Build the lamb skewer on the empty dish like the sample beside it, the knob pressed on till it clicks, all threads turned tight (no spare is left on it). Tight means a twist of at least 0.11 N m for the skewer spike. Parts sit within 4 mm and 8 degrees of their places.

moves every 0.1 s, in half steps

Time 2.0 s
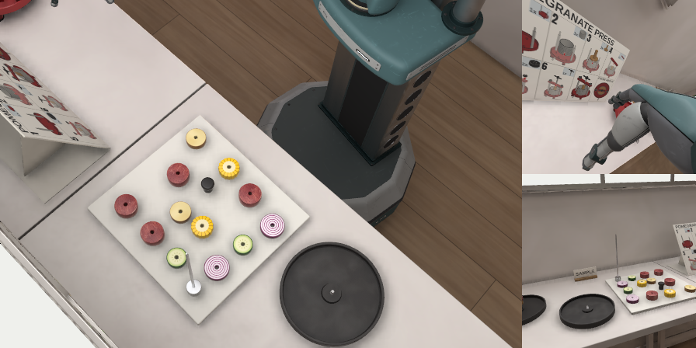C566 R420780475500600500400500496096t515488623i523605624m506606625e524682482

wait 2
Ri501500500
Ri502500500m501500500
Rm502500500
Rm502500500
hold
Ri501500500
hold
Rt500501500i500499500m500499500
R506502490t500511501i500485501m500488500
R514506474498498500500t500512501i500485501
R525510449496496501500t500515501i500487500m500488500
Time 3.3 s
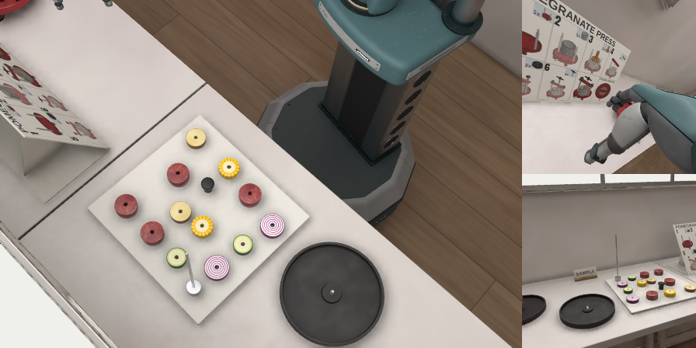C566 R421781472500600500400500495083t515497624i524593626m506597625e525682481

R536516428494494501500t500513500i500489500m500488500
R544520411490496502500t500512500i500488500m500488500
R548520402488496503500t500512500i500494500m500488500
R549520398486496501500t500505500i500495500m500495500
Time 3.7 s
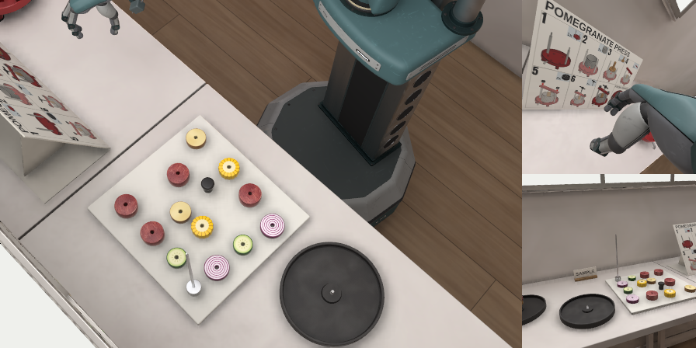C566 R430784455498600493400498492055t515512624i524580625m506583625e529680476

R549522398485498499500t500503500i500497500m500495500
R549522398484498500500t500498500i500499500m500499500
R551522397482498500500t500503500i500498500m500497500
R551522395481500498500t500499500i500499500m500499500
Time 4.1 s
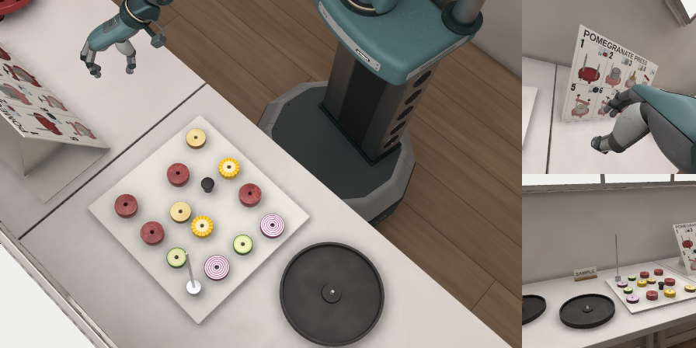C566 R440789433498598482401496491050t515514625i524578625m506579625e531679469

R551522395481500498500t500504500i500498500m500498500
R549522396481500498500t500501500i500499500
R551522397479500497500t500505500i500498500m500497500
R549522396480500494500t500501500i500501500m501500500
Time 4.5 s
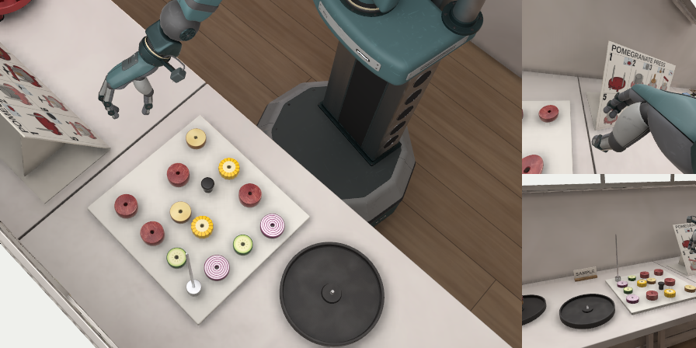C566 R450794412500595468400497491046t515516625i524577625m506577625e532681462

R549524396480498494500i500501500
R549524396480498494500t500499500i500501500m500501500
R549522396480498494500
R549522396482498494500t500499500
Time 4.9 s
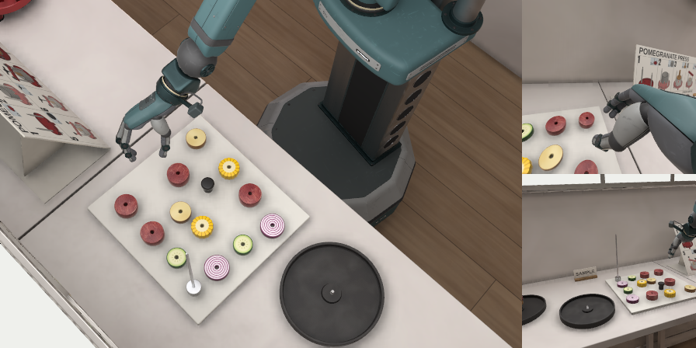C566 R461798390504589455400500490046t515517625i524577625m506577625e532685452

R549522398482498492500
R547522398484496492500
R547522396484494494500
R545522399486494493500
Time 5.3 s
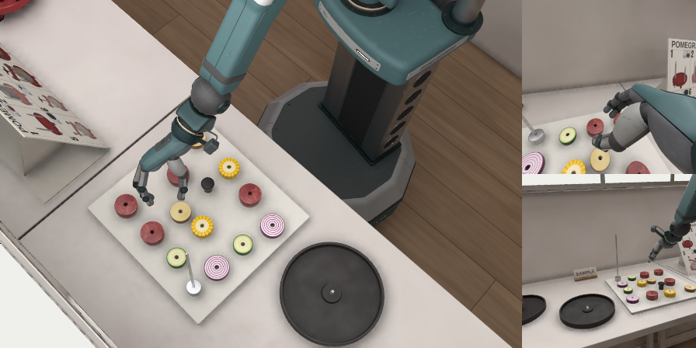C566 R470803368510583445401504488046t515516625i524577625m506577625e532691441

R545520405488494493500
R537516421492494494500
R527512442495496497500
R516506465496496499500
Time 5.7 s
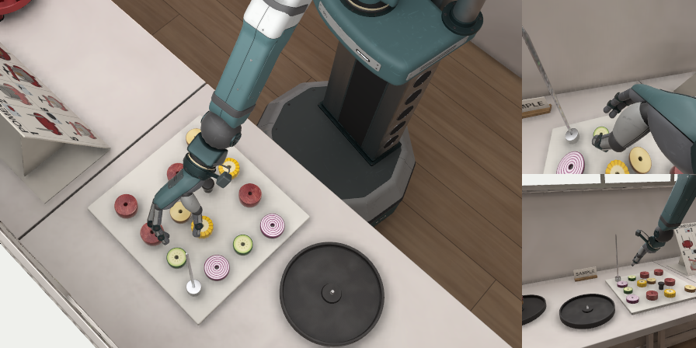C566 R478807351516579441402507483046t515516625i524577625m506577625e533697433

R507502486
hold
hold
R502502500
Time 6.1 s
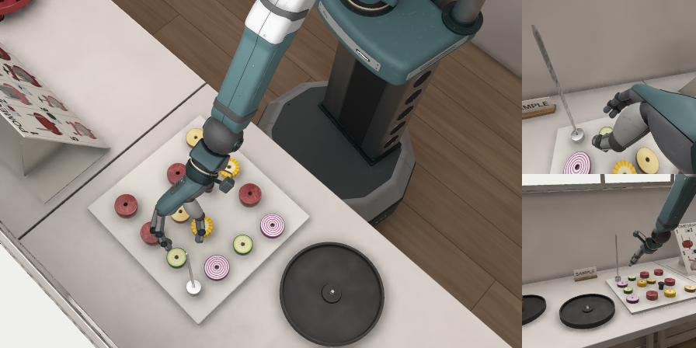C566 R479807349516579440402507483046t515516625i524577625m506577625e534698432

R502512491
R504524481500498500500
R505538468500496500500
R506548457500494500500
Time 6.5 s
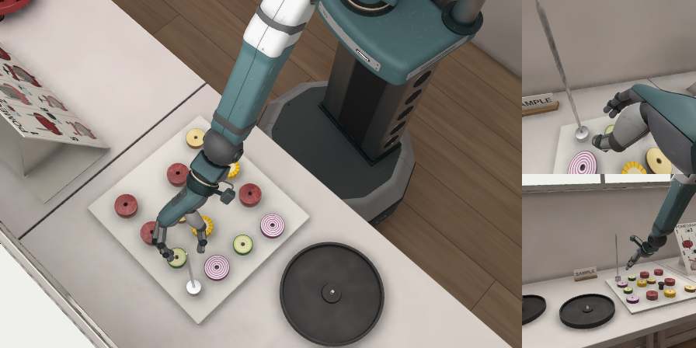C566 R480813344517579441402507481046t515516625i524577625m506577625e533702428

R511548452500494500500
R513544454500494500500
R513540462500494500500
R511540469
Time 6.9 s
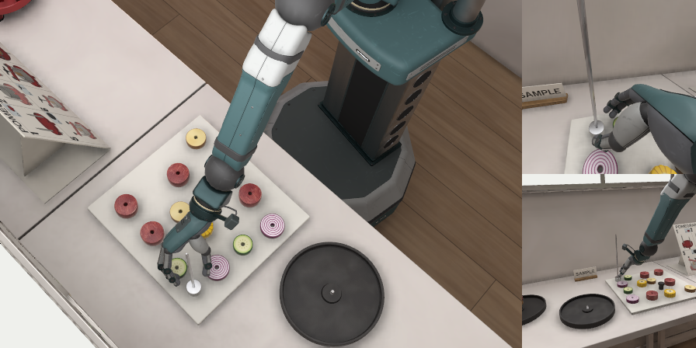C566 R483822334520579442403507476046t515516625i524577625m506577625e532712422

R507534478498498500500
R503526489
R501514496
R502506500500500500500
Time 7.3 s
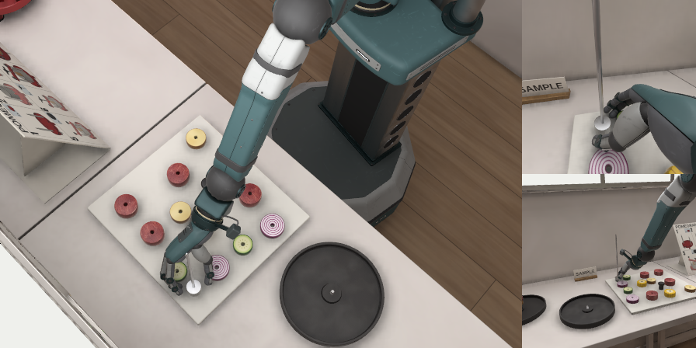C566 R484827332521578441403507475046t515516625i524577625m506577625e531718419

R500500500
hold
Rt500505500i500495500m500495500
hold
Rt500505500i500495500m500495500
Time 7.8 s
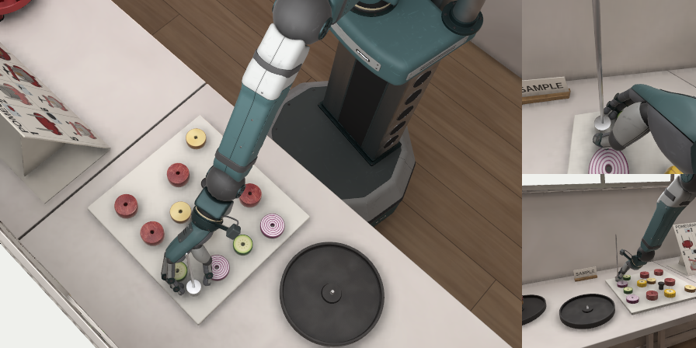C566 R484827332521578441403507475038t515520625i524573625m506573625e531718419

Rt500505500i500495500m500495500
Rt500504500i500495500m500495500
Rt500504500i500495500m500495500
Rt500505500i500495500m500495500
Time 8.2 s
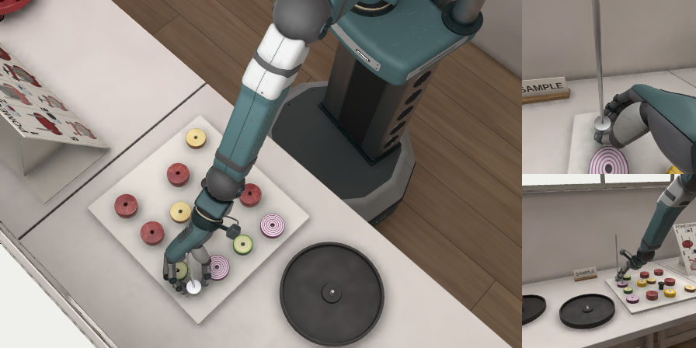C566 R484827332521578441403507475028t515524625i524568626m506568626e531718419

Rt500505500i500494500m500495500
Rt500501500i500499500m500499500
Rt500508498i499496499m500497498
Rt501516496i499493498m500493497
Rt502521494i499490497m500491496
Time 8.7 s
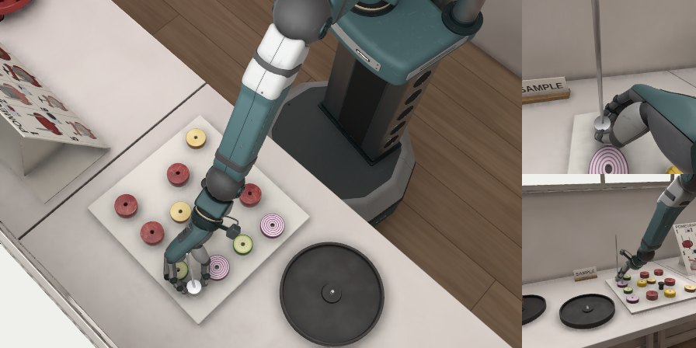C566 R484827332521578441403507475025t515526625i524566626m506566625e531718419

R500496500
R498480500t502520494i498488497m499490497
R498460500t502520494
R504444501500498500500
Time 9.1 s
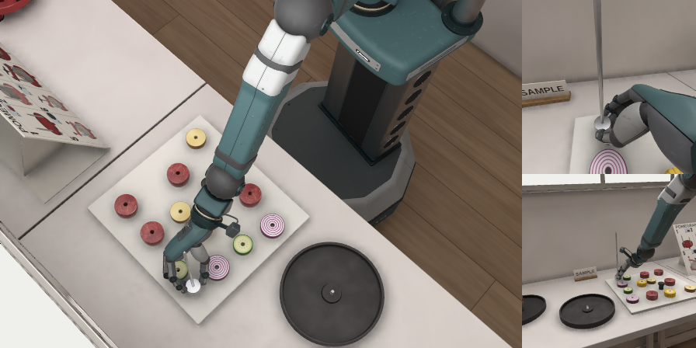C566 R483823332521578442403507475024t515527624i524566626m506565625e532715420

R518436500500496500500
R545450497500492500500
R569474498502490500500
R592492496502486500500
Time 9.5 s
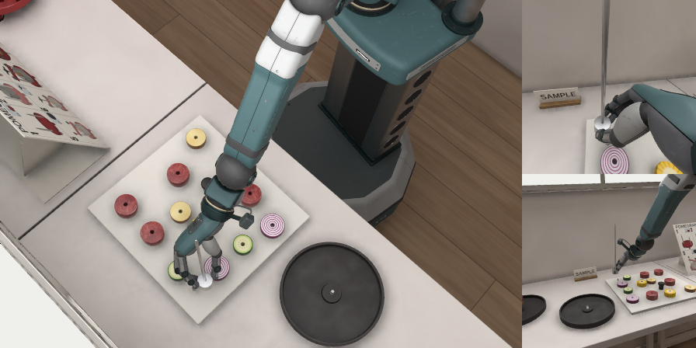C566 R492814332523579443405507471023t515527624i524566626m506565626e537706422

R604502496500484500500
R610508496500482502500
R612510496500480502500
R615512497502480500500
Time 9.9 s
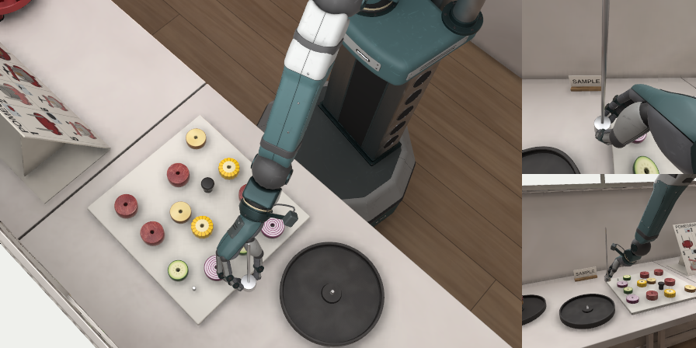C566 R514815332529579447409506459023t515527624i524566626m506565626e546702421

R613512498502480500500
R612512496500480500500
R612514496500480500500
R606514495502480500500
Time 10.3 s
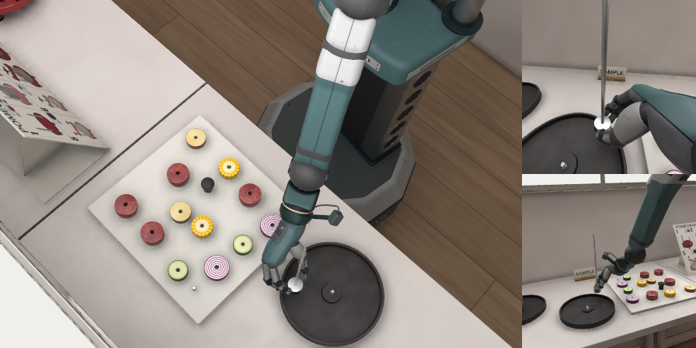C566 R538818331536580452416506446023t515527624i524566626m506565626e555701418

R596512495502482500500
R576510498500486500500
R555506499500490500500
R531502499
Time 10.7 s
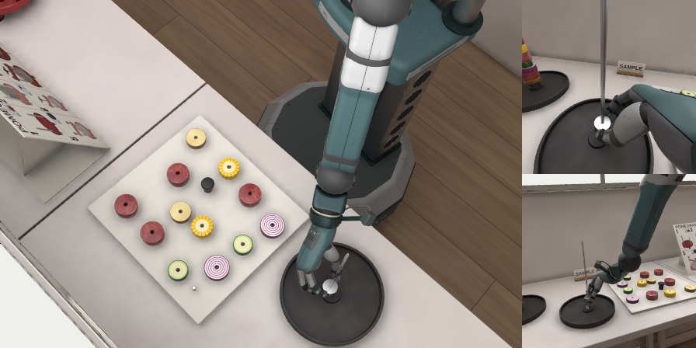C566 R554820331541581457422506438023t515527624i524566626m506565626e562701416

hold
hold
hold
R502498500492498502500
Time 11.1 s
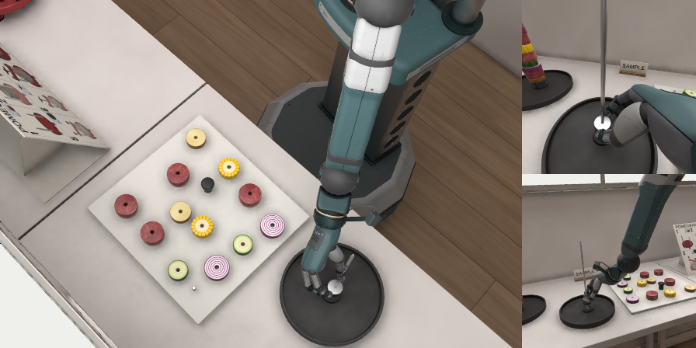C566 R555821331541580457422506437023t515527624i524566626m506565626e562701416

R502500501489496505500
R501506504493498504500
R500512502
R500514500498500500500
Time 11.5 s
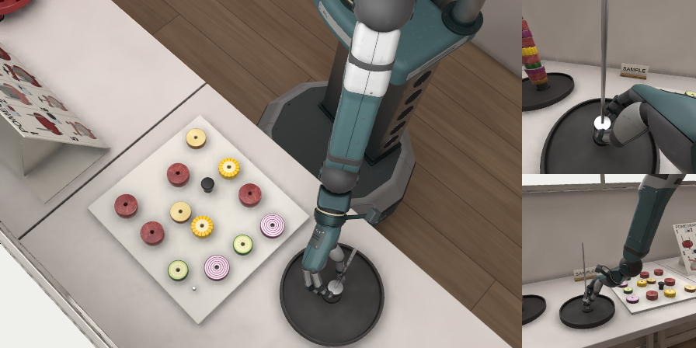C566 R556822331540579453423501436023t515527624i524566626m506565626e562703414

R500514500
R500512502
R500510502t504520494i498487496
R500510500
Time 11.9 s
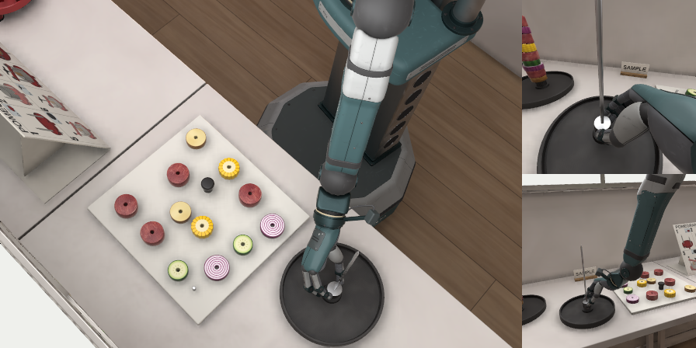C566 R556824331540579453423500436023t515527624i524566626m506565626e562705413

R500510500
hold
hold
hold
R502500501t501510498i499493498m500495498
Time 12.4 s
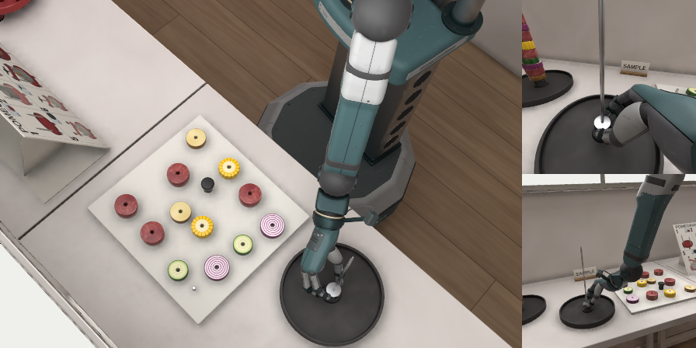C566 R555825331540579453423501436023t516528624i523567626m505565626e562706413

R503500503498500499500t500501500i500500501m500499500
R498502509486506495500t500498500i500502500m500502500
R494504516475512490500t500496500i500503500m500504500
R491506521468514487500t500489500i500509499m500511500
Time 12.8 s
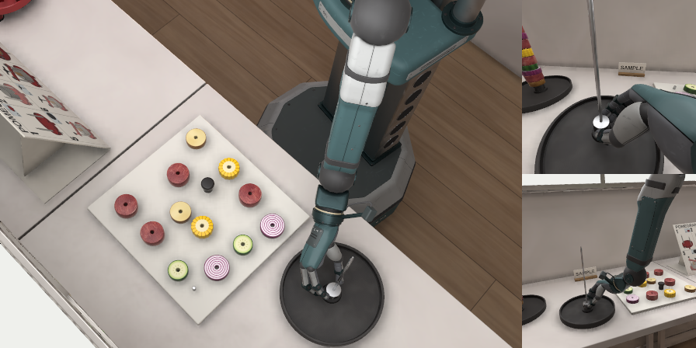C566 R555825332540573444420497440028t516526624i524570627m505567626e561708412

R491508523466514488500t500489500i500512498m500512500
R491510521466512488500t499492500i500508499
R493512520468510487500i500502500m501503500
R495508514479506491500m501500499
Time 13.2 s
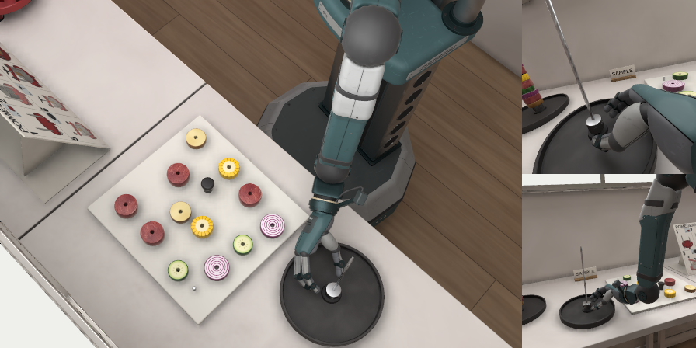C566 R553827336540553425415492448049t515516625i524580625m506579626e559717407

Ri500498500
hold
R500500500500500500500
R497500495
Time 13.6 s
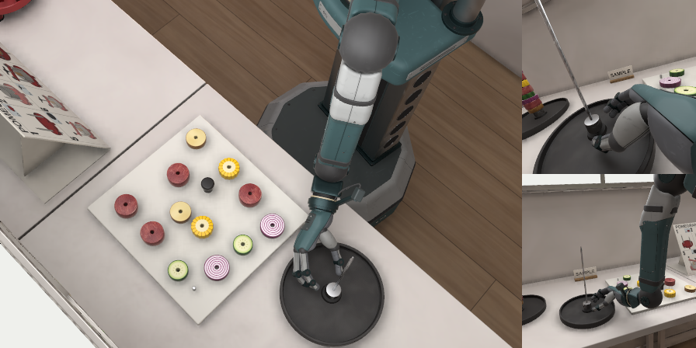C566 R553827336540550423414491450048t515515624i523578626m506578625e559719407

R482500476500502500500
R471500458500504500500
R491500463500500500500
R519498475500496500500
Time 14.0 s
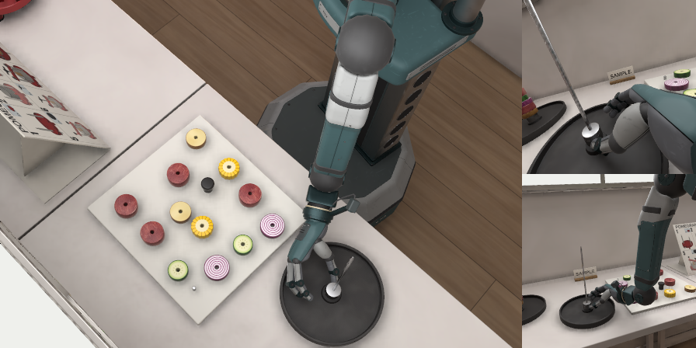C566 R550827330539550423414492450053t514510624i523578625m506578625e558720406

R522500470500494500500t502506500
R513502462t502507500
R502500456t502508500
R502498456500498500500
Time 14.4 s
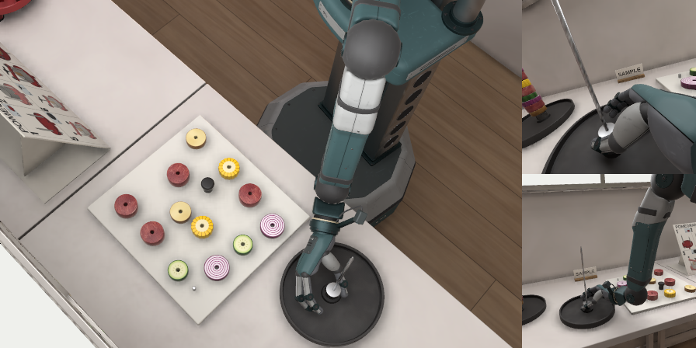C566 R554827323542550424415492448052t515511625i523578625m506578625e560722405

R523498486500494500500t501509500
R548500521498492500500t500511500
R559500549500490500500t499507499
R547500559t499499500
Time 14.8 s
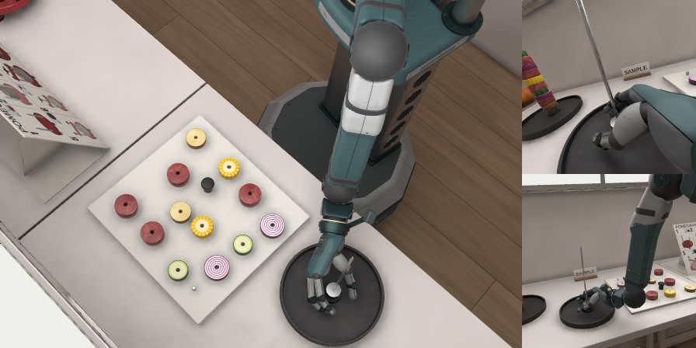C566 R562827326545550426418491444043t516520624i523578625m506578625e564721405

R510500541500500500500t499496500
R476502518500504500500t499495500m500499500
R465500519500506500500m499494499
R472500527500506500500m499493499
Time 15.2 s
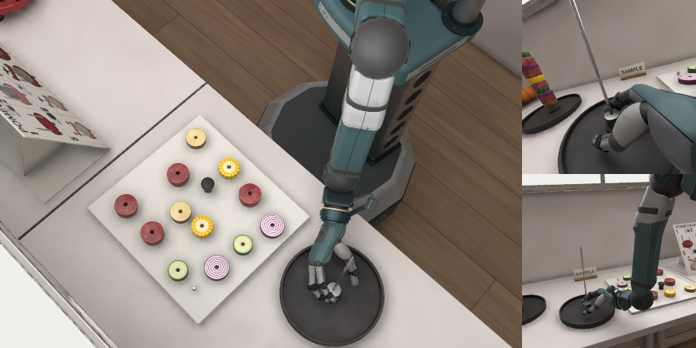C566 R560827331544550425417491445051t515516624i524580626m507584626e563720405

R487500538m499492498
R494502543m499491498
R478502522500506500500i499493499m500491498
R459504491502508500500i499492499m500493498
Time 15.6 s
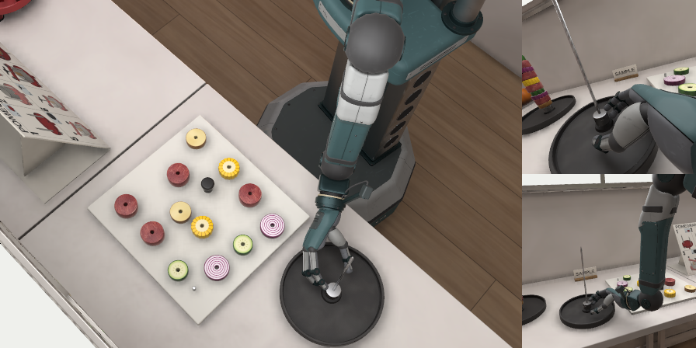C566 R557827337542550424415491448048t515515624i524580625m506576624e561719406

R450502465502508500500m500501500
R457500457500506500500i500500501m500503501
R488500466500500500500m500504501
R517500475500496500500i500502500
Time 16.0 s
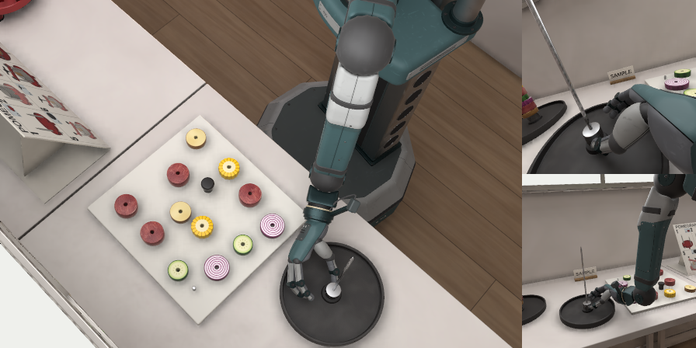C566 R550827330539550423414491450051t514511624i524577626m506577625e558720406

R522500470t501505501
R511500462500496500500t502506501
R502498456t502507500
R502498456500498500500t502508499
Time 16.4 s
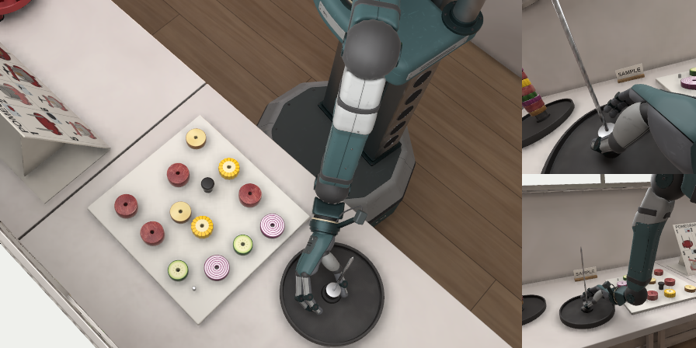C566 R554827324542550424415492448052t515511625i524578625m506578625e560722405

R525500486498496500500
R550500521498492500500t500511499
R559500549500490500500t499506500
R545498557t499499500
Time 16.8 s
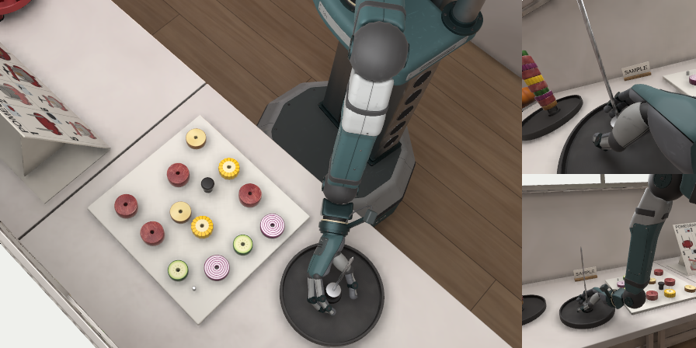C566 R562827326545550426418491444044t516520624i524578625m506578625e564721405

R509500539500500500500t499496500
R476500518500504500500t499496500
R465500519500508500500m500494499
R472500527m500493499
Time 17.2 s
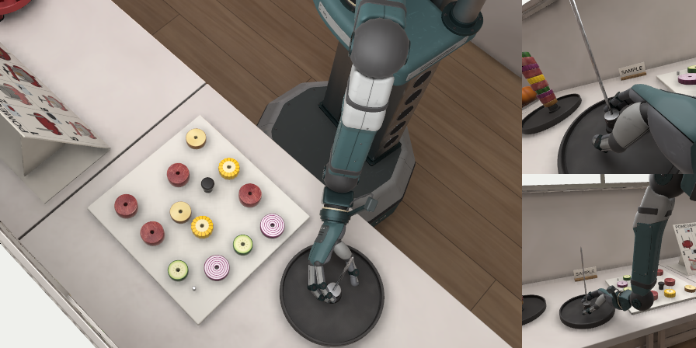C566 R560827331544550425417491445051t515516624i524580625m506583626e563720405

R487502538500504500500i500498500m500492498
R494502543m500491498
R477502524502506500500i499493500
R459502500502508500500i498492500m500493499
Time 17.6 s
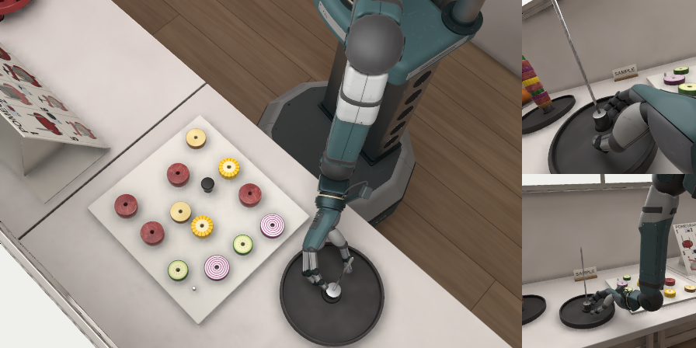C566 R557827338542550424415491448047t515516624i524580625m506576624e560719406

R467502490m500501500
R485500496500502500500i499500500m500503501
Ri500502500m500504501
Ri501502500
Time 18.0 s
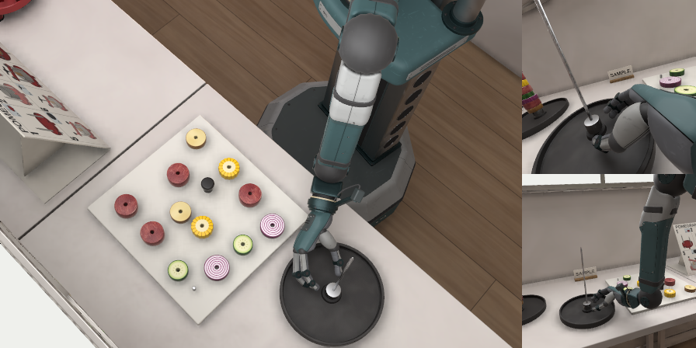C566 R553827336540550423414491450047t515516624i523577625m506577625e558719406

hold
hold
R484500477500502500500
R471500458500504500500
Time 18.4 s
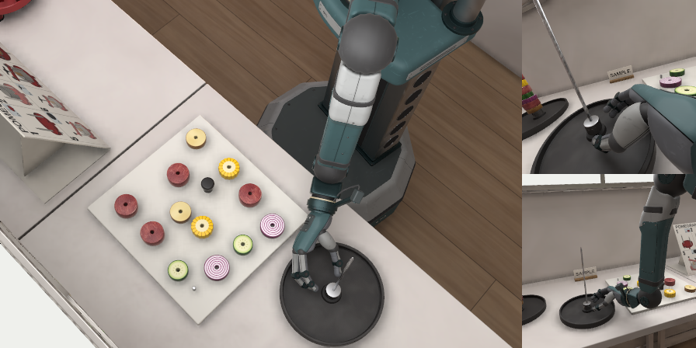C566 R551827334539550423414491450048t515516624i524578625m506578625e558720406

R491502461500500500500
R519500475500496500500
R524500470500496500500t501505501
R511502462500496500500t502506501
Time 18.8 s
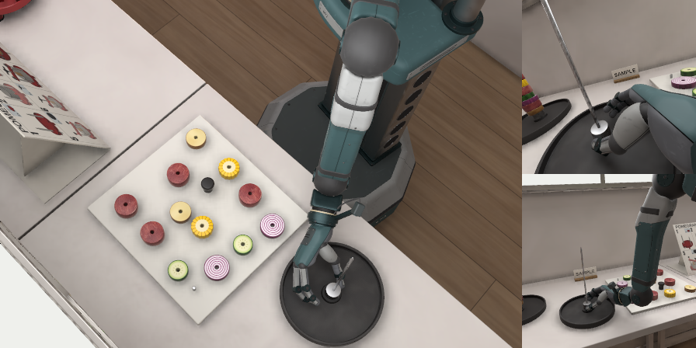C566 R553828328541550424415492449052t514511624i524578625m506578625e559721405

R502500456t501507500
R500498457t501507500
R523498484498496500500t501509500
R550498521500492500500t500511500
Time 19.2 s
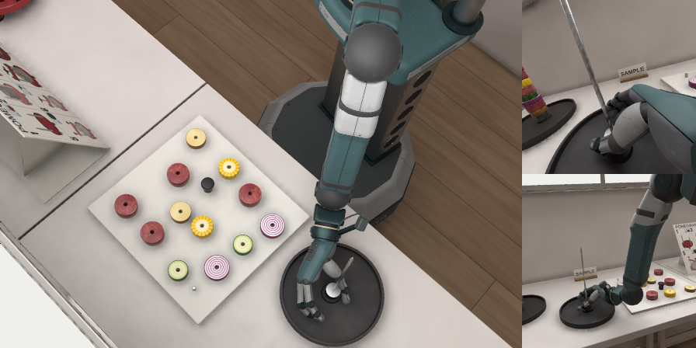C566 R556828321543550424416491447050t516513625i524578625m506578625e561723404

R559500548500490500500t500508500
R547500557t499499500
R509500539500500500500t499496500
R476500518500504500500
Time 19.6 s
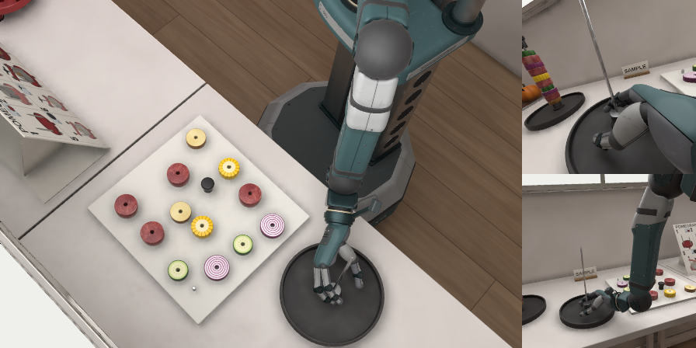C566 R564828330546550426418491443048t515518625i524578625m507584626e564720405

R465500519500506500500m499494499
R472500527500506500500m499493498
R487500538i499498500m499492498
R494502543i499496500m500492498
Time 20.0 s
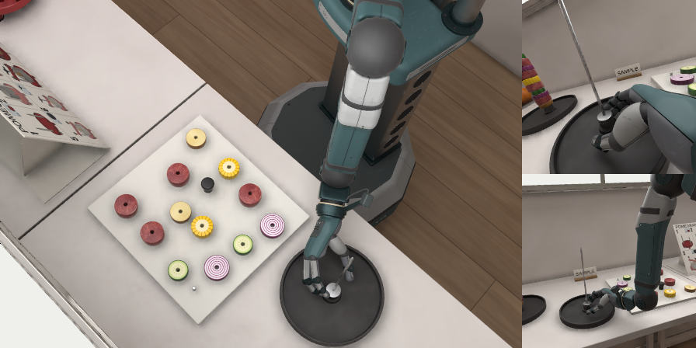C566 R558827335543550424416491446052t515516625i525584626m506581625e562720406

R480502521502506500500i498493500m500492499
R458504489501508498500i498492500
R450502465500508500500m500501501
R457500457500506500500i500500499m500504501
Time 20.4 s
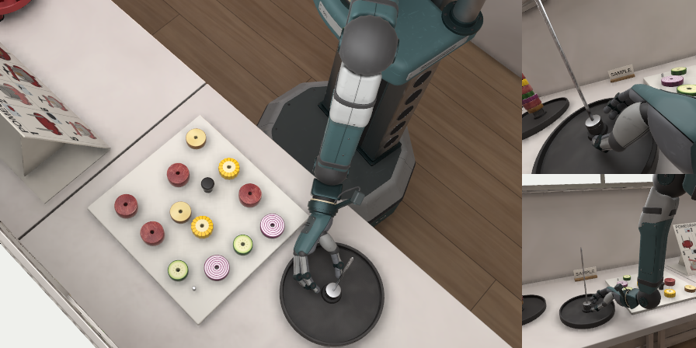C566 R553828335540550423414492450045t515516625i523577626m506574624e558720406

R488498466500500500500i501502500
R517498475500496500500
R522500470t502505500
R511502462500496500500t502506500
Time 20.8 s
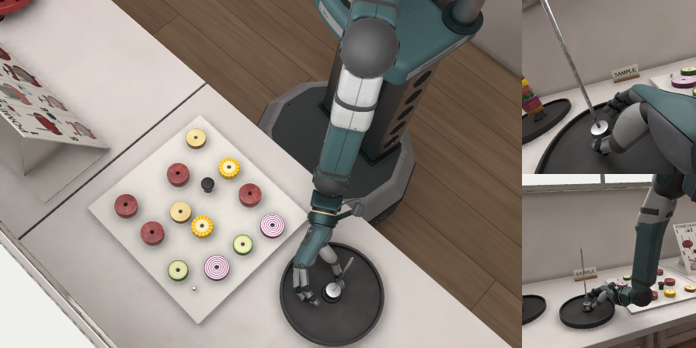C566 R553828328541550424415492449052t514511625i524578626m506578625e559721405

R502500456t502507500
R502498456498498500500t502508500
R523498486498496500500
R548498521500492500500t500511499
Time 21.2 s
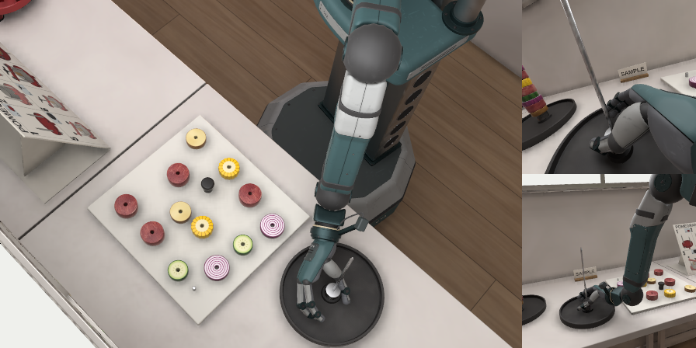C566 R556828321543549424416491447050t517514625i524578626m506578625e561723404

R559500548500490500500t499508499
R547500557t499499500
R510502541500500500500t499496501
R476500518500504500500
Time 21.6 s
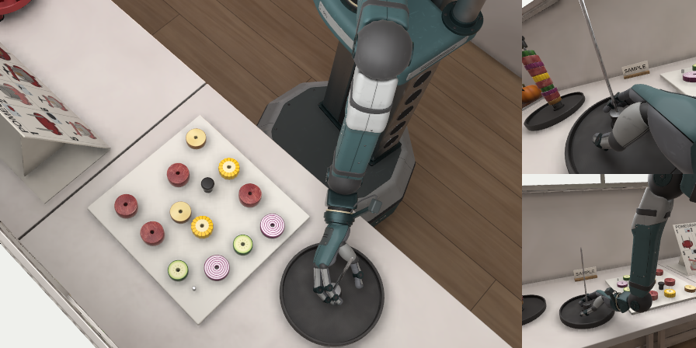C566 R564828330546549426418491443048t516518624i524578626m507584627e564721405

R465500519500506500500
R473500525500506500500t500499500m500493498
R487500538m500492498
R494500545502504500500i499496499m500492498
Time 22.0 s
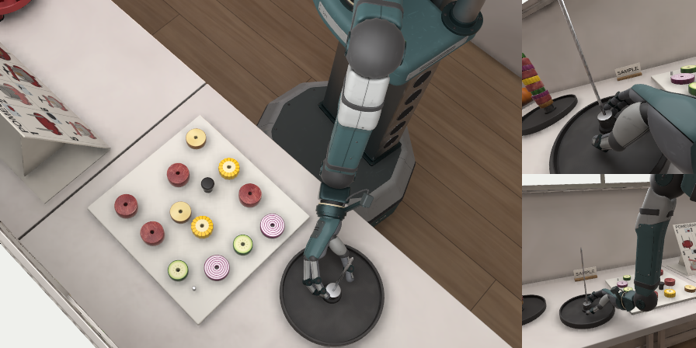C566 R558828334543549424416491446053t515516625i525585626m507582626e562720405

R477500524502506500500i498492499m500492498
R460502497500508500500i498491499
R467502490500506500500i499496500m500501501
R485500496i500501500m500503501
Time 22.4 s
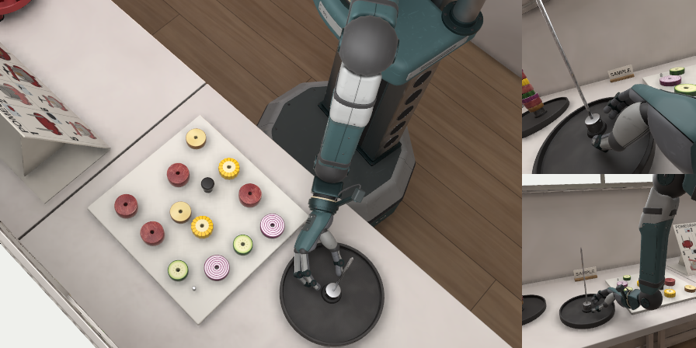C566 R553828336540550423414491450045t515516625i523576625m507575624e558720406

Rm500503501
Rm500502500
hold
hold
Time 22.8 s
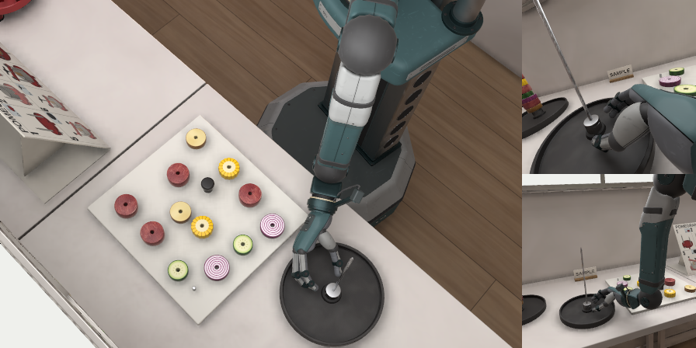C566 R552828336540550423414491450048t515516625i523578625m507578625e558720406

R482500478500502500500
R471500458500504500500
R493500461500500500500
R521498474500496500500
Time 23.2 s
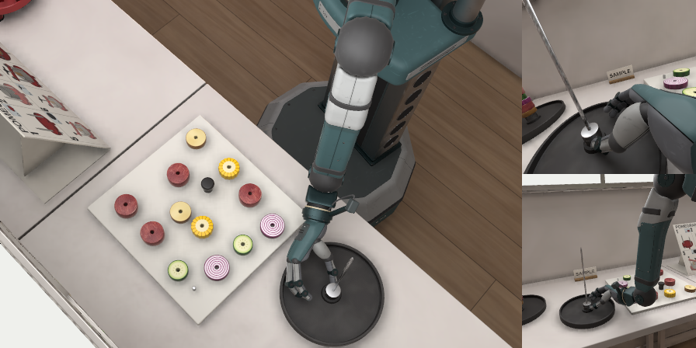C566 R550828331539550423413492451052t514511625i523578625m507578625e558721406

R524500470498494500500
R511500462t502506499
R500500457500498500500t501507499
R502498456500498500500t501508499
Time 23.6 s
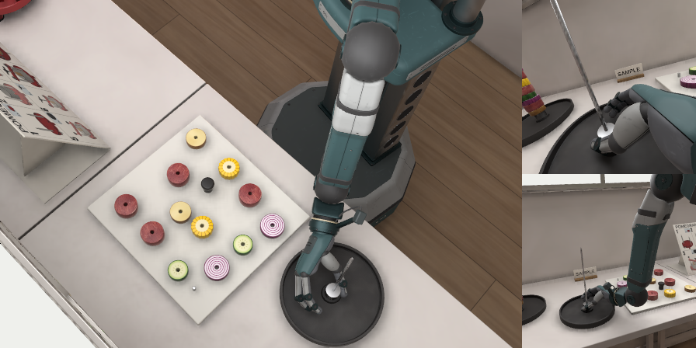C566 R554828323542550424415491448053t515510624i523578625m507578625e560723405

R525498486500496500500
R548500521500492500500t500511500
R557500550500490500500
R547498557t499499500
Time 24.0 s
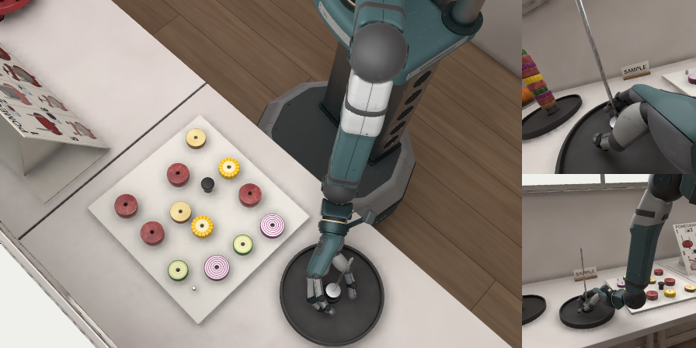C566 R562828326545550426418491444044t516520624i523578625m507578625e564722404

R509500539500500500500t499496500
R476502518500504500500
R465500519500506500500m499493499
R472500527500506500500m499492499
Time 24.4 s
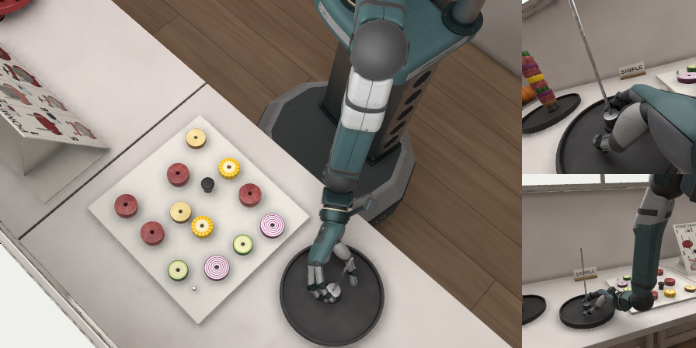C566 R560828331544550425417491445051t515516624i524580625m507584626e563721405

R487500538
R494500543i500496500m500492498
R480500521502506500500i499493500m500492498
R458502489501508498500i499493500m500493498
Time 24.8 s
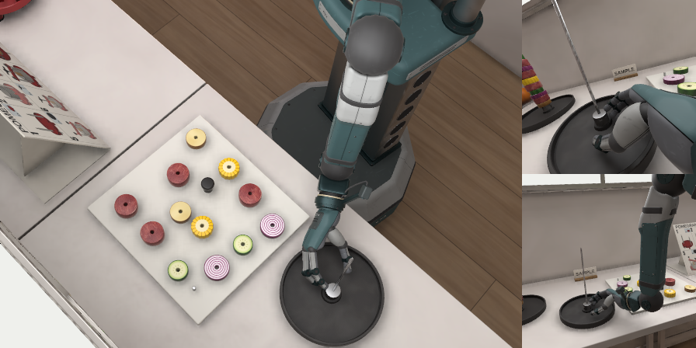C566 R557828338542550424415491448047t515516624i524579625m506576625e560719406

R450502465500508498500i499497500m500501500
R457502457500506500500i500501500m500504501
R488500466500500500500
R517498475500496500500
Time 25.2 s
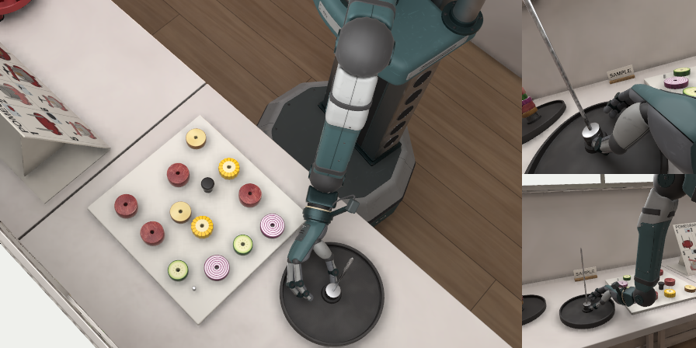C566 R550828331539550423413492451050t513513624i524577625m506577625e558721406

R522500470500494500500t502503501
R513500460t504504501
R501500454498498500500t504506501
R500498457498498500500t503506500
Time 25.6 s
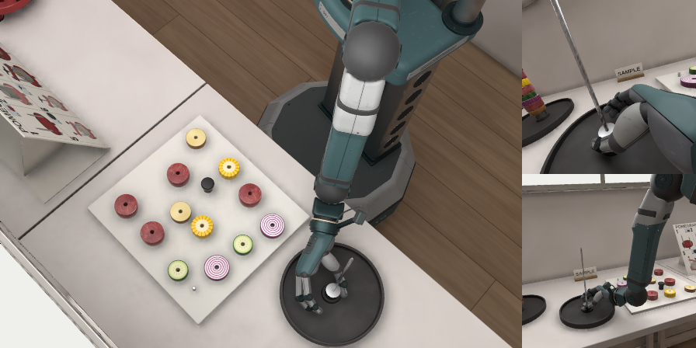C566 R554828323542550424415492448052t515511625i524578625m506578625e560723405

R523498486500496500500t502508500
R548498519500492500500t501511500
R557500550500490500500t499505500
R545498557t498499500
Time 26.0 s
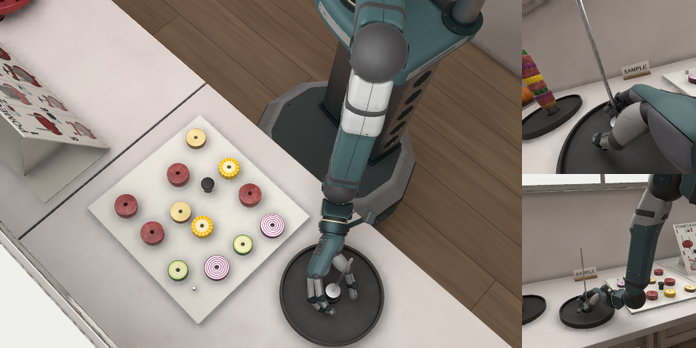C566 R562828326545550426418491444044t517519625i524578625m506578625e564722404

R509500539500500500500
R476502518500504500500t499497500
R464500521500506500500m499493499
R470500528500506500500m499492498
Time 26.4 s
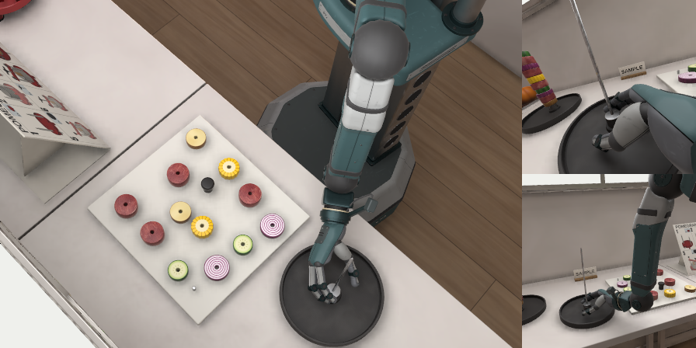C566 R561828331544549425417491445051t515516625i524579625m507584627e563721405

R483500541m499491498
R490502546502504500500m499490497
R475504525502506500500i499497500m499489498
R459504500502508500500i498495500m500491498
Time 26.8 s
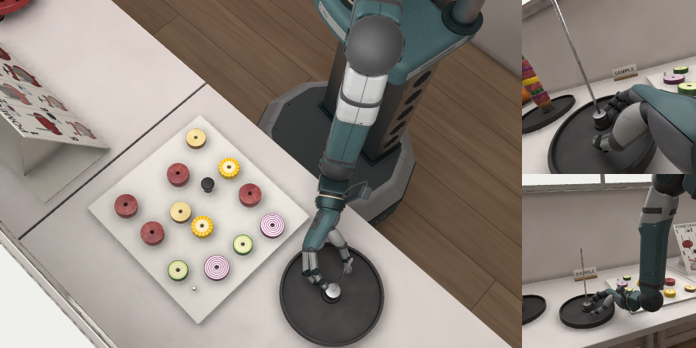C566 R557828338542550424415491448047t515516625i524579625m506576624e560720406

R465502490m500500501
Ri500501500m501504501
hold
Ri501501500
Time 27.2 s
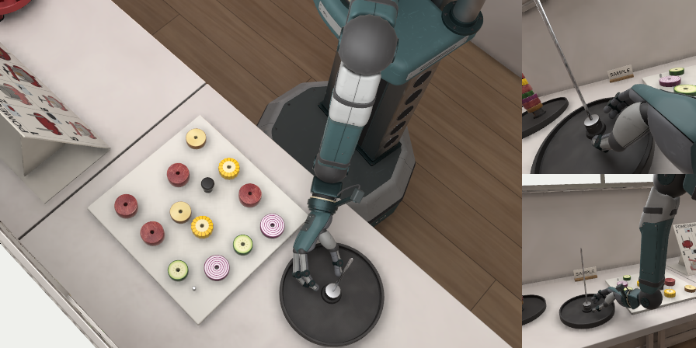C566 R553828336540550423414491450047t515516625i524578625m507577625e558720406

Rm500502500
hold
Rt500499500i500501500m499500500
Rt500493501i498508502m499490497
Rt500484501i495518501m499472479
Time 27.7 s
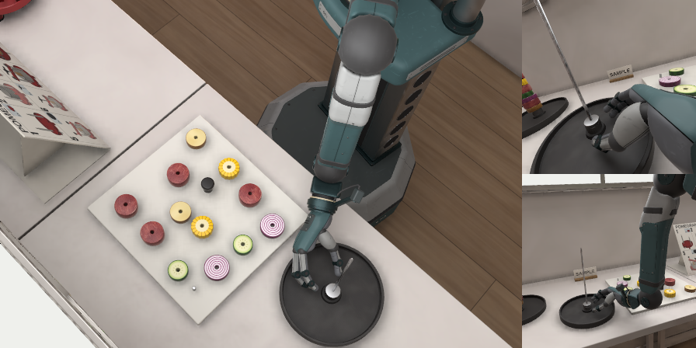C566 R552828336540550423414491450050t515514625i524581626m506576624e558720406

Rt500477499i494522499m500467459
Rt500479497i494518496m500478460
Rm501493475
Ri497504498m501499488
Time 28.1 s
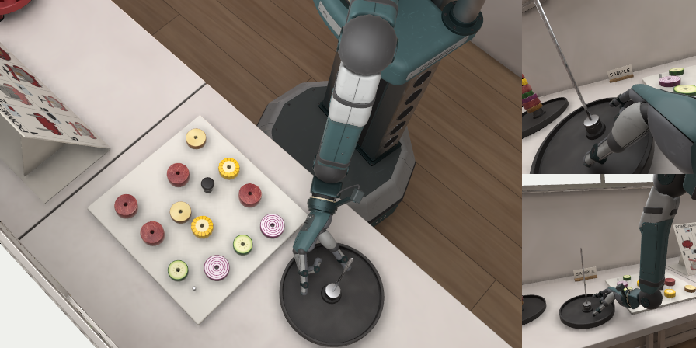C566 R552828336540550423414491450068t515490623i517602625m506544581e558720406

Rm500500493
hold
R500498500500500502500t500511502i499495501
R501496496508496508500t500518502i500488501
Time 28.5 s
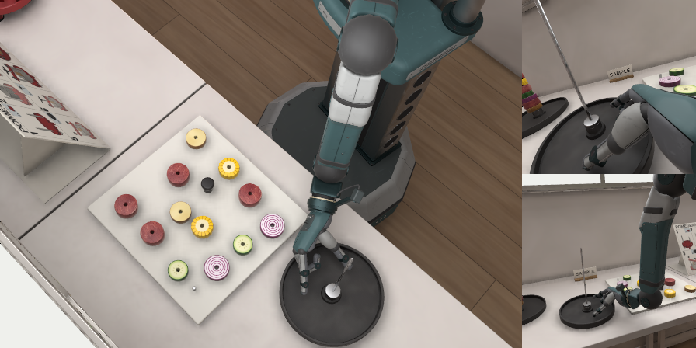C566 R552828336540550423414491450068t515490623i515600625m506544574e558720406

R502492489519490518500i500490500
R503490487524488523500t500512500
R503490487524486523500t500510500i500494499
R505492486522484523500t500513500i500490500
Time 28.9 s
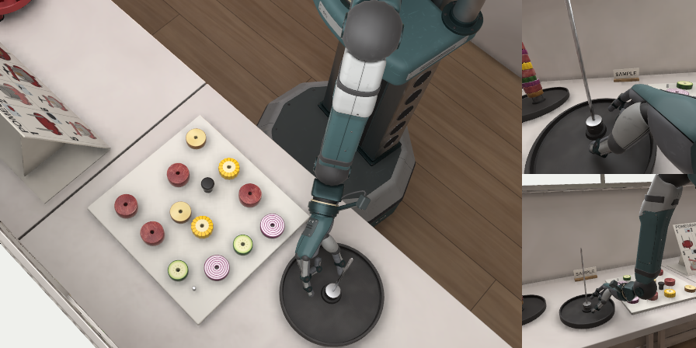C566 R553827334537567435420487441043t515508625i515589626m506544574e559713409

R505494486522484522500t500511500i500489500
R505496488524484521500t500509500i500489500
R505496486524482521500t500500499i500498500
R505498488524480521500t501507499i501492499m500500498
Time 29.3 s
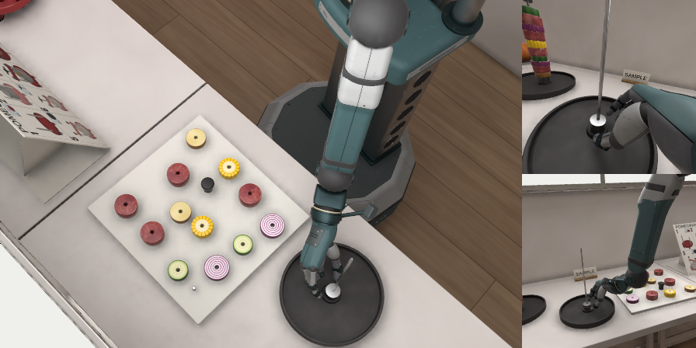C566 R554827332532582452431486429026t515519625i515576626m506544574e561708412

R505500488522480522500t500499500i500497500m501500500
R505502488521480520500t501507499i501490498m500500499
R505500488521480520500t500499500i499500500m500500501
R506502490523478519500
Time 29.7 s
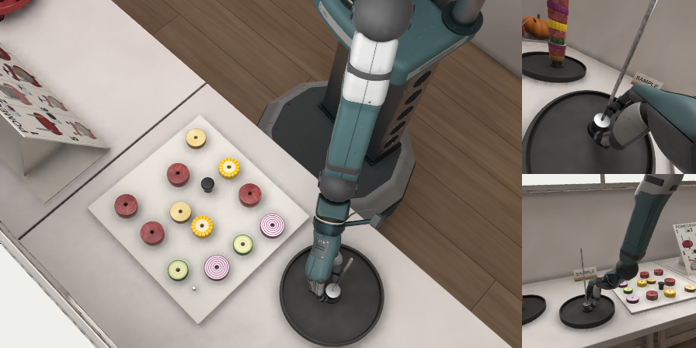C566 R555827330525592470444489418019t516523624i516570625m506544573e562706413

R506504492521478518500
R505502495513486509500
hold
R500498500500500500500
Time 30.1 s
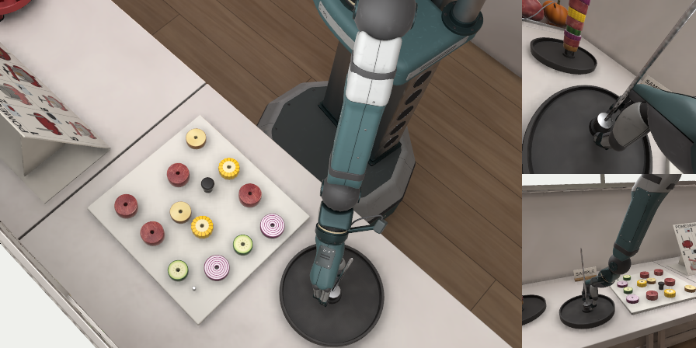C566 R555828330520596482454493411023t515521624i515573625m506544574e563706413

hold
Rt500504500i500495500
hold
Ri500495500
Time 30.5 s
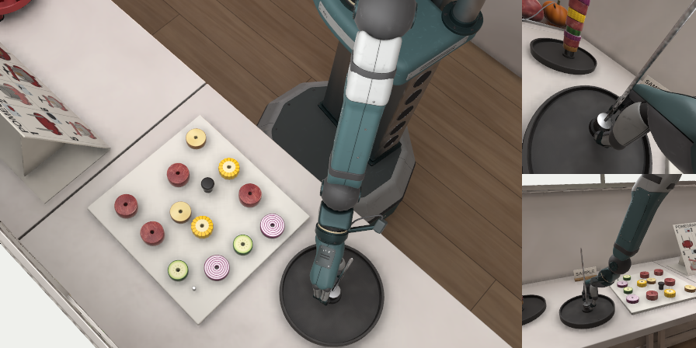C566 R555828330520596482454493412018t515524624i515569625m506544574e563706413

Rt500503500i500495500
Rt500503500i500499500
Rt499500500
Rt500507499i501490498m500500499
Rt501517495i503480494m500500497
R500500500500502498500t502525492i504473490
R499502502492510492500t502525492m500500497
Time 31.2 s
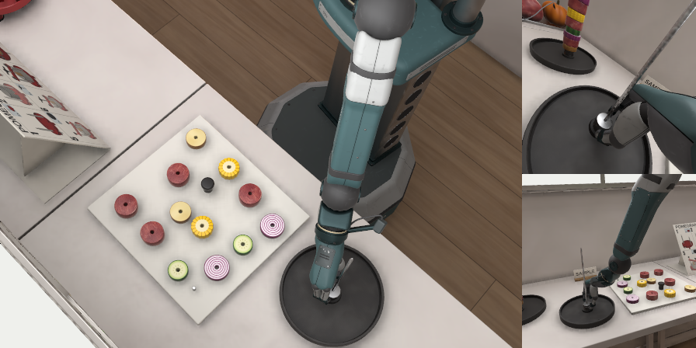C566 R555828330520596482454493412014t515526624i515566625m506544572e563706413

R499502504486520483500t503526491i505473489m500500497
R497502505482524478500t504528490i505472489m500500497
R497502505482526478500i503471488m500500497
R501500504480524476500m500500497
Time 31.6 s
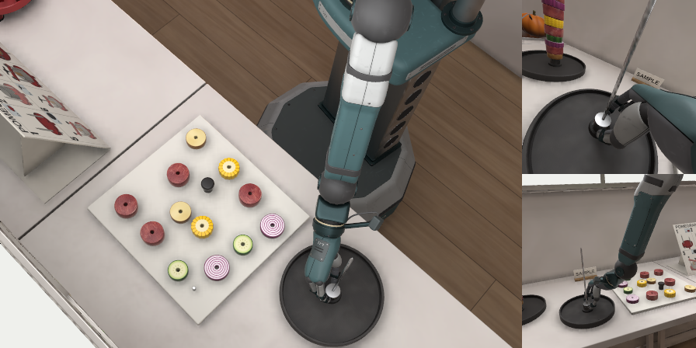C566 R555828330530590467438492422012t513529623i521567626m506544568e562707412

R499502502480524476500t507526491i499470487m500500497
R497504503478522477500
R497504503478522477500t512524492i500469487m500500497
R499506502477522475500t513524492i499468486m500501498
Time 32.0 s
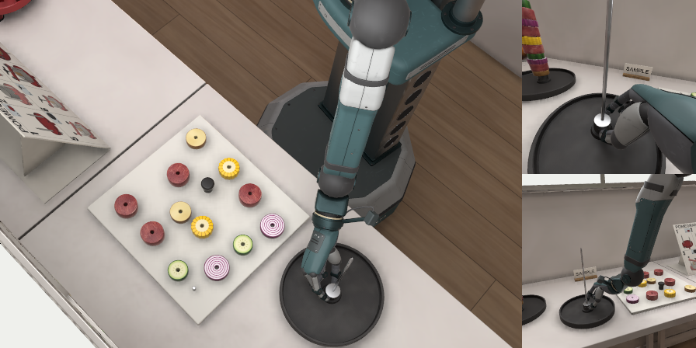C566 R555828331537580453427494432011t509530622i521567626m506544565e561709411

R497508503477522475500
R497508503477520473500t514525491i504470487m500501499
R497508503479520472500
R497508503479518472500i505471489
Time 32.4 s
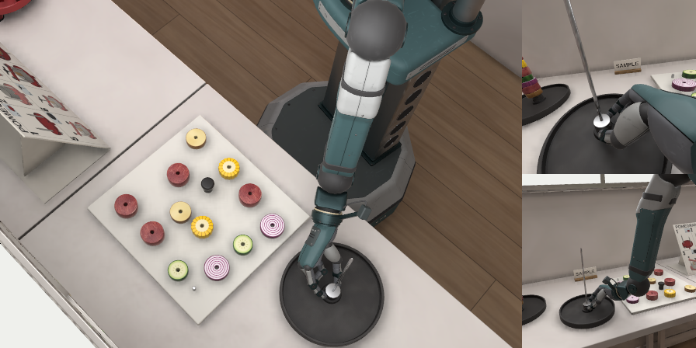C566 R555828331543562434416501446012t511529623i515566625m506545563e561714408

R499508502481516474500
R498506500488510482500
hold
hold
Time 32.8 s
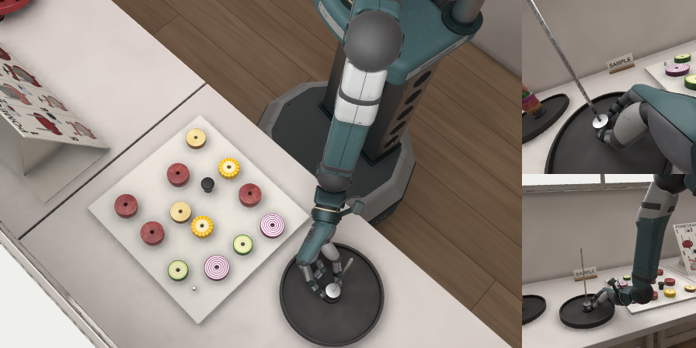C566 R555828331545550426413506452012t512529623i515566625m506545563e560718407

R500502498t510520494i503478493
R501502498502500500500t504507499i500492498
R501500496509494510500t500499500i499501500
R499498494515488521500t500497500i499503500
R498498492519484526500t501495500i500504500
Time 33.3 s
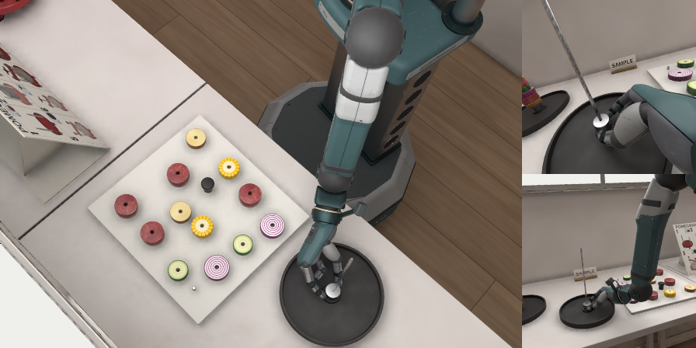C566 R555829331544557430414502448015t511527623i515569626m506545563e561716408

R498496492521482528500t502493501i500505500m500499505
R499494496521482528500t504493501i501503500m500499506
R501494496521480526500t503496501i500501500m500500506
R501496496519480526500t502499501m500500506
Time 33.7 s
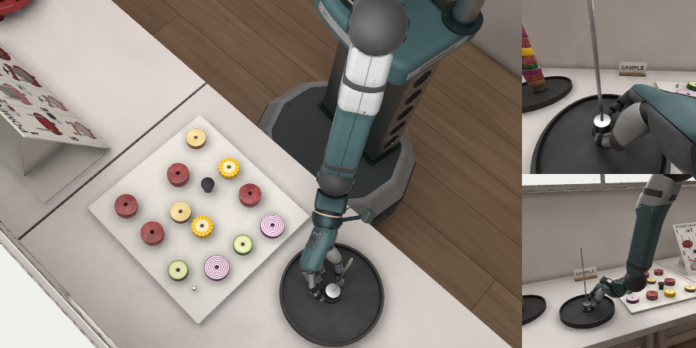C566 R555828330539575446423495437024t514520624i515573626m506544568e561711410

R501496496518478524500m500500505
R503496495518478524500t500501500m500499504
R503496495520478524500m500500502
R503496495518476524500
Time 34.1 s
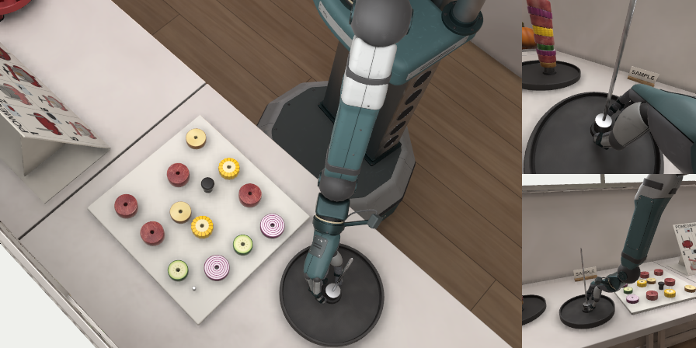C566 R555828330531587463435491424023t515520625i515573626m506543573e562707412

R503498495518476524500m500500501
R503498495518476522500
R503496495517476521500
R501498498512484514500
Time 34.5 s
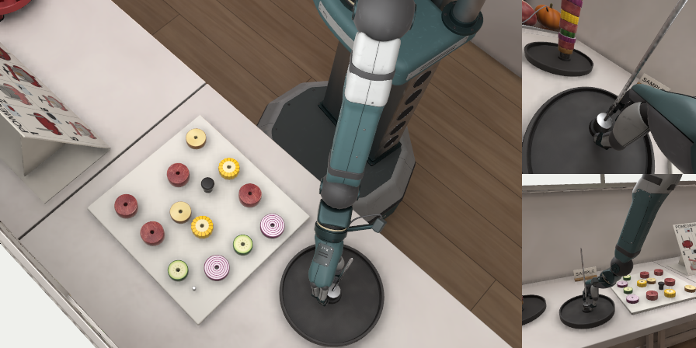C566 R555828330521596480452492413023t515520624i515573626m506543574e563706412

hold
R500500500
hold
Rt500505500i500493500
hold
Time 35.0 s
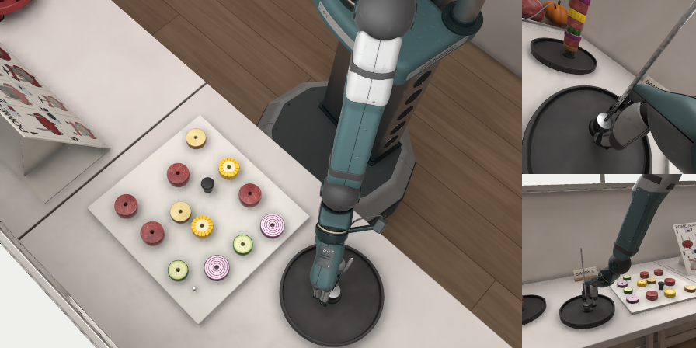C566 R555828330520596482454493411022t515521624i515572626m506543574e563706413

Rt500505500i500493500
Rt500502500i500493500
Rt501505499i501493498
Rt501513497i502486496m500500497
Rt502522493i504479492
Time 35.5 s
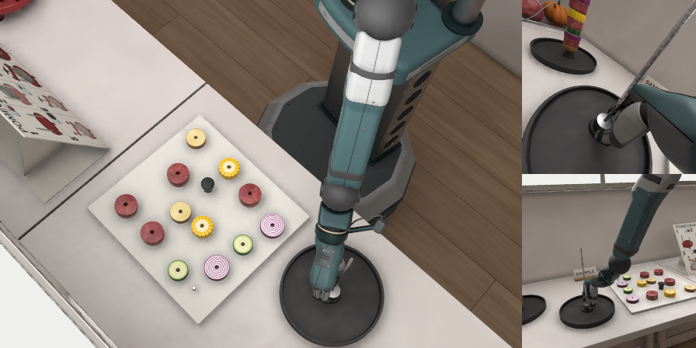C566 R555828330520596482454493411015t515525624i515566626m506544573e563706413

Rt502522493i504478492m500500497
R500500500500502498500t502523493i504477492m500500497
R500500502492512492500m500500497
R499500504486520483500m500500497
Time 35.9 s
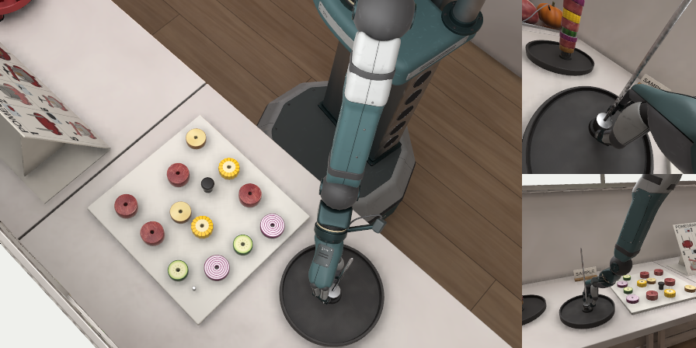C566 R555828330523595477449492414014t515526624i517566626m507544569e563706412

R499500504482524478500m500500497
R499500504480526476500
R497502505480524476500t504522493m500500497
R497502505480524476500
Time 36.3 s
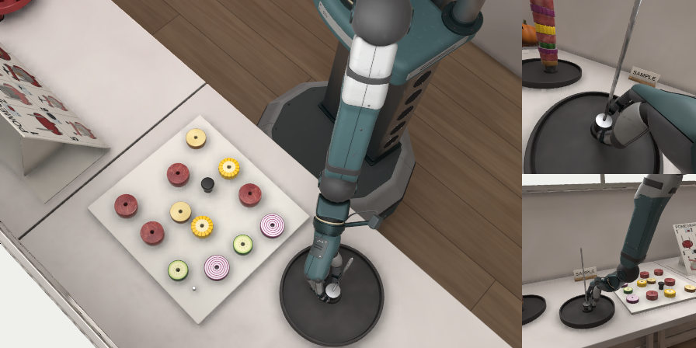C566 R555828330533586460433491426013t511527623i518566626m507544566e562707412

R497502505482522476500t507521494i501476491m500500497
R495502505482522476500t509520494m500501498
R495504505479522474500
R495506505479522474500t513520495m500501499
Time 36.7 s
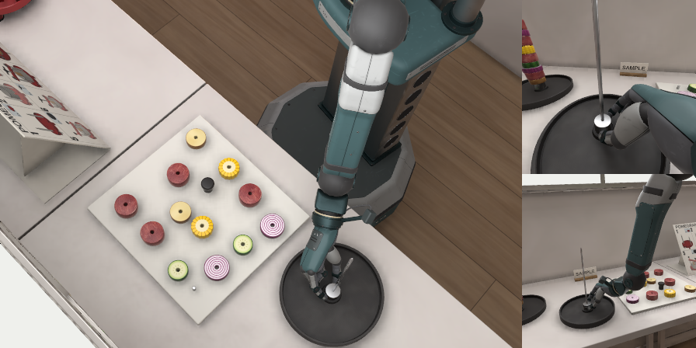C566 R555828331540572444421496439012t509528623i515566626m507544563e561710410

R497506505479520474500
R499506502479518474500
R499508502479518472500
R499508502481516474500
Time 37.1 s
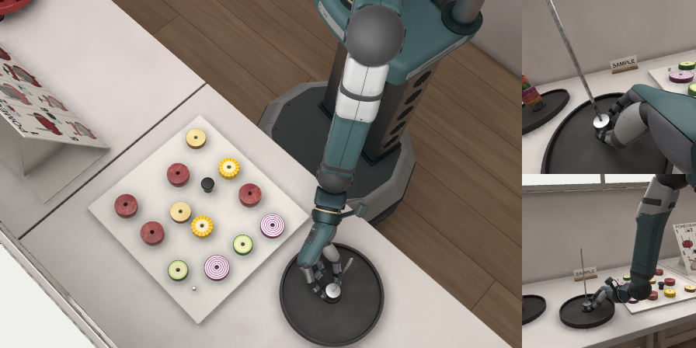C566 R555828331544555429414504450012t510529623i515566626m507545563e561715408

R498506500488510482500
Rt514519494i504477492
hold
hold
hold
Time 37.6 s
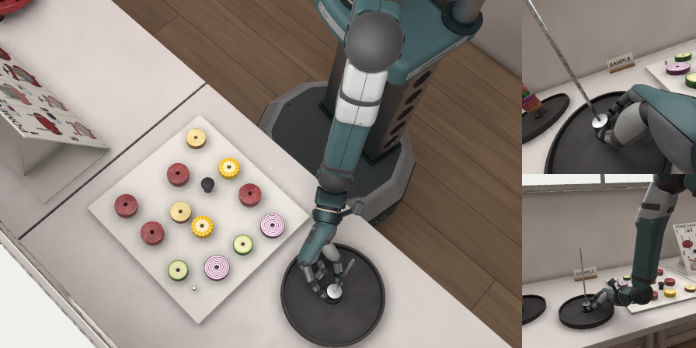C566 R556829331545550426413507452012t511529623i516566626m507545563e561718406

hold
Rt507510498i501488497
R497498503t499500500i500501500
R489498515502502500500t500498500i500502500
R476496530502504501500t500496500i500504500
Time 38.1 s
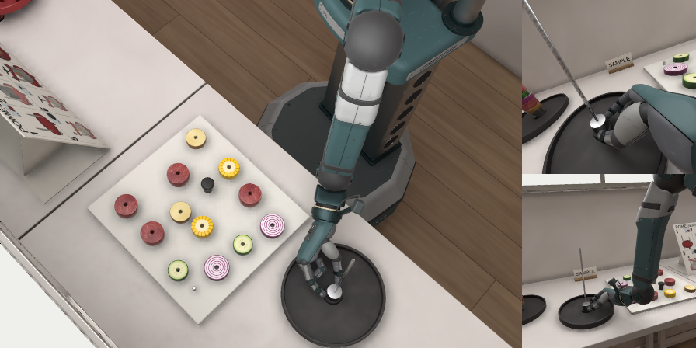C566 R555828333544550425412507453014t511528623i516568626m507545563e560717407

R459490551503508503500t501489500i500510499m500499503
R445484563503512503500t503482501i500517500m500499507
R433476563505514505500m500498507
R422470562508516506500t503491501i500508500m500500506
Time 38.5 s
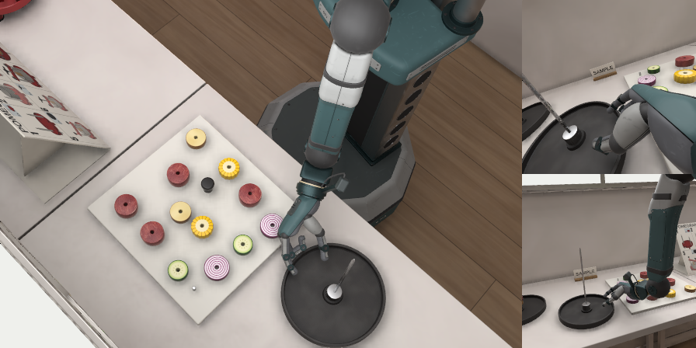C566 R544825344537553424409506459036t513512624i516583626m507543569e554712411

R413472558508516506500m500500505
R411476556508518506500t501499500
R406482555510518506500
R406486555512518505500
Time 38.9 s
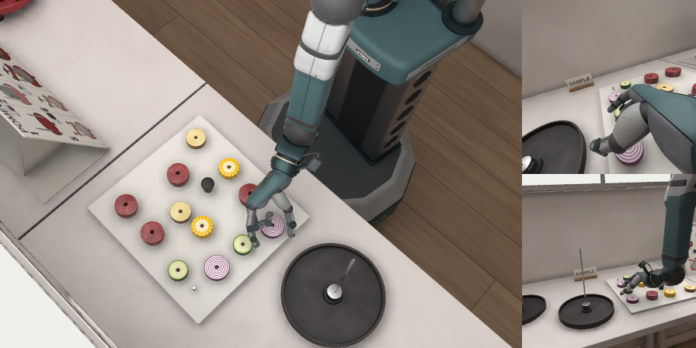C566 R522820357524560423404503473040t515509624i516585626m507543573e545704419

R406490554510518506500m500500501
R404494554510518506500
R404496554512518505500
R404498554511518503500
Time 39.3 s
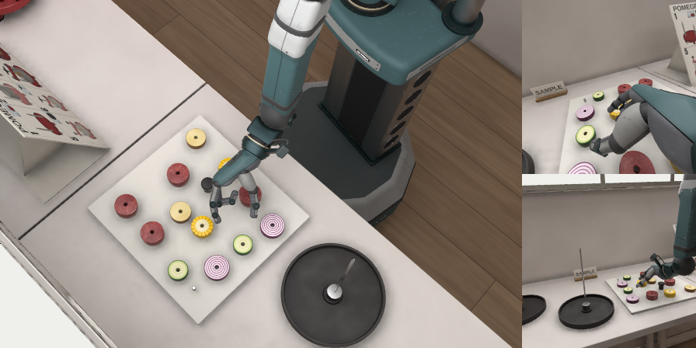C566 R502819369512566426401502485040t515509624i516585626m507543574e536700428

R404500554509518504500
R404500554509518504500
R409498551509516502500
R417498547507516502500
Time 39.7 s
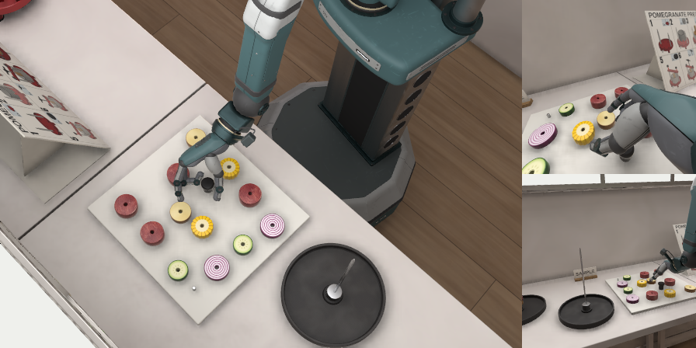C566 R483819379502571429400501497040t515509624i516585626m507543574e528699435

R435500538504512501500
R455500527502508501500
R475500516
R489500507500502500500
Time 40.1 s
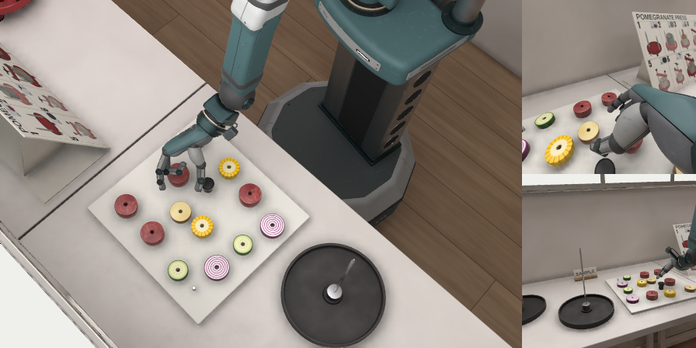C566 R475819384498572430400500503040t515509624i516585626m507543574e524699439

hold
hold
R501512477494500499500
R502524456490498500500
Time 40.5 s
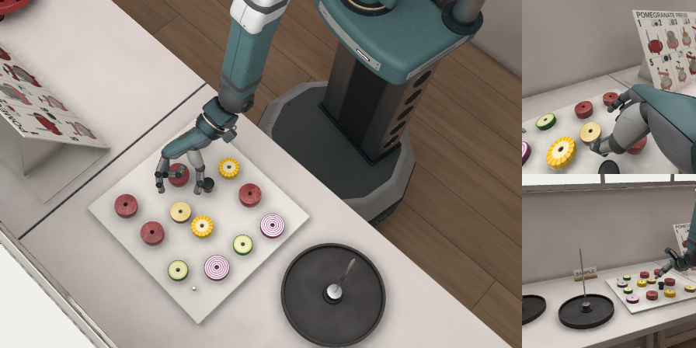C566 R475821381498570428400500503040t515509624i516585626m507543574e524701438

R501536452492496500500
R499538463496496501500
R499532478
R501526487500498500500
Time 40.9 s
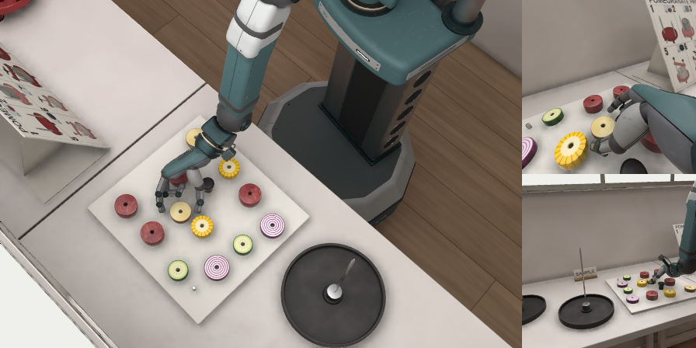C566 R475828374500568427400500500040t515509624i516585626m507543574e522709432

R501516496
hold
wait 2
Rt500504500i499496500
hold
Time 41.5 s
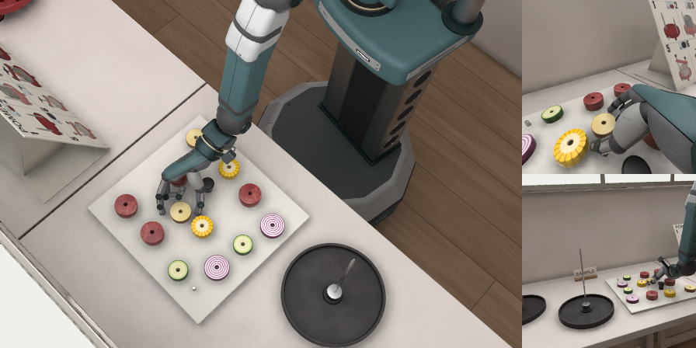C566 R475829373500568427400500500039t515510624i515585626m507543574e521711431

Rt500504500i500496500
Rt500504500i500496500
Ri500495500
Rt500503500i500495500
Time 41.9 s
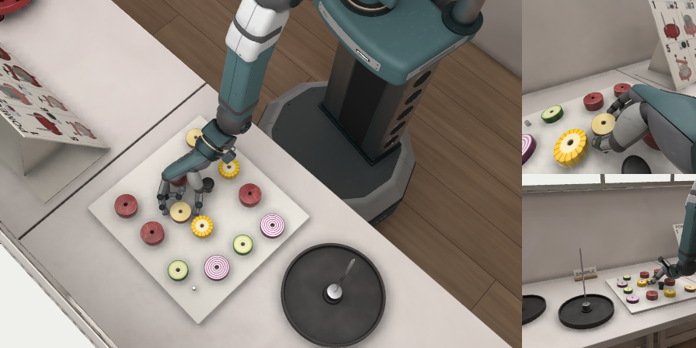C566 R475829373500568427400500500031t515515624i515578626m507543574e521711431

Rt500504500i500495500
Rt500504500i500494500
Rt500504500i500494500
Rt500502499i500497499
Rt501506499i501494499m500500498
Rt501511498i501490498m500500497
R500496500m500500497
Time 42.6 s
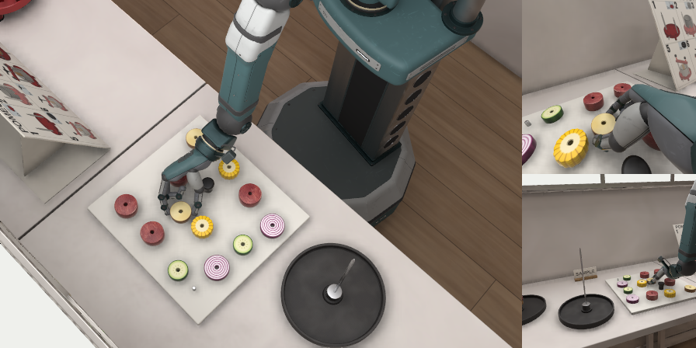C566 R475829373500568427400500500026t515517624i515574625m507543573e521711431

R500482500t501512499i501489498m500500497
R501464498m500500497
R513440493500498500500m500500497
R527424485500494500500m500500497
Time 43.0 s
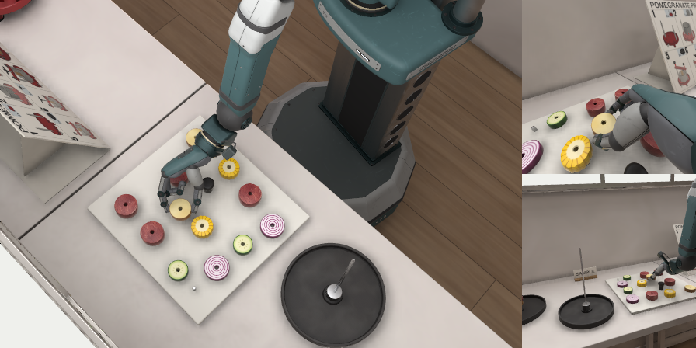C566 R476822373500568427400500499026t515518625i515574625m507543569e524705433

R546420477500490500500
R560422469500486500500m500500497
R567424463500486500500
R571426460500484500500t500511498m500500497
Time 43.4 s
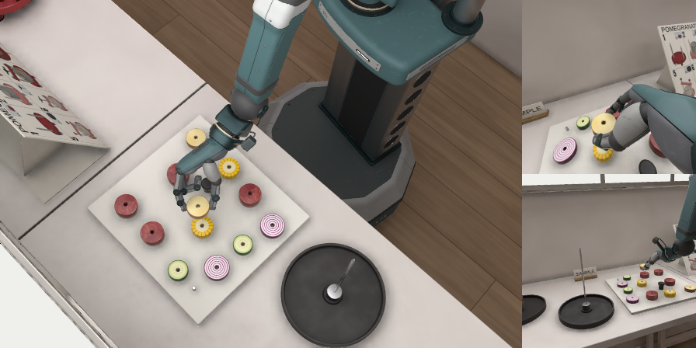C566 R487805367506568427400500491026t515518625i515574625m507543566e535691437

R573428460500484500500
R575430459500484500500
R575432459500484498500m500501499
R577432459500484500500
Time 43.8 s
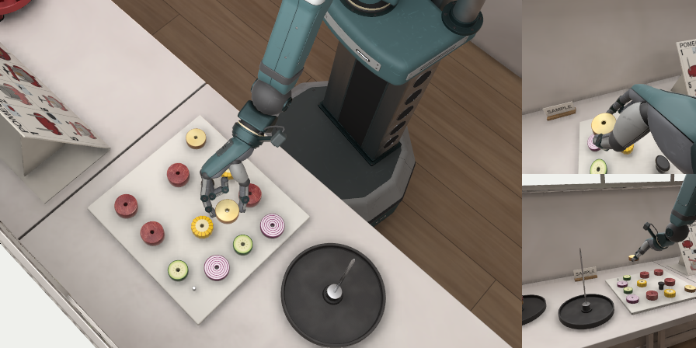C566 R502790359515568428402500479026t515518624i515574625m507544564e548681443

R577436459500482500500
R578438457500482500500
R579438454500482500500
R582440456500482500500
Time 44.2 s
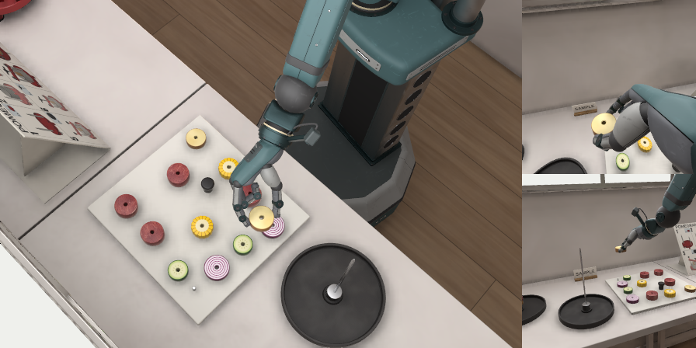C566 R519777350524568431406500467026t515518624i515574625m507544563e558675448

R584446455500482498500
R585452453500482498500
R588460448500480500500
R592468447500480500500
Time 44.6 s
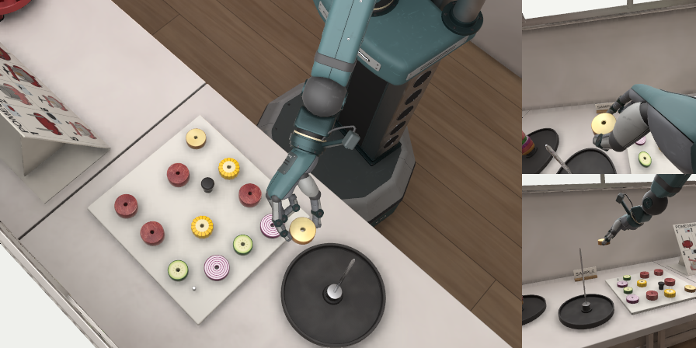C566 R536766341533568435411500454026t515518624i515574625m507544563e564673451

R587478450500482500500
R580484456500484500500
R563490464500486500500
R545494475500490500500
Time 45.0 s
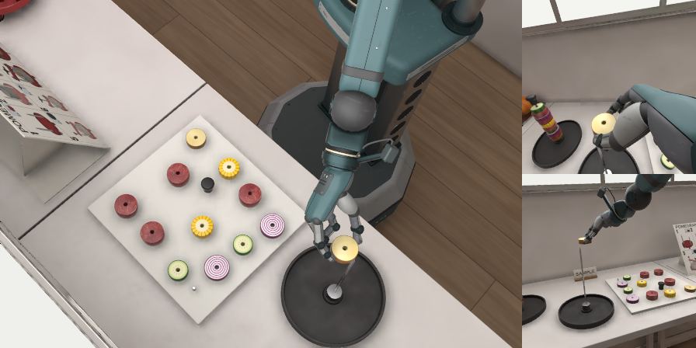C566 R553763331541569440417500444026t515518624i515574625m507544563e568674448

R524496488
R509498496
R502500500498500499500
hold
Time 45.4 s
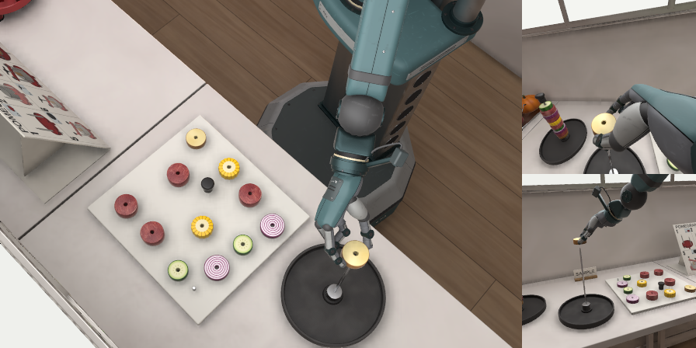C566 R556762330542568440418500442026t515518624i515574625m507544563e568674448

hold
R502508500
R504516499
R504522499
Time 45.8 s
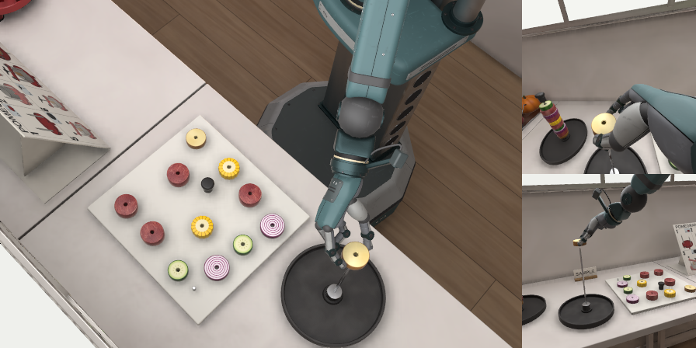C566 R556764330542568440418500442026t515518624i515574625m507544563e568674446

R502526500
R500532500
R500540500
R500556500
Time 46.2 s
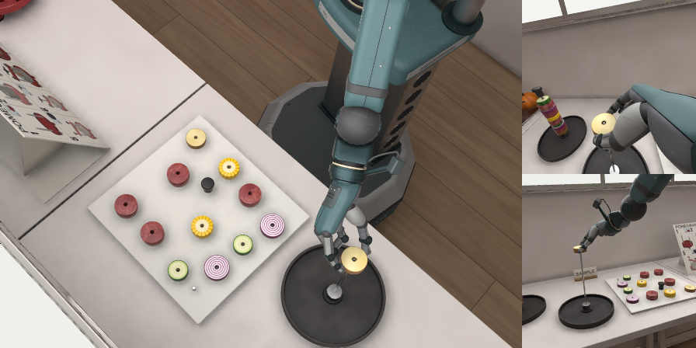C566 R556771329543568440418500442026t515518624i515574625m507544563e568677442

R500572500
R498588500
R498598500
R500604500
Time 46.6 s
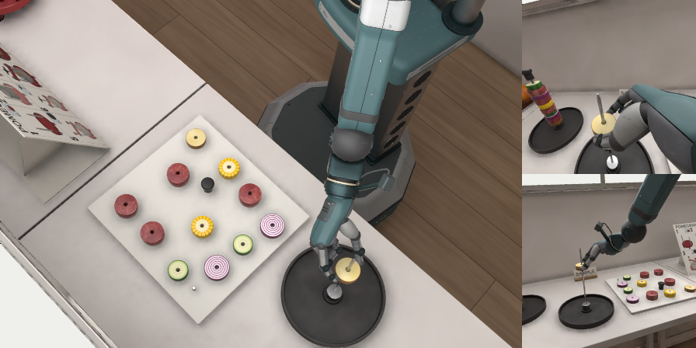C566 R556789329542568440418500442026t515518624i515574625m507544563e566685431

R500604500
R498604500
R499602502
R499588502
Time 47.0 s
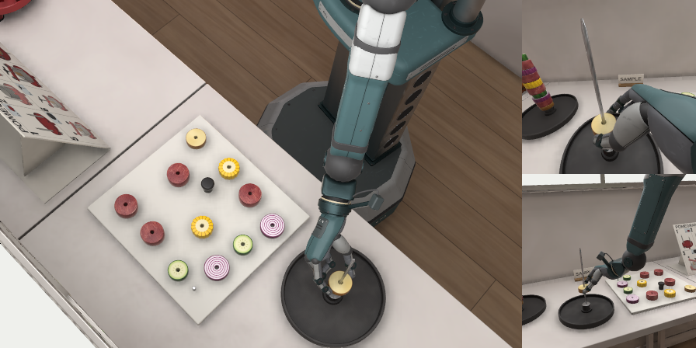C566 R556811329543568440418500442026t515518624i515574625m507544563e563699417

R498570500
R498546500
R498530500
hold
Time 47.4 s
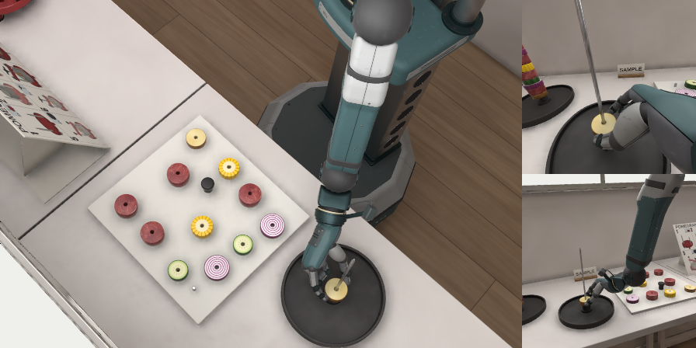C566 R556822329542568440418500442026t515518624i515574625m507544563e562707412

R500504502
hold
hold
R500498500t501508499i501492499
R499498502t500503500i500497500
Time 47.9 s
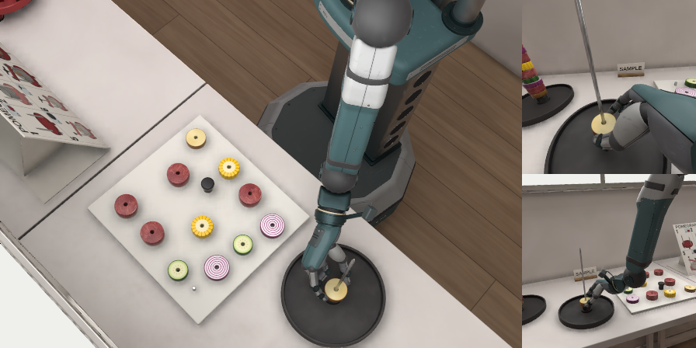C566 R556823330542568440418500442026t515518624i515574626m507544563e562708411

R490496517500502500500t500499500i500501500
R475496533500506500500t500497500i500503500
R453494552500512500500t500495500i500505500
R432490560500516500500t500489500i500512500m500499505
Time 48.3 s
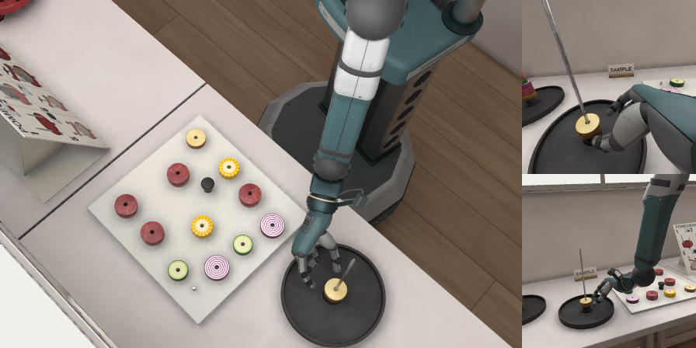C566 R549822338539568437415500447032t515514625i515578626m507544563e559705413

R413490558498520499500t500491500m500498507
R402492553498522499500m500499507
R394494548498524499500m500500506
R391494545498524499500
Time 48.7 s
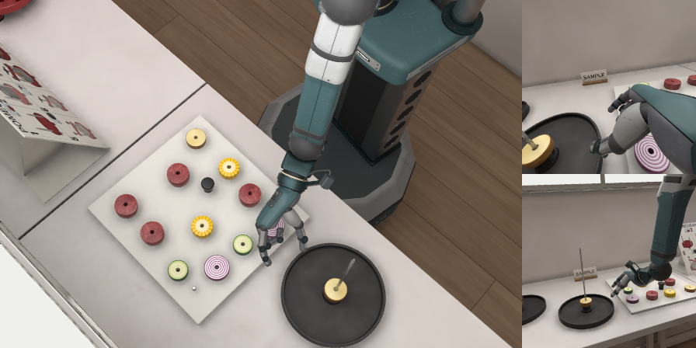C566 R528820348529566431407500462043t515507625i515587626m507543572e549703418

R391496543498524500500m500501503
R391496543498524500500
R389498543498524499500
R391498541498524499500
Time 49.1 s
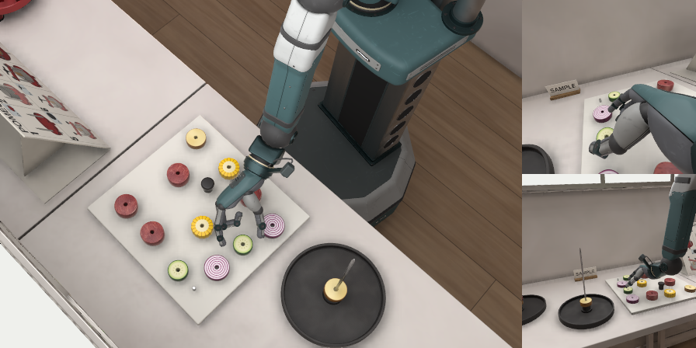C566 R505819356516565425402500479044t515506624i515587626m507544574e539703424

R389496541498524500500
R389496541496524501500
R389496541496522501500
R390496539498522500500
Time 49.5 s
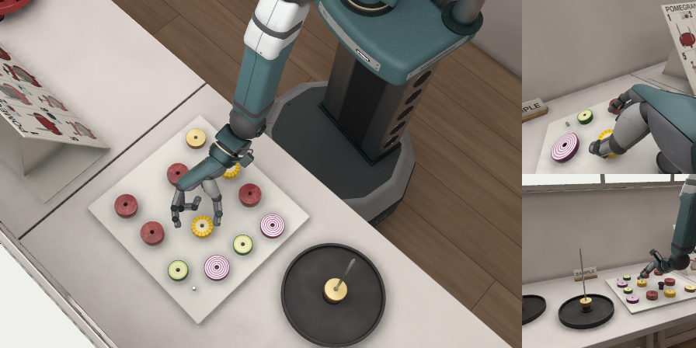C566 R482818364504563422400500495044t515506625i515587626m507544574e529704429

R396498537498520500500
R404498536498518500500
R423498531500514500500
R445496521500510500500
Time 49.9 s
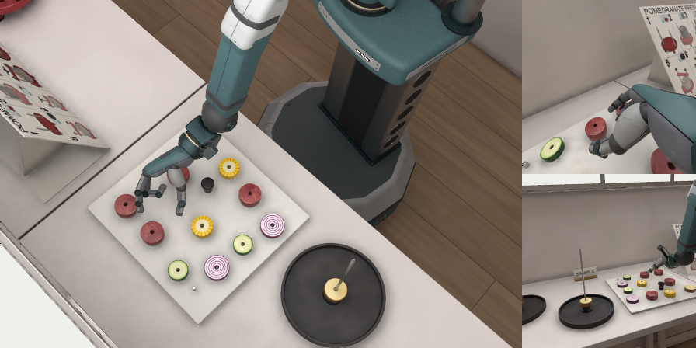C566 R464818370495562422400500507044t515506625i515587626m507544574e522707434

R470498513
hold
hold
hold
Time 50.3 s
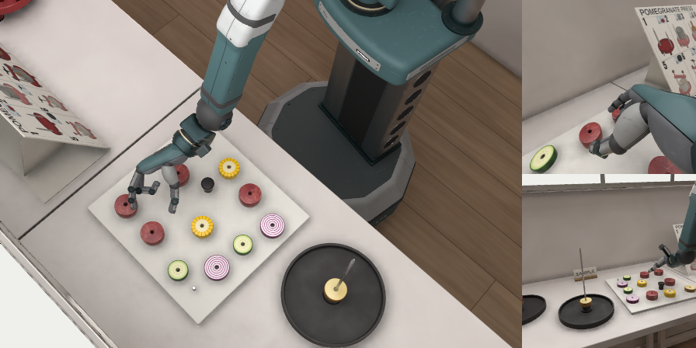C566 R461818371494562422400500508044t515506625i515587626m507544574e520707435

R497512478500498500500
R496524456500494500500
R497534451500494500500
R499536463500496500500
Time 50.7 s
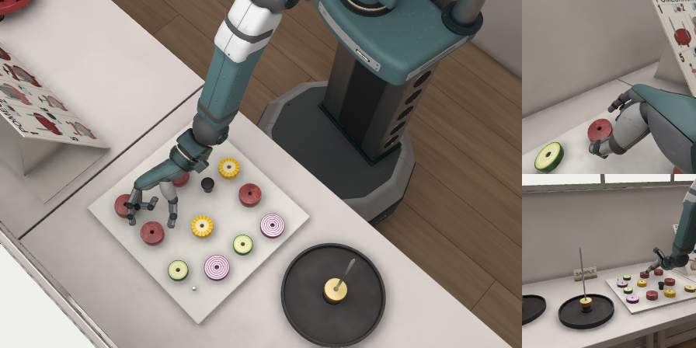C566 R461823363496562422400500505044t515506625i515587626m507544574e520712432

R499532478
R499526488500498500500
R501516496
hold
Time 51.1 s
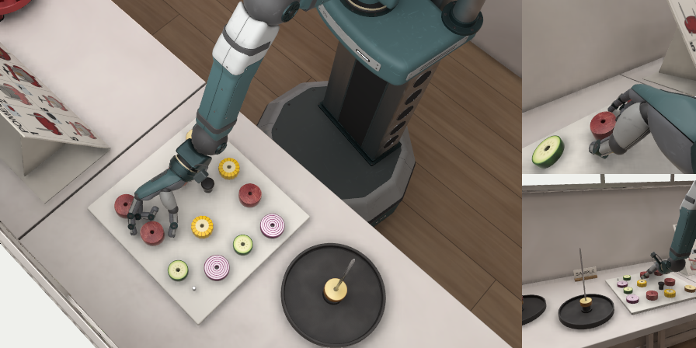C566 R461828361497562422400500504044t515506625i515587626m507544574e518718429

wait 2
Rt500504500i500496500
hold
Ri500496500
Rt500503500i500496500
Rt500503500i500495500
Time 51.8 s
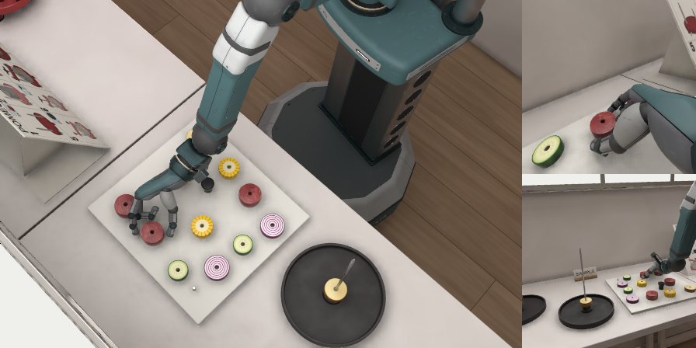C566 R461828361497562422400500504038t515510625i515582626m507544574e518718429

Rt500503500
Rt500503500i500495500
Rt500504500i500495500
Ri500494500
Rt501501500i501498500
Rt501505499i501494499m500500499
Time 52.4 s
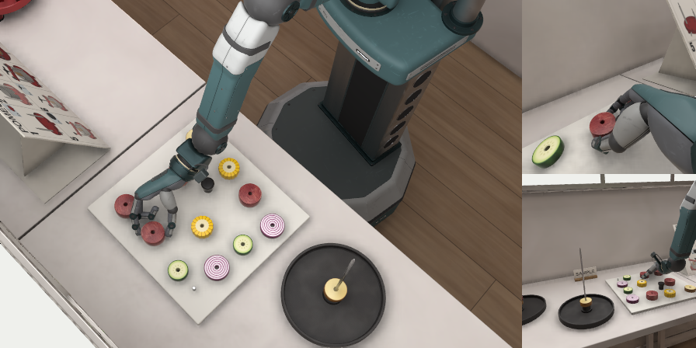C566 R461828361497562422400500504032t515513625i515576626m507544574e518718429

Rt501510499i501491498m500500497
R500496500t501511499i501490498
R500480500t501512499i501489498m500500497
R502460500m500500497
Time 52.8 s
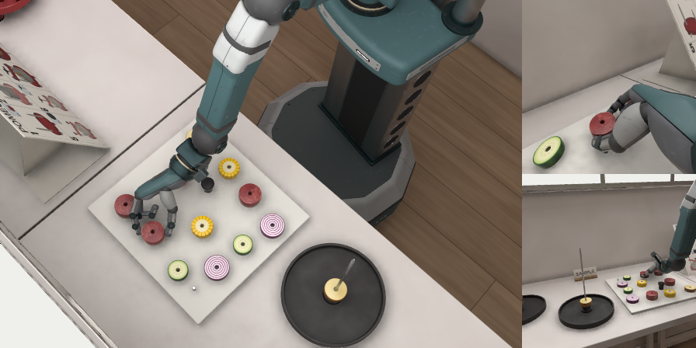C566 R461826361497562422400500504030t515515624i515574625m507544571e519717430

R517438494500498500500m500500497
R536422487500494500500m500500497
R557418480500490500500
R572420474500488500500m500500497
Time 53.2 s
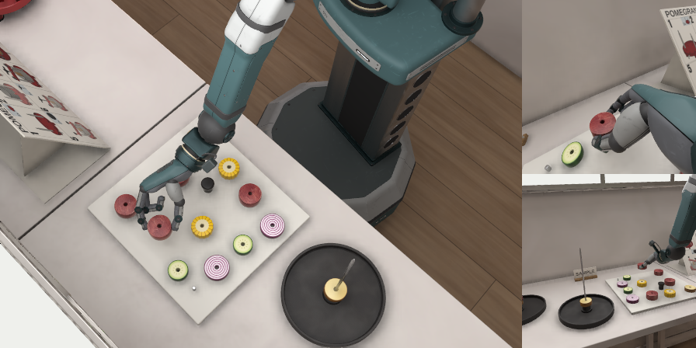C566 R468811359500562422400500500029t515515624i515574625m507544567e526704432

R581424470500486500500
R583428470500486500500m500500497
R585430469500484500500
R585432469500484500500
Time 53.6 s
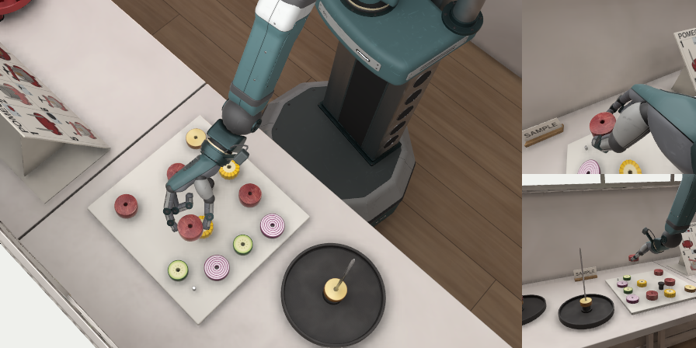C566 R485796353508562422401500490029t515515624i515574625m507544564e538691436

R587432469500484500500m500501498
R589434468500484500500
R589436468500482500500
R591438466500482500500
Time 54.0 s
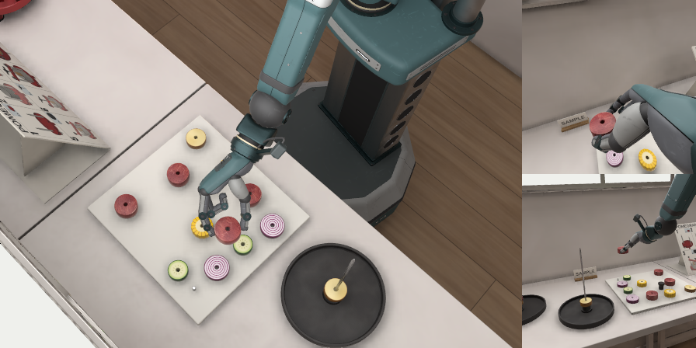C566 R503782347517562424402499478030t515515624i515574625m507545562e549682441

R592440465500482498500
R595442467500482498500
R597448466500480500500
R601454465500480500500
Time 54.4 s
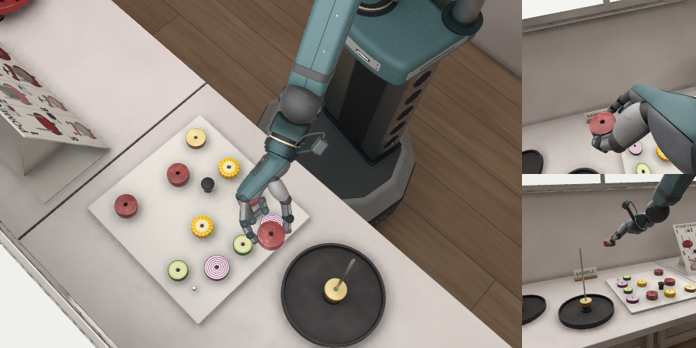C566 R523770340527562427406500465030t515515624i515574625m507545562e559676447

R603462465500480498500
R603468465500480498500
R601476465500480500500
R593482469498482500500
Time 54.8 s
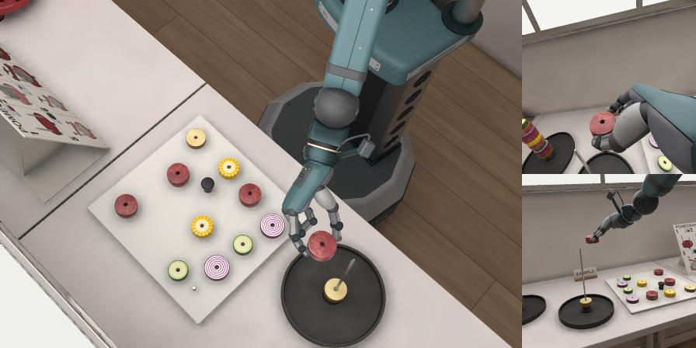C566 R541763334536562431411500454030t515515624i515574625m507545562e566674448

R575490478500486500500
R554494483500490500500
R531496491
hold
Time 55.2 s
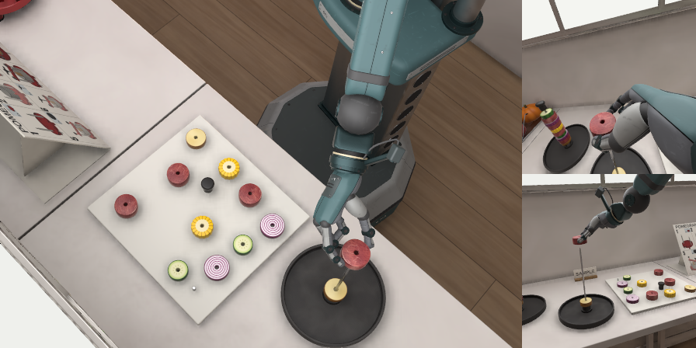C566 R556761330543562435416500445030t515515624i515574625m507545562e568674448

R502500501500500500500
hold
hold
R500506502
R499514502
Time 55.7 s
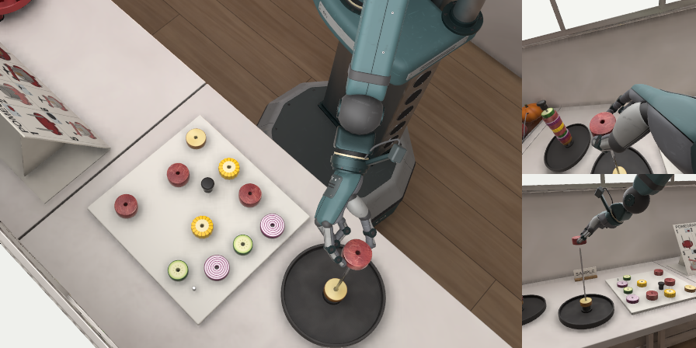C566 R556762330543562435416500445030t515515624i515574625m507545562e569674447

R499522502
R500526500
R500530500
R500536500
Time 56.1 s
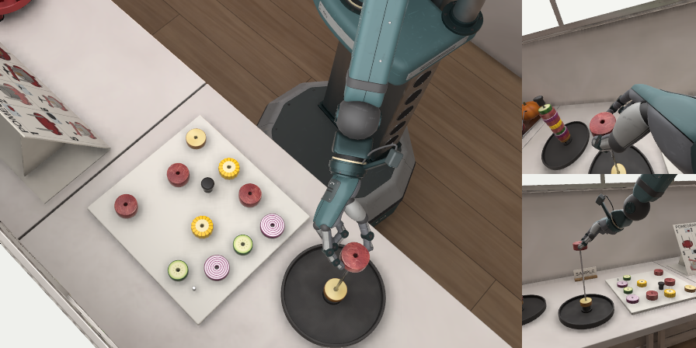C566 R556766330543562435416500445030t515515624i515574625m507545562e568676444

R500552502
R500568502
R500582500
R500592502
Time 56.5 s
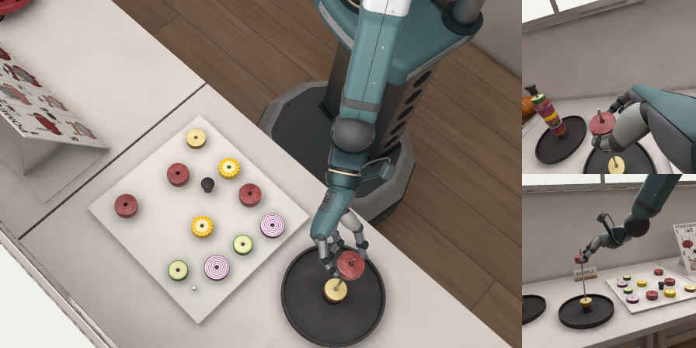C566 R556781330543562435416500445030t515515624i515574625m507545562e566681435

R499598502
R498600500
R498598500
R500594502
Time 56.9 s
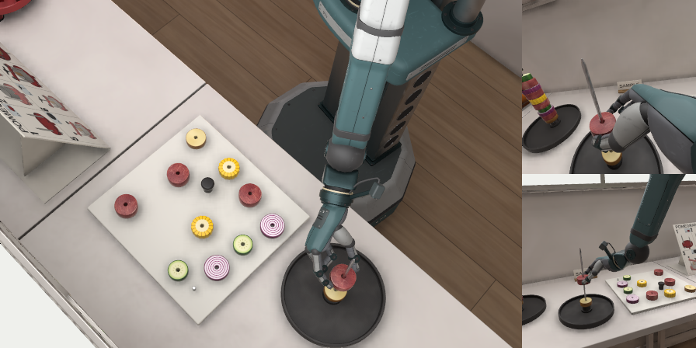C566 R556802330543562435416500445030t515515624i515574625m507545562e564693422

R500582502
R498566500t499511499
R499544502
R499526502
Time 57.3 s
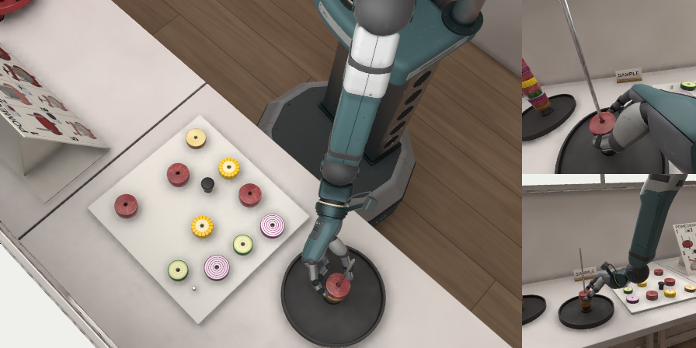C566 R556816330543562435416500445029t515516625i515574625m507545562e562704414

R500512502
hold
hold
hold
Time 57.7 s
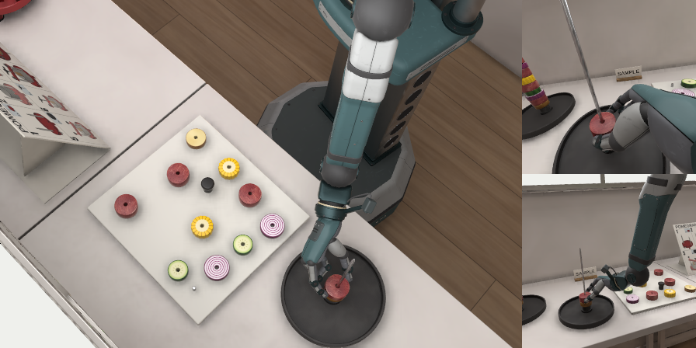C566 R556818330543562435416500445029t515516625i515575625m507545562e562705413

Rt500505499i500494499
R499498504t500499500i500499500
R491496514500502500500t500498500i500502500
R482496529500504500500t500496500i500504500
R470494546500508500500t500490500i500511500m500499503
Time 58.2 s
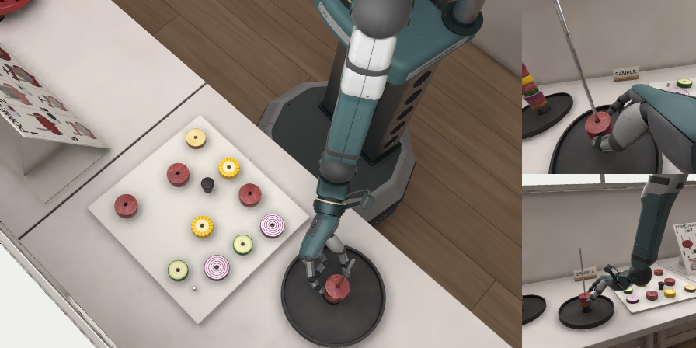C566 R554818333542562434416500446032t515514625i515577625m507545562e561704414

R459492559500510502500i500512500m500499506
R449494572502512501500i500508500
R445500579502514501500m500500506
R442504582502516501500m500500506
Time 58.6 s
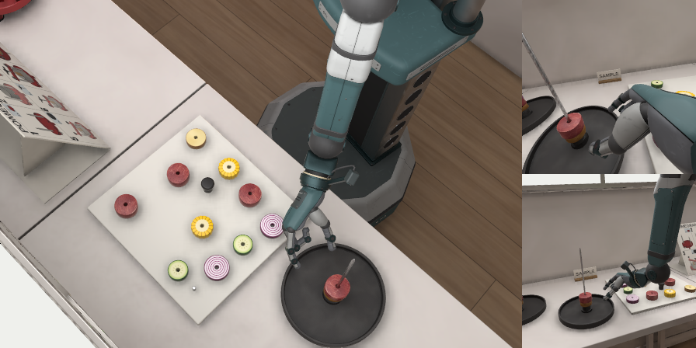C566 R545816345537563432412500453046t514505625i515588625m507544568e556700418

R439506580504516501500
R439506580504518501500m500500503
R439508580502518501500
R444508575502518501500
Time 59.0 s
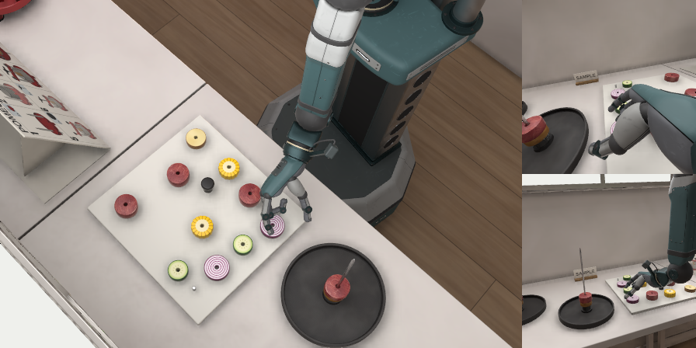C566 R531818365526565429406500465046t515505625i515588625m507544573e547698423

R450508566502516501500
R461506551502512501500
R472504536502510500500
R484502520
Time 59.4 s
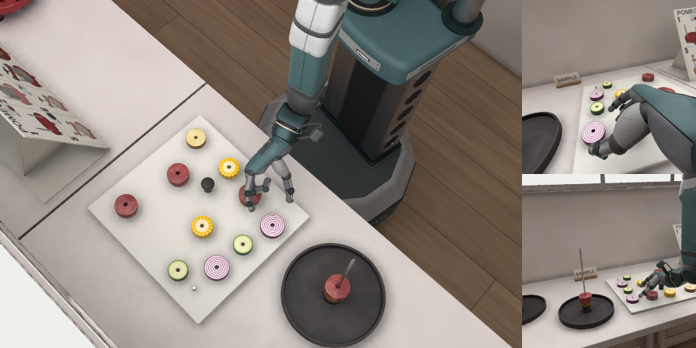C566 R523819376519566428403500474046t515505625i515588625m507544574e541699426

hold
hold
hold
R505510478500496500500
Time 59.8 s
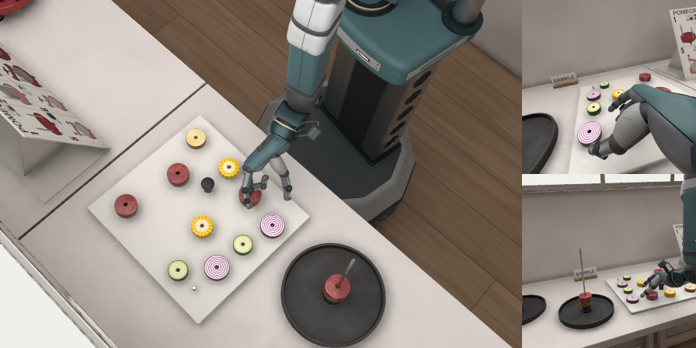C566 R522819376519566428403500475046t515505625i515588625m507544574e541698426

R510522456500492500500
R512534454500492500500
R510538465500494500500
R507534478
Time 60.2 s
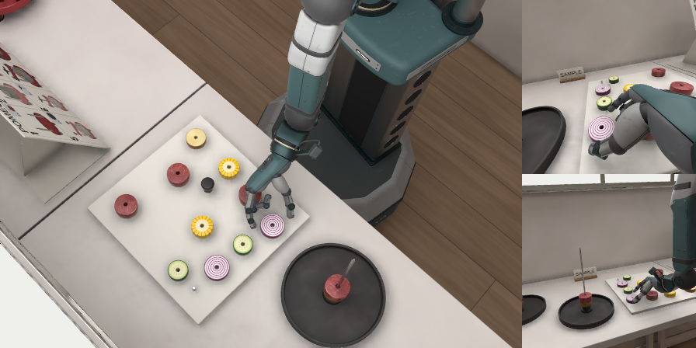C566 R524827367522567429405500470046t515505625i515588625m507544574e541705420

R503526489500498500500
R501514496
hold
hold
Rt500504500i500495500
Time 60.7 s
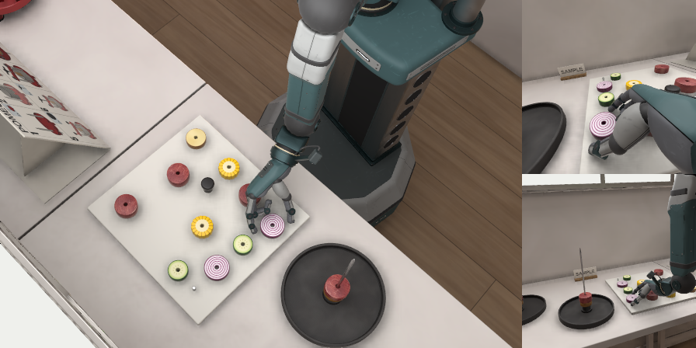C566 R525829367523567429405500470046t515505625i515588625m507544574e541708418

hold
Ri500495500
Rt500504500i500495500
Ri500495500
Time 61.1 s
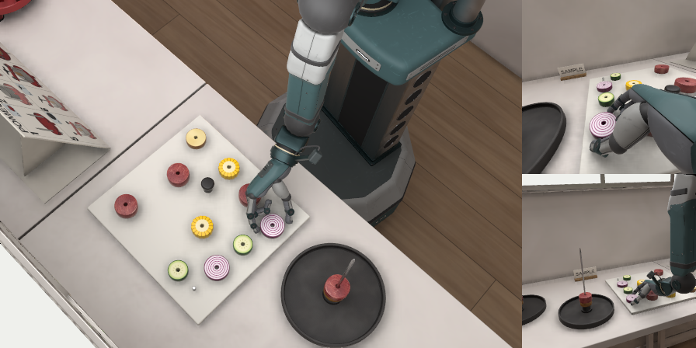C566 R525829367523567429405500470038t515509625i515581625m507544574e541708418

Rt500503500i500495500
Rt500504500i500495500
Ri500495500
Rt500499500i500499500
Rt501503500i501496500
Rt501508499i501492499m500500497
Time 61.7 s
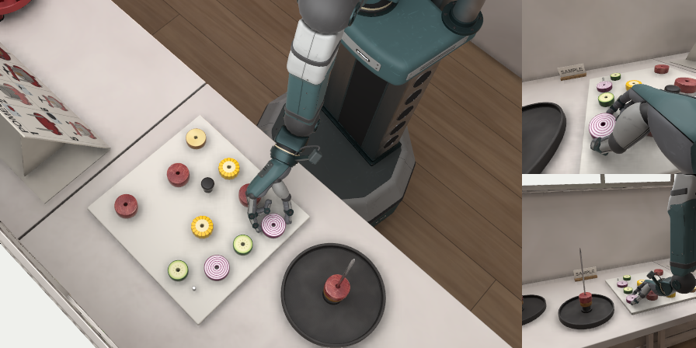C566 R525829367523567429405500470034t515511625i515576626m507544574e541708418

Rt501511499i501490498
R500496500m500500497
R500482500t500512499i501489498m500500497
R502462500m500500497
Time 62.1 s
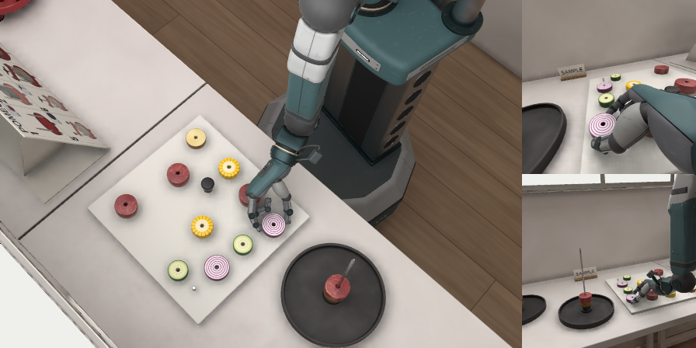C566 R525828366523567429405500470031t515513624i515575625m507544570e541707419

R505436495500498500500m500500497
R511414485500496500500t501511499m500500497
R516402473500494500500
R522398464500492500500m500500497
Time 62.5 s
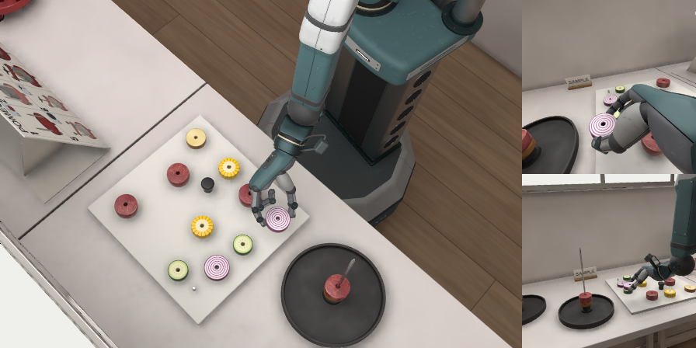C566 R526811364524566429405500467031t515514624i515575625m507544566e548692428

R527398459500490500500
R529400458500490500500
R530400456500490500500m500501498
R532400455500490500500
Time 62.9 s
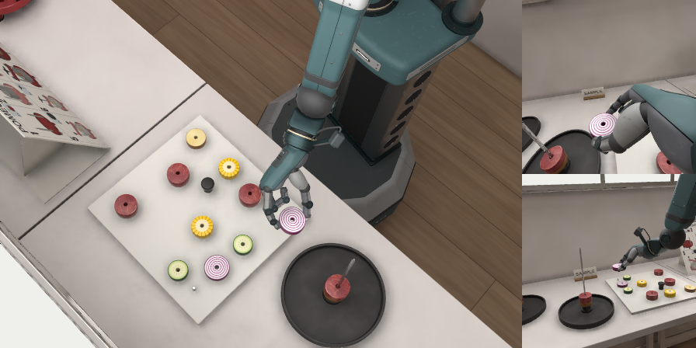C566 R532790355529567431408500461031t515514624i515575625m507544564e558679442

R536402452498490500500
R539404449498488500500
R544412444500488500500
R552422442500486500500
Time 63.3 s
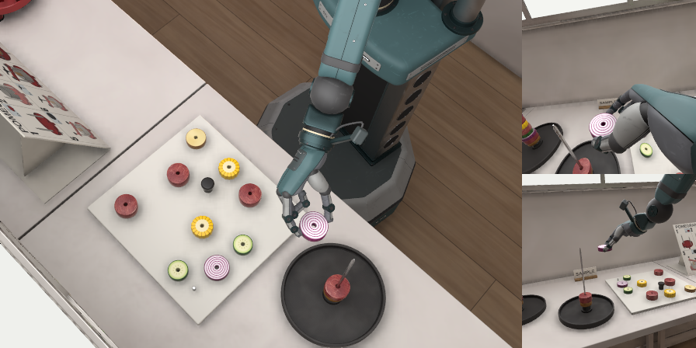C566 R540770344534567434411500454031t515514624i515575625m507545563e565673451

R561446438500486500500
R566472439500486500500
R556492450500488500500
R541502465500492500500
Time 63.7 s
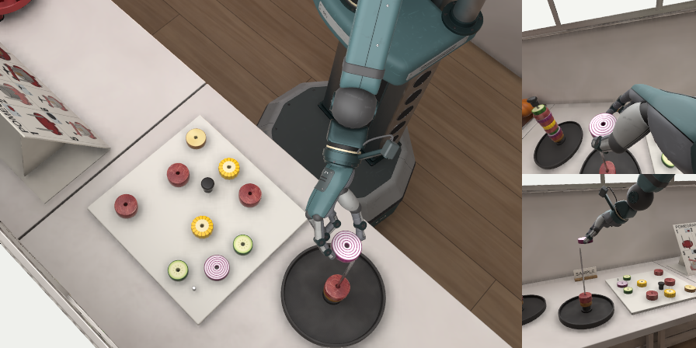C566 R553762332541567438417500445031t515514624i515575625m507545563e568673449

R524502482498496500500
hold
hold
R500498500500500500500
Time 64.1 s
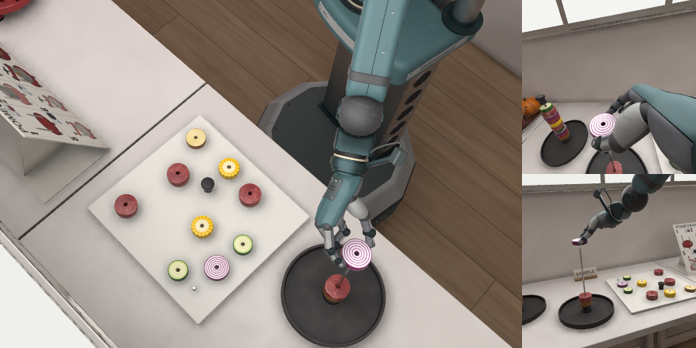C566 R556763330542567438418500443031t515514624i515575625m507545563e568674447

hold
R500500500
hold
R498508500
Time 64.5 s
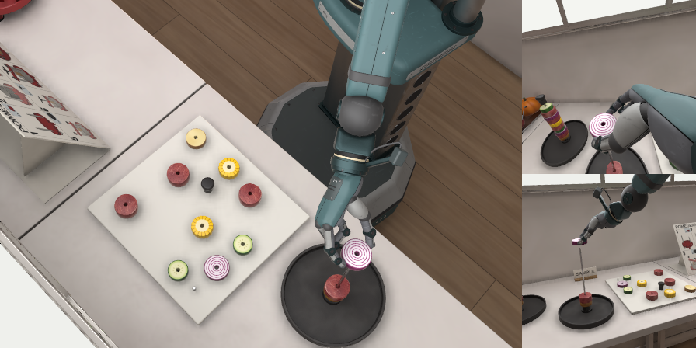C566 R556763330542567439418500443031t515514624i515575625m507545563e569674447

R498516499
R498524499
R500528500
R500534500
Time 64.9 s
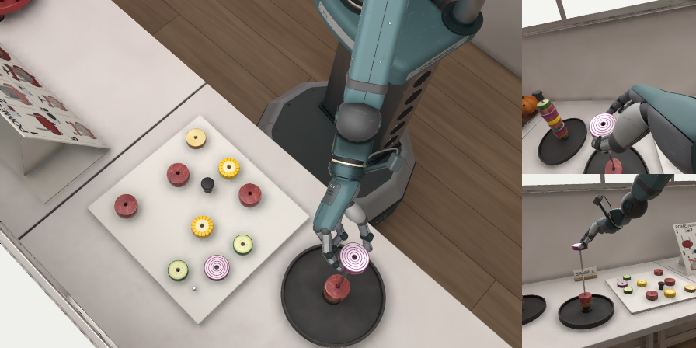C566 R556767330542567439418500443031t515514624i515575625m507545563e568675444

R500540500
R498558500
R498574500
R500590500
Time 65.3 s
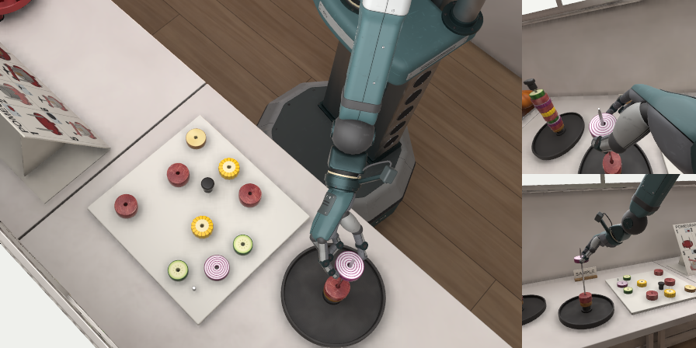C566 R556781329542567439418500443031t515514624i515574625m507545563e566680437

R500602500
R498608500
R498604500
R499588502
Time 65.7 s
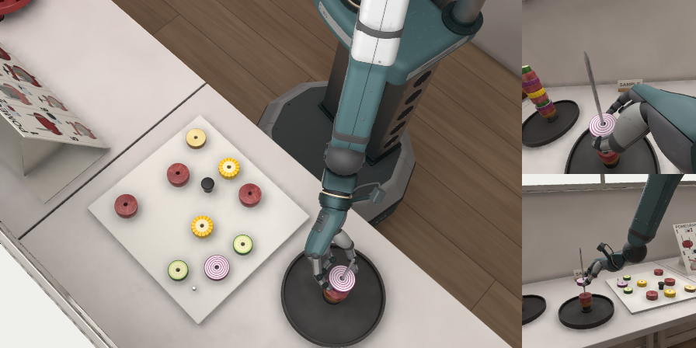C566 R556804329542567439418500443031t515514624i515574625m507545563e564692423

R500570502
R499550502
R498530500
R498514500
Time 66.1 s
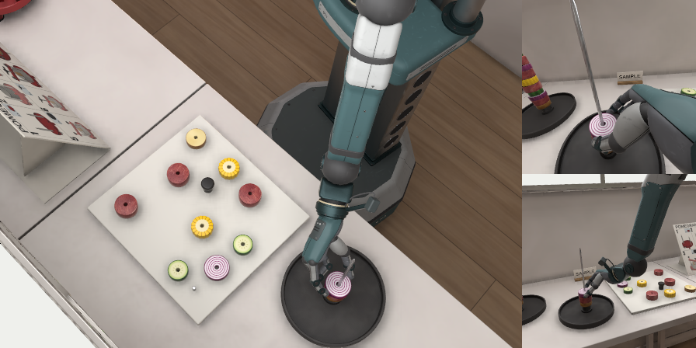C566 R556813329542567438418500443031t515514624i515574625m507545563e563700416

hold
hold
hold
R500498502t501506500i501495500
R499498504t499500500i500500501
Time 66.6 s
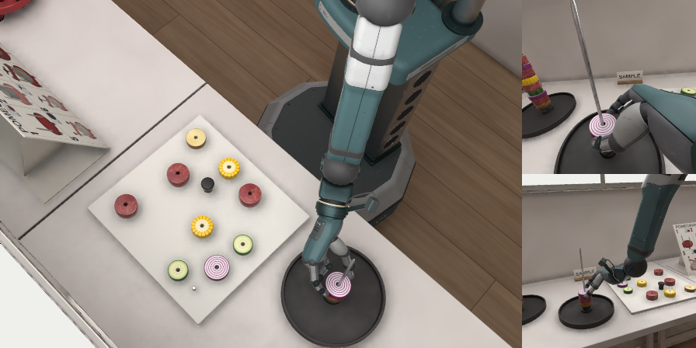C566 R556813330542567439418500443032t515513624i515575625m507545563e563700416

R491496514500502500500t500498500i500502500
R478496530500506498500t500496500i500504500
R462494548500510498500t500492500i500510499m500499503
R449494562500512500500t500495500i500509500m500499507
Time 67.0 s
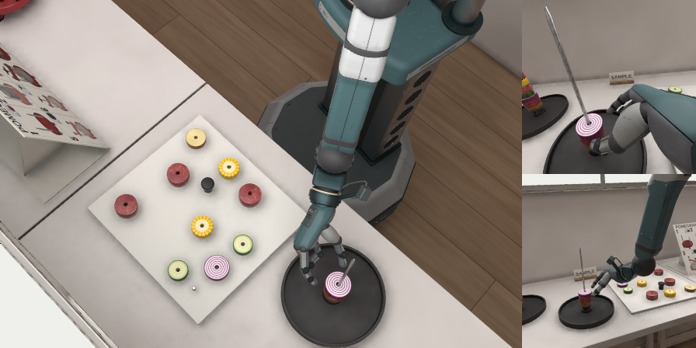C566 R550812337539566436415500447041t515508625i515582625m507544564e560698418

R434502567500516500500m500498507
R421508564498520500500m500499507
R412514560498522499500m499500505
R409518559498522499500t500501500
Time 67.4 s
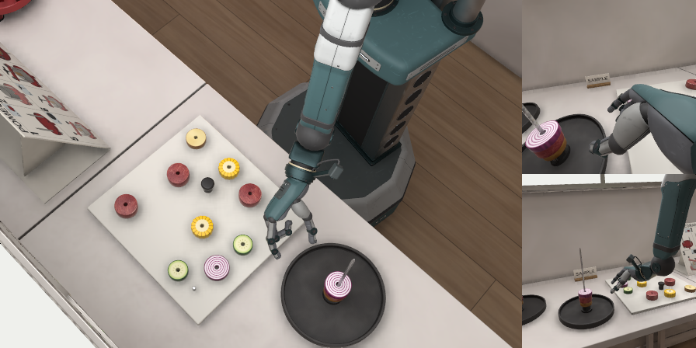C566 R533814350530565430408500460043t515507624i515586625m506543573e552697422

R409518557500522500500m500501502
R410518555500522500500
R414516552500522500500
R422516545498520500500
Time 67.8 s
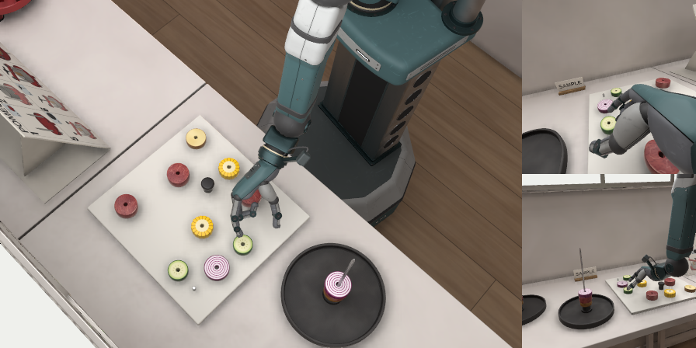C566 R514818361519565426403500475043t515507624i515586625m506544574e542699424

R439512535500516500500
R457508525500510500500
R477504514
R489502507500502502500
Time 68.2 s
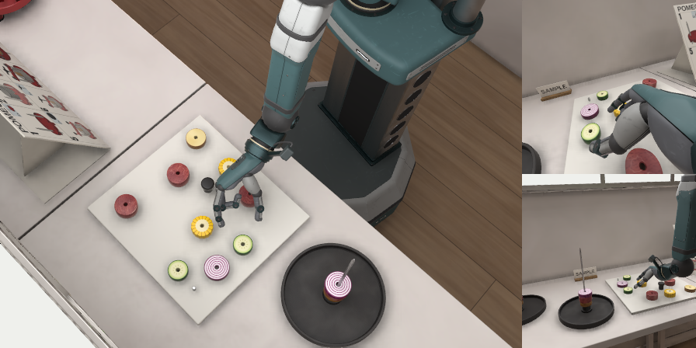C566 R507819365514565425402500481043t515507624i515586625m506544574e537701426

R497500503
hold
R501500498t500503500i500497500
R503510477500498500500i500496500
R506522457500494500500t500503500i500497500
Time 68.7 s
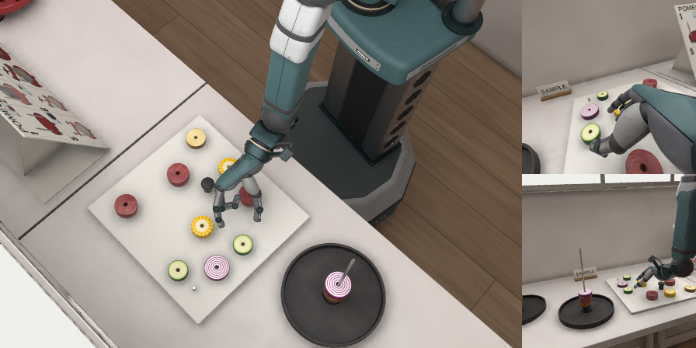C566 R507820364515565425402500481040t515509624i515584625m506544574e537702425

R508532455500494500500t500503500i500497500
R508536465500496500500t500499500i500499500
R507534478500496500500t500501500i500501500
R503528489t500499500
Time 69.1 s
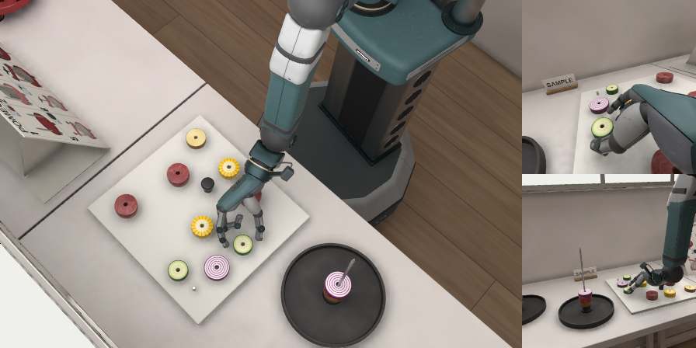C566 R509827356518565426403500477038t515510624i515582625m506544574e537710420

R501516496t500501500i500501500
hold
hold
hold
Rt500505500i500495500
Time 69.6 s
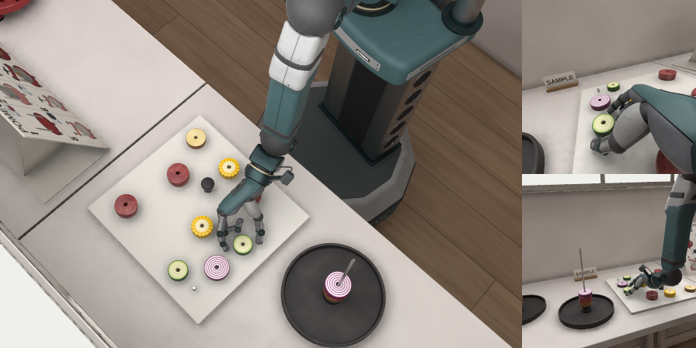C566 R509829355518565426403500476037t515511624i515583625m506544574e536711419

hold
Ri500495500
Rt500504500i500495500
Rt500504500i500495500
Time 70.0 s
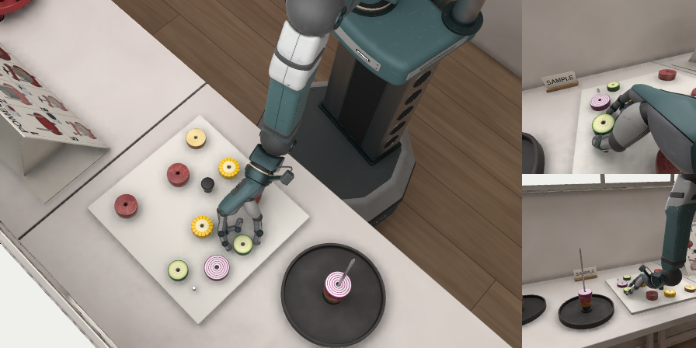C566 R509829355518565426403500476028t515517625i515576626m506544574e536711419

Ri500495500
Rt500504500i500495500
Rt500501500i500499500
Rt500504499i500496499
Rt501508499i501492499m500500497
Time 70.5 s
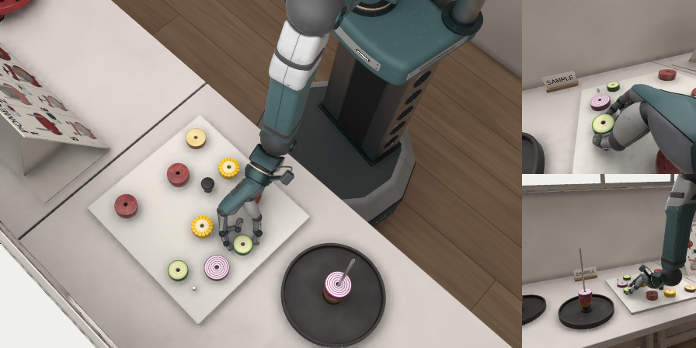C566 R509829355518565426403500476025t515519625i515573626m507544574e536711419

Rt501511498i501489498
Rm500500497
R500490500t501511498i501489498m500500497
R500476500m500500497
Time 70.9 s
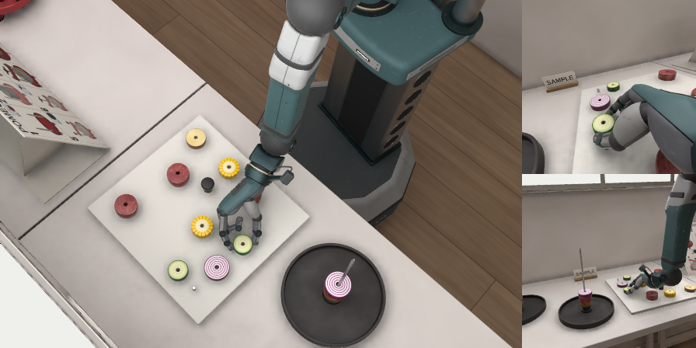C566 R509829355518565426403500476023t515520624i515571625m507544570e536711419

R504454499m500500497
R509434496500498500500m500500497
R519418491500496500500
R532410486500494500500m500500497
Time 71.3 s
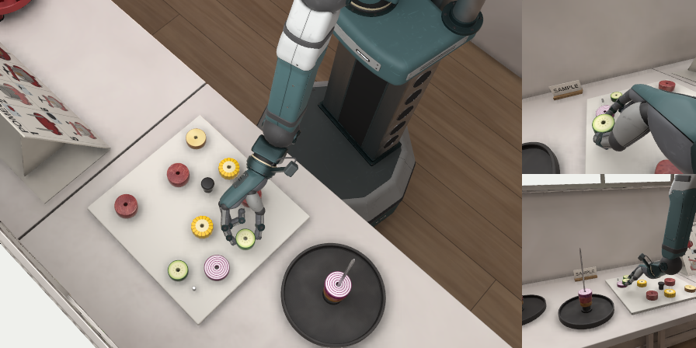C566 R511816355519565426403500475022t515520624i515571625m507544567e541700425

R541408482500492500500
R544408479500490500500m500500497
R546410477500490500500
R550412476500488500500
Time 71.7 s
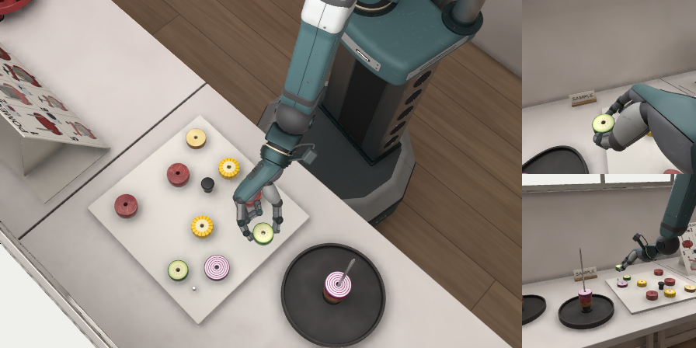C566 R519796351524565427405500469022t515520624i515571625m507544563e551686435

R552414475500488500500
R554414475500488500500
R555416472500488500500
R558418469500488500500
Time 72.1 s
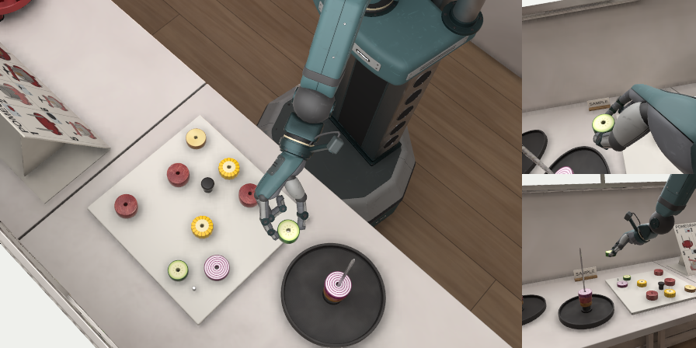C566 R530778345530565430408500461022t515520624i515571625m507544563e560676445

R565424464500486498500
R572434456500484498500
R575452453500484500500
R575472451500484500500
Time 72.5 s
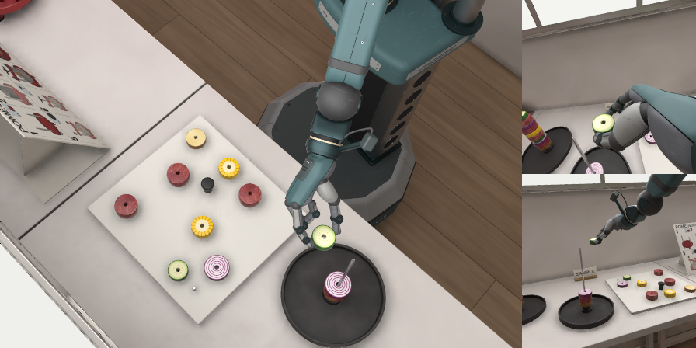C566 R545764337537565434413500451022t515520624i515571625m507544563e566673451

R563486456500486500500
R549494465500490500500
R532498480500494500500
hold
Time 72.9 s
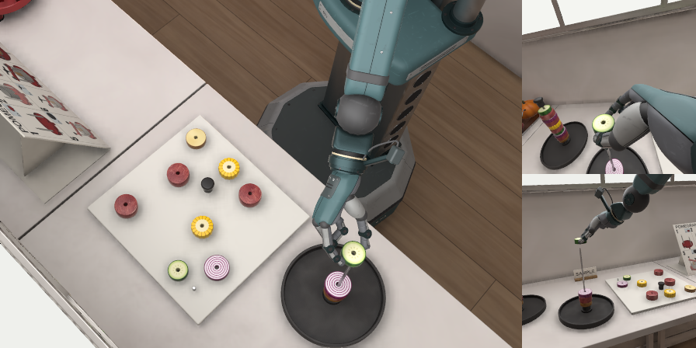C566 R555762330542565437417500444022t515520624i515571625m507544563e568674447

R504500499
R500500500498500500500
hold
hold
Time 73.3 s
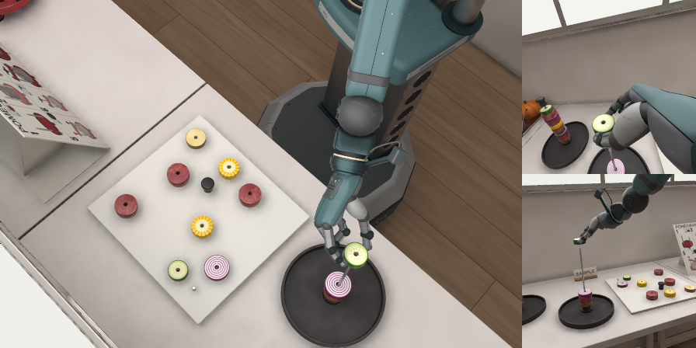C566 R556762330543565437417500444022t515520624i515571625m507544563e568674447

R502506500
R502514500
R502522500
R500526500
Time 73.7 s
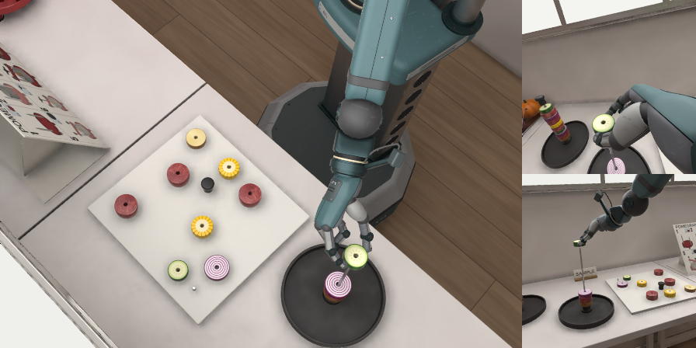C566 R556765330543565437417500444022t515520624i515571625m507544563e568675446

R500532500
R500540500
R500554500
R500568500t499510499m500501500
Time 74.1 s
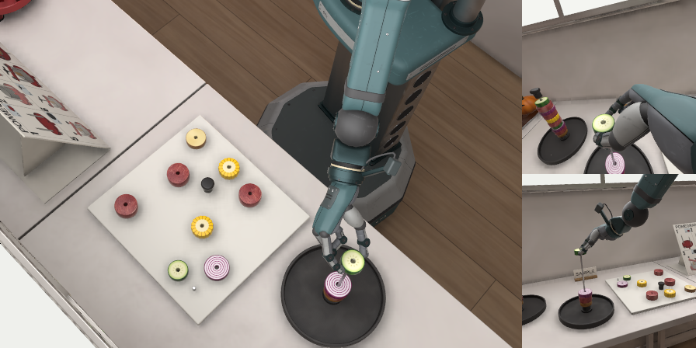C566 R556774330543565437417500444022t515520624i515571625m507544563e567678440

R498584500
R498594500
R500598500
R500598502t502511498
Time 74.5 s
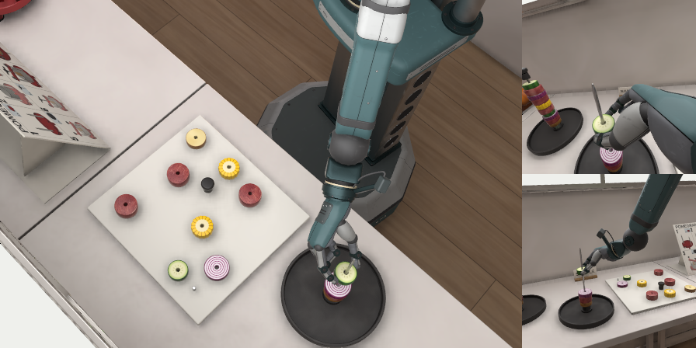C566 R556793329543565437417500444023t514520625i515571625m507545563e565688428

R500584502
R498566500
R498544500
R499528502
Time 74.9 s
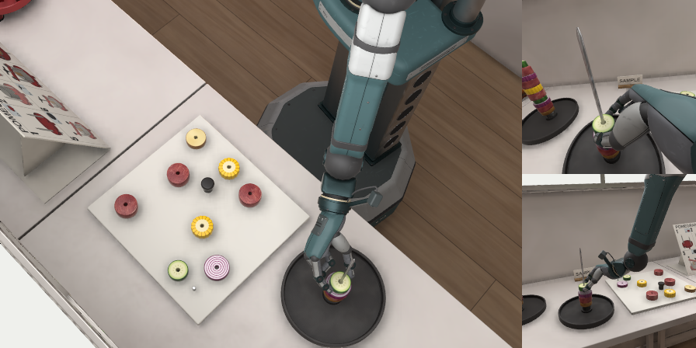C566 R556808329543565437417500444023t515521624i515571626m507545563e563697419

hold
R500504500
R500500500
hold
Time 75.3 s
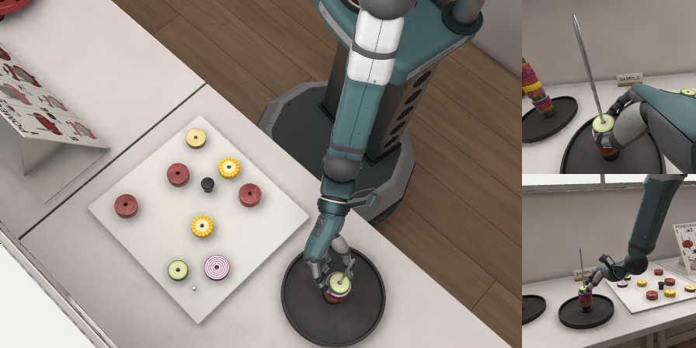C566 R556810330543565437417500444023t515521624i515571626m507545563e563698418

Rt501508498i501492498
Rt500503500i500497500
R499498504t500499500i500501500
R490496517500502500500t500497500i500503500
R477496532502504500500t500495500i500505500
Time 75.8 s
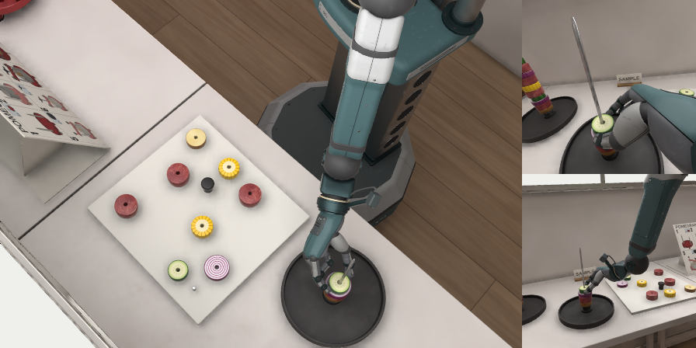C566 R555809331542565437417500444026t515519625i515573626m507545563e563698418

R462494554502508501500t500486500i500515500m500499505
R450496574502512501500t500489500i500513500m500498507
R441502586505514503500t501493500m500498508
R438508591505514503500i500502500m500500506
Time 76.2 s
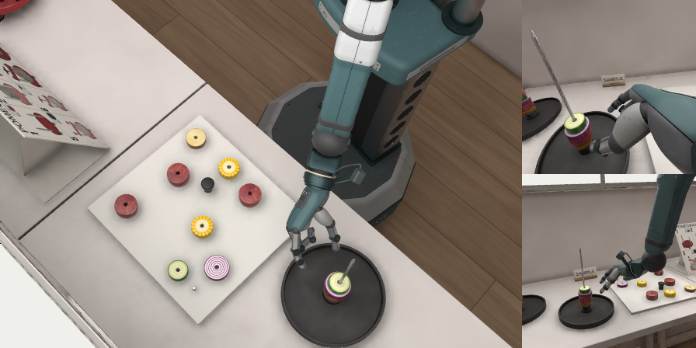C566 R545809345536567435413500451043t515507625i515587626m507543570e558693423

R436514592507516502500
R434516594507518502500m500501502
R434516592507518504500
R434516592507518504500m500500501
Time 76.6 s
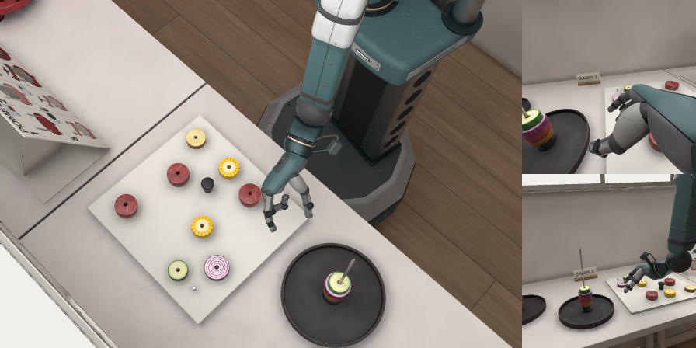C566 R532812365527570434407500462044t515507625i515587626m507544573e550691429

R432518593507520502500
R432518593506522501500
R437518589506522501500
R442516582504520501500
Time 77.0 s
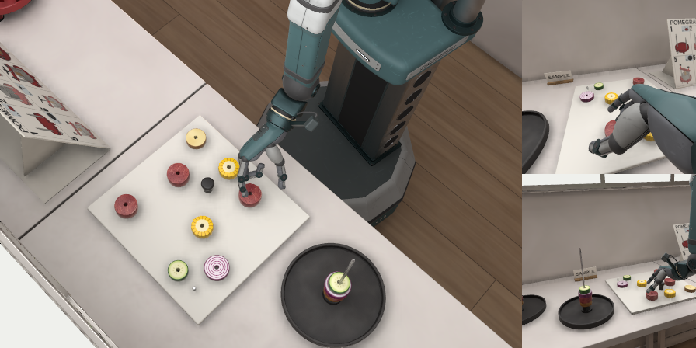C566 R518816384516573434403500477044t515507625i515587626m507543574e541691433

R453512563504518501500
R466508545502512501500
R481504525
R492502510500502500500
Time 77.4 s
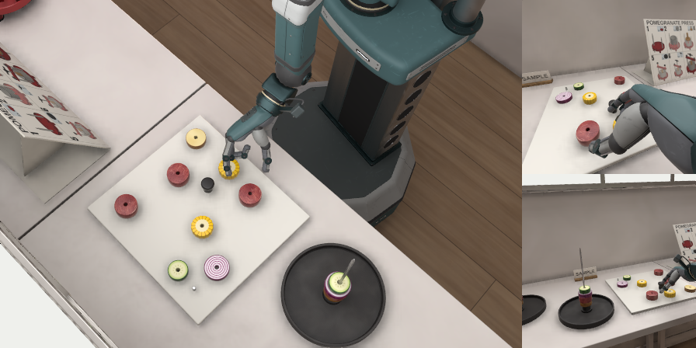C566 R510818394509575434401500486044t515507625i515587626m507543574e535692437

hold
hold
R505512476500496500500
R510524454500490500500
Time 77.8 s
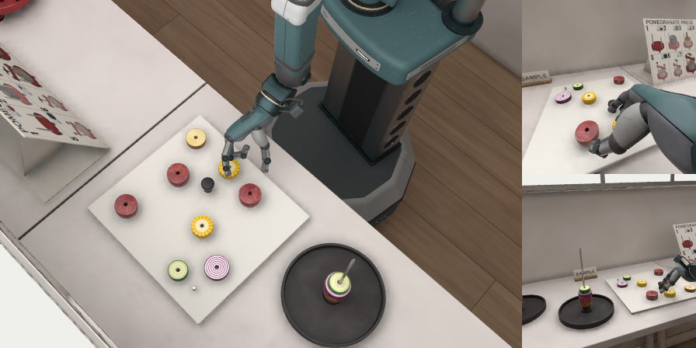C566 R511818392510574434401500485044t515507625i515587626m507543574e535693435

R509534451502490500500
R508536463500492500500
R505532478
R503526487500498500500
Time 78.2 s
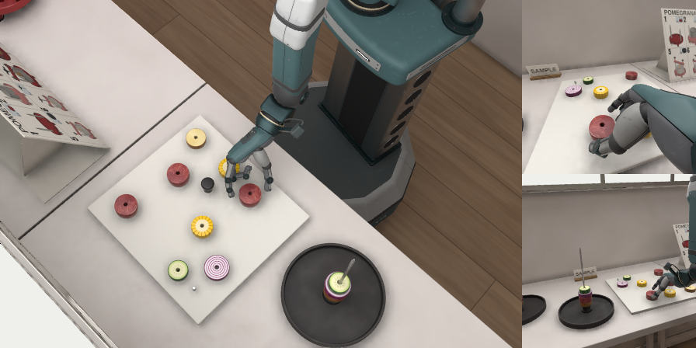C566 R512825385513575435402500480044t515507625i515587626m507543574e534700429

R501516496
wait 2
R500500500
Rt500504500i500497500
hold
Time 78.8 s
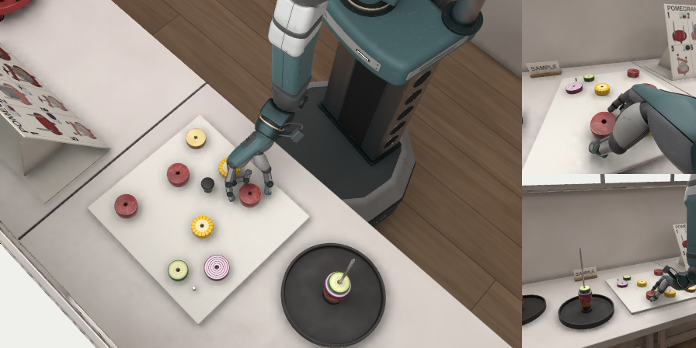C566 R512828384514575435402500479043t515507625i515587626m507543574e533702427

hold
Rt500503500i500497500
Rt500503500
Rt500503500i500497500
Rt500503500i500496500
Rt500503500
Rt500503500i500495500
Rt500504500i500494500
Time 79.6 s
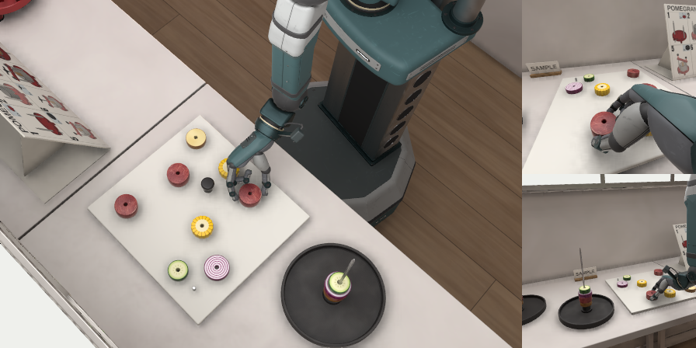C566 R512828384514575435402500479031t515515625i515578626m507543574e533702427

Rt500504500i500494500
Rt500502499i500497499
Rt500506499i500494499m500500499
Rt500510498i501490498m500500497
R500496500t500511499
R500480500t501512499i502489498m500500497
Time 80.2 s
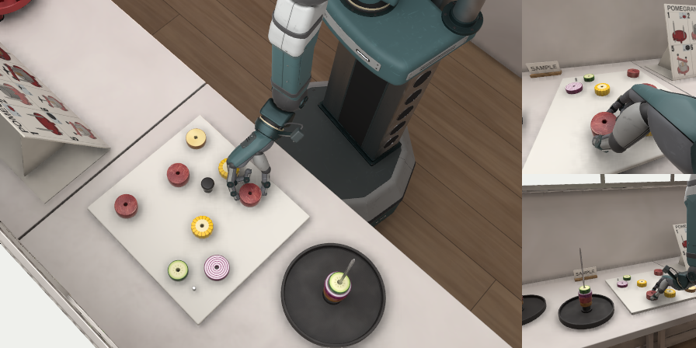C566 R512828384514575435402500479028t515516624i515575625m507544572e534702428

R501460498m500500497
R508434490500498500500m500500497
R516414480500494500500m500500497
R526404465500490500500
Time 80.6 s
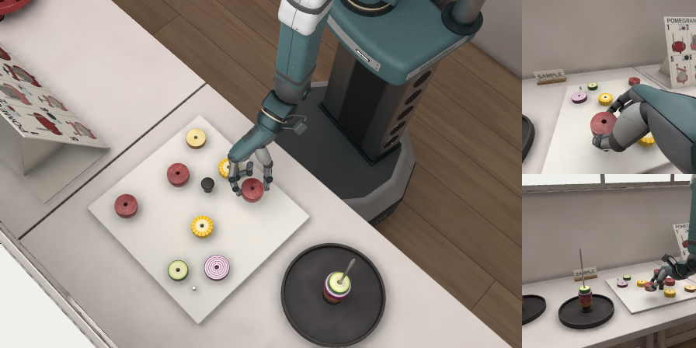C566 R514815382515575435403500477027t515517624i516575625m507544568e540690435

R536404454500486500500m500500497
R539408447500486500500
R540408445500484500500m500500497
R544410442500484500500
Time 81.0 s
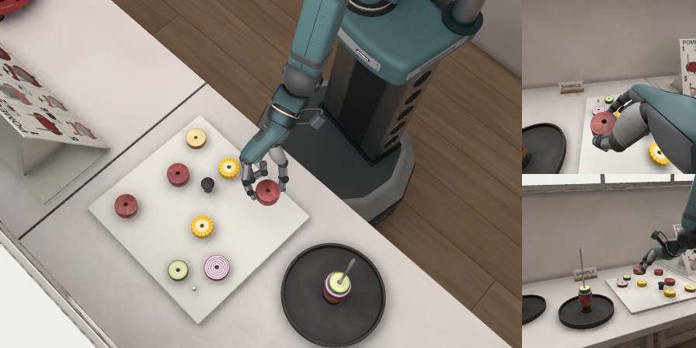C566 R522795371521575437405500467027t515517624i516575625m507544565e554677447

R546412442500484500500
R549414437500484500500m500501499
R550416434500484498500
R554422434498484499500
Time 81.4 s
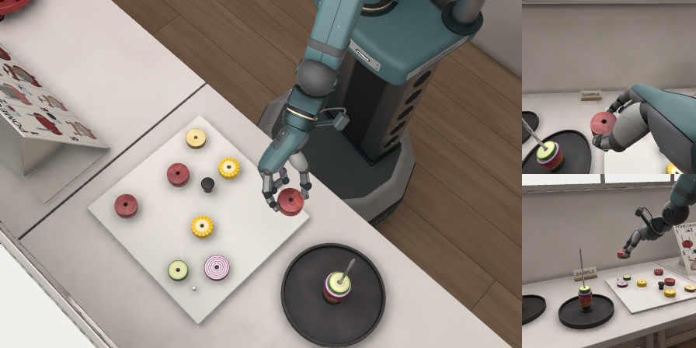C566 R531777359529575441410500457028t515517624i516575625m507544563e563671456

R557428431498484500500
R562440423500482500500
R567454418500482500500
R567470418500484498500
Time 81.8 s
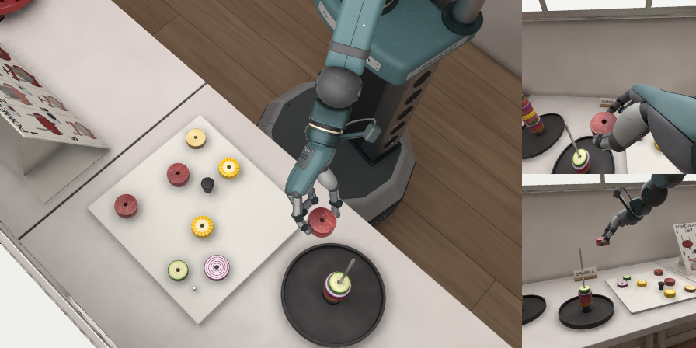C566 R544764343536575445416500446028t515517624i516575625m507545563e567671456

R562482425500486498500
R551490440498488500500
R537494458498492500500
R520496479t502511498i500490498
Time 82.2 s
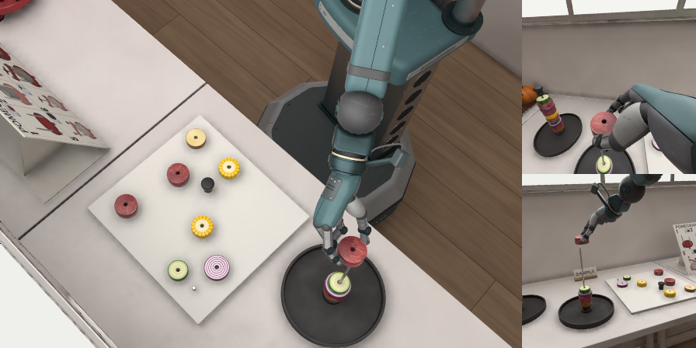C566 R555761330541575448421500439028t515517624i516575625m507545563e569673448

hold
hold
R500500502500500500500
R502502500
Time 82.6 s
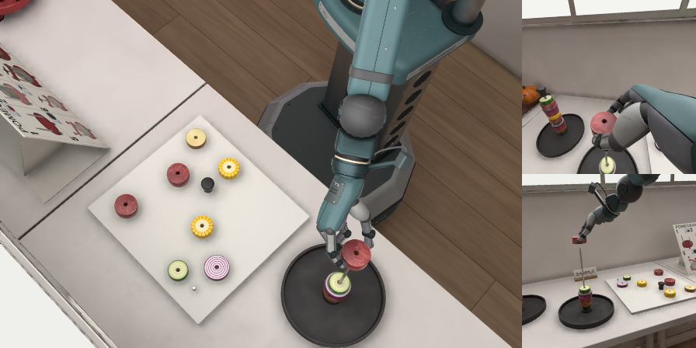C566 R556761329541575448421500438028t516517624i515575625m507545563e569674448

R503508503
R503514505
R503518503
R502522501
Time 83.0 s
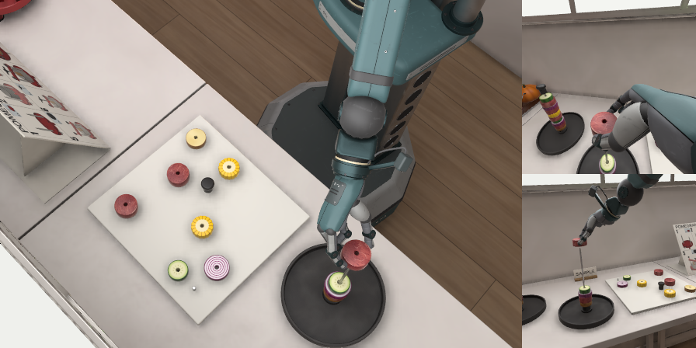C566 R556764330541575448421500438028t516517624i515575625m507545563e569674447

R500528500
R500534500
R500548500
R500562500
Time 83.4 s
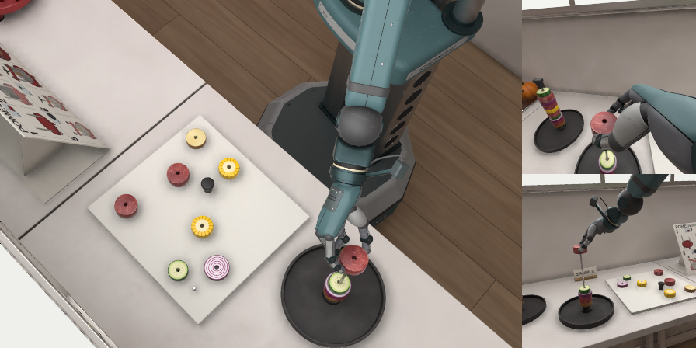C566 R557771330541575448421500438028t516518624i515575625m507545563e568676443

R500578502t499510499
R499588502
R499592502
R500588500
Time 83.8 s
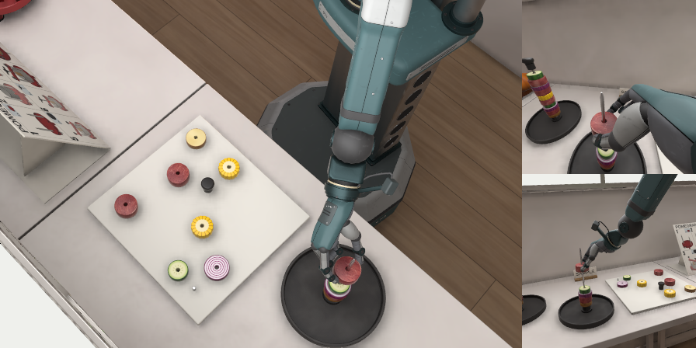C566 R557789330541575448421500438028t516518624i515575625m507545563e566684432

R500576502
R499560502
R499542502
R499526502
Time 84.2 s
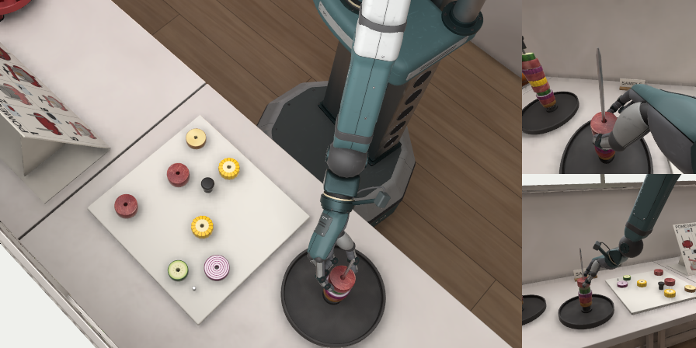C566 R557803330541575448421500438027t516518624i515576625m507545563e564691424

R500512502
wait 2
Rt499507499i501491499
R499498504t500502500i501497500
R489496515t500499500i500501500
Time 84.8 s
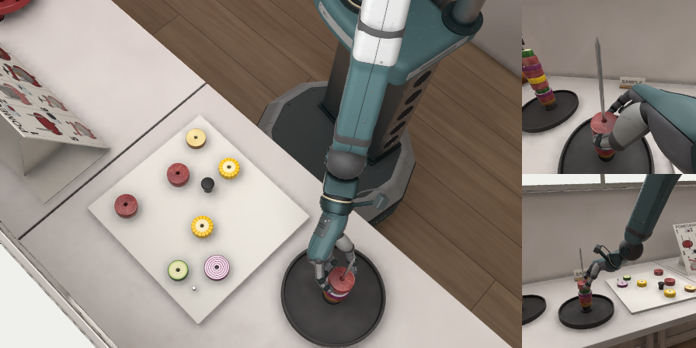C566 R557804330541575448421500438028t516518624i515576625m507545563e564692423

R476496530498506500500t500497500i500503500
R458494547498510499500t500495500i500504500
R442498559498516499500t500491500i500508500m500499505
R427506563498520499500m500500506
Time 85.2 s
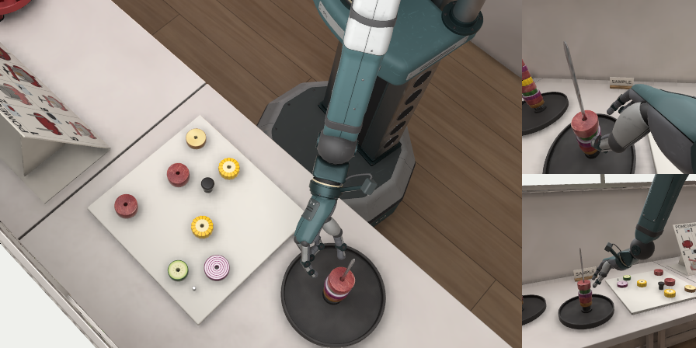C566 R548804339538574444417500444035t516512625i515581625m507544564e561689427

R416514561495522497500t499496500m500500506
R411520558495524497500m500500506
R409522557495524497500m500499505
R406524555494524499500
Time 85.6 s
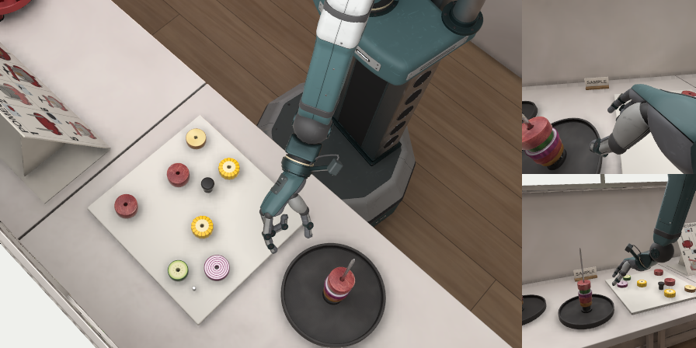C566 R530807351529571436409500459041t515508625i515585625m507544572e552690429

R404524556494526499500
R406526555493526498500
R408526553493526498500
R406526554496526499500
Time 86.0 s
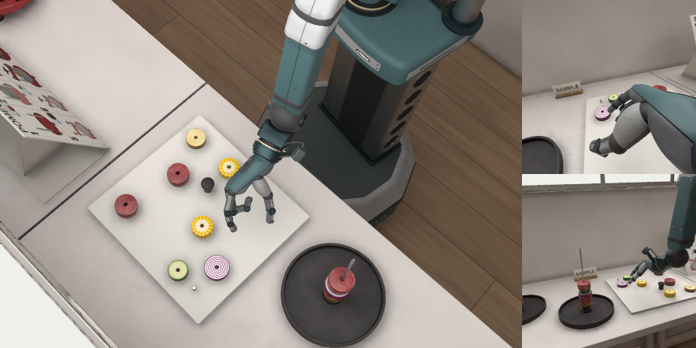C566 R511812362518567428403500476041t515508625i515585625m507543574e542695429

R406524554496524499500
R412522552496522501500
R421522548496520501500
R439518535498516500500
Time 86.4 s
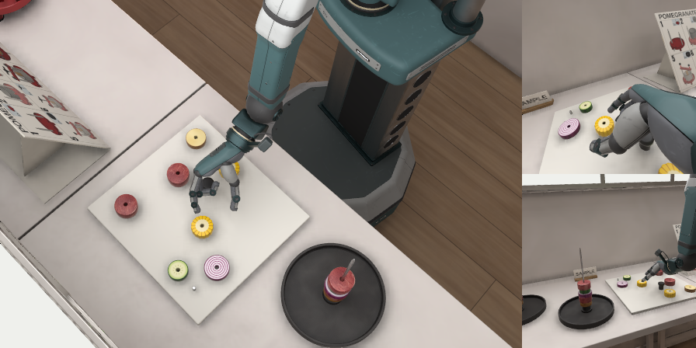C566 R492817372506565424400500492041t515508625i515585625m507543574e531700432

R455512525498512500500
R475506516
hold
hold
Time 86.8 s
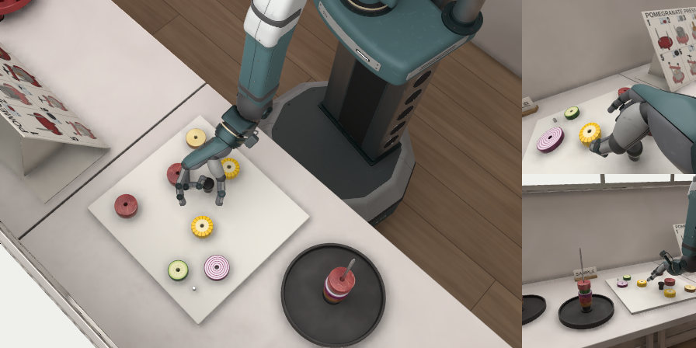C566 R486819375502564423400500498041t515508625i515585625m507543574e528702433

hold
R501510477500496500500
R502522456500494500500
R503532452500494500500
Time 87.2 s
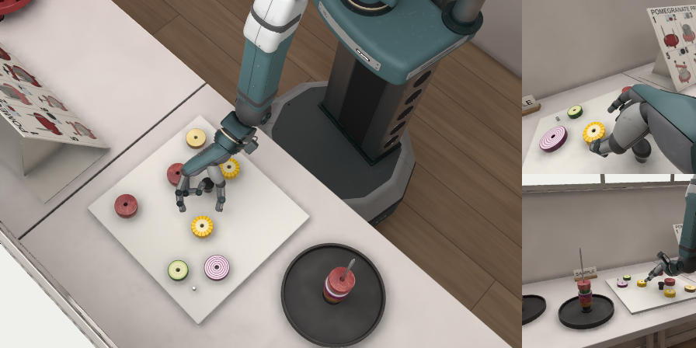C566 R486821371503564423400500495041t515508625i515585625m507543574e528704431

R502536465500494500500
R501534479
R501528487
hold
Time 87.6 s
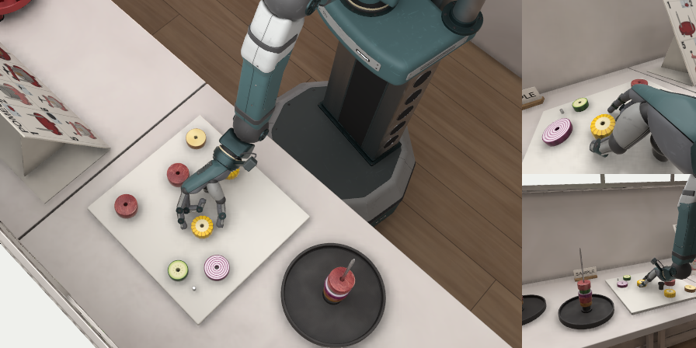C566 R487828365506564424400500493041t515508625i515585625m507543574e526711426

R500504500
R500500502
hold
Rt500504500i500494500
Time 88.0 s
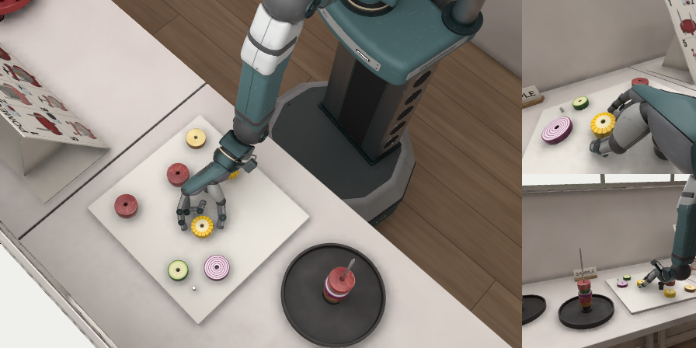C566 R487829365506564423400500493041t515508625i515585625m507543574e526712426

hold
Rt500504500
Rt500503500i500495500
Rt500503500i500495500
Rt500503500i500495500
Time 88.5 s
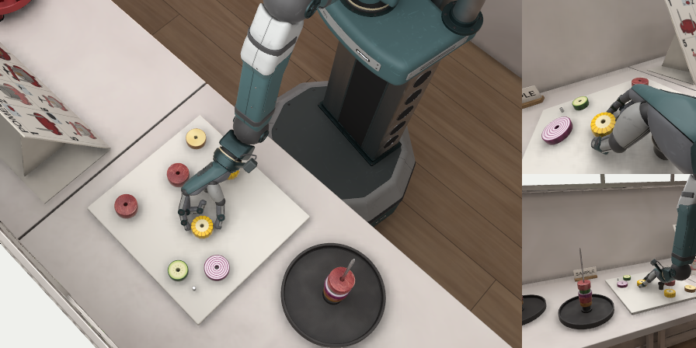C566 R487829365506564423400500493032t515513625i515577625m507543574e526712426

Rt500504500i500495500
Rt500504500i500495500
Rt500501500i500498500
Rt501505499i501495499m500500499
Rt501510498i501491498m500500497
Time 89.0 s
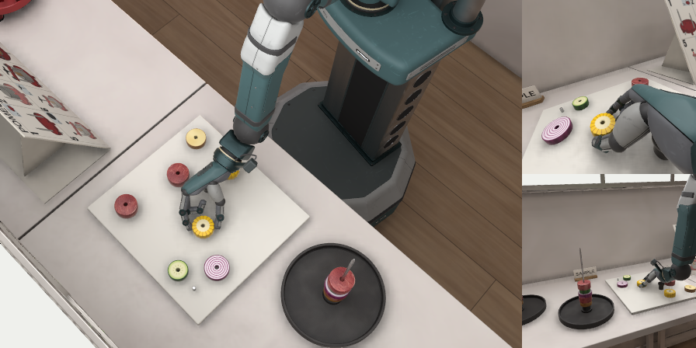C566 R487829365506564423400500493028t515515624i515573625m507543573e526712426

Rt501511498i501490498
R500498500t501512498i501489498m500500497
R500482500t501511499m500500497
R502462500m500500497
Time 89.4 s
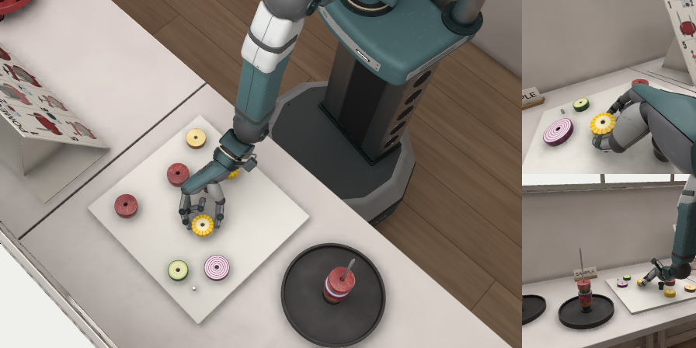C566 R487826365506564423400500493027t515516624i515573625m507543569e527711426

R511438495500498500500m500500497
R524422488500494500500
R540416480500492500500m500500497
R553414473500488500500
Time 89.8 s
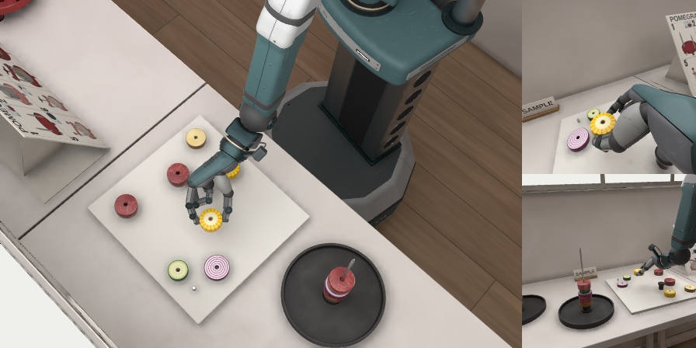C566 R493810362509564424401500488027t515516624i515573625m507543566e534698431

R560416467500486500500
R564416466500486500500m500501498
R566420466500486500500
R568422465500486500500
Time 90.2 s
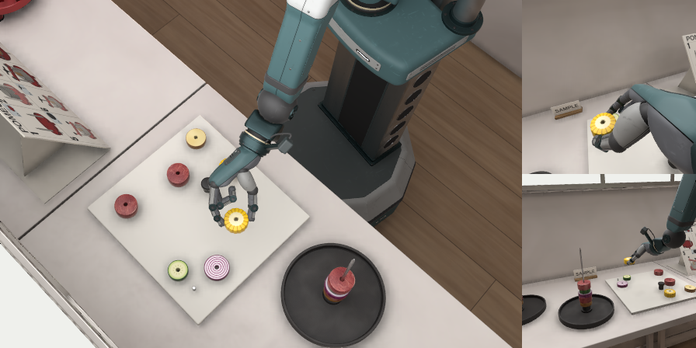C566 R506793355517564425402500478027t515516624i515573625m507544564e546685438

R569422463500484500500
R571424462500484500500
R573428462500484500500
R575432461500484498500
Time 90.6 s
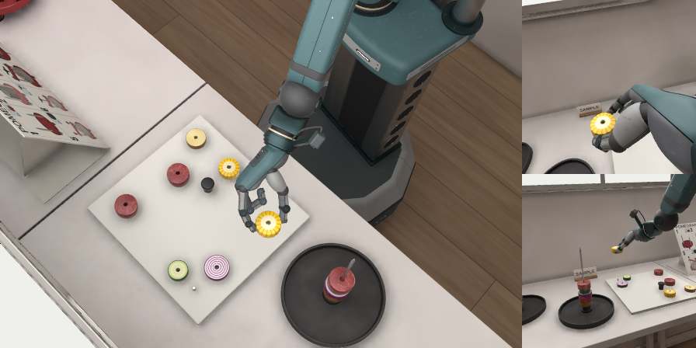C566 R521777348525564428406500467027t515516624i515573625m507544563e557677446

R578436458500482498500
R584440455500482500500
R588452454500480500500
R591462451500480500500
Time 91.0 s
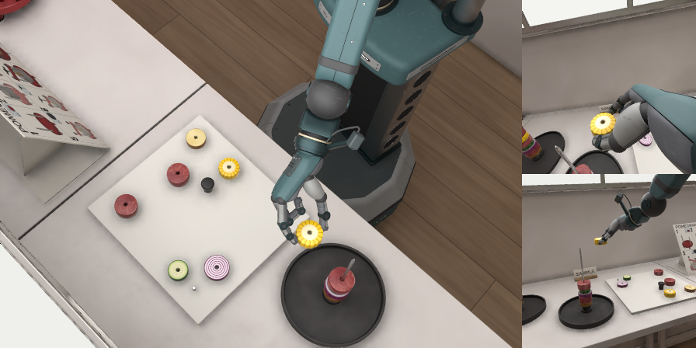C566 R539765339535565432411500455027t515516624i515573625m507544563e564673450

R587474452500482500500
R580482456500484500500
R564490466500488498500
R548494476500490498500
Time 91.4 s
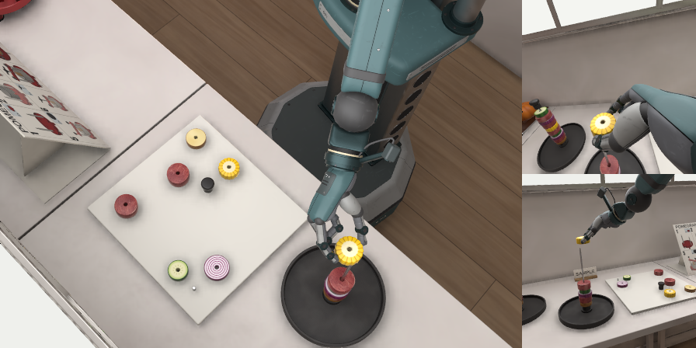C566 R553762331541565436416500446027t515516624i515573625m507544563e568674448

R526498488
R509500496
hold
hold
R500508500
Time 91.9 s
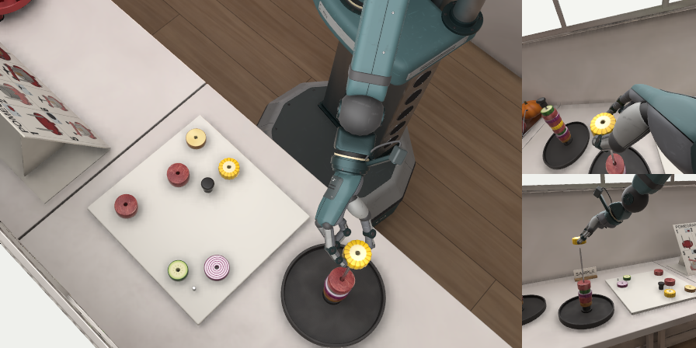C566 R556762330543564437417500444027t515516624i515573625m507544563e569674447

R500516500
R498522500
R498526500
R500532500
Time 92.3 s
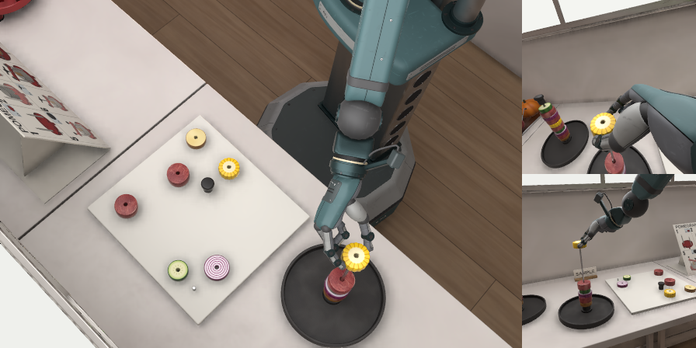C566 R556766330543564437417500444027t515516624i515573625m507544563e568675445

R500538500
R500554500
R498570500
R498586500
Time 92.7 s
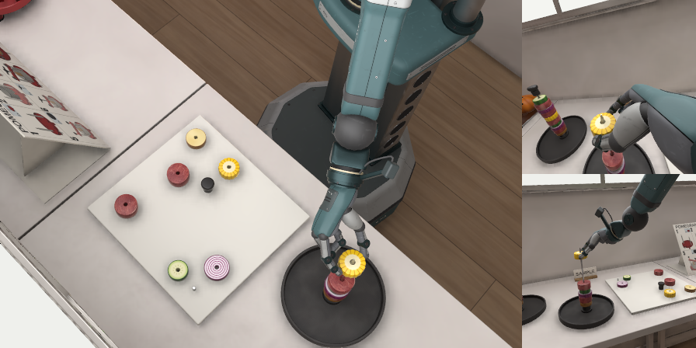C566 R556777329543564437417500444027t515516624i515573625m507544563e567680438

R500594500
R500584500
R499566502
R499546502
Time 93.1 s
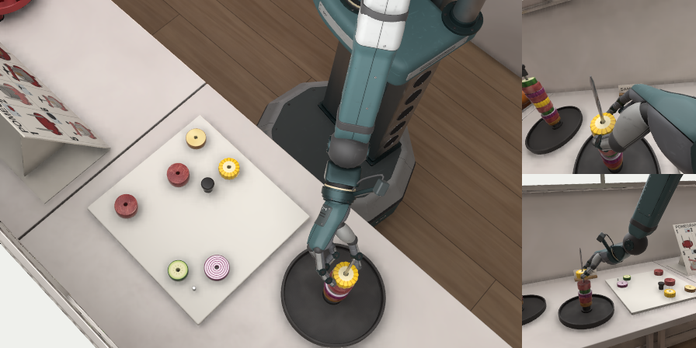C566 R556795329543564437417500444027t515516624i515573625m507544563e565689426

R499530502t500511498m500501499
R500514500
hold
hold
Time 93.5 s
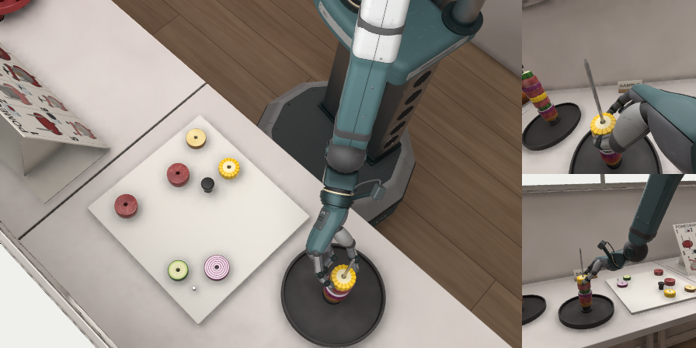C566 R556799330543564437417500444028t514516624i515573625m507545563e564691424

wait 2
Rt500508500i501492499
R499498504t500503500i500497500
R490496517500502500500t500499500i500501500
R477496532500506500500t500497500i500503500
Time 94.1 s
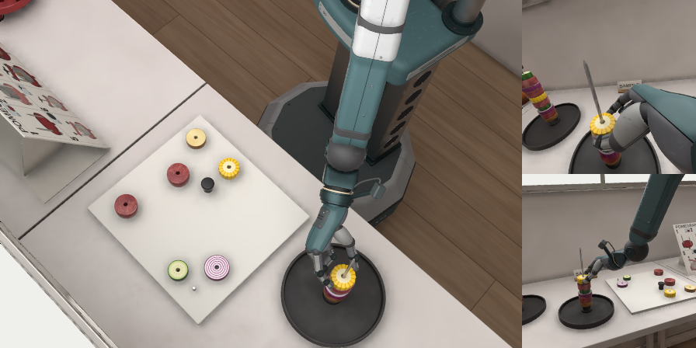C566 R555799331542564436417500445029t514516624i515574626m507545562e564690425

R457496552500510500500t500495500i500505500
R436500561500514500500t500491500i500512500m500499505
R420506560500518500500m500498507
R409514559500520500500m500499508
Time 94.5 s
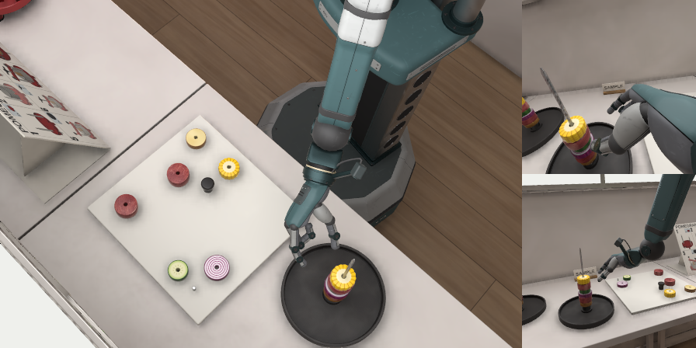C566 R543799342536564432412500453041t514508624i515584625m507544567e559688429

R404518554500522500500t501498500m500500506
R400518553498524500500t501500500i500501500m500500505
R399518551498524500500
R399520549500524500500
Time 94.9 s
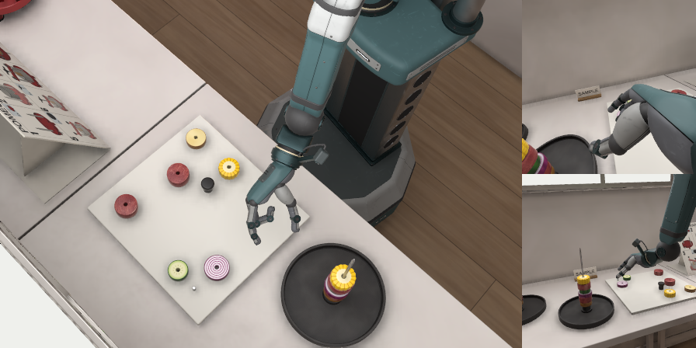C566 R522802353524563427405500468043t515507624i515586625m507543574e550689431

R399522549500524500500
R397522550500524500500
R399520549500522500500
R398520547500522500500
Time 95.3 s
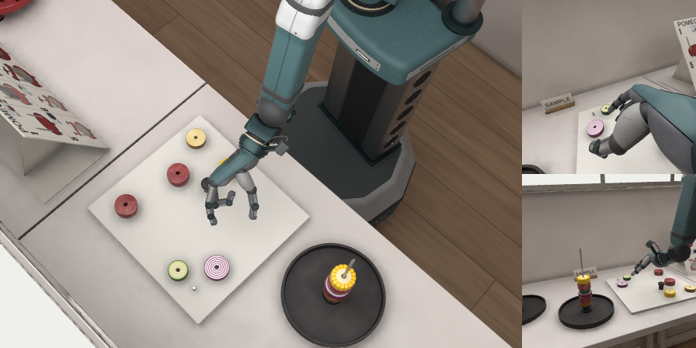C566 R501807363512563423401500485043t515507624i515586625m507543574e539693433

R399522549498522500500
R396520548498522500500
R397520550500522500500
R399520549500520500500
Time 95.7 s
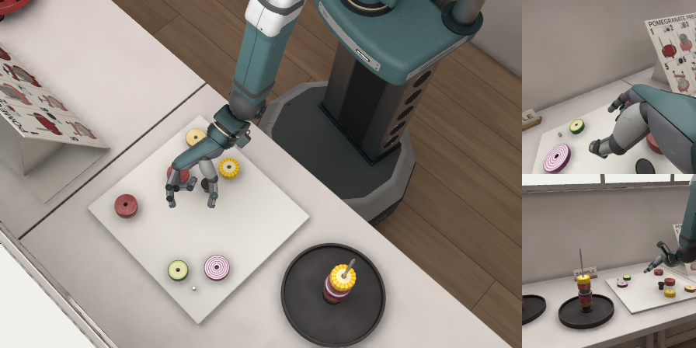C566 R479811372500563422400500501043t515507624i515586625m507543574e529698436

R399520549500520502500
R398522547500520502500
R404520546500518500500
R413516541498516500500
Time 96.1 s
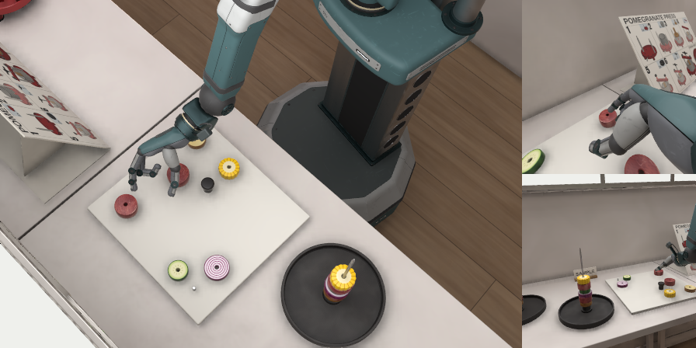C566 R458816381489563423401500514043t515507624i515586625m507543574e519704440

R432512535498512500500
R451510526500508500500
R473504515
hold
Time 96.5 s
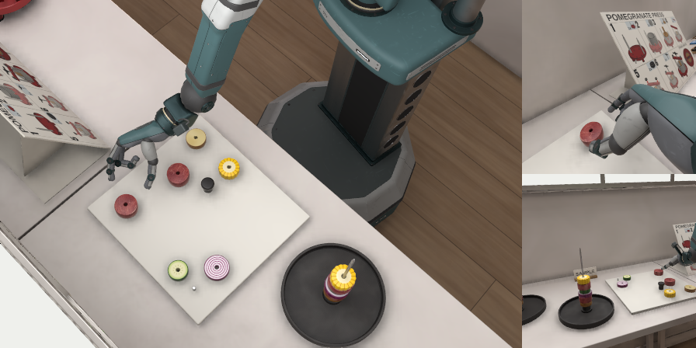C566 R448818386484562423402500521043t515507624i515586625m507543574e515707443

R499500502500500500500
hold
R498502499
R495512479500498500500
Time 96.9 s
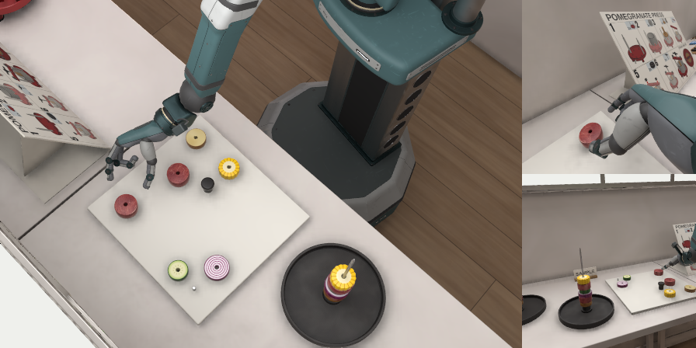C566 R447818386484562423402500521043t515507624i515586625m507543574e514707443

R492522459500494500500
R491532455500494500500
R493536463500496500500
R497534478
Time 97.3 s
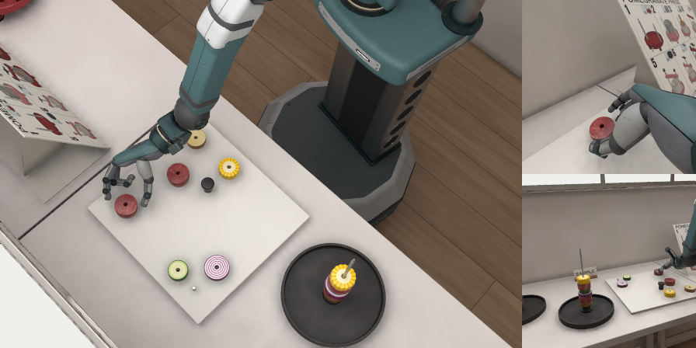C566 R446825377487562423401500517043t515507624i515586625m507543574e513715438

R499528488500498500500
R499514496
R500504500
hold
R500500500
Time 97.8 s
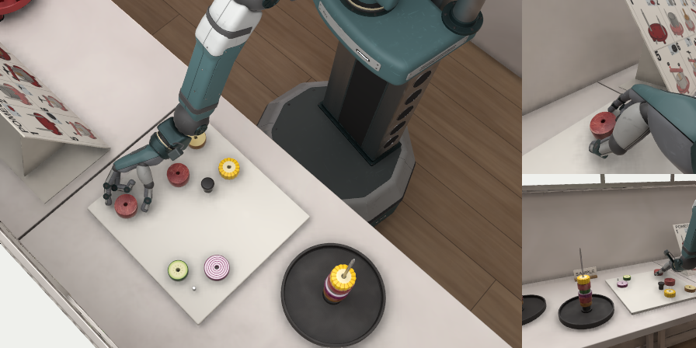C566 R446828376487562423401500517043t515507624i515586625m507543574e512718437

Rt500505500i501495500
hold
Rt500505500i500495500
Rt500504500i500495500
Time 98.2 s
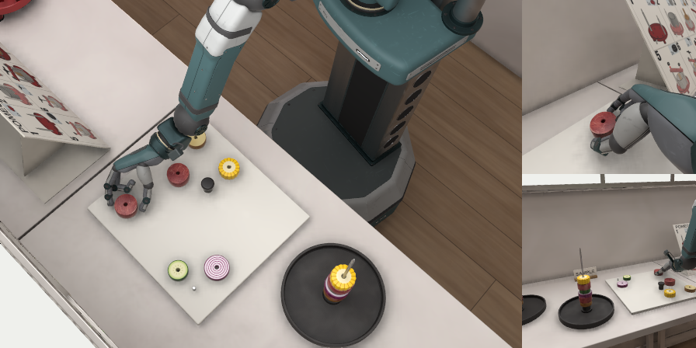C566 R446828376487562423401500517036t515512624i515581625m507543574e512718437

Rt500503500i500495500
Rt500503500i500495500
Rt500504500i500495500
Rt500504500i500495500
Rt500501500i500498500
Rt500505499i500495499m500500499
Rt501510499i501491498m500500497
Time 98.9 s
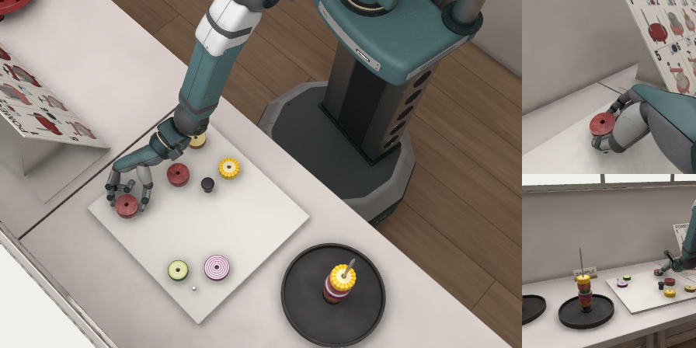C566 R446828376487562423401500517030t515515624i515575625m507543573e512718437

Ri501491498
R500496500t501512499i501490499m500500497
R500482500i501490499m500500497
R504462499m500500497
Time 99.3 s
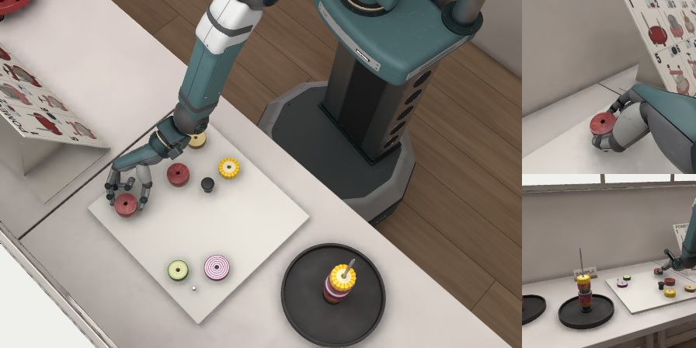C566 R445826376487562423401500517028t515517624i515575625m507544569e512717437

R517442494500498500500t500510499m500500497
R536428485500494500500
R556426476500490500500m500500497
R571430469500488500500
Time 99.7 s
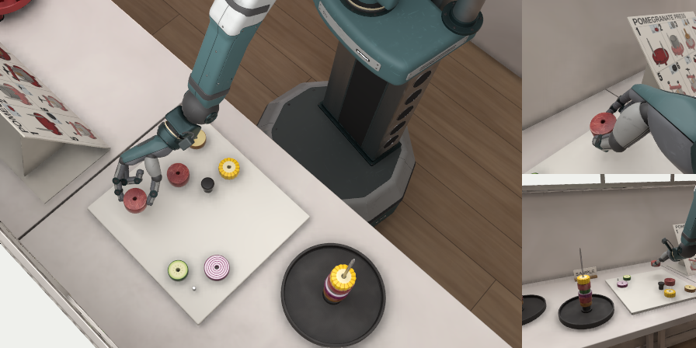C566 R452813374490562422401500513028t515517624i515575625m507544567e519705439

R578434465500486500500m500500497
R580436464500486500500
R581438462500484500500
R583438461500484500500m500501499
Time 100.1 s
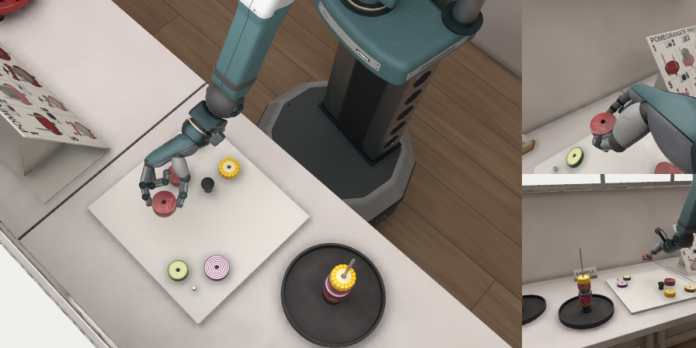C566 R471797365499562422400500501028t515517624i515575625m507544564e531693440

R585440461500484500500
R585442461500484500500
R587444460500484498500
R587446460500482498500
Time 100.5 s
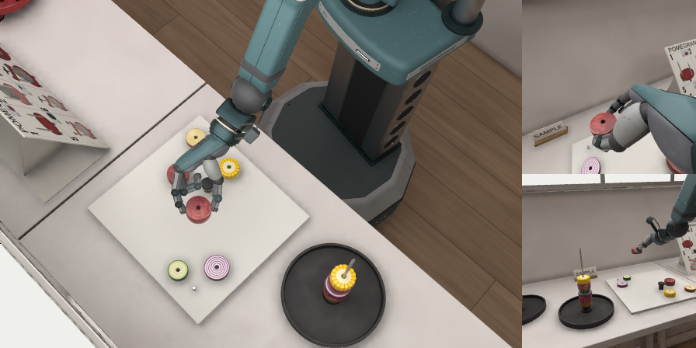C566 R489785358508562422401500490028t515517624i515575625m507545563e543683443

R587446460500482500500
R587448460500482500500
R589450460500482500500
R593454459500480500500
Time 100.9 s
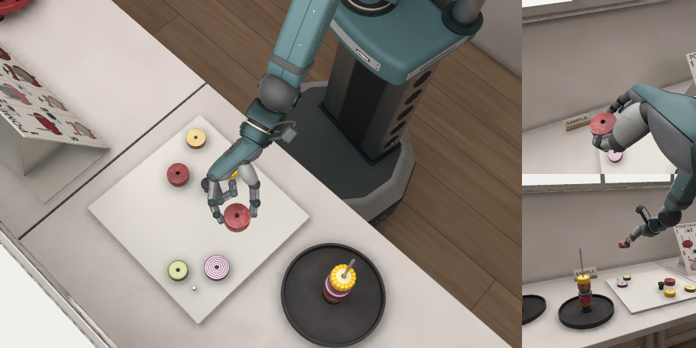C566 R508774350518562424403500476028t515517624i515575625m507545563e553677447

R595456459500480500500
R594458457500480498500
R594464457500480498500
R597470458500480500500
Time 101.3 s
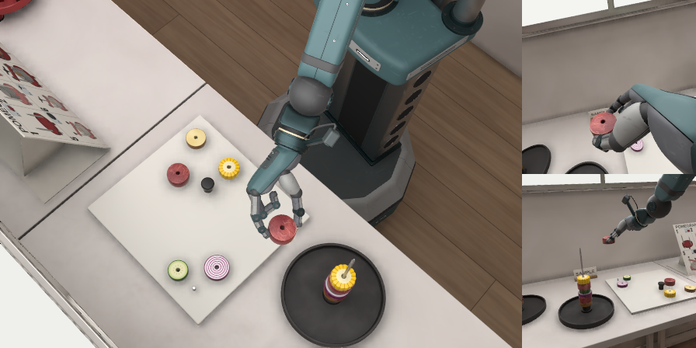C566 R527766342529563428407500463028t515517624i515575625m507545563e561674450

R599476458498480500500
R599480458498480500500
R593484459500480500500
R586486463500482500500
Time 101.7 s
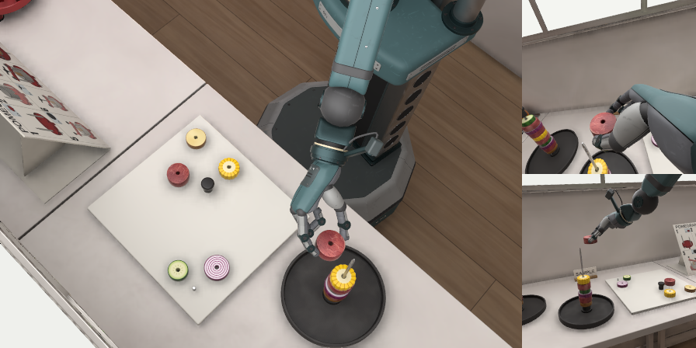C566 R547762333539562432413499450028t515517624i515575625m507545563e566673449

R567490471500488498500t502510498
R549494482500492498500
R526496490500494500500
R509498496500498500500
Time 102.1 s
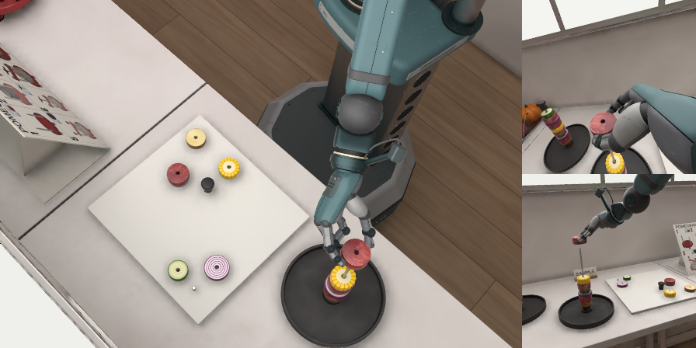C566 R556761330543562435416500445028t516517624i515575625m507545563e568674448

R502500500
hold
R500502502
R502506501
R502512501
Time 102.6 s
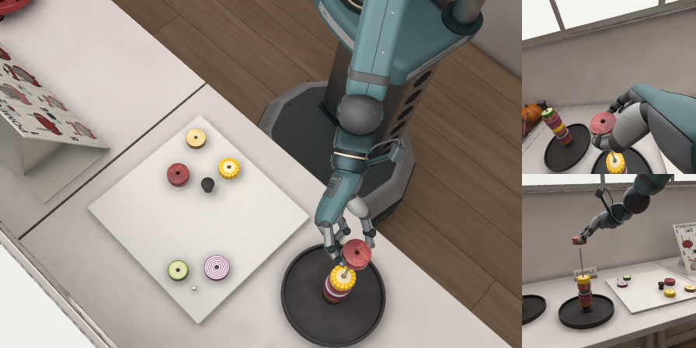C566 R556762330543562435416500445028t516517624i515575625m507545563e569674447

R502518501
R502522501
R500528500
R500534500
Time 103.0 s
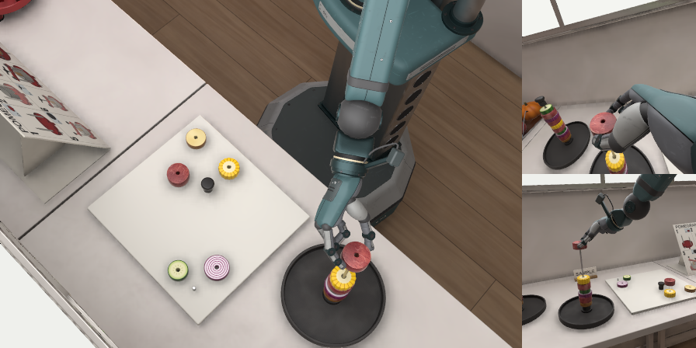C566 R556767330543562435416500445028t516517624i515575625m507545563e568675445

R500546500
R500560502
R500572502
R500580502
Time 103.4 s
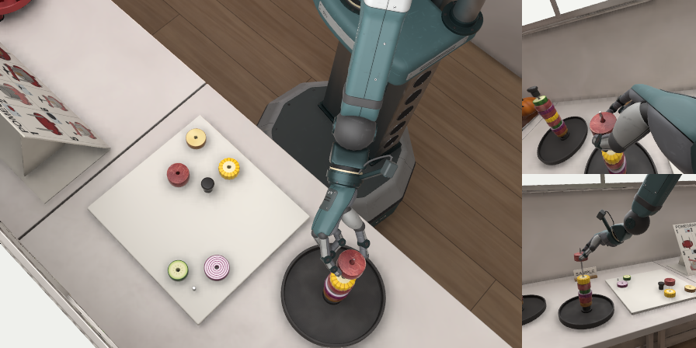C566 R556779330543562435416500445028t516517624i515575625m507545563e567680437

R500574502t500509499i501489498
R500558502
R500540502
R500526502
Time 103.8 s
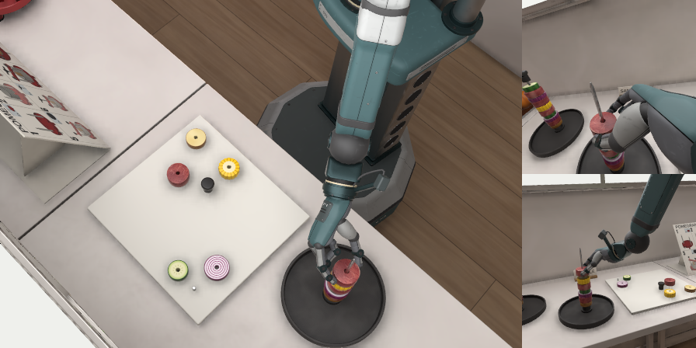C566 R556791330543562435416500445028t516517624i515575625m507545563e565687428

hold
hold
hold
Rt500504499i501494499
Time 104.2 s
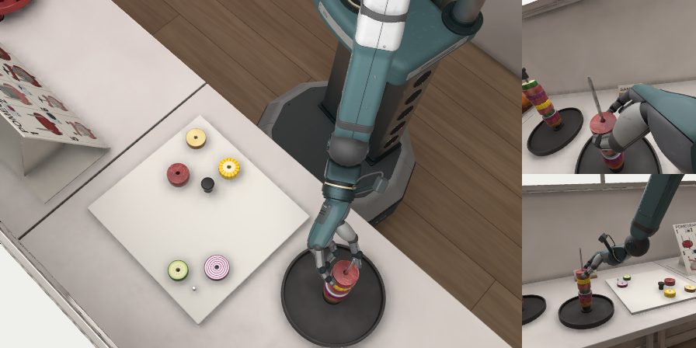C566 R556793330543562435416500445028t516517624i515575625m507545563e565688427

R499498504t500499500i500499500
R492496516500502500500t500498500i500502500
R479494532500504500500t500496500i500504500
R460496549500508500500t500490500i500511500m500499503
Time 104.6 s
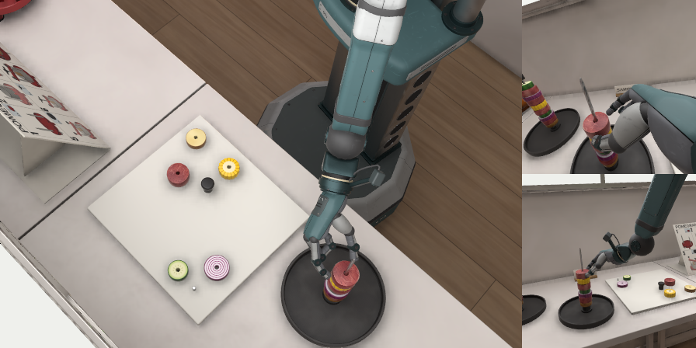C566 R553792335541562433415500447032t516514624i515579625m507545563e564686429

R444504557500514500500t500490500i500511500m500500506
R426518551500516500500m500499507
R411534540500518500500m500500506
R405544531500520500500m499500505
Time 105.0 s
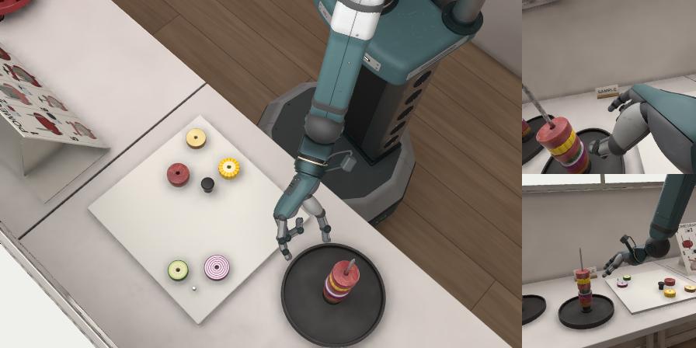C566 R537797344533562429409500458046t516505624i515588626m507544571e558686431

R401548526500520500500
R401548524502520501500t499500501m500500502
R402548521502518501500m500500501
R402548520500518500500
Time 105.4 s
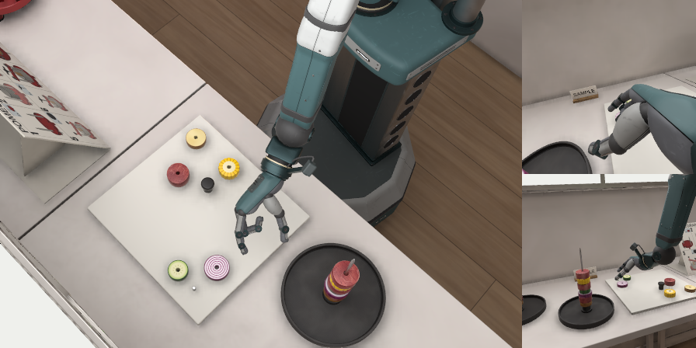C566 R517808348523563426404500471046t515505625i515588625m506544574e547694427

R402548520500518500500
R406546521500518500500
R416542520500516500500
R434532516500512502500
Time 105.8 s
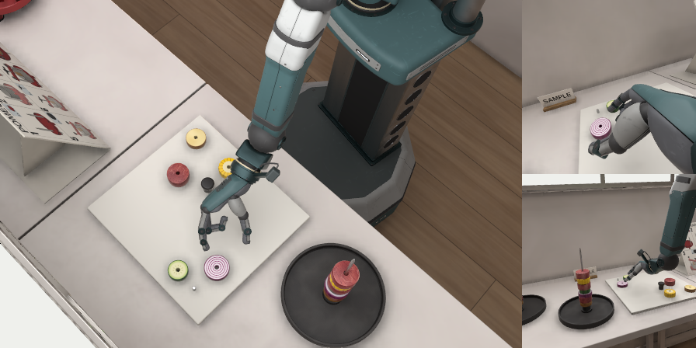C566 R498817352514563423402500482046t515505625i515588625m506544574e537703425

R451522512500508502500
R473510507
hold
R499500502
hold
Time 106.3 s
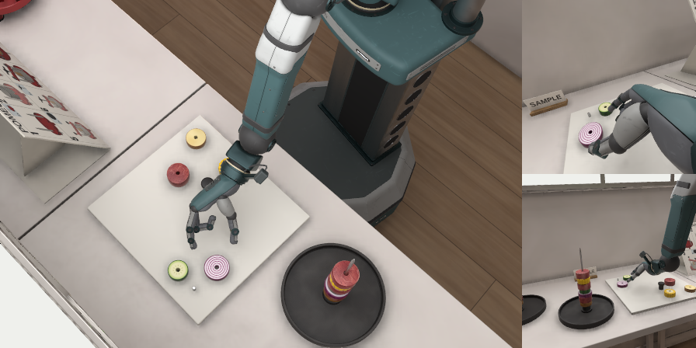C566 R494819353512563423401500485046t515505625i515588625m506544574e533706425

R499502496
R503510477500498500500
R509520459500494500500
R510532456500494500500
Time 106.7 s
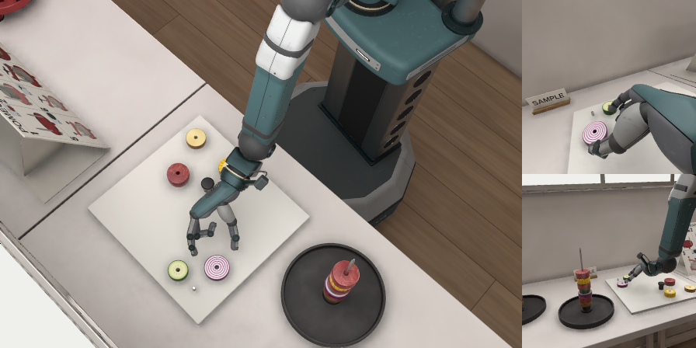C566 R494822348513563423402500483046t515505625i515588625m506544574e533709422

R506536464500496500500
R503534477
R502528489500498500500
R501516498
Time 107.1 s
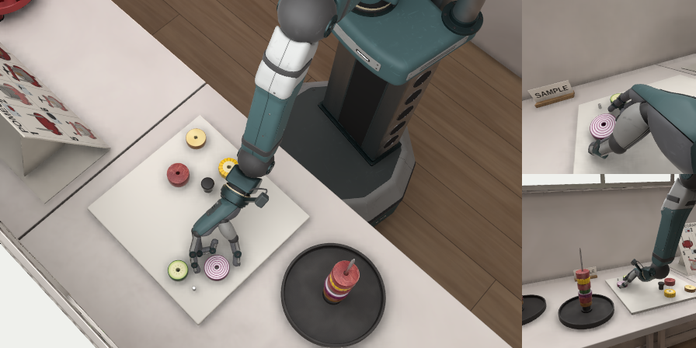C566 R495829343515563424402500480046t515505625i515588625m506544574e533716418

hold
hold
R500500500t500502500i500495500
hold
hold
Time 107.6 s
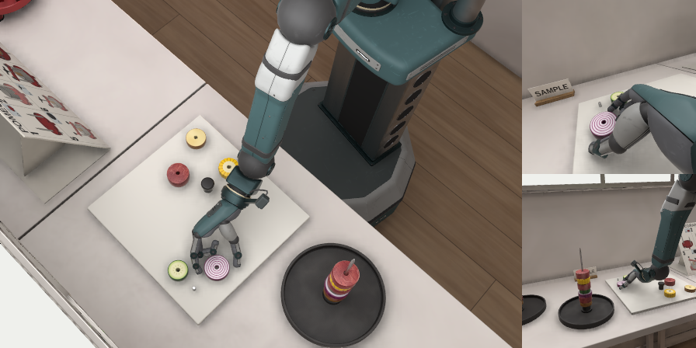C566 R496829343515563424402500480043t515506625i515585625m506544574e533717418

Rt500502500i500495500
Rt500502500i500495500
Rt500502500i500495500
Rt500502500i500495500
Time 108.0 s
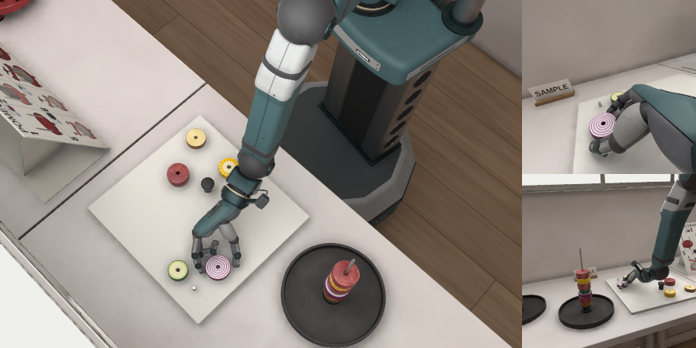C566 R496829343515563424402500480038t515508625i515579626m506544574e533717418

Rt500503500i500495500
Ri500495500
Rt500503500i500495500
Rt500501500i500498500
Rt500505500i500494499m500500499
Rt500510499i501491498m500500497
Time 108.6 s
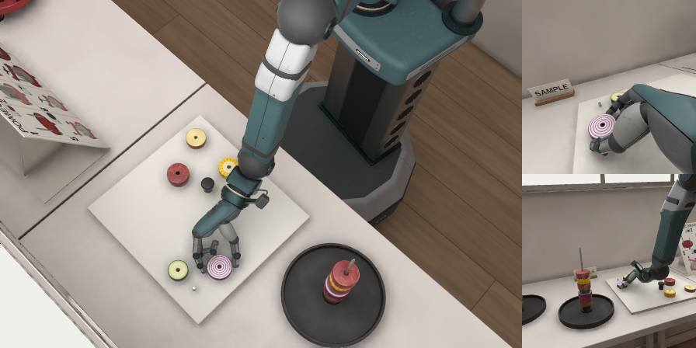C566 R496829343515563424402500480035t515509625i515574626m506544574e533717418

Ri501490498
R500490500t500512499i501489498m500500497
R500472500t500512499m500500497
R504448499m500500497
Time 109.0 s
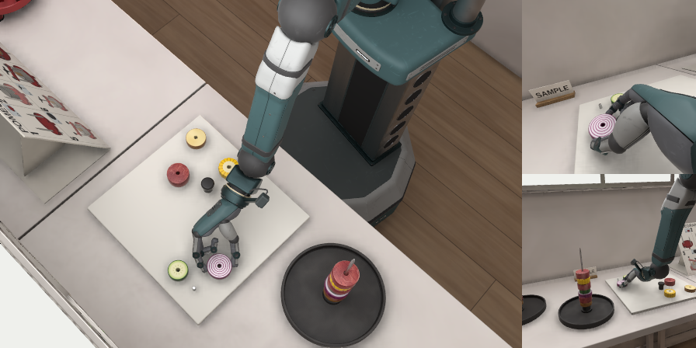C566 R496827343515563424402500480032t515511625i515573625m506544570e533715419

R512426497500498500500m500500497
R524410490500496500500
R537406485500494500500t501511499m500500497
R547404482500492500500
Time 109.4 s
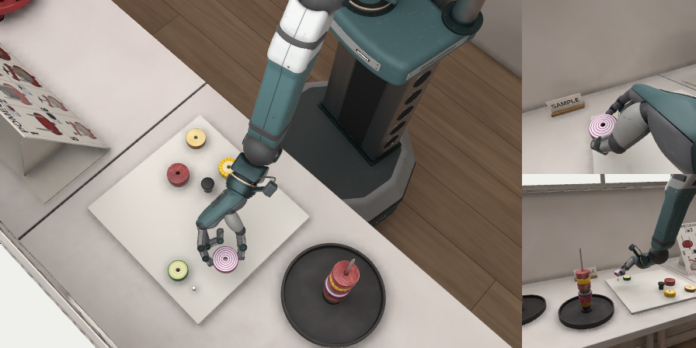C566 R500809341518563424403500477032t515512624i515573625m506544567e540701425

R551404482500490500500m500500497
R555404481500490500500
R557406480500490500500
R563410481500488500500m500501499
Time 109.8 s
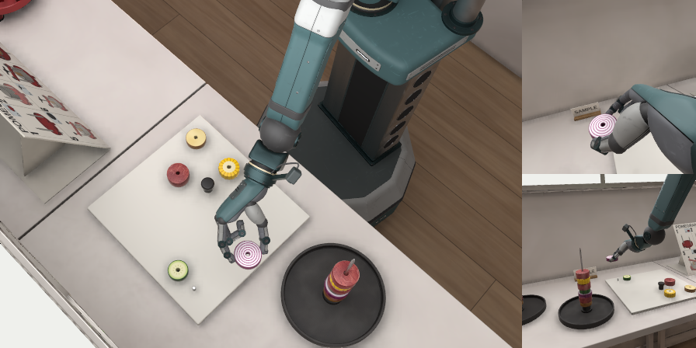C566 R511789337523563426404500470032t515512624i515573625m506544564e550687433

R568414482500488500500
R573418480500486500500
R580422481500486500500
R588432481500484500500
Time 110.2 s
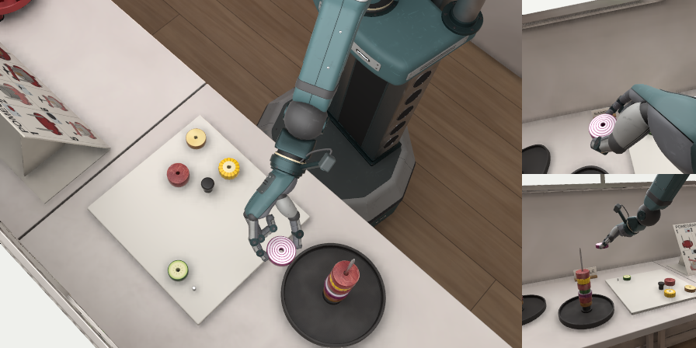C566 R526771334530563428408500461032t515512624i515573625m506545563e559678442

R597448483500482500500
R601466484500482500500
R597480485500482498500
R584490488500484498500
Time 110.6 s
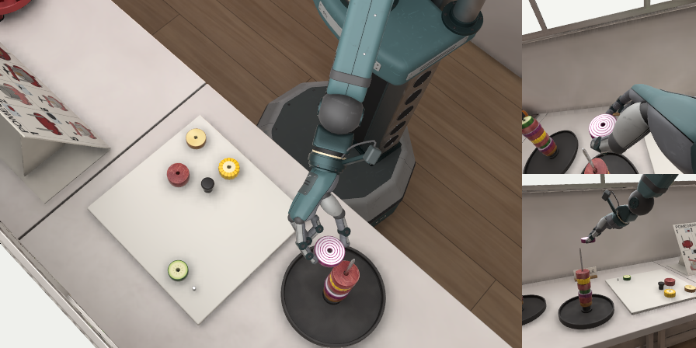C566 R547763331539563433413500450032t515512624i515573625m506545563e566675447

R564496493500488500500
R542498496500492500500
hold
R506500499
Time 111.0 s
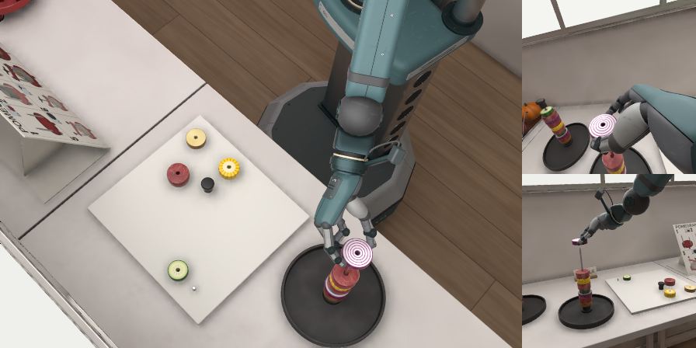C566 R556763330543563435417500445032t515512624i515573625m506545563e568674447

hold
hold
R498508500
R496516499
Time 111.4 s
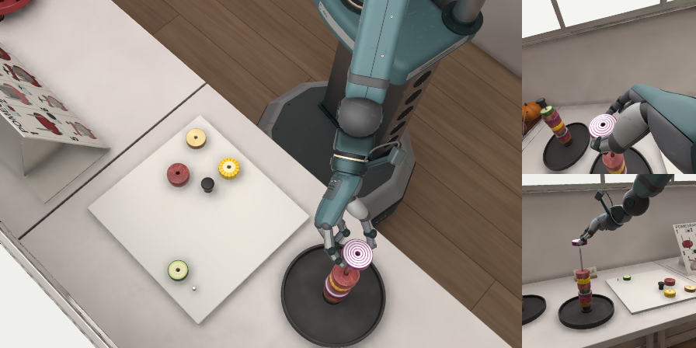C566 R556764330543563435417500445032t515512624i515573625m506545563e568674446

R495522497
R498526499
R500530500
R500538502
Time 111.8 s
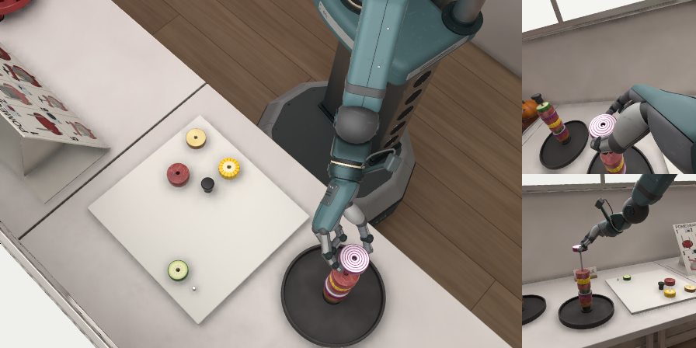C566 R556770329543563435417500445032t515512624i515573625m506545563e568676443

R500554500
R500566500
R500568500
R498560500
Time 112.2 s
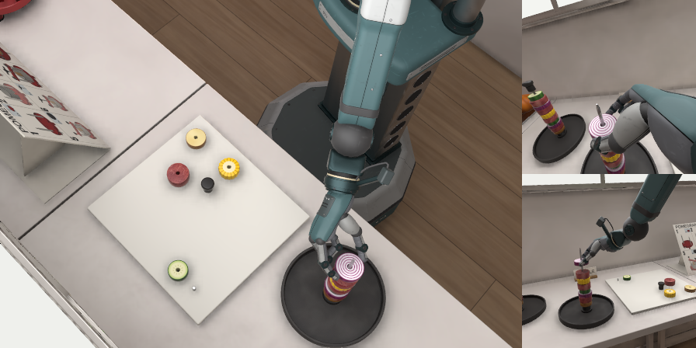C566 R556783329543563435417500445032t515512624i515573625m506545563e566682435

R498544500
R498528500
R500512502
R500504502
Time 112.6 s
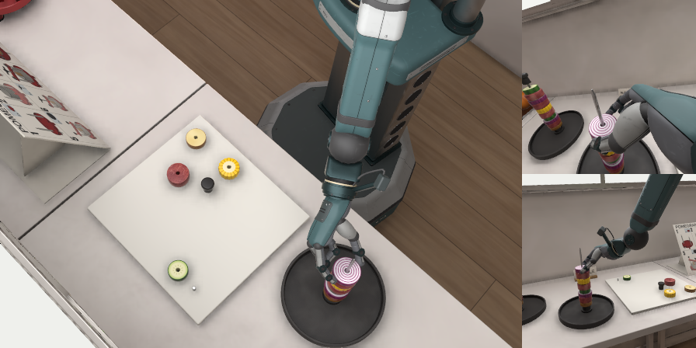C566 R556788329543563435417500445032t515512624i515573625m506545563e565685430

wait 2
Rt500508500i501492499
R499498504t500503500i500497500
R490496517500502500500t500499500i500501500
R477496534500506500500t500497500i500503500
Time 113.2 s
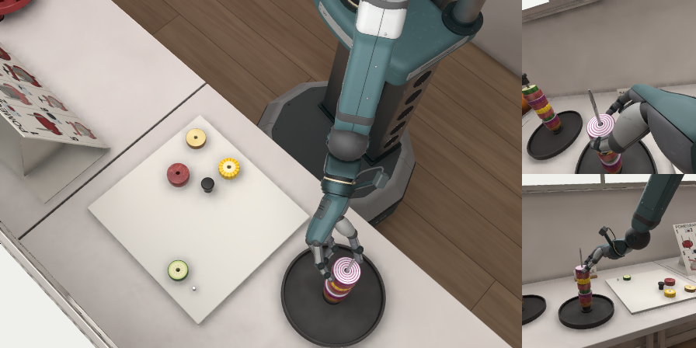C566 R554788331542563434416500446034t516511625i515574625m506545563e565685431

R460498555500510500500t500495500i500505500
R443502571500514500500t500493500i500512500m500499505
R432514576502516500500t500497500m500498507
R424524578502518500500i500507500m500498508
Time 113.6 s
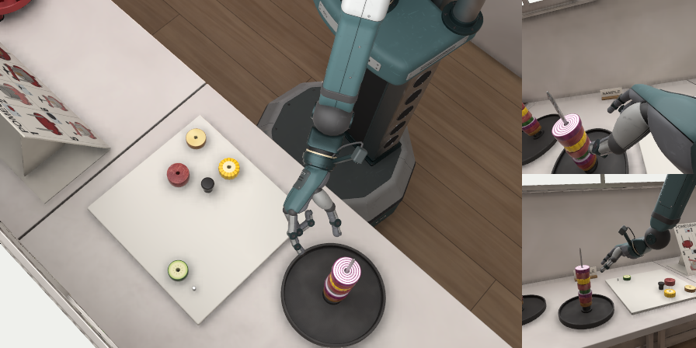C566 R542790346535563431411500455044t515506625i515585625m506543568e561681436

R420530577502520500500i500503500m500500506
R417532575500522502500m500501504
R417532575500522502500
R417534575502522500500
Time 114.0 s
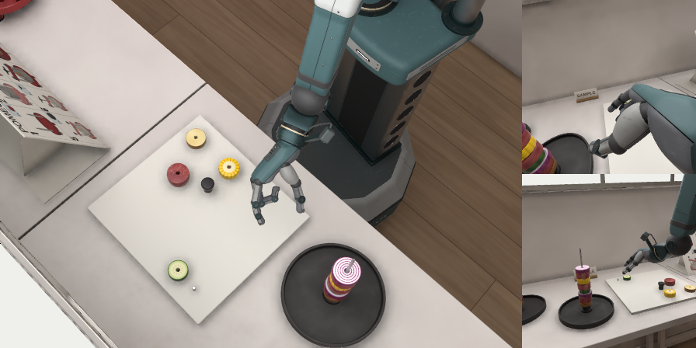C566 R525796362523564426405500469044t516506625i515587625m506544573e553682438

R417534575502524500500m500500501
R417534575502524501500
R415536574502524501500
R415536574502524501500
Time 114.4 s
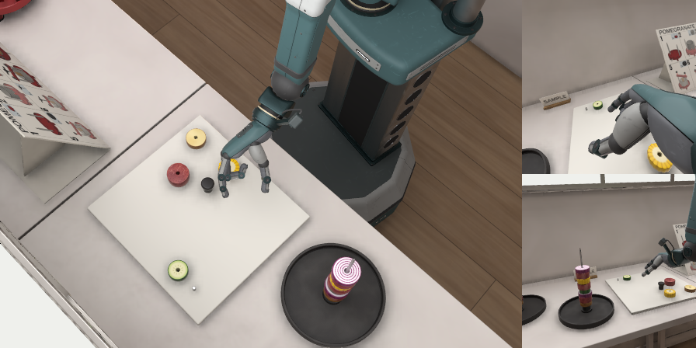C566 R507804377510565424401500486044t516506625i515587625m506544574e543686439

R417534574502526500500
R417534575502526500500
R415534576500526502500
R417536574500524502500
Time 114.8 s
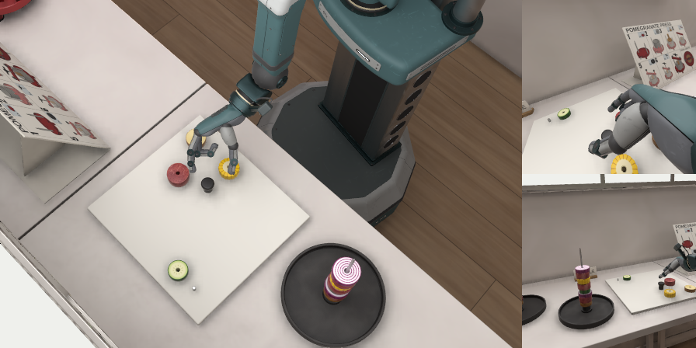C566 R490811392497565424400500505044t516506625i515587625m506544574e531691441

R420534571502524500500
R430530566502522500500
R443524553500516500500
R460516538500512502500
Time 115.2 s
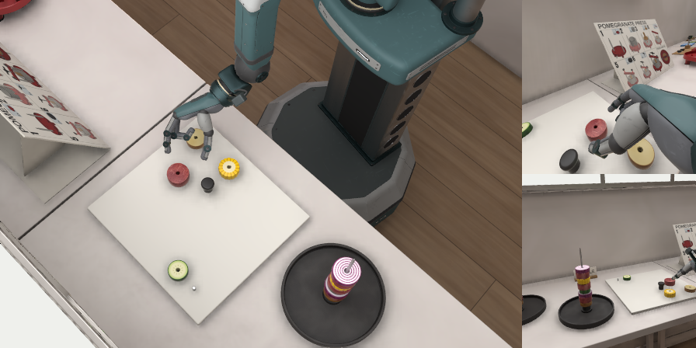C566 R476817404486565426402500518044t516506625i515587625m506544574e521697446

R477508522
hold
hold
hold
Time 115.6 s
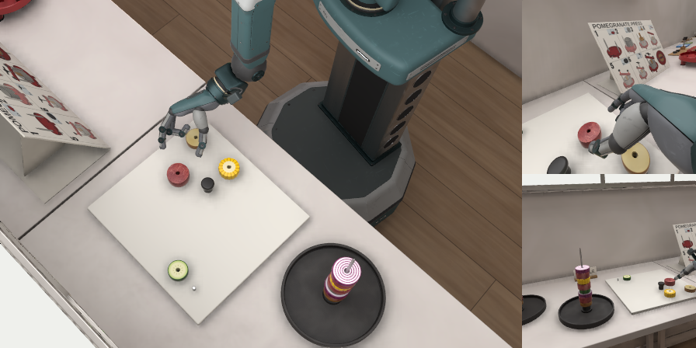C566 R474818406485565426402500520044t516506625i515587625m506544574e519698447

R496512476500496498500
R493522454500492498500
R490532451500492500500
R493536463500494500500
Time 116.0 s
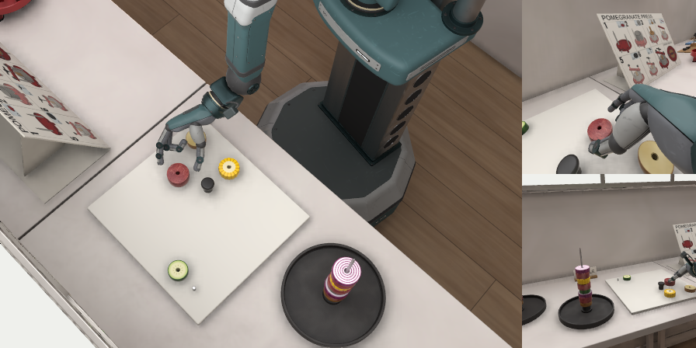C566 R473823398488566425401500516044t516506625i515587625m506544574e518703443

R497534478500496500500
R499526488
R499516494
hold
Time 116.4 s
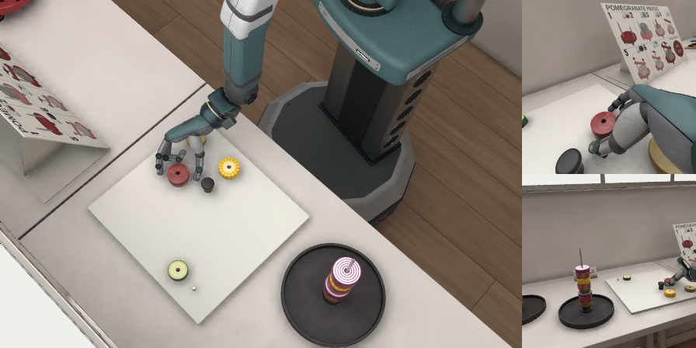C566 R473828395489566425401500514044t516506625i515587625m506544574e516708439

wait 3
Rt500504500i500495500
hold
hold
Rt500503500i500495500
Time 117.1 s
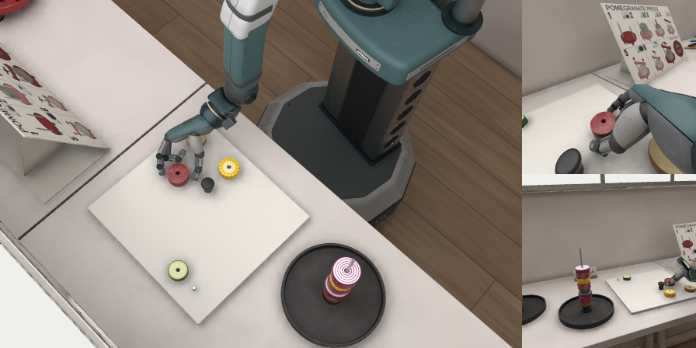C566 R472828395489566425401500514039t516509625i515583625m506544574e516708439

Rt500503500i500495500
Rt500503500i500495500
Rt500503500i500495500
Rt500504500i500495500
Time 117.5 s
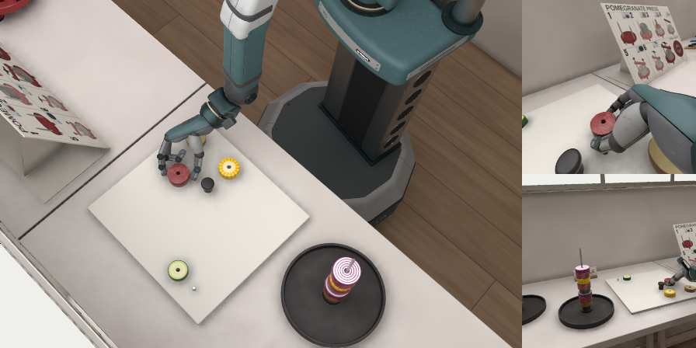C566 R472828395489566425401500514033t515513625i515577626m506544574e516708439

Rt500504500i500495500
Rt500501500i500498500
Rt500505499i500494499m500500499
Rt500509499i501491498m500500497
R500496500t500510499i501489498
R500482500t501512499i501489498m500500497
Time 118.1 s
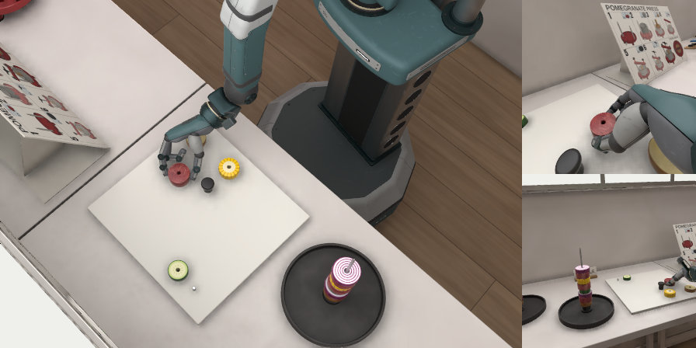C566 R472828395489566425401500514029t515514624i515574625m506544572e516708440

R502462500m500500497
R509438494500498500500m500500497
R517418486500494500500m500500497
R531410474500492500500
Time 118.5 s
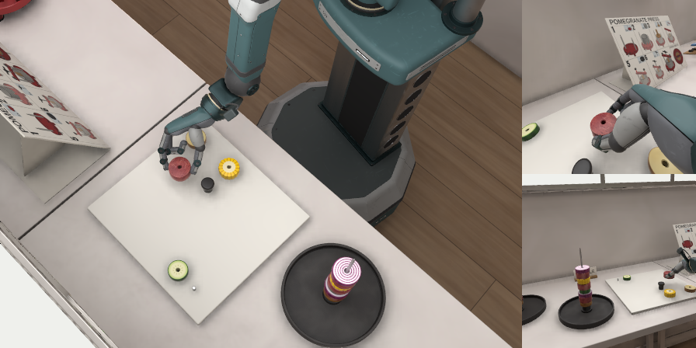C566 R474816394490566425401500513028t515515624i515573625m506544568e523697443

R543408465500488500500m500500497
R553414456500486500500
R560420451500484500500m500500497
R565428447500482500500
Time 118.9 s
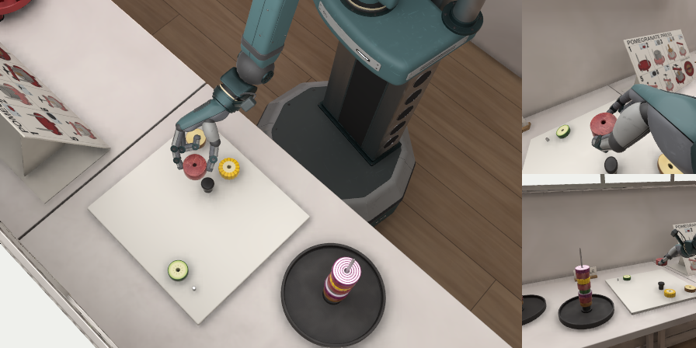C566 R485797386498566425400500503028t515515625i515573625m506544565e538683448

R571434444500480500500
R574438441500480500500m500501498
R576442440500480500500
R576446440500480500500
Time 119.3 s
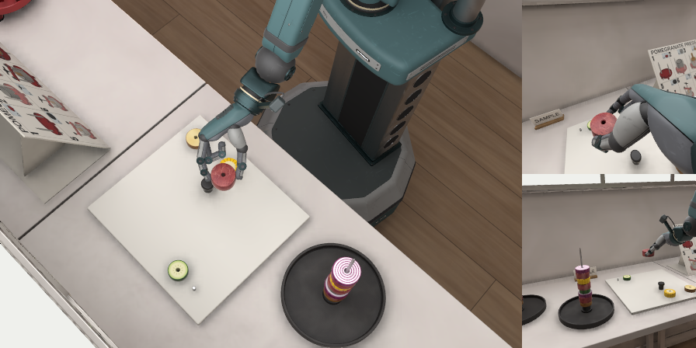C566 R500784374509566425401500488029t515515625i515573625m506545563e551675453

R578448438500478500500
R579450436500478500500
R581452435500478498500
R581458435500478498500
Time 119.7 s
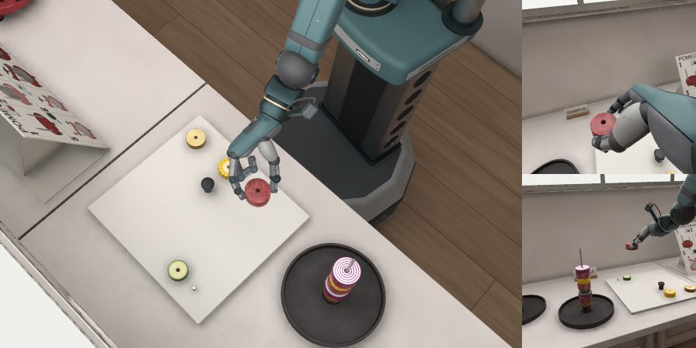C566 R516773361520566428404500473029t515515625i515573625m506545562e560672456

R583460435498478500500
R584466432500478500500
R584470432500480498500
R584474430500480498500
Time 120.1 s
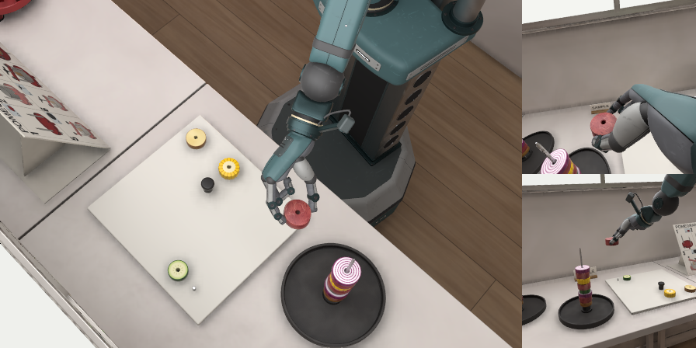C566 R534766348531566432409500459029t515515625i515573625m506545562e565671455

R586478430498480500500
R581482433500480500500
R574486441500484500500
R557490453500488498500
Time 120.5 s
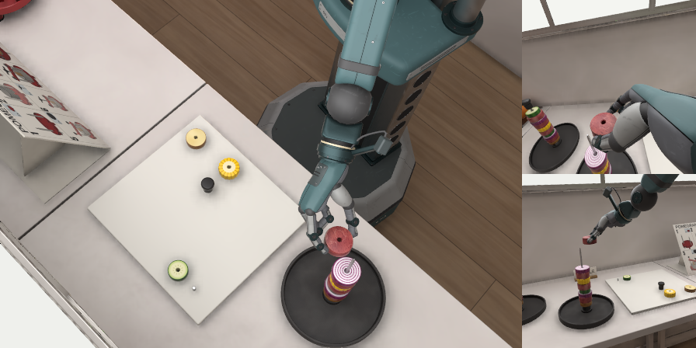C566 R551762334540566437415500447029t515515625i515573625m506545562e568673450

R542496467498492499500
R522496482498496500500
hold
R502498501500500500500
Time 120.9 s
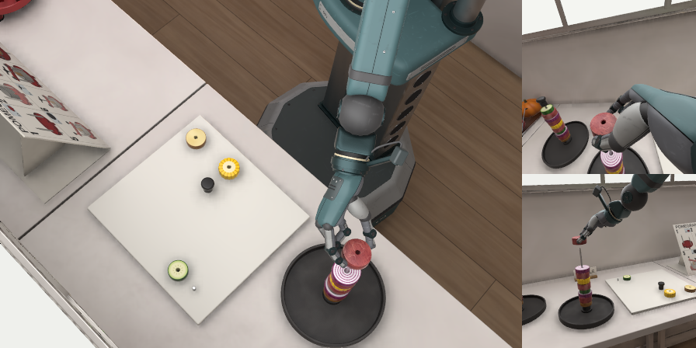C566 R556761329543566438418500443029t515515625i515573625m506545562e569674448

hold
hold
hold
R498508500
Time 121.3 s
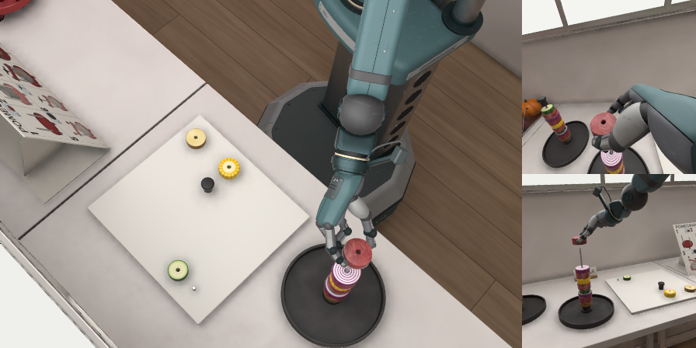C566 R556761330543566438418500443029t515515625i515573625m506545562e569674448

R498514499
R500518498
R500520500
R500528502
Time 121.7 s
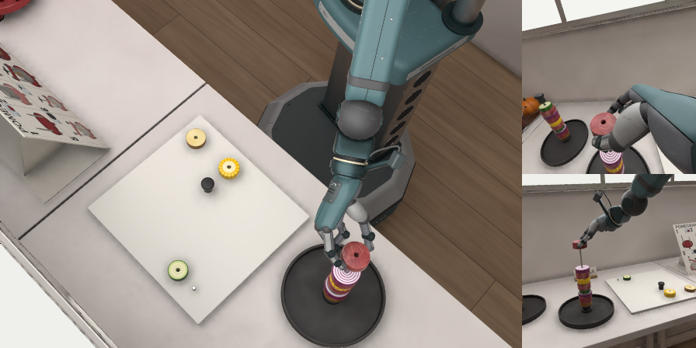C566 R556766329543566438418500443029t515515625i515573625m506545562e568675446

R500534500
R500546500
R500556500
R500558500
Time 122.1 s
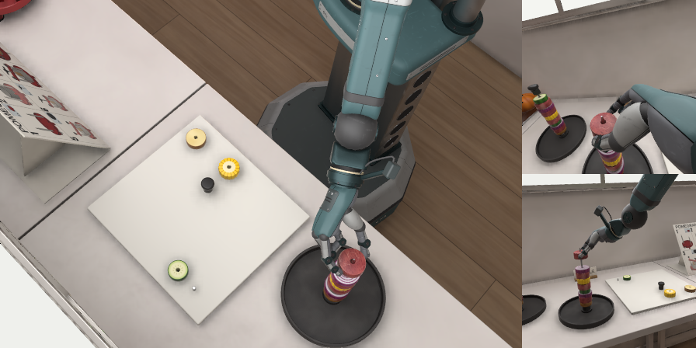C566 R556776329543566438418500443029t515515625i515573625m506545562e567678440

R500552502
R499538502
R499524502
R500512500
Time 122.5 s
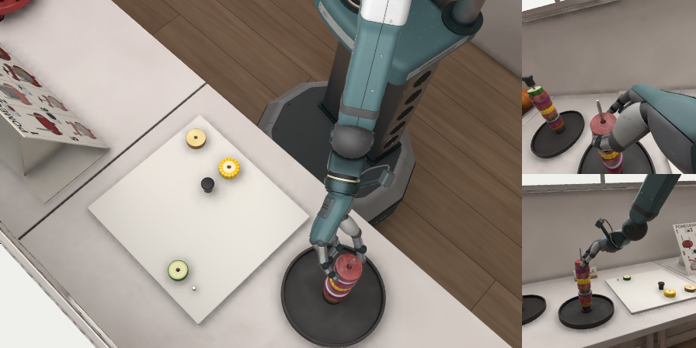C566 R556783329543566438418500443029t515516625i515574625m506545562e566682434

R500504500
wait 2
R500498502t500508499i501492499
R499498504t500503500i500497500
R492496516500502500500t500499500i500501500
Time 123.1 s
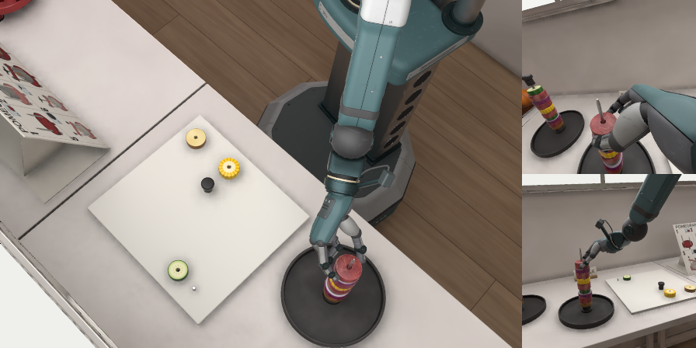C566 R556784330543566438418500443029t515515625i515574625m506545562e566682434

R478496530500504500500t500496500i500503500
R460498547500510500500t500495500i500504500
R441506553500514498500t500494500i500509500m500499505
R425520547498518499500i500508500m500499506
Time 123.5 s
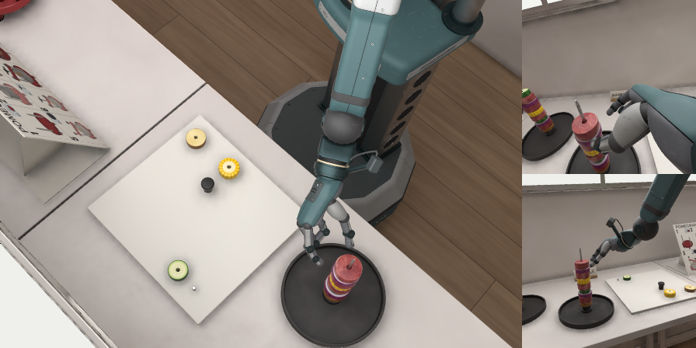C566 R548784338539565435414500449036t515511625i515579626m506544563e564680438

R412534536498518500500m500501507
R405544525500520500500m500500506
R404546521500520500500m500500505
R404546519498520500500m500499504
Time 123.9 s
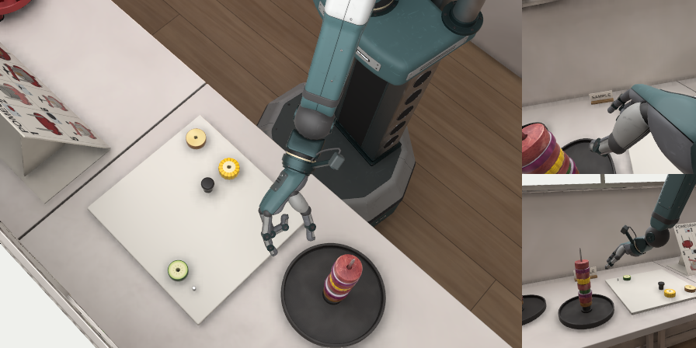C566 R529792344530564430408500461041t516508625i515585625m506544572e556684435

R403546517498520500500
R403548517498520500500
R403548517498518500500
R403548515498518500500
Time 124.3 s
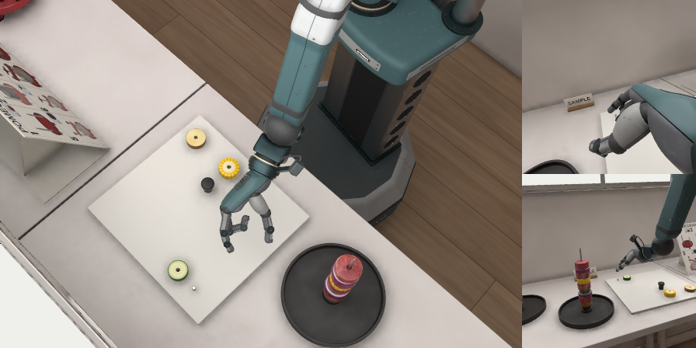C566 R509802347520563425403500474041t516508625i515585625m506543574e545692430

R403548515498518499500
R403548515498518499500
R405548515498516500500
R411544515498514500500
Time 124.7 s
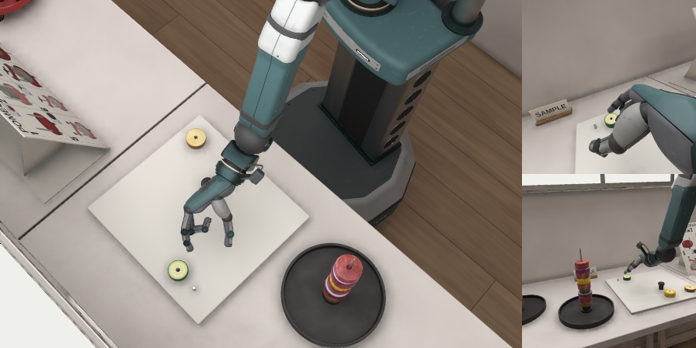C566 R489812349511562422401500486041t516508625i515585625m506543574e534703427

R419540513498514500500
R437530511500510500500
R455520509500506502500
R475510506
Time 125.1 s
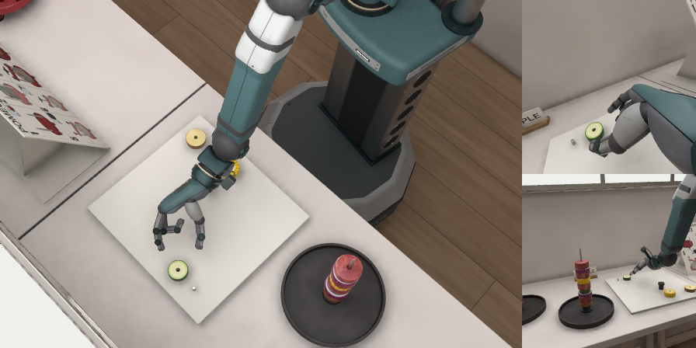C566 R476819350505562421400500493041t516508625i515585625m506543574e527710426

R491504504500502500500
hold
hold
R501510479500498500500t499499500
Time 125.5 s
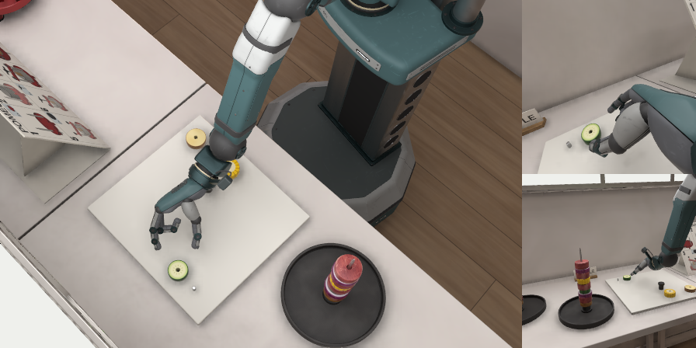C566 R474820351505562421400500494041t516508625i515585625m506543574e526711426

R502520456500494500500t500504500i501496500m500500499
R503532452500494500500t500503500i501498500m500500501
R504536464500496500500i500497500m500501500
R503534479t500499500i499500500m500500501
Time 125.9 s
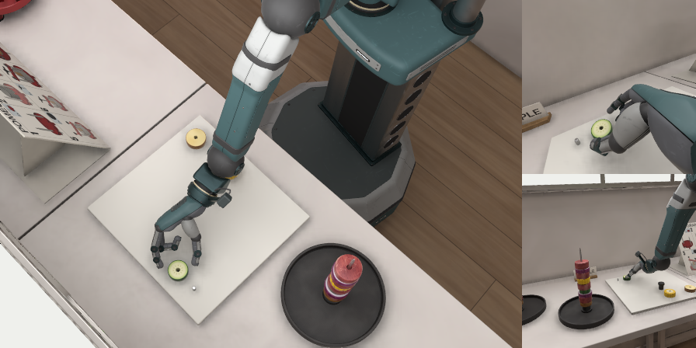C566 R475826342508562422400500491037t515511625i516582625m506544574e526719422

R502526489t499500500i500501500
R501516496i500501500
Rt500501500
R498500500500500502500
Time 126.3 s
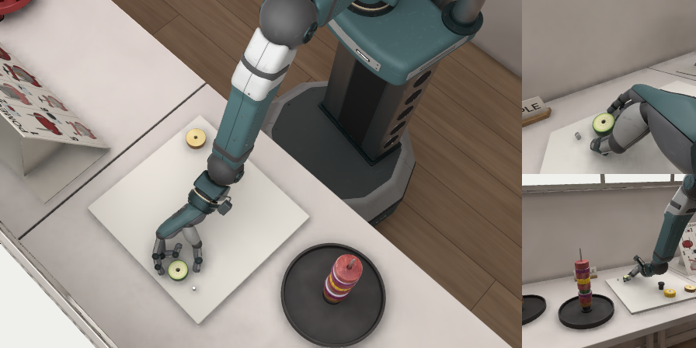C566 R476829341508561422400500490038t515510625i515583625m506543575e526722420

hold
R500500500500500500500
Rt500504500i500495500
hold
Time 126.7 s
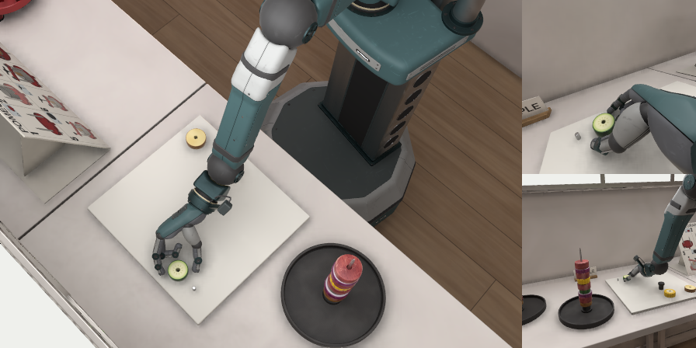C566 R475829341508562422401500490035t515512625i515580625m506543575e526722420

Rt500504500i500495500
Rt500504500i500495500
Rt500504500i500495500
Rt500504500i500495500
Rt500504500i500495500
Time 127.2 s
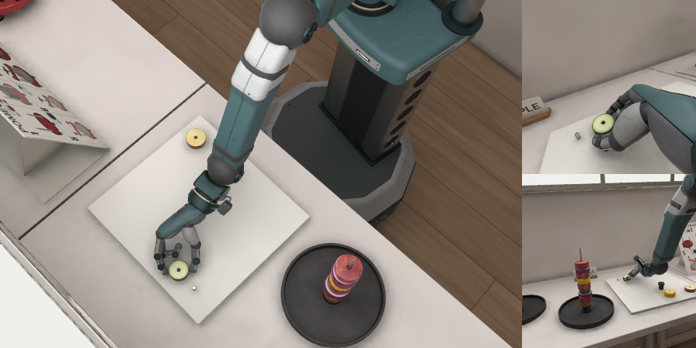C566 R475829341508562422401500490027t515517625i515574626m506543575e526722420

Rt500505500i500495500
Rt500503499i500496499m500500499
Rt501507499i501493499m500500497
R500496500t500510498i501490498
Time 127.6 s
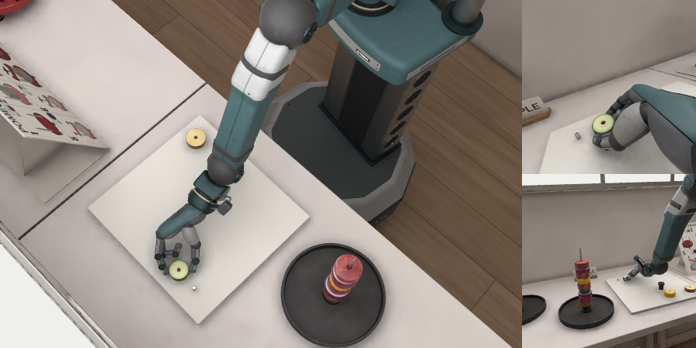C566 R475829341508562422401500490025t515518624i515572625m506543573e526722420

R500482500m500500497
R502462500t501512498i501489498m500500497
R514438499500498500500m500500497
R530422495500496500500m500500497
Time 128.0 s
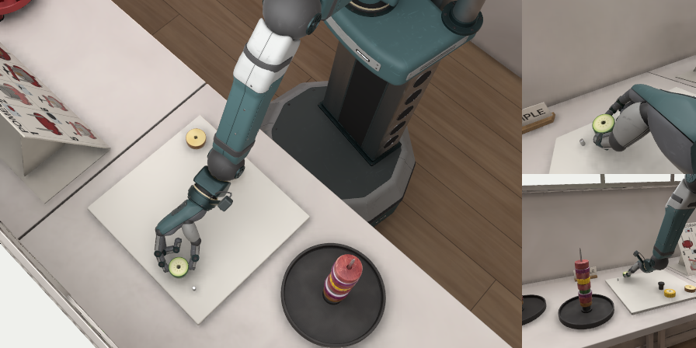C566 R476822341508562422401500490023t515520624i515571625m506544570e528716422

R550414492500492500500m500500497
R565416488500490500500
R573418488500488500500m500500497
R575420486500488500500
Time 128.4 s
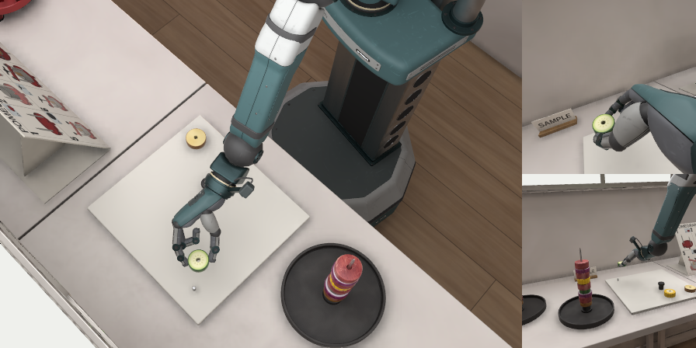C566 R489804339513562422401500483023t515520624i515571625m506544566e537700427

R577422486500488500500m500500497
R581426487500486500500
R583428486500486500500
R585428486500486498500m500501499
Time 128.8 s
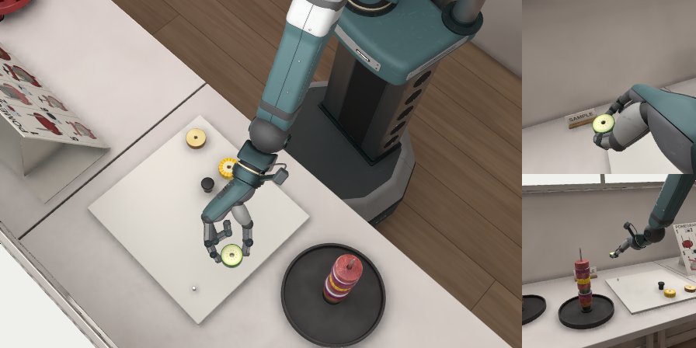C566 R505788337520562424403499474023t515520624i515571625m506544564e548688433

R585430486500486498500
R587434485500484500500
R591438484500484500500
R595442485502482500500
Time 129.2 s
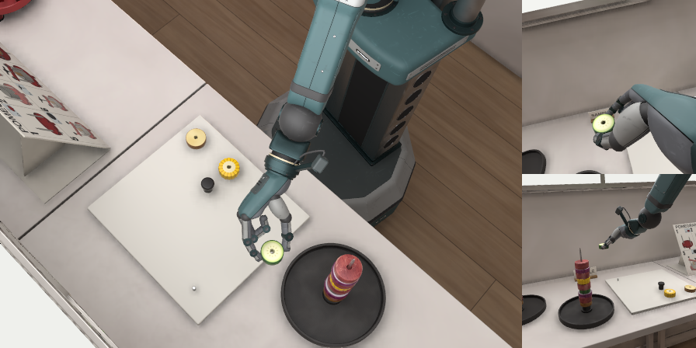C566 R523774334528561426407500464023t515520624i515571625m506545563e557679441

R599450484500482500500
R602458486500482500500
R600470486500482498500
R594478488500482500500
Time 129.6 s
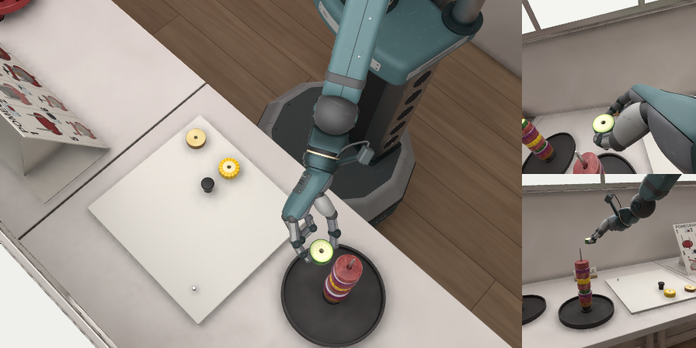C566 R544765331538562431412500452023t515520624i515571625m506545563e565675446

R574486490500486500500
R554492493500490500500
R530496495
hold
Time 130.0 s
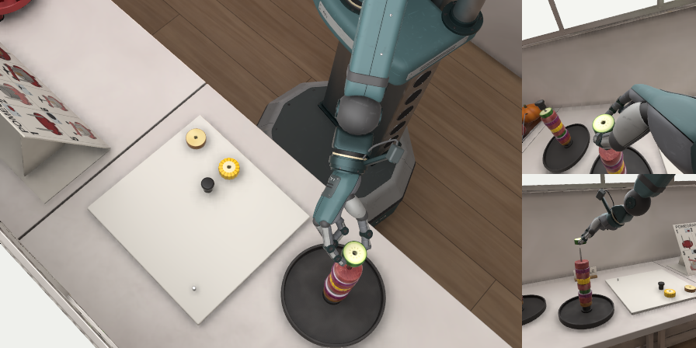C566 R556763330543562434416500445023t515520624i515571625m506545563e568674447

hold
hold
R502506500
R504514499500500500500
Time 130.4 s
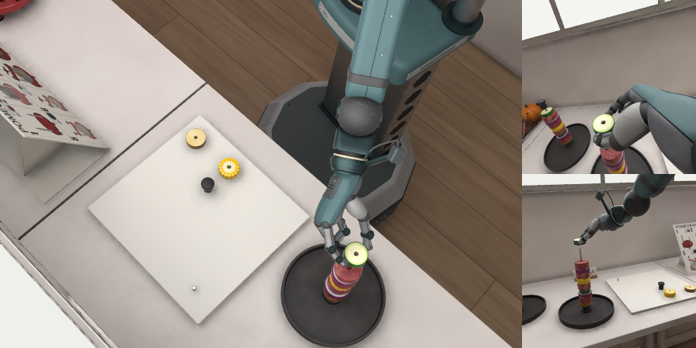C566 R556763330543562434416500445023t515520624i515571625m506545563e568674447

R504520499
R502524500
R500528500
R500534500
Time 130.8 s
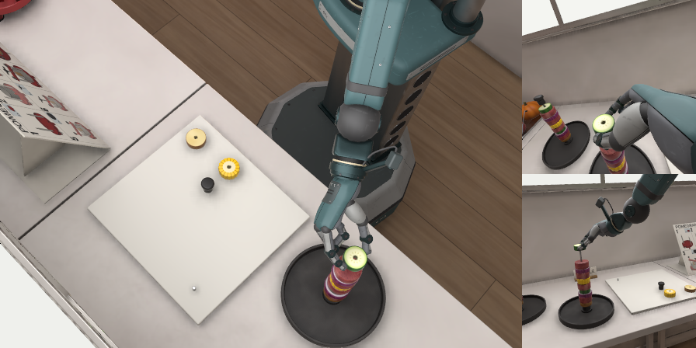C566 R556769330543561434416500445023t515520624i515571625m506545563e568676443

R500544502
R500548502
R500540500
R500528500
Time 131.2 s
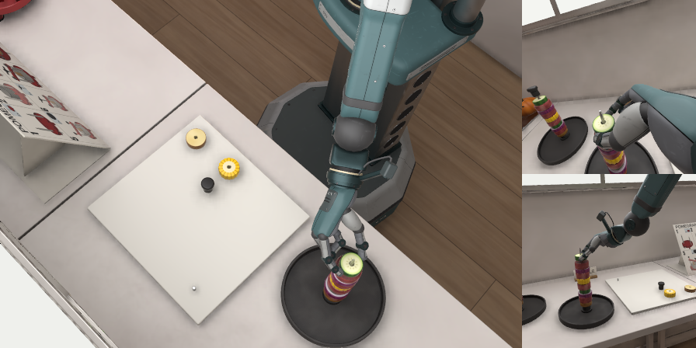C566 R556778330543562434416500445023t515520624i515571626m506545563e567680438

hold
R499504502
hold
hold
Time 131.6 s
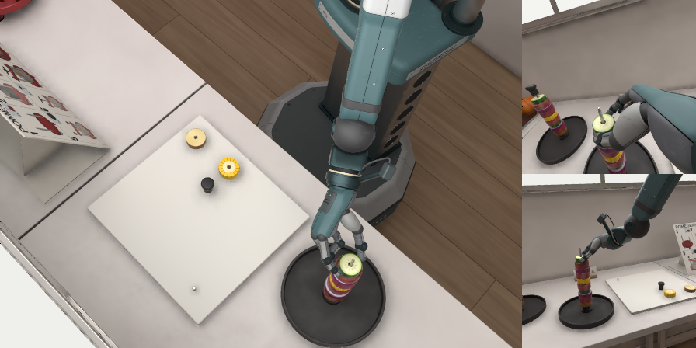C566 R556779330543562434416500445023t515520624i515571626m506545563e567680436

Rt502507499i501491498
R501498504t500503500i500497500
R492496516500502500500t500499500i500501500
R479496534500506500500t499497500i500503500
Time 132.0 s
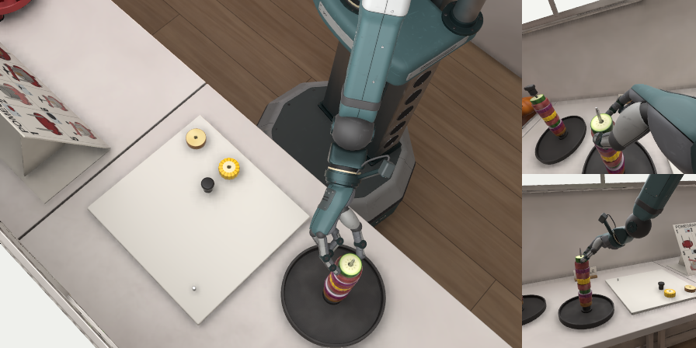C566 R555779332542562434416500446024t516520624i515572626m506545563e566680437

R460498557500510500500t499494500i500505500
R445506571502514500500t500494500i500509500m500499505
R434520578502516501500t500495500i500506500m500498507
R429534579502518501500m500498507
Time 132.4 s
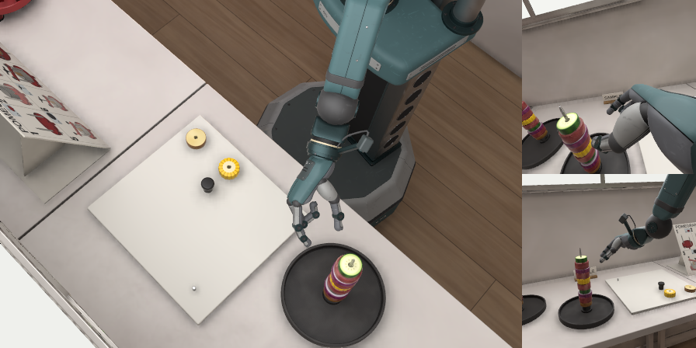C566 R543781347535562430411500455033t515514624i515580626m506543568e564677443

R426540577502518501500m500500506
R426544576502520501500m500501505
R426546576502520501500
R424546576502522501500
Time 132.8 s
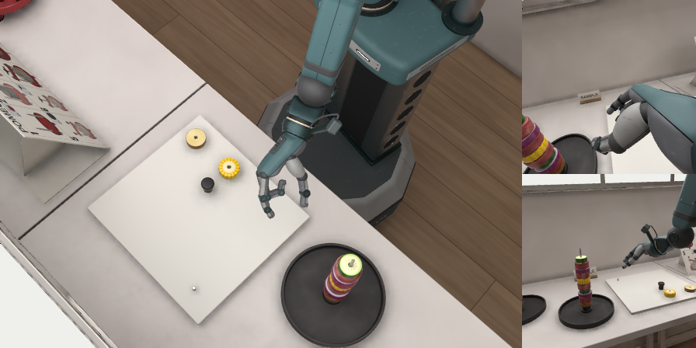C566 R528791363525563427405500468034t515513624i515580626m506543574e557678443

R423546574502522501500
R423548574504522501500
R423548574504522501500
R424548576502524500500
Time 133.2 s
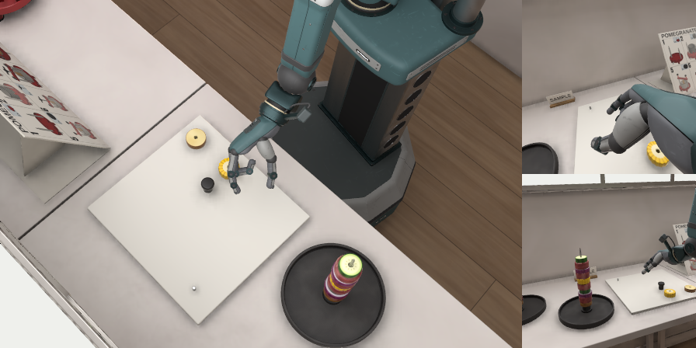C566 R512801378513565425401500483035t515513624i515580626m506543574e547682442

R426548576502524500500
R425548574502524501500
R429546571502522501500
R433542565502522500500
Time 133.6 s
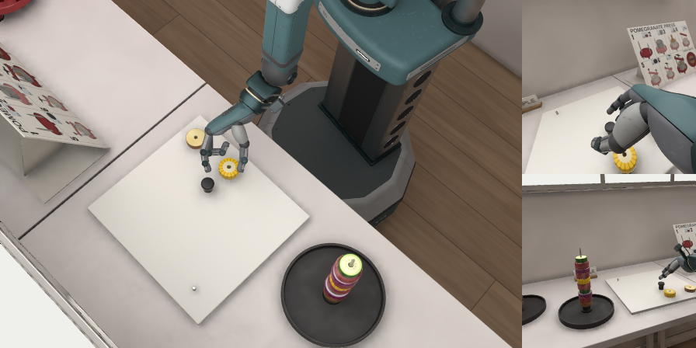C566 R497811393500566425400500500035t515513624i515580626m506543574e534690441

R447532552502518500500
R462522538500512500500
R478512522
hold
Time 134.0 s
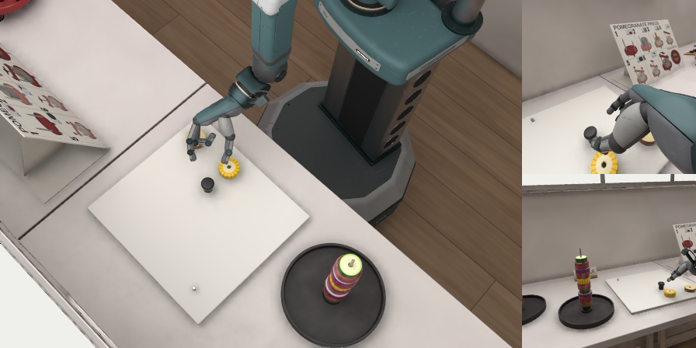C566 R490815399494566425400500508035t515513624i515580626m506543574e527694442

R499500502500500500500
hold
R500502498t500505500i500496500
R499510478500496500500
R497522455502492500500t500504500
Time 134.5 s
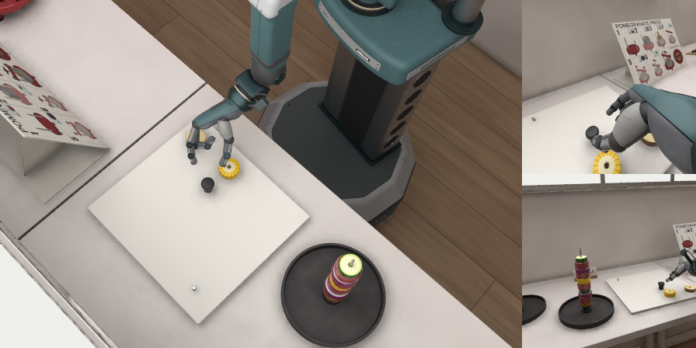C566 R490816396496566425400500506029t515516624i515577626m506543574e526695441

R497532451502492500500t500503500i500496500
R497536464500494500500t500501500i500499500
R499534478
R501526487500498500500
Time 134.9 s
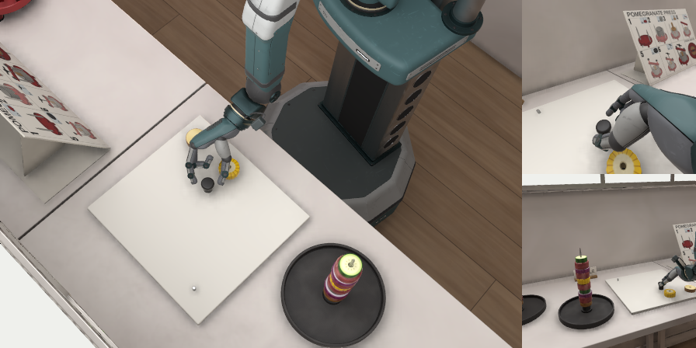C566 R489823389499566425400501502027t515518624i515576626m506543574e524702436

R501514494
hold
hold
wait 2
Rt500504500i500494500
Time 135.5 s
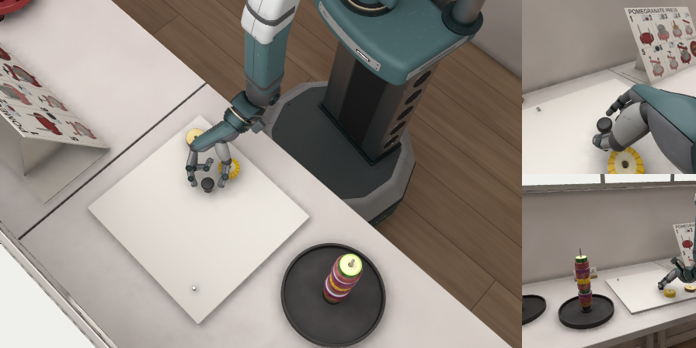C566 R489825388499567425400500502027t515518624i515576626m506543574e524704435

hold
Rt500504500i500494500
Rt500504500i500493500
Rt500504500i500493500
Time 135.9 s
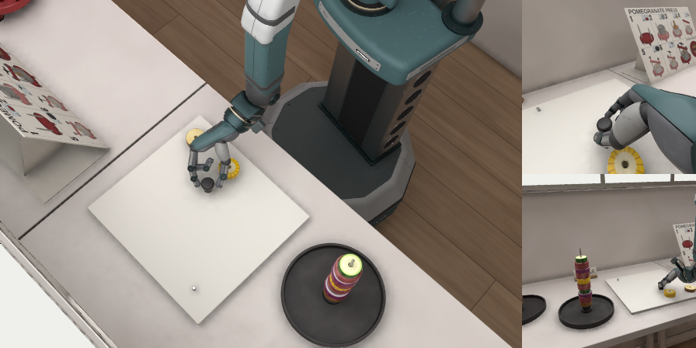C566 R489825389499567425400500502018t515523624i515568626m506543574e524704435

Rt500504500i500493500
Rt500504500i501493500
Rt500502500i500496499
Rt500507498i501493497m500500498
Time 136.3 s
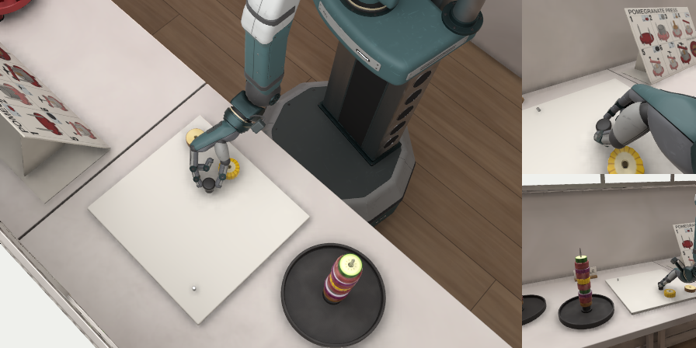C566 R489824389499567425400500502015t515523625i515564626m506543574e524704435

Rt500510497i501490496m500500497
R500498500t500511497i501491497m500500497
R500482500t501512498i502490498m500500497
R502460500m500500497
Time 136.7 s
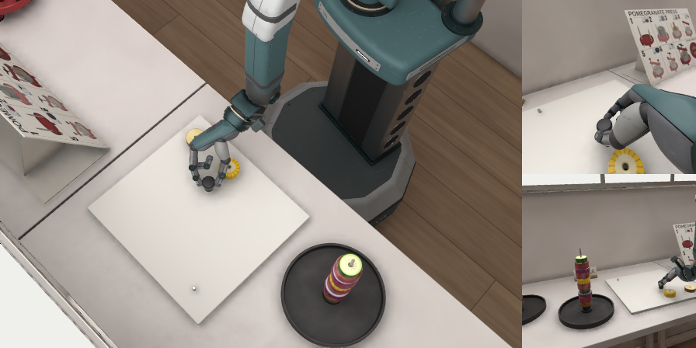C566 R489822388499567425400500502014t515525624i516563626m506544570e525702435

R514438488500496500500i501489497m500500497
R531422474500490500500m500500497
R547420458500486500500i501488496m500500497
R561426444500482500500m500500497
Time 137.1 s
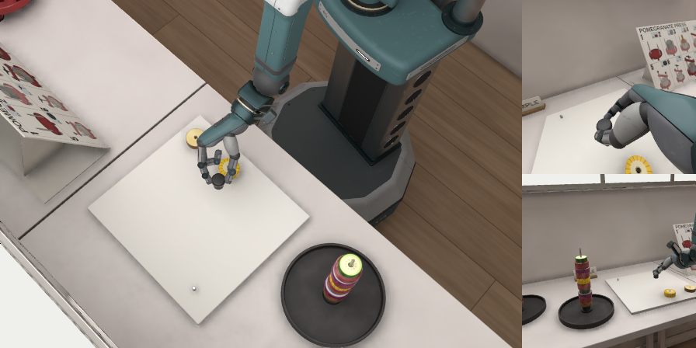C566 R496806382504567425400500494014t515525625i515563626m507544567e535690440

R567432438500480500500i502489497m500500497
R569434438500478500500
R571434436500478500500m500501498
R570434434498478500500
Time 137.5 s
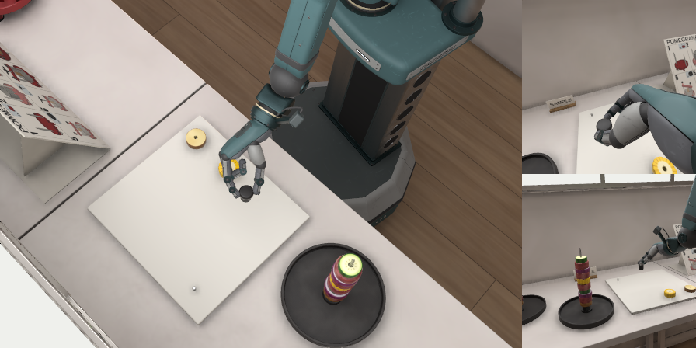C566 R511792369516567427402500479014t515525625i516563626m507544564e549680445

R571438436500480500500
R573440435500480498500
R575440435500480498500
R574440433500480500500
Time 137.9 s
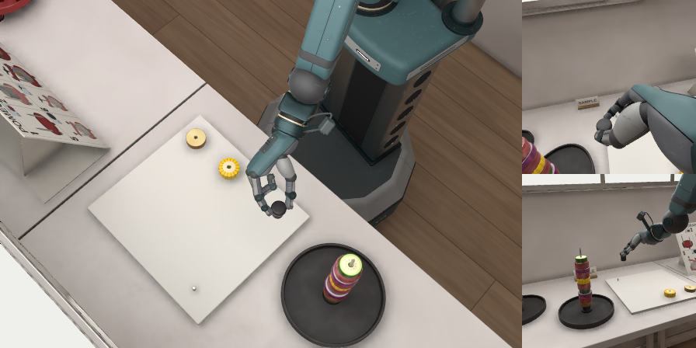C566 R526779356526567430406500465014t515525625i516563626m507545563e559674450

R574442433500480500500
R576444432498480500500
R577446434498482500500
R577448434500482500500
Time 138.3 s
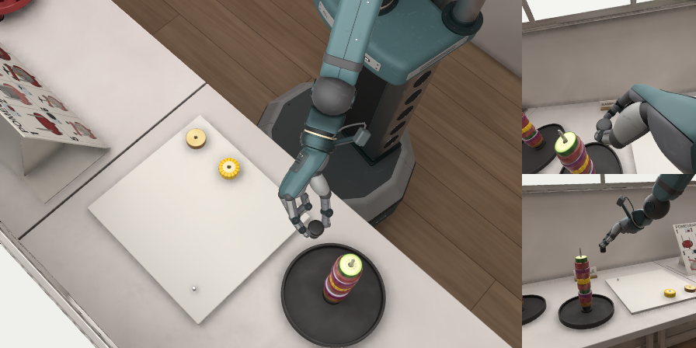C566 R542767342535567434412500452014t515525625i516563626m507545563e565673452

R573452437500484500500
R566458441500486500500
R553468454500488500500
R538476468500492500500
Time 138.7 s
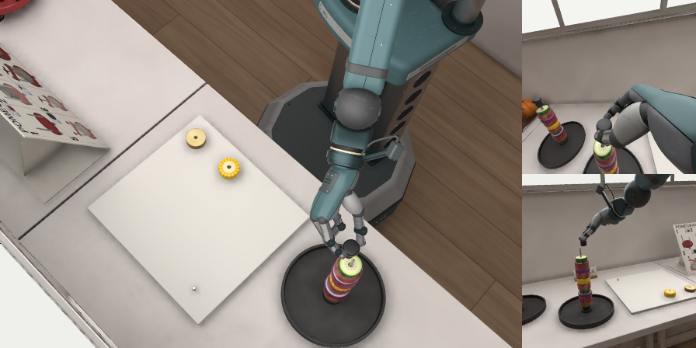C566 R555760331542567439417500444014t515525625i516563626m507545563e568673450

R521486485
hold
R502500500
hold
hold
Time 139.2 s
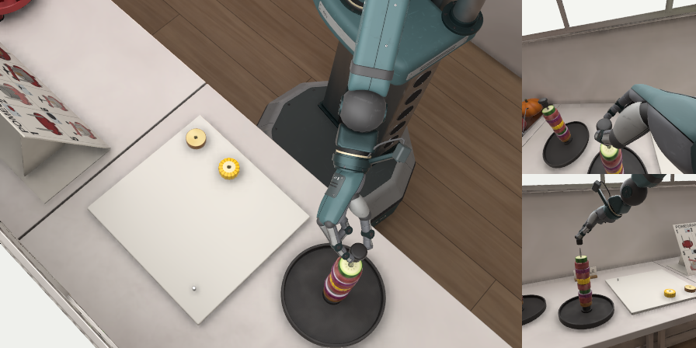C566 R556758329543567439418500443014t515525625i516563626m507545563e569673449

R500506500
R500512500
R500516500
R500518500
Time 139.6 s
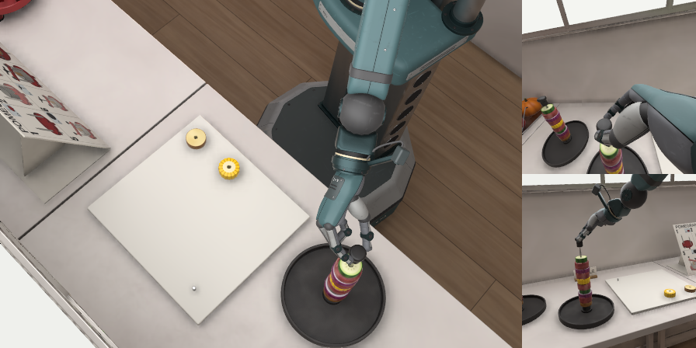C566 R556761329543567439418500443014t515525625i516563626m507545563e569674448

R498520500
R498520500
R500520500
R500520502
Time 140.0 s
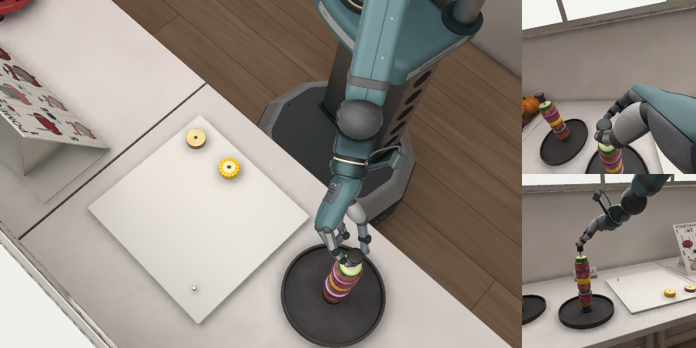C566 R556765329543567439418500443014t515525625i516563626m507545563e568675446

R500514502
R500506500
hold
R500502502500500500500
hold
Rt501509498i501492498
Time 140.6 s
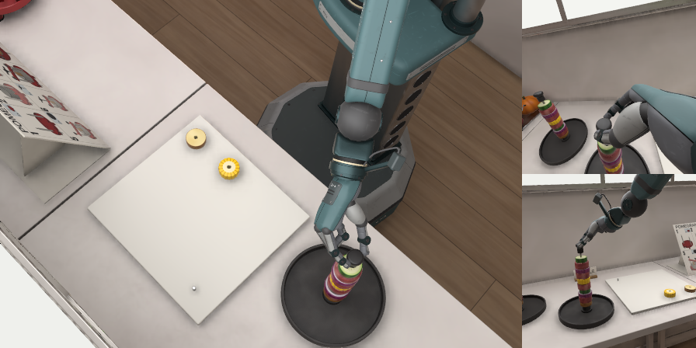C566 R556766329543566438418500443014t516525625i516563626m507545563e568675445

Rt500503499i500497499
R502500501t500499500i500501500
R502490500t500496500i500503500
R505482495t500494500i500504500
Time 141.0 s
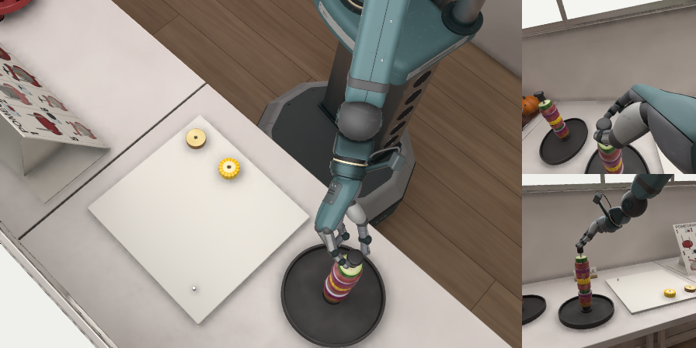C566 R556766329543567439418500443017t517524625i516566626m507545563e568675445

R523484486500496500500t499487500i500515499m500499505
R540496480500492500500t499492500i500513500m500498507
R537506481500492500500t499496500i500509500m500498507
R525508486i500502500m500500506
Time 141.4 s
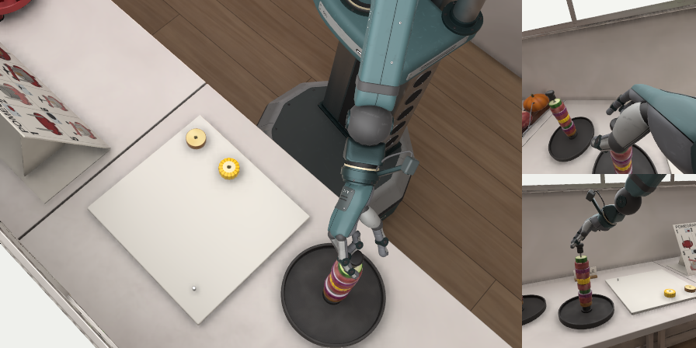C566 R563765326545567441420500439032t516514625i516579626m507543570e570676444

R513512493
R506516499
R502518500500500500500m500500501
R502520501
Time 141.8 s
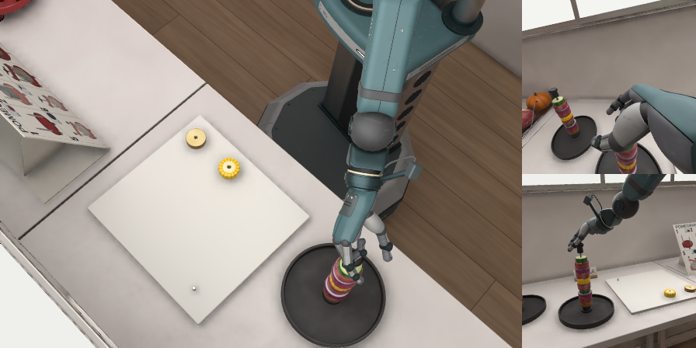C566 R564767325546566441421500439032t515514625i516579626m506543573e570677442

R504526501m500500501
R506532501m500500502
R508532500
R508530500503500497500
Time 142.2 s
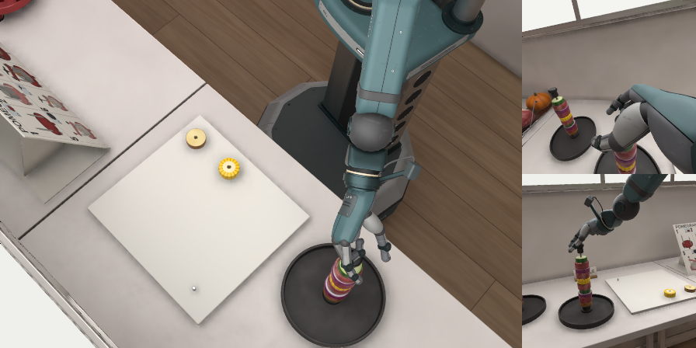C566 R564767325545566440421498438032t515514625i516579626m506543573e570677441

R506520501
R506506501
R506492501501502494500m500501503
R502480501m500501503
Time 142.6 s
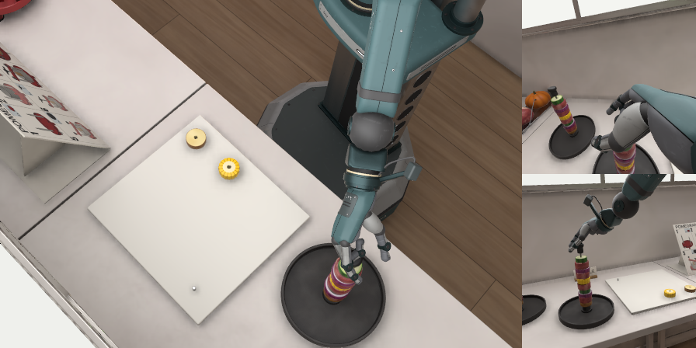C566 R564767325545567442421499438032t515514625i516579626m506543575e570677442

R490480509499504496500
R475490516500506498500m500500499
R466500521500508498500
R465506519500508500500
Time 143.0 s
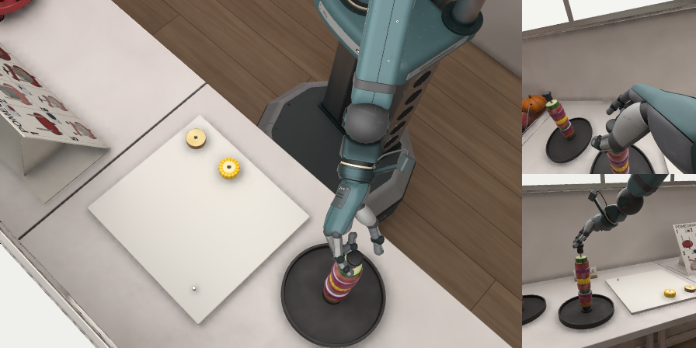C566 R559764328544566439419500442032t515514625i516579626m506544575e569675445

R478514511
R491518504
R498514500
hold
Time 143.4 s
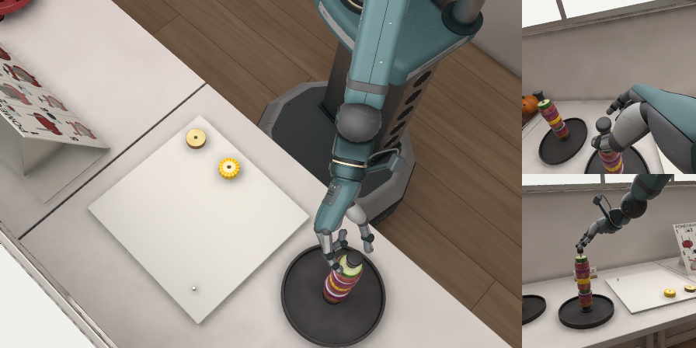C566 R556767329543567439418500443032t515514625i516579626m506544575e568676444

hold
hold
Rt500505500i500495500
hold
Rt500505500i500495500
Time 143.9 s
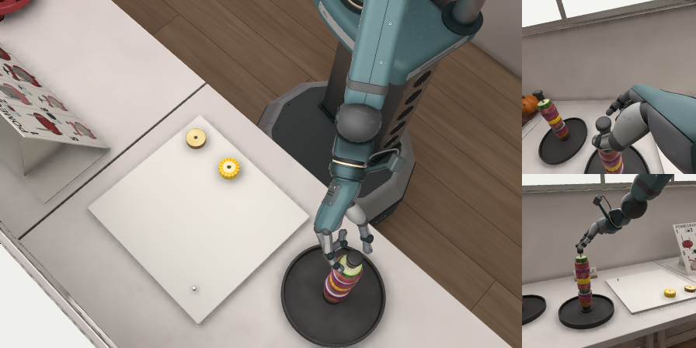C566 R556767329543567439418500443027t516518625i516576626m506544575e568676444

Rt500505500i500494500
Ri499494500
Rt499505500i499494500
Rt500505500i500494500
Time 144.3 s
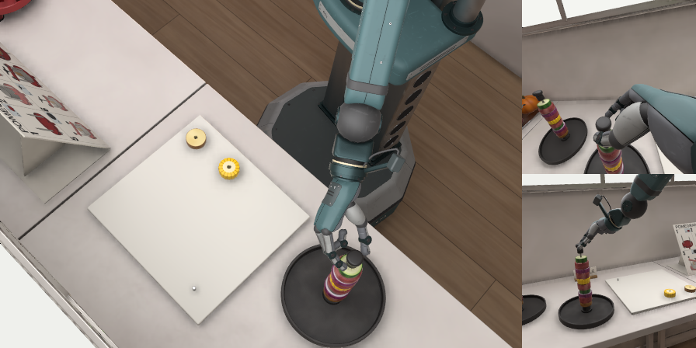C566 R556767329543567439418500443019t515522625i515569626m506544575e568676444

Rt500505500i500493500
Rt500500499i500493500
Rt500503499i500496499m500500499
Rt500504499m500500498
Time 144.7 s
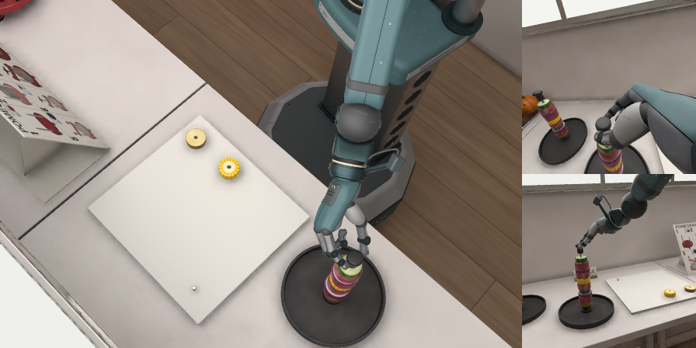C566 R556767329543567439418500443016t515524624i515565626m506544574e568676444

R500496500m500500497
R500494500m500500497
R500492500
R500490500
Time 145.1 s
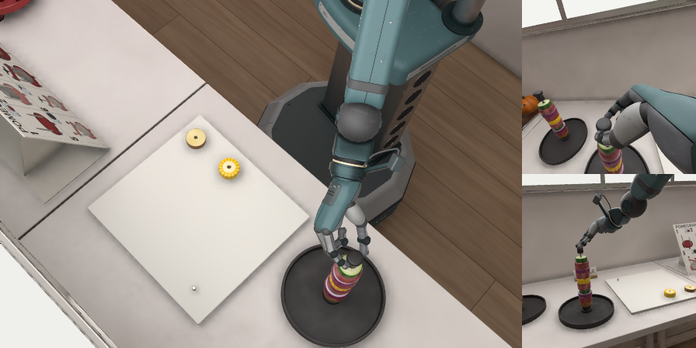C566 R556766329543567439418500443015t515524624i515565626m506544571e568675445

hold
hold
hold
R500498502t500502500i500498500
R499498504t500501500i500501500
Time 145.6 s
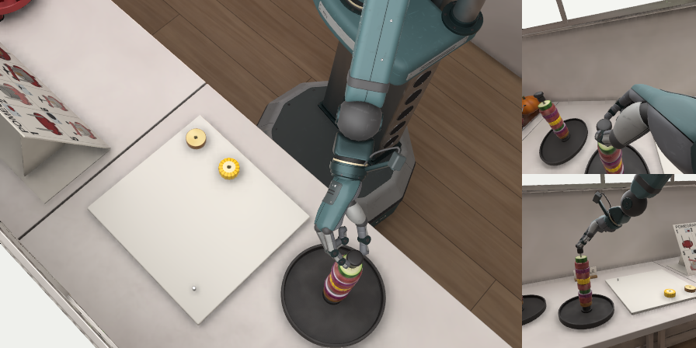C566 R556766329543567439418500443015t515525624i515565626m506544571e568675445

R491496514500502500500t500498500i500502500
R480492529500506500500t500495500i500504500
R465486552500508500500t500489500i500512500m500500501
R454482567500512500500t500479500i500522500m500500502
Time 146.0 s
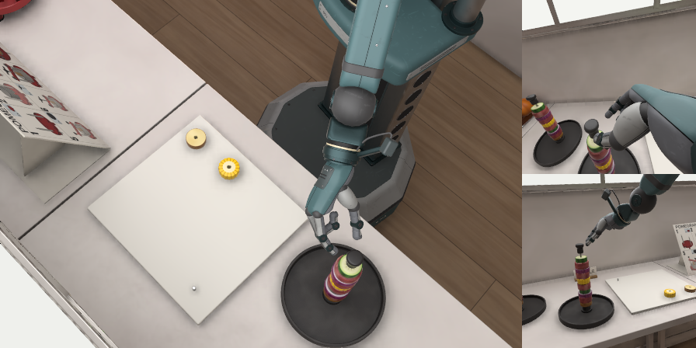C566 R551763337540566437415500447026t514518625i515573626m506544571e568673450

R452480573500512500500t501480500i500523500
R453482571500514500500i500516499m500500502
R460486557500512500500
R471490540502508500500m500500501
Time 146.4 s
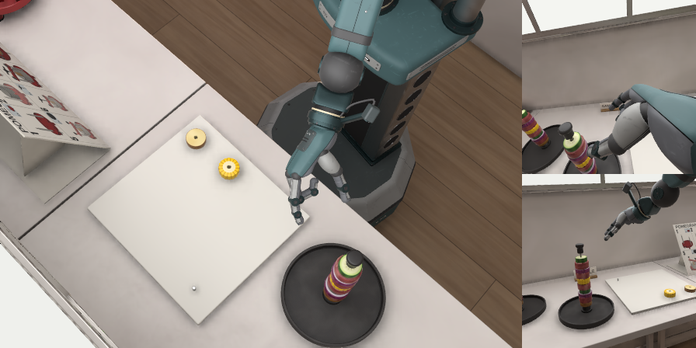C566 R542760350534566433411500454053t515501625i515593625m506544574e568669462

R484494520
hold
R498500500500500500500
hold
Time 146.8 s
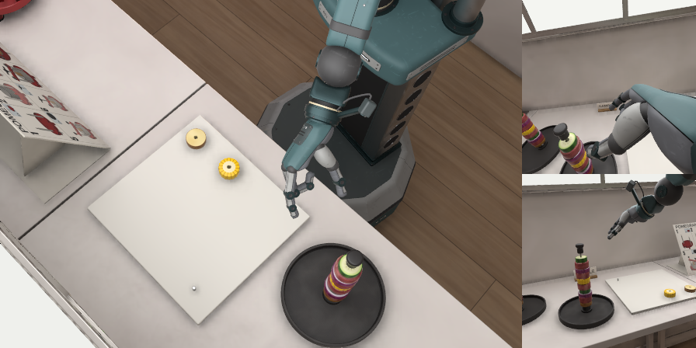C566 R541759352533566433410500455054t515500624i515593625m506544574e569668464

hold
hold
hold
hold
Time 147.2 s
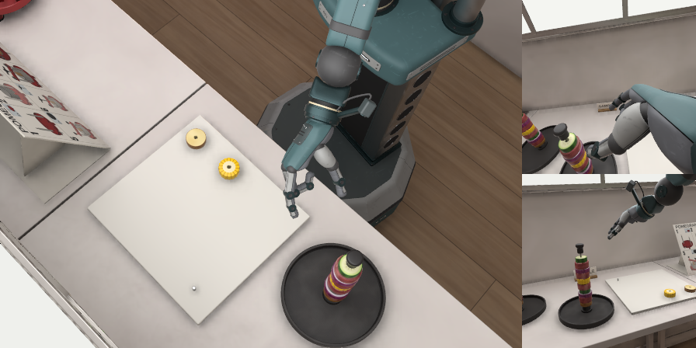C566 R540759352533566433410500455054t515500624i515593625m506544574e569668464

hold
hold
hold
hold
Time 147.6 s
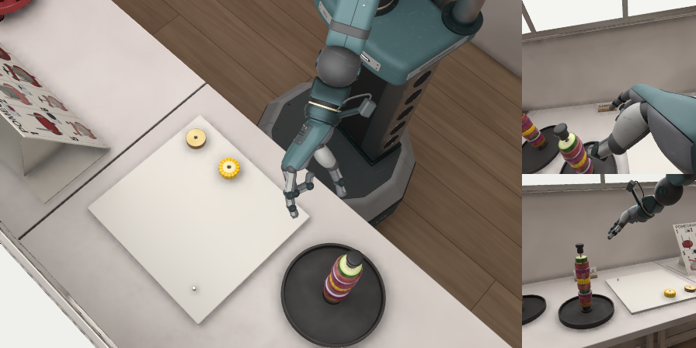C566 R540759352533566433410500455054t515500624i515593625m506544574e569668464

done
